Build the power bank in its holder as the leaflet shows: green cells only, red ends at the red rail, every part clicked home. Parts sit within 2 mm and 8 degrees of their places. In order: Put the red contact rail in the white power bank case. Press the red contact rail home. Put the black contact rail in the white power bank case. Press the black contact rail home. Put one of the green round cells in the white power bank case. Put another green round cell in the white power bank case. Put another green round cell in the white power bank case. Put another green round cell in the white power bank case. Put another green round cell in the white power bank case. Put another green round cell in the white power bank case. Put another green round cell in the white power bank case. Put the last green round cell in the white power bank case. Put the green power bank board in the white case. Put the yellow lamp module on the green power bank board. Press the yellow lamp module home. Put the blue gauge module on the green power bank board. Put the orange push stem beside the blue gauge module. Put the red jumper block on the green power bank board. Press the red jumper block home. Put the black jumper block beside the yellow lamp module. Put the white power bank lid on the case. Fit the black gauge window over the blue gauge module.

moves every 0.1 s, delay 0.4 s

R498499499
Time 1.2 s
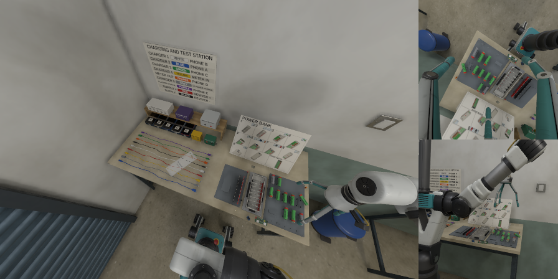C556 R607663274500600500405500533175t500404700i583548700m417548700e609590184

hold
R498500500e503500500
Re504496500
Re505492500
Re506489500
Re507487500
Re508485500
R499500499e508483501
Re508482501
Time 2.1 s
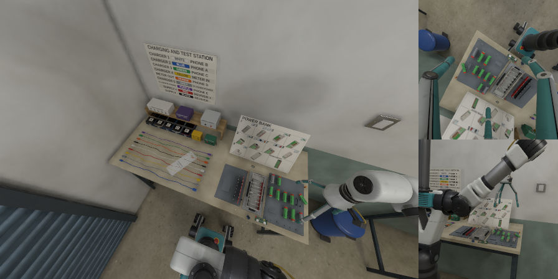C556 R607665276500600500405500533175t500404700i583548700m417548700e609591186

R499499499e508481501
Re508482501
Re508483502
Re507485502
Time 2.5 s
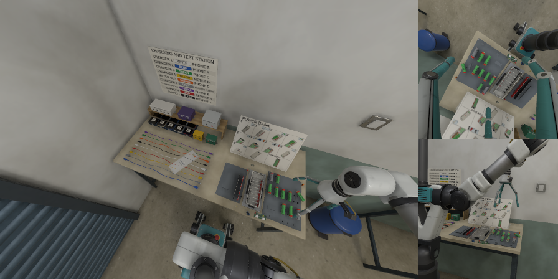C556 R609672282500600500405500532175t500404700i583548700m417548700e613592193

Re507488501
R499498499e506490500
Re505493499
R498497499
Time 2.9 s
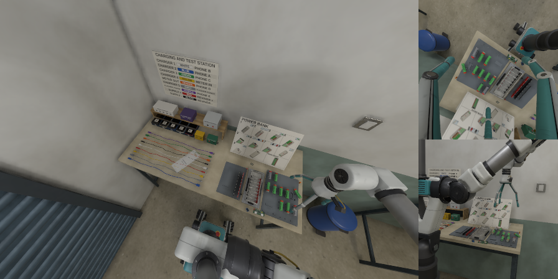C556 R611681287500600500405500533175t500404700i583548700m417548700e617594200

hold
R498498500
hold
hold
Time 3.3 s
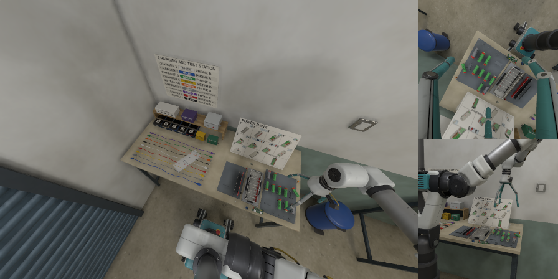C556 R612687290500600500405500533175t500404700i583548700m417548700e619595204

B500503500
B498513500
B495528500
B493543499
B492552499
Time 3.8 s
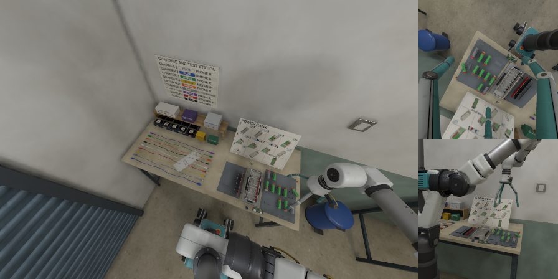C556 R612688291500600500405500533175t500404700i583548700m417548700e620595204

B492554499
B492548500
B494535500
B497517500
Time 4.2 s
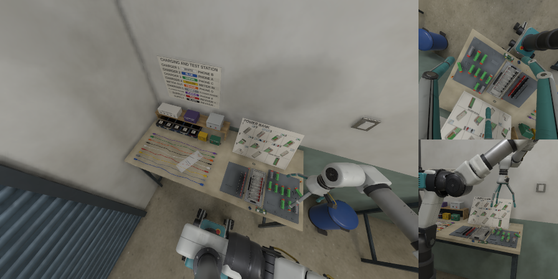C556 R608688292499600500405499533175t500404700i583548700m417548700e613594207

hold
hold
hold
hold
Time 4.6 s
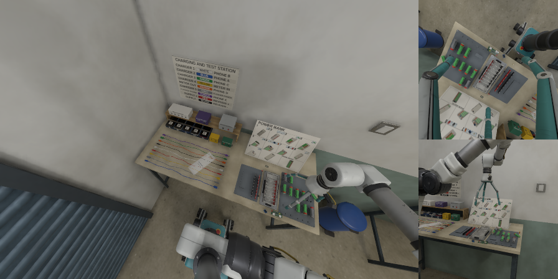C556 R612687291501600499405501532175t500404700i583548700m417548700e620594204

hold
hold
hold
hold
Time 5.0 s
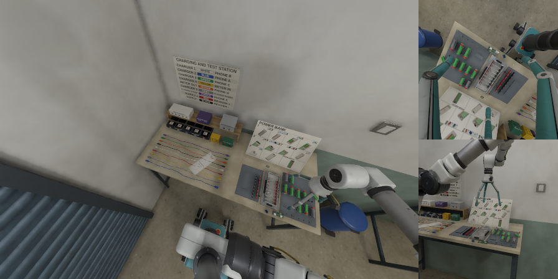C556 R614688290499600500405499533175t500404700i583548700m417548700e621596203

hold
hold
R499499499 B500500500
hold
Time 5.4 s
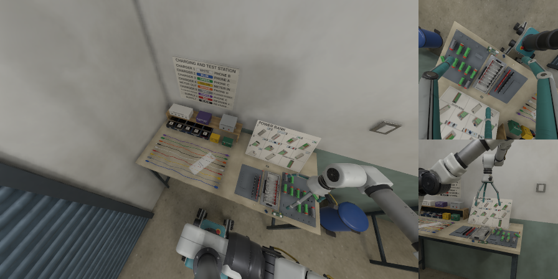C556 R612688291500600500405500533175t500404700i583548700m417548700e619595204

hold
hold
hold
hold
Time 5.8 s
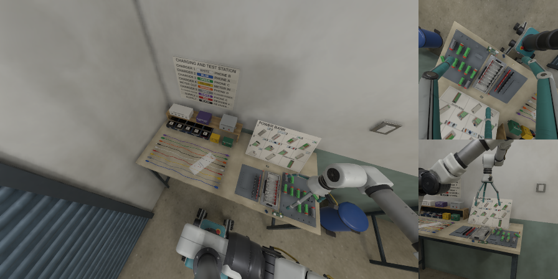C556 R613688291500600500405500533175t500404700i583548700m417548700e620595204

R499499499
R501499498
R504499496501499500500
R507499493
R509500491502498501500
R512502489502497501500
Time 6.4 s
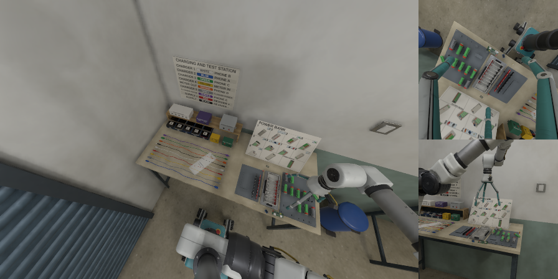C556 R612688291500600500405500533175t500404700i583548700m417548700e619595204

R513503487503496502500
R515505486503495502500
R515507485503494502500
R515510485503493502500
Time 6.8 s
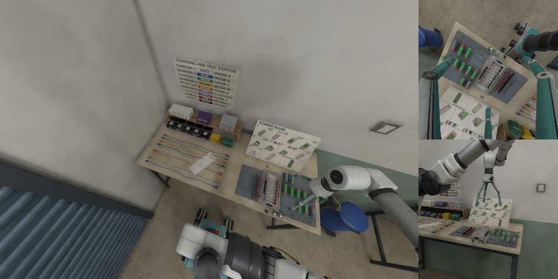C556 R615688289499600501405499532175t500404700i583548700m417548700e620597201

R514513486503492503500e510533477
R512516487504490503500e512540479
R510519489504488504500e513543480
R507521492504487503500e513545484
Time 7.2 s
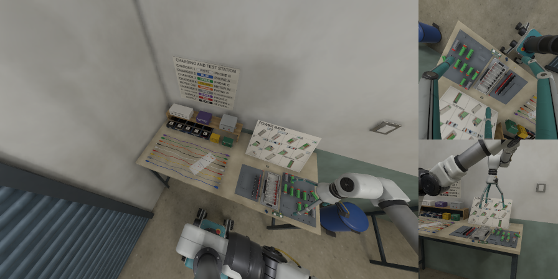C556 R620690285496600505404495526175t500404700i583548700m417548700e623604193

R504523495504485503500e513546489
R500525499504483503500e513546494
R497526503503481503500e514546500
R493526507503479502500e514545505
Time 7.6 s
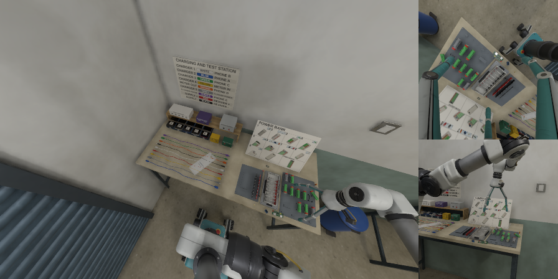C556 R624695281492599509402490515175t500404700i583548700m417548700e626616186

R490526511503477502500e514542510
R488524515504476501500e513539515
R487522518503475500500e514537520
R486519521503474498500e513531524
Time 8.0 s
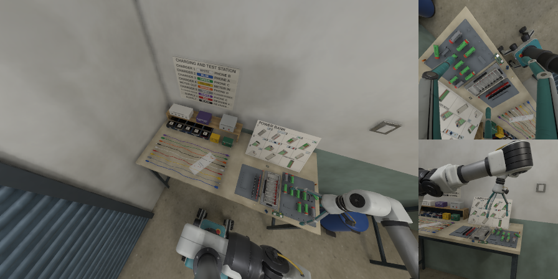C556 R625704280486598511401486496175t500404700i583548700m417548700e630631183

R485517523503473497500e513525528
R485514523502473496500e511520530
R486511523502474496500e509516531
R487508522501475495500e509512531
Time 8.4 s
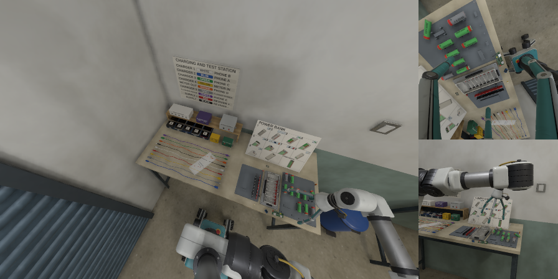C556 R621712285481597511406485469175t500404700i583548700m417548700e635646188

R488505522501476494500
R490503520501477493500
R492501519501478492500
R494499517500480492500
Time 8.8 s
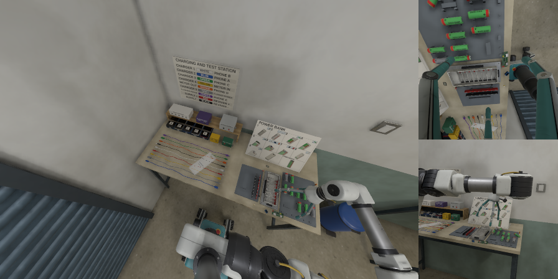C556 R617718292481598507420489441175t500404700i583548700m417548700e639654199

R495497516500482492500e504498524
R496496513499484493500
R498495511499485493500
R499494509499487494500
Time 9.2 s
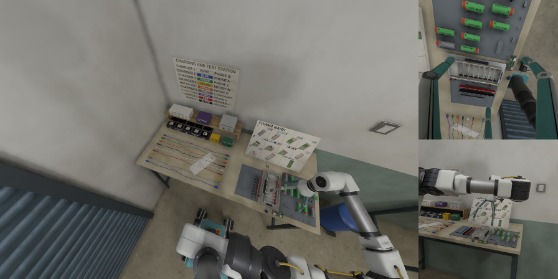C556 R615721299487599504439495421175t500404700i583548700m417548700e642659210

R499496507499490495500e501484510
R499497505500493496500
R499496503500496497500
R499498501
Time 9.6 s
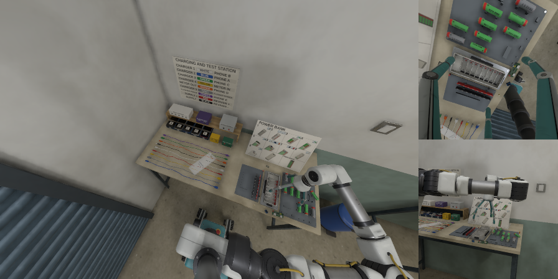C556 R614719303495600501456499410175t500404700i583548700m417548700e642657218

hold
hold
hold
hold
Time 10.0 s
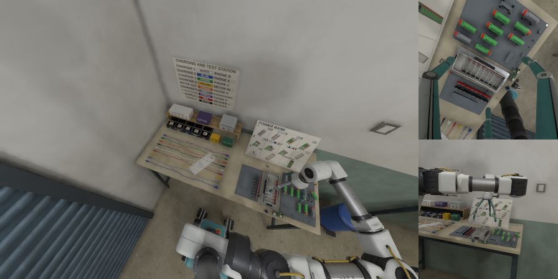C556 R615719306499600500464500407175t500404700i583548700m417548700e643654222

hold
R498498499
R497497499
hold
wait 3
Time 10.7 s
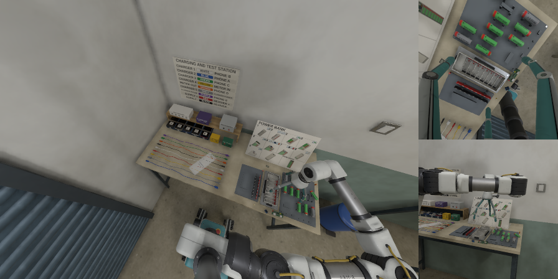C556 R615719306500600500465500406175t500404700i583548700m417548700e643654223

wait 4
R497499500500501500500
R493502501500506500500t500506500i495497500m505497500
R488505503500515500500t500512500i490494500m510494500
R478511507500529500500t500512500i490494500m510494500
R469515510500542500500t500511500i491495500m509495500
R462520513500552500500t500511500i490495500m510495500
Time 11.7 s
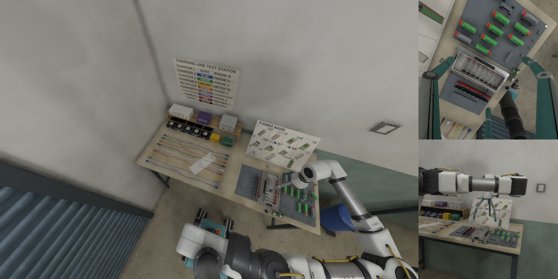C556 R615719306500600500465500406175t500404700i583548700m417548700e643654223

R458522515500558500500t500511500i490495500m509495500
R456523515501561500500t500511500i491494500m509494500e496507533
R456523515501562500500t500511500i491494500m509494500e495508533
R458522514501559500500t500511500i490494500m510495500e494508532
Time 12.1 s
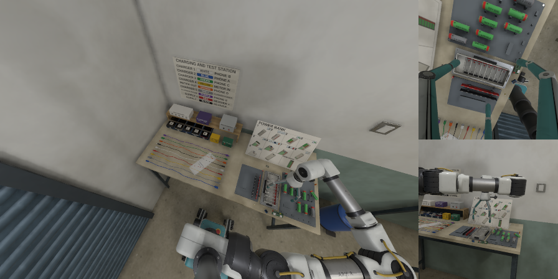C556 R609722308500600500440500420150t500419700i571541700m429541700e643655227

R461522513500554500500t500511500i490495500m510495500e495509529
R470521509500542500500t500511500i490495500m510495500
R479519506500530500500t500511500i490494500m510494500
R488515503501517500500t500512500i490494500m510494500
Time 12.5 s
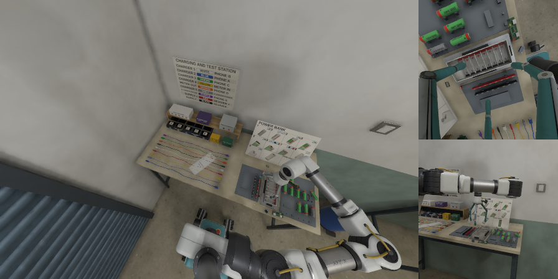C556 R595730313500600500403500476121t500434700i558533700m441533700e642658238

R494512501t500512500i490494500m510494500
R498509500t500512500i490494500m510494500
R499505500t500512500i490494500m510494500
Rt500513500i489494500m511494500
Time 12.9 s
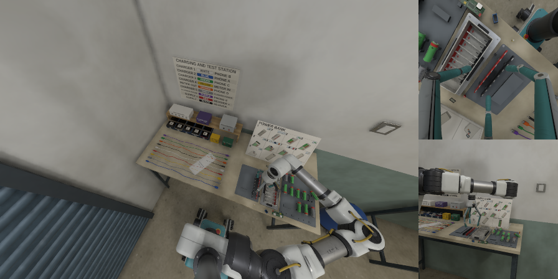C556 R585738317500600500404501528091t500449700i545526700m454527700e640661248

R499500499t500513500i489494500m511494500
Rt500512500i489494500m511493500
Rt500506500i490494500m510494500
Rt500503500i495497500m505497500
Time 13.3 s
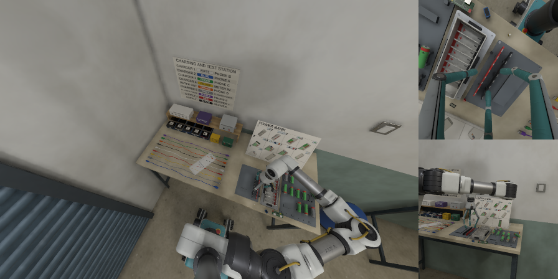C556 R584741318500600500406500535060t500465700i532519700m467519700e640662249

Rt500503499i497498499m503498499
R498501499t500501500i499499500m501499500
R499505499
R499510499
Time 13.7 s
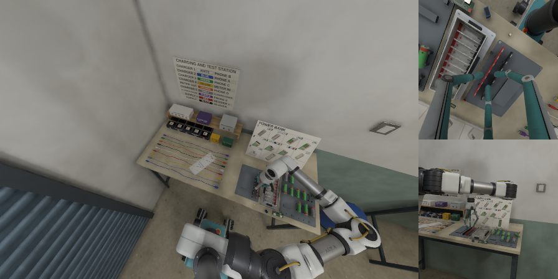C556 R584742317500600501406500535029t500481700i518511700m481511700e640663249

R500515499
R499516498
R499513499
R499508499500500500500
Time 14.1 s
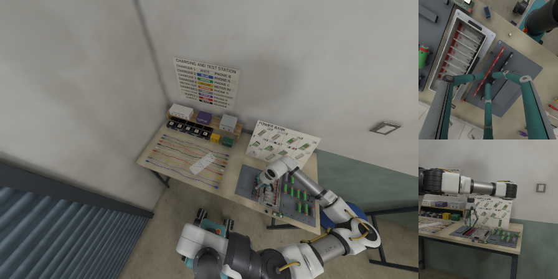C556 R584742317500600501406500535023t500482700i516509700m484509700e640663249

R499504499
hold
hold
hold
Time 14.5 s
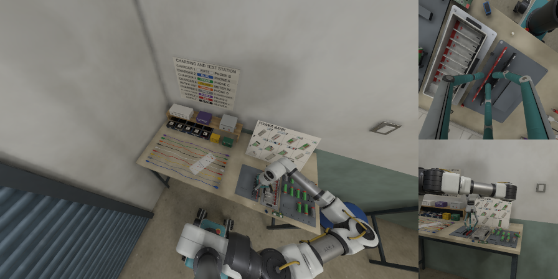C556 R584748317500600500406500535023t500482700i516509700m484509700e639665249

Rt500504500i497498500m503498500
Rt500506500i495497500m505497500
Rt500506500i495497500m505497500
Rt500506500i495497500m505497500
Rt500506500i495497500m505497500
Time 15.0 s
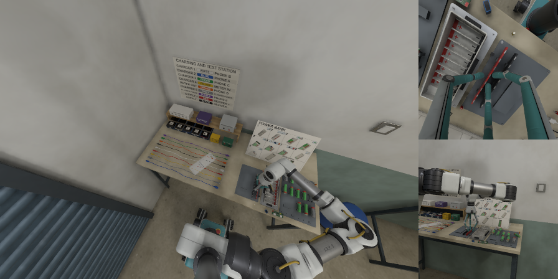C556 R584749317500600500406500535023t500482700i516509700m484509700e639665249

Rt500506500i495497500m505497500
Rt500501499i494497499m501500499
Rt500503499i497498499m503498499
Rt500509497i492494496m509494496
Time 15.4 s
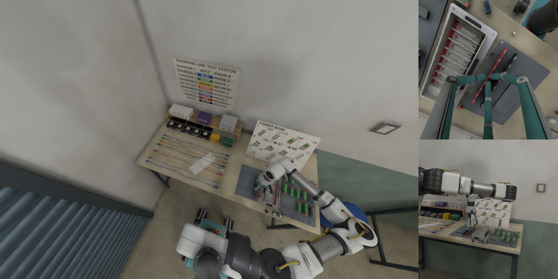C556 R584749317500600500406500535009t500489700i510505700m490505700e639665249

Rt500514495i486491493m515491494
R499498500t500516494i483489491m517489492
R499494500
R499489500
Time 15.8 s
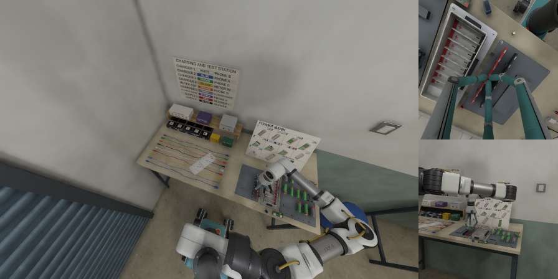C556 R584749317500600500406500535004t500491700i506505700m493505700e639665249

R501481499i485489492
R505475497
R515472493
R527473489
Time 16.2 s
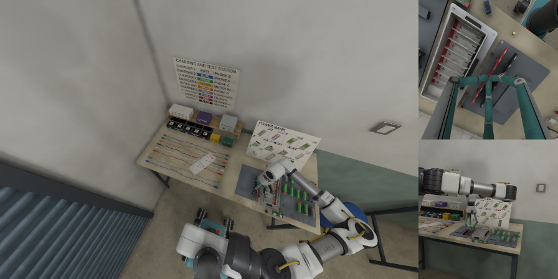C556 R584749317500600500406500535000t500493700i504504699m495504699e639665249

R542478485
R552484482
R555492481
R552498483
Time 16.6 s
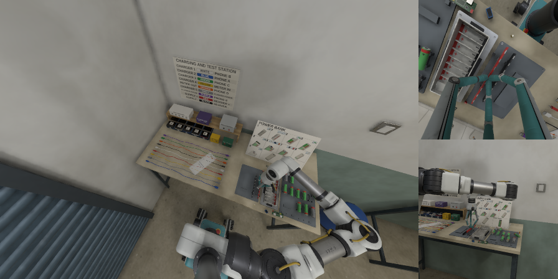C556 R586742316500600500406500535000t500493700i504504699m495504699e640663246

R540505486
R527509490t500515494i486488493
R513510495
R505510498
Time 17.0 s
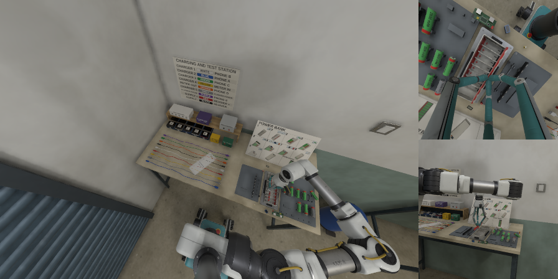C556 R600736312500600500406500535000t500493700i504504699m495504699e643660232

R500507499
R499505499
hold
Rm515488492
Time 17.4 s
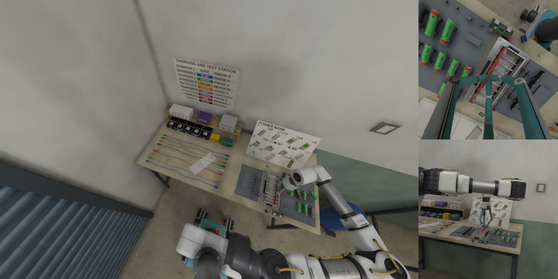C556 R613739308500600500406500535000t500493699i504504699m495504699e643660224

hold
hold
hold
hold
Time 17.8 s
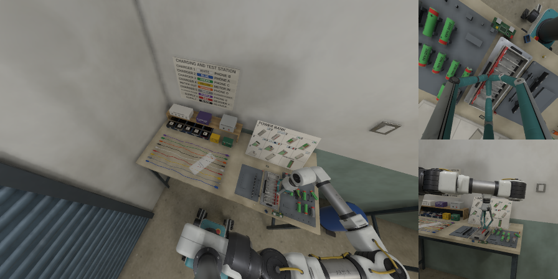C556 R614741308500600500406500535000t500493699i504504699m495504699e643660224

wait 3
R498501500500500499500
R498505499
R497509499500500498500i487488493m514488493e500499501
R498511499
R498509499501499498500
R499506499
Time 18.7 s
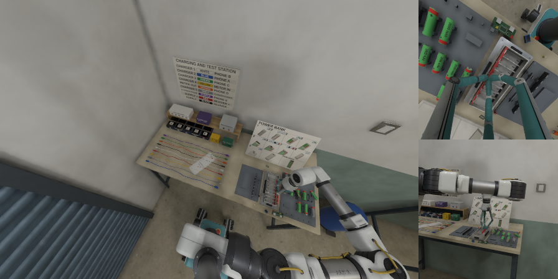C556 R614741308500600500406500535000t500493699i504504699m495504699e643660224

R499503499
R499501499500500500500
hold
hold
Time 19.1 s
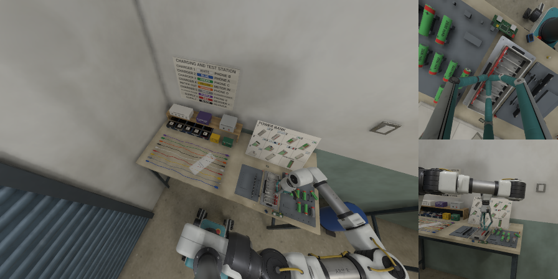C556 R613744308502600500406502535000t500493699i504504699m495504699e643660225

hold
R498498500t500512496i490491496m511491495
Rt500504499i497497499m504497499
Rt500499500i501500500m499500500
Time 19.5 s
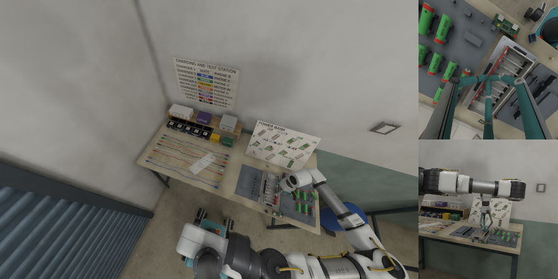C556 R614746308503600501406502534000t500493699i504504699m495504699e643660225

Rt500499500i501500500m499500500
Rt500499499i501501499m498501499
Rt500498499i502501499
Rt500496500i505502500m495502500
Rt500496500i505502500
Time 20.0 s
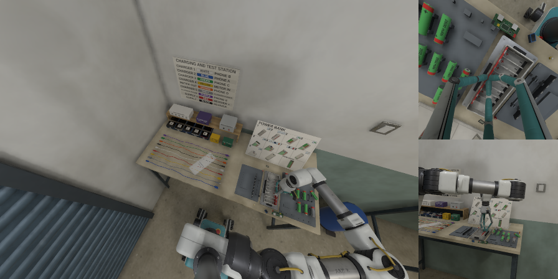C556 R613746308502600501406502534002t500491700i505505700m495505700e643660225

Rt500498500
Ri502500500
hold
hold
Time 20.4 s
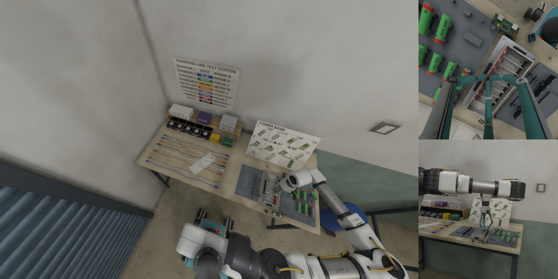C556 R613746308502600501406502534008t500488699i508506699m492506699e643660225

hold
R498497500
R497495500500500501500
R495494502500501502500
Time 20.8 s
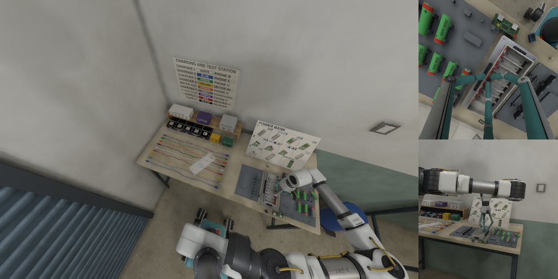C556 R613746308502600501406502534014t500486699i511507699m489507699e643660225

R494495502
R494497502
R496498501500500501500
hold
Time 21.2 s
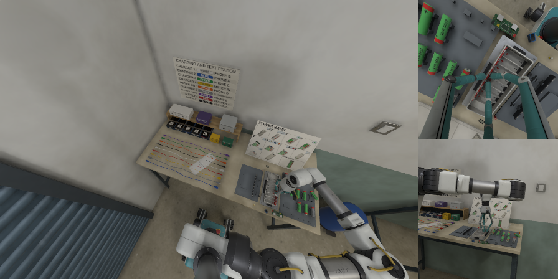C556 R613746308502600501406502534014t500486699i512507699m489507699e643660225

hold
hold
R499500499t500505500i497498500m503498500
R499501499
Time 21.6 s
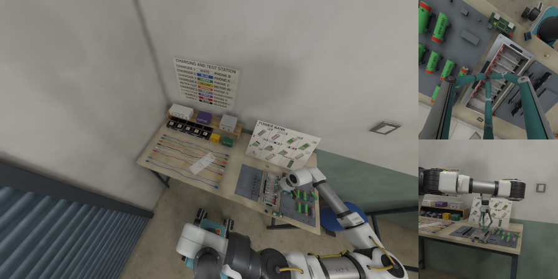C556 R612745308501600500406500535014t500486699i512507699m489507699e643660226

R499503499t500501500i500499500m500499500
R498506500t500504498i494497498m506496498
R498509500t500501500i499500500m501499500
R498511500t500503499i497498499m503498499
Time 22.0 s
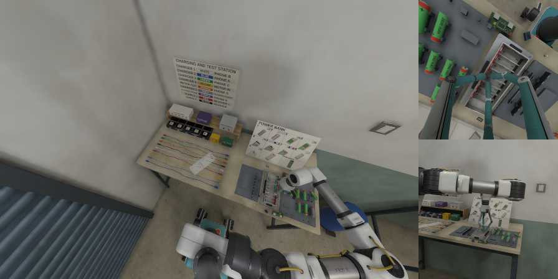C556 R612745309500600500406500535012t500488699i511506699m489507699e643660226

R498509499t500507498i492495497m508495497
R498508499t500497502i501501501m499501501
Rt500495503
Rt500493503
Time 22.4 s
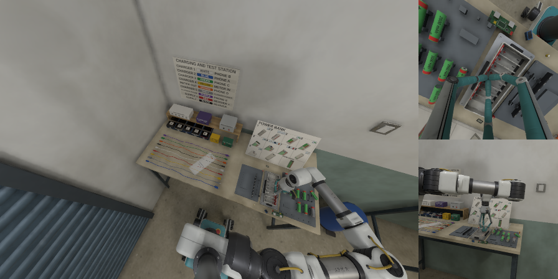C556 R612747309500600500406500535002t500492698i506504698m494503698e643661226

Rt500492503
Rt500491503
Rt500490503i500499500
R501503499t500489504
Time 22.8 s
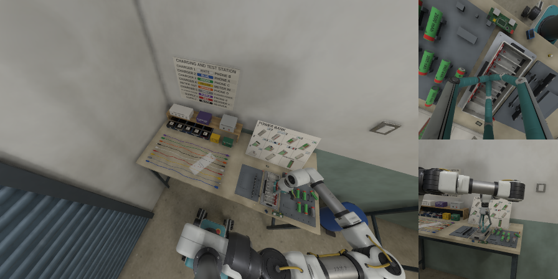C556 R611749309500600501406500535001t500496698i507505699m493505699e643662227

R501502499t500488504
R501500499t500487504
R501496498t500487504
R501491498t500486504
R502488498t500487504
R501488499
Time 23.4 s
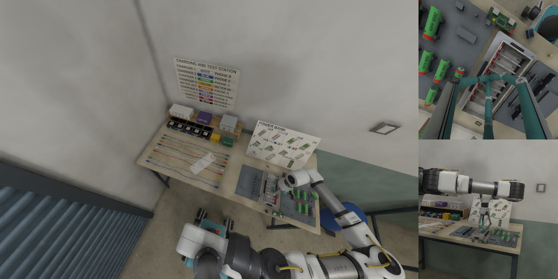C556 R612749309500600501406500535002t500495698i508505699m493505700e644662227

R500491499
Rt500499500
Rt500501500
Rt500502499
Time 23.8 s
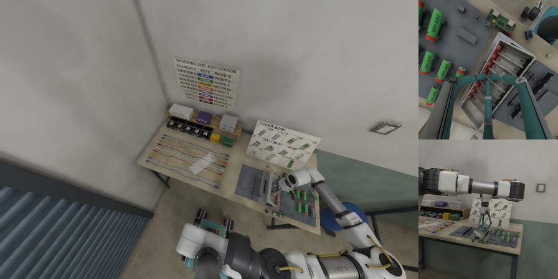C556 R612747309500600500406500535008t500486701i508504699m492505700e643661226

Rt500502499
Rt500502499
Rt500502499
hold
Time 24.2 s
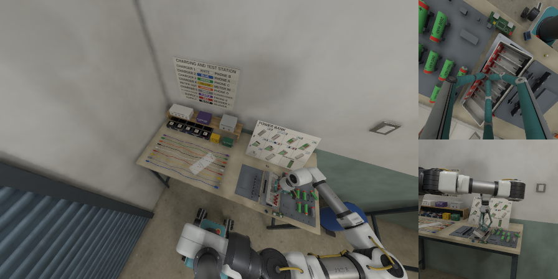C556 R612745309500600500406500535009t500484702i508504699m492505700e643661226

hold
R500498499t500501500
R500499499
R500501499
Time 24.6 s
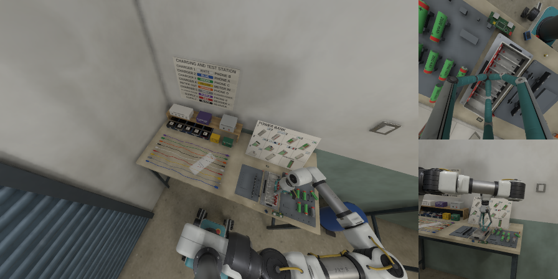C556 R612745309500600500406500535006t500490700i508504699m492505700e643661226

R500504499t500501500
R499508499
R498510500
R498510500
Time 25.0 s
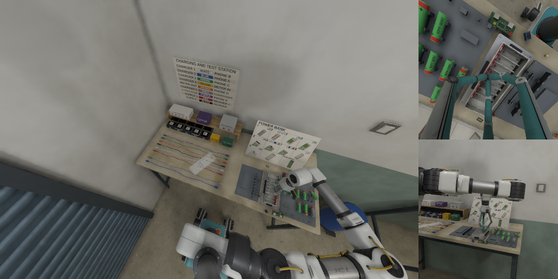C556 R612745308500600500406500535005t500490700i508504699m492505700e643661226

R498510500t500497501
R498510500
Rt500496503
Rt500495503
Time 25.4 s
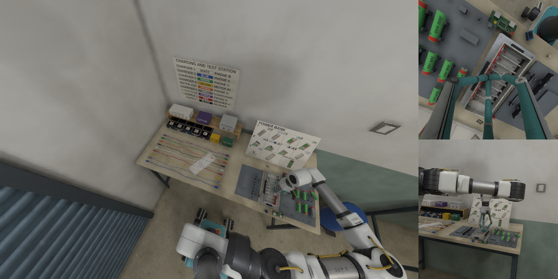C556 R612747309500600501406500535004t500492699i508504699m492505700e643661226

Rt500494504
hold
Rt500493504
R498507499t500485504i506503500m494503500
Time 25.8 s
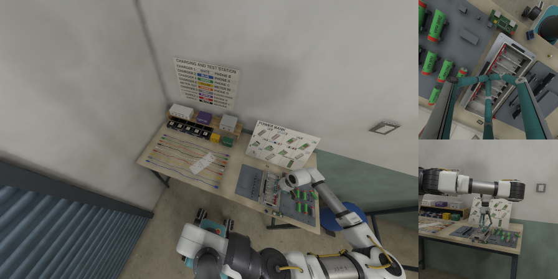C556 R613747310500600501406500535003t500494697i508504699m492505700e643662227

R499503499t500481504i508505500m492504500
R498495499t500479504m493504500
R497484499t500480504
R489475502t500482504
R475471507t500493501e500493513
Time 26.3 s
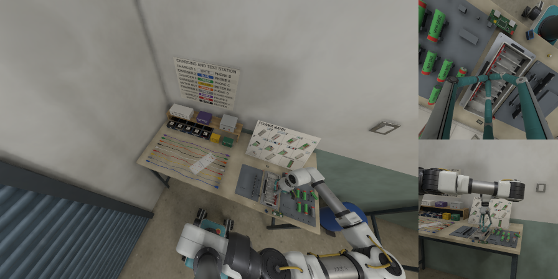C556 R612747310500600501406500535009t500491698i511506699m489506700e644662227

R457474513t500508498e498494530
R442480518t500511497
R435488520t500509498
R434495520
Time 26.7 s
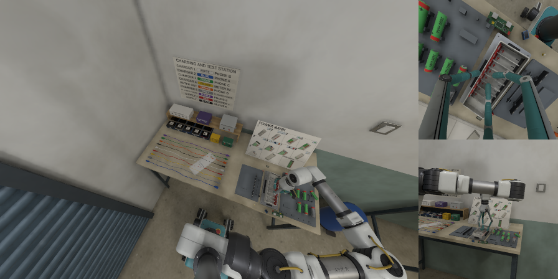C556 R610742309500600501406500535031t500470702i515509699m485509699e643661227

R443502517
R456508513
R472511508
R486512503
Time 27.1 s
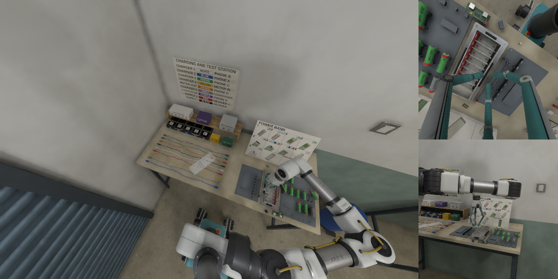C556 R592736315500600500406500535024t500481700i516509699m485509699e642660239

R494509500
R498506499
R499503499
hold
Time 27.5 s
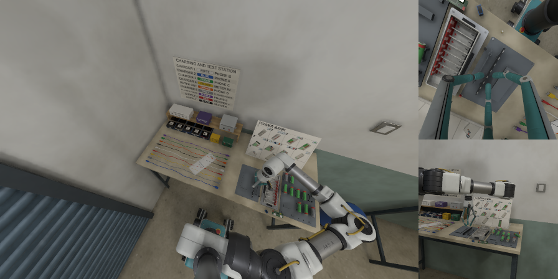C556 R578739319500600500406500535023t500482699i516509699m484509699e638662254

R499500500
hold
hold
R499502499
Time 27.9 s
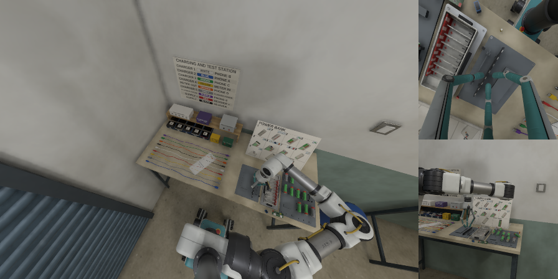C556 R578741319500600500406500535023t500482699i516509699m485509699e638663255

R499505499
R499510499
R499513500
R499514500
R499513500
R499511500e500501499
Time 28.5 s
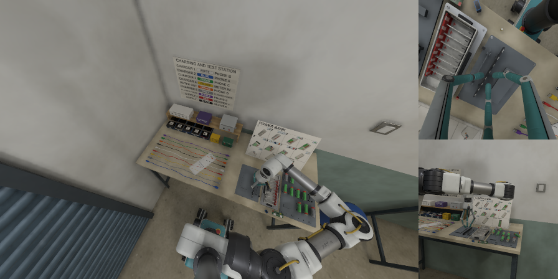C556 R578742319500600500406500535023t500482699i516509699m484509699e638664254

R499507500
R499503500
hold
hold
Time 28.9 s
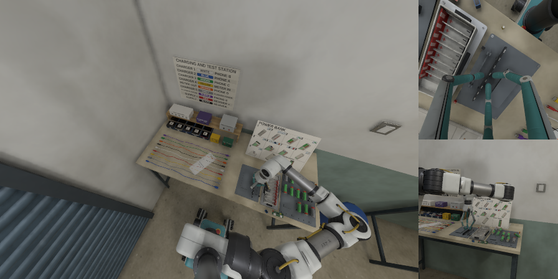C556 R578746320500600500406500535023t500482699i516509699m484509699e638666255

hold
Rt500505500i496498500m504497500
hold
Rt500505500i496498500m504497500
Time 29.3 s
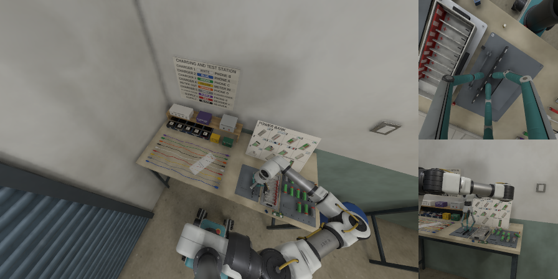C556 R578749320500600500406500535023t500482699i516509699m484509699e637666255

Rt500505500i496497500m505498500
Rt500505500m505498500
Rt500505500i496498500m505498500
Rt500501500i496498500m504497500
Ri496497500m500499500
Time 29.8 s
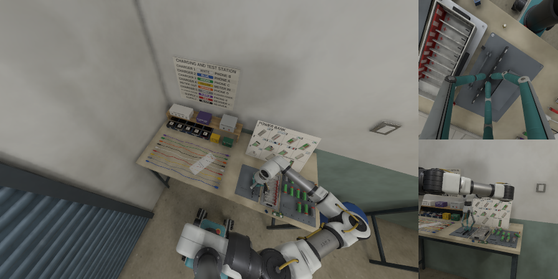C556 R578749320500600500406500535014t500487699i512507699m488506699e638666255

Ri496497500
Ri495497500
Rt500506498i494496497m508495497
Rt500512496i488492494m515491494
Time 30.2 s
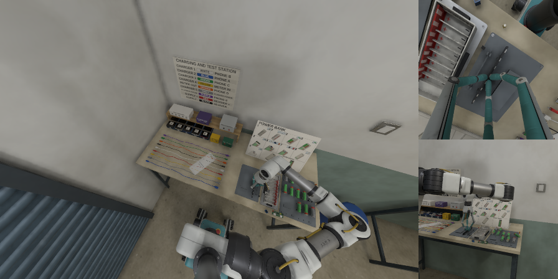C556 R578749320500600500406500535005t500491700i508505700m493505700e638666255

Rt500515494i484490491m519489491
Rm517490492
R498497499i484490492m517489492
R498492499t500514495
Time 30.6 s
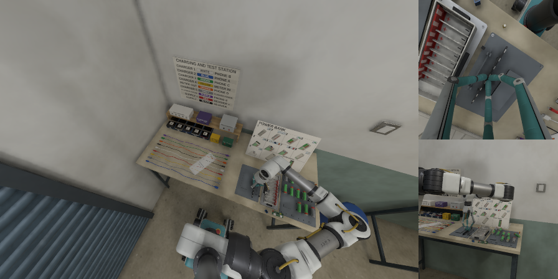C556 R578749320500600500406500535002t500490700i504504700m493504700e638666255

R499484499500498500500
R500476499500495500500
R502473499500485500500
R505476498500472499500
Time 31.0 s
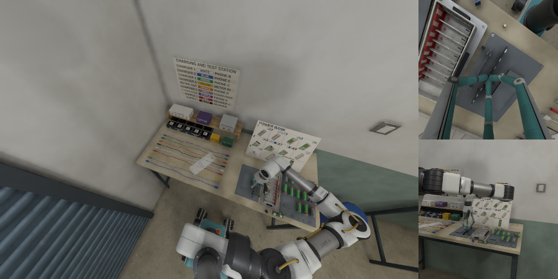C556 R578749320500600500406500535000t500492699i504504699m495504699e638666255

R508482496500457499500
R511488496500445499500
R513491495499438500500
R514493495499435500500e506493483
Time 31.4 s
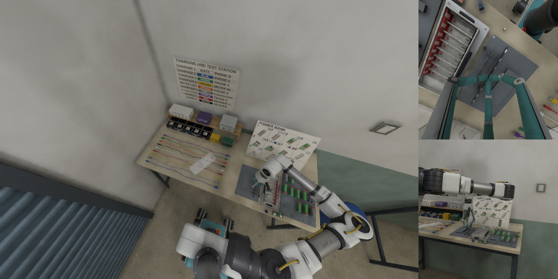C556 R578743320500600501404499529000t500492699i504504699m495504699e638663254

R514494495500435500500
R513495495500434500500
R513496494500434499500
R513497495500434499500
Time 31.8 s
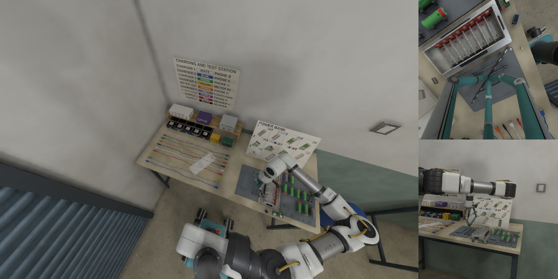C556 R582738318500600500404500473000t500492699i504504699m495504699e639661251

R514497495500434499500
R514497495500434500500t500513495e504495483
R514497495500434500500
R514498495500434500500
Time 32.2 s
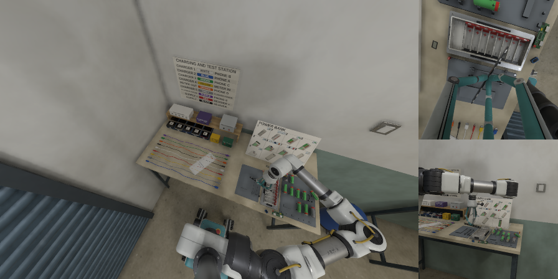C556 R587737317500600500449500414000t500492699i504504699m495504699e640660247

R513499495500435500500
R513500495500437500500
R511502495500445500500
R508506496500457500500
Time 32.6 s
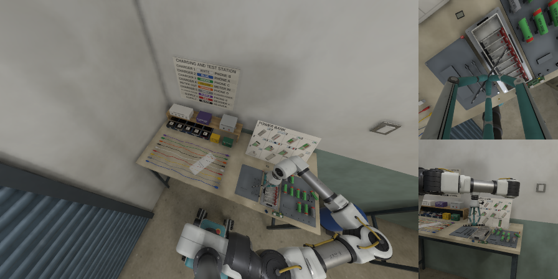C556 R592736315500600500523500403000t500492699i504504699m495504699e641659242

R505509498500471499500
R502511499
R500509499
R498507499
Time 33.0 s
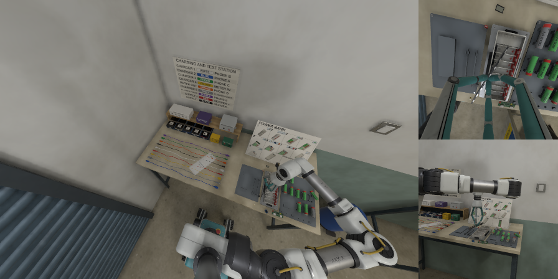C556 R597737314500600500582500442000t500492699i504504699m495504699e642659238

hold
hold
hold
R499499500
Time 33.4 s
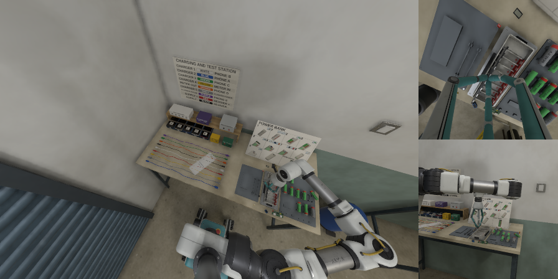C556 R598740314500600500594500465000t500492699i504504699m495504699e642660237

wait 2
R498501499499499498500e499498504
R497504499498499495500e499497509
R496508500497498493500
R496510501497498492500
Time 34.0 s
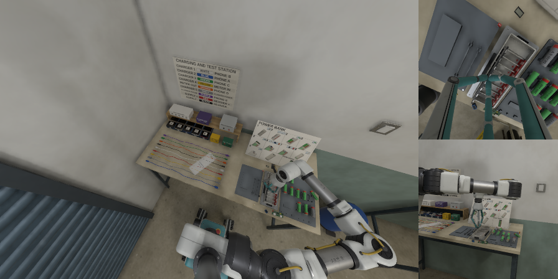C556 R598741314500600500594500465000t500492699i504504699m495504699e642660237

R497509500
R498506500
hold
R499501499
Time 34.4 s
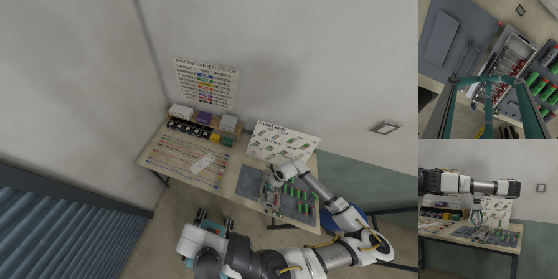C556 R598743313504600498594495466000t500492699i504504699m495504699e642659240

hold
hold
hold
Rt500510496i488492494m513492494
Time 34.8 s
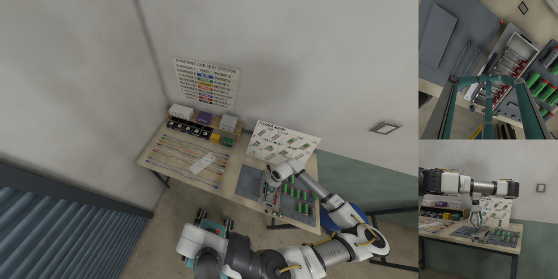C556 R598745313509600497594490467000t500492699i504504699m495504699e641660244

Rt500503499i496497498m504497498
Rt500499500i501500500m499500500
Rt500499500i501501500m499501500
Rt500499500i501501500m499501500
Rt500498500i502501500m498501500
Rt500496500i505502500m495502500
Rt500496500i505502500
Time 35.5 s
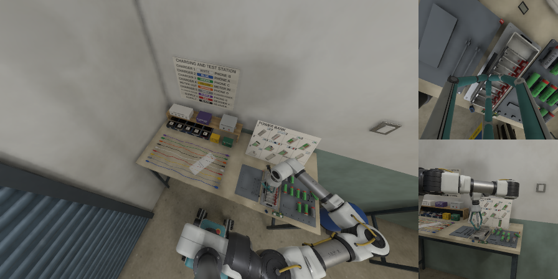C556 R598746313509600497594490467002t500491699i505504699m495504699e641660244

Rt500499500i504501500
hold
Rm499500500
hold
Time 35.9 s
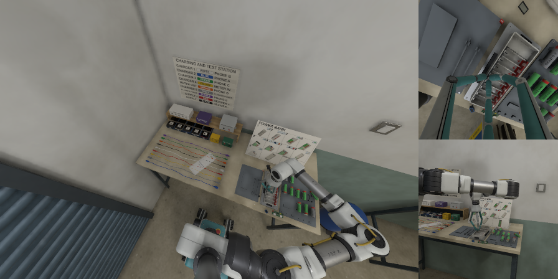C556 R598746313509600497594490467008t500488699i508506700m492506699e641660244

R498498499
R500496499501501502500
R502494498502501505500
R505494497503501507500
R506496497503501507500
R505498497502501505500
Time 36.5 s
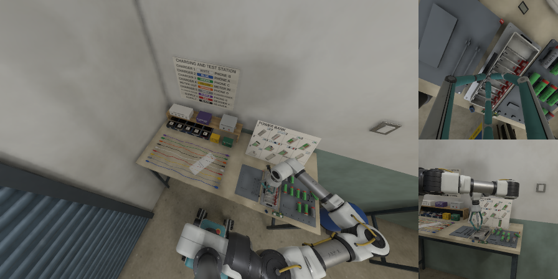C556 R598746313509600497594490467014t500487699i511507700m488507700e641660244

hold
R500499499
hold
hold
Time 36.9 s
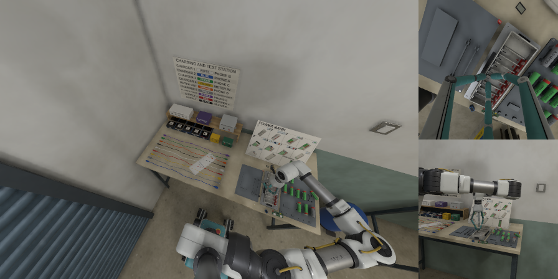C556 R599744313503600499594497466014t500487699i511507700m488507700e642660238

Rt500504500i496498500m504498500
R498501499t500504499i495497498m505497498
R499503499t500501500i499499500m501499500
R499506499t500501499i498498499m502498499
R499508500t500506498i492495497m508495497
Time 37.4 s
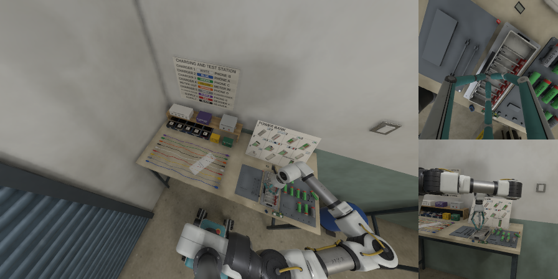C556 R600744313500600500594500465014t500487699i511507700m488507700e642660236

R499510500t500500501i499500500m501500500
R500510499t500503499i495498498m505498498
R500510499t500501500m505497499
Rt500505498i489493495m511493495
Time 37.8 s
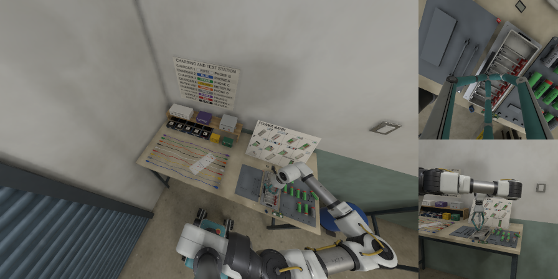C556 R600746313500600500594500465006t500490699i508505699m491505699e642660236

Rt500507498i486491494m514491494
hold
R498502499500500500500
Ri487491494m513491494
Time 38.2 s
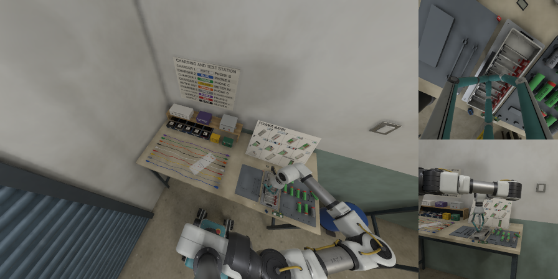C556 R601748313500600500594500465000t500496697i505504698m495504698e643661237

Rt500504499i488492495m512492495
R498501500t500503499i489493495m511493495
R497498500i490493495m510493495
R497495500t500491504i504501502m496502502
R497490499t500490505i505502502
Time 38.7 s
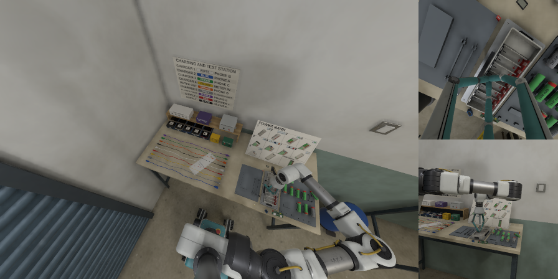C556 R600749313500600500594500465000t500497696i504505698m495504698e642662236

R497487500t500489504
R497487500t500490503i502500500m499500500
R497490500t500492503
Rt500497502i499499500
Rt500501500
Rt500505498m500499500
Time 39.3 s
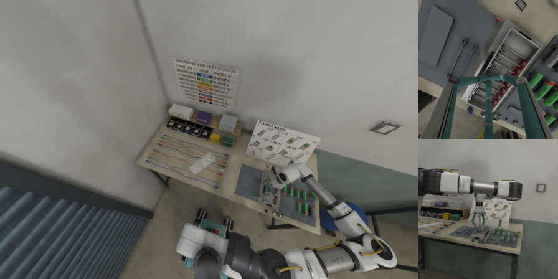C556 R600747313500600500594500465005t500493699i508506700m492506700e642661236

Rt500505498
hold
hold
hold
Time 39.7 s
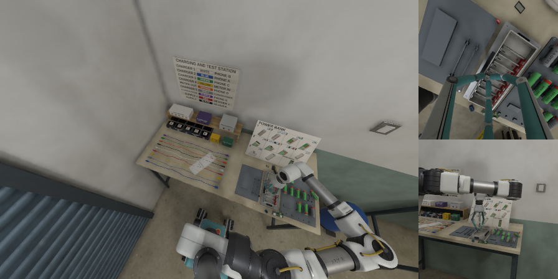C556 R600745313500600500594500465010t500486702i508505700m492506700e642660236

hold
R498499500
R497499500
R497501500
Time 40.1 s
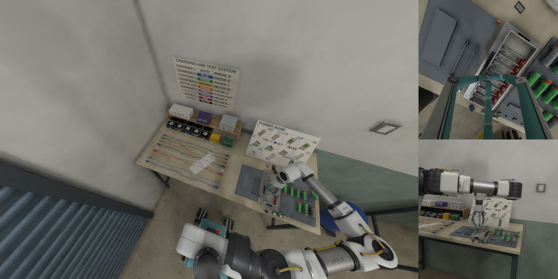C556 R600745313500600500594500465006t500490700i508505700m492505699e642660236

R497504500
R498508500
R499511499
R500511499
R500511499
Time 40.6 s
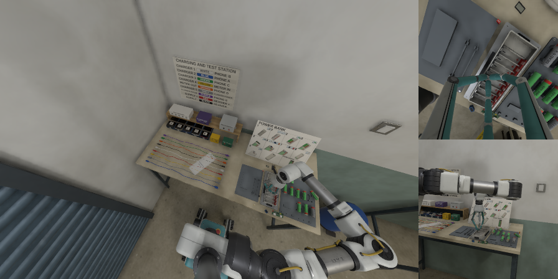C556 R600745313500600500594500465006t500490700i508505700m492505699e642660236

Rt500495503
Rt500493503
Rt500492504
Rt500491505i500499500
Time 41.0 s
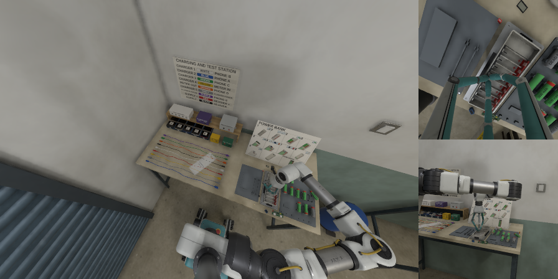C556 R600747314500600501594500465003t500495698i508505700m492505699e642661237

Rt500490505
Rt500489505
R501507498t500481505i505503500m495503500
R501502498t500473505i510506500m490506500
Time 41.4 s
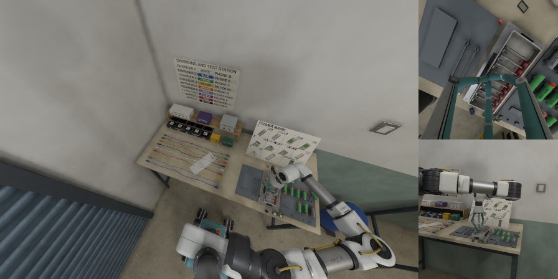C556 R600747314500600501594501465002t500496697i508505700m492505700e643662237

R501494498499502499500t500466504i512507500m488507500
R499483499500505500500t500466504
R499476500500514500500t500472503
R505476501500527500500t500496500i503502500
R512480500500542500500t500513498i501501500e501492491
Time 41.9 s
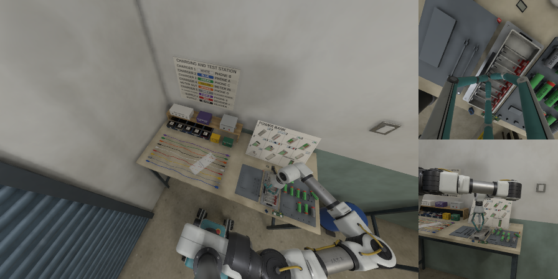C556 R601747314500600501594500465013t500491698i513507700m487508700e643661236

R517486500500554500500t500515498e501492490
R520490499500561500500
R520493499500565500500t500504500
R520494500500566500500
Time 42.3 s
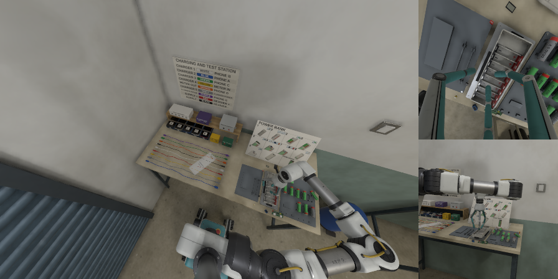C556 R600742313500600500590500457047t500458702i521512700m479512699e642660235

R521495500500567500500
R521496500500566500500
R521497500500566499500
R520498500500566499500
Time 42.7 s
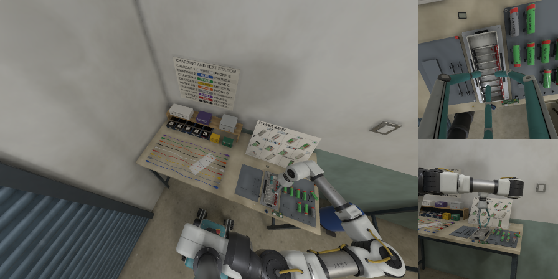C556 R607738313500600500540501408037t500475700i522513699m479512699e643658232

R520498500500567500500e500499494
R520498500500567500500e500498494
R521499500500567500500e500498495
R520500500500565500500e500499496
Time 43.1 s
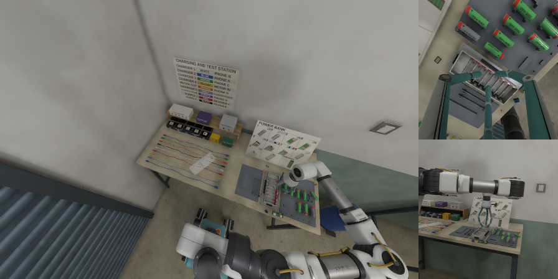C556 R614737313499600501474500404036t500475700i522513699m479512699e643658229

R520502500500563500500
R517504500500556500500
R513507500500544500500
R507510500500529499500
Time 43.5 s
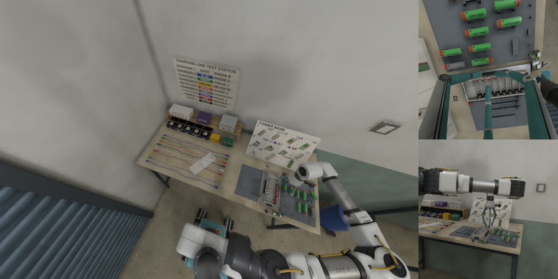C556 R622737314500600500409500458036t500475700i522513699m479512699e643658227

R503511500500515499500
R500510499
R499507499
hold
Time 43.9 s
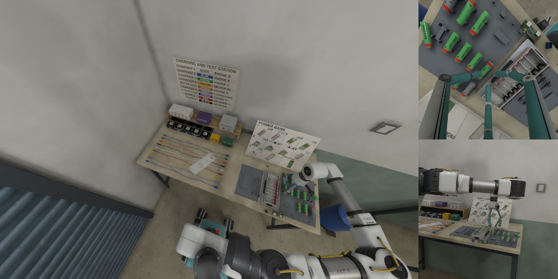C556 R628738314499600500403499523036t500475700i522513699m479512699e643658226

hold
hold
R498502499
R499505499
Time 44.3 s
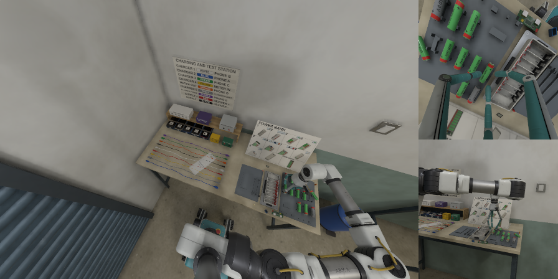C556 R630741314500600500407500536036t500475700i522513699m479512699e643659226

R499511498500499500500
R499514498
R498515498500498500500
R498514499
R499511499
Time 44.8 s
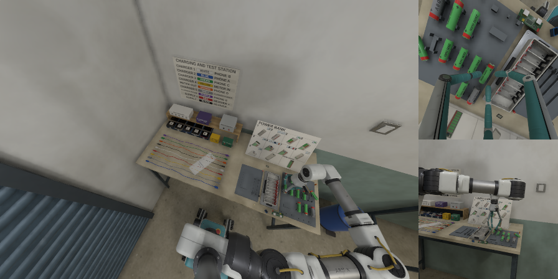C556 R630743314500600500407500536036t500475700i522513699m479512699e643659226

R499508500
hold
hold
hold
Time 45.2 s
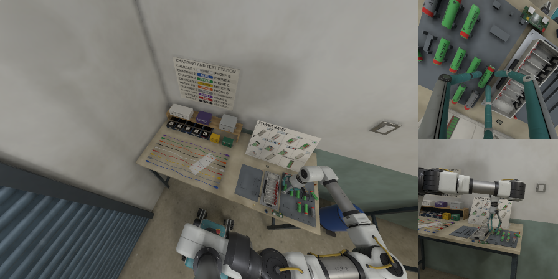C556 R629748313500600500406500534036t500475700i522513699m479512699e643661227

Rt500504500i498498500m502498500
Rt500509500i493495500m507496500
Rt500502499i498498499m502498499
Rt500506498i491494497m509494497
Rt500511496i486491495m514491495
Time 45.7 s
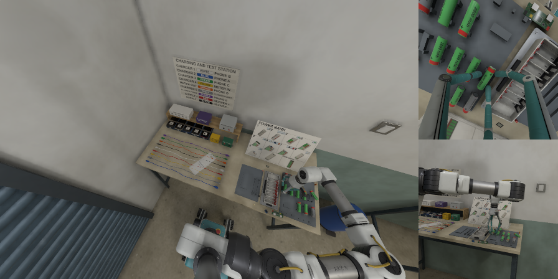C556 R630750314500600500406500534036t500475700i521513699m479512699e643661227

Rt500514495i483489494m516490494
R499498499t500513496i489490496m511492496
R499494499t500513496i491491496m509491496
R498488499
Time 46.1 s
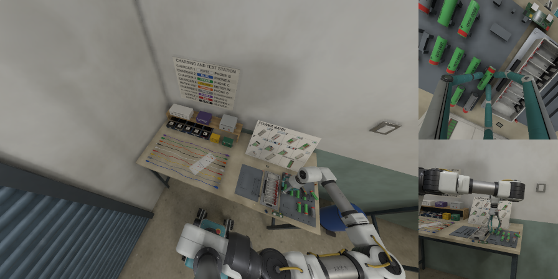C556 R630750314500600500406500534029t500480699i518511699m483511699e643661227

R496480498500496500500i493492497
R492474495500491500500m506492497
R483472488500478500500
R473474481500464500500
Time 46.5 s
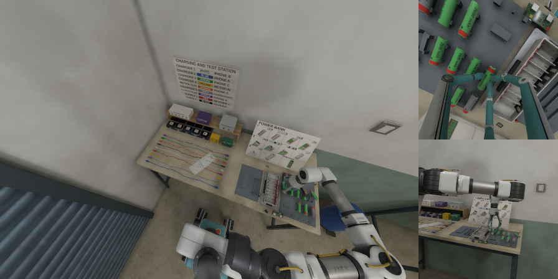C556 R630750313500600500406500534012t500482698i507508696m494508696e643661227

R464479475500451500500
R458485471500442500500
R455491468500438500500e499494481
R454495468499437500500
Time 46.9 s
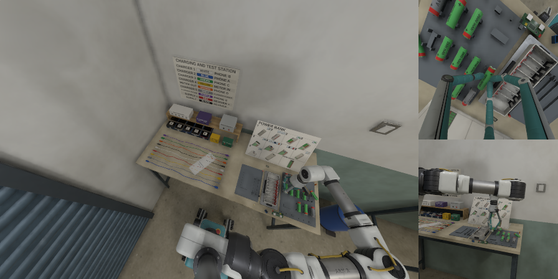C556 R628743312500600500403500525012t500482698i506508696m494508696e643660225

R456498469499438500500
R459502471499442500500
R467506476499453500500
R476510483500467501500
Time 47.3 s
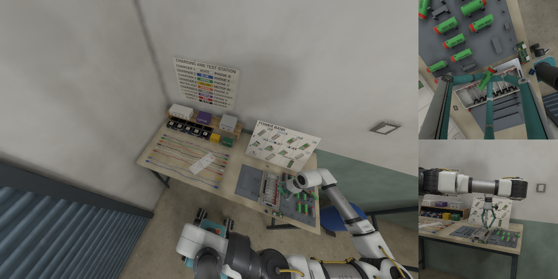C556 R615738303500600501407501464012t500483698i506508696m494508696e643658219

R485511490500481501500
R493511496
R497508498
R499505500
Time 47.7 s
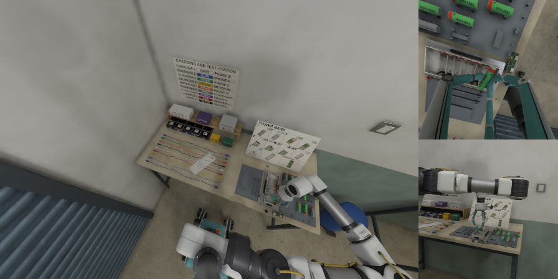C556 R603738295501600500445501417012t500483698i506508696m494508696e643658216

hold
hold
hold
R498501499
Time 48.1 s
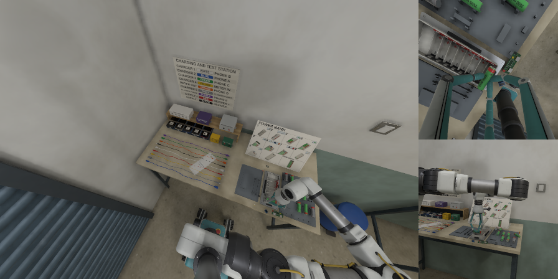C556 R599742291500600500465500406012t500483698i506508696m494508696e643659215

R498503500
R498506500
R499507500
R499506500
R499504500
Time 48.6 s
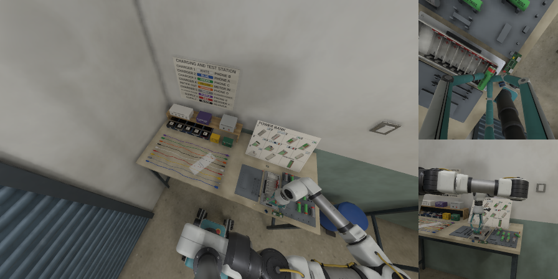C556 R599743291500600500465500406012t500483698i506508696m494508696e643659215

R499502500
hold
hold
hold
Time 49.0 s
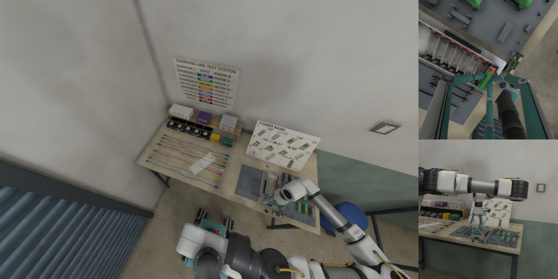C556 R599746292500600500465500406012t500483698i506508696m494508696e643659216

Rt500512497i496493498m505493498
R498498499t500506499i502497501m498497501
R499496500t500499501i510501503m490501503
R499494501t500497501i512503503m488503503
R499492501t500497501i513503503m487503503
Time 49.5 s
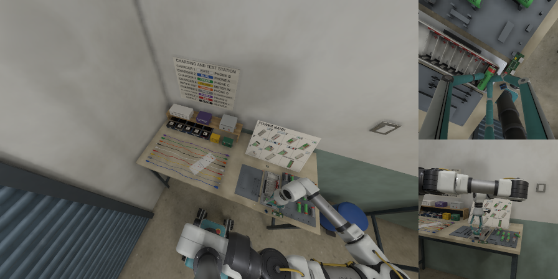C556 R599747292500600500465500406012t500483698i506508696m494508696e643660216

R499492501t500497500i506502501m495502501
R499493501t500499500i501500500
R499496500
Rm501500500
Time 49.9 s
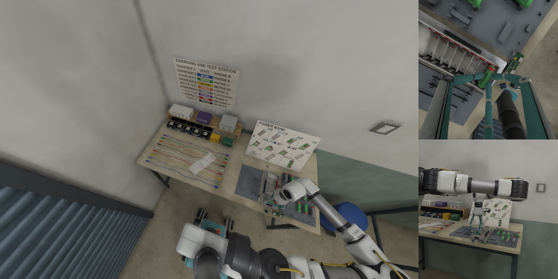C556 R599746292500600500465500406021t500481699i514509699m486509699e643659216

hold
hold
Rt500506500i495497500m505497500
Rt500512500i490495500m510494500
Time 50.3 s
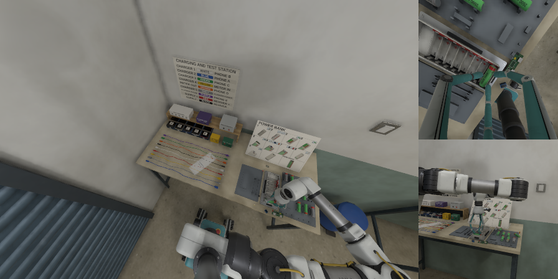C556 R599744292500600501465500406031t500478700i519511700m481511700e643659216

Rt500502499i498499499m502499499
Rt500506498i492496497m508495497
Rt500503500i498499500m502498500
Rt500503501
Rt500502501i499499502m501500502
Rt500504499i496498499m505498499
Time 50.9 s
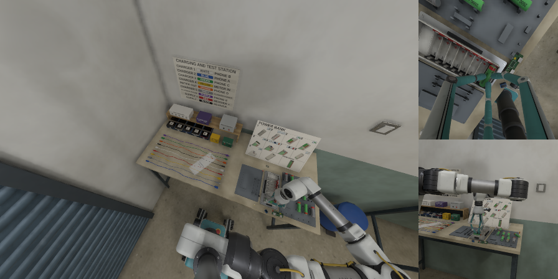C556 R599744292500600500465500406014t500487700i512507699m489507700e643659216

Rt500510496i489493495m512493495
Rt500499500i499500500m499500500
R498500500t500497501i502501501
R498502500
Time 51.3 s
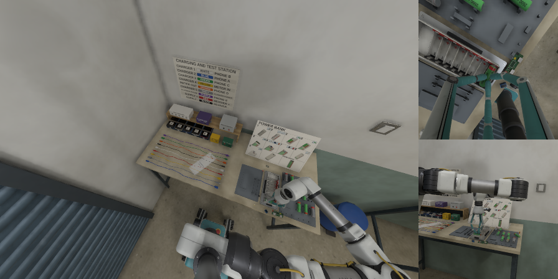C556 R599744292500600500465500406008t500490700i510506699m491505700e643659216

R498505500i501501501
R499509499
R499510499
R500511500
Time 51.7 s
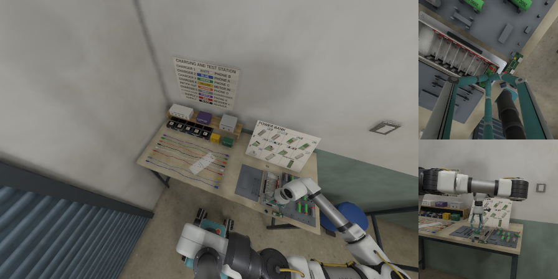C556 R599744292500600500465500406003t500492699i507504699m493504699e643659216

R500509501i501499500m500499500
Ri501499501
Rt500502499i498498499m503498499
Rt500507497i492495497m508495497
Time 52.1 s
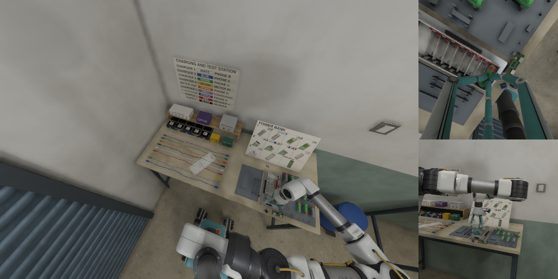C556 R599746292500600500465500406005t500491699i507505699m492505699e643660217

Rt500512495i486491494m514491494
Rt500507498i492495498m508495498
R500505499t500505499i496496499m505495499
R500501499t500498500i501499500m500498500
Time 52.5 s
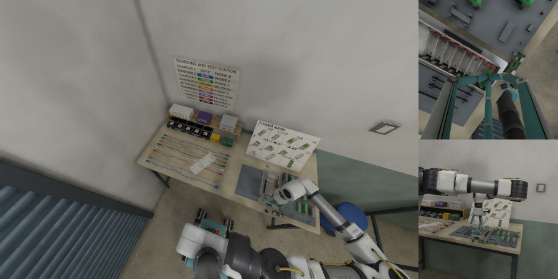C556 R599747293500600500465500406004t500491699i507505698m493505698e643660217

R501495499t500489501i510504502m491503501
R504486501500496499500t500483502i517508503m485507502
R509476504500490499500t500486501i516508502m485508502
R520471508500477499500m492505501
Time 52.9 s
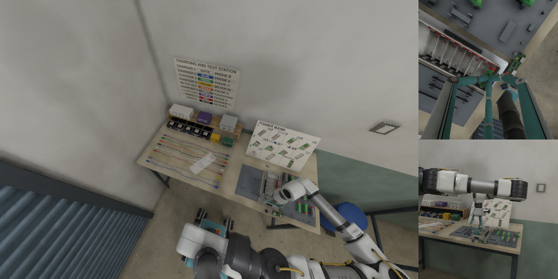C556 R599747293500600501465500406000t500493698i504504697m494505698e643660217

R533473513500464500500t500498500i503502500
R545479518500450500500
R553485521500442500500
R558490522500437499500e501495501
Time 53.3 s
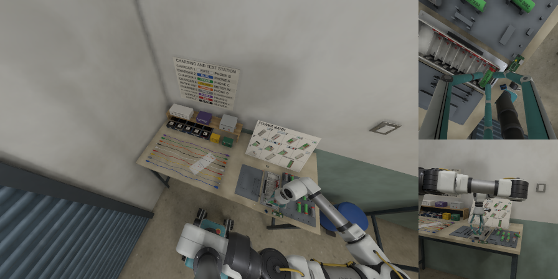C556 R600745293500600501467500406026t500479699i517510699m483509699e643659216

R559494523500436499500
R557499522500437499500
R553503521500442499500
R542508516500453499500
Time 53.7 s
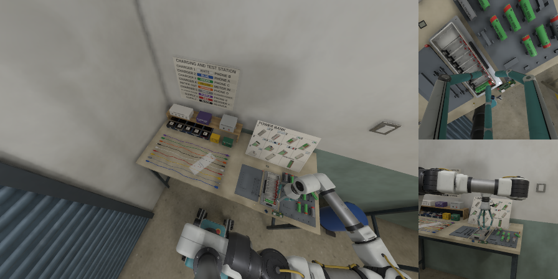C556 R614737298500600500518501402037t500475699i522513700m479512699e643658214

R530510511501466499500
R516512506501480499500
R506511502
R501508500
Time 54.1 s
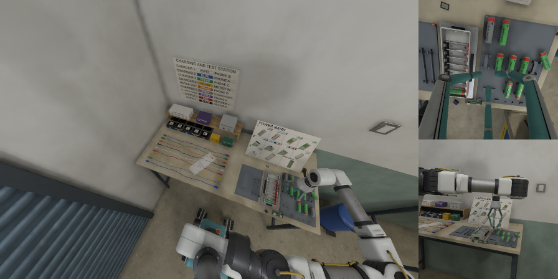C556 R631736305499600500573500432037t500475699i522513700m479513699e643657218

R499505500
R498502499500500500500
hold
hold
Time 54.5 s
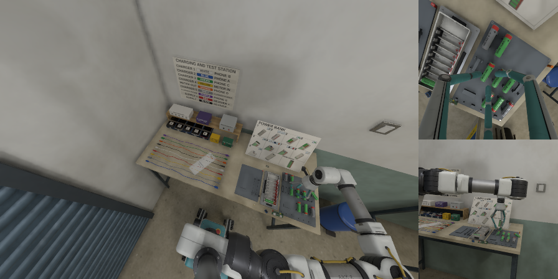C556 R641740309500600500594500465037t500475699i522513700m479513699e643658220

R499498500
R499498500
hold
hold
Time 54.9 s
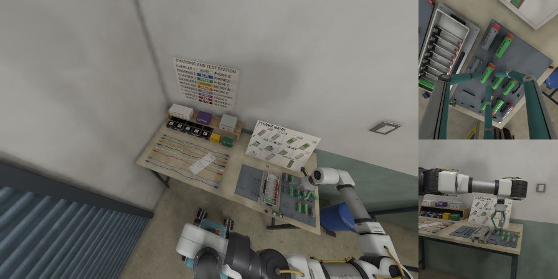C556 R641742309500600500594500465037t500475699i522513700m479513699e643658220

R499502499
R499505500
R500511500
R500515500
R500517499
R500516499
R499512500
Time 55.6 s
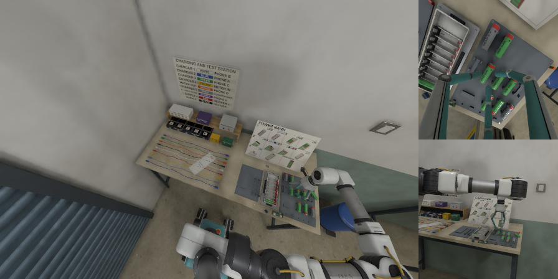C556 R641742309500600500594500465037t500475699i522513700m479513699e643659220

R499508500
hold
hold
hold
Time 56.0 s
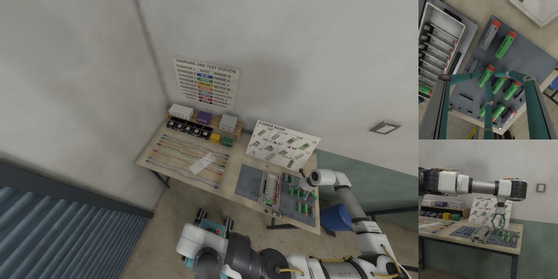C556 R642748309500600500594500465037t500475699i522513700m479513699e643660221

hold
Rt500505500i495497500m505497500
Rt500511500i490494500m510494500
Rt500503499i496497499m504497499
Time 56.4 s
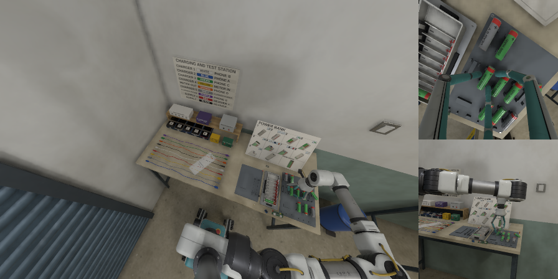C556 R642750309500600500594500465037t500475699i522513700m479513699e643660221

Rt500506498i492495497m508495497
Rt500510495i487492494m511492494
Rt500512496i486491494m513492495
R498496499t500511497i492493497m509493497
R498491499t500509498i498495499m503495499
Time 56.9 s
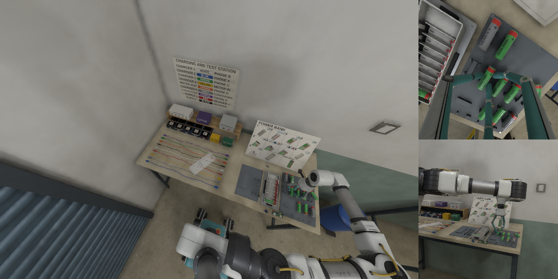C556 R642750309500600500594500465024t500480699i516510699m486509699e643660221

R497484499500503500500
R493476498500506500500
R484472495500516500500
R471471491500529500500
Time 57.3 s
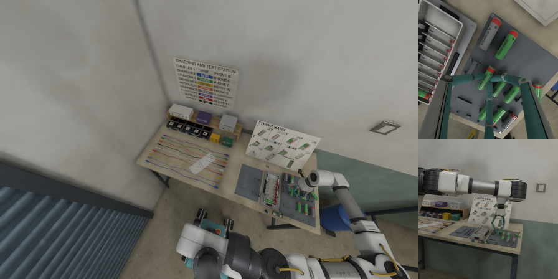C556 R642750309500600500594500465012t500482698i506508696m494508696e643660221

R458476487500543500500
R448481484500554500500e500493489
R442487483499561500500t500510497i497494498m504494498
R440492482499564500500t500512497i495493498m506493498
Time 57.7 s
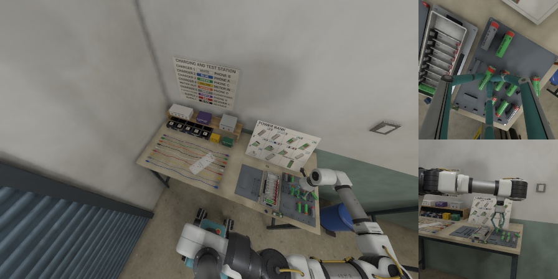C556 R639743308500600500589500455013t500482698i507508696m493508696e642659220

R441497482500563501500t500513496i493492497m507492497
R443501482500561501500
R450505484500553501500
R461509488500541501500
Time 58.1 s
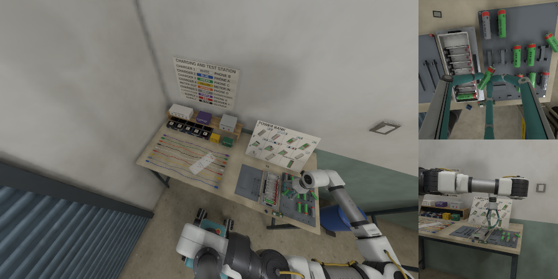C556 R625738304500600501555500417013t500482698i507508696m494508696e642657217

R475511492500527500500
R487512496
R494509498499506501500t500508498i500495499m500495499
R498507499
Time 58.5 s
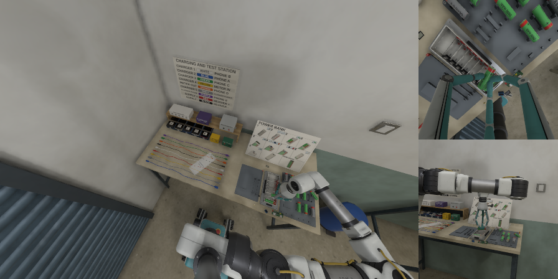C556 R606738299500600501488501401011t500483698i505508696m495508696e643658218

hold
R499501499m501495499
hold
hold
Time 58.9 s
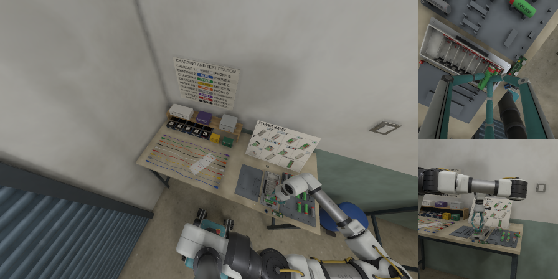C556 R600742297500600500465500406011t500483698i505508696m495508697e643659220

R499501500
R499504500501500499500
R499508500
R498510500
R498509500500500500500
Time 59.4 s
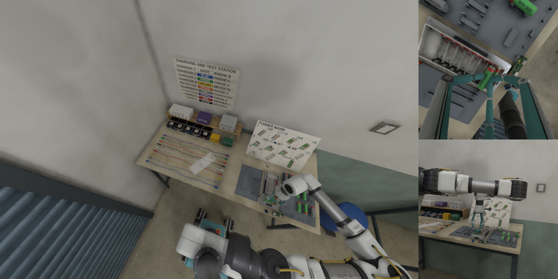C556 R600743296499600500465499406011t500483698i506508696m495508697e643659220

R498506500
R499503500
hold
hold
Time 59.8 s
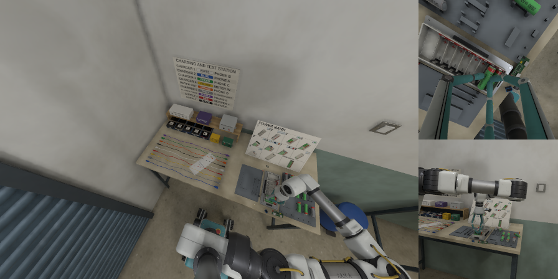C556 R600746297500600500465500406011t500483698i506508696m495508697e643660220

hold
Rt500507498i500496499m500496499
R499497499t500502500i505499502m495498501
R499495500t500498501i511502503m489502502
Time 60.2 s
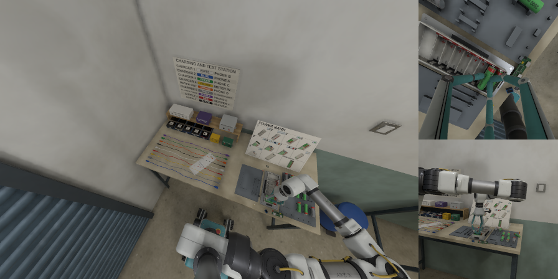C556 R601748297500600500465500406011t500483698i506508696m495508697e643660220

R499492501t500496501i512503503m488503503
R499490501i509503502m490503502
R499489502i504501501m496502501
R499492501i501500500
R499495500
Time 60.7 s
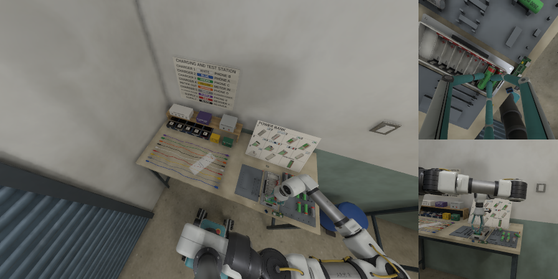C556 R601747297500600500465500406016t500482699i511508698m490508698e643660220

Rm501500500
hold
hold
Rt500505500i495498500m505497500
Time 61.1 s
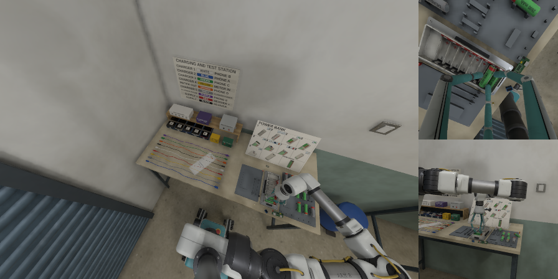C556 R601744298500600500465500406030t500479699i519510700m481511700e643660220

Rt500511500i490495500m509494500
Rt500504500i498499500m502499500
Rt500505499i493496498m507496498
Rt500502500i498499500m502499500
Rt500504500i497498500m504498500
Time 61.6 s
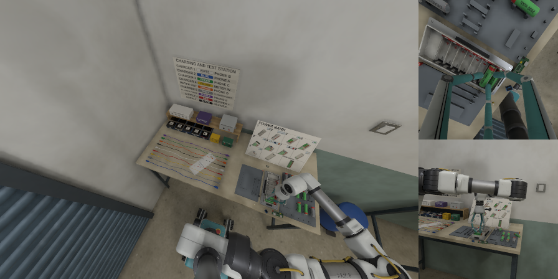C556 R601744298500600500465500406023t500482699i516509699m485509700e643660220

Rt500501500m501499500
Rt500506498i492495497m508495497
Rt500501500i499499500m501499500
Rt500504499i494497498m506497498
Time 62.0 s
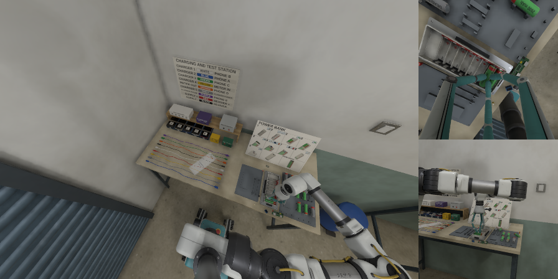C556 R601744297500600500465500406009t500489699i509506699m491506699e643660220

R499500500t500499501i502501501m498502501
R499502500t500502499i497498499m503498499
R498505500t500498501i502501501m497501501
R498509499m498501501
R498510499i502502501
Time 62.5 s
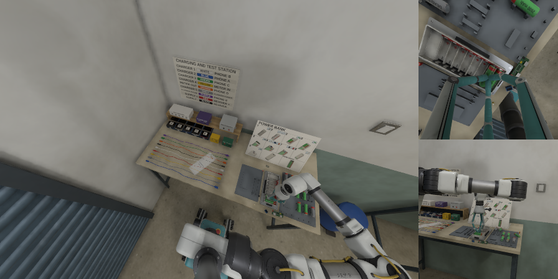C556 R601744297500600500465500406000t500493698i506503698m495503698e643660220

R499511499
R500509501m496500501
R500506501i502500502m496500502
Ri502499501m497499501
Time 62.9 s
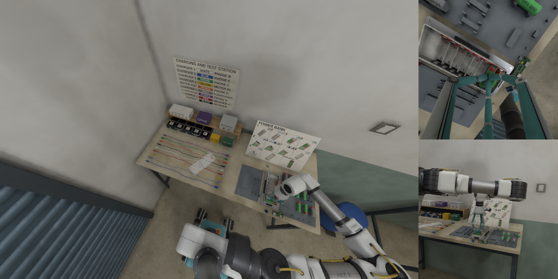C556 R601746298500600500465500406003t500491699i507504698m495504698e643660221

Rt500504499i496496499m504495499
Rt500506498i494495498m506494498
hold
R500505500m505494498
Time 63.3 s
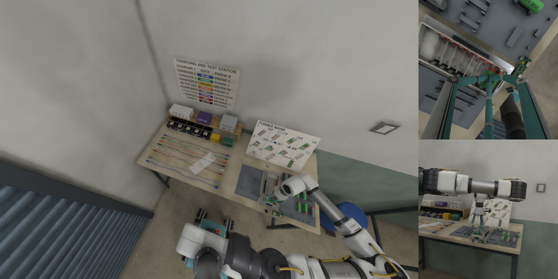C556 R601747298500600500465500406004t500491699i507506698m495506698e644661222

R499501500t500500499i499497499m500497499
R500495500500499500500t500491501i508503501m491503501
R503486499500496500500t500484501i514506501m485506501
R509476497500490500500t500485501i515507502m484507502
R522472492500477500500m492504501
R535474489500464500500t500498500
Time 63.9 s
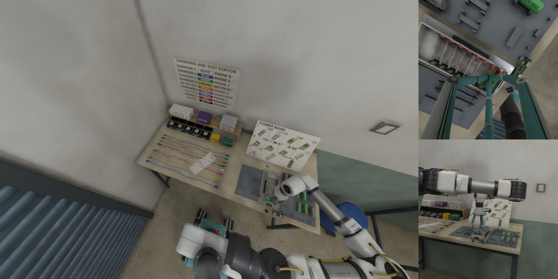C556 R601747298500600500465500406004t500491698i507505698m494505698e643661221

R549479485500451500500
R557485483500442500500
R562490481500437499500
R563496480500436499500
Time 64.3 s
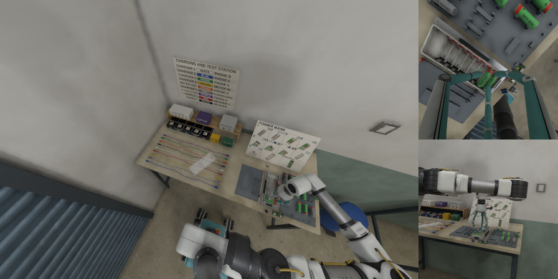C556 R604741297500600500475500403036t500475699i521512700m479512700e643659217

R561501481500438499500
R556505482500442500500
R545508486500453500500
R532511490500466499500
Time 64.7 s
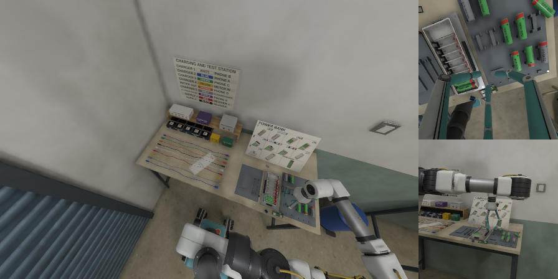C556 R622736292499600500536500407037t500475700i522513700m479512700e641656205

R517512494500480499500
R507511497
R501508499
R499505499
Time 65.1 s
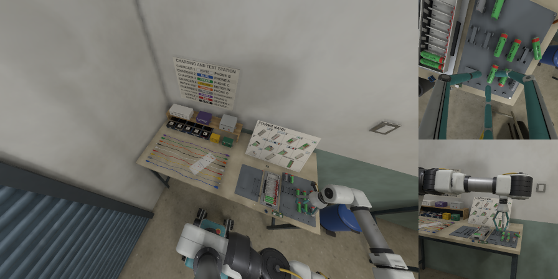C556 R643738286499600500589501453037t500475700i522513700m479512700e639655198

R498502500
hold
hold
hold
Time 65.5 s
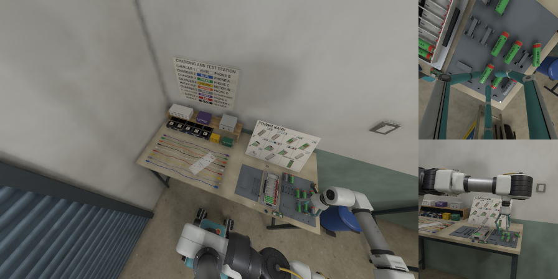C556 R646742285500600500594500465037t500475700i522513700m479512700e639655197

R498501500
R498505499
R498510499
R499513499
R499514499
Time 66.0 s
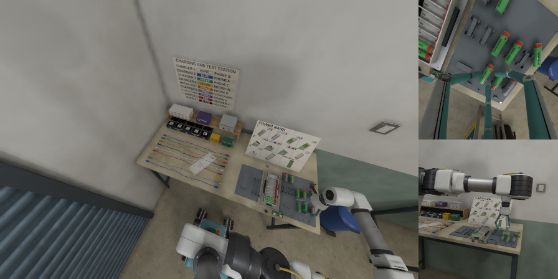C556 R646743285500600500594500465037t500475700i522513700m479512700e639655197

R499514499
R498511499
R498507500
R498503500
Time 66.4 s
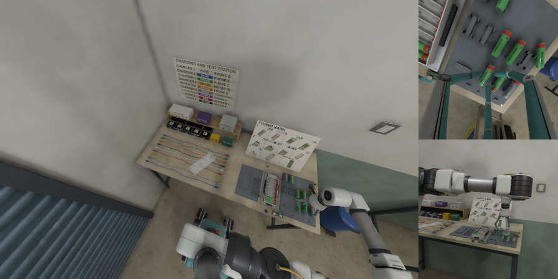C556 R646746285500600500594500465037t500475700i522513700m479512700e639655197

hold
hold
hold
Rt500506500i495497500m505497500
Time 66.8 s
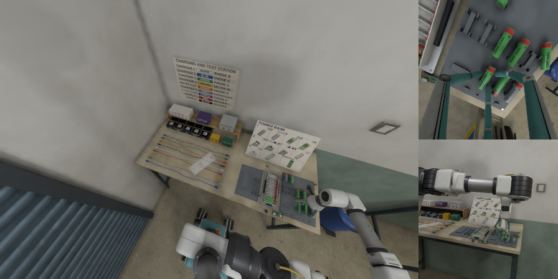C556 R646750285500600500594500465037t500475700i522513700m479512700e639656198

Rt500511500i490494500m509494500
Rt500503499i495497498m505497498
Rt500507497i489493496m512493496
Rt500512496i485490494m516489494
Rt500513496i484489494m515489494
R499496500t500513496m511490495
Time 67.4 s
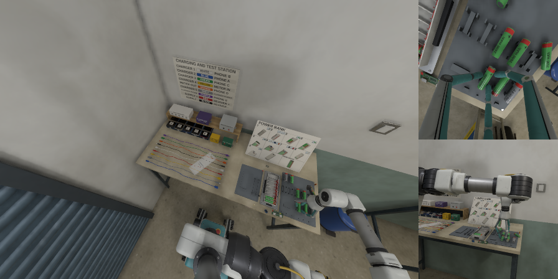C556 R646750285500600500594500465028t500481700i518511700m482511700e639656198

R499492499m508491496
R497484500500502500500
R493476501500505500500
R483471506501515500500
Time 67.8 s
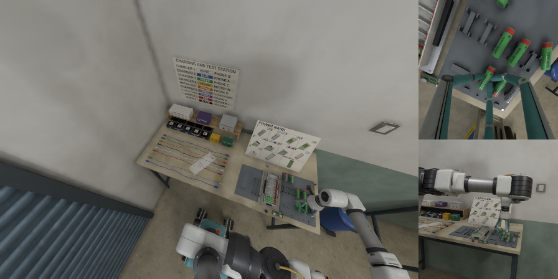C556 R646750285500600500594500465012t500482698i506508696m494508697e639656198

R470471511500529500500
R456475517500543500500
R445481521500554500500
R440487524500561500500
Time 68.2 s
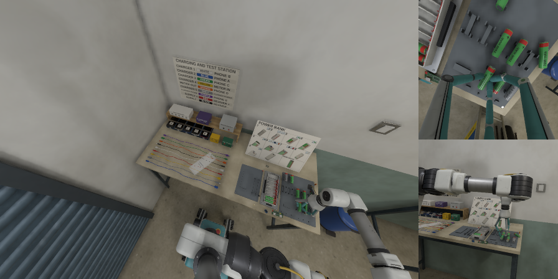C556 R645747285500600500593500463011t500482698i506508696m495508696e639656198

R437492524500564500500
R438497524500564500500
R439501523500561501500e505507541
R447505520500553501500
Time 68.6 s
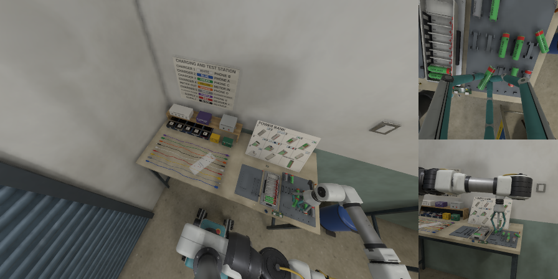C556 R633738290500600500570500428011t500482698i506508696m495508696e640656201

R459509514500541501500
R474511508500527500500
R486512503
R494510501
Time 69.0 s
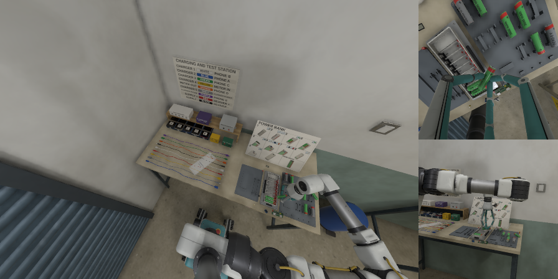C556 R613737298500600500504500400011t500482698i506508696m495508696e642659214

R498507500
hold
hold
hold
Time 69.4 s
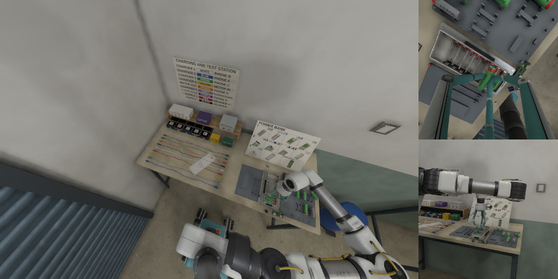C556 R602741302500600500467500406011t500482698i506508696m495508696e643661223

hold
R499502499500501500500
R499505500
R499509500
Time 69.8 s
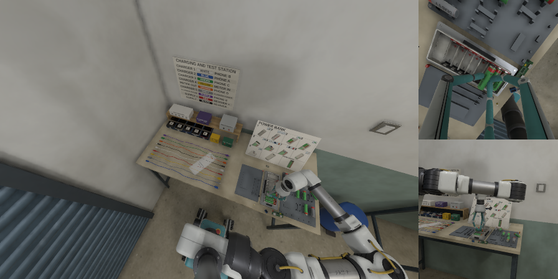C556 R602743302500600500466500406011t500482698i506508696m495508696e643662224

R499511500
R499510500
R499507499
hold
hold
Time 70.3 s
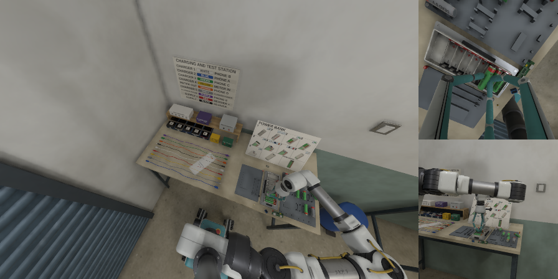C556 R602745302500600500465500406011t500482698i506508696m495508696e643662224

hold
Ri493492497
Rt500509498i497494499m502494499
Rt500502500i506499502m494499502
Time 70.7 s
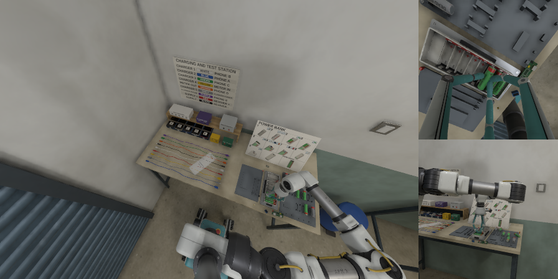C556 R602748302500600500465500406011t500482698i506507696m495507696e643663224

R498498500t500497501i512503503m488503503
Ri513504503m486504503
Rt500498500i513504503m486504503
R499500499i511504502m489504502
Ri509504502m491504502
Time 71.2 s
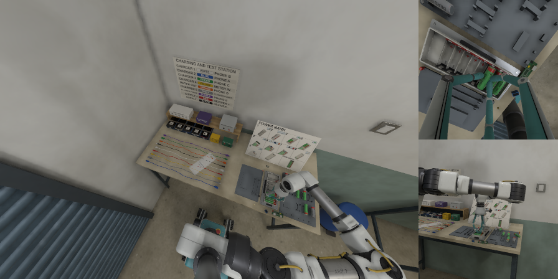C556 R603748302500600500465500406013t500481699i507507697m494507697e643663224

R499500499i508504502m492505502
R499497499i507505502
R499494500
R499491500i505504502m495504502
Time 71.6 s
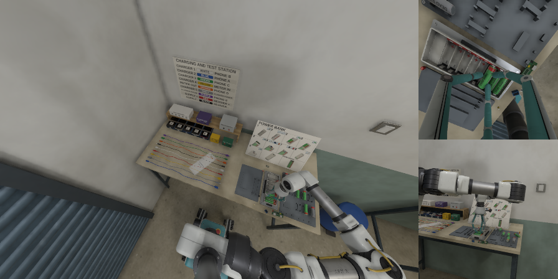C556 R602747302500600500465500406026t500479699i517509698m483509698e643663224

R499490500
R499491501i497499500m503499500
Ri494498499m505498499
Ri495498499m505498499
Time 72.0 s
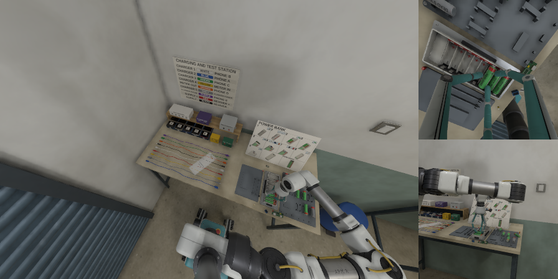C556 R603746302500600500465500406036t500479699i523512700m477512700e643663224

Ri497498499
hold
Rm501499500
Rt500505500i495497500m505497500
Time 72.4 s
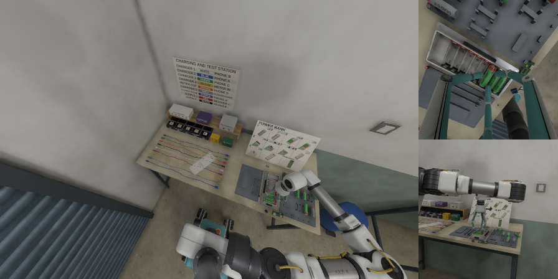C556 R603744303500600500465500406033t500479699i520512700m479512700e643662224

Rt500511500i490495500m510494500
R499500499t500507500i494497500m506497500
Rt500504499i494496498m507496498
Rt500502500i498499500m502499500
Rt500503499i497498499m504498499
Rt500507498i492495497m508495497
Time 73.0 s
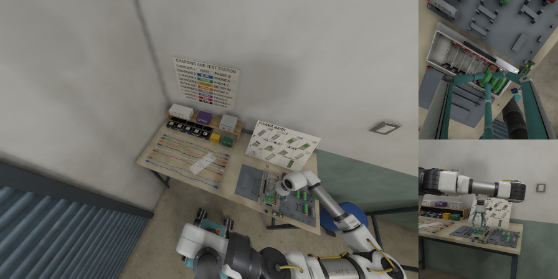C556 R603744303500600500465500406024t500482699i516509700m484509700e643662224

Rt500499500i501500500m500499500
Rt500502500i496498499m504498499
Rt500498502i502502502m498502502
Rt500501500i498499500m503499500
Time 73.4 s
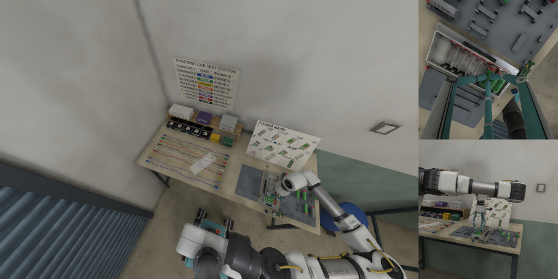C556 R603744302500600500465500406008t500489699i509505699m491505699e643662224

Rt500507497i491495496m509495496
Rt500500501i501501500m498501500
R498501500t500498501i502502501
R498504500t500498501m497502501
R498509500
R499511499
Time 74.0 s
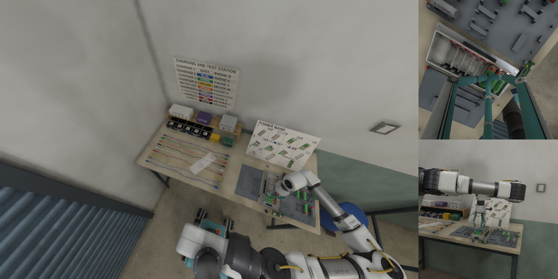C556 R603744302500600500465500406000t500493698i505502698m496502698e643662224

R499511500i501499501
R500509500
Rm498498501
hold
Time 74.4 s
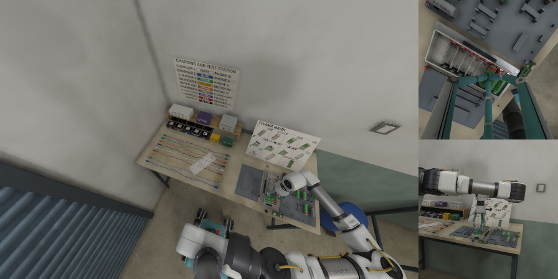C556 R603745303500600500465500406005t500491699i507505699m493505699e643663224

Rt500502499i498496499m502496499
Rt500506498i493494497m507494497
hold
R500505500
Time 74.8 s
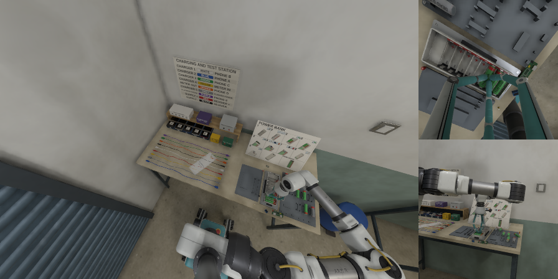C556 R603747303500600500465500406005t500491699i507506699m493506699e643663225

R500501500t500500499i498497499m501497499
R500495500500499500500t500491501i508502501m492502501
R504486500500496500500t500484501i514506501m485506501
R510476500500490500500i516507501m484507501
R523472500500477500500i508504500m491504500
R538473502500463500500i503501500m498501500
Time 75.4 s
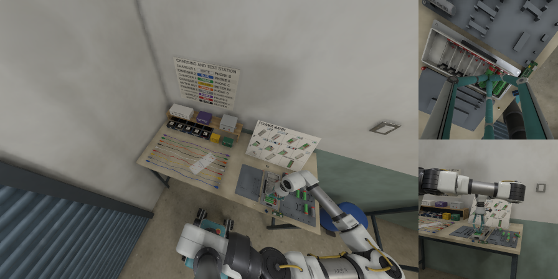C556 R603747303500600500465500406005t500491698i506506698m494506698e643663225

R553479503500450499500
R562485503500442499500
R567491503500438499500
R568495504500436500500
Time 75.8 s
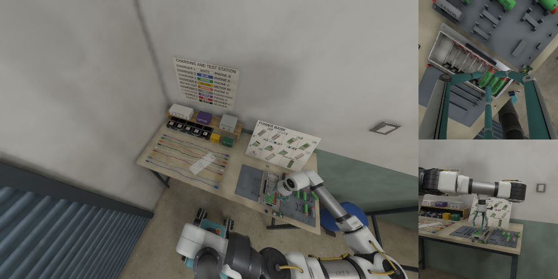C556 R606742303500600500475500403037t500476699i521513699m478513699e643661222

R566500504500438500500
R561504503500442500500
R548509502501453499500e500500501
R534512501501465499500e500500501
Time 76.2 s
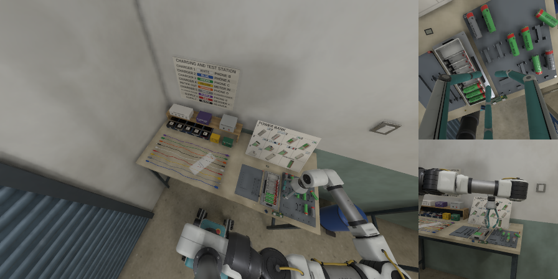C556 R623736304500600500527500404036t500476699i522512699m479513699e643659217

R519512501501480499500e500501501
R508511500e500502501
R501508500500497499500e500502500
R498505500e500501501
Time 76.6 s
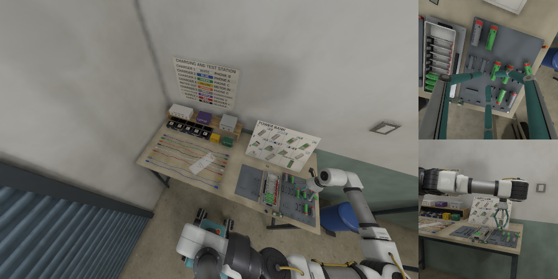C556 R645737305499600500583501444036t500476699i522512699m479513699e642659217

hold
hold
R499499499
hold
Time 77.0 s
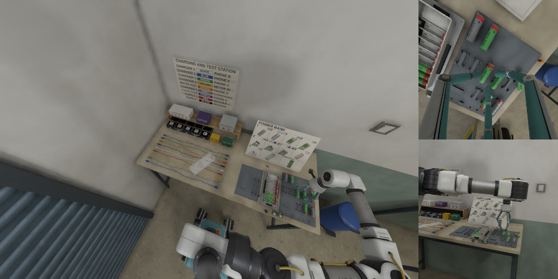C556 R652742306499600500594501465036t500476699i522512699m479512699e642660217

hold
R498501499
R498505499
R498510499
R499513499
R499514499
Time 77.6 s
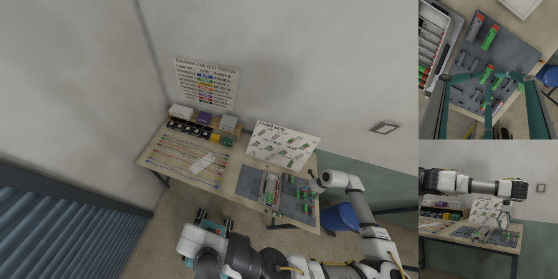C556 R652743306500600500594500465036t500476699i522512699m479512699e642660218

R499514499
R498511499
R498508499
hold
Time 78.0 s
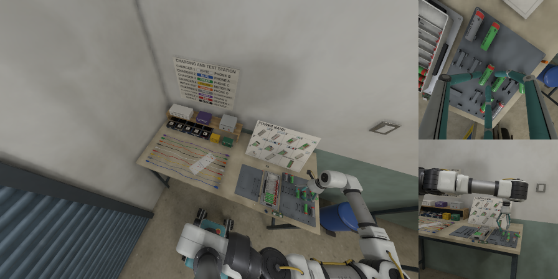C556 R652746306500600500594500465036t500476699i522512699m479512699e642660218

hold
hold
Rt500503500i498499500m502499500
Rt500508500i494496500m506496500
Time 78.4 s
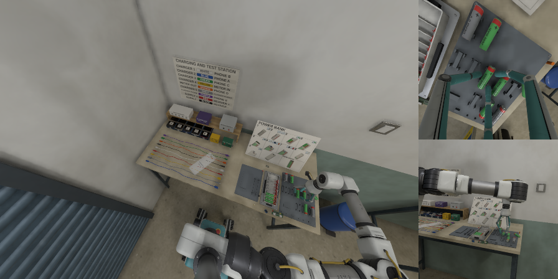C556 R652750306500600500594500465036t500476699i522512699m479512699e642661218

Rt500510500i490494500m509495500
Rt500503499i495497499m505497499
Rt500507497i492494497m509494497
Rt500512495i487491494m513491494
R499498500t500512496i488491495m512491495
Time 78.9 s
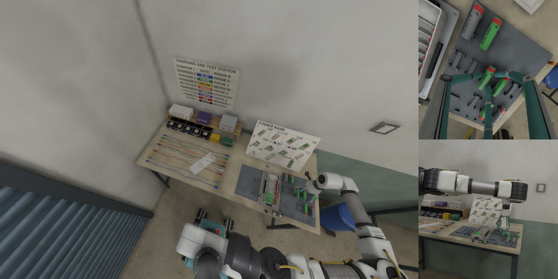C556 R652751306500600500594500465031t500479699i520512699m481511699e642662218

R499494500t500514496i489491496m511491496
R498488500
R494479499500504500500
R488473499500510500500
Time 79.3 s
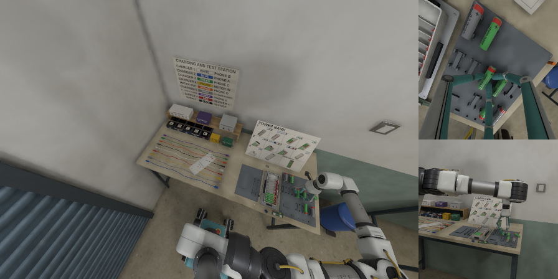C556 R651751306500600500594500465017t500482699i511509697m490509697e642662218

R475471500500523500500
R460473501500536500500
R446478501500549500500
R438483501500558500500
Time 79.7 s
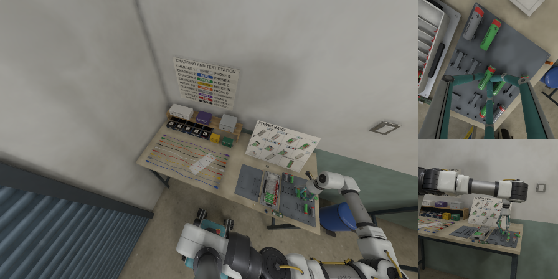C556 R651748306500600500594500465012t500482699i506508696m495508696e642661218

R433489501500563500500
R432494501500564500500e501500513
R433499501500562501500
R438503501500559501500
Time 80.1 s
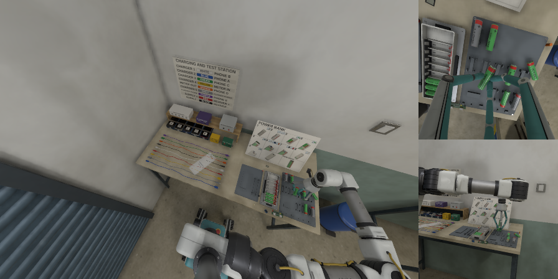C556 R640739306500600500575500434012t500482699i506508696m495508696e642660217

R450508500500548501500
R464511500500535501500
R479512500500520501500
R490511499
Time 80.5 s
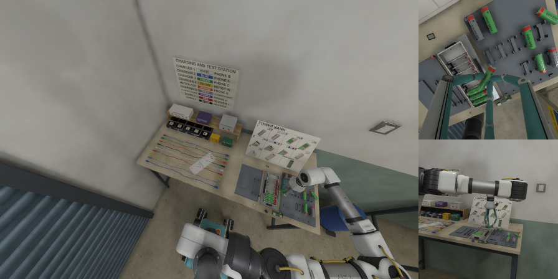C556 R618737307501600501513500401012t500482699i506508696m495508696e643660221

R496508499
R498505499
hold
R499500500
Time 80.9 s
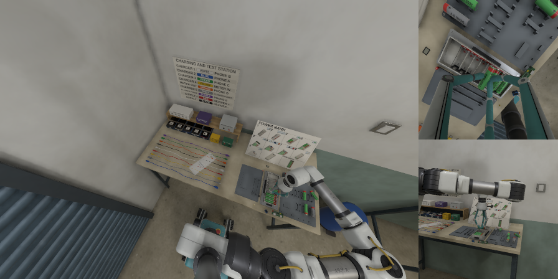C556 R606740307500600500470501405012t500482699i506508696m495508696e643662226

hold
hold
hold
R498501500
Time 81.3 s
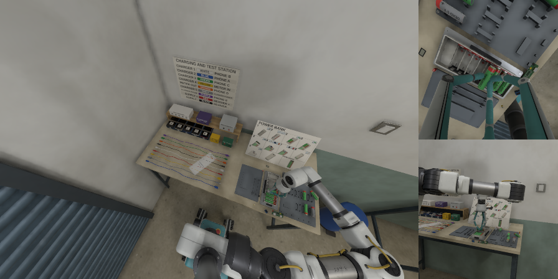C556 R604743307500600500465500406012t500482699i506508696m495508696e643663227

R498504500
R498508500
R498510501
R498509500
R498507500
R499504499
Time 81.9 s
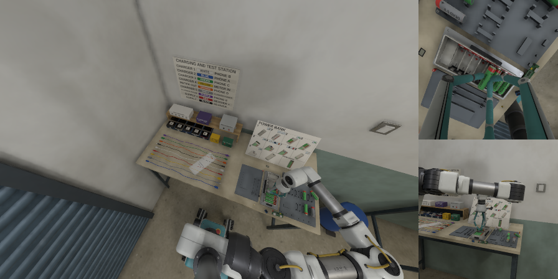C556 R604744307500600500465500406012t500482699i506508696m495508696e643663227

hold
hold
hold
Rt500512496i495493497m504493497
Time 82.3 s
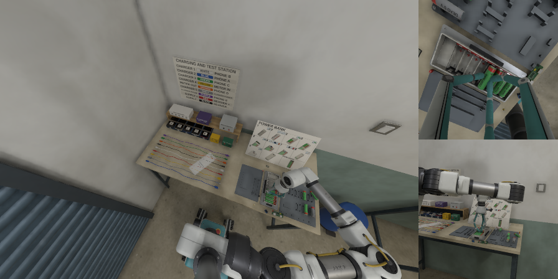C556 R604747307500600500465500406012t500482699i506508696m495508696e643664228

R499498499t500506498i502497500m498497500
R499495500t500499500i510501502m490501502
R499491501t500497501i512503503m487503503
R500488501t500497501i512503503m487503503
R500488501i505502502m495502502
Ri501500500m499500500
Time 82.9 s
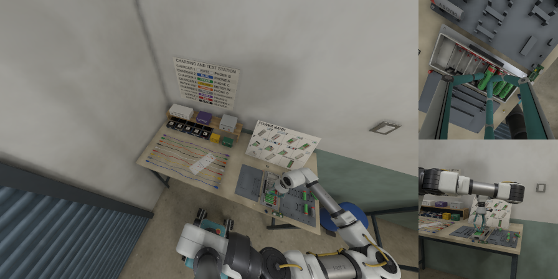C556 R604748307500600500465500406013t500482699i507508696m494508696e643664228

R499495500m501500500
hold
hold
hold
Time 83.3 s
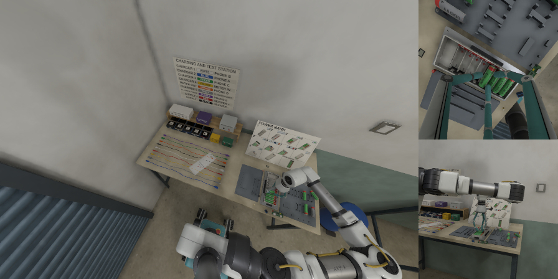C556 R605745307500600500465500406031t500479700i519511700m481511700e643663228

Rt500506500i496498500m505497500
Rt500512500i491495500m510494500
Rt500511500i490495501
Rt500505498i494497498m506496498
Rt500502500i499500500m502499500
Ri499499500
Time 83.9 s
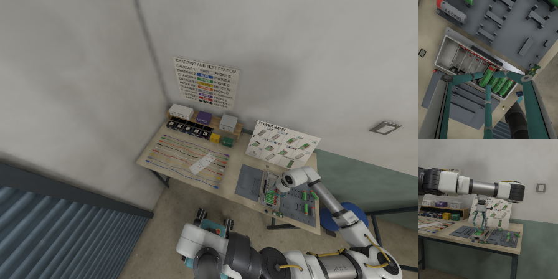C556 R605744308500600500465500406027t500480700i518510699m483510700e643663228

R499500500
R499502500
R499505500
R498509499
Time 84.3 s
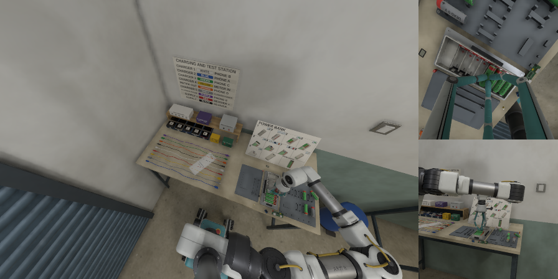C556 R605744308500600500465500406006t500490699i508505698m492504699e643663228

R498511499
R499511500m500499500
R499509501m500498500
hold
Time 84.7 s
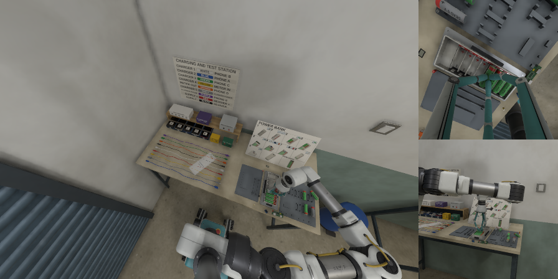C556 R605745308500600500465500406005t500491700i508505699m492505700e643663228

Rm500496500
Ri501496501
Rm499495500
Ri501495501
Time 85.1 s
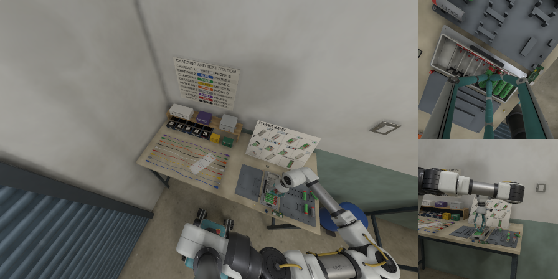C556 R605747308500600501465500406007t500491700i508507699m493507700e643664229

R500504500t500497500i504496500m496496500
R500501500t500490500i510499500m491499500
R500495501500499499500t500483500i517503500m484502500
R504484503500496499500t500482499i520505500m480505500
R509474505500490499500t500493500i516505500m484505500
R522471510500476500500t500501500i502503500m498504500
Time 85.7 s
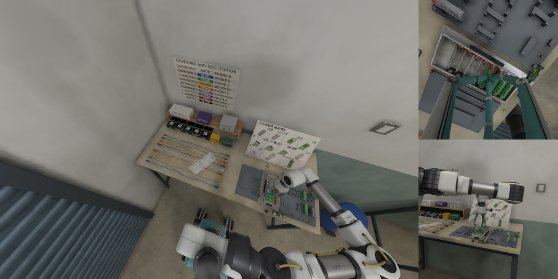C556 R605747308500600500465500406007t500489699i507507699m492506699e643664229

R535474516500462500500i495501500m505502500e501489498
R549479524500449500500t500502500
R557485528500442500500i496500500
R561491530500437500500
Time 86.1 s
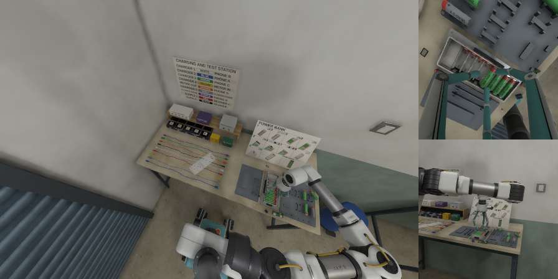C556 R607742309500600500472500404047t500472699i528512699m472512699e643663228

R562495531500436499500
R560500529500436499500
R556504527501440499500
R545509522501451499500
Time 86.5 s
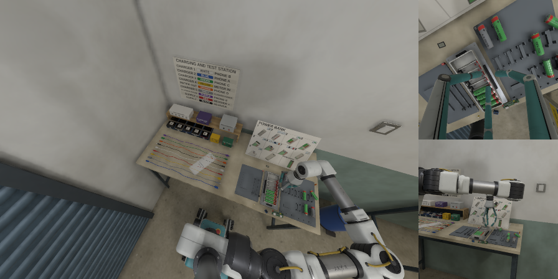C556 R623736317499600500528500404038t500475699i522512699m478513699e643661230

R532512516501465499500
R518512508501480499500
R507511503
R501508500501497499500
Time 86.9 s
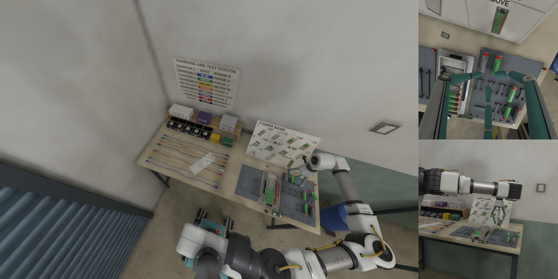C556 R643737327499600500584501446037t500475699i521513699m478513699e642661237

R499505500
hold
hold
R498499499
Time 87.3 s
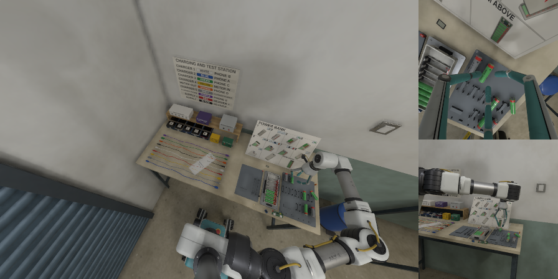C556 R650741330499600500595501468037t500475699i521513699m478513699e641663241

hold
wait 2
R498501499
R498505499500501500500
R498510498500502500500
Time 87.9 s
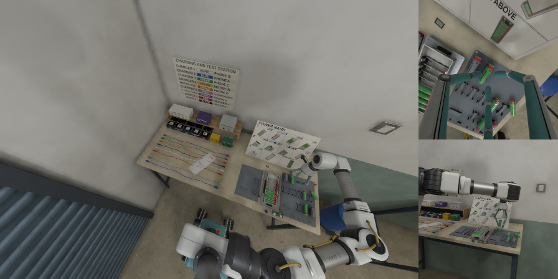C556 R650742330500600501595500468037t500475699i521513699m478513699e641663241

R498513498500503500500
R498514498
R498514499
R498511499
R498508499
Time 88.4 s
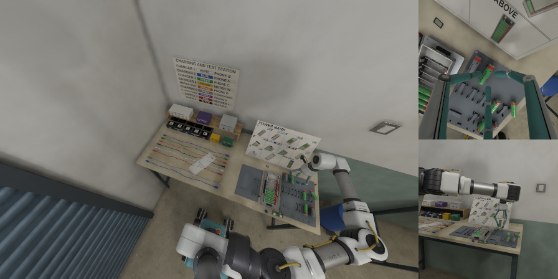C556 R650744330500600501595500467037t500475699i521513699m478513699e641664241

hold
hold
hold
Rt500502500i498499500m502499500
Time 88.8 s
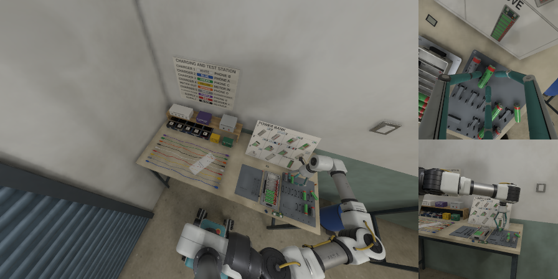C556 R650749330500600500594500466037t500475699i521513699m478513699e641666241

Rt500508500i493496500m506496500
Rt500511500i491494500m509494500
Rt500502500i498498500m502499500
Rt500504498i494495498m506496498
Rt500509496i488492495m511493495
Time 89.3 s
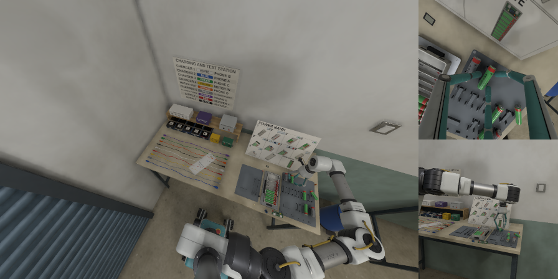C556 R650750330500600500594500466036t500475699i521512699m478513699e641666241

Rt500512495i485490493m515491494
R498494499t500511496i489492495
R498488499500501500500t500513496i491491496m509492496
R495479498500504500500m507492498e501492497
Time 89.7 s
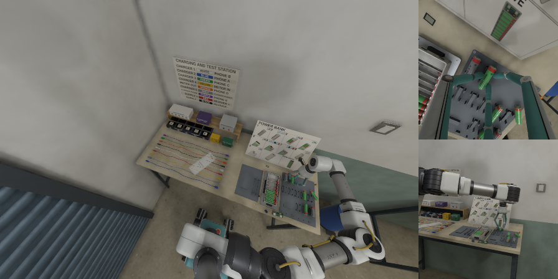C556 R650750330500600501594500466025t500481699i515510699m484510699e641666241

R489473496500510500500e502489496
R477471490500523500500
R464473485500536500500
R451478480500549500500
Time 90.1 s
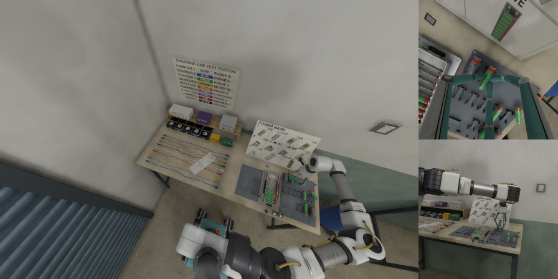C556 R649749329500600500594500465012t500482698i506508696m494508696e641666240

R443483476499558500500
R438489475499563500500
R438494474499564501500
R439499475500562501500
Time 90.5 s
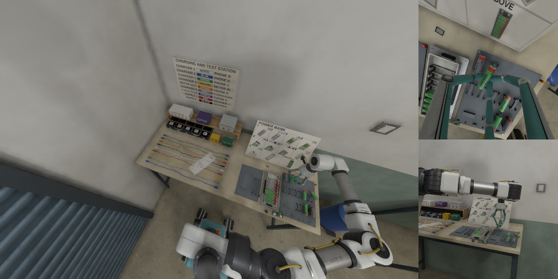C556 R643741327500600501584501446011t500483698i505508696m495508697e641662237

R443503477500559501500
R454508481500548501500e500501496
R466511486500535501500
R481512492500520501500
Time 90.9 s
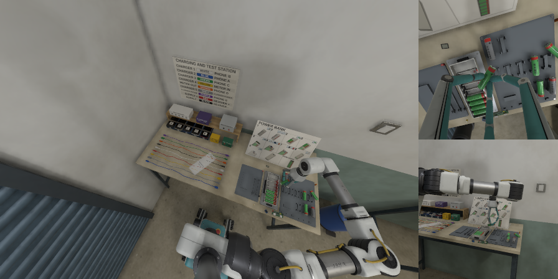C556 R624737319501600500531500405011t500483698i505508696m495508697e642661232

R491511496
R497508498
R498505500
hold
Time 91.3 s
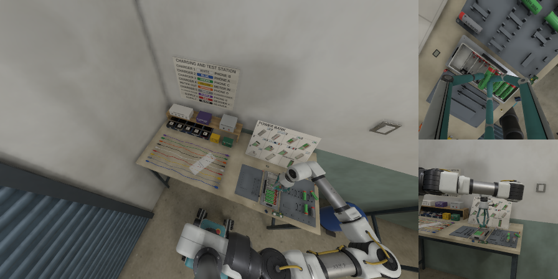C556 R608739313500600501473501404011t500483698i505508696m495508697e643662231

hold
R499499499
hold
hold
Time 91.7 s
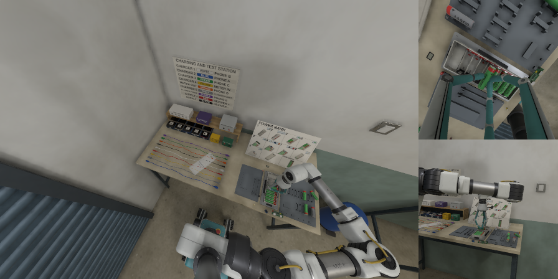C556 R606742312500600501465500406011t500483698i505508696m495508697e642663231

hold
R499501500
R499504500
R499508500
R498510500
R498509500
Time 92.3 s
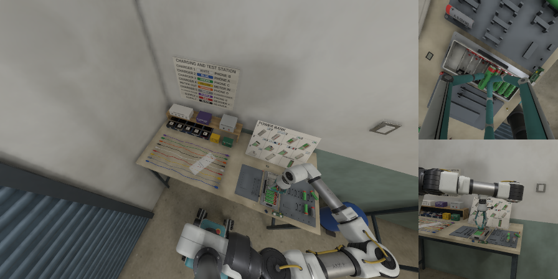C556 R606743312500600501465500406011t500483698i505508696m495508697e642663231

R498507500
hold
hold
hold
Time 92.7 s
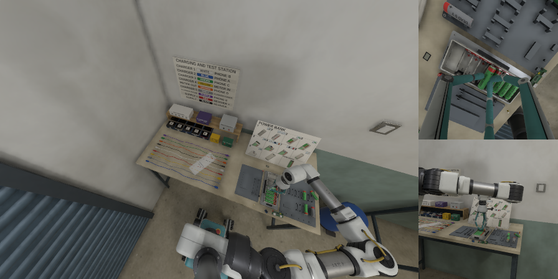C556 R606745312500600500465500406011t500483698i505508696m495508697e642664231

Ri494492497
Rt500509498i498494499m501495498
R499498500t500502500i507499502m493499501
Rt500497501i512503503m488503503
Rt500497501i513503503m487503503
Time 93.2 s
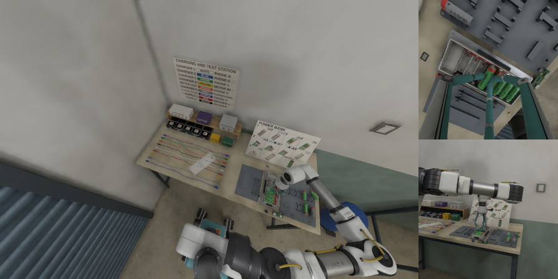C556 R606747312500600501465500406011t500483698i505508696m495508697e642664231

Rt500496501i512503503m490503503
R499499499t500498500i509503502m492503502
R499496499i508504502m493504502
R499493500t500501500i507504502m493504502
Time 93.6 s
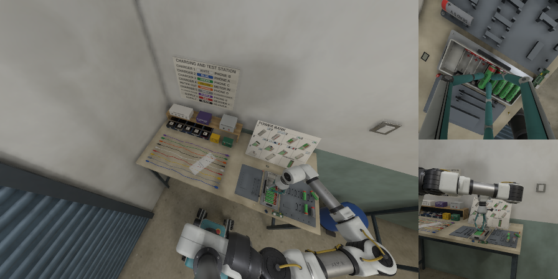C556 R606747312500600501465500406020t500481699i512508698m487508698e642664231

R500491500
R500490501i502502500m498502500
R500492501i496499499m503499499
Ri495498499m505498499
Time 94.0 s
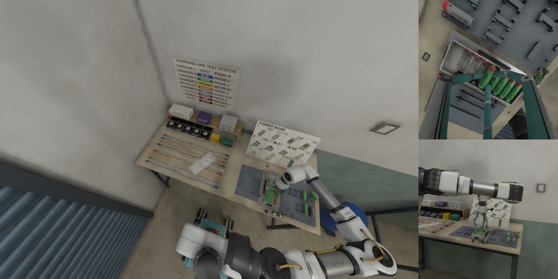C556 R606747312500600501465500406031t500478699i520510700m480510700e642664231

hold
hold
hold
Rt500503500i497498500m503498500
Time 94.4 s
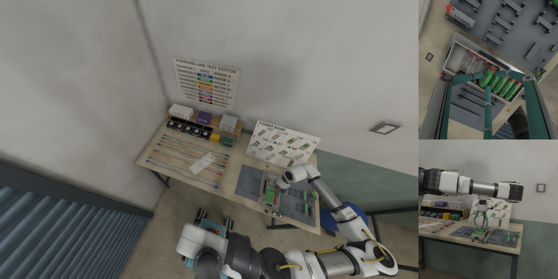C556 R607744313500600501465500406035t500479700i523513700m477512700e642663231

Rt500508500i492496500m508496500
Rt500504500i497499500m503499500
Rt500505499i493496498m507496498
Rt500502500i498498500m502498500
Rt500504500i496498500m504498500
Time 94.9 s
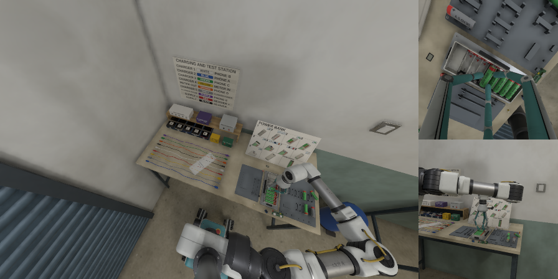C556 R607744313500600501465500406026t500481700i517510700m483510700e642663232

Rt500504501i497498501m503499501
Rt500504499i495497498m505497498
Rt500509497i489493496m512493496
Rt500501500i500500501m500500501
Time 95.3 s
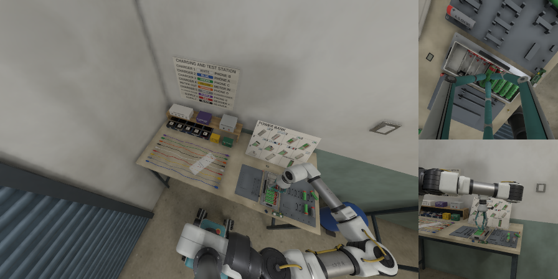C556 R607744313500600501465500406012t500487699i511506699m489506699e642663232

Rt500498501m497502502
R498501499i502502501
R498503499
R498507499
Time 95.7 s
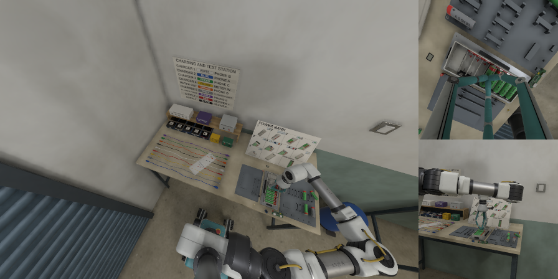C556 R607744313500600501465500406000t500493699i506503698m495503699e642663232

R499510500
R499511500
R499510501
R499507501i500497500m500497500
Rt500499501
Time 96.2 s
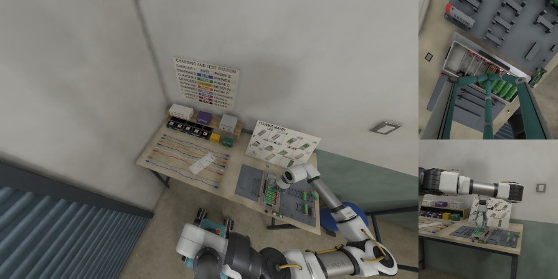C556 R607745313500600500465500406005t500491699i508505699m492505700e642664232

Rm499496500
Ri501496500
Rt500498501i501495500m499495500
hold
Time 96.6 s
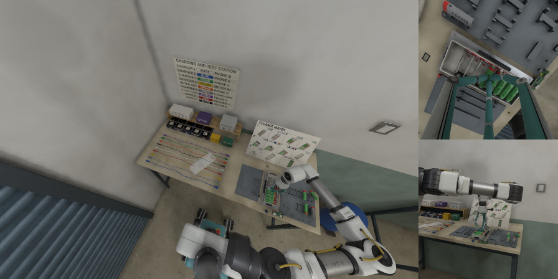C556 R607747313500600501465500406006t500492699i508507699m492507700e643665232

R499503500t500491501i507498500m493497499
R499498500t500483501i513501500m486501499
R502490500500498500500t500479501i519504501m481504500
R507478499500494499500t500491500i519505501m482505501
R519471495500484499500t500500499i508505500m495505500
R535470492500470500500i498502500m503502500
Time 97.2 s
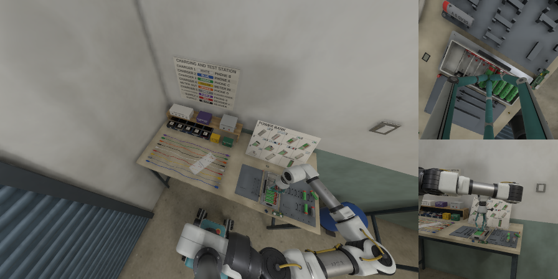C556 R607747313500600501465500406008t500489699i508507699m492507699e643665233

R552476488500457500500t500502500i494501500m505501501
R564482486500447500500t500501500
R571488485500441500500m502500500
R574493485500438499500
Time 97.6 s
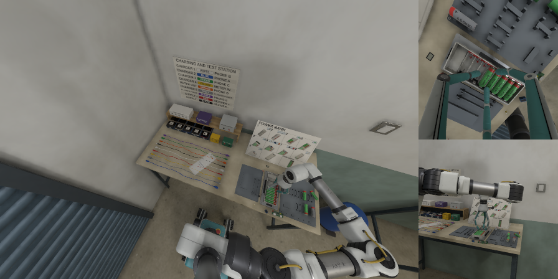C556 R609742312500600500472500404045t500473700i528512699m473512699e643663230

R574498485500438499500
R572503485500439499500
R562507486500447499500
R548511489500458499500
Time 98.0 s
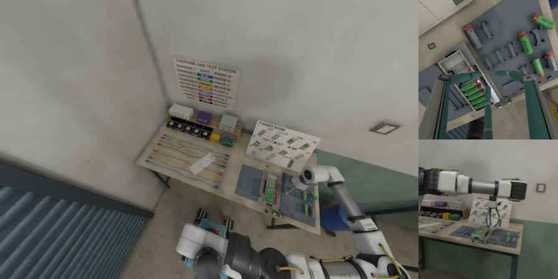C556 R629736309500600500526501403038t500475699i522513699m478513700e643660220

R531513493500472499500
R515513496500485499500
R505511498e500500500
R500507499e500498500
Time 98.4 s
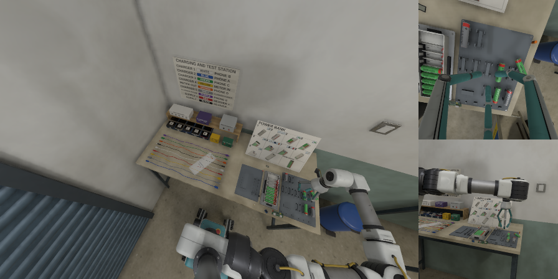C556 R653736304499600500582501442037t500475699i522513699m479512699e642659215

hold
R498500500
hold
hold
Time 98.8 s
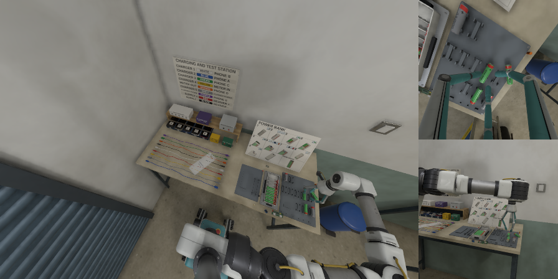C556 R661741302500600500593500464037t500475699i522513699m479512699e642660215

hold
R498501499
R498505499500499500500
R498510499
R498513499
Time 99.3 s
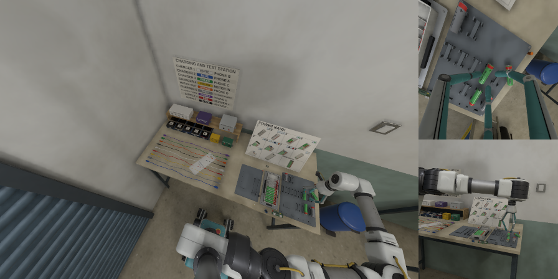C556 R661742302500600500593500464037t500475699i522513699m479512699e642659215

R498515499
R498514499
R498511499
R498507500
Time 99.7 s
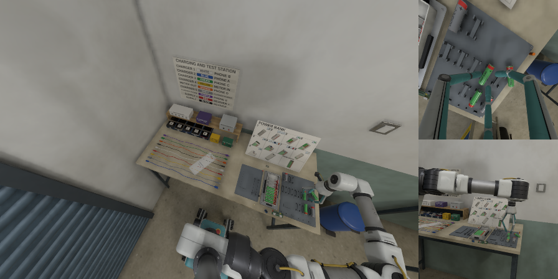C556 R661745302500600500594500465037t500475699i522513699m479512699e642660216

hold
hold
R499499499
hold
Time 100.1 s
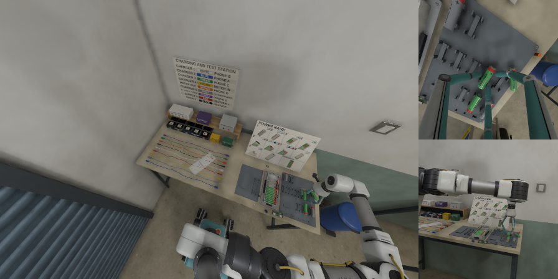C556 R661750302500600500594500465037t500475699i522513699m479512699e642661216

hold
Rt500505500i495497500m504497500
Rt500511500i491494500m509495500
Rt500502499i496497499m504498499
Rt500505498i491494497m509494497
Rt500510496i486491494m513491494
Rt500514496i484489494m516489494
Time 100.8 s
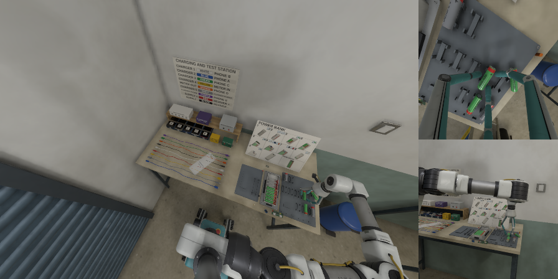C556 R661750302500600500594500465037t500475699i522513699m479512699e642661216

R498496500
R498492500m508492497
R497485500500501500500
R494477500500503500500
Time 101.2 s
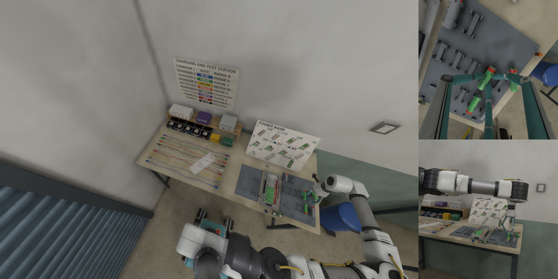C556 R661750302500600500594500465017t500482698i511509697m489508697e642661216

R485472503500511500500
R473472507500522500500
R459475511500534500500
R447480514500543500500
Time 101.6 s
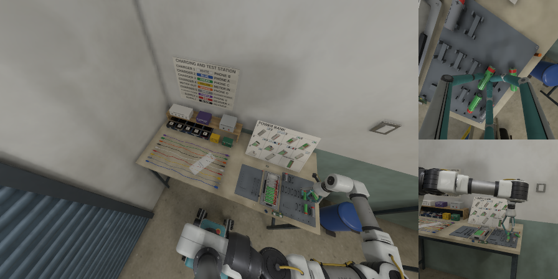C556 R661749302500600500594500465011t500482698i506507696m494507696e642661216

R439484516500550500500
R435488517500553500500
R434493518500555500500
R434497518500555500500e500504528
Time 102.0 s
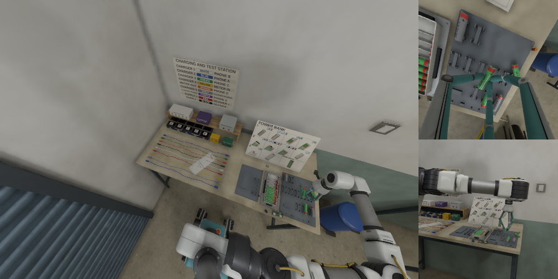C556 R654740304500600500584500446011t500482698i506507696m495507696e642659216

R436501518500554500500e500504528
R440504517500551501500e499504529
R449508513500543501500
R462511509500532501500
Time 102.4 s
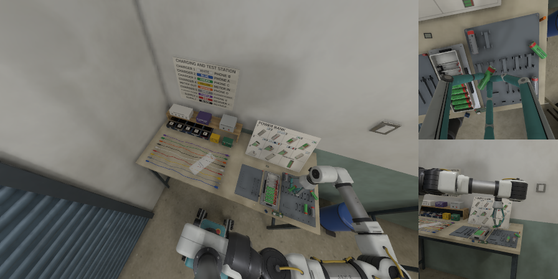C556 R636736309500600500547500412011t500482698i506507696m495507696e642660221

R476512505500520501500
R488511502
R495509500
R498506499
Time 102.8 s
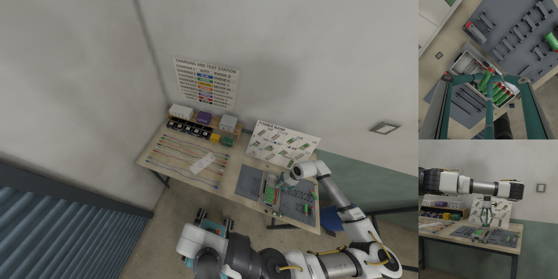C556 R614738316500600500482500402011t500482698i506507696m495507696e642661232

R499503500
hold
R499499500500500499500
hold
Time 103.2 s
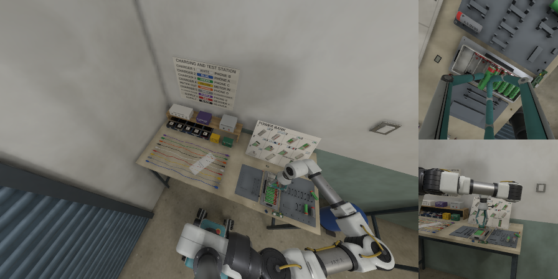C556 R608742317499600500465500406011t500482698i506507696m495507696e642663235

hold
hold
R499501499
R499504499
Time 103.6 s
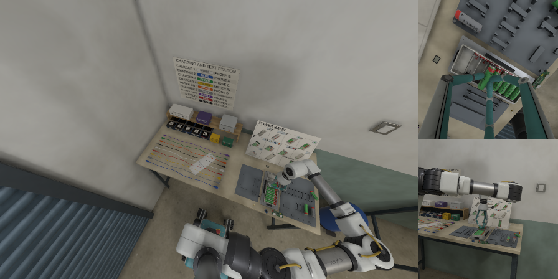C556 R608743317499600500465500406011t500482698i506507696m495507696e642664235

R500508499
R500510500500501500500
R500509500
R499507499
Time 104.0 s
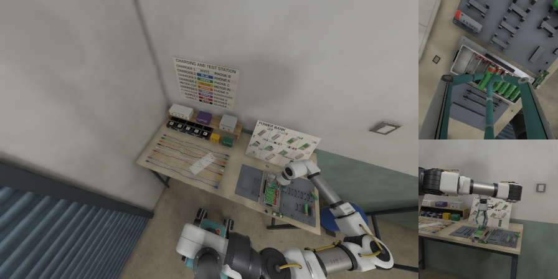C556 R608743317500600500465500406011t500482698i506507696m495507696e642664236

hold
R498501499
hold
hold
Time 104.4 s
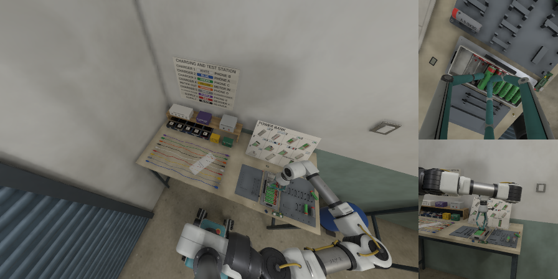C556 R608747317500600500465500407011t500482698i506507696m495507696e642665236

Rt500511497i495493498m505493498
Rt500506499i502497501m498497501
R499498499t500499501i510502503m490502503
R499498499t500497501i512503503m487503503
Ri513504503m486504503
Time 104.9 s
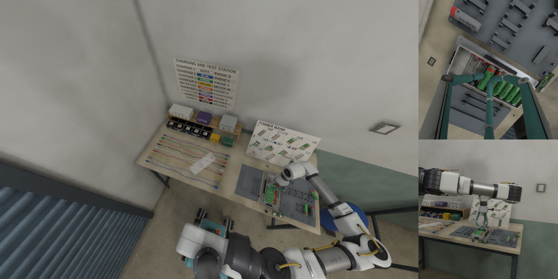C556 R608748317500600500464500407011t500482698i506507696m495507696e642665236

Ri511504503m489504503
R498498500i509504502m491504502
R499495500i508505502m492505502
R499492500i507505502m493505502
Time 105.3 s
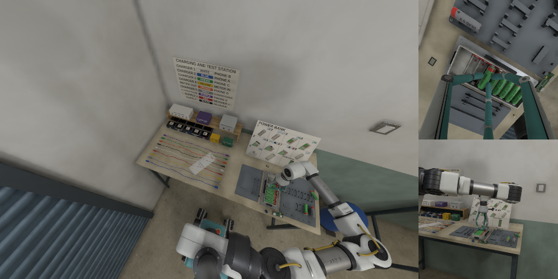C556 R608747317500600500464500407021t500480699i513508698m487508698e642665236

R499490501500499500500
R499490501i500501500m500501500
Ri496498499m505498499
Ri495498499
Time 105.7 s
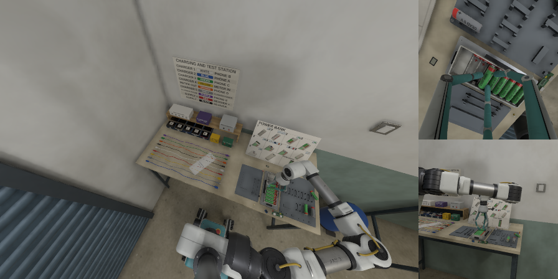C556 R608746317500600500464500407033t500479699i521511700m478511700e642665236

Rm504498499
Ri498499500
hold
Rt500503500i497498500m502499500
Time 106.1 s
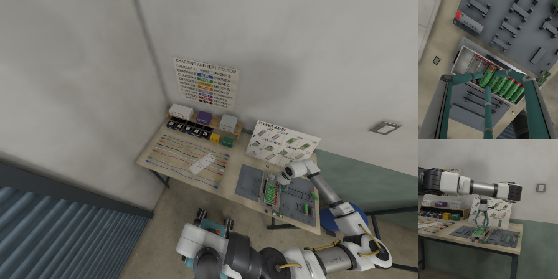C556 R609744318500600500465500406034t500479699i521512700m479512700e642664236

Rt500508500i493496500m507496500
R499499499t500511500i490494500m510494500
Rt500502499i496498499m503498499
Rt500507498i490494497m509495497
Rt500503500i498499500m503499500
Rt500504499i495497498m505498499
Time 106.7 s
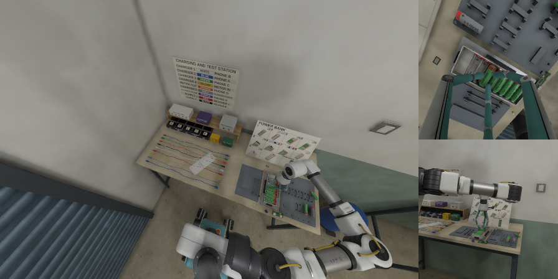C556 R609744318500600500465500406026t500481699i517510700m482510699e642664236

Rt500498501i502501501m498501502
Rt500501500i498499500m501499500
R499501500t500506498i492496497m507495497
R499503500t500499500i500500501m501499500
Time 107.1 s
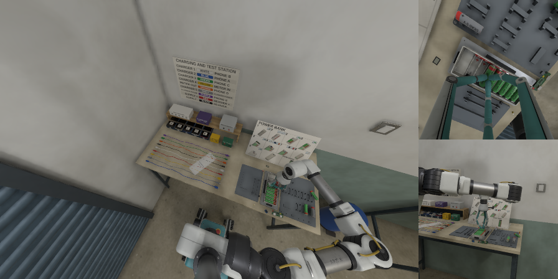C556 R609744318500600500465500406002t500492698i506503698m493504698e642664236

R499507500t500498501i503502501m498502501
R498509499
R498511499t500500501i503501501
R499511499m498500501
Ri503499501
Ri504499502m497499502
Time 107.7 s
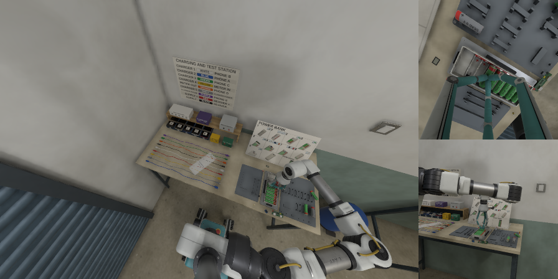C556 R609745318500600500465500406001t500492698i505503699m494503698e642665236

Rm497498502
hold
Ri505498502m496498502
hold
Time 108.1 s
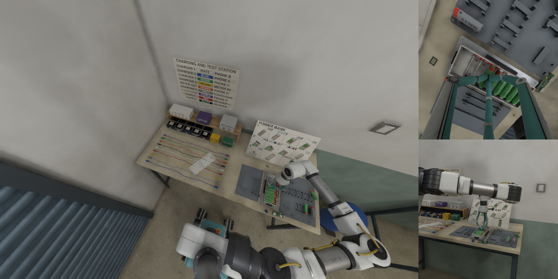C556 R609747318500600500465500406004t500491699i506506698m494506699e642665237

R500504500t500493500i511501502m490501502
R500500500t500486500i518505502m483505502
R501492499500502500500t500480500i524508502m476508502
R503481497501504500500t500490500i520508501m479508501
R509474490501511499500t500498500i513507500m486507500
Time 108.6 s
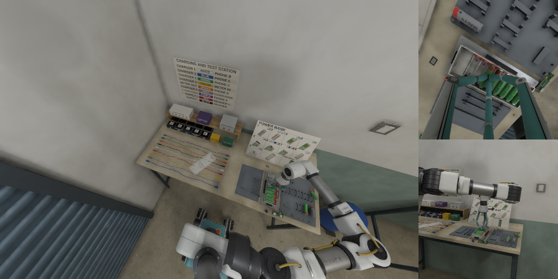C556 R609747318500600500465500406004t500491699i506505699m494505699e643665237

R520472481500521499500t500503500i498501499m502501499
R532475472500534500500i491498499m509498499
R543480464500544500500i491498499m509498499
R549485458500551500500i495499500m505499500
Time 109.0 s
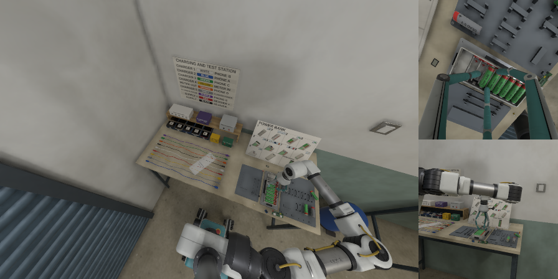C556 R609744317500600500463500407049t500473699i530514701m470514701e642665235

R552490455500554500500i498499500
R553494455500556500500
R554498455500556500500
R552503456499554500500
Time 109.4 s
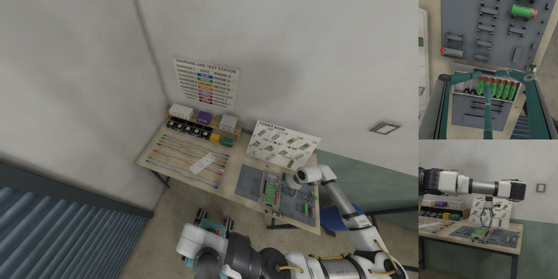C556 R619737310500600501435501424040t500475699i524513699m476513700e643661224

R548507459500550500500
R539510466500541500500
R528511476500530500500
R516512485500518500500
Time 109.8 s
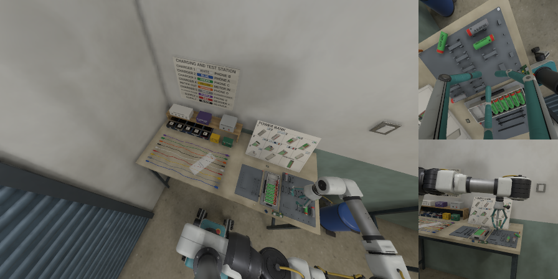C556 R639735294500600501401500486037t500475699i522512700m478513700e641657206

R507511493
R501509497
R499505499
hold
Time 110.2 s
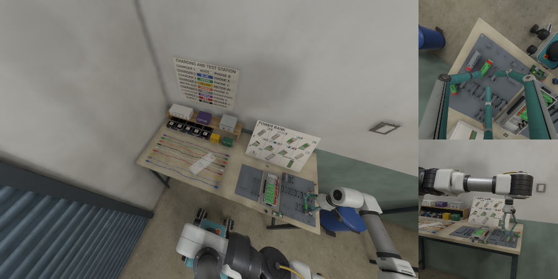C556 R652739283500600501405499531037t500475699i522512700m478513700e638654196

R499500500
hold
hold
R498502500
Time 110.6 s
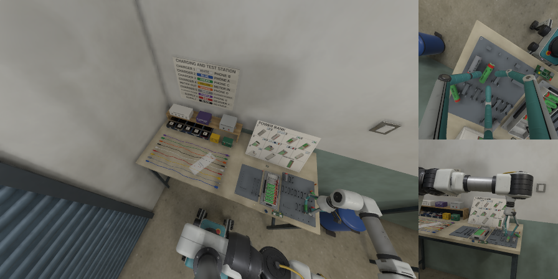C556 R653742282500600501407499535037t500475699i522512700m478513700e638654195

R498505499
R498510499
R498514499500499500500
R498515499
R498515499
R499511499
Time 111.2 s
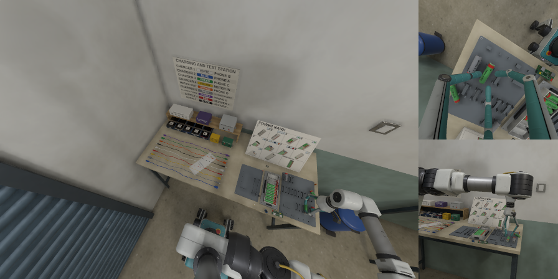C556 R653743282500600501406500535037t500475699i522512700m478513700e638654195

R499507499
R499503499500500499500
hold
hold
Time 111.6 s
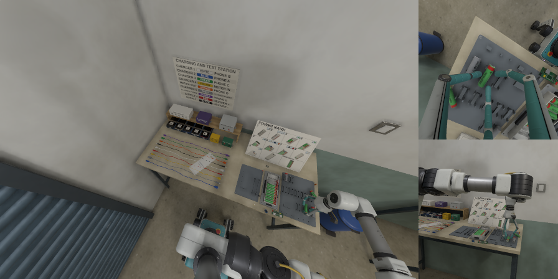C556 R653748282499600500406499535037t500475699i522512700m478513700e638655196

hold
Rt500505500i495497500m505497500
Rt500511500i490494500m510494500
Rt500503499i495497498m505497498
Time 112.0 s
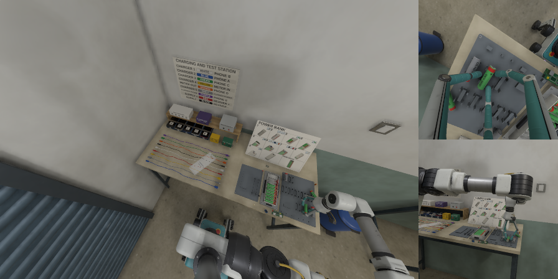C556 R653751282500600500406500535037t500475699i522513699m478513700e638655196

Rt500507497i490493496m510493496
Rt500512496i486490494m515490494
Rt500513496i485489495m514490495
R499496500t500513496
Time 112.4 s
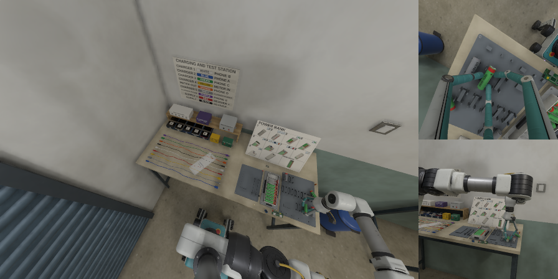C556 R653750282500600500406500535026t500481700i517511700m484511700e639655196

R498492500m508491496
R497484501500498500500i493492497
R494476504500495500500
R487471511500488500500
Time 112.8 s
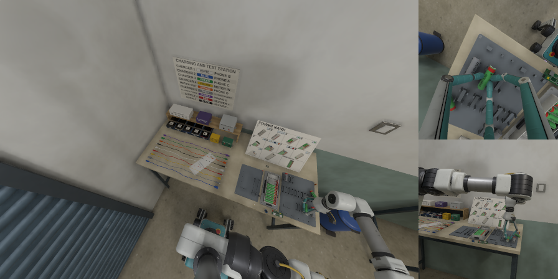C556 R653751282500600500406500535013t500482698i507508696m493508697e638655196

R476471521500477500500
R465475531500466500500
R456480539499457500500
R451485544500452500500e509509542
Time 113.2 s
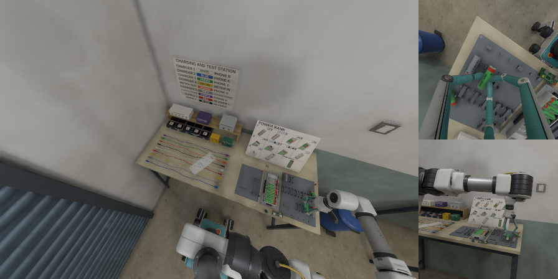C556 R653747282500600500405500533011t500482698i505508696m494507696e638654196

R449489547500449500500e508509549
R449493547500448500500e506508552
R448497547500447500500e504509554
R449500546500448500500e501509555
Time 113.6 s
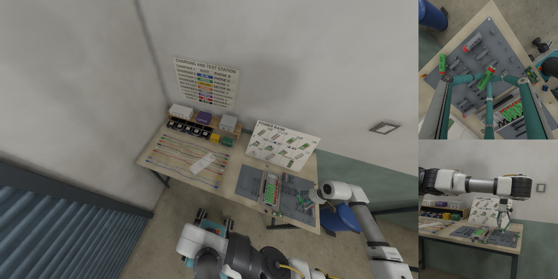C556 R641738293500600500400500493011t500482698i505508696m494507696e640656202

R451504544501451500500e498509553
R457507537501458500500
R467511528501468500500
R479512517500479500500
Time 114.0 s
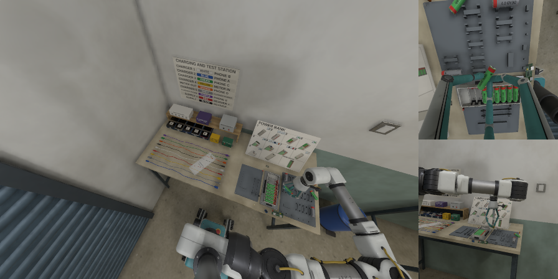C556 R624736309500600500423500437011t500482698i505508696m494507696e642659220

R489512508
R496510502
R498507500
R499503499501500500500
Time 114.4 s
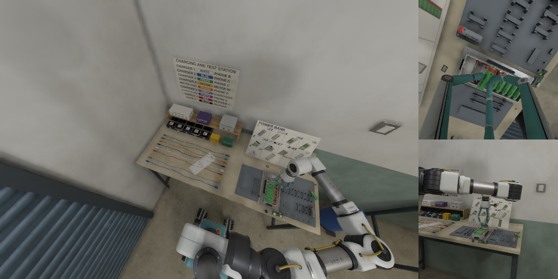C556 R612739321500600500460500408011t500482698i505508696m494507696e642663236

hold
hold
hold
R499501500
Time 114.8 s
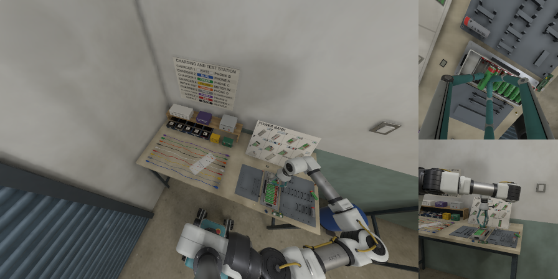C556 R610743322500600500465500406011t500482698i505508696m494507696e641664239

R499504500
R499508500500499500500
R499510500
R499509500
R499506500
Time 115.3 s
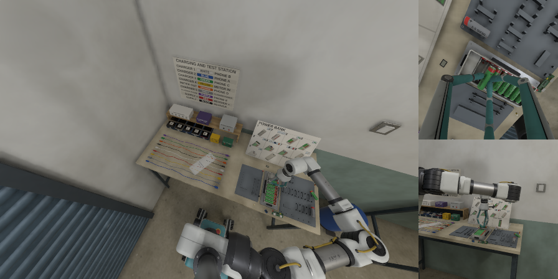C556 R610743322500600500465500406011t500482698i505508696m494507696e641664239

R499503500
hold
hold
hold
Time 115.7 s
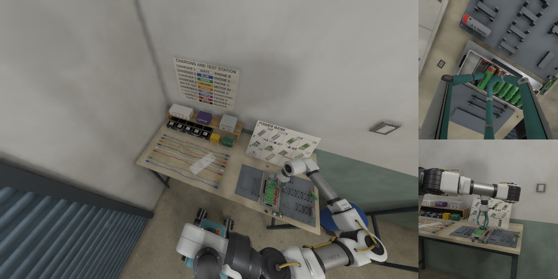C556 R610747322500600500466500406011t500482698i505508696m494507696e641666239

Ri494492497
R498498499t500509498i498495499m502494499
R498497499t500502500i507499502m494499502
Rt500498501i512503503m488503503
Rt500498501i513503503m487503503
Rt500498500i511504502m488504502
Ri509504502m491504502
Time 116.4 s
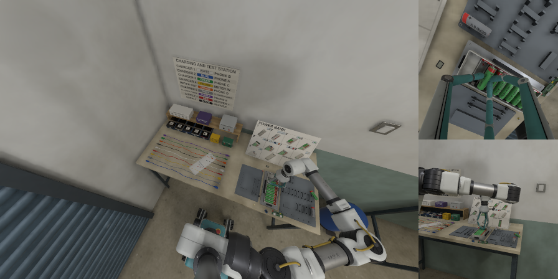C556 R610748323500600500466500406012t500482699i506508696m494507696e641666239

Ri508504502m493504502
Rm494504502
R499497499i506504502m494505502
R499494500
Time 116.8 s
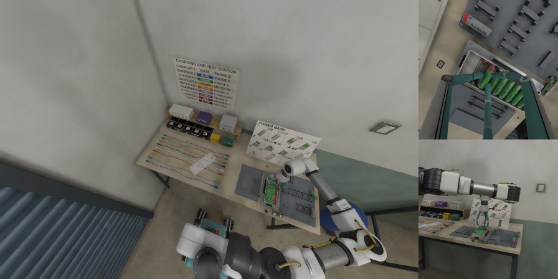C556 R610747323500600500466500406025t500479700i516509699m484508699e641666239

R499491501
R499489501500501499500i501503500m498503500
Ri497499499m503499499
Ri495498499m505497499
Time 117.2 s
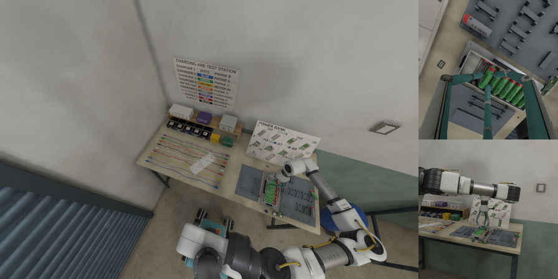C556 R610747323500600500466500406032t500479699i521510700m480510700e641666239

hold
R499498500
Ri499499500
hold
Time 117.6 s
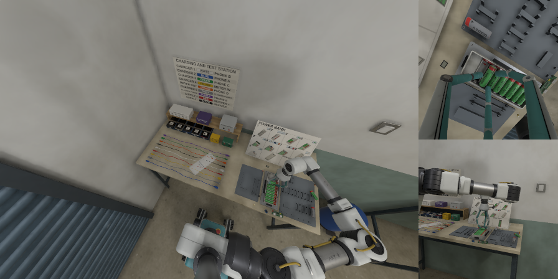C556 R611744323500600500465500406036t500479699i523513700m477513700e641665240

R499499499t500505500i495497500m505497500
Rt500511500i490494500m510494500
Rt500507500i494497500m506497500
Rt500504499i493496498m507496498
Rt500501500i498499500m502499500
Rt500502500i497498499m504498499
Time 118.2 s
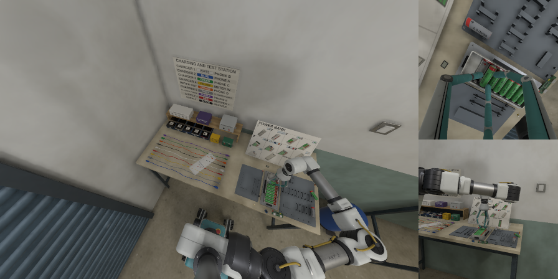C556 R611744323500600500465500406029t500479699i518511700m481511700e641665240

Rt500507498i492495497m508495497
Rt500501500i499500500m501500500
Rt500501500i498499500m502499500
Rt500505498i492496497m508496497
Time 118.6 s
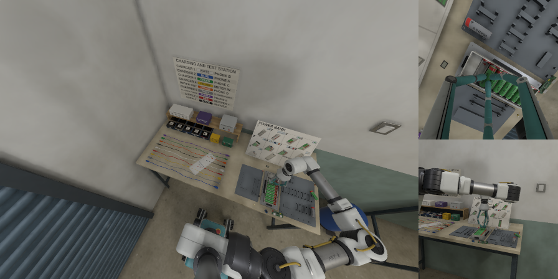C556 R611744323500600500465500406008t500488699i508505699m491505699e641665240

R498500500t500500501i499500500m501500500
R498502500i503502501m497502501
R499505500
R499508499i502501501
R499510499
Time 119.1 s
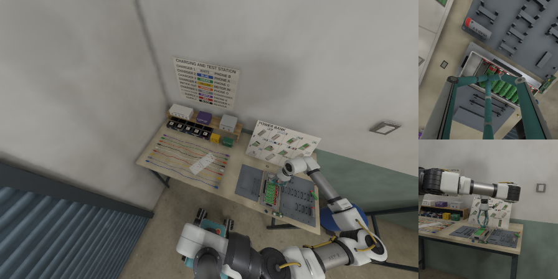C556 R611744323500600500465500406000t500493698i505503698m495503698e641665240

R499511499m499500501
R499510500
R500506501500500500500m499498501
Rt500499500
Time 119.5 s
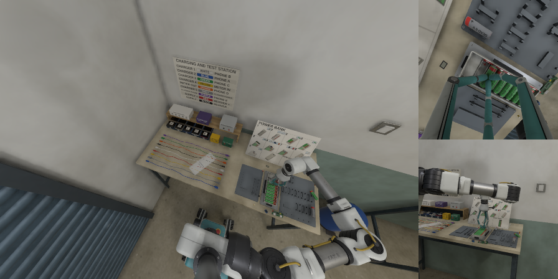C556 R611745323500600500465500406004t500491700i507505699m493505699e641665240

Ri502497501
Rm498497501
hold
R500505500t500495500i505498501m494499501
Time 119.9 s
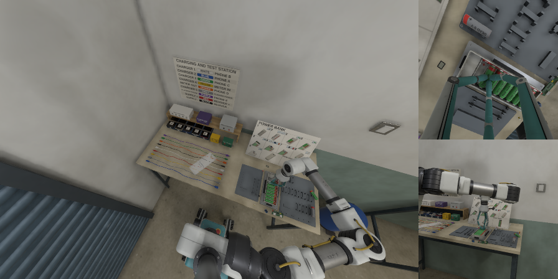C556 R611747324500600500465501406005t500491699i507506699m493506699e642666241

R500501500t500488500i511502501m488502501
R501494500t500481500i519505501m481506501
R504484499500502500500t500488500i522507501m479507501
R511473496500505500500t500496500i514506500m486506500
R526471490500511500500t500502500i500502500m500502500
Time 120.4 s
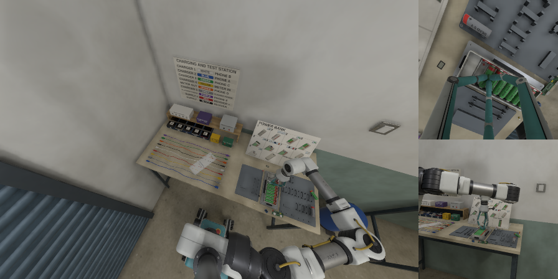C556 R611747324500600500465500406006t500490699i507506699m493506699e642666241

R542474486500516500500i494500500m506500500
R558480482500522500500m507499500
R567484479500525500500
R572489477500528500500
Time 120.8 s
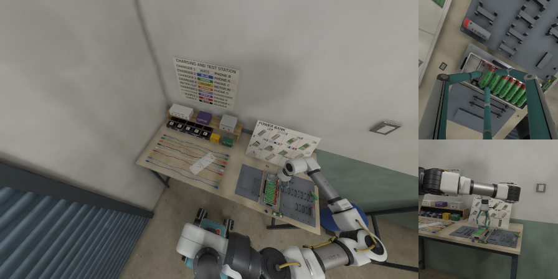C556 R612744323500600500463500407046t500473699i528513699m472513700e641665239

R573493477500528499500i499500500
R573498477500528499500
R572503477500528499500e500496483
R570507477500527499500e500497489
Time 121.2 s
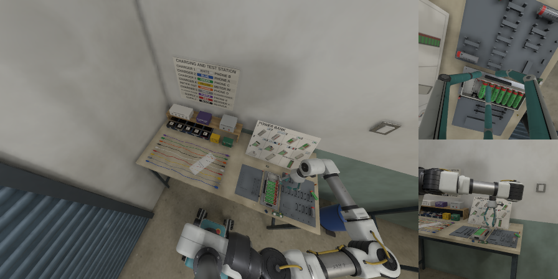C556 R629737318500600500444500417038t500475699i522513700m478513700e643662230

R567510478500526499500e500499495
R554512483500521499500
R539514487500515499500
R521514493500509499500
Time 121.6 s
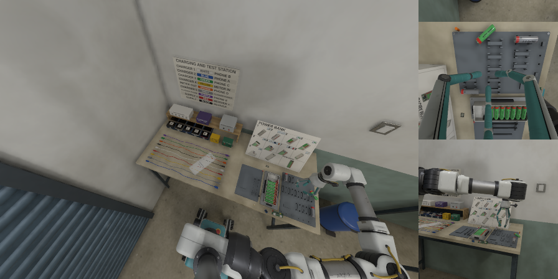C556 R651735311499600500423500437037t500475699i522513700m478513699e643660222

R509512496
R501508499
R499505499
hold
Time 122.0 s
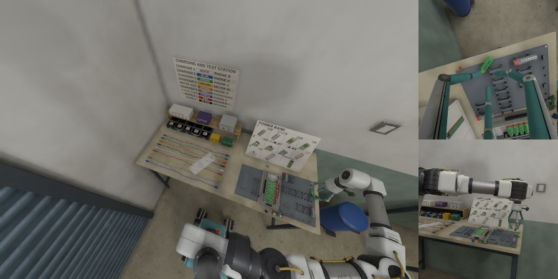C556 R674740304499600500407499463037t500475699i522513699m478513699e642660221

hold
hold
hold
R498501499
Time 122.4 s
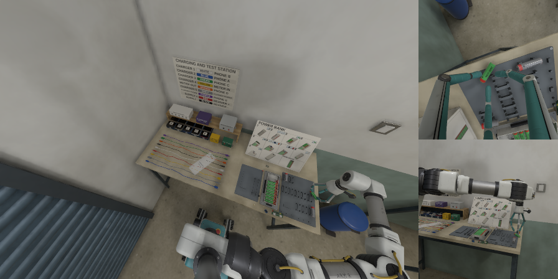C556 R677744304500600500406500466037t500475699i522513699m478513699e642661221

R498505499
R498510498
R498513498
R499514498
R499514499
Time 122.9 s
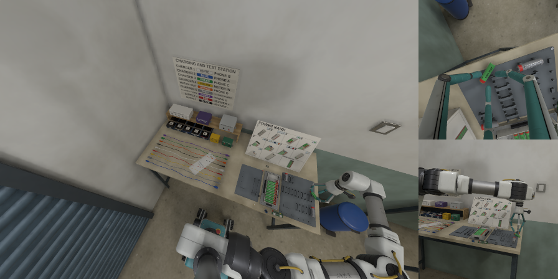C556 R676744303500600500406500466037t500475699i522513699m478513699e642661221

R499511499
R498507500
R498503499
hold
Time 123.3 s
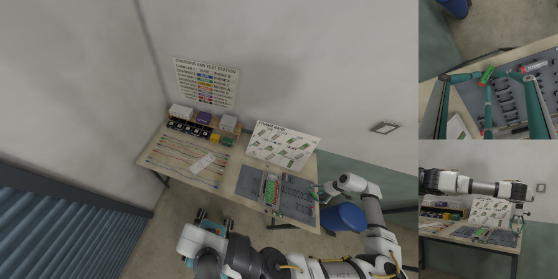C556 R676748303500600500406500466037t500475699i522513699m478513699e642662221

hold
hold
Rt500502500i498498500m502499500
Rt500508500i493496500m507496500
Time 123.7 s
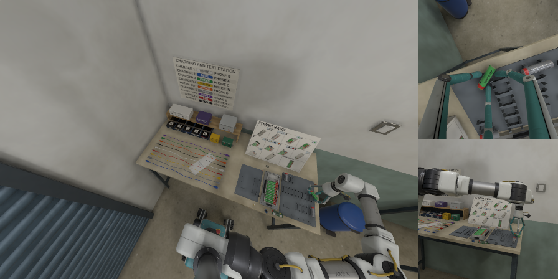C556 R676752303500600500406500466037t500475699i522513699m478513699e642663221

Rt500503500i499499500m501499500
Rt500504499i493496498m507496498
Rt500508497i488493496m512493496
Rt500514496i482490494m518490494
hold
R499494499t500514496i491492496m511491495
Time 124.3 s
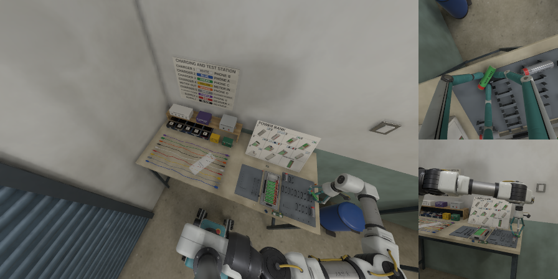C556 R676752303500600500406500466027t500480699i517510700m483510700e642663221

R499489499i494491497
R497480500500497500500
R494474501500493500500
R487472504500481500500i492492496
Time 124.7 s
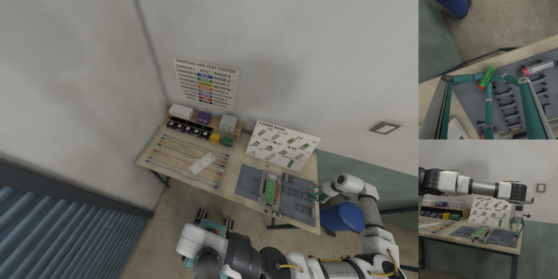C556 R676752303500600500406500466014t500482698i507508697m491508697e642663221

R480475507500468500500
R473480511500454500500
R468484513500445500500
R465487514500440500500
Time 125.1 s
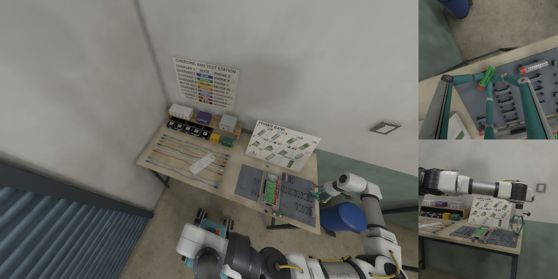C556 R676749303500600500406500465012t500482698i506508697m494507696e642662221

R464489514500438500500
R464490514500438500500e500498507
R464491514500438500500e500498508
R464492514500438501500e500499509
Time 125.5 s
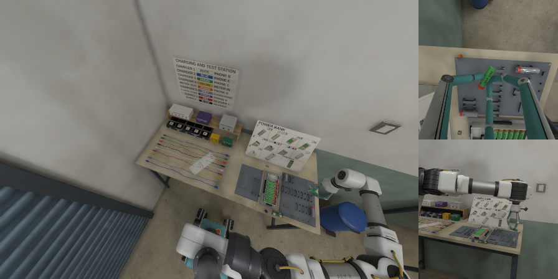C556 R669741306500600500432500426011t500482698i505508696m494507696e642660221

R464493514500437501500e500501510
R464494514500437501500e500501512
R464495514500437500500e500500513
R464495514500438500500
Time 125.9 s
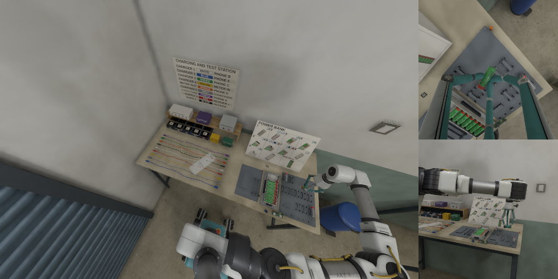C556 R657738311500600500498500400011t500482698i505508696m494507696e642660223

R464497514500437500500
R465498514500437500500
R465499514500437500500
R464499514500438500500
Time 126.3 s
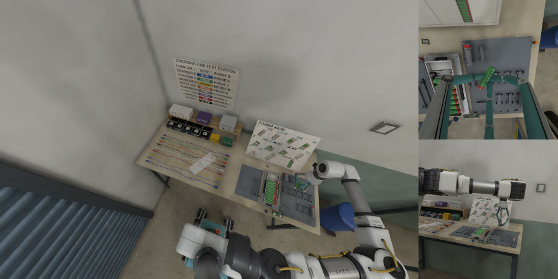C556 R645736316500600500565500424011t500482698i505508696m494507696e642660227

R464500514500438500500
R464502514500438500500
R464503514500438500500
R466504513500440500500e497501518
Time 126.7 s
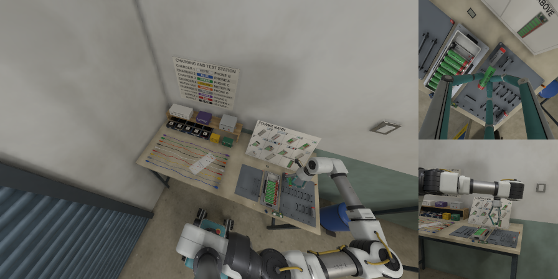C556 R634735321500600500599500488011t500482698i505508696m494507696e642660232

R468505512500445500500
R475508509500457500500
R482510507500470500500
R490511503500483500500
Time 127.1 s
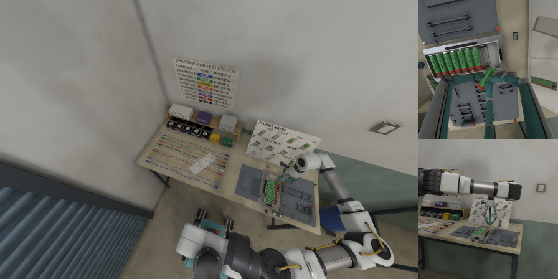C556 R622736326500600500583500556011t500482698i505508696m494507696e641662239

R495510501
R498507499
R499504499
hold
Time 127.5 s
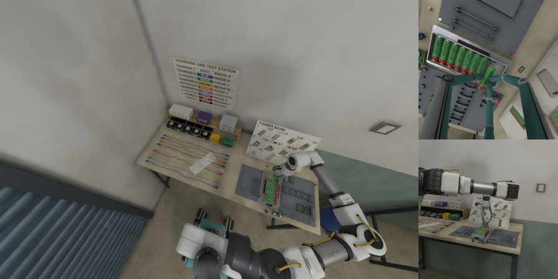C556 R614739329500600500544500590011t500482698i505508696m494507696e640662245

hold
hold
R499502499
R498505500
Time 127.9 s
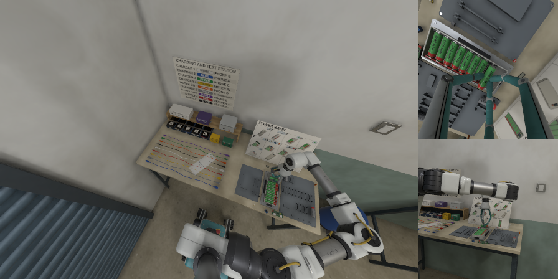C556 R613742330500600500535500594011t500482698i505508696m494507696e640664245

R498509500
R498510500
R499510499
R499507499
hold
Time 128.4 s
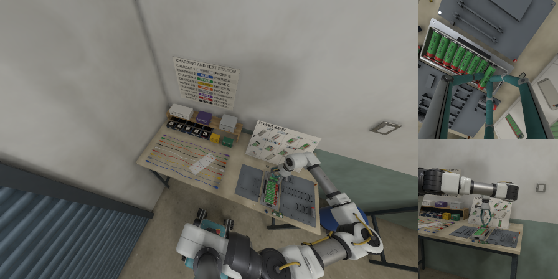C556 R613744330500600500535500594011t500482698i505508696m494507696e640664245

hold
hold
Ri494492497m507492497
R499498499t500509498i498494499m502494499
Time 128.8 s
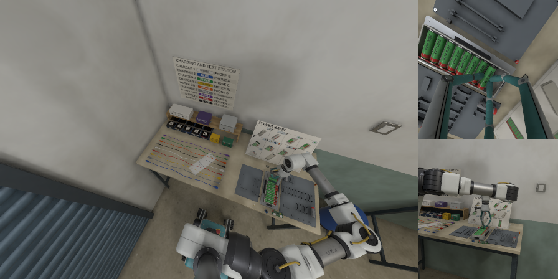C556 R613747330500600500535500594011t500482698i505508696m494507696e640665245

R498495498t500502500i507499502m494499502
R498492498t500497501i512502503m488502503
R498489497t500496501i513503503m487503503
R498488497i510503502m490503502
Rt500499500i503501500m497501500
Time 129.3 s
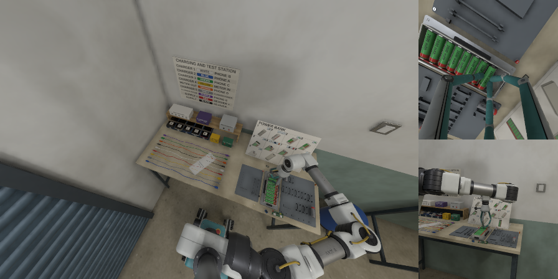C556 R613747330500600500535500594012t500483698i506508696m494508696e640665245

hold
Ri499500500m501500500
Ri499500500m501500500
hold
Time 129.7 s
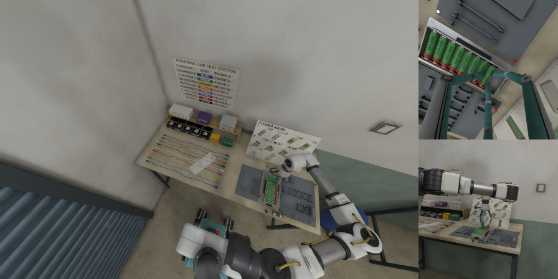C556 R613745329500600500535500594028t500479699i518510700m482510699e640665245

hold
Rt500505500i495497500m505497500
Rt500511500i490494500m510495500
Rt500503500i498499500m502499500
Rt500505499i493496498m507496498
Rt500502500i498499500m502499500
Rt500504500i496498500m503498500
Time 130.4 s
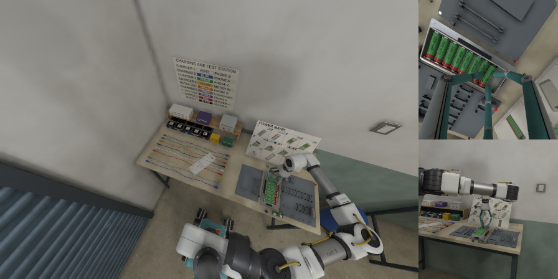C556 R613744329500600500535500594027t500480699i518510700m482510699e640664245

Rt500500501i500500501
Rt500506498i492496497m508495497
Rt500502500i499499500m501499500
Rt500503499i496498499m503498499
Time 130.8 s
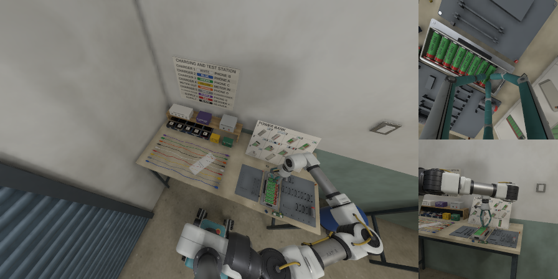C556 R613744329500600500535500594009t500489699i509505699m491506699e640664245

R499500499t500507498i491495497m508496497
R499501499t500499501i502501501m499501501
R499505499
R499508499
R498511499t500499500
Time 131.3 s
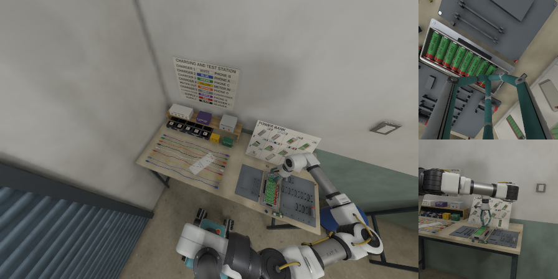C556 R613744329500600500535500594002t500492699i506504699m494503698e640664245

R498512499m498500501
R498510498i502499501
Ri503498501
Rm498498501
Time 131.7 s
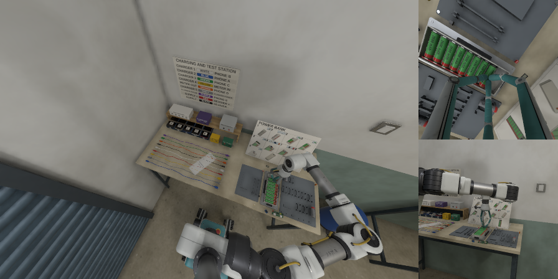C556 R613745329500600501535499594003t500491700i506505699m493505699e640665245

Rt500499501i504498501
Ri504497501m497498501
Rm497497502
Rt500495501i508499502m494499502
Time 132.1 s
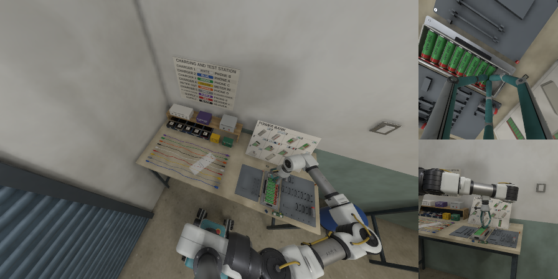C556 R613747330500600501535499594004t500491699i506506699m493506699e641665245

R498502498t500491500i512500501m490501501
R498496497t500490500i512501501m488501501
R498486495500504500500t500496500i512501501m488502502
R497476492500510500500t500500501m493500501
R496474484502524500500t500502500i499501500m500501500
R495478476503537500500i494500500m504500500
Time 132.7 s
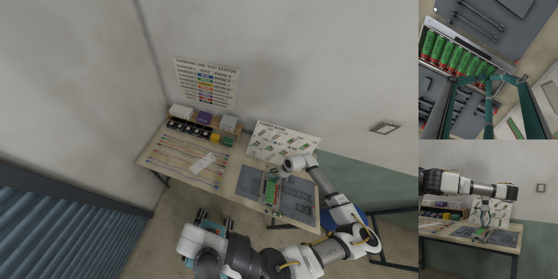C556 R613747330500600501535499594006t500489700i507506699m493506699e641665245

R494484468504550501500m505500499
R492487463504558501500m504500499e506491458
R492491460504563502500
R491493460505565503500
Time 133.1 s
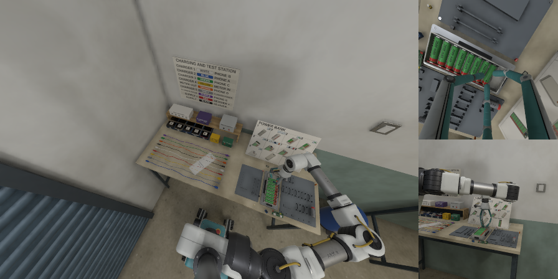C556 R612742327500600501545499589026t500483700i520508700m481508700e641664242

R492495459505565504500
R492496459506565504500
R492498459506565505500
R491499460506565506500
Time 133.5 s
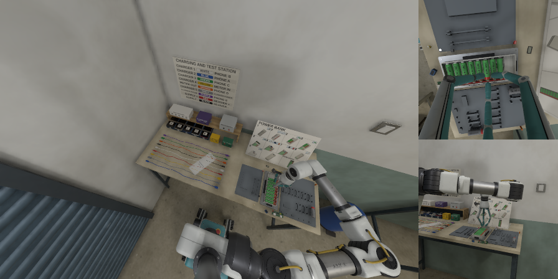C556 R611737316502600506589496546019t500484699i514507700m486508699e643661230

R491500460506564507500
R492501460506564507500
R492502460507564508500
R492504460507564509500
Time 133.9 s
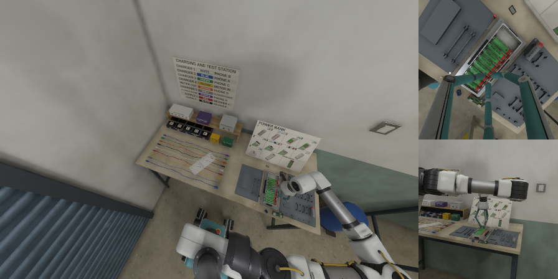C556 R609736305503599510598499482019t500484699i514507700m486508699e642659215

R492506461507562509500e484487450
R492508463507558509500e482489452
R493510471506547508500
R494511479504534506500
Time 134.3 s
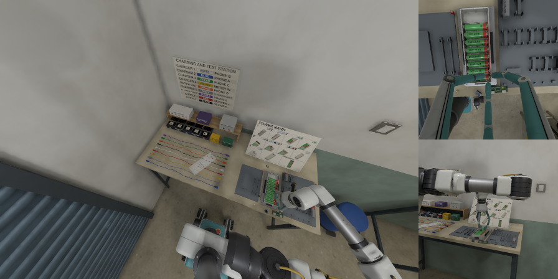C556 R606737290505599515552511415019t500484699i514507700m486508699e640655200

R496512488502520504500
R497511495
R498509498
R499506499
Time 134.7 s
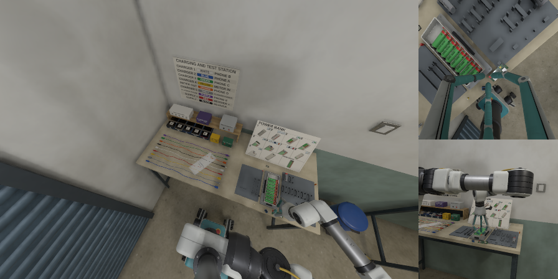C556 R605740279507598520486521403019t500484699i514507700m486508699e635652185

hold
hold
hold
hold
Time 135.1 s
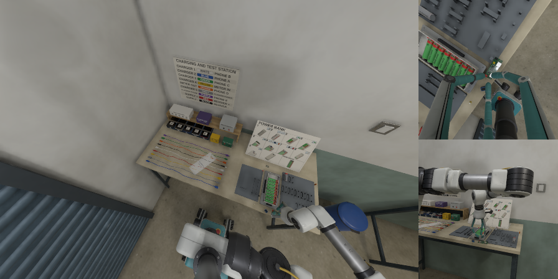C556 R604744276507598520469522408019t500484699i514507700m486508699e634651183

R498502500
R498505500500499499500
R498510500499499499500
R498514500499499499500
R498515500
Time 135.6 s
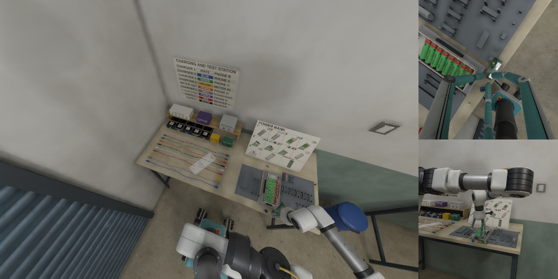C556 R604745276507598520469521407019t500484699i514507700m486508699e634651183

R498515500
R498511499
R498508499
hold
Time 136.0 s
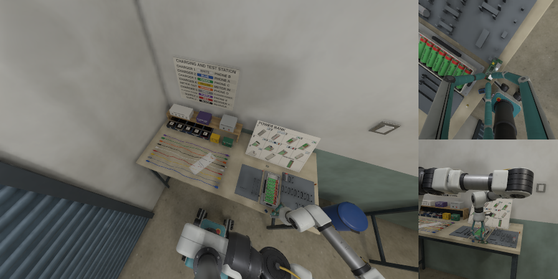C556 R604749276508598519470521407019t500484699i514507700m486508699e635652185

R499501500
hold
hold
hold
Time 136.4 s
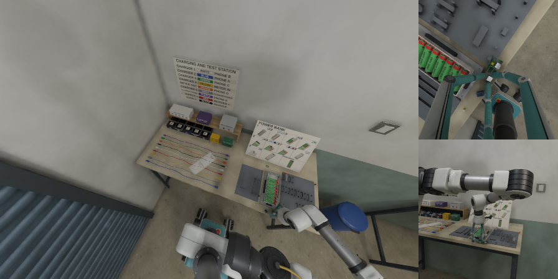C556 R604753276508598519470521407019t500484699i514507700m486508699e635653187

Rt500505500i494498499m504497500
R498499499
Rt500505500i495498500m504498500
Rt500505500i500501500m500501500
Rt500505500i500501500m500501500
Rt500505500
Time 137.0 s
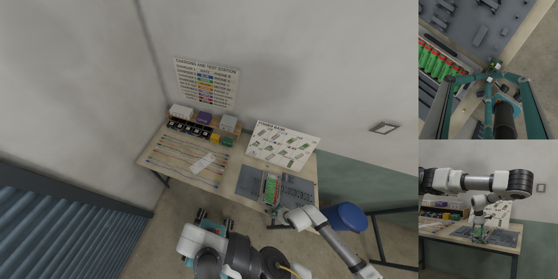C556 R604753276508598519470521407016t500486699i513507700m487507699e635653187

Rt500505500
Rt500503499i494496498m506497498
Rt500502498i493496497m507496497
Rt500503498i492495497m508496497
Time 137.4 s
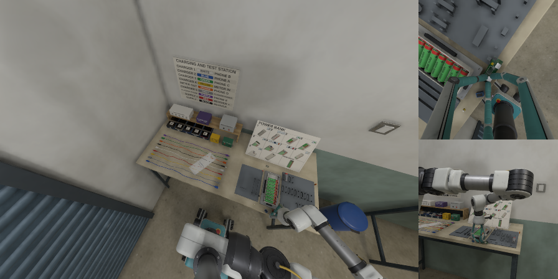C556 R604753276508598519470521407009t500493699i511506700m488506700e635653187

Rt500504499i494497499m506497499
hold
hold
Rt500502499
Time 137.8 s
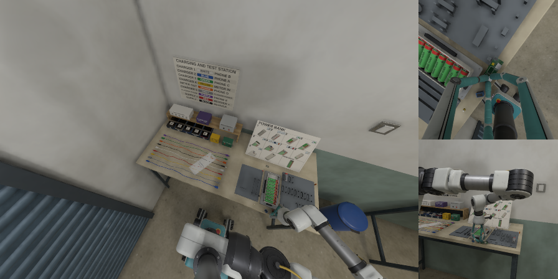C556 R604753276508598519470521407004t500495699i509504699m491505699e635653187

hold
hold
R499498500
R499496500
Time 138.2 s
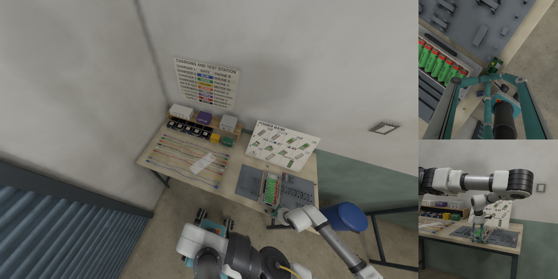C556 R604753276508598519470521407002t500497699i509503699m491504699e636653187

R499489500
R499480500500499500500
R500473503499494499500
R501471509498485498500
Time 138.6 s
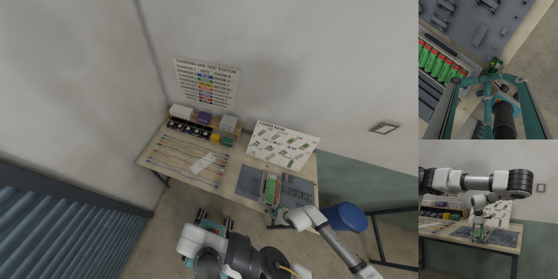C556 R604753276508598519470521407002t500497698i509503699m491504699e635653187

R503473519496473496500
R506478529495460494500
R509483536494449492500
R510486540493443492500
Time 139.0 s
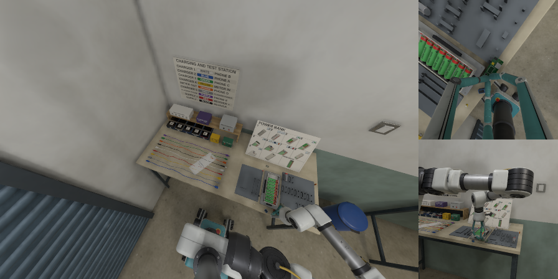C556 R604747276508598519473520406002t500497698i509503700m491504699e635652185

R510488542493440492500
R510490542493439493500
R510491542494438493500
R510492541494438494500
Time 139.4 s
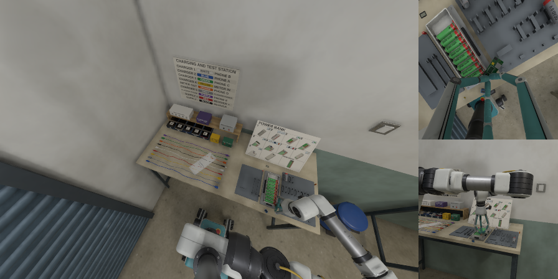C556 R607740286506598516520515403002t500497698i509503700m491504699e638653192

R510493541494438494500e505506543
R510495542495438495500
R510497542495438496500
R510498541495437497500
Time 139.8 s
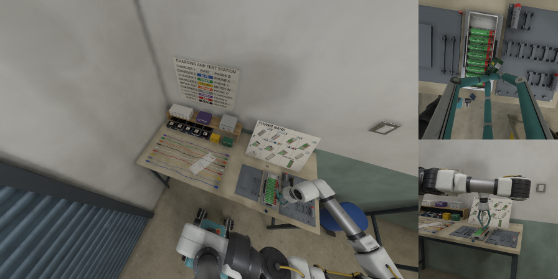C556 R610737299504599512579504439002t500497698i509503700m491504699e641658208

R510500541496437497500
R510501542496438498500
R509502541497440498500
R509504538497443499500
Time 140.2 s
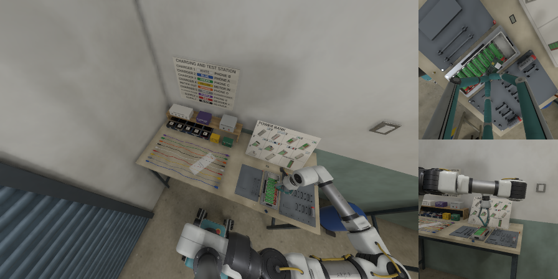C556 R613735311502600508600498498002t500497698i509503700m491504699e643660223

R507506532497451499500e494502532
R505509523498463499500
R503510514499477499500
R501511506
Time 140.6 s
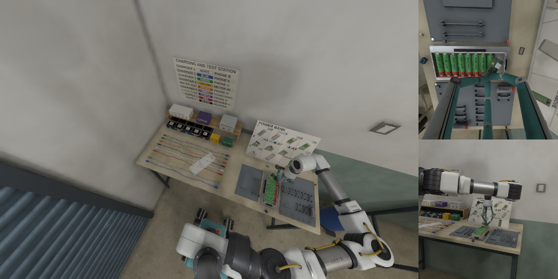C556 R617736327500600503571498570002t500497698i509503700m491504699e642662237

R500509502500496500500
R499506500
R498503499
hold
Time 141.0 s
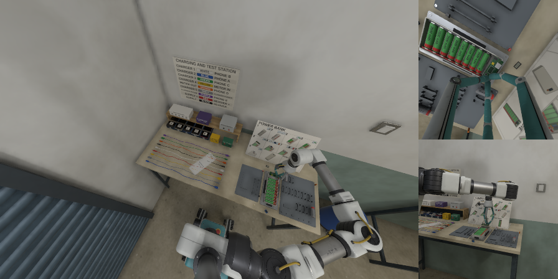C556 R620740334500600500537500593002t500497698i509503700m491504699e640663247

hold
hold
hold
R499501499500499500500
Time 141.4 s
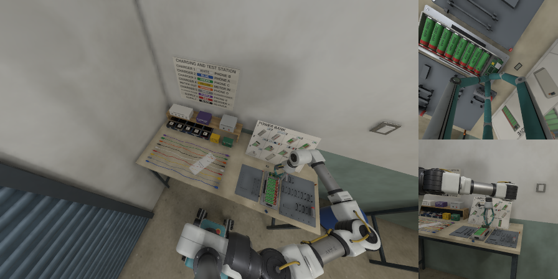C556 R620742334500600500535500594002t500497698i509503700m491504699e640664248

R499503499500498500500
R500506498500497500500
R500508498
R499508498500498499500
R499507499
R498505500
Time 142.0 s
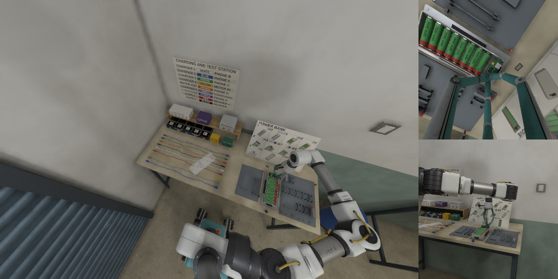C556 R620742334500600500535500594002t500497698i509503700m491504699e640664247

R499504500
hold
R499500499
hold
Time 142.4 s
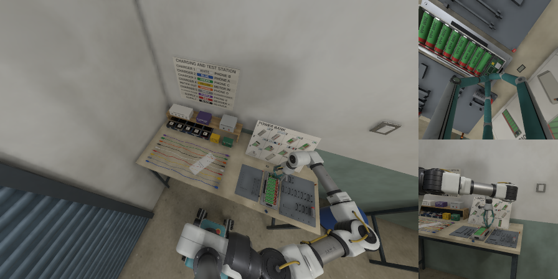C556 R620746334500600500532500595002t500497698i509503700m491504699e639665247

hold
Rt500501500i495499498m505499498
Rt500497500i498500499m502501499
Rt500492501i501502500m499502500
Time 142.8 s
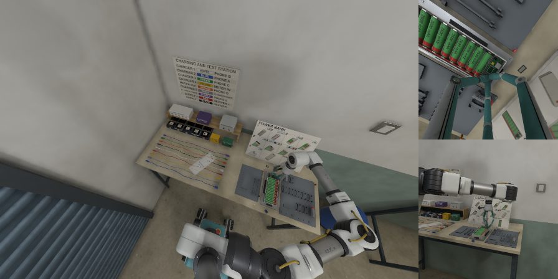C556 R620747334500600500532500595002t500497698i509503700m491504699e639665248

Rt500491501i502503500m498503500
hold
Rt500498500
R498497499
R498496500m499501501
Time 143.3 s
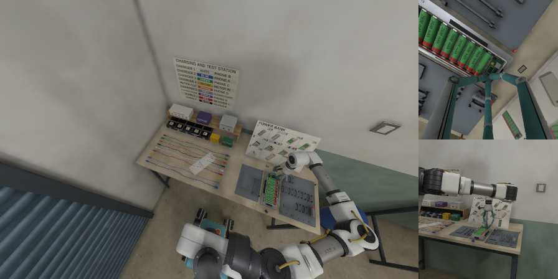C556 R620747334500600500532500595007t500491699i509505700m491505699e639665247

R496493500
R492492501501501500500
R488491501501502500500
R485492501500503500500
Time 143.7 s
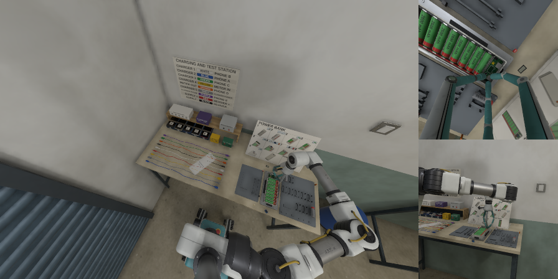C556 R620747334500600500532500595012t500487700i511506700m490506699e639665247

R487494502
R490497501
R495498501500501500500
hold
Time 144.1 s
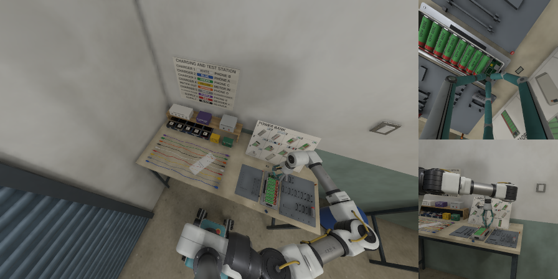C556 R618745334500600500533499595013t500487699i511506700m489507700e639665248

hold
hold
R498503499t500505500i496497500m505497500
R498508499
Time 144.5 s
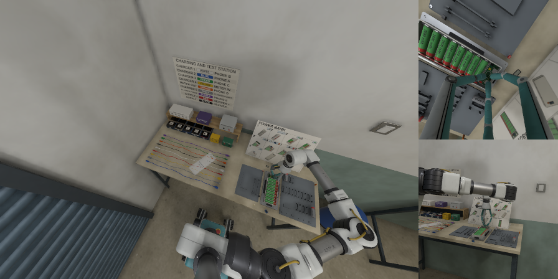C556 R615744335500600500535500594013t500487699i511506700m489507700e639665249

R498512499t500505500i496497500m505497499
R498513499t500505500i495498500m505497499
R498510499t500505500i495498500
R498507499t500503498i495497498m505497498
R498503499500499500500t500505498i493496497m507495497
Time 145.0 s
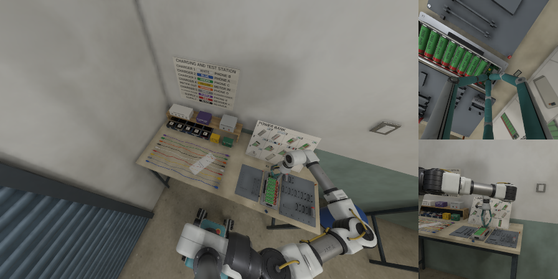C556 R615746335500600500535500594003t500492699i507504700m493504700e639665249

R499503499500498500500t500506498
R499502499500497500500m507496498
R499503499
R499505499500498500500t500507498i492495497m509495497
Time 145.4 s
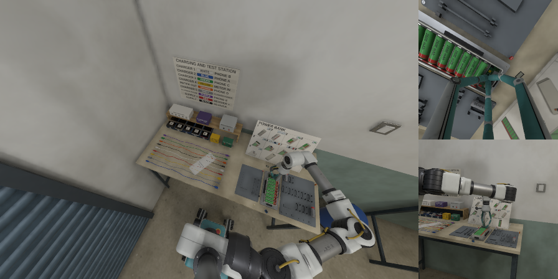C556 R615749335500600500535500594000t500494699i505503700m495503700e639667250

R499508499t500512495i485491493m516491493
R499513499t500515494i482489492m519489492
R499518499
R499520499
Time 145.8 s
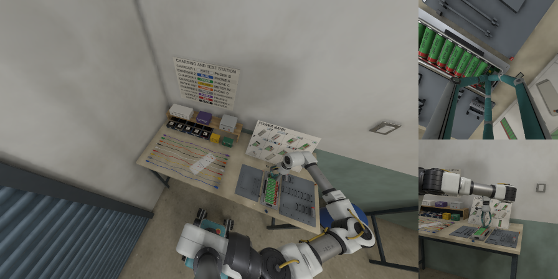C556 R615749335500600501533499595000t500495700i504503699m495503700e639667250

R498522499m518490492
R499523499
hold
hold
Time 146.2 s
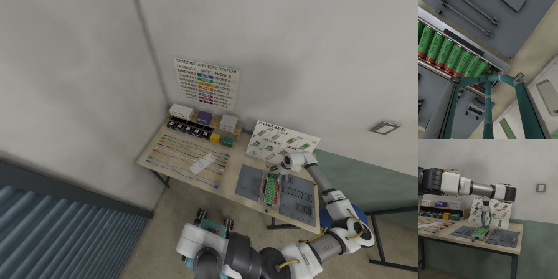C556 R616750336500600501532499595000t500495699i504502699m496502699e640667251

R499518498i483490493
R498512498t500509497i489494495m512494495
R498501498t500498500i500500499m501500499
R498488498t500491501i508504501m493504501
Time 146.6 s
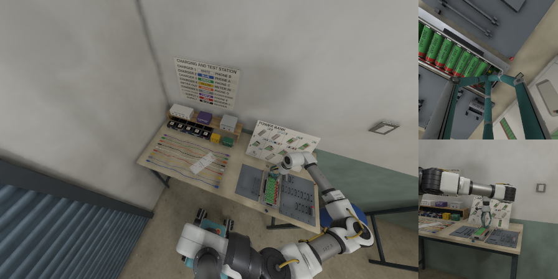C556 R617750337500600502532498595000t500495698i503502698m496502698e640668252

R495476495499504500500t500490501i510504501m492504501
R490466489500510500500i509504502
R478466476500521500500i503502501
R468473465500533500500e507488476
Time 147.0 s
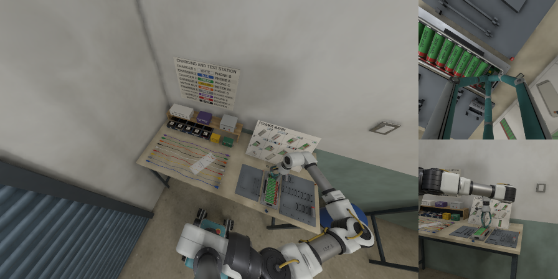C556 R616749336500600501532499595000t500494698i504503698m495503698e639667250

R458481454500544500500
R453487447500551500500
R450492443500555501500
R449497442499557501500
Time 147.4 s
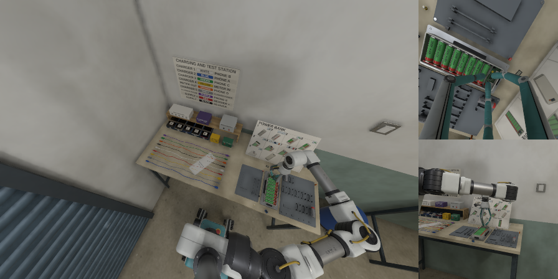C556 R611740330500600500545500589016t500485699i513508700m488507699e640665247

R449502442499557501500
R449506443499556501500
R453510448500551501500
R459513455500545501500
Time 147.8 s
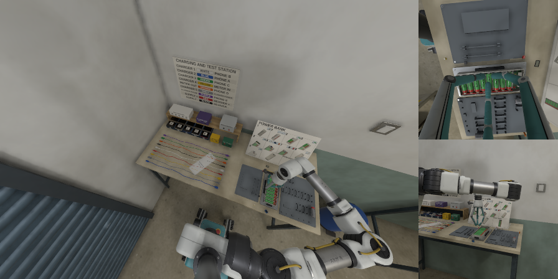C556 R596736313501600501587499550016t500485699i513508700m488507699e642662238

R471515468499532501500e500504494
R481516480499520501500
R490515490499510500500
R495513496
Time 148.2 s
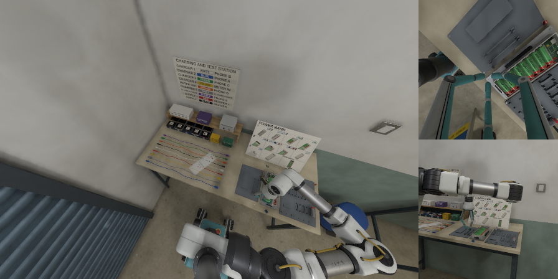C556 R580738295501600501599500489016t500485699i513508700m488507699e642663233

R498509499
R499506500
hold
hold
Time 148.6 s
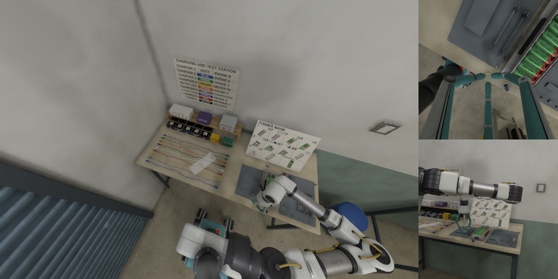C556 R574744288500600500594500466016t500485699i513508700m488507699e642665233

hold
hold
R499502500500505500500
R499505500500510500500
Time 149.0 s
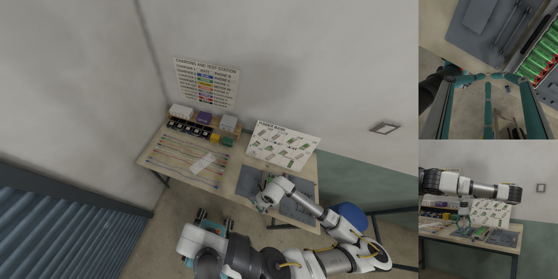C556 R574746288500600500594500466016t500485699i513508700m488507699e642666233

R498510500500515500500
R498513500500517500500
R498515500500514500500
R499514500500509500500
R498512499
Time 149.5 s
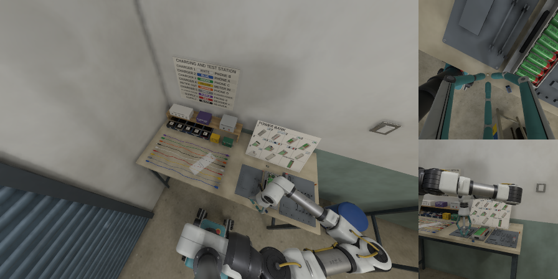C556 R574747288500600500591500459016t500485699i513508700m488507699e642667233

R499508500501502500500
hold
R499501499
hold
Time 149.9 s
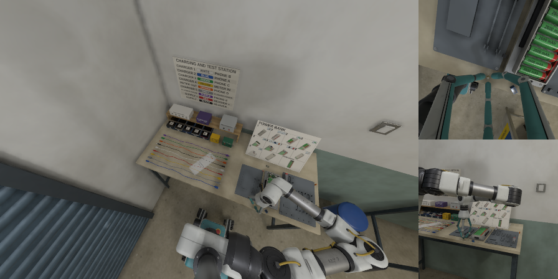C556 R574752288500600500584500446016t500485699i513508700m488507699e642669234

hold
Rt500504500i496498500m504498500
R498501498
Rt500504500
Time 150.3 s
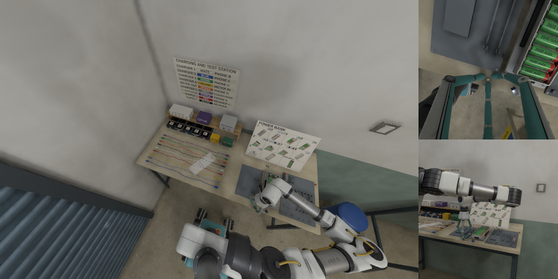C556 R574754289500600501584500445016t500485699i512507699m488507699e642670233

Rt500501500
Rt500502499i497498499m503498499
hold
Ri497498499
hold
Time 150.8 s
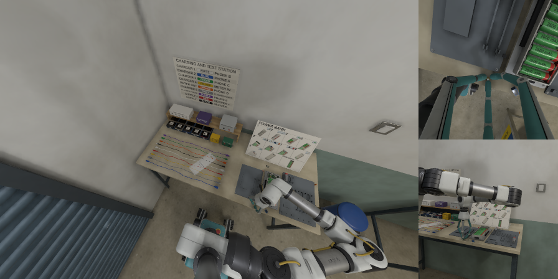C556 R574754289500600501584500445009t500489699i510506699m491505699e642670233

R498498499
R498494499
R498486499
R499477500i499500500
R502471504500502500500
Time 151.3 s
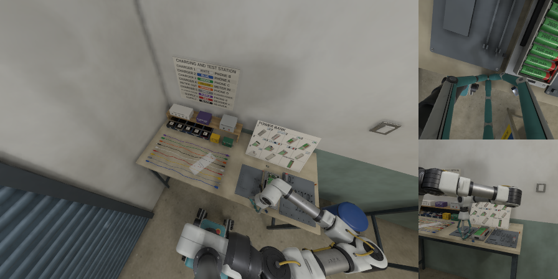C556 R574754288500600501584500445004t500491698i508504698m493504698e642670233

R507468511500505500500
R516470522500511500500
R525473533500517500500e501487501
R533479543499522500500
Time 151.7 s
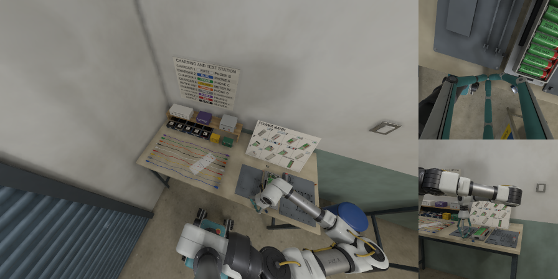C556 R574751288500600500584500445004t500491698i507504698m493504698e642669233

R537483549500525500500
R539487552500526500500
R540491553500526499500
R540494553500527499500
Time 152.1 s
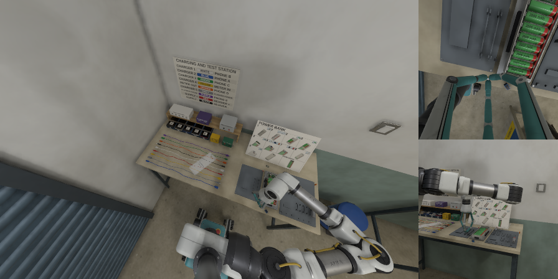C556 R579741294500600501578500437004t500491698i507504698m493504698e642665233

R540498553501527499500
R539502550501526499500
R536505546501523499500
R527509536501518499500
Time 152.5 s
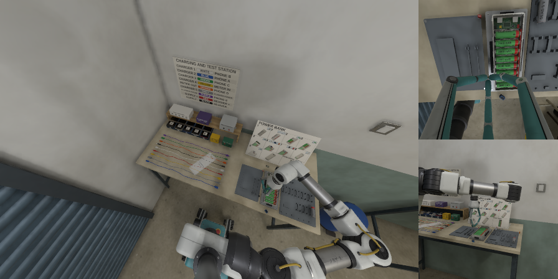C556 R592736311499600500556500417004t500491698i507504698m493504698e642664239

R519511526501513499500e496502514
R510512513
R504510506
R500508501501501499500
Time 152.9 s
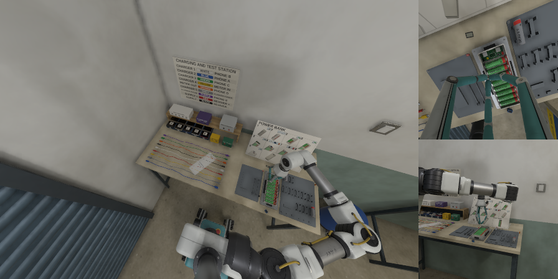C556 R605737329499600499528500404004t500491698i507504698m493504698e640665247

R499505499
R498502499
hold
hold
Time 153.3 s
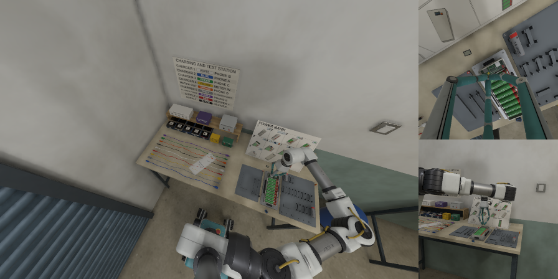C556 R610741335500600500517500401004t500491698i507504698m493504698e638666251

hold
R499501499
R499503499
R499506498
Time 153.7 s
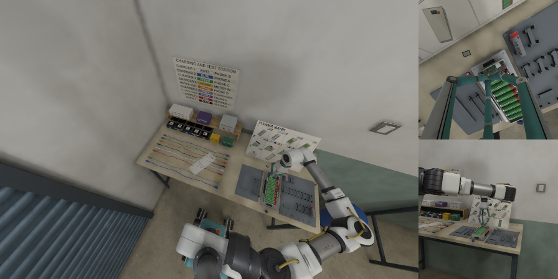C556 R610743335500600500517500401004t500491698i507504698m493504698e638666251

R499508498
R499508498
R499508499
R499506500
hold
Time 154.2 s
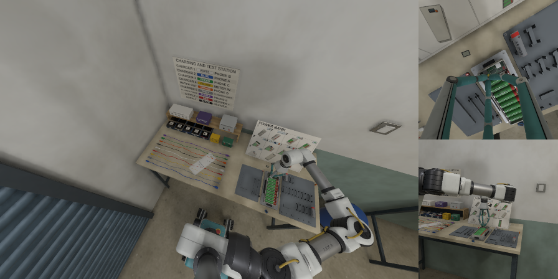C556 R610744335500600500517500401004t500491698i507504698m493504698e638667251

hold
hold
R499499499
hold
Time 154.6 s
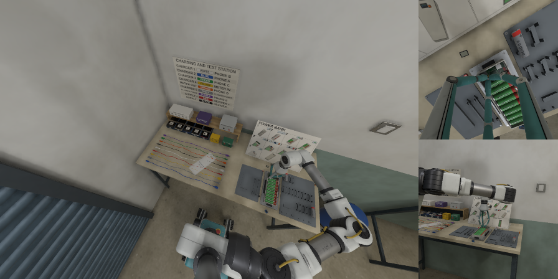C556 R611747335500600500517500401004t500491698i507504698m493504698e638668251

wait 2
Rt500499501i501500501m499501501
Rt500498501i502501501m497502501
Rt500498501i502501501m497502501
R498498499i502501500
R498496499
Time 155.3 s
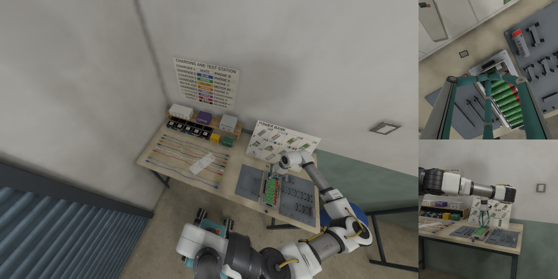C556 R611748335500600500517500401004t500491698i507504699m493504698e638668251

R498494499
R499491500
R499490500
R499490500
hold
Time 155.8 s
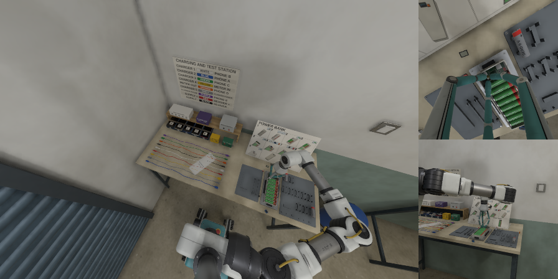C556 R610747335500600500517500401009t500489699i510506699m491506699e638668250

hold
hold
hold
R499498496500492500500t500494500i505503500m495503500
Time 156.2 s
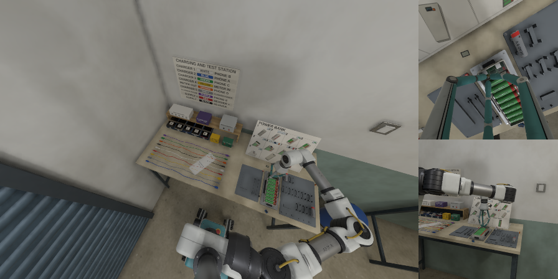C556 R611745335500600500517500401009t500489700i510506699m490506699e638667250

R500498491500483500500t500489500i510506500m490506500
R501498483500467500500t500488500i510506500m490506500
R502499476500454500500t500493500
R503500471500444500500
R504500470499441500500
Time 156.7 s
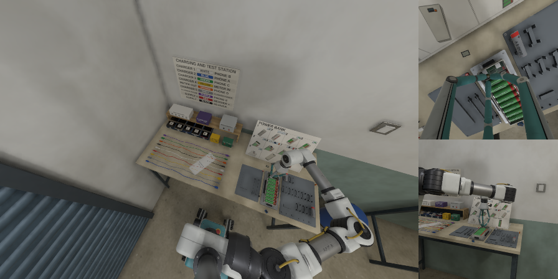C556 R611744335500600500518500402012t500487700i511506699m489506699e639667250

R503500474499448500500
R502500480500459500500
R500500488500474500500
R500500494
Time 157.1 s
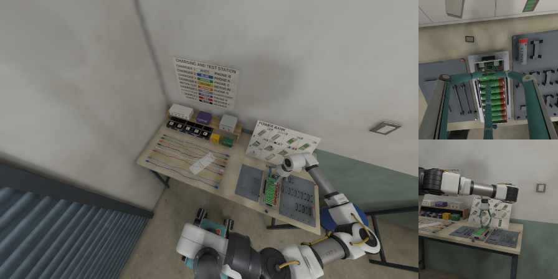C556 R612744328500600501560500420035t500476700i521512699m479512700e640666244

R499500498500495500500
hold
hold
hold
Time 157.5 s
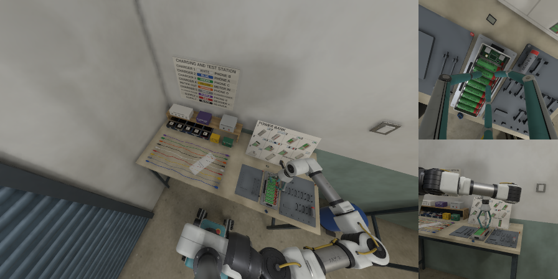C556 R613745321500600501592500461036t500476700i521512699m479512700e642665237

R498498505
R496498512
R494498522e496500523
R493498530
R493498534
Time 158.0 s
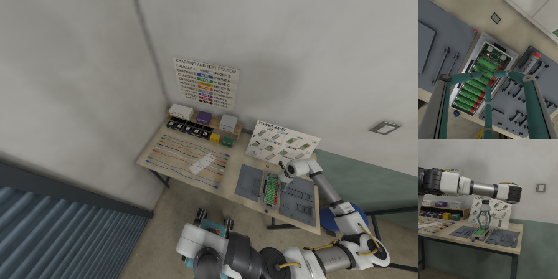C556 R613745321500600501594500465036t500476700i521512699m479512700e642665237

R493499535
R493499532
R493499529
R495501519
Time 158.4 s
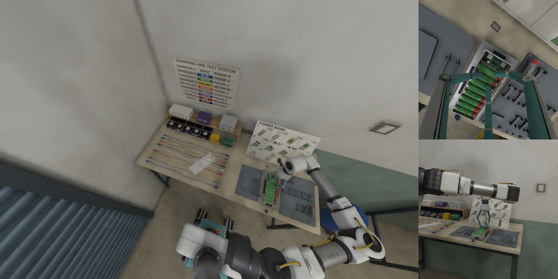C556 R612745327500600500594500465036t500476700i521512699m479512700e640665243

R497503510
R499506503
R498507500
R498507500
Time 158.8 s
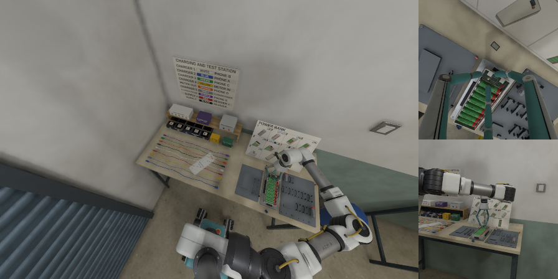C556 R610745338500600500594500465036t500476700i521512699m479512700e638667253

R498508500
R499509500
R499510500m499499501
R500509499500500500500m498500502
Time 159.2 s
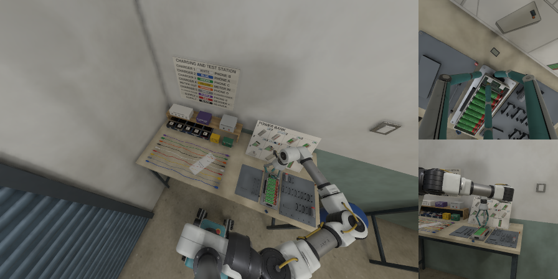C556 R610746341500600500594500465036t500476700i521512699m479512700e637668256

Rm497500503
Rm497500504
hold
Rm496500505
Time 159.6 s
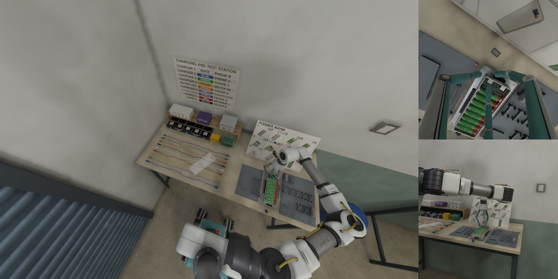C556 R610748341500600500594500465035t500476700i521512699m480512697e637668257

R499508500m495500505
R499507500
R499505500m494501505
R499502498m494501505
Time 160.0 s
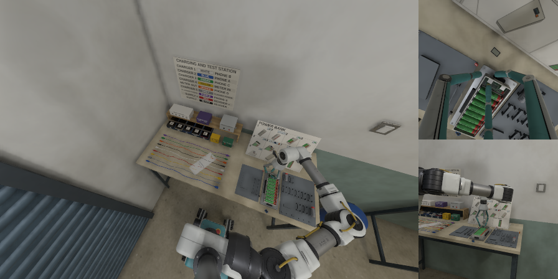C556 R610748341500600500594500465034t500476700i521512699m481512697e637668258

R500498496
R501496490m494501504
R502494482
R503493473m493502501
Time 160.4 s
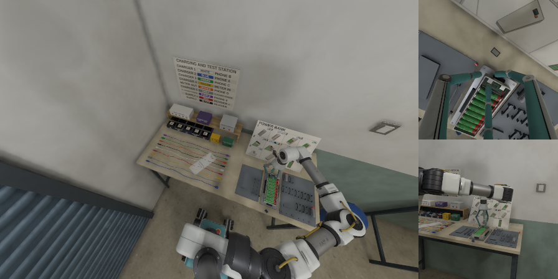C556 R610748342500600499594500465035t500476700i521512699m480512699e637668258

R504492466m499501498
R504495463m497502498
R504496464m502500498
R503497468m502500499
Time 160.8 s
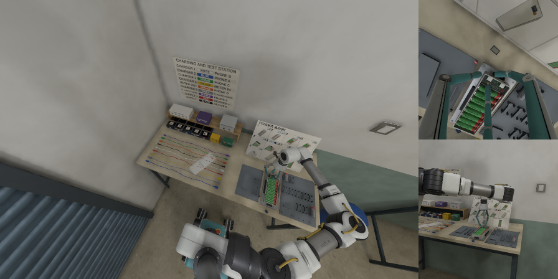C556 R610747338500600500594500465037t500476700i521512699m477512703e638667254

R502498475m502500499
R501499483
hold
R500500496
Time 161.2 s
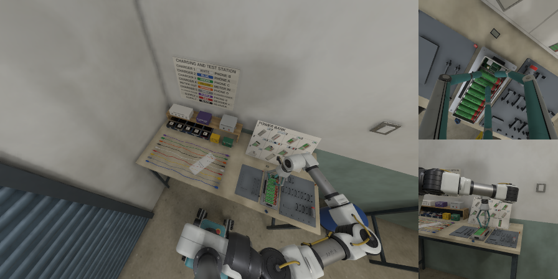C556 R612745327500600501594500465037t500476700i521512699m477513700e641666243

hold
R499499499
hold
hold
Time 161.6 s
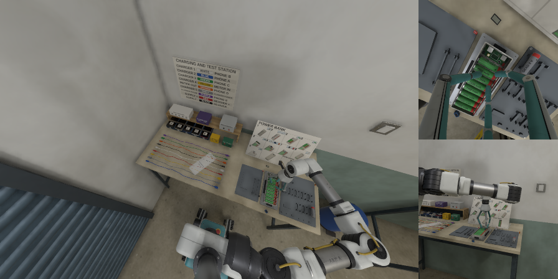C556 R613745321500600501594500465036t500476700i521512699m479512699e642665237

R498494499t500502500i498499500m502499500
R497489496500498500500t500507498i492496498m507496498
R491482486500492500500t500502500i498499500m501499500
R484479473500484500500m499500501
R475480457500474500500
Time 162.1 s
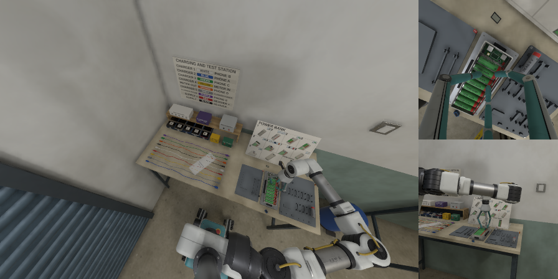C556 R613745321500600500594500465036t500476700i521512699m479512699e642665237

R468485443500467500500
R463492435500462500500i501500500
R461497432499460500500
R462503434499461500500
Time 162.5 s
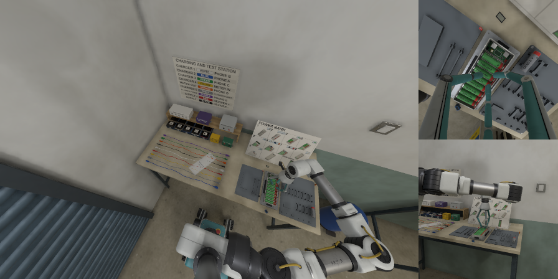C556 R611740317500600500596500472029t500479699i518511699m481511699e642664233

R465508438499463500500
R472513451499471500500
R479515465499479500500
R488515481
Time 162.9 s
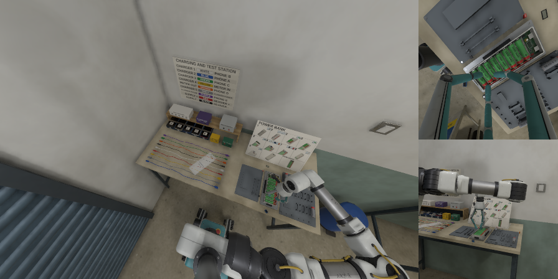C556 R601737300500600501600500507031t500478700i519511699m480511700e643661219

R494513492499495501500
R498509497
R499506499
hold
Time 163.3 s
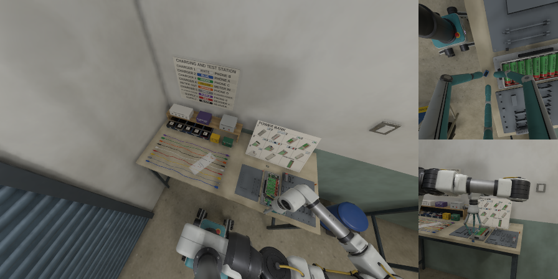C556 R590741280501600501588499548031t500478700i519511699m480511700e642659209

hold
hold
hold
R498502500500501500500
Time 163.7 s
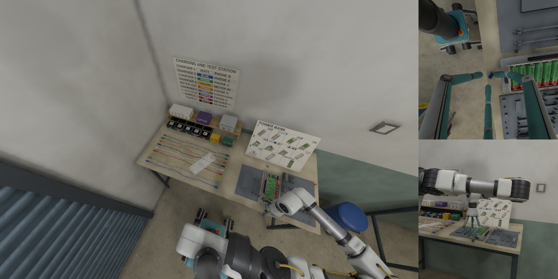C556 R589745278500600500586500552031t500478700i519511699m480511700e642659208

R498505500500502500500
R497510500500503500500
R497514500500503500500
R497515500500503499500
R498514500
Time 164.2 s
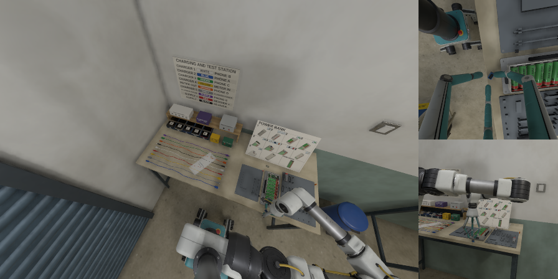C556 R589745278500600500586500552031t500478700i519511699m480511700e642659208

R498511499
R499508499
hold
R499501500
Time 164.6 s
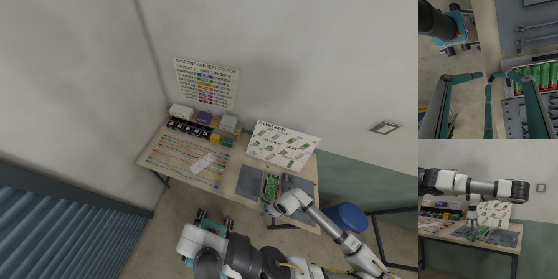C556 R589750278500600500588500548031t500478700i519511699m480511700e642661209

hold
hold
hold
Rt500505500i496498500m505497500
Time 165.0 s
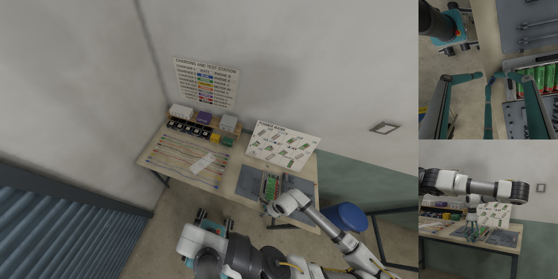C556 R589753278500600500588500548031t500478700i519511699m480511700e642662210

hold
Ri496498500
R499499499m502499499
Rm501500500
hold
Rm501500500
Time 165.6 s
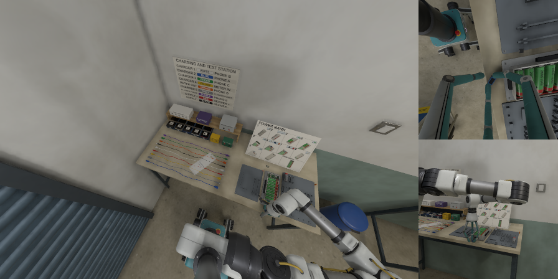C556 R589753278500600500588500548023t500483700i516509699m484509700e642662210

Ri498499500
R499498500m502500499
R499495500
R499489500
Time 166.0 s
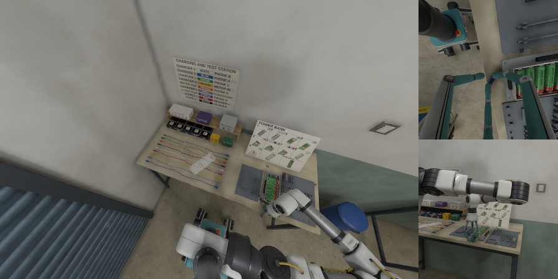C556 R589753278500600500588500548022t500483699i516509699m484509700e642662210

R498481499i498500500m502500500
R500473503500504500500
R503469509500511500500i497500499
R507470521500524500500m503500499e502493507
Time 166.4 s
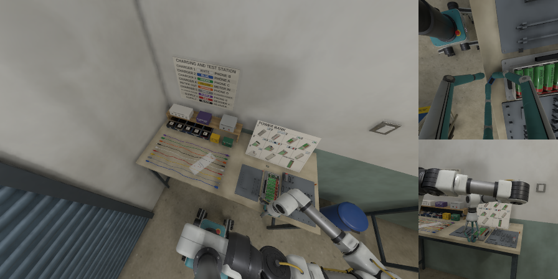C556 R589753278500600500588500548022t500483699i515508700m485508699e642662210

R513473533500538500500
R518478544500551500500
R521483550500559500500m503499499
R522486553500562500500e503502533
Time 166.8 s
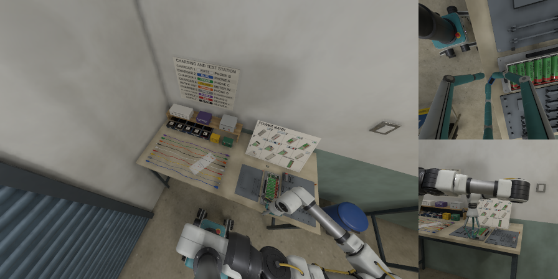C556 R590744279500600500591500541022t500483699i515508700m484509700e642660209

R523488554501564500500i497499499e501501534
R523491554501564499500
R523493554501564499500
R523497554500564499500
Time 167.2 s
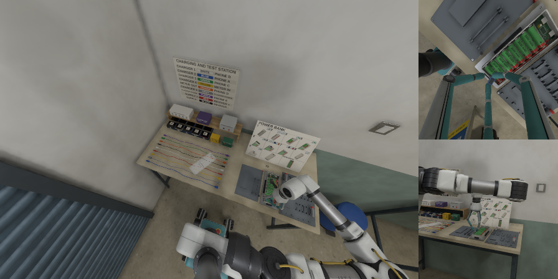C556 R595739292500600500600500494021t500483699i515509700m485509699e643661218

R523499555501564499500m504499499
R523502553501563499500
R522504551501561499500i496500499
R519507543501552499500
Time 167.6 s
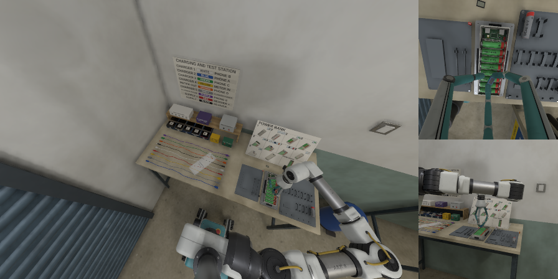C556 R604735312500600500562500422021t500483699i515508699m485508699e643661231

R513510533501540499500m504500500
R508512520501525499500
R503512509501513499500
R500509503
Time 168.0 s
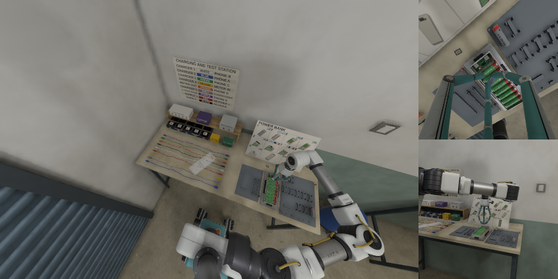C556 R611736328500600500503500400021t500483699i515508699m485508699e640664244

R499506500
R499503500m504499498
R499501499500500500500
hold
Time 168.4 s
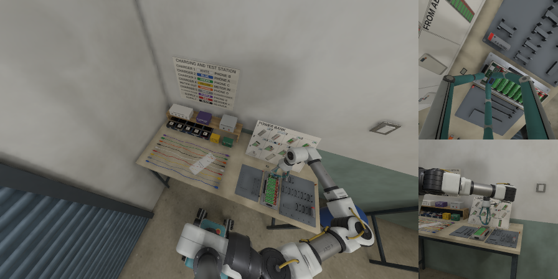C556 R615740337500600500466500406021t500483699i515508699m485509700e638666251

hold
hold
R499501499
R499503499m504499499
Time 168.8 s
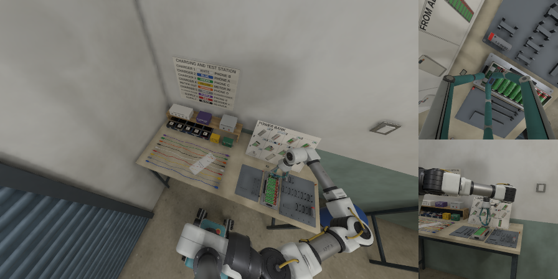C556 R616742337500600500465500406021t500483699i515508699m485508700e638667251

R499507498e501499497
R500508498
R500509498m505500499
R499508499
R499506499
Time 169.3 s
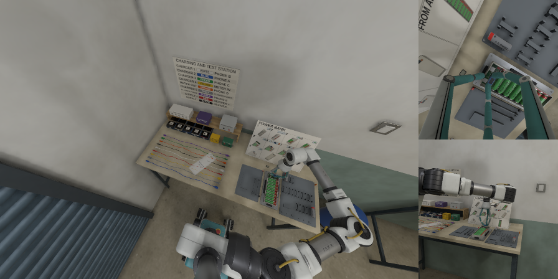C556 R616743337500600500465500406021t500483699i515508699m485508699e638667251

R498504500i495499499
hold
hold
Rm505499499
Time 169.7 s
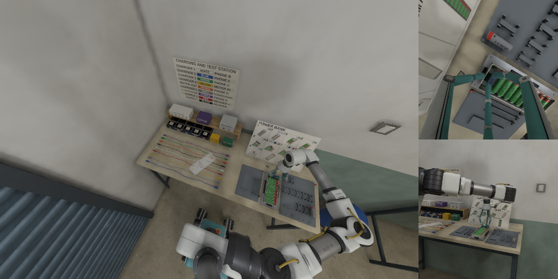C556 R616746337500600500465500406021t500483699i515509700m485509699e638667251

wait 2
Rt500496500i499502499m501501499
Ri500502499m500502499
R499498499i500502499m499502499
Ri501501500
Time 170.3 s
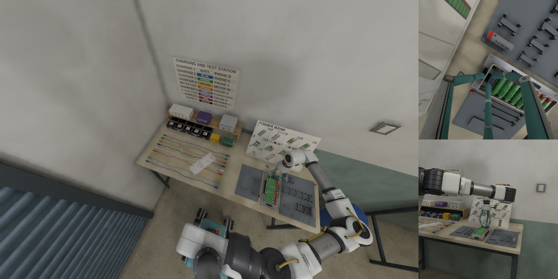C556 R616747337500600500465500406021t500483699i515508700m485509700e638668251

Ri501501500m499500500
Ri502500500m499500500
Rm498500501
R499496499
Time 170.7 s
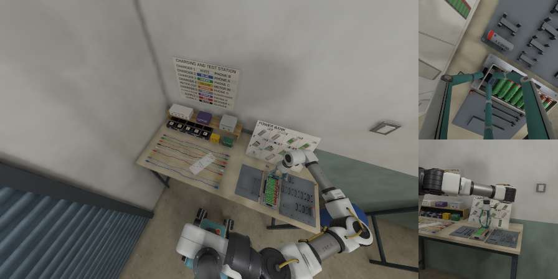C556 R616747337500600500465500406026t500479700i516510699m484510699e638668251

R498493498
R497490496
R496489494
R496490493
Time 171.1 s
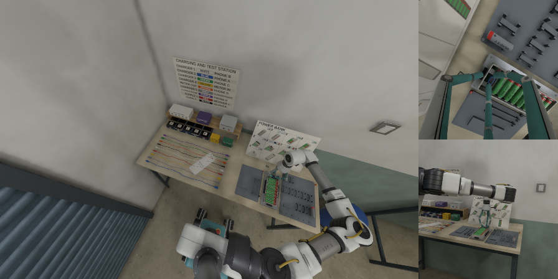C556 R616747337500600500465500406028t500479700i517511699m483511699e638667251

R497492494
hold
hold
hold
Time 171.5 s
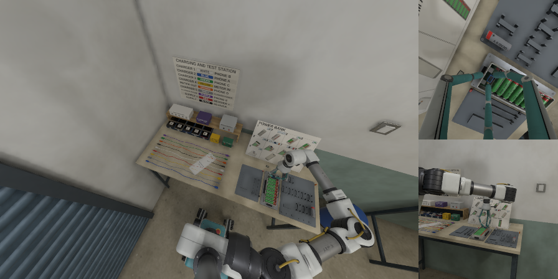C556 R615745336500600500465500406029t500479700i518511699m482511700e639667250

hold
Rt500505500i497498501m505497500
hold
Rt500505500i496498500m505497500
Rt500505500i495497500m505497500
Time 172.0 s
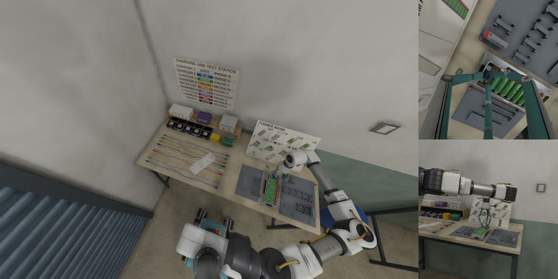C556 R615743334500600500465500406029t500479700i518511699m482511700e639666249

Rt500505500i495497500m505497500
Rt500505500i496497500m505497500
Rt500505500i495497500m505497500
Rt500505500i495497500m505497500
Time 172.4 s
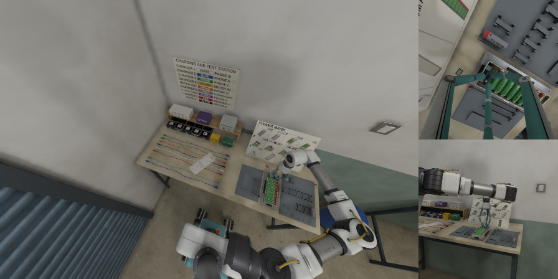C556 R615743334500600500465500406018t500485700i514509700m487508700e639666249

Rt500505500i495497500m505497500
Rt500505500i495497500
R498500499t500505498i494496497m506496497
R498503499t500506498i492496497m508495497
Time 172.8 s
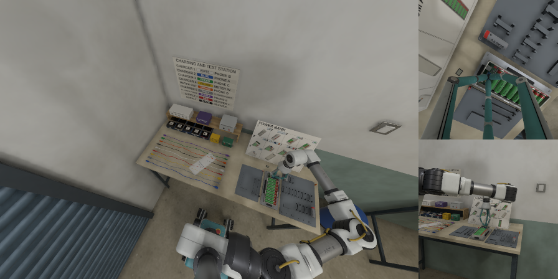C556 R615743334500600500465500406003t500492700i508505700m494504700e639666249

R498506499t500506498i493496497m508495497
R498507499m508495497
R498507499
R498505499
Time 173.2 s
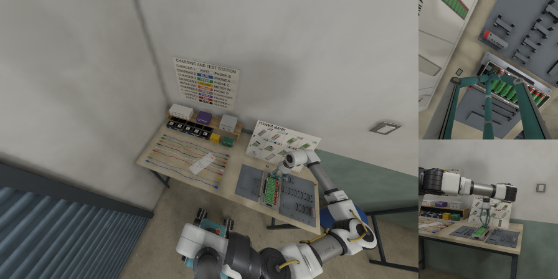C556 R615743334500600500465500406000t500495700i505503700m495503700e639666249

R499503499500499500500
R499502499500497500500
R499503500500496500500t500508497i490494496m510494496
Rt500513495i484491493m516490493
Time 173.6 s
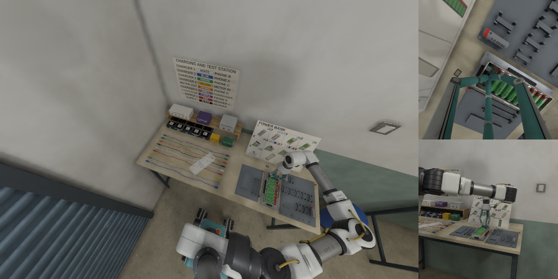C556 R615746334500600500465500406000t500495700i505503700m496503700e639667249

R499505500t500516494i480489491m520488491
R499509499t500515494
R500511499i481489491m519488491
R500512499
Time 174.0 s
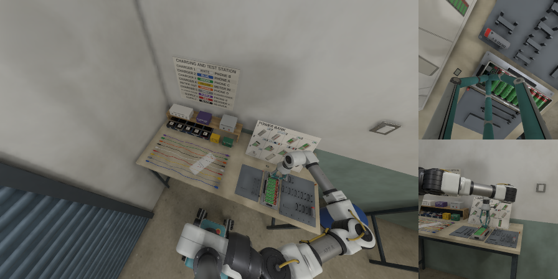C556 R615746335500600500468500405000t500495700i505503700m496503700e639667249

R500513499
hold
hold
R500508499
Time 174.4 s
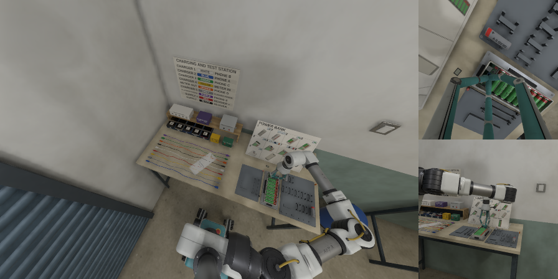C556 R615747335500600501468501405000t500496699i505503699m497503699e640668250

R500502499t500508496i488493494m512492494
R502492498t500497499i499500498m500499498
R507481497t500490500i508504500m491504500
R519472495t500490501i508505501m491505501
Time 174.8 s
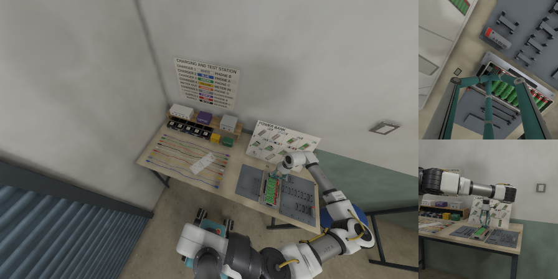C556 R616747336500600501468501405000t500496699i505503699m497503699e640668250

R533470492
R550476490500501500500
R562481489
R569486487
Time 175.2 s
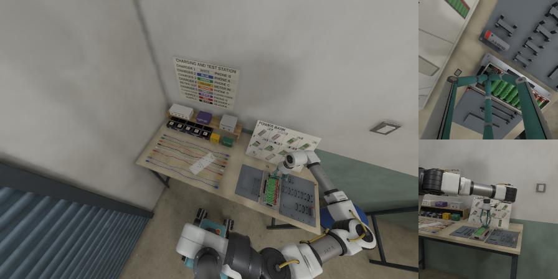C556 R617744334500600500469500405008t500489699i509505699m491505699e639667248

R572490486500501499500
R573494486500501499500
R573497486500502499500
R573500487
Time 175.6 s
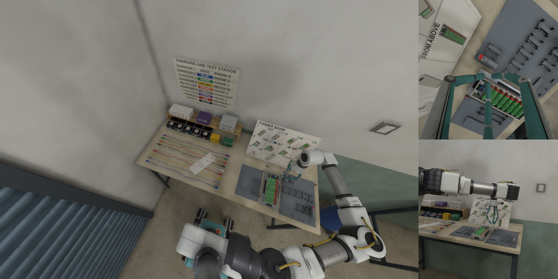C556 R633736331499600500468500405017t500485700i513508700m487508700e641664243

R572504487
R569508487500501499500
R564511488
R551513490
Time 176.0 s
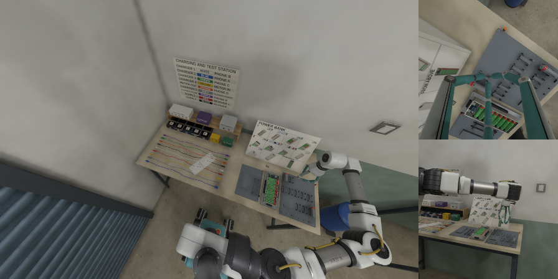C556 R658735327499600500466500406017t500485700i513508700m487508700e641662239

R536514493
R519513495
R507511497
R501507498
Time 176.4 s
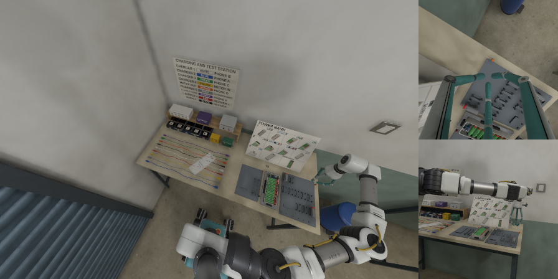C556 R682738323499600500465499406017t500485700i513508700m487508700e640663243

R498504499
hold
R498500500
hold
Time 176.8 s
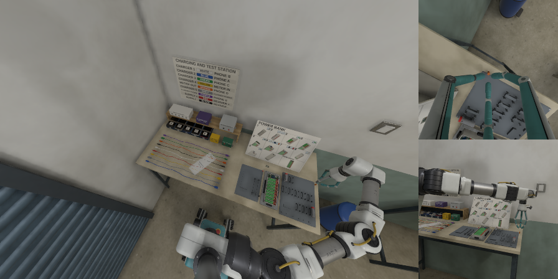C556 R689743322499600500465500406017t500485700i513508700m487508700e639664246

hold
hold
R498501499
R498504498
R498509498
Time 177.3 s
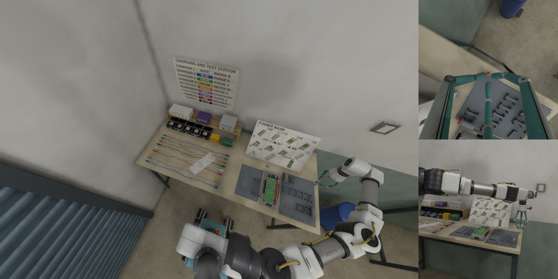C556 R689744322500600500465500406017t500485700i513508700m487508700e639665246

R498513498
R498515498
R498514499
R498510499
R498506499
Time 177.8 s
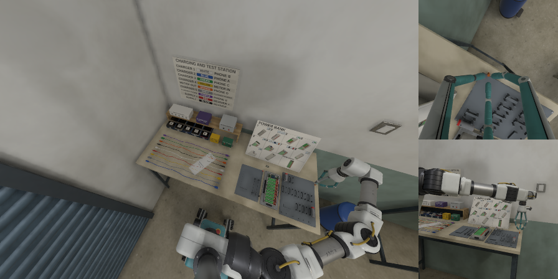C556 R689745322500600500465500406017t500485700i513508700m487508700e639665246

R498503499
hold
hold
hold
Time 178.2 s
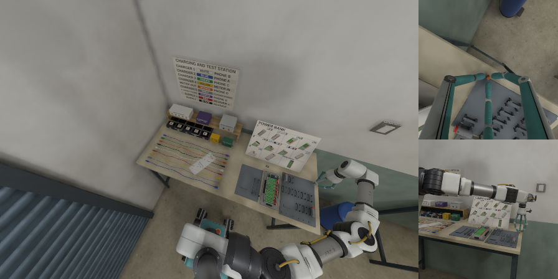C556 R689751322500600500465500406017t500485700i513508700m487508700e639668247

hold
hold
hold
R497497499
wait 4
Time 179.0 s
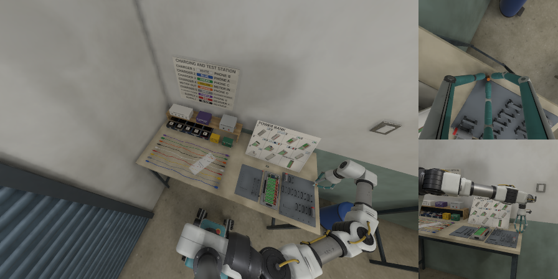C556 R689752322500600500465500406017t500485700i513508700m487508700e639668247

R499499499t500505500i496497500m505497500
hold
Rt500505500i495497500m505497500
R499499499t500503499i496498499m504498499
Rt500502500i499499500m501499500
Rt500503499i496498498m504498498
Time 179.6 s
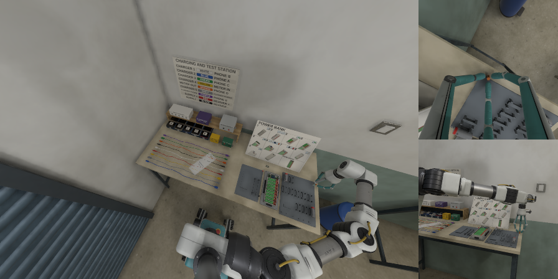C556 R689752322500600500465500406015t500486700i512507700m488507700e639668247

R498496499
R498492499
R498484499
R497477499
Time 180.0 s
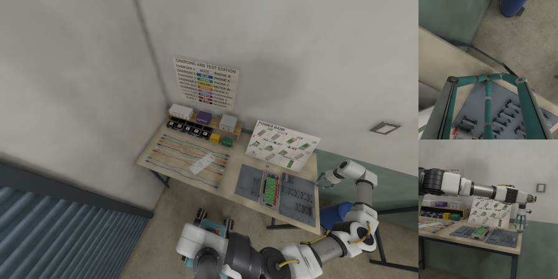C556 R689752321500600500465500406006t500491699i508505700m492505700e639668247

R492471500e501487496
R484468501
R469469503
R455473505
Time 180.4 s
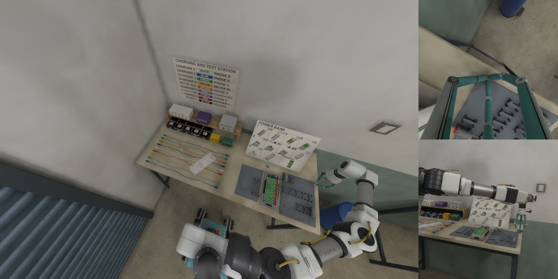C556 R689750321500600500465500406005t500491699i508504699m493505699e639667246

R443478507
R436482508
R433486509
R431489509
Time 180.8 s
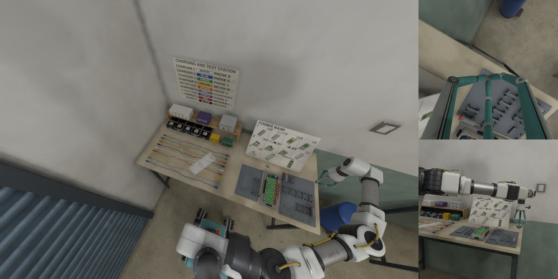C556 R685741322500600500465500406005t500491699i508504699m493505699e640663243

R431492509
R431495509
R431498509
R431501509
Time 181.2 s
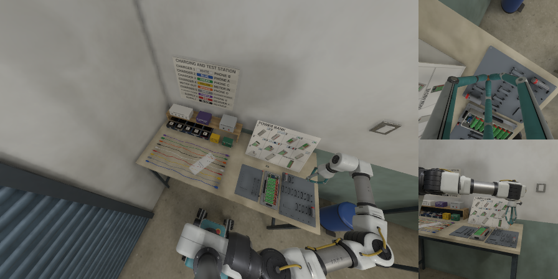C556 R665734325501600500465501406005t500491699i508504699m493505699e641661238

R434504509e497504515
R440507508e497503515
R453510506
R466512504
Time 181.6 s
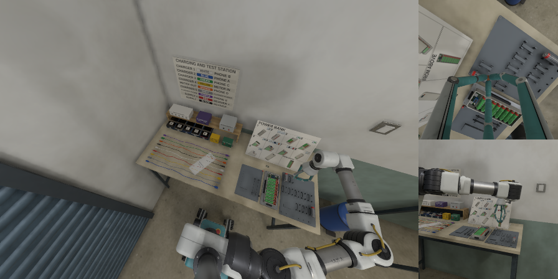C556 R645733328501600500465500406005t500491699i508504699m493505699e641662239

R481512502
R491511500
R497508499
R499505499
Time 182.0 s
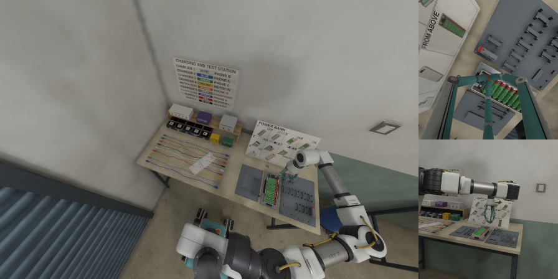C556 R623735331501600500465500406005t500491699i508504699m493505699e640663244

Ri497499499m502497499
hold
hold
hold
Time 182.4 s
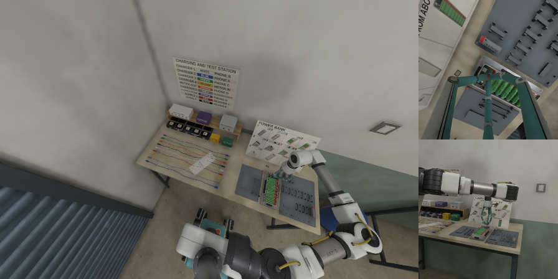C556 R618739332500600500465500406005t500491699i508504699m493505699e640664245

hold
hold
hold
Rm503499499
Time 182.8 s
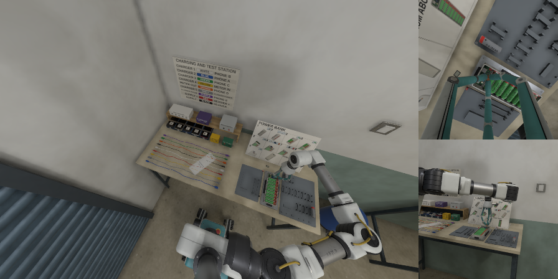C556 R618740332500600500465500406005t500491699i508504699m492504699e640665245

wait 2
R500502500
R500505500
R500509500
R499511501
R499512500
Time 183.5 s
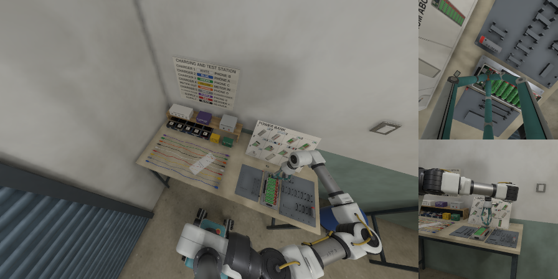C556 R618740332500600500465500406005t500491699i508505699m493505699e640665245

R499510500
R499508499
hold
R498502500
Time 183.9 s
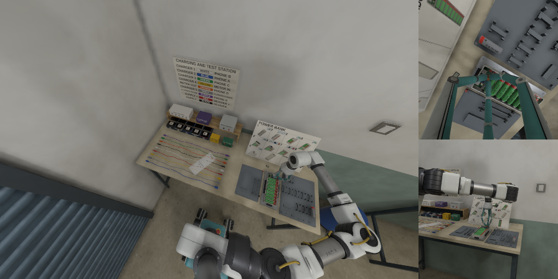C556 R619743332500600500465500406005t500491699i508505699m493505699e640666246

hold
hold
Rt500501500i498499500m501499500
Rt500499500i499500500m499500500
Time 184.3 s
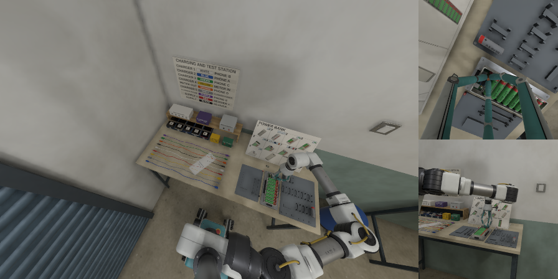C556 R619746332500600500465500406005t500491699i508505699m492505699e640667246

Ri501500500
Rt500498499i501501499m498501500
Rt500498500i502501500m497501501
Ri501501500m497501501
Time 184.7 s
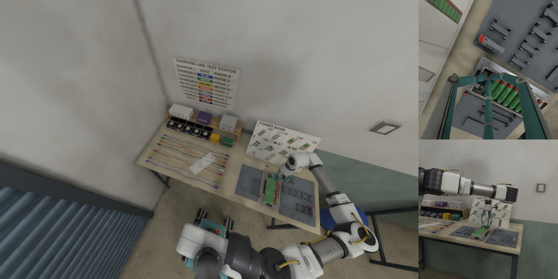C556 R619747332500600500465500406005t500491699i508505699m493505699e640667246

hold
Rm496502501
R499498499
R499496499m496502501
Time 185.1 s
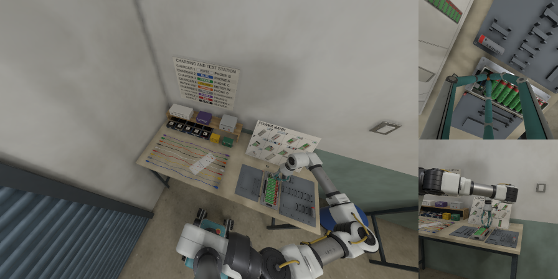C556 R619747332500600500465500406007t500489699i509505699m493505698e640667246

R499493499
R499488499
R498487499t500499500m500499500
R498487499
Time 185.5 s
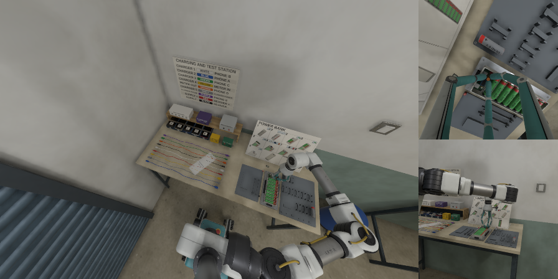C556 R619747332500600500465500406009t500488699i510506699m492506698e640667246

R499491499
hold
R499497500i501501500
hold
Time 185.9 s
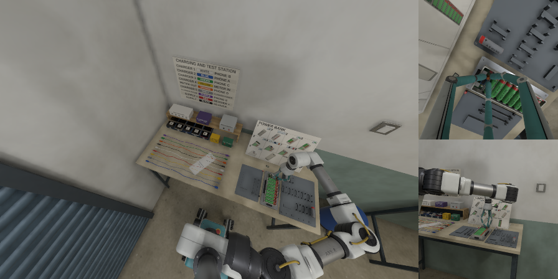C556 R619744332500600500465500406012t500488699i510506699m489507699e640666246

hold
hold
Rt500503500i498499500m502499500
Rt500505500i496498500m504498500
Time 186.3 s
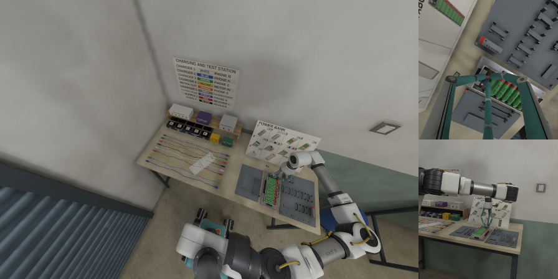C556 R619742332500600500465500406013t500487699i511506699m489506699e640665246

Rt500505500i496498500m504498500
Rt500505500i496497500m504498500
Rt500505500i496497500m504498500
Rt500504500i496497500m504498500
Rt500501500i499499500m501499500
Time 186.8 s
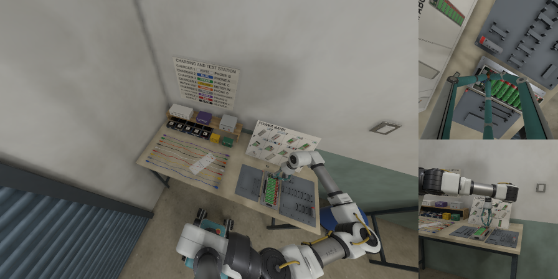C556 R619742332500600500465500406006t500491699i508505699m491505699e640665246

R499500499t500506498i493496497m506496497
R498503499
R498505499
R498507499m506496498
R498507499
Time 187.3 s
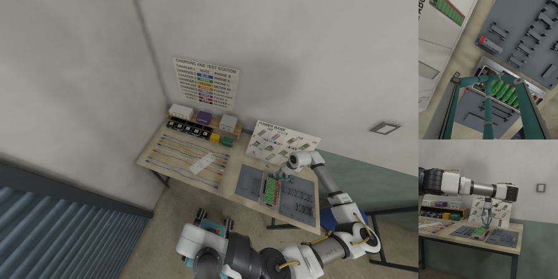C556 R619742332500600500465500406000t500494700i506504700m494504700e640665246

R499507499
R499506499
R499507499t500507497i491495496m508495496
R499508499t500512495i485491493m515491493
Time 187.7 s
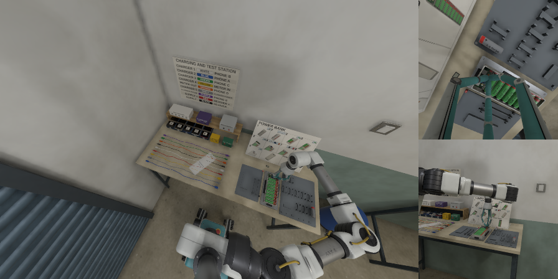C556 R618744332500600500465500406000t500495700i505503700m495503699e640666246

R499509499t500515494i482489491m518489492
hold
hold
R499503499
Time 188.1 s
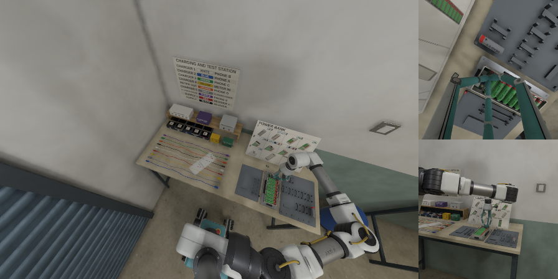C556 R619745332500600500465500406000t500496699i505503700m495503699e640667246

R499498499t500508497i488493495m511493495
R497490500500496500500t500497499i499499498m501499498
R494483503500490500500t500490500i507503500m493503500
R488478508500477500500t500491501i507504501m493504501
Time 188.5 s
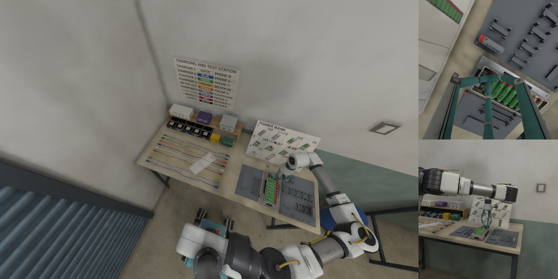C556 R619746333500600501465500406000t500497699i505503699m495503699e641667247

R481480513500465500500
R476486518500453500500
R472492521500445499500
R471496522500441499500e491497528
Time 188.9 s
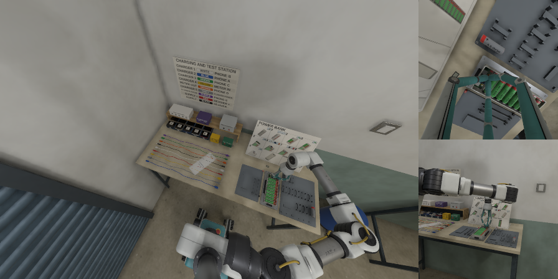C556 R618743332500600500469500405002t500492698i506504698m494504698e640666246

R470499522500440500500
R472502521500444500500
R475506519500449500500
R481509514501461500500
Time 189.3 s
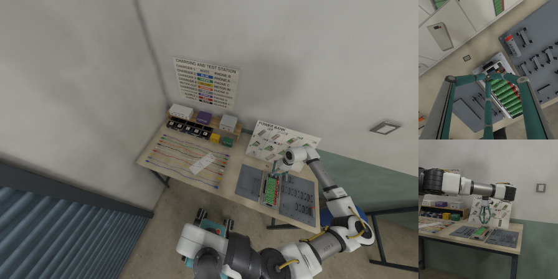C556 R611738338500600500517500401014t500486700i512507700m488507699e638665253

R487511509501473500500
R493511504500486500500
R496510501500494500500
R498507500
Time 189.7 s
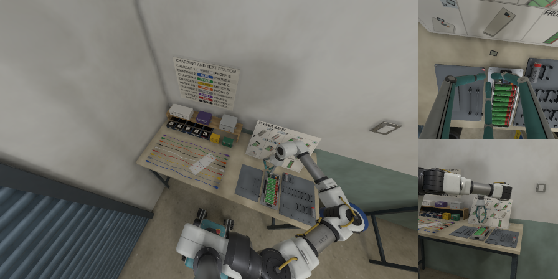C556 R602739345500600500574500432014t500486700i512507700m488507699e634665262

R499504500
R499501499
hold
hold
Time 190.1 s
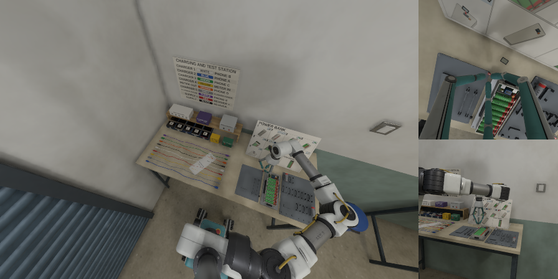C556 R599743347500600500588500452014t500486700i512507700m488507699e633667265

hold
R499502500
R499505500
R498511500
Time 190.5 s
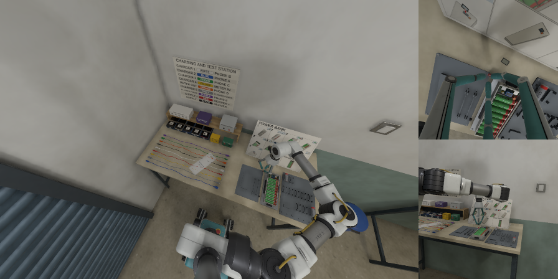C556 R599745347500600500588500452014t500486700i512507700m488507699e633667265

R498514499
R498516499
R499515499
R499511500
R499507500
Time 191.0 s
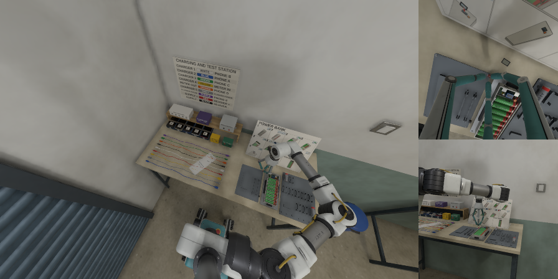C556 R599747348500600500588500452014t500486700i512507700m488507699e633668265

hold
R498501499
hold
hold
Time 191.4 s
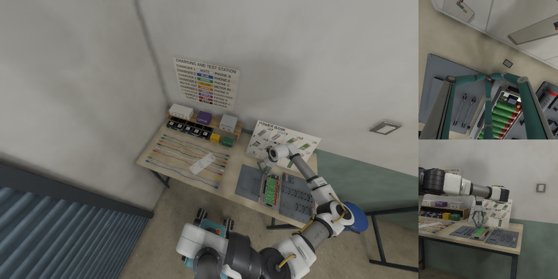C556 R599752348500600500588500452014t500486700i512507700m488507699e632670265

hold
Rt500503500i497498500m502498500
Rt500502499i497498499m502498499
Rt500503499i496497498m504498499
R499497500t500503499i496498498m503498499
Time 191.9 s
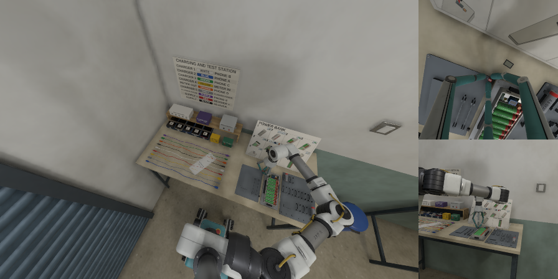C556 R599753348500600500588500452014t500486700i512507700m488507699e632671265

R499495500500501500500
R498492499500506500500i498499500
R497491499500512500500
R496491498500526500500
R494493497500539500500
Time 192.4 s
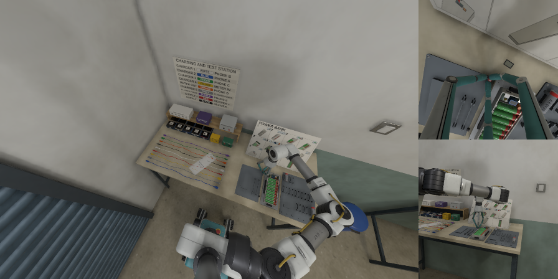C556 R599753348500600500588500452007t500490699i508504698m491505699e632671265

R493496496500551500500
R492498496500557500500
R491498496500561500500
R491499496500561500500e500502499
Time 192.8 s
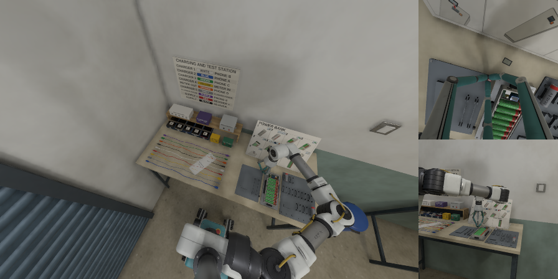C556 R599751348500600500581500441005t500491698i508504699m491504699e632670265

R492500497500557499500
R493502497500549499500
R495505498500534500500
R496507498500521500500
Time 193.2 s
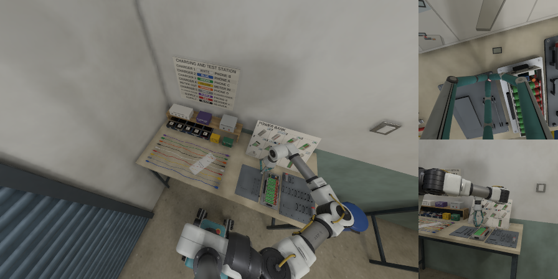C556 R597750346500600500531500405005t500491698i508504699m491504699e632671265

R498506499
hold
R498501500
hold
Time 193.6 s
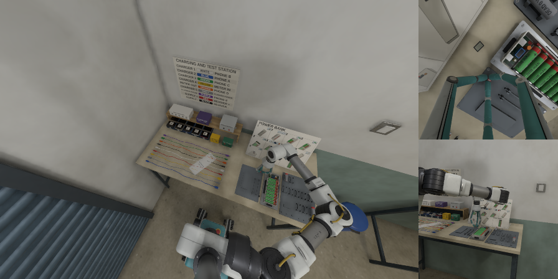C556 R595751346500600500477500403005t500491698i508504699m491504699e632672265

hold
hold
hold
Rt500499501i500501500m501501500
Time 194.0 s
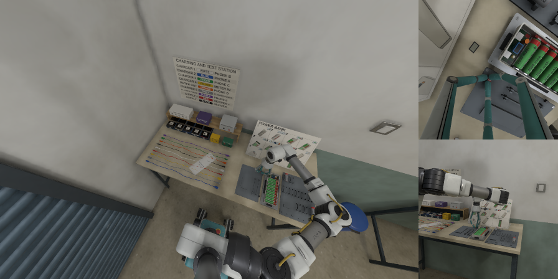C556 R594753346500600500465500406005t500491698i508504699m491504699e632673265

Rt500497501i502502500m499502500
Rt500495501i504503501m497502501
Rm497502501
Rt500497500
R499499499i502501500
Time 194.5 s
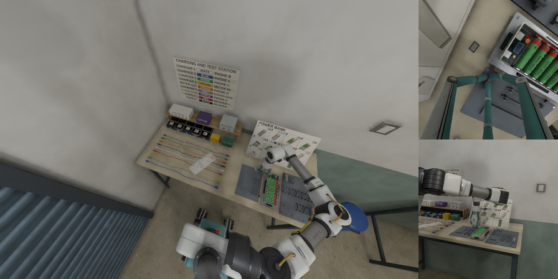C556 R594753346500600500465500406006t500491699i508504699m491504699e632673265

hold
Ri502501500
R499497499i500501500
R499495499t500501500i499500500
R499491500
R499489500
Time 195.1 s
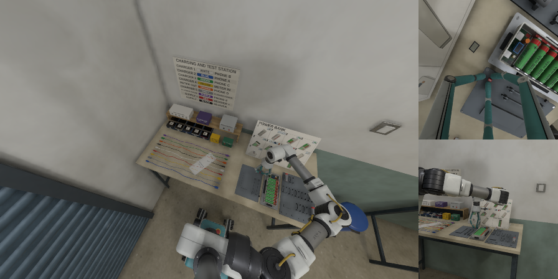C556 R594753346500600500465500406014t500486699i512507699m489506699e632673265

R499489499
R499491499
hold
hold
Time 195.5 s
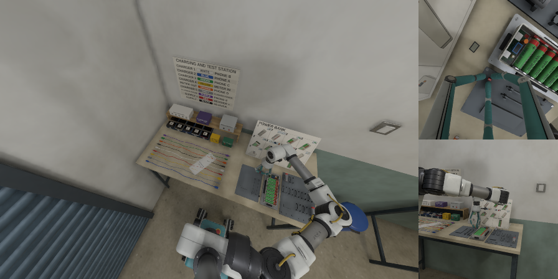C556 R594752346500600500465500406014t500486699i512507699m488507700e632673265

hold
hold
R498494499t500498500i502501500m498501500
R498488499500501500500
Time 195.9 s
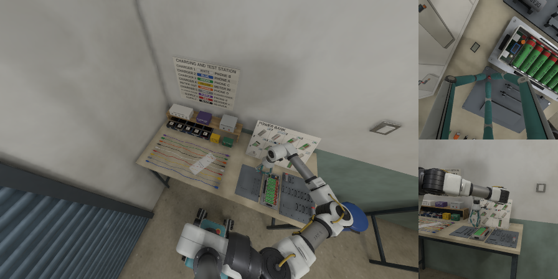C556 R595749346500600500465500406014t500487699i512507699m488507700e632672265

R498480499500504500500t500498500
R499475499500510500500
R500477499500522500500
R500482498500536500500
R500489498500549500500
R500494497500558500500
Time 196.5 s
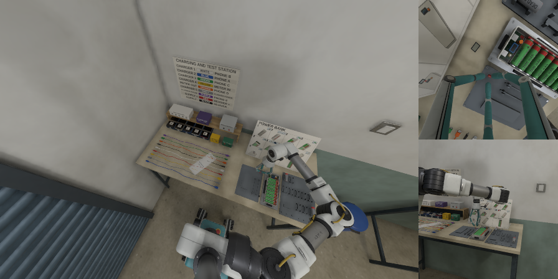C556 R594746345500600500464500407018t500484699i513508699m486508700e632671265

R499498497500562500500e501500498
R499499497500564500500
R500500497500562500500
R500501497500559500500
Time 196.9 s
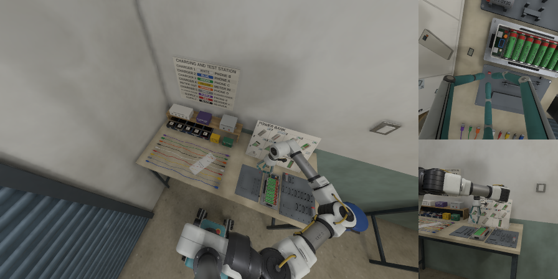C556 R595740345500600500440500420019t500484699i513508699m486508700e633669265

R500504498500547500500
R499508498500534500500
R499510499500519500500
R499510499500509500500
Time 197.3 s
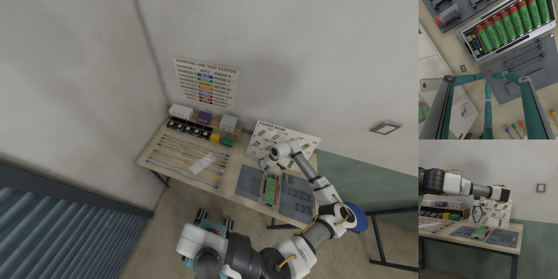C556 R595740344500600500402500478019t500484699i513508699m486508700e633669264

R499508500
R498506499
hold
hold
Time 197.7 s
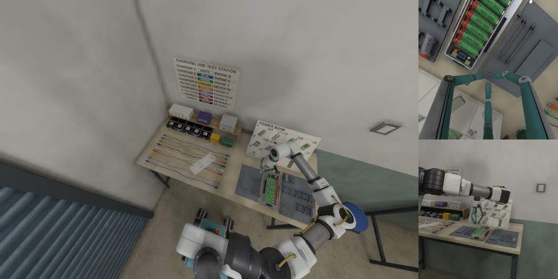C556 R595742344500600500405500532019t500484699i513508699m486508700e633671263

hold
R499501499500499499500
R499505499500498499500
R498510499500497500500
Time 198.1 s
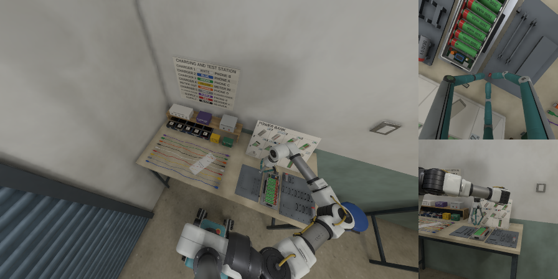C556 R595745344500600500406500535019t500484699i513508699m486508700e633672263

R498513499500496500500
R499515499
R499514499
R499511499
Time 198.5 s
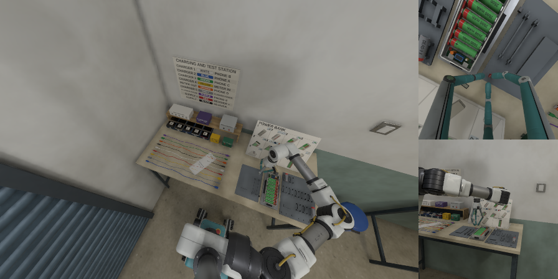C556 R595746344500600500406500534019t500484699i513508699m486508700e633672263

R499507500
hold
hold
R498499499
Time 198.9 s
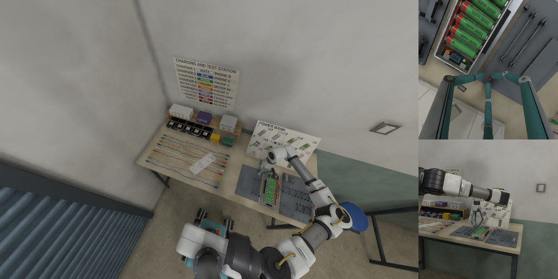C556 R595751344500600500405500531019t500484699i513508699m486508700e633674263

hold
hold
hold
Rt500505500i496497500m505497500
R499499500
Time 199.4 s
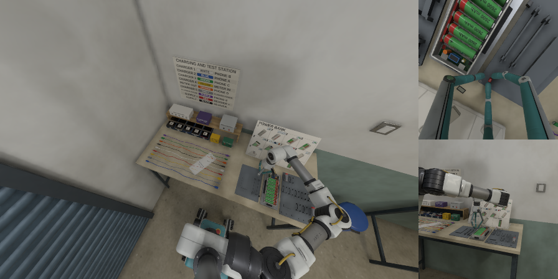C556 R595753344500600500405500531019t500484699i513508699m486508700e632675263

R499500500t500501500i500499500m501500500
Rt500501500i498499499m502499499
Rm502499499
R499499499
hold
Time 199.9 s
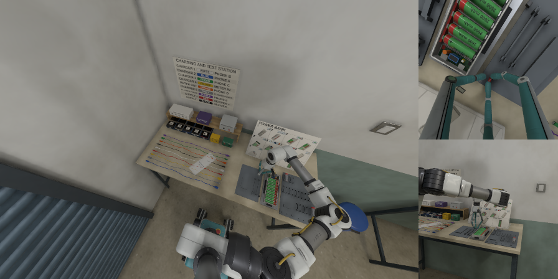C556 R595753344500600500405500531011t500488699i511506700m490506700e632675263

hold
R499498499
R499495499
R499489499
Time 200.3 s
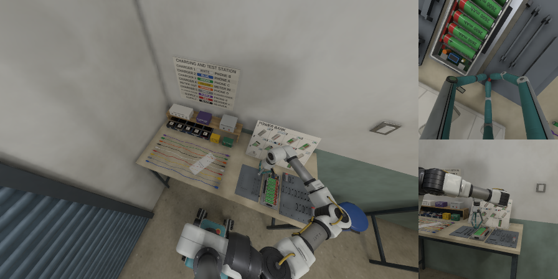C556 R595753344500600500405500531009t500489699i510505699m490505699e632675263

R499479499
R503472497
R512467493
R526470486500501500500
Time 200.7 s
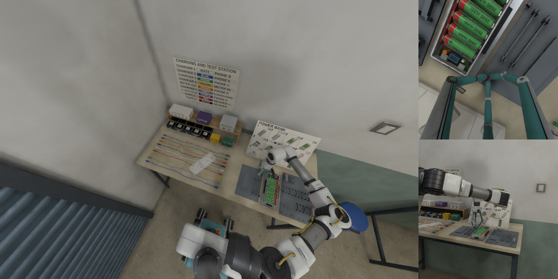C556 R595753344500600500405500531009t500489699i510505699m490505699e632675263

R540474479500502500500
R551482474500503500500
R555489472500503500500
R550497474
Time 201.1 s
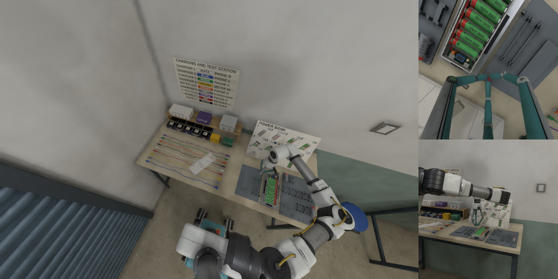C556 R597745343500600500405500531009t500489699i510505699m490505699e634672262

R539504480500502500500
R526508487
R513510493
R504509497
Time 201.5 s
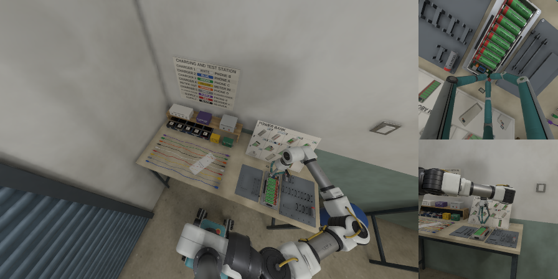C556 R610739337500600501406500533009t500489699i510505699m490505699e639668250

R499507499
R498504500
hold
hold
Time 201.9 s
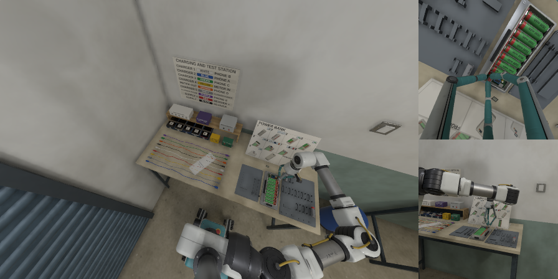C556 R623741331500600501406499535009t500489699i510505699m490505699e640668243

hold
R498501499
R498504499
R497507499
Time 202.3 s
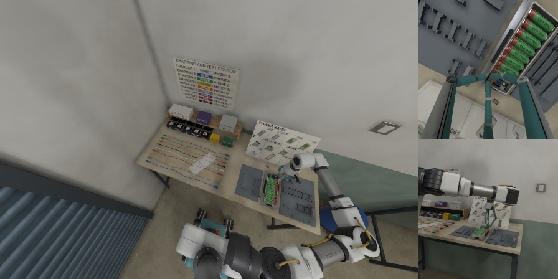C556 R623743330500600500406500535009t500489699i510505699m490505699e640669243

R497508499e500500500
R498507499
R498505499
R499502499
hold
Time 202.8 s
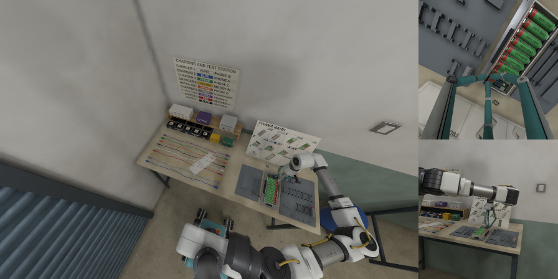C556 R623744330500600500406500535009t500489699i510505699m490505699e640669243

hold
hold
hold
Rt500498500i500501500m500501500
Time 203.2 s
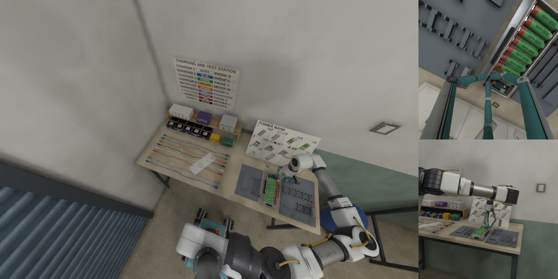C556 R622747330500600500406500535009t500489699i510505699m490505699e640669243

Rt500497500i502501500m498502500
Rt500497500i502502500m497502500
Rt500498500
hold
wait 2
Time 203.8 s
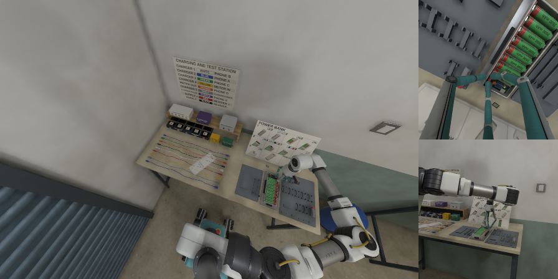C556 R623747330500600500406500535011t500488699i511506699m490506699e640669243

hold
R498497499
R498496499
hold
R499496500
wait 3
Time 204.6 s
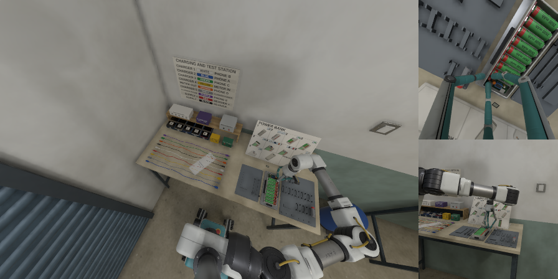C556 R622747330500600500406500535016t500485699i512507699m487507699e640669242

R499497499t500497500i503502500m497502500
R499495499t500495500i505503500m495503500
R499493499
R498493499
R498494499
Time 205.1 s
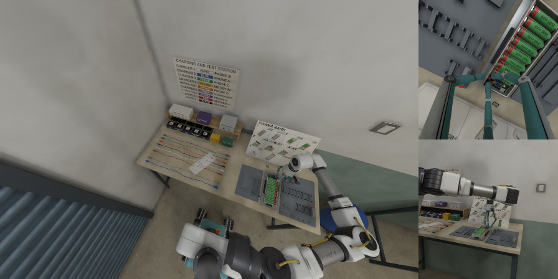C556 R623746330500600500406500535016t500485699i512507699m487507699e640669243

R499495499
hold
hold
hold
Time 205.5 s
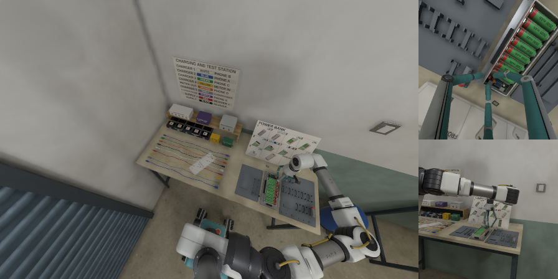C556 R623745330500600500406500535027t500480699i517510699m483510699e640668242

R502500504
R505502507
R506504510
R505505509
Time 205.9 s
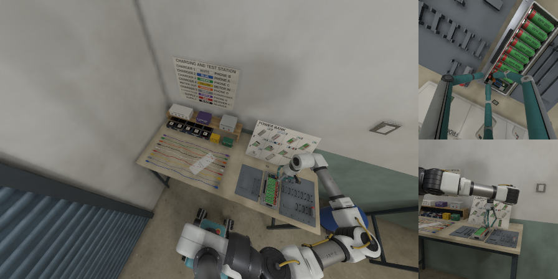C556 R623744330500600500406500535027t500480699i517510699m482510699e640668242

R503506505
R501506502
R500507500
R499507500
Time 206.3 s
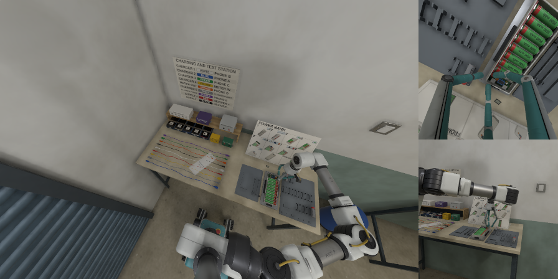C556 R624745332500600500406500535027t500480699i517510699m482510699e640668244

R499508499i500500501
R499511499
R500512499
R500512500i502501503
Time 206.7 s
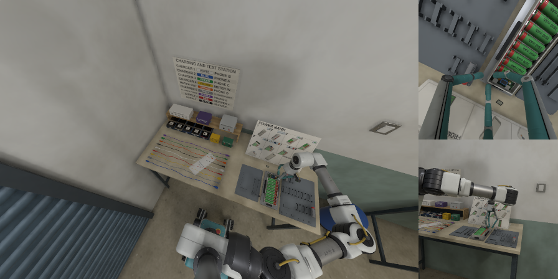C556 R625747334500600500406500535027t500480699i517510698m482510699e639669245

R501510500
R501507500i503503505
R501500499i503504505
R500493499i504504505
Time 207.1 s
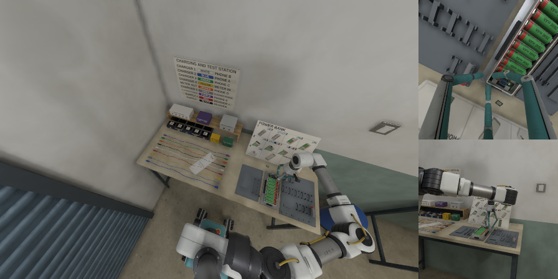C556 R626748334499600501406499535025t500480699i515508697m482510699e640670246

R498490496i504504505
R494488493
R491489490
R490491490i498499498
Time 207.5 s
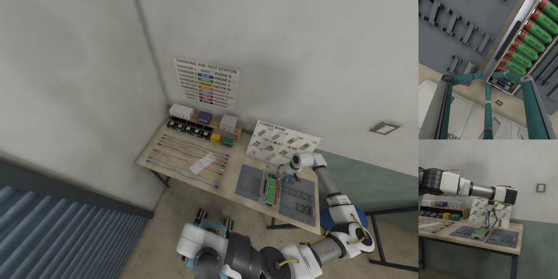C556 R626747334499600500406499535026t500480699i516509699m482510699e640670246

R492495493i497498497
R495496496
hold
hold
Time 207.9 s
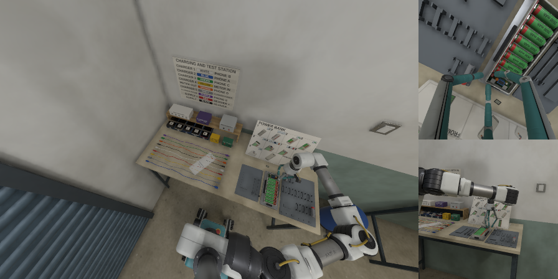C556 R624745332500600501406500535029t500480699i520512703m482510699e640669244

hold
hold
R497495498499500499500t500504500i497497500m504498500
R493491496499500498500
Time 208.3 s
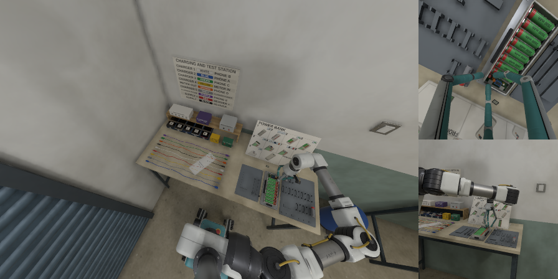C556 R623744330500600501406500535027t500480699i517510700m482510699e640668243

R482485489498500495500t500502500i497498499m502499500
R470483481497500491500t500506498i491495497m508495498
R455484470495500487500t500501500i499500500m501499500
R445488463494500483500t500499501i502501501
R438494459493500481500t500497501e493499528
R436499457492500480500e489502539
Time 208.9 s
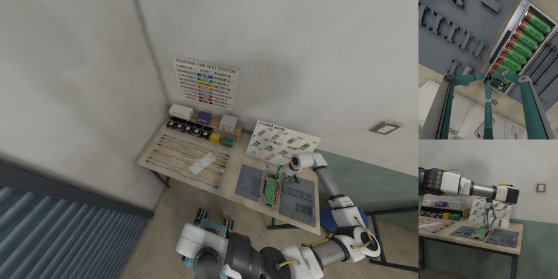C556 R621742329502600499406502535019t500484699i514508700m486508699e640668243

R438504459492500481500e484497550
R443509462493500483500e480493554
R457513471495500487500e480491547
R470515479496500491500e484491535
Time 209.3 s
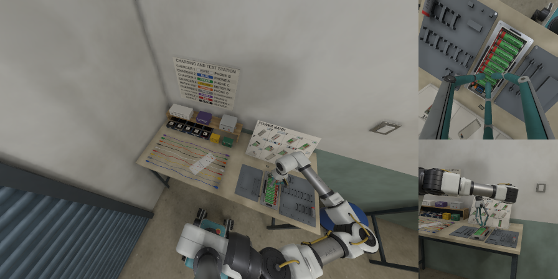C556 R606738318519598494408520534017t500485700i513507699m487507699e639667248

R484514487e491492519
R493512493498500498500e496493509
R498509497e499493503
R499505499e500493501
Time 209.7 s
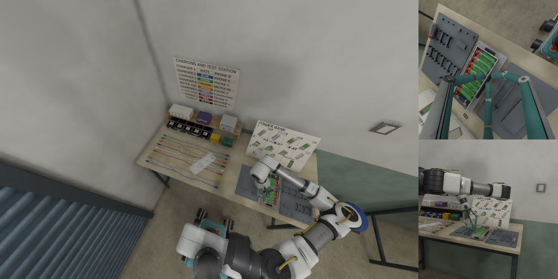C556 R588740304539591487415541532017t500484699i513507699m487507699e633665265

hold
hold
hold
R498502500
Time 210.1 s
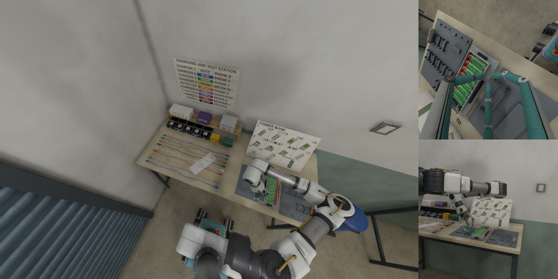C556 R585744301543589485416546531017t500484699i513507699m487507699e631663271

R498506501
R498511501500501500500
R498514500
R499514500
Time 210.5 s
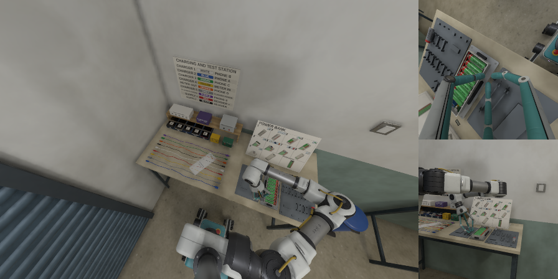C556 R585745301543589484416546530017t500484699i513507699m487507699e630661272

R499513499
R499509500
R498506499
R498503500
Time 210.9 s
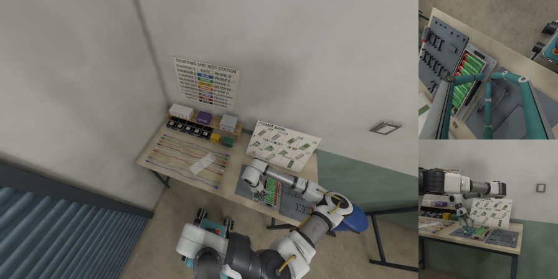C556 R585749301543589484417546531017t500484699i513507699m487507699e630663272

hold
hold
Ri500502501m499502501
hold
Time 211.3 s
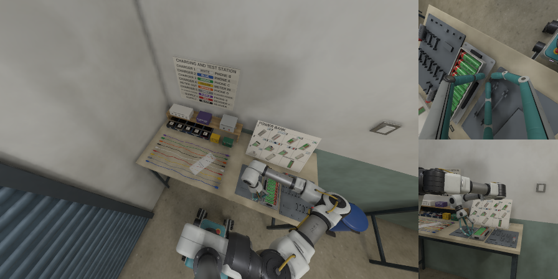C556 R585752301543589484417546531017t500484699i513507699m487507699e629665273

Ri501503501m499503501
Rt500505500i496499500m504499500
hold
Rt500505500i496499500
R499499499t500503499i495499499m504498499
Ri496499499
Rt500502499i496499499m504498499
Ri496499499m504499499
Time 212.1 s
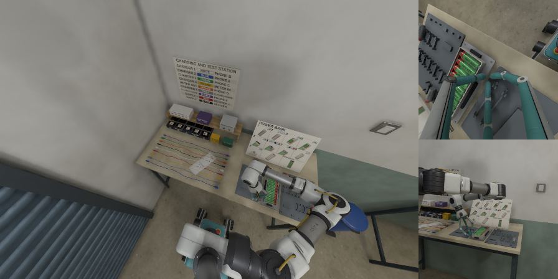C556 R585752302543589484417546531012t500487699i511505699m489506699e630665273

hold
hold
hold
R499498499
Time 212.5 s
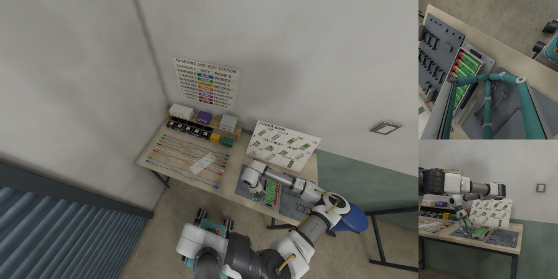C556 R585752301543589484417546531005t500492698i509504699m491504699e629665273

R499495499
R499489499
R499481500500499500500t500498501i502502501m499502501
R499475503500494502500
R499472509499485505500m498502501
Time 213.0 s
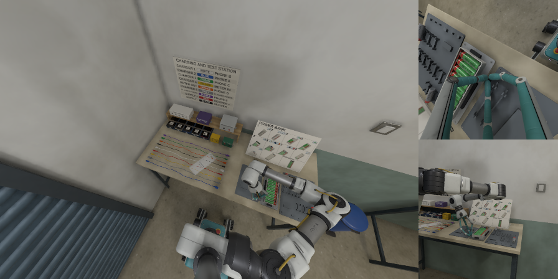C556 R585752301543589484417546531004t500492698i508504699m491503699e629665273

R500474517497473509500e511479483
R501480526496459514500e513480475
R501486533496448516500e516483468
R502490537497442516500e517487464
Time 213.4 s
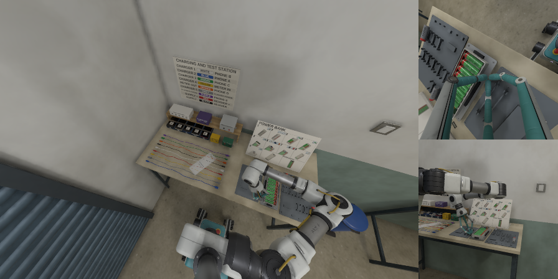C556 R585748302542589485416545530005t500491699i508504699m492504699e630663272

R503492538500439513500
R503495539503437510500
R503497539506436507500
R503500539509436504500
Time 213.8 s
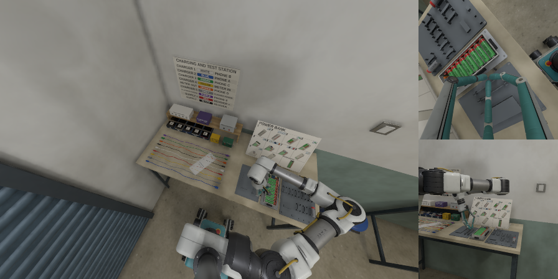C556 R585741310533594497406533491007t500490699i509505699m491505699e634657266

R502502539512436502500e510504466
R502504539515437499500
R502507536516441497500
R502510532517448495500
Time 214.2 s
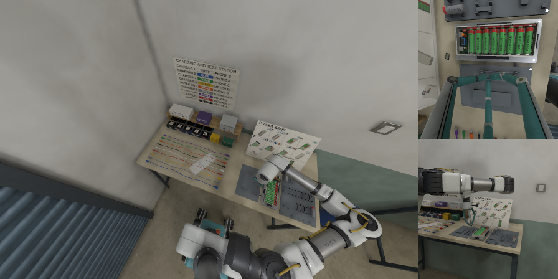C556 R585740325515598515431522430007t500490699i509505699m491505699e638655255

R502512525514460496500
R501515516510474497500
R500515508506486499500
R499514503
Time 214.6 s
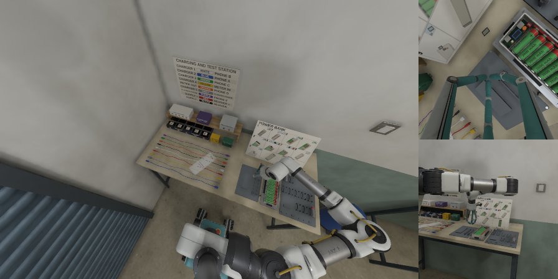C556 R584741339496594534494533406007t500490699i509505699m491505699e641657246

R498511500
R498507499
hold
hold
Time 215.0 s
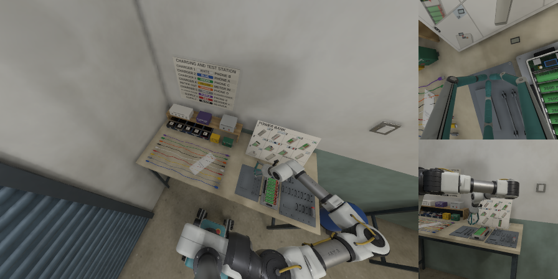C556 R584745347486590542528544415007t500490699i509505699m491505699e641660243

hold
hold
R499495499499502500500t500494500i505503500m495503500
R499491497498505501500t500491500i507504500m493504500
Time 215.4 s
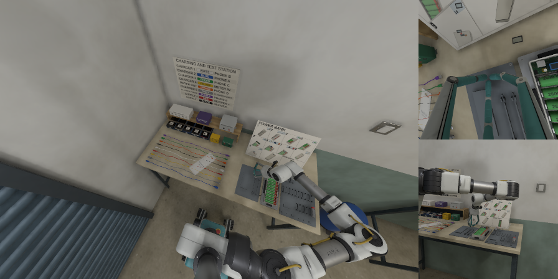C556 R584749347484589543530546416007t500490699i509505699m491505699e641662243

R498485493495514504500e501492498
R497482486491525508500e501490498
R496482480487539512500e501489499
R495484474483550515500
R495487472482557516500
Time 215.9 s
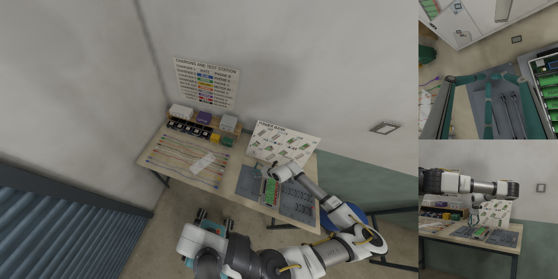C556 R584748347485589542528545415017t500485699i513507699m487508699e641662243

R495488470481560515500
R495491470482561512500
R495492470482562510500e499494506
R495494471483562508500
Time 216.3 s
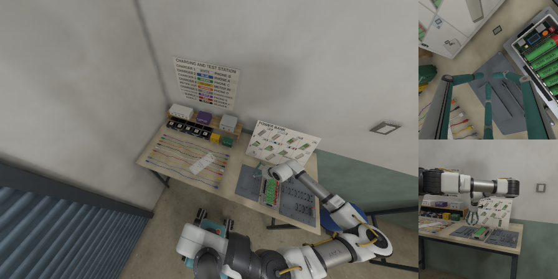C556 R584743341489593536489535407023t500481699i516509700m484509699e641658243

R496496471484563506500
R496498471486561503500
R496501473487558501500
R496504478490547500500e499501504
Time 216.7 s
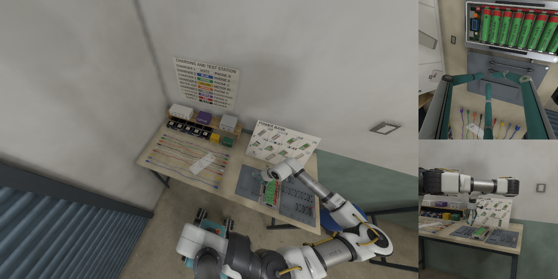C556 R583740330494597522426510433023t500481699i516509700m484509699e641657245

R497507484492534500500e499502503
R498510491495520500500e500502501
R499510496
R499509498
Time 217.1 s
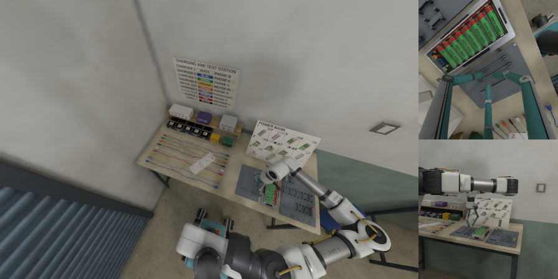C556 R582740320499600507400499497023t500481699i516509700m484509699e640656247

R499505499
R498502499
hold
hold
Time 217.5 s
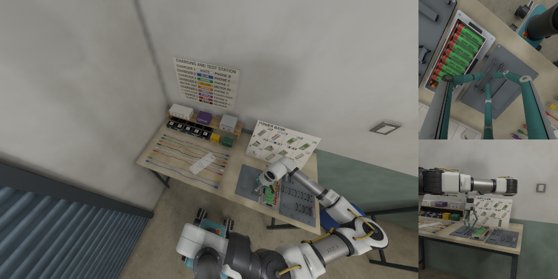C556 R582743315500600500404500528023t500481699i516509700m484509699e640657249

hold
R499499499500493499500t500502500i497499500m502499500
R499498498499484499500t500507500i496498500m504497500
R500497496498469498500t500505500i496498500
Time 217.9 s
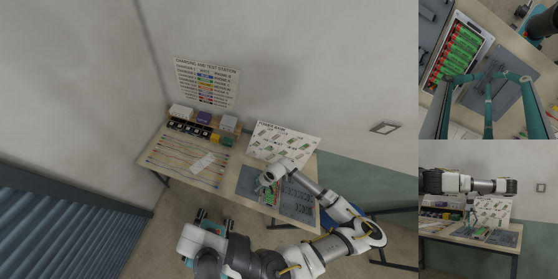C556 R582744315500600500404500529023t500481699i516509700m484509699e640657249

R500495494497457497500t500504500i496497500m504497500
R501495492497447496500t500504500i496497500m504498500e499494502
R501494491496441496500t500503500i496498499m504498499
R501495491495438497500t500507497i491495496m509495496
R501495491494437497500t500501500i498499500m501499500
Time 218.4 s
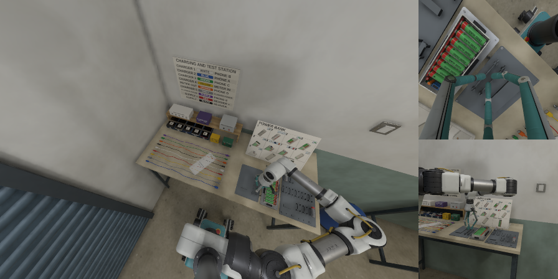C556 R582744314501600499401501513014t500487699i512507699m488507699e640657250

R501496491493437497500t500504499i495497498m505497498
R501496491492438497500m504498499e499493503
R501496491491438498500t500498501i503502501m498502501
R501496492490438498500
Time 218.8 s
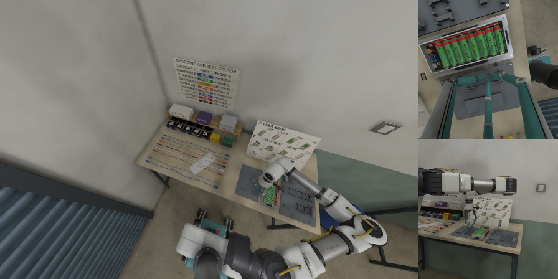C556 R583743312506600497413504451002t500492698i506503698m494503698e639655251

R501497491489438499500
R501497491488438499500m499500501e499495503
R501498491487438499500e500494502
R501498491487439499500e498494504
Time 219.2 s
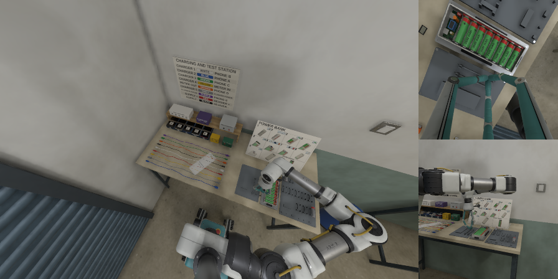C556 R585742309512599495468499405001t500493698i505503698m494503698e639654252

R501499492487441500500e498494503
R501500492487446500500e499496502
R500504494489457500500
R500507495492470500500
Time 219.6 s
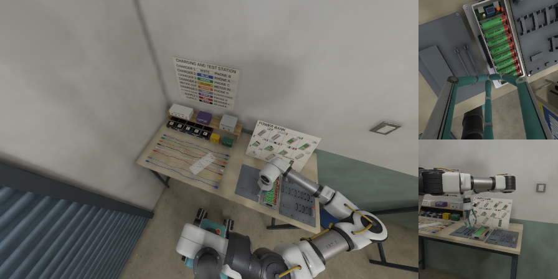C556 R586741306517598493530488405006t500491699i508505699m492505699e638652254

R499509497496483500500
R499509498
R499508499
hold
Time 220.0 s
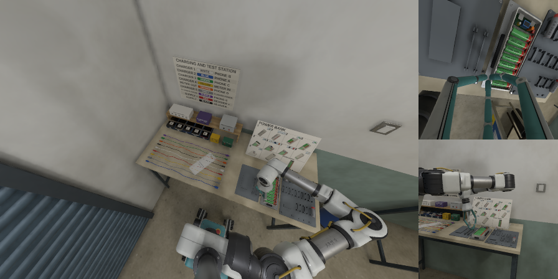C556 R587741303522597492581477447005t500491699i508505699m492504700e638650256

R499503500
hold
hold
hold
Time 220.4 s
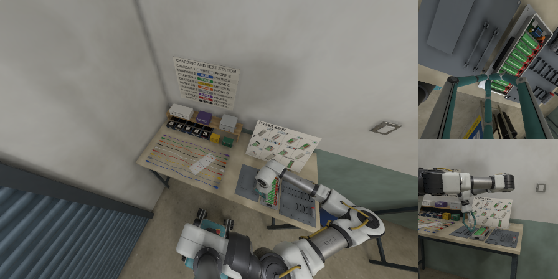C556 R587744302524597491591474466005t500491699i508505699m492504700e637651257

R498502499
R498506499
R498511499
R499512500
R499511500
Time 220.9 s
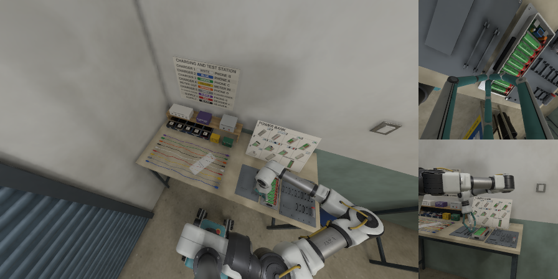C556 R587746303524597491591474466005t500491699i508505699m492504700e637652257

R499508499
hold
R498502498
R498500497
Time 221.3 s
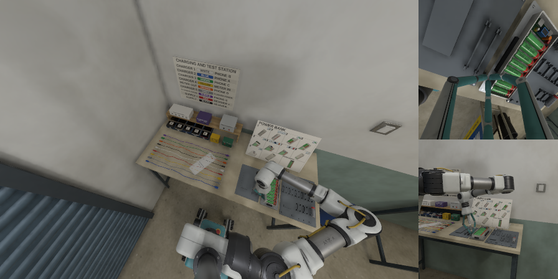C556 R587749302524597491591474466005t500491699i508505699m492504700e637653258

R498500496
R498499494
R497499493t500499501
R496499491
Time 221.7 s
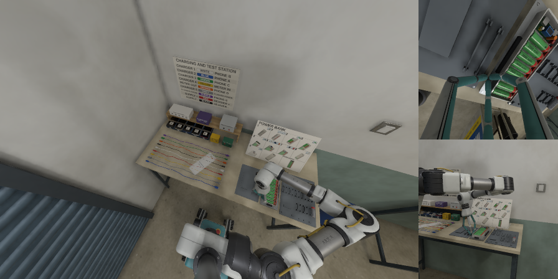C556 R587751302524597491590474466005t500491699i508505699m492504700e637654258

R495500490
R494500489t500498501
R494500488
R495500488t500497501
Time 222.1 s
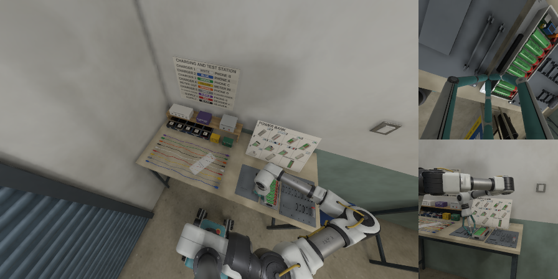C556 R587751301524597492591475466005t500492699i508505699m492504700e637655257

R495500487
R495500488
R494500487t500496501
R494500487
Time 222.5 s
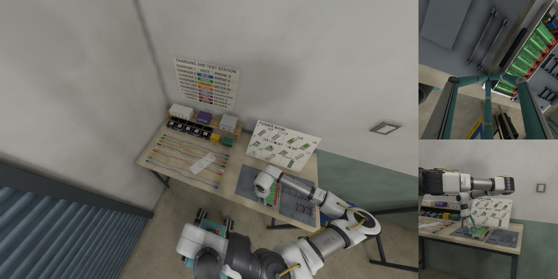C556 R585751298524597492590475466004t500492699i508505699m492504700e638655256

R495500487
R495500488
R495500489
R495500490e500498497
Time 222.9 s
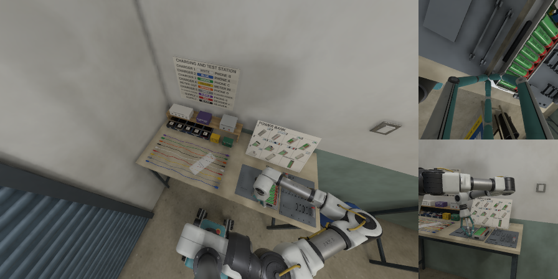C556 R584751294524597492591475466005t500492699i508505699m492504700e638655255

R495500491
R495500493
R495500494
R496500495
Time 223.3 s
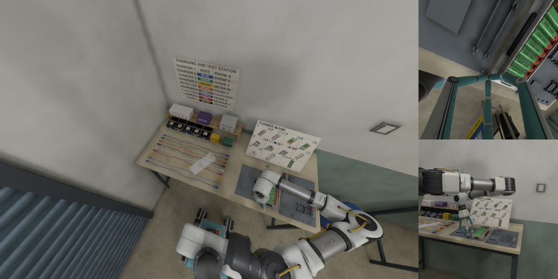C556 R583751290524597492590475466005t500491699i508505699m492504700e639656254

hold
R498497497
R498494498
R499491499
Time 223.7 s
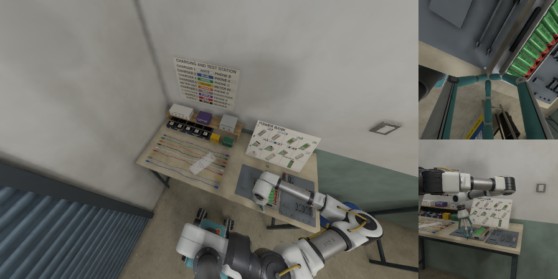C556 R582751288524597492590475466006t500491699i508505699m492504700e639655254

R499491500t500501500
R499493500t500502499
Rt500502499
hold
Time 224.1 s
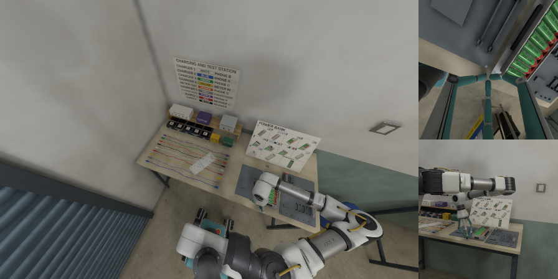C556 R581751287524597492591475466007t500489700i508505699m492504700e639655254

hold
R498495500t500497500i503502500m497502500
R498490500500499500500t500495500i505503500m495503500
R498482499500497501500
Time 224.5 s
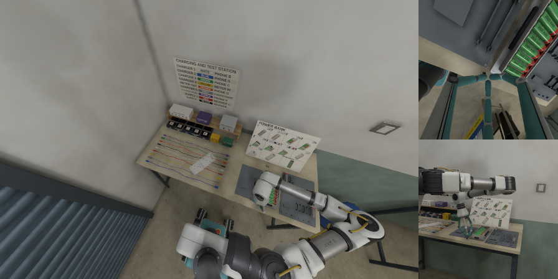C556 R581749287524597492591475466006t500490700i508505699m492504700e639655254

R498477499500492504500
R498478498500482509500
R498483498500472514500
R497492498501465517500
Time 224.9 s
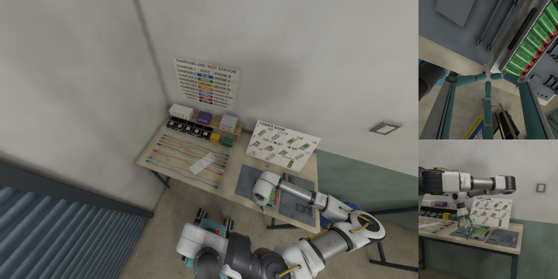C556 R581747287524597492591475467014t500487699i512507699m488507700e639654253

R497499499502465517500
R497507499502473513500
R498511500502483508500
R498512500
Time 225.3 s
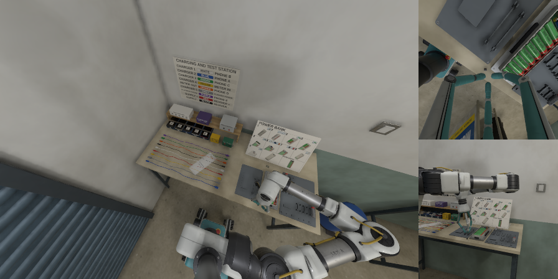C556 R580741287515599496598485488017t500486699i513508699m487507700e641652245

R498511500500497501500
R498508500
R498505500
hold
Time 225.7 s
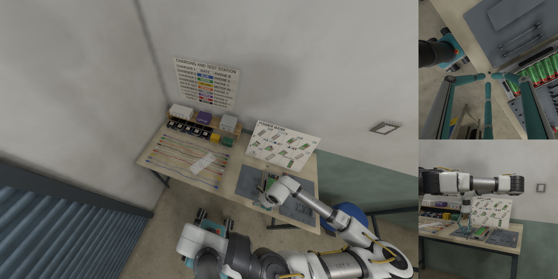C556 R579743288501600500599499516017t500486699i513508699m487507700e643654231

R499500499
hold
hold
hold
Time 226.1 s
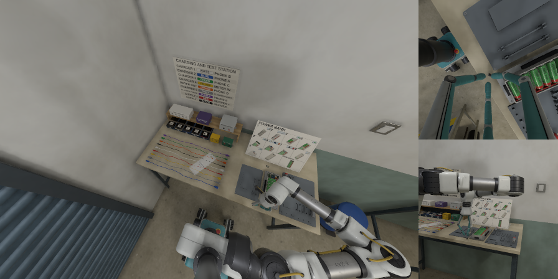C556 R578746288500600500598500518017t500486699i513508699m487507700e643655231

R498502500
R498505500
R499510500
R499513499
R499515499e501502498
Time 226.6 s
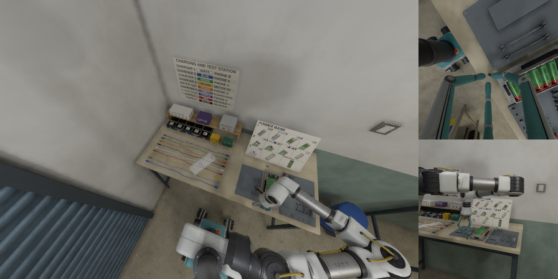C556 R579746288500600500598500518017t500486699i513508699m487507700e643655231

R498514499
R499511500
R499508500
hold
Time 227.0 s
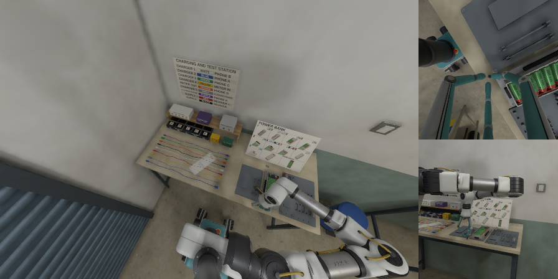C556 R579749288500600500598500518017t500486699i513508699m487507700e643656232

hold
hold
Rt500502500i498499500m503499500
Rt500505500i497498500m505498500
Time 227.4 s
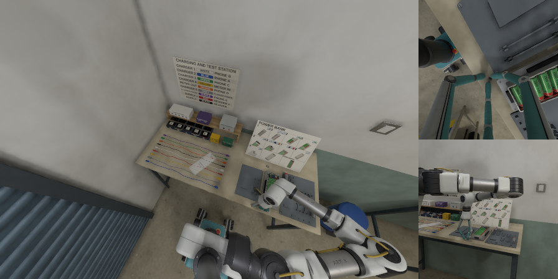C556 R578753288500600500598500518017t500486699i513508699m487507700e643656233

Ri497498500
Rt500501500i499499500m502499500
Rt500502499i497498499m504498499
Ri497498499m504498499
hold
R498497499t500501500
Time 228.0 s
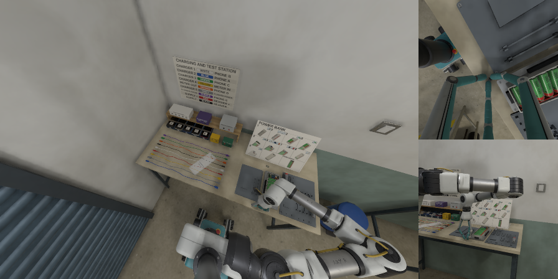C556 R579754288500600500598500518009t500490699i510506699m491506700e643656233

R498494499m502499499
R499488499
R499482500t500498501i499500501m499501500
R499477503500500502500i499501501m499501501
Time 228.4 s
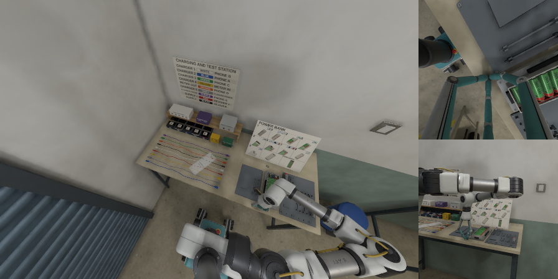C556 R578754288500600500598500518005t500492698i509504699m492504699e643656233

R499476508500501504500
R500480520498502510500
R501486533497503516500
R502493546496504522500
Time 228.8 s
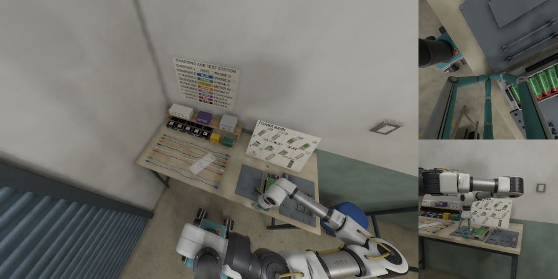C556 R578751288500600500598500518005t500492699i509504699m492504699e643656232

R503497555497505526500e499507510
R503500559497506528500e498510518
R504501560498506529500e497514522
R503502560498506529500e495520528
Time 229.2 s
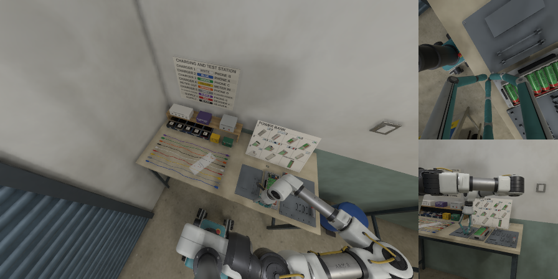C556 R578744292494600499598506517007t500490699i509505700m491505700e643654231

R503502560499506529500e493525531
R502502560500507529500e490529535
R502503559500507529500
R501504557501507529500
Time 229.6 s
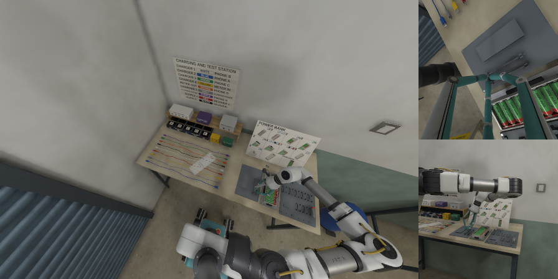C556 R577743312460592495591540509007t500490699i509505700m491505700e642658237

R500505554501506528500
R499508545501505523500
R499511534501504517500
R498516520501503510500
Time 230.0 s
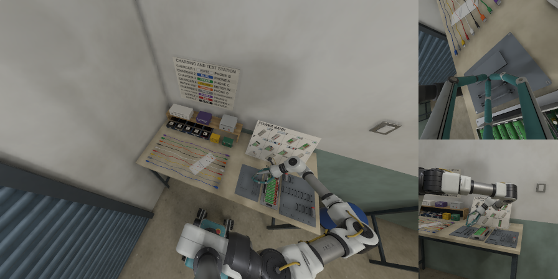C556 R576743330435576496576565503007t500490699i509505700m491505700e639666249

R498518509
R498517502
R499514499500500500500
R499510499
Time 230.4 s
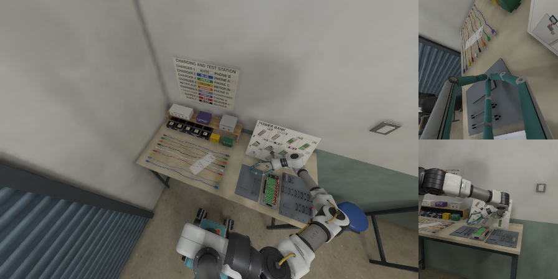C556 R576744347415553501553585499007t500490699i509505700m491505700e631680262

hold
R499502499
hold
hold
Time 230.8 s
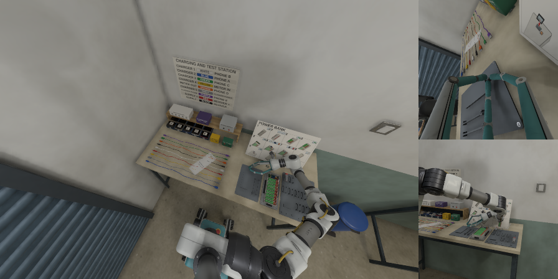C556 R576751351412547503547588499007t500490699i509505700m491505700e628685265

hold
Rt500497500i502501499m498501499
Rt500495500i504502499m497502499
Ri504502500
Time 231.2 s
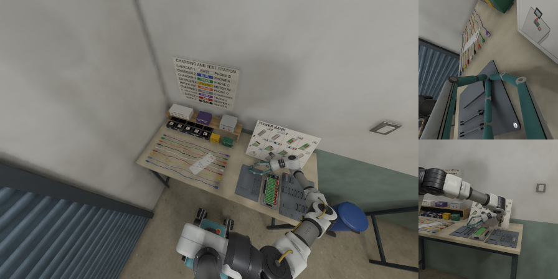C556 R576752351412547502547588499007t500490699i509505700m491505700e628686266

hold
Ri502502501m498502501
hold
Rm498502501
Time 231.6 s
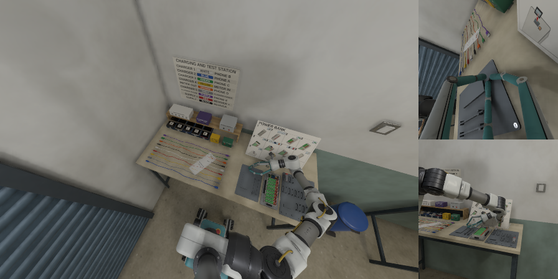C556 R576752351412547502547588499011t500487699i510506699m490505699e628686266

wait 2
R498497499i501502501
R498495499m498503501
R498492499i501503501
R499488500i501501500m499501500
R499485500i500499500m501499500
R499483500e503492499
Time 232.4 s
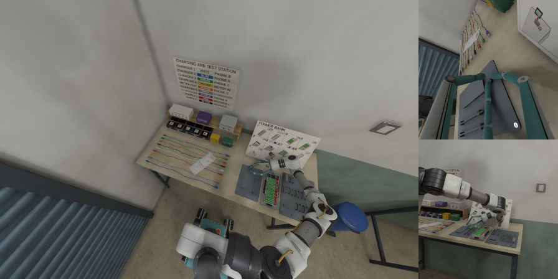C556 R576752351412547502547588499016t500486699i513507700m488507699e628686266

R498484499e504491499
R498487499
R499491499i499500499
hold
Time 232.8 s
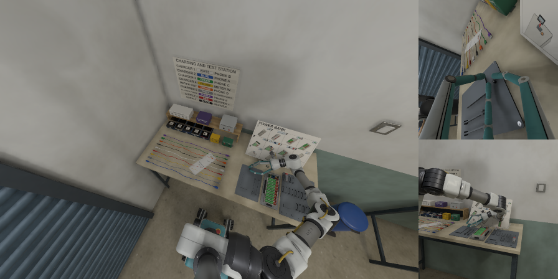C556 R576749351412547502547588499017t500486699i513508700m487508700e629684265

hold
hold
R498495499t500499500i502501500m499500499
R498490499498502498500
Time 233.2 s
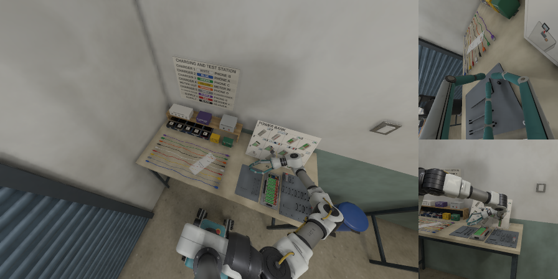C556 R576745351412547502547588499016t500486699i512507699m488508700e630681264

R497484499492506493500t500499500m499500500
R496481500485512486500
R494483500475519478500
R493487500469527471500
R492490501466534466500
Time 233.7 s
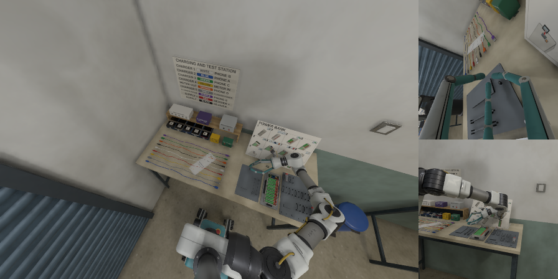C556 R576743351412548503548588497018t500485700i514508699m487508699e631680263

R492492501467540464500e497439516
R491493501472543464500
R492494501476545464500
R491496501482546465500
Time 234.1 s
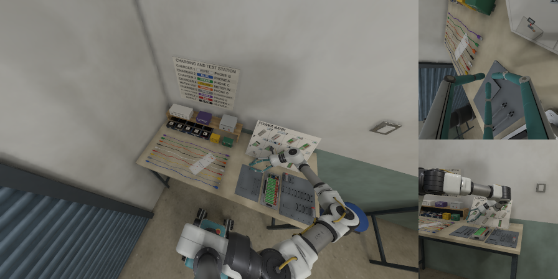C556 R575740351428570504563567462019t500484700i514508699m486508700e634669261

R492498501486546466500e468453541
R493502501491538471500e469469538
R495506501494529478500e473482532
R497509501497517487500
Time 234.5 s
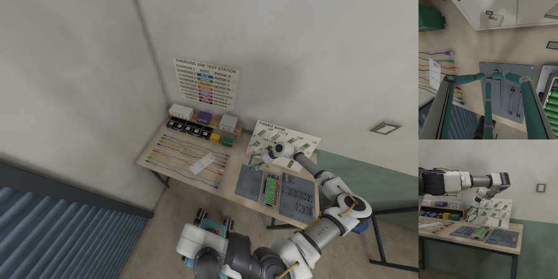C556 R575740352465594503551522417019t500484700i514508699m486508700e632648268

R498510500
R499508499
R499506499
hold
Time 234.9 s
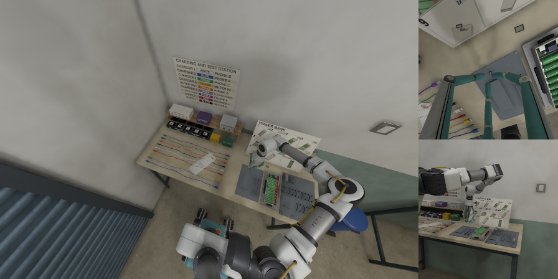C556 R576741352495600501518502402019t500484700i514508699m486508700e623635280

hold
hold
hold
R499502499500503500500
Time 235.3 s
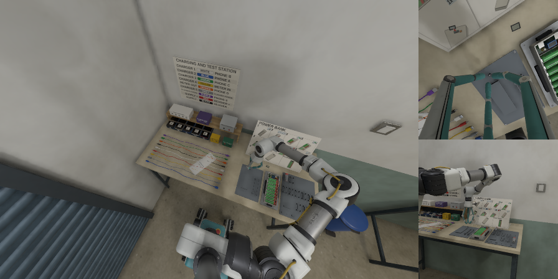C556 R576745352500600500511500401019t500484700i514508699m486508700e620635283

R499505499500506500500e502508500
R499510499500508500500e503513500
R499513499500509500500e504517500
R499515500500507500500e502517502
R499514500500505500500
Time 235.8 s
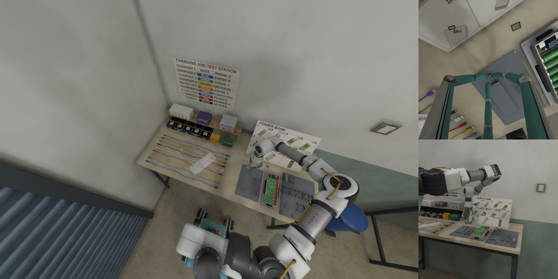C556 R576745352500600500510500400019t500484700i514508699m486508700e620636284

R498512499
R498508499
hold
hold
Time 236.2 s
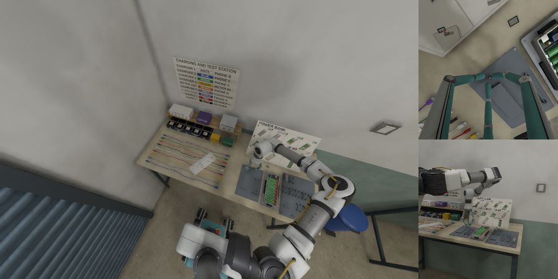C556 R576750352500600500501500400019t500484700i514508699m486508700e621640284

hold
Rt500503500i498499500m503498500
R500499500t500505500i496498500m504497500
R500500500
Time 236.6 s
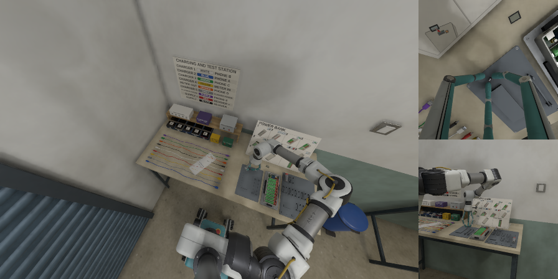C556 R576753352500600500499500400019t500484700i514508699m487508700e620642285

Rt500501500i500499500m501499500
Rt500501500i499499500m502499500
Rm503499499
hold
Rt500501500
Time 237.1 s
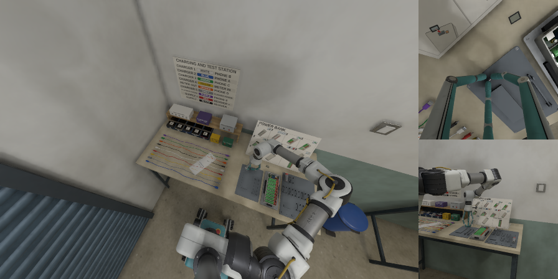C556 R576753352500600500499500400011t500489700i511507699m490506700e620642285

R499499499
R499497499
R499494499
R499486500
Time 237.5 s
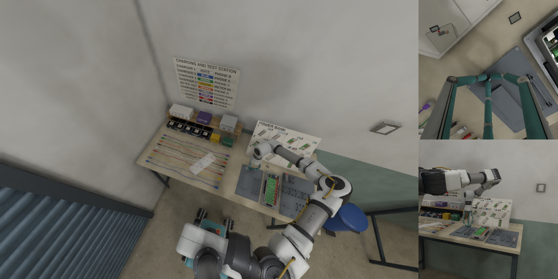C556 R576753352500600500499500400009t500490699i511506699m491505699e621642285

R500478499500499500500t500499500i498499500m500500501
R505471496500493500500i497499500
R512469491500484500500m500501500
R525472485500469500500i497499500
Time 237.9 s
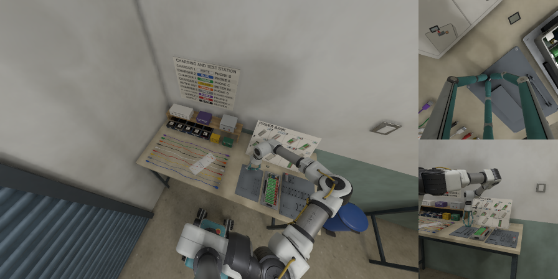C556 R576753352500600500499500400009t500490699i511506700m491505699e621642284

R536477479500457499500
R545483475500447499500e525500460
R549488473500442500500i498500499m502500500e525503457
R549495472499442500500m503499500e523507458
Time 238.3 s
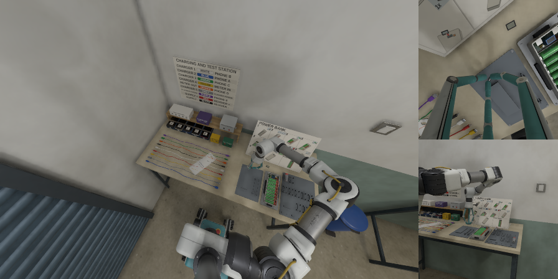C556 R578745351500600500506500400009t500489699i510505700m490505700e623639281

R544500474499446500500m503499499e520509461
R534505480500458499500m503499499
R523508486500470499500
R512510493500483499500m503500499
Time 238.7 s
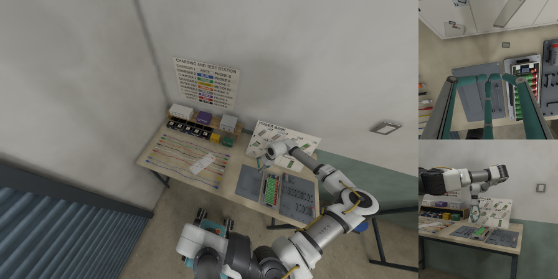C556 R590739345500600501550501414009t500489699i509505700m489506700e631637268

R504510497i497499499
R500508499
R499505499m503500499
hold
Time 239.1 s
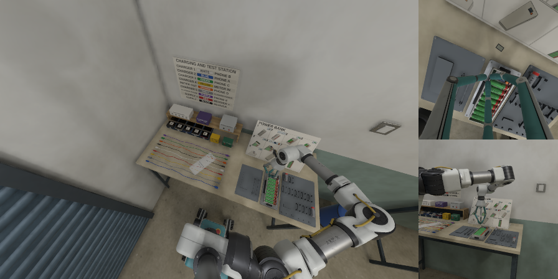C556 R604739338500600501590500456009t500489699i510505700m490505700e636640258

hold
Ri497500498m504500499
hold
hold
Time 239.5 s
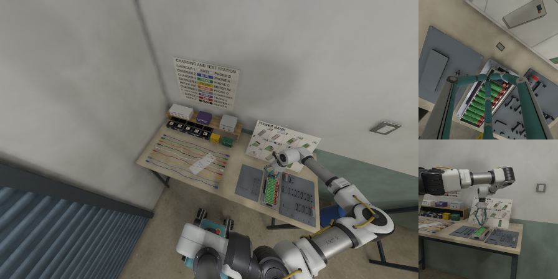C556 R606743336500600500594500465009t500489699i510505700m490505700e636642257

Ri496500499m504499499
hold
R498500500
R498502499i496499500
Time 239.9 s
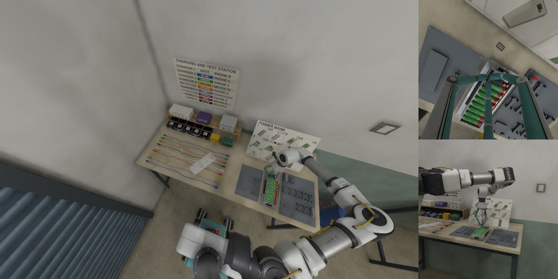C556 R606743336500600500594500465009t500489699i510505699m491506700e636642257

R498505499
R499508499
R499508499
R499507499i495499499
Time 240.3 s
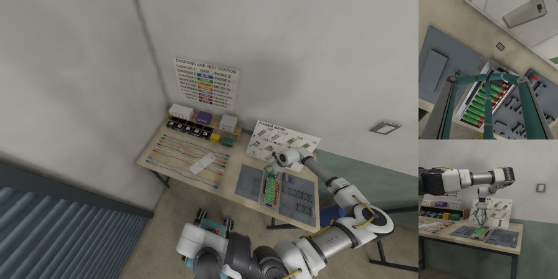C556 R606743336500600500594500465009t500489699i510506699m491505700e636642257

R498504499
hold
hold
Ri496499498
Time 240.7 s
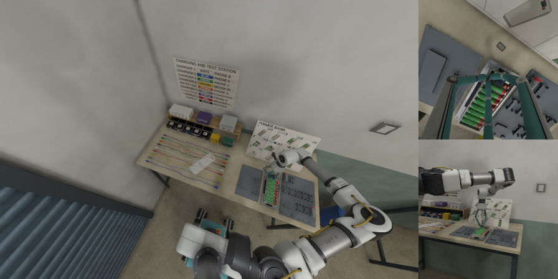C556 R606746336500600500594500465008t500489699i510506700m491505700e636643258

hold
Rm504499498
hold
Rt500497500i498501498m502500498
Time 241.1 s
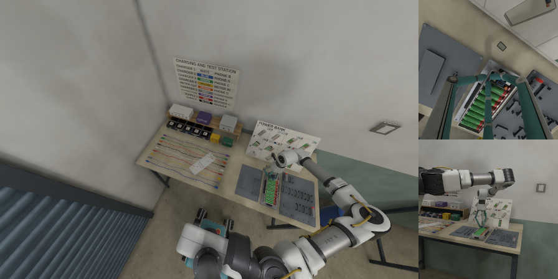C556 R606747336500600500594500465008t500489699i509505700m491505700e636644258

Rt500496500i500502499m500501499
Ri501502499
Rm499501500
Ri501501500m499501500
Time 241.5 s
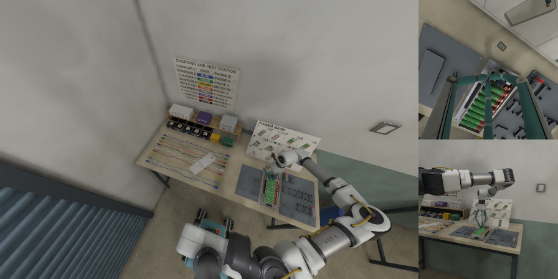C556 R606747336500600500594500465008t500489699i509505699m490506699e636644258

Ri501500501
Ri502500501m498501501
R499497500
hold
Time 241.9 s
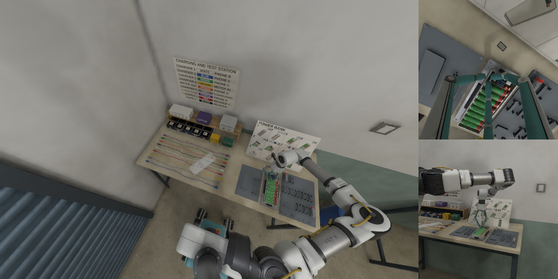C556 R606747336500600500594500465013t500486700i511507698m490506699e636644258

R499496499
R499496499
hold
hold
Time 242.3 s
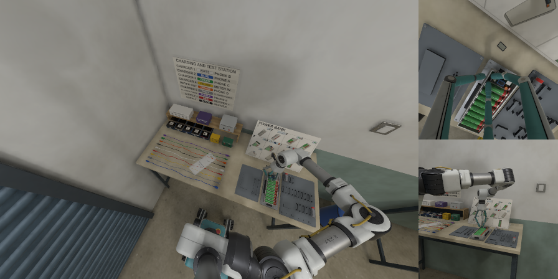C556 R606747336500600500594500465015t500486700i512507699m488507699e636644258

hold
R498497500t500497500i503501500m497501500
R498495500t500495500i505503500m495502500
R498493500m496502500
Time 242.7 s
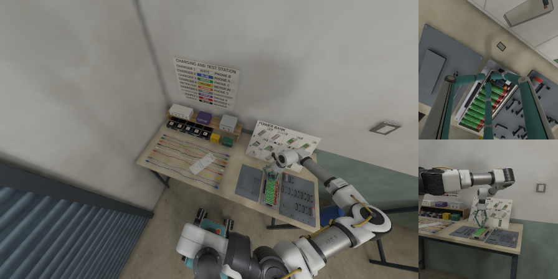C556 R606746336500600500594500465016t500486700i512507699m487508700e636643258

R499493499
R499494499t500499500
R499495499
hold
hold
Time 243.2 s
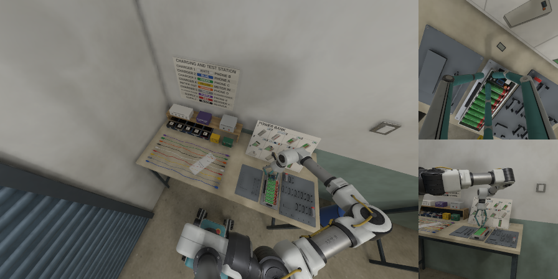C556 R606745337500600500594500465025t500481700i517510699m483509700e636643258

hold
R500500504
R501502509
R502504511
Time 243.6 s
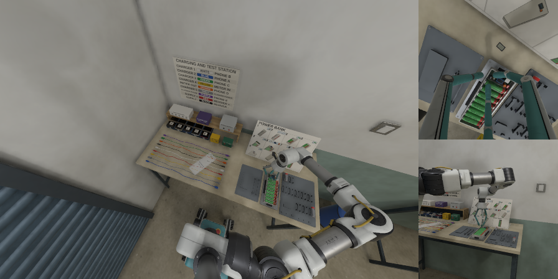C556 R606744336500600500594500465027t500480700i517510699m483510700e636643257

R502505510
R502506506
R500505503
R499505501500500500500
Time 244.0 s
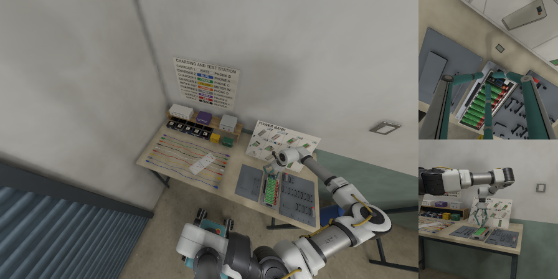C556 R606744338500600500594500465027t500480700i517510699m483510700e636643259

R498504500
hold
hold
R497501500
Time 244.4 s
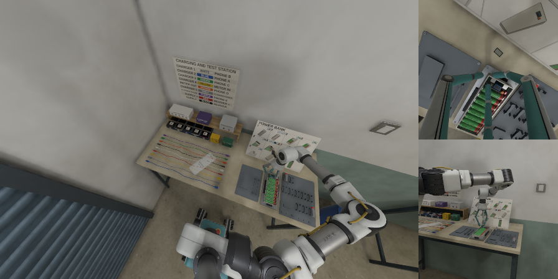C556 R607747340500600500594500465027t500480700i517510699m483510700e635644261

R496501500
hold
R497500500
R498499500
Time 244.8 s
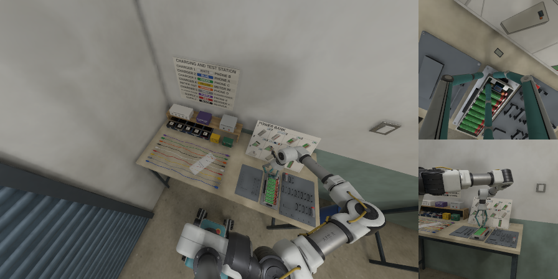C556 R607747341500600500594500465027t500480700i517510699m483510699e635645262

R498498499m499497501
R498495499
R498493497
R498492495
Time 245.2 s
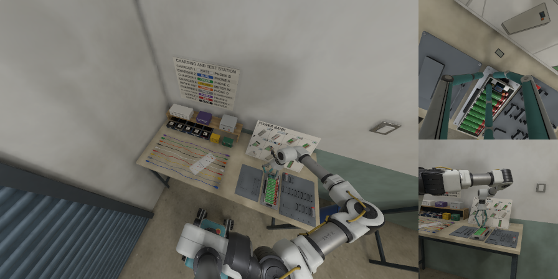C556 R607748341500600500594500465027t500480700i517510699m483512699e635645262

R498492491m501501499e503495491
R498493489
R498494488
R499495491
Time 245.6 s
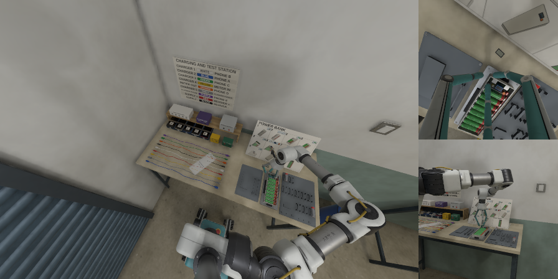C556 R606746341500600500594500465027t500480700i517510699m482509700e635644262

R499496494
hold
hold
hold
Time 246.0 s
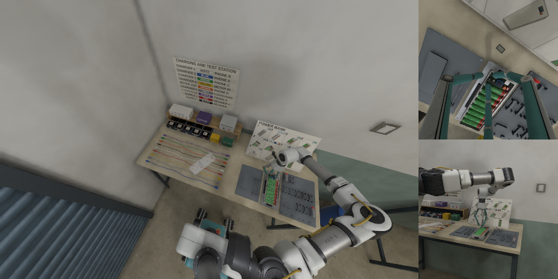C556 R606744337500600500594500465027t500480700i517510699m483510699e636642259

R499500504
R500501509
R500503511
R500505510
R499506506
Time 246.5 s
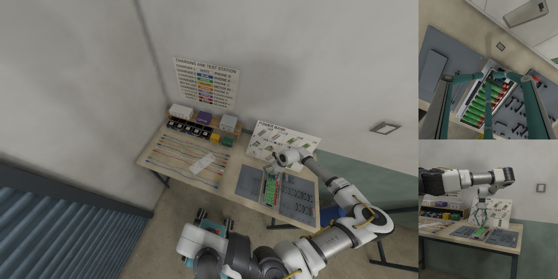C556 R606744336500600500594500465027t500480700i517510699m483510699e636642257

R498506502
R498506500
R499507500
R499508500
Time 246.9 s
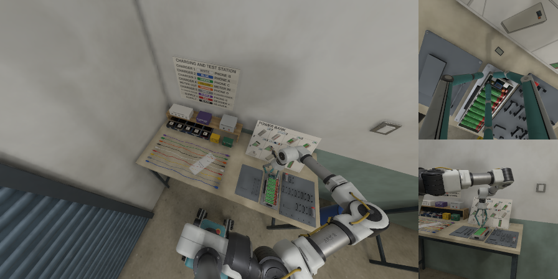C556 R607745340500600500594500465027t500480700i517510699m483510699e635643260

R499510500m499500501
R499511500
R500511499m499500503
R500510499
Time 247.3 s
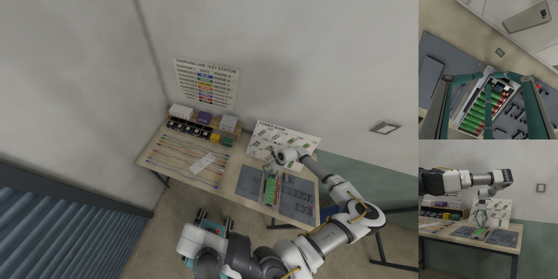C556 R606747340500600500594500465027t500480700i517510699m483510698e635644262

R500507499m497501505
R500500499m496501505
R500493499
R499490496m495502505
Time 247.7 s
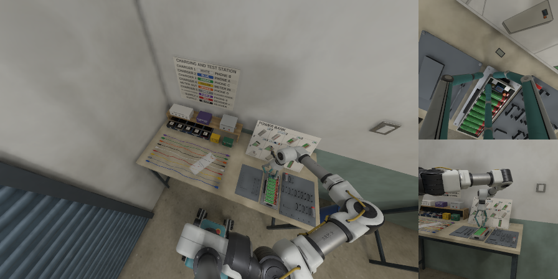C556 R607748341500600500594500465025t500480700i517510699m485509696e635644263

R498488492
R497489488m498502501
R497491488m502500498
R497495491m503499497
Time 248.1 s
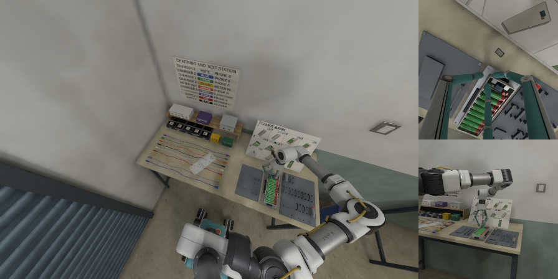C556 R607747341500600500594500465026t500480700i517510699m484509700e635644262

R498497494
hold
R499498499
hold
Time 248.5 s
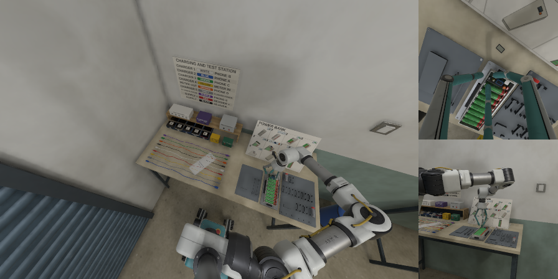C556 R606744337500600500594500465028t500480700i517510699m482511701e636643258

hold
R497495500t500494500i505503500m495503500
R493491500500501500500t500489500i510505500m490506500
R481485503500502500500t500485500i513508500m486508500e496491507
R467482505500504500500t500484500i514508500m485508500
R449482509500506500500t500484500i515509500m485508500
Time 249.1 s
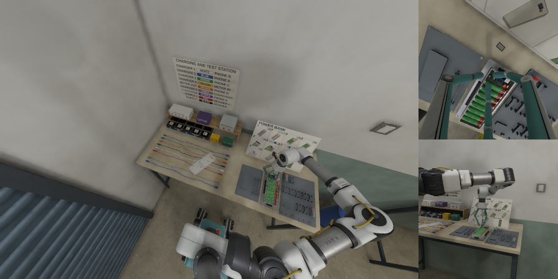C556 R606744336500600500594500465027t500480700i517510699m483510700e636643257

R436485512500508500500t500484500i515509500m485509500
R429488514500509500500t500483500i515509500m485509500e477490541
R426489514500510500500t500483500i515508500m485509500e473488543
R425491514500510500500t500485500i513507500m487508500e469490545
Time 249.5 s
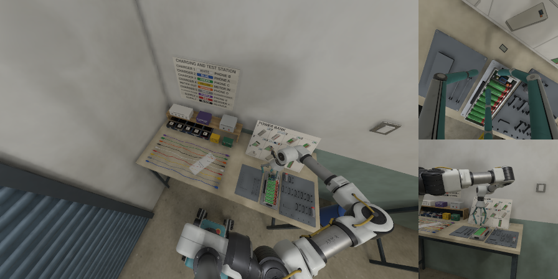C556 R603741337500600500593500464055t500466700i529517699m471517700e635640260

R425493514500510500500e466492545
R425494514500509500500e463495545
R425496514500509500500e459494544
R425497514501509501500
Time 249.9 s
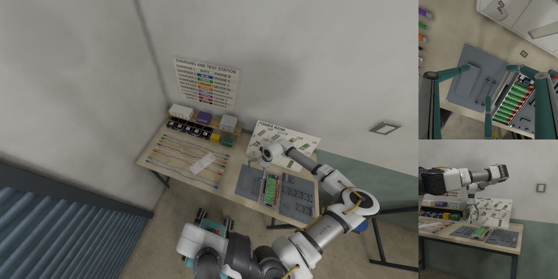C556 R580736342500600500589500454106t500440700i551530700m449530700e628636273

R425499514501510501500
R425501514501510501500
R425503514500510500500
R425505513500509500500
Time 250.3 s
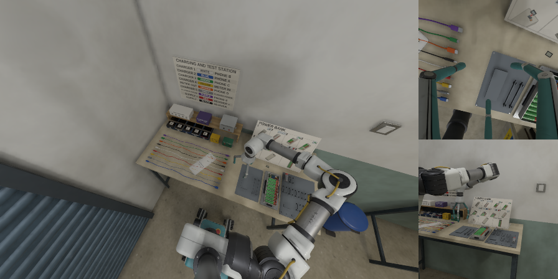C556 R558734346501600500584499446123t500431700i559534700m441534700e615633288

R425506514501509500500e440506533
R425507514501509501500e439507529
R426509513501510501500
R432511512501509501500
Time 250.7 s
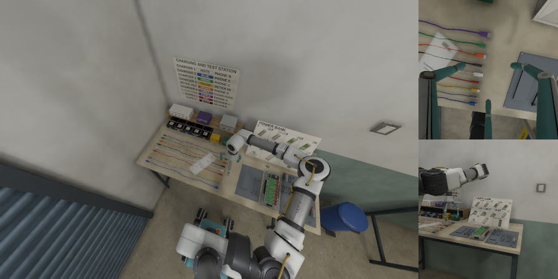C556 R534734351500600500577500436123t500431700i559534700m441534700e598633302

R441512510501507500500
R458514507501505500500
R474515504
R488514502
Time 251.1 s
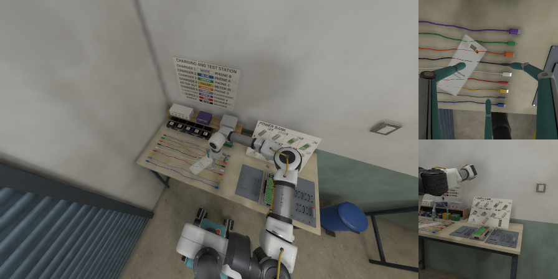C556 R509736356500600500570499428123t500431700i559534700m441534700e578635313

R495512500
R498508500
R499505500500501500500
hold
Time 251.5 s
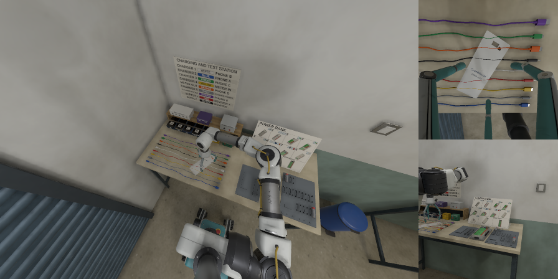C556 R491741359501600500564499423123t500431700i559534700m441534700e564640317

hold
R499500499
hold
hold
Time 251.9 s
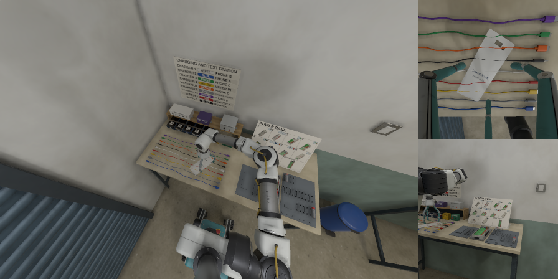C556 R489745359500600500563500422123t500431700i559534700m441534700e562642317

hold
R502500501t500502500i498499500m501499500
R505501504i496498500m503498500
R509504509t500508500i490494500m510494500
R511507511500499500500t500501500i499499500m501500500
R510510510i503502500m498501500
R508512508
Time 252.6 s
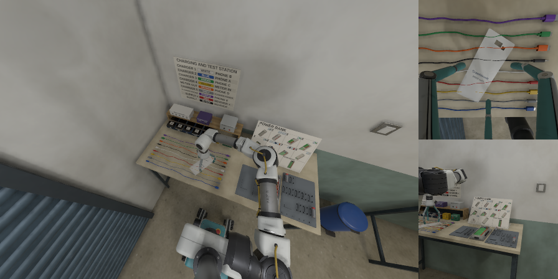C556 R489746359500600500563500422123t500431700i559534700m441534700e562643318

R504514504
R501515502
R499513500
R499509500
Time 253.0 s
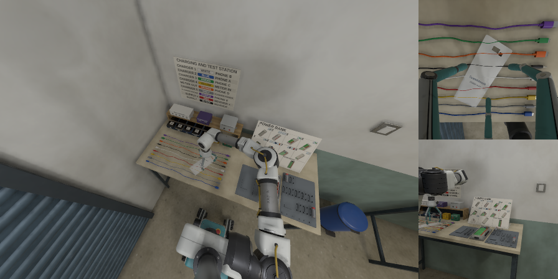C556 R493748363500600500563500422115t500435700i555531700m445532700e564645318

hold
hold
hold
Rt500505500i495497500m504498500
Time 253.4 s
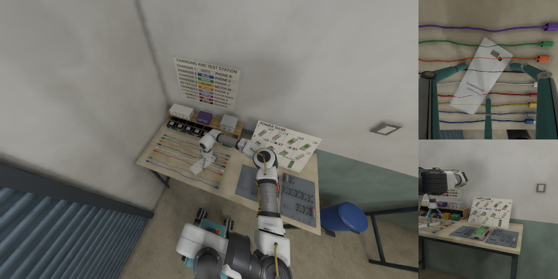C556 R494753364500600500563500423118t500434700i556533700m444533700e563648318

Rt500510500i490494500m509495500
Rt500511500i490494500m510494500
R498500499t500511500i489494500m510494500
Rt500498500i490493500m510494500
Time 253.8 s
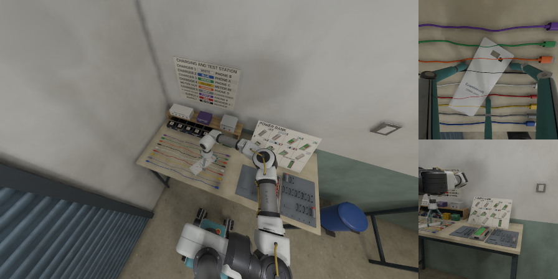C556 R494754364500600500563500423118t500434700i556533700m443533700e563649318

Ri490493500m510493500
Ri490493500m510493500
Ri490493500m510493500
Rt500503500i498498500m502498500
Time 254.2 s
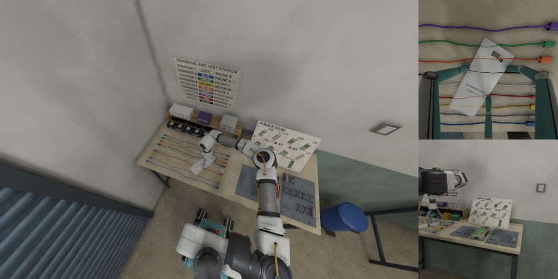C556 R494754364500600500563500423099t500443700i547529699m452529699e563649318

Rt500509500i492495499m507495499
R499500499i493495499
R499498499t500510500i491494499m508494499
R499494499t500511500i490492499m510493499
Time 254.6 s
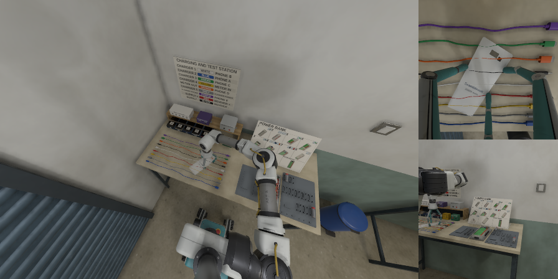C556 R494754364500600500563500423090t500438700i539524700m461524700e563649318

R498488500t500511500i490492499m510492499
R498484500t500513499i490491498m510492498
R499484499t500514499i490490498m510491498
R499488499t500515499i490490497m510490497
Rt500519499i486488497m513490498
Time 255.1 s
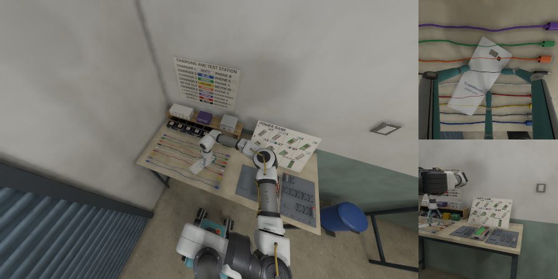C556 R494753364500600500563500423080t500443699i534522699m465522699e563648318

Rt500516498m509494498
Rt500503501i513507503m487507503
hold
hold
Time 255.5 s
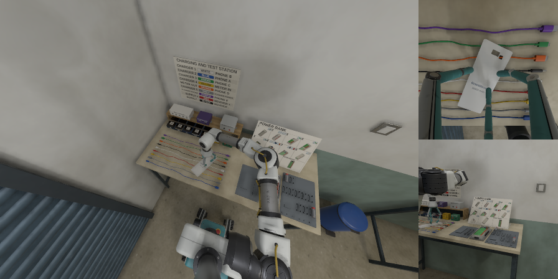C556 R494749364500600500563500423053t500456698i523514697m477514697e564646318

R499499494500490500500t500500501i503502501m497502501
R500499489500482500500t500495500i505503500m495503500
R500499489500482500500t500489500i509505500m491505500
Rt500485500i513508500m487507500
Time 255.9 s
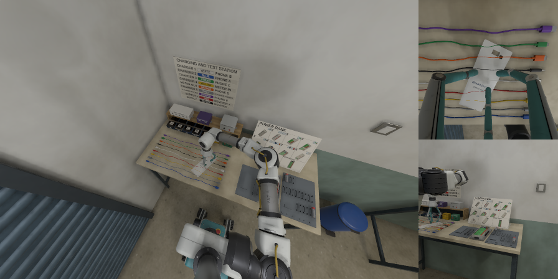C556 R494748364500600500563500423056t500464699i529517699m471517699e564645318

Rt500484500i515508500m486508500
Rt500484500i515509500m485509500
Rt500483500i515509500m485509500
Rt500487500i511507500m489507500
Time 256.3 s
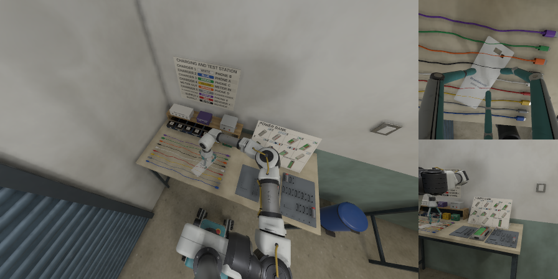C556 R494748362500600500574500433072t500457699i536521699m463521699e566645317

hold
hold
Ri501500500m499500500
hold
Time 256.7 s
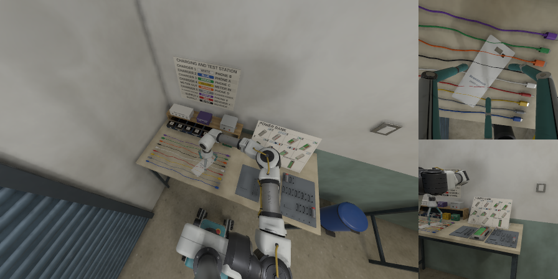C556 R494748361500600500576500435117t500435700i556532700m444533700e566645317

hold
R499503499
R499507499
R499513499
R499515500
R499514499
R499510500
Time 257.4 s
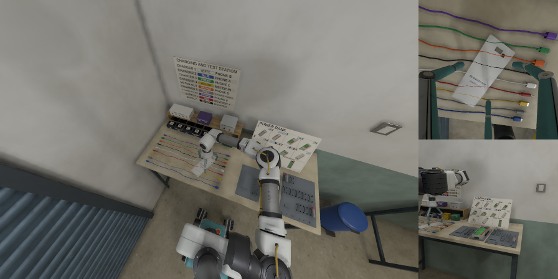C556 R494748361500600500576500435131t500428700i562536700m438536700e566645317

R499506499
hold
hold
Rt500505500i495497500m504497500
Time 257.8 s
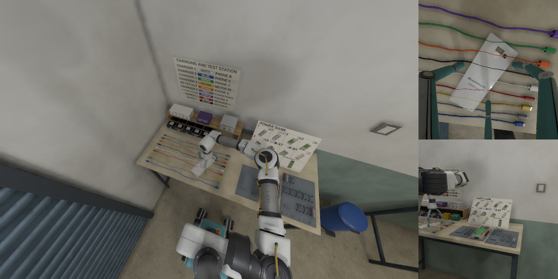C556 R494753361500600500576500435131t500428700i562536700m438536700e565648318

Rt500511500i491495500m509495500
Rt500512500i489494500m510494500
Rt500512500i489494500m511494500
Rt500512500i489493500m511494500
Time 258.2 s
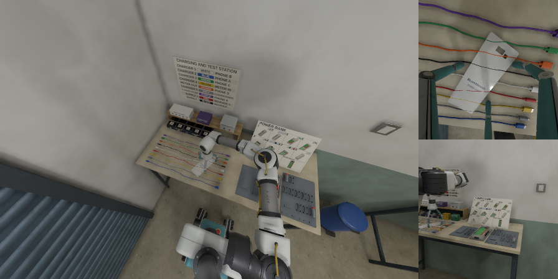C556 R494754361500600500576500435131t500428700i562536700m438536700e565649318

Rt500499500i489493500m511494500
Ri489492500m511493500
Ri490492501m511493501
Ri490493501m511494501
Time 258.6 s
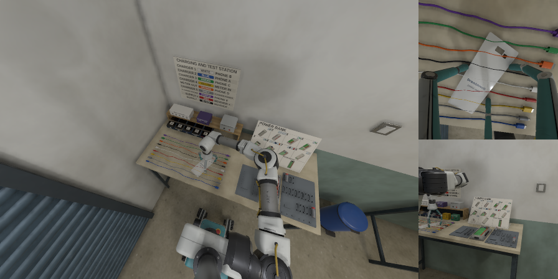C556 R494754361500600500576500435109t500440699i553532699m447531699e565649318

Ri490493500m510494500
Rt500501500i490493500m504497500
Rt500501500m504497500
Ri496496500m504497500
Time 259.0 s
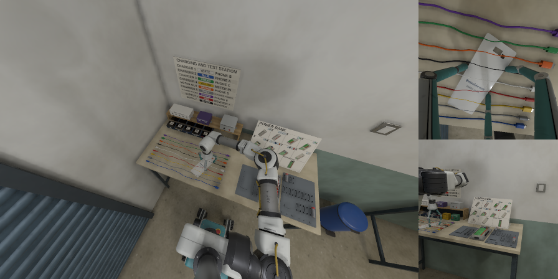C556 R494754361500600500576500435096t500437699i544527699m458524699e565649318

Ri497496500
Rm504497500
hold
hold
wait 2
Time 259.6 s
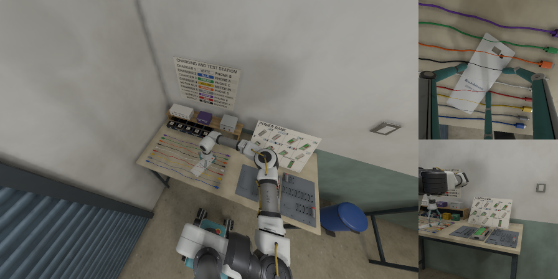C556 R494754362500600500576500435088t500436699i538524699m464521699e565649318

Ri499498500m501499500
Rt500508501i492494499m508495499
Rt500509501i491493499m510494499
Rt500509500
hold
Rt500509500i491492499m507494499
Rt500510500i489491498m510492498
Rt500511500i487490498m511491498
Rt500512500i488490498m512491498
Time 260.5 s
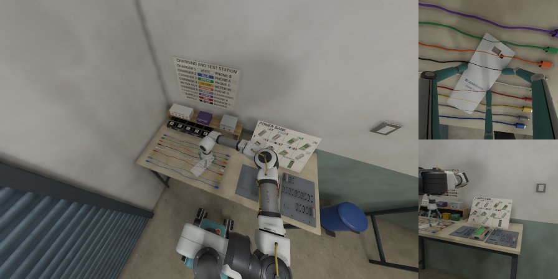C556 R494754362500600500576500435082t500438699i536524699m468521699e565649318

Rt500513500i487489498m513490498
R499502500t500514500i487488497m514489497
R499500500t500516500i486487497m514488497
R499497500
R499493499
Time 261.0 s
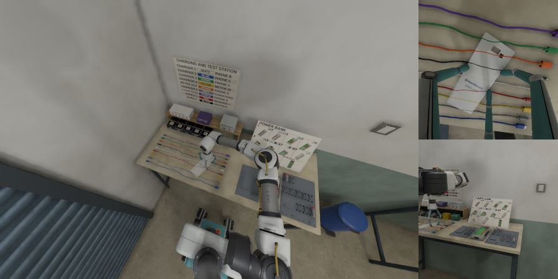C556 R494754362499600500576501435074t500441699i530522699m471520699e565649318

R499488499
R499484499
R499485499
R499488499
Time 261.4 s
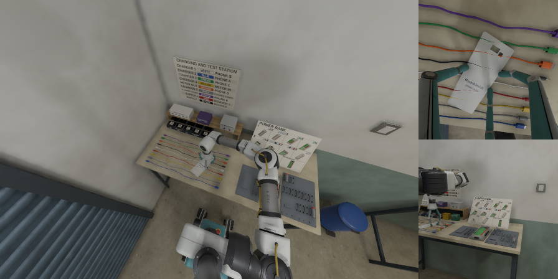C556 R494754362500600500576500435069t500441699i525520699m476520699e565649318

hold
hold
hold
hold
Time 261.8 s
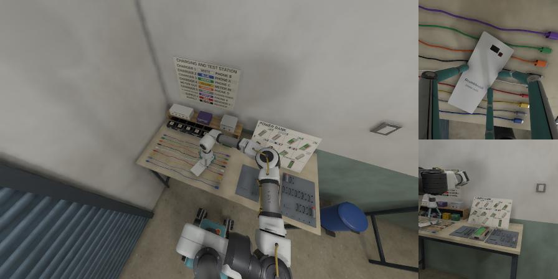C556 R494749361500600500576500435069t500440699i525520699m476520699e566646317

R499494499
R499489499
R503481498
R510476495500499500500
R524475490500498500500
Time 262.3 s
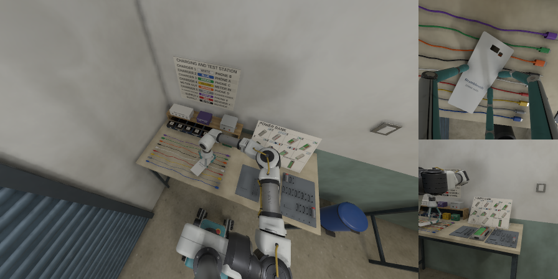C556 R494748361500600500576500435069t500440699i525520699m476520699e566645317

R538478484500497500500
R550482480500496500500
R557484477500495500500e556483476
R561486476499495500500e557484472
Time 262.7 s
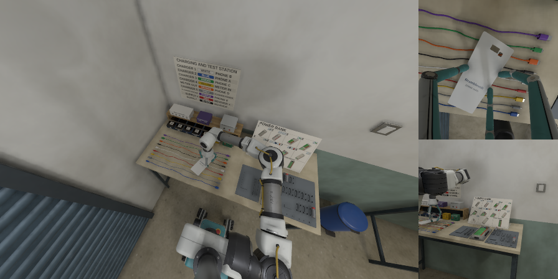C556 R497742360500600500576500435069t500440699i525520699m476520699e568642316

R563488475499495500500
R563490474499495499500
R563492474499494499500
R562492475499494499500
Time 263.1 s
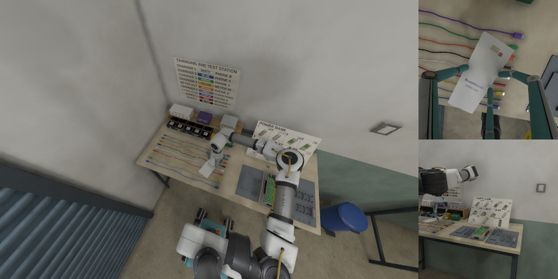C556 R513736354500600501579501439069t500440699i525520699m476520699e583636311

R563492475499494499500
R563494475499495500500e547498454
R563495474500495500500
R563497474500495500500
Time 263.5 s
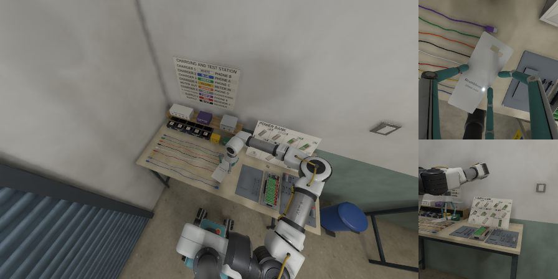C556 R535733346500600500583501444069t500440699i525520699m476520699e602632300

R562498474500494499500
R563499475499495499500
R563500475499495499500
R563501475499495499500e529511445
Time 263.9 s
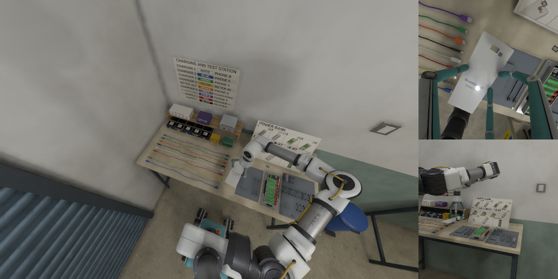C556 R556732338499600501586501450068t500440699i525520699m476520699e618631284

R562502474499494500500e526510443
R562504475500494500500e522512444
R562505475500495499500e519514445
R560507476500495499500e515515449
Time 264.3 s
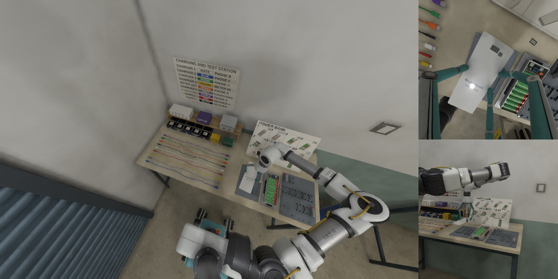C556 R577732330500600500589501455068t500440699i525520699m476520699e631634266

R555507478499496499500
R543509482499496499500
R530510487
R515511493
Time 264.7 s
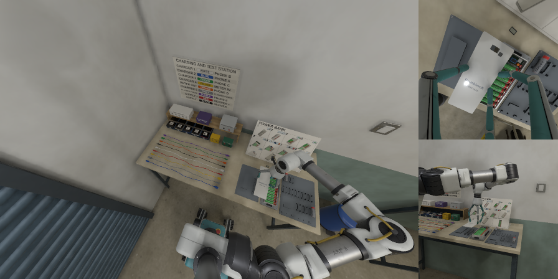C556 R599734322499600500592501461068t500440699i525520699m476520699e639638248

R506510497
R501508499
R499505500
hold
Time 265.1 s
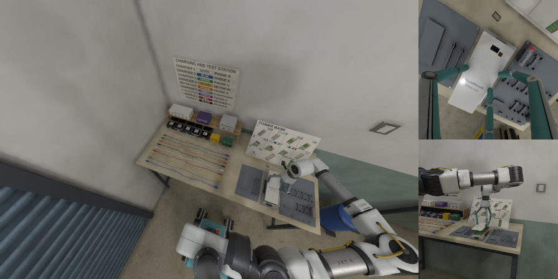C556 R613737316500600500594500465068t500440699i525520699m476520699e641642236

hold
hold
R499501499
R499503499
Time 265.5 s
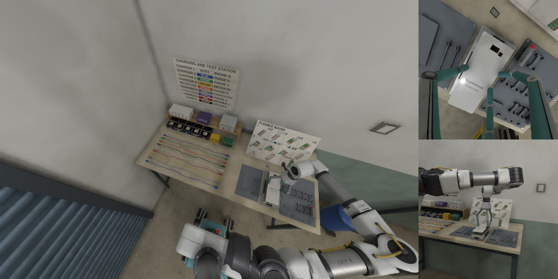C556 R614740316500600499594500465068t500440699i525520699m476520699e642643235

R499507499500500501500
R499509500
R498511500
R498510499
R498507499
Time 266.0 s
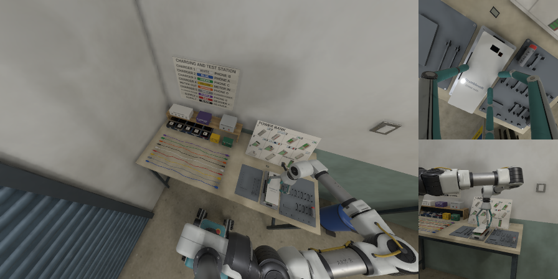C556 R614741316500600499594500465068t500440699i525520699m476520699e642644236

R499504499e502509496
hold
hold
hold
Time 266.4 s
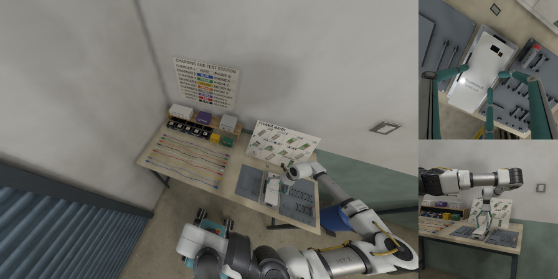C556 R614744316499600499594500465068t500440699i525520699m476520699e642645236

hold
Ri492490497m509489496
Rt500512500i501495499m499494499
Rt500502500i518505501m481505501
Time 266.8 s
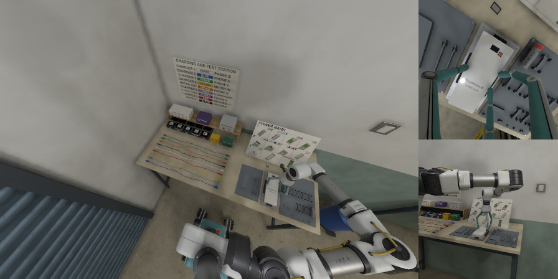C556 R614746316499600500594501465068t500440699i525520699m477520699e642647236

Rt500496500i530512501m469512501
Rt500494500i531513501m468513501
Rt500493500
Ri505502500m495503500
Rt500496500i499500500
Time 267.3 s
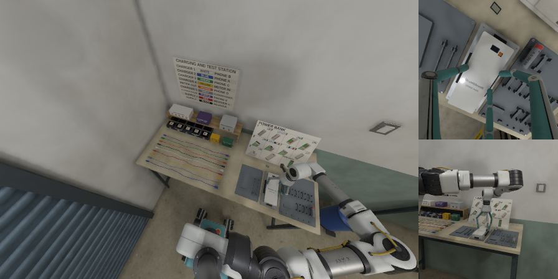C556 R614746316499600500594501465080t500441699i534522699m466522699e642647236

Rm501500500
Rt500500501
hold
Rt500502500
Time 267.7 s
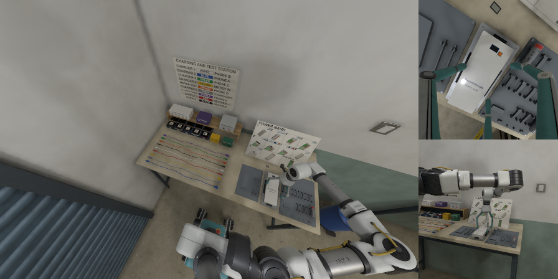C556 R614746316499600500594501465119t500434699i558533700m443533700e642647236

hold
Rt500502500
Rt500502500
R498498500t500502500
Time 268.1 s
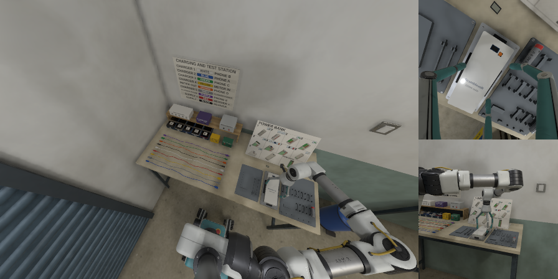C556 R614746316499600500594501465119t500433700i556533700m443533700e642647236

R499496500t500502500
R499494500t500502500
R499492499
R498493499
R498494499501500499500t500499500
hold
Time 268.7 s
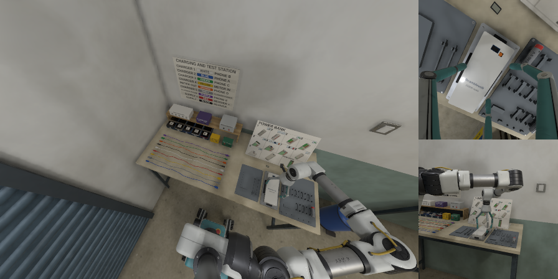C556 R614746316499600500594501465118t500434700i556533700m443533700e642647236

hold
hold
R498498499t500503500i498499500m502499500
R497499499t500508500i493496500m507496500
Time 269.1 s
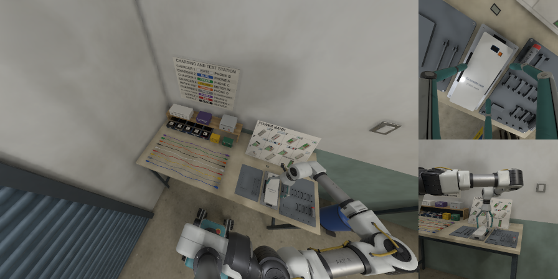C556 R614744316499600500594500465117t500436700i556533700m443533700e642647235

R495499498t500512500i490494500m510494500
R494499497t500512500i490494500m510494500
R493499497t500512500i490494500m510494500
R493499497t500510500i490494500m510494500
R493499497t500504500i494496500m506497500
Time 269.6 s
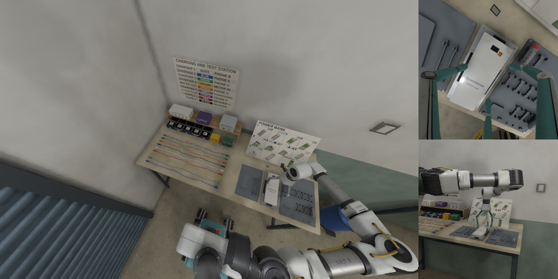C556 R614743316500600500594500465114t500437700i555532700m444532700e642647235

R493500497t500501500i499499500m501499500
R493500497t500502500i498499500m502499500
R493499496t500508499i491495499m509495499
R493499496t500501500i499500500m502499500
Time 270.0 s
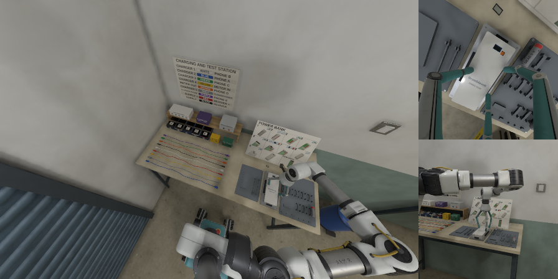C556 R612744315500600500594500465079t500455700i540523700m459523700e642647235

R493500497i502501500
R494502497
R495505498
R497508498
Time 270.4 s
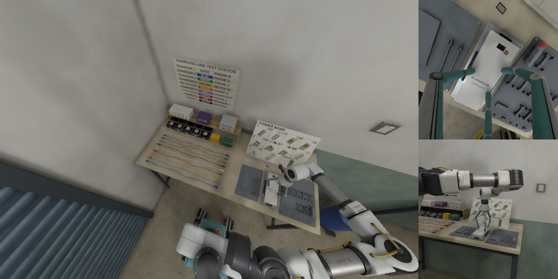C556 R610744315500600500594500465068t500459699i535520699m465520699e642647235

R498510499
R498512499m499500500
R499513499
Ri500499501m499499501
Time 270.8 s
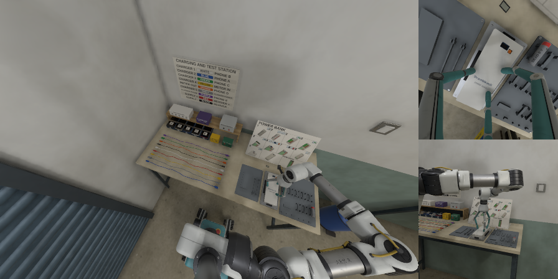C556 R609745314500600500594500465071t500458700i537521699m464521700e642647235

Rt500498501m499498502
hold
Rt500497501
Ri500498501
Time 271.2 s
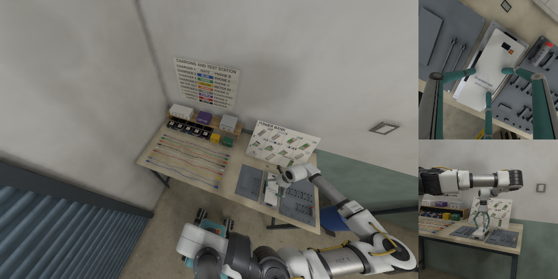C556 R609746315500600501594500465071t500459699i537522699m464523698e643648237

Rm499497502
R500510498t500504501i497496501m503496502
R500506498i497497501m503497501
R500499500
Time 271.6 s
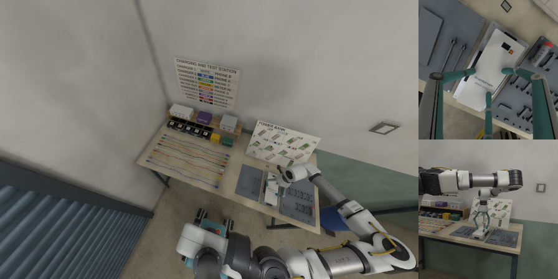C556 R609746315500600501594500465071t500459699i537522699m464522698e643648237

R500490503t500505500i496497500m504497500
R500482512t500506499m504497500
R500475526500499500500t500506500i496497500m504497500e496489519
R500477541500498500500t500505500i496497500m504497500e493486533
R502483555500497500500t500505500i496497500m504497500
R503491564500496500500t500505500i496497500m504498500
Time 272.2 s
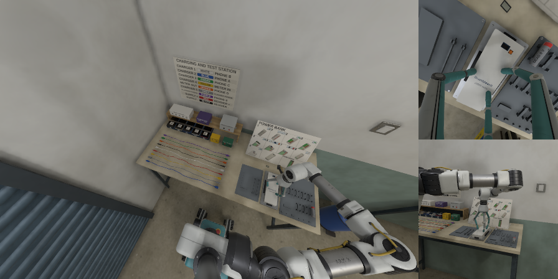C556 R609745314500600500594500465065t500462700i534520700m466520699e642648236

R503497569500496499500t500505500i496498500m504498500
R503503566t500505500i495498500m504498500
R502509560501497499500t500505500i495498500m504498500
R501514548t500505500i496497500m504498500e481508541
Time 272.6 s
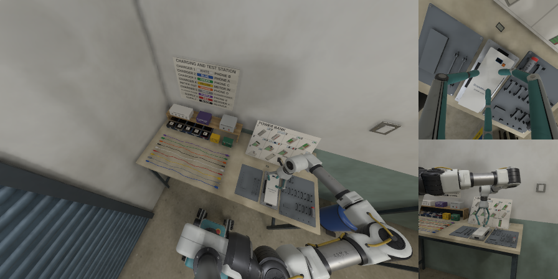C556 R609738326500600500594500467053t500469700i530517700m471517699e640643246

R501518532t500505500i496497500m504498500e486510528
R500518518501499500500t500505500i496497500m504498500
R500515507t500505500i496498500m504498500
R499511502t500505500i496498500m504498500
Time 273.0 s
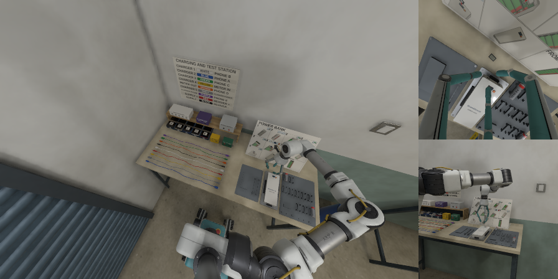C556 R611739348500600499596500471040t500476700i524514699m476514699e633644265

R499507499t500505500i496498500m504498500
Rt500505500i496498500m504498500
R499501500t500505500i496498500m504497500
Rt500505500i496498500m504497500
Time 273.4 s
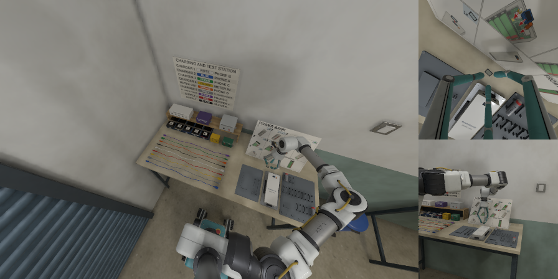C556 R611745356500600499596500472028t500483700i519511699m481511699e629647273

Rt500505500i496498500m504497500
Rt500505500i496497500m504498500
R499498499t500505500i496497500m504498500
Rt500503500i496498500m504498500
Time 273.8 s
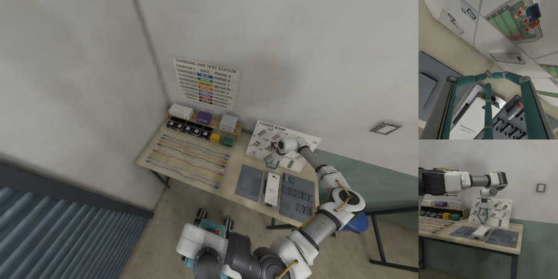C556 R611747357500600500596500472017t500489700i514508699m485509699e629648273

Ri496498500m504498500
R499501499i495497500m504497500
R499505499i495497500m504497500
R499510498i498499499m502499499
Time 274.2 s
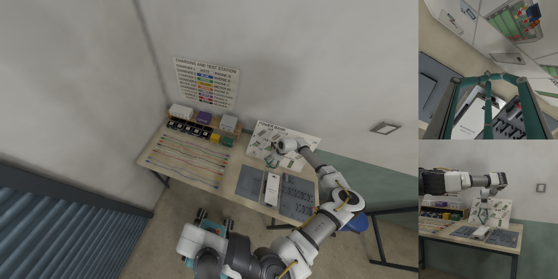C556 R611747357500600500596500472003t500496700i509505699m491505699e629648273

R499513498t500506498i493496497m507496497
R499514498
R499512499
R499508500
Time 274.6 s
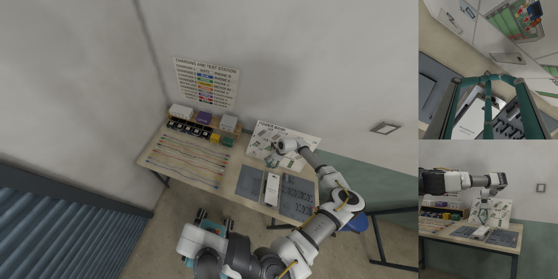C556 R612748357500600500596500472000t500496700i506504701m493504700e629648273

R498504500
R497502499
R494501499t500507497i491494496m508495496
R491501499t500512495i485490493m515491493
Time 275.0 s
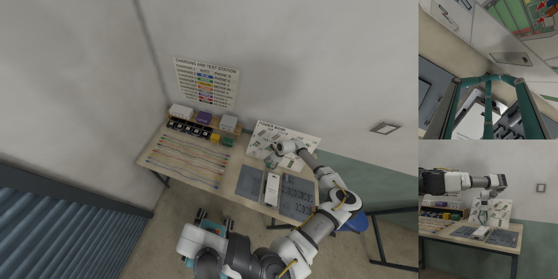C556 R612753356500600500596500472000t500497700i506504700m494504700e629650274

R487501500t500515493i482488491m518489491
R486500500
R485500501t500514494m517489492
R485500500
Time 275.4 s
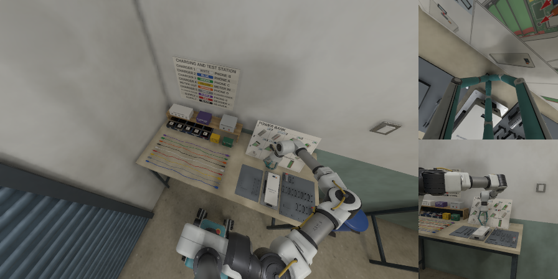C556 R611753357500600500596500472000t500497700i505504700m494504700e629651274

R484500500
R484500500
R485500500
R486500501
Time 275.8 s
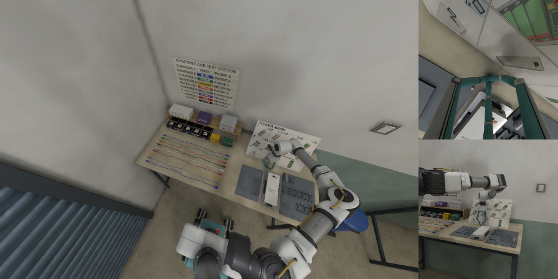C556 R608754357500600500596500472000t500498699i504504699m495504699e628651275

R488500500t500511496i487490494m513491494
R491499500t500503499i495496498m504497498
R494497499
R497492498i495496498
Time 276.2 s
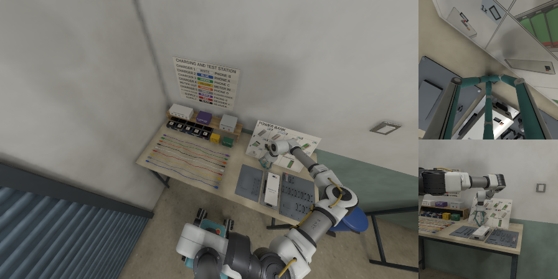C556 R603754357500600500596500472000t500498699i504504699m495504699e627651277

R497486497i495496498m505497498
R496478493
R494472487t500504498e506484489
R493471485i495497498
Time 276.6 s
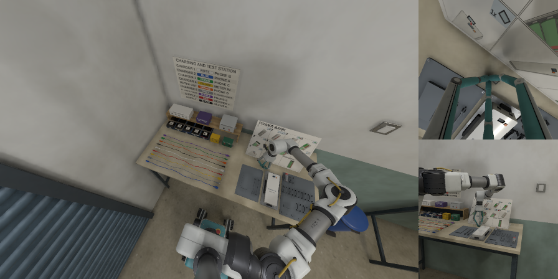C556 R601753358500600500596500472000t500497699i505504700m494504699e626650278

R494474485
R495482489
R497489494
hold
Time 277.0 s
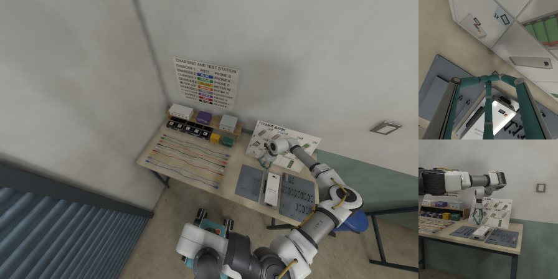C556 R599747355500600500596500472000t500496699i505504700m494504699e628647275

hold
hold
Rt500503499i496497498m504498499
Rt500489504i507504503m493504503
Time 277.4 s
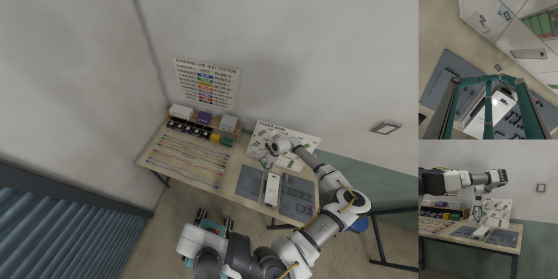C556 R598741352500600500596500472000t500496699i505504700m494504699e629643272

Rt500463508i528516507m468518508
Rt500428505i562536505m449530508
Rt500430497i566538497m444532498
Rt500459495m457525493
Rt500478494i520511493m473515492
hold
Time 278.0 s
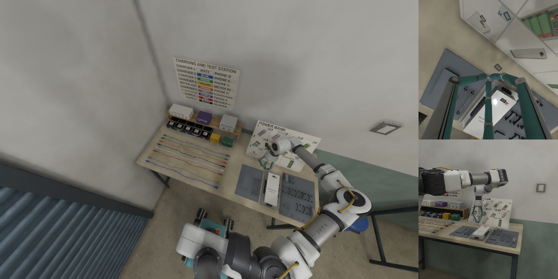C556 R598741352500600500596500472010t500489702i509506702m490507701e629643272

hold
R500499501500506500500t500502500i498498500m501499500
R503500503500512500500t500509500i493495500m507496500
R506502505500521500500t500512500i490494500m510494500
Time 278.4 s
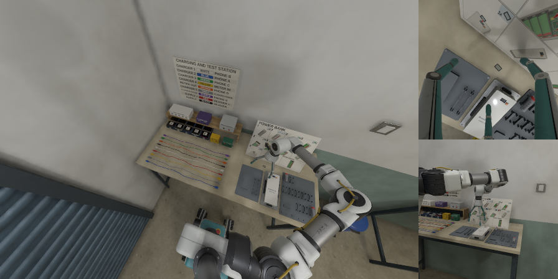C556 R598741352500600500596500472171t500409702i581548701m421546701e629643272

R508504507500527499500t500511500i490494500m509494500
R508505507500527499500t500511500i490494500m509494500
R506505505501522499500t500511500i490494500m509495500
R503503503501513500500t500511500i490494500m509495500
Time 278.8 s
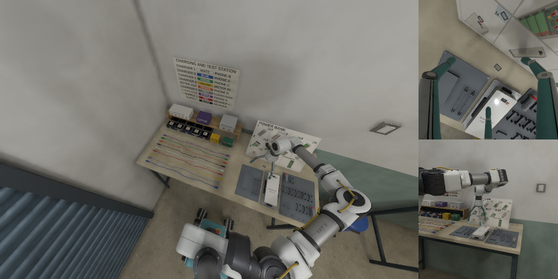C556 R598741352500600500595500469175t500406700i582547700m418547700e629643272

Rt500511500i490494500m509495500
R499499500500502500500t500511500i490494500m509495500
Rt500511500i490494500m509495500
Rt500511500i490494500m509495500
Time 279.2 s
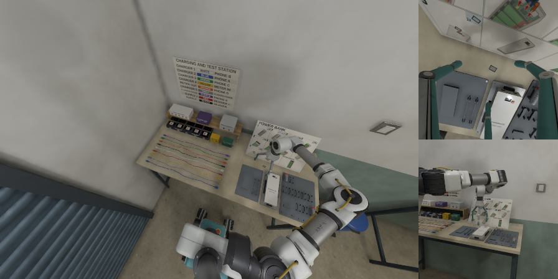C556 R602743355500600500581500441139t500424700i566538700m433538700e629644274

Rt500511500i490494500m509495500
Rt500511500i490494500m510494500
Rt500512498i490494497m510494500
Rt500512487i490494486m510494497
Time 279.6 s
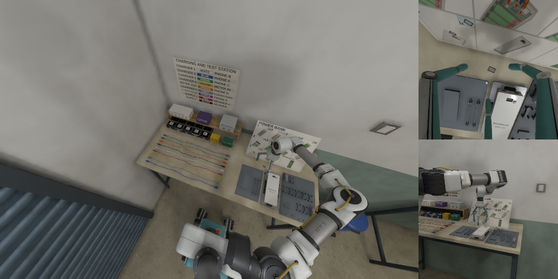C556 R602743355500600500578500437110t500439700i553530700m445532700e628645274

Rt500512477i490494477m510494486
Rt500512472i490494473m510494476
Rt500511482i491495483m510494473
Rt500510492i491495492m509495483
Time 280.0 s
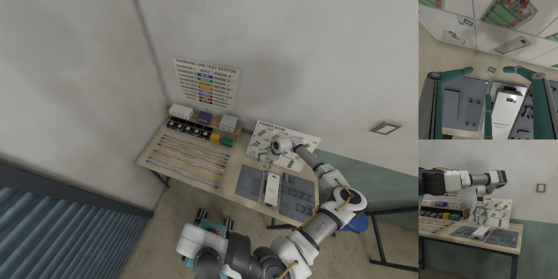C556 R602743355500600500578500437080t500454699i539522699m457525700e628645274

Rt500507499m508495493
Rt500505500i495498500m506497499
Rt500504500i496498500m505497499
Rt500502499i498499499m502499499
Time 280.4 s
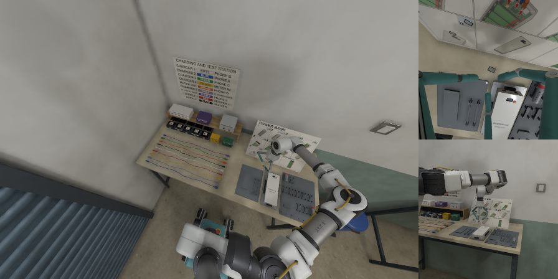C556 R602743355500600500578500437048t500470671i525514671m471516680e628645274

Rt500502500i499499500m502499500
Rt500503499i497498499m503498499
Rt500505497i494496497m506496497
Rt500499500i500500501m501500500
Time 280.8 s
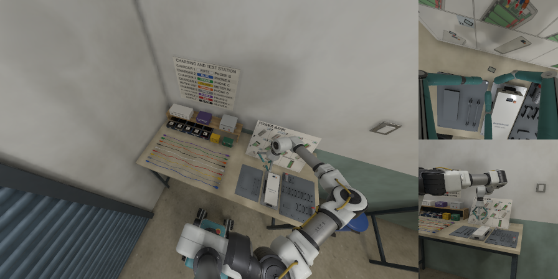C556 R602743355500600500578500437027t500480668i517510668m482510668e628645274

Rm498501501
Rt500497502i504502502
hold
hold
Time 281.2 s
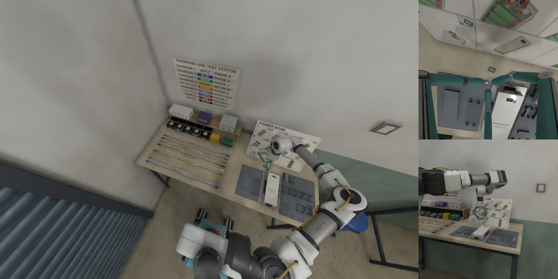C556 R602743355500600500578500437016t500485665i512507665m487507666e628645274

R501503501
R503508503
R505515505
R506520506
R504523504
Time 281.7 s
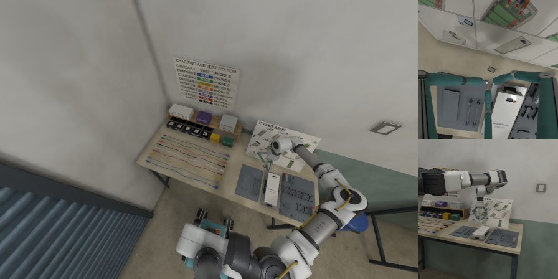C556 R602743355500600500578500437023t500482667i516509668m484509667e628645274

R502522502
R500518500
R499513499
R499508499
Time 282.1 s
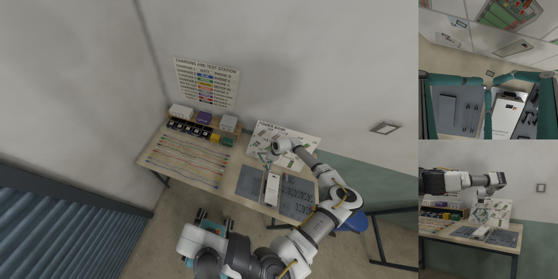C556 R604749357500600500578500437023t500482667i516509668m484509667e628647275

hold
hold
hold
hold
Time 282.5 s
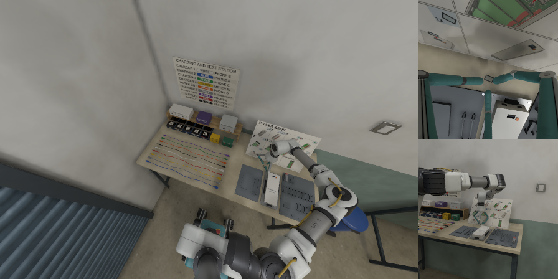C556 R605755357500600500578500437023t500482667i516509668m484509667e627651277

R499503500
R499507500e498502503
R499512500500499500500
R499514500
R499512501
R499510500
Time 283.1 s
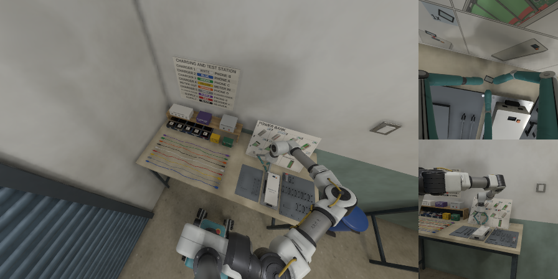C556 R605756357500600500578500437023t500482667i516509668m484509667e627652277

hold
hold
hold
Rt500502501i497499500m502499501
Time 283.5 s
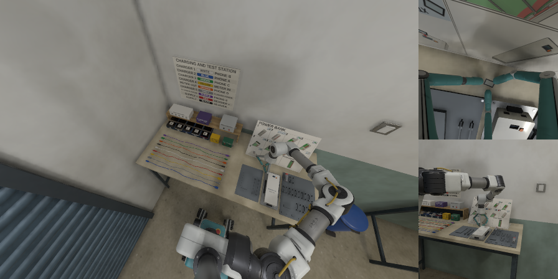C556 R605761358500600500578500438023t500482667i516509668m484509667e626653278

Rt500504501i495498500m504498501
Rt500504501m504498500
Rt500504501i496497500m505497500
Rt500504501i500500499m501500500
Rt500505500
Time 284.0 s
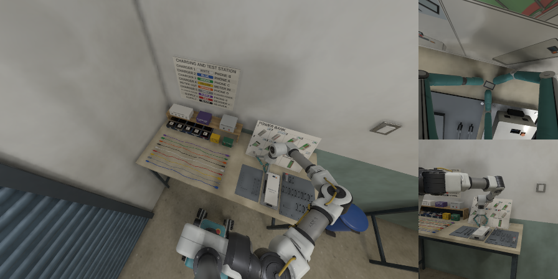C556 R605762358500600500578500438022t500483667i515509668m484509667e626654279

Rt500505500
Rt500505500
Rt500504500
Rt500499500m502499499
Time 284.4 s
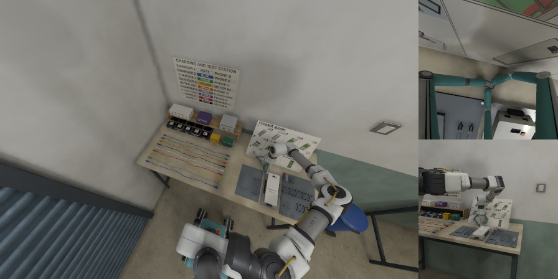C556 R605762358500600500578500438013t500489667i513506668m487506668e626654279

Rt500501498i496498498m505498497
Rt500502498i495497498m506497497
hold
R499497499i495498498
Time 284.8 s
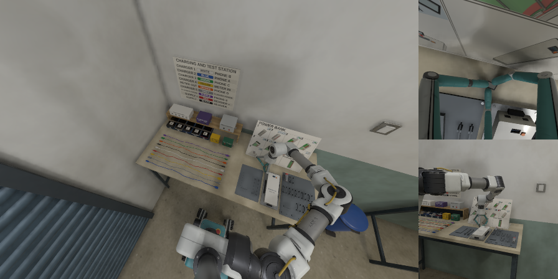C556 R605762358500600500578500438010t500495667i513507667m487507668e626654279

R499493499
R499485499
R499476499
R501468495500498500500
R503464490500496500500
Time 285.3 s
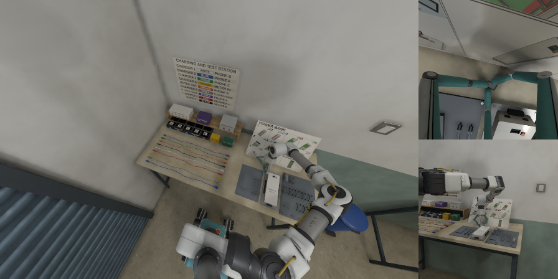C556 R605762358500600500578500438010t500494666i513507667m487506667e626654278

R508465477500491500500
R513470464500487500500
R518479452500482500500
R519487448500480500500
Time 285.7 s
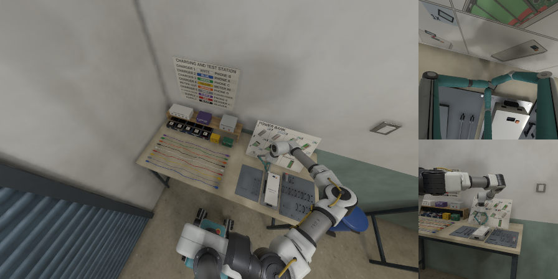C556 R605755357500600500579500438010t500494666i513507667m487506667e627651277

R517496455499483500500
R512504466499487500500
R506508481e506502484
R502510491
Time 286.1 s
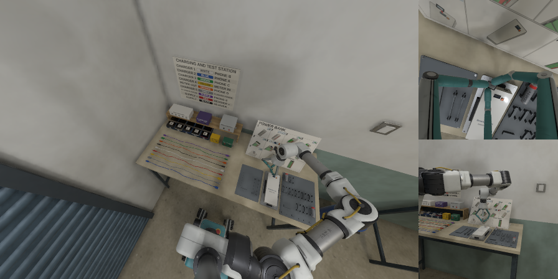C556 R609746347500600501586500449010t500494666i513507667m487506667e633646265

R499507497
R498505499
hold
hold
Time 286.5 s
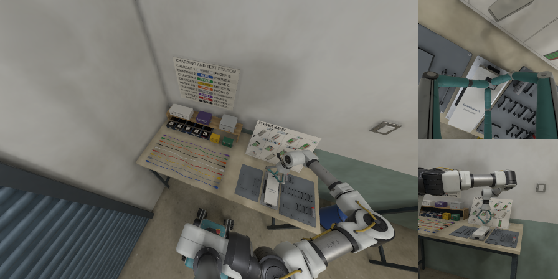C556 R614747335500600500593500464010t500494666i513507667m487506667e638647253

hold
R498502500
R497505500
R496508500
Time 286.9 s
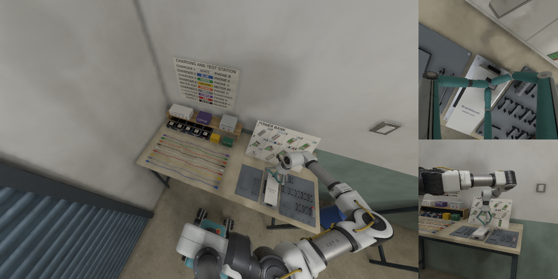C556 R614749335500600500594500465010t500494666i513507667m487506667e638647254

R496509500
R497507500
R498505500
hold
hold
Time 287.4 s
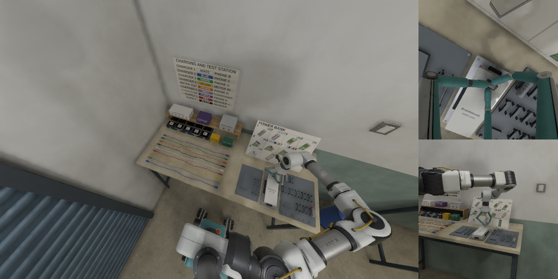C556 R613751335500600500594500465010t500494666i513507667m487506667e638648254

Rt500501500
Rm506499497
hold
hold
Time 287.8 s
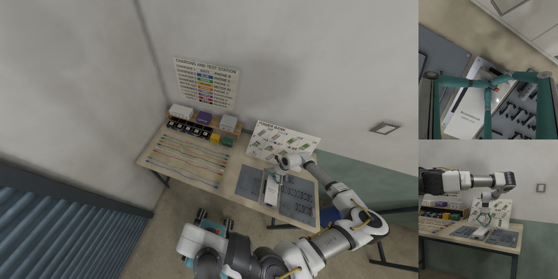C556 R613753335500600500594500465009t500495666i513506667m488506667e638649255

Ri497499499m503499499
Rt500500499i499500500m500500501
Rt500499500i501501500m499500500
Rt500498500i502501500m498501500
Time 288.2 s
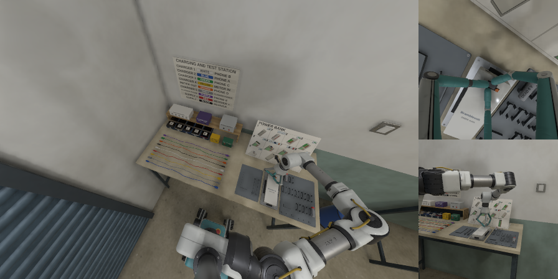C556 R613753335500600500594500465009t500495666i513506667m488506667e638649255

Rt500497501i503501500m497502500
Rt500488501i506504500m494504500
Rt500488501m495504500
Ri502503500m498502499
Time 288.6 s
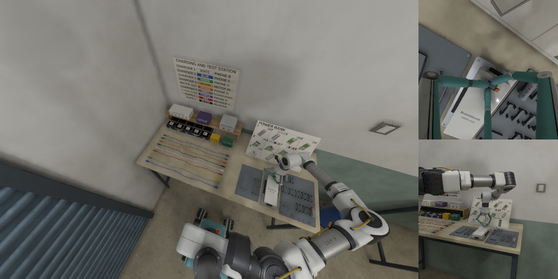C556 R613753335500600500594500465010t500495666i513506667m487506668e638649255

Rt500497500i499500500m501500500
Rt500499500i498499500
Rm501500500
hold
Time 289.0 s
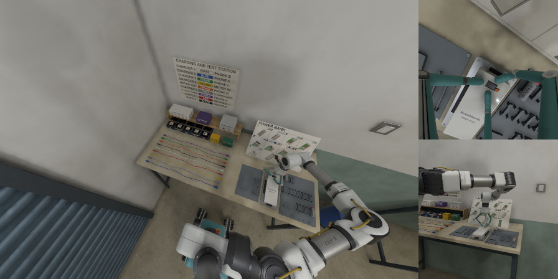C556 R613753335500600500594500465028t500482667i520510667m481510668e638649255

hold
R499496499
R500494499
R502491499
R503491498
R503492498
R502494498
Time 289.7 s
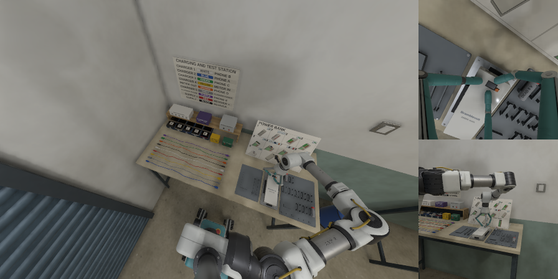C556 R613753335500600500594500465027t500480667i518510667m483510667e638649255

hold
hold
hold
Rt500503500i498499500m502499500
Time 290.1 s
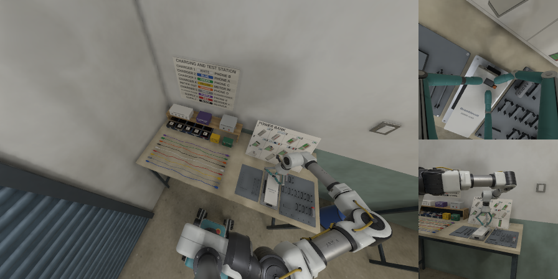C556 R615751335500600500594500465027t500480667i518510667m483510667e638648254

Rt500505500i496498500m504498500
Rt500505500m504498500
Rt500505500i496498500m504498500
Rt500505500i496498500m504498500
Rt500505500i496498500m504498500
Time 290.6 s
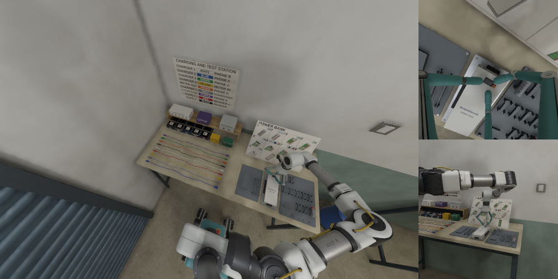C556 R615750335500600500594500465024t500482667i516509667m484509667e638648254

Ri496498500m504497500
Rt500501500i499500500m501499500
Rt500503498i497498498m503498498
Rt500501500i499499500m501499500
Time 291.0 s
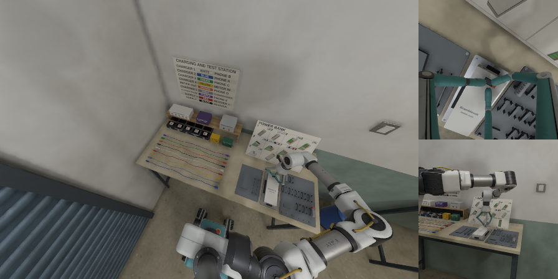C556 R615750335500600500594500465011t500489667i511507667m489506667e638648254

Rt500501499i498499499m502499499
Rt500504498i495497498m505497498
R499499499t500499501i500500501m500500501
R499500499
R499502499
R499504499
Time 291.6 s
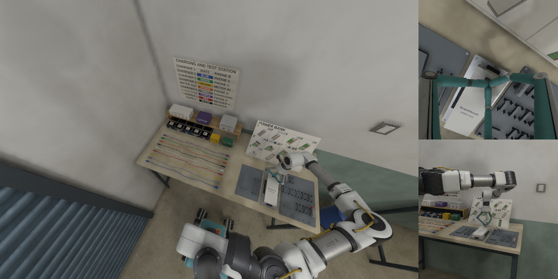C556 R615750335500600500594500465003t500493666i507504666m493504667e638648254

R499506499
R499507499
R499507499
R498507499
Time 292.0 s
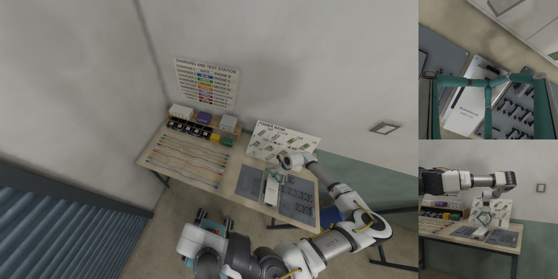C556 R615751334500600500594500465003t500492667i507504667m493504667e638648254

R499507499
R499509499
R499509499
Rt500498502m499500501
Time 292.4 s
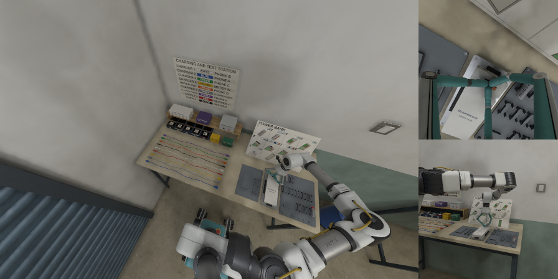C556 R615753334500600500594500465003t500492667i507504667m493504667e638649254

hold
Rt500501500i498498499m503498499
Rt500503499i494496498m506496498
Rt500505498i492495496m508495496
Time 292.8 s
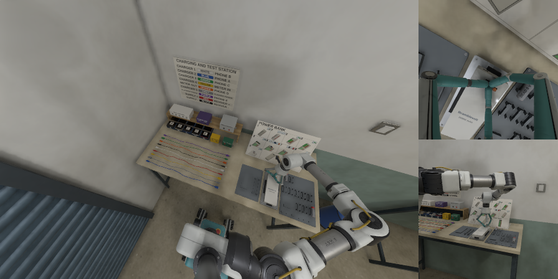C556 R615754335500600501594500465002t500493665i507505666m493504666e639649255

Ri493495497
R500505498t500501504i496497502m505498502
R500501498t500487519i509505519m491505519
R500496497t500471530i528515532m476515530
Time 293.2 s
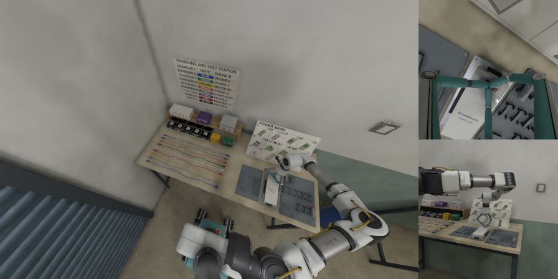C556 R615754335500600501594500465000t500494664i506504665m495503665e639650255

R500491496t500459531i534519530m469518528
R499488493t500457523i539521523m466520521
R498484489t500466512i534519512m465520513
R494475485t500472506i512507503m470518508e503489485
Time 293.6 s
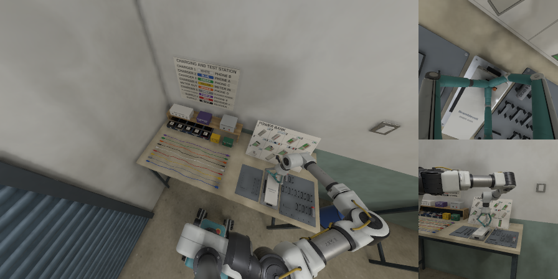C556 R616752336500600501594501465000t500494672i505504673m494503673e639649255

R492463483t500489501i498499499m477513504e503483482
R491452483t500505499i493497499m498501500e503482480
R491452483t500508499i495497499m511493498
R493459485t500506499m513492498
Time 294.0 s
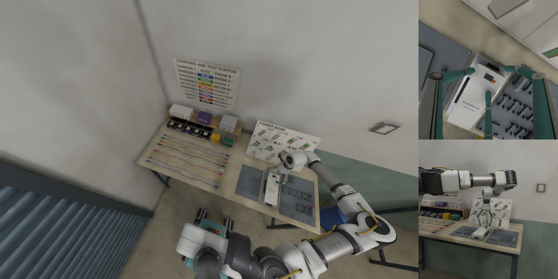C556 R615745333499600500593501465088t500449701i547527701m460523700e639647252

R495469488t500503499
R496480492
Rm502499500
hold
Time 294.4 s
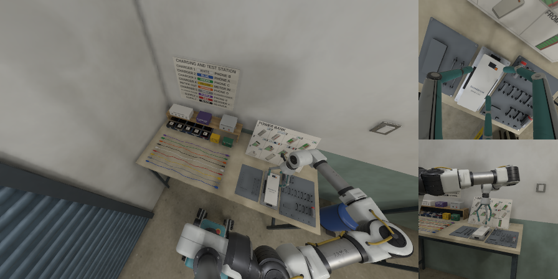C556 R613733329500600501594500465090t500450700i541524700m451528701e640641245

Rm501500500
hold
hold
hold
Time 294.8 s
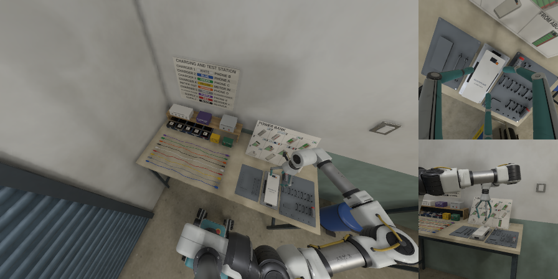C556 R612725326500600500594500465081t500453699i541523700m459524700e640640242

hold
hold
hold
hold
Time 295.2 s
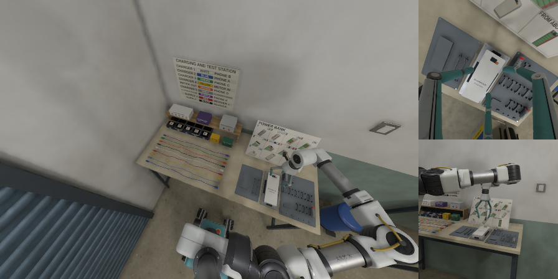C556 R612725325500600500594500465081t500453699i541523700m460524700e640640242

hold
hold
hold
hold
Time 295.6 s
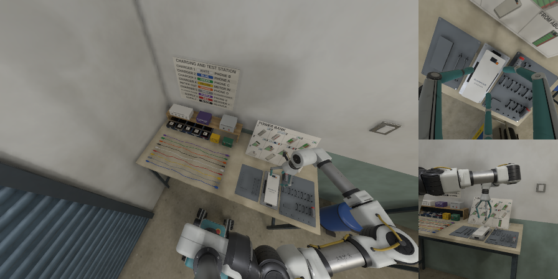C556 R612725325500600500594500465081t500453699i541523700m460524700e640640242

done
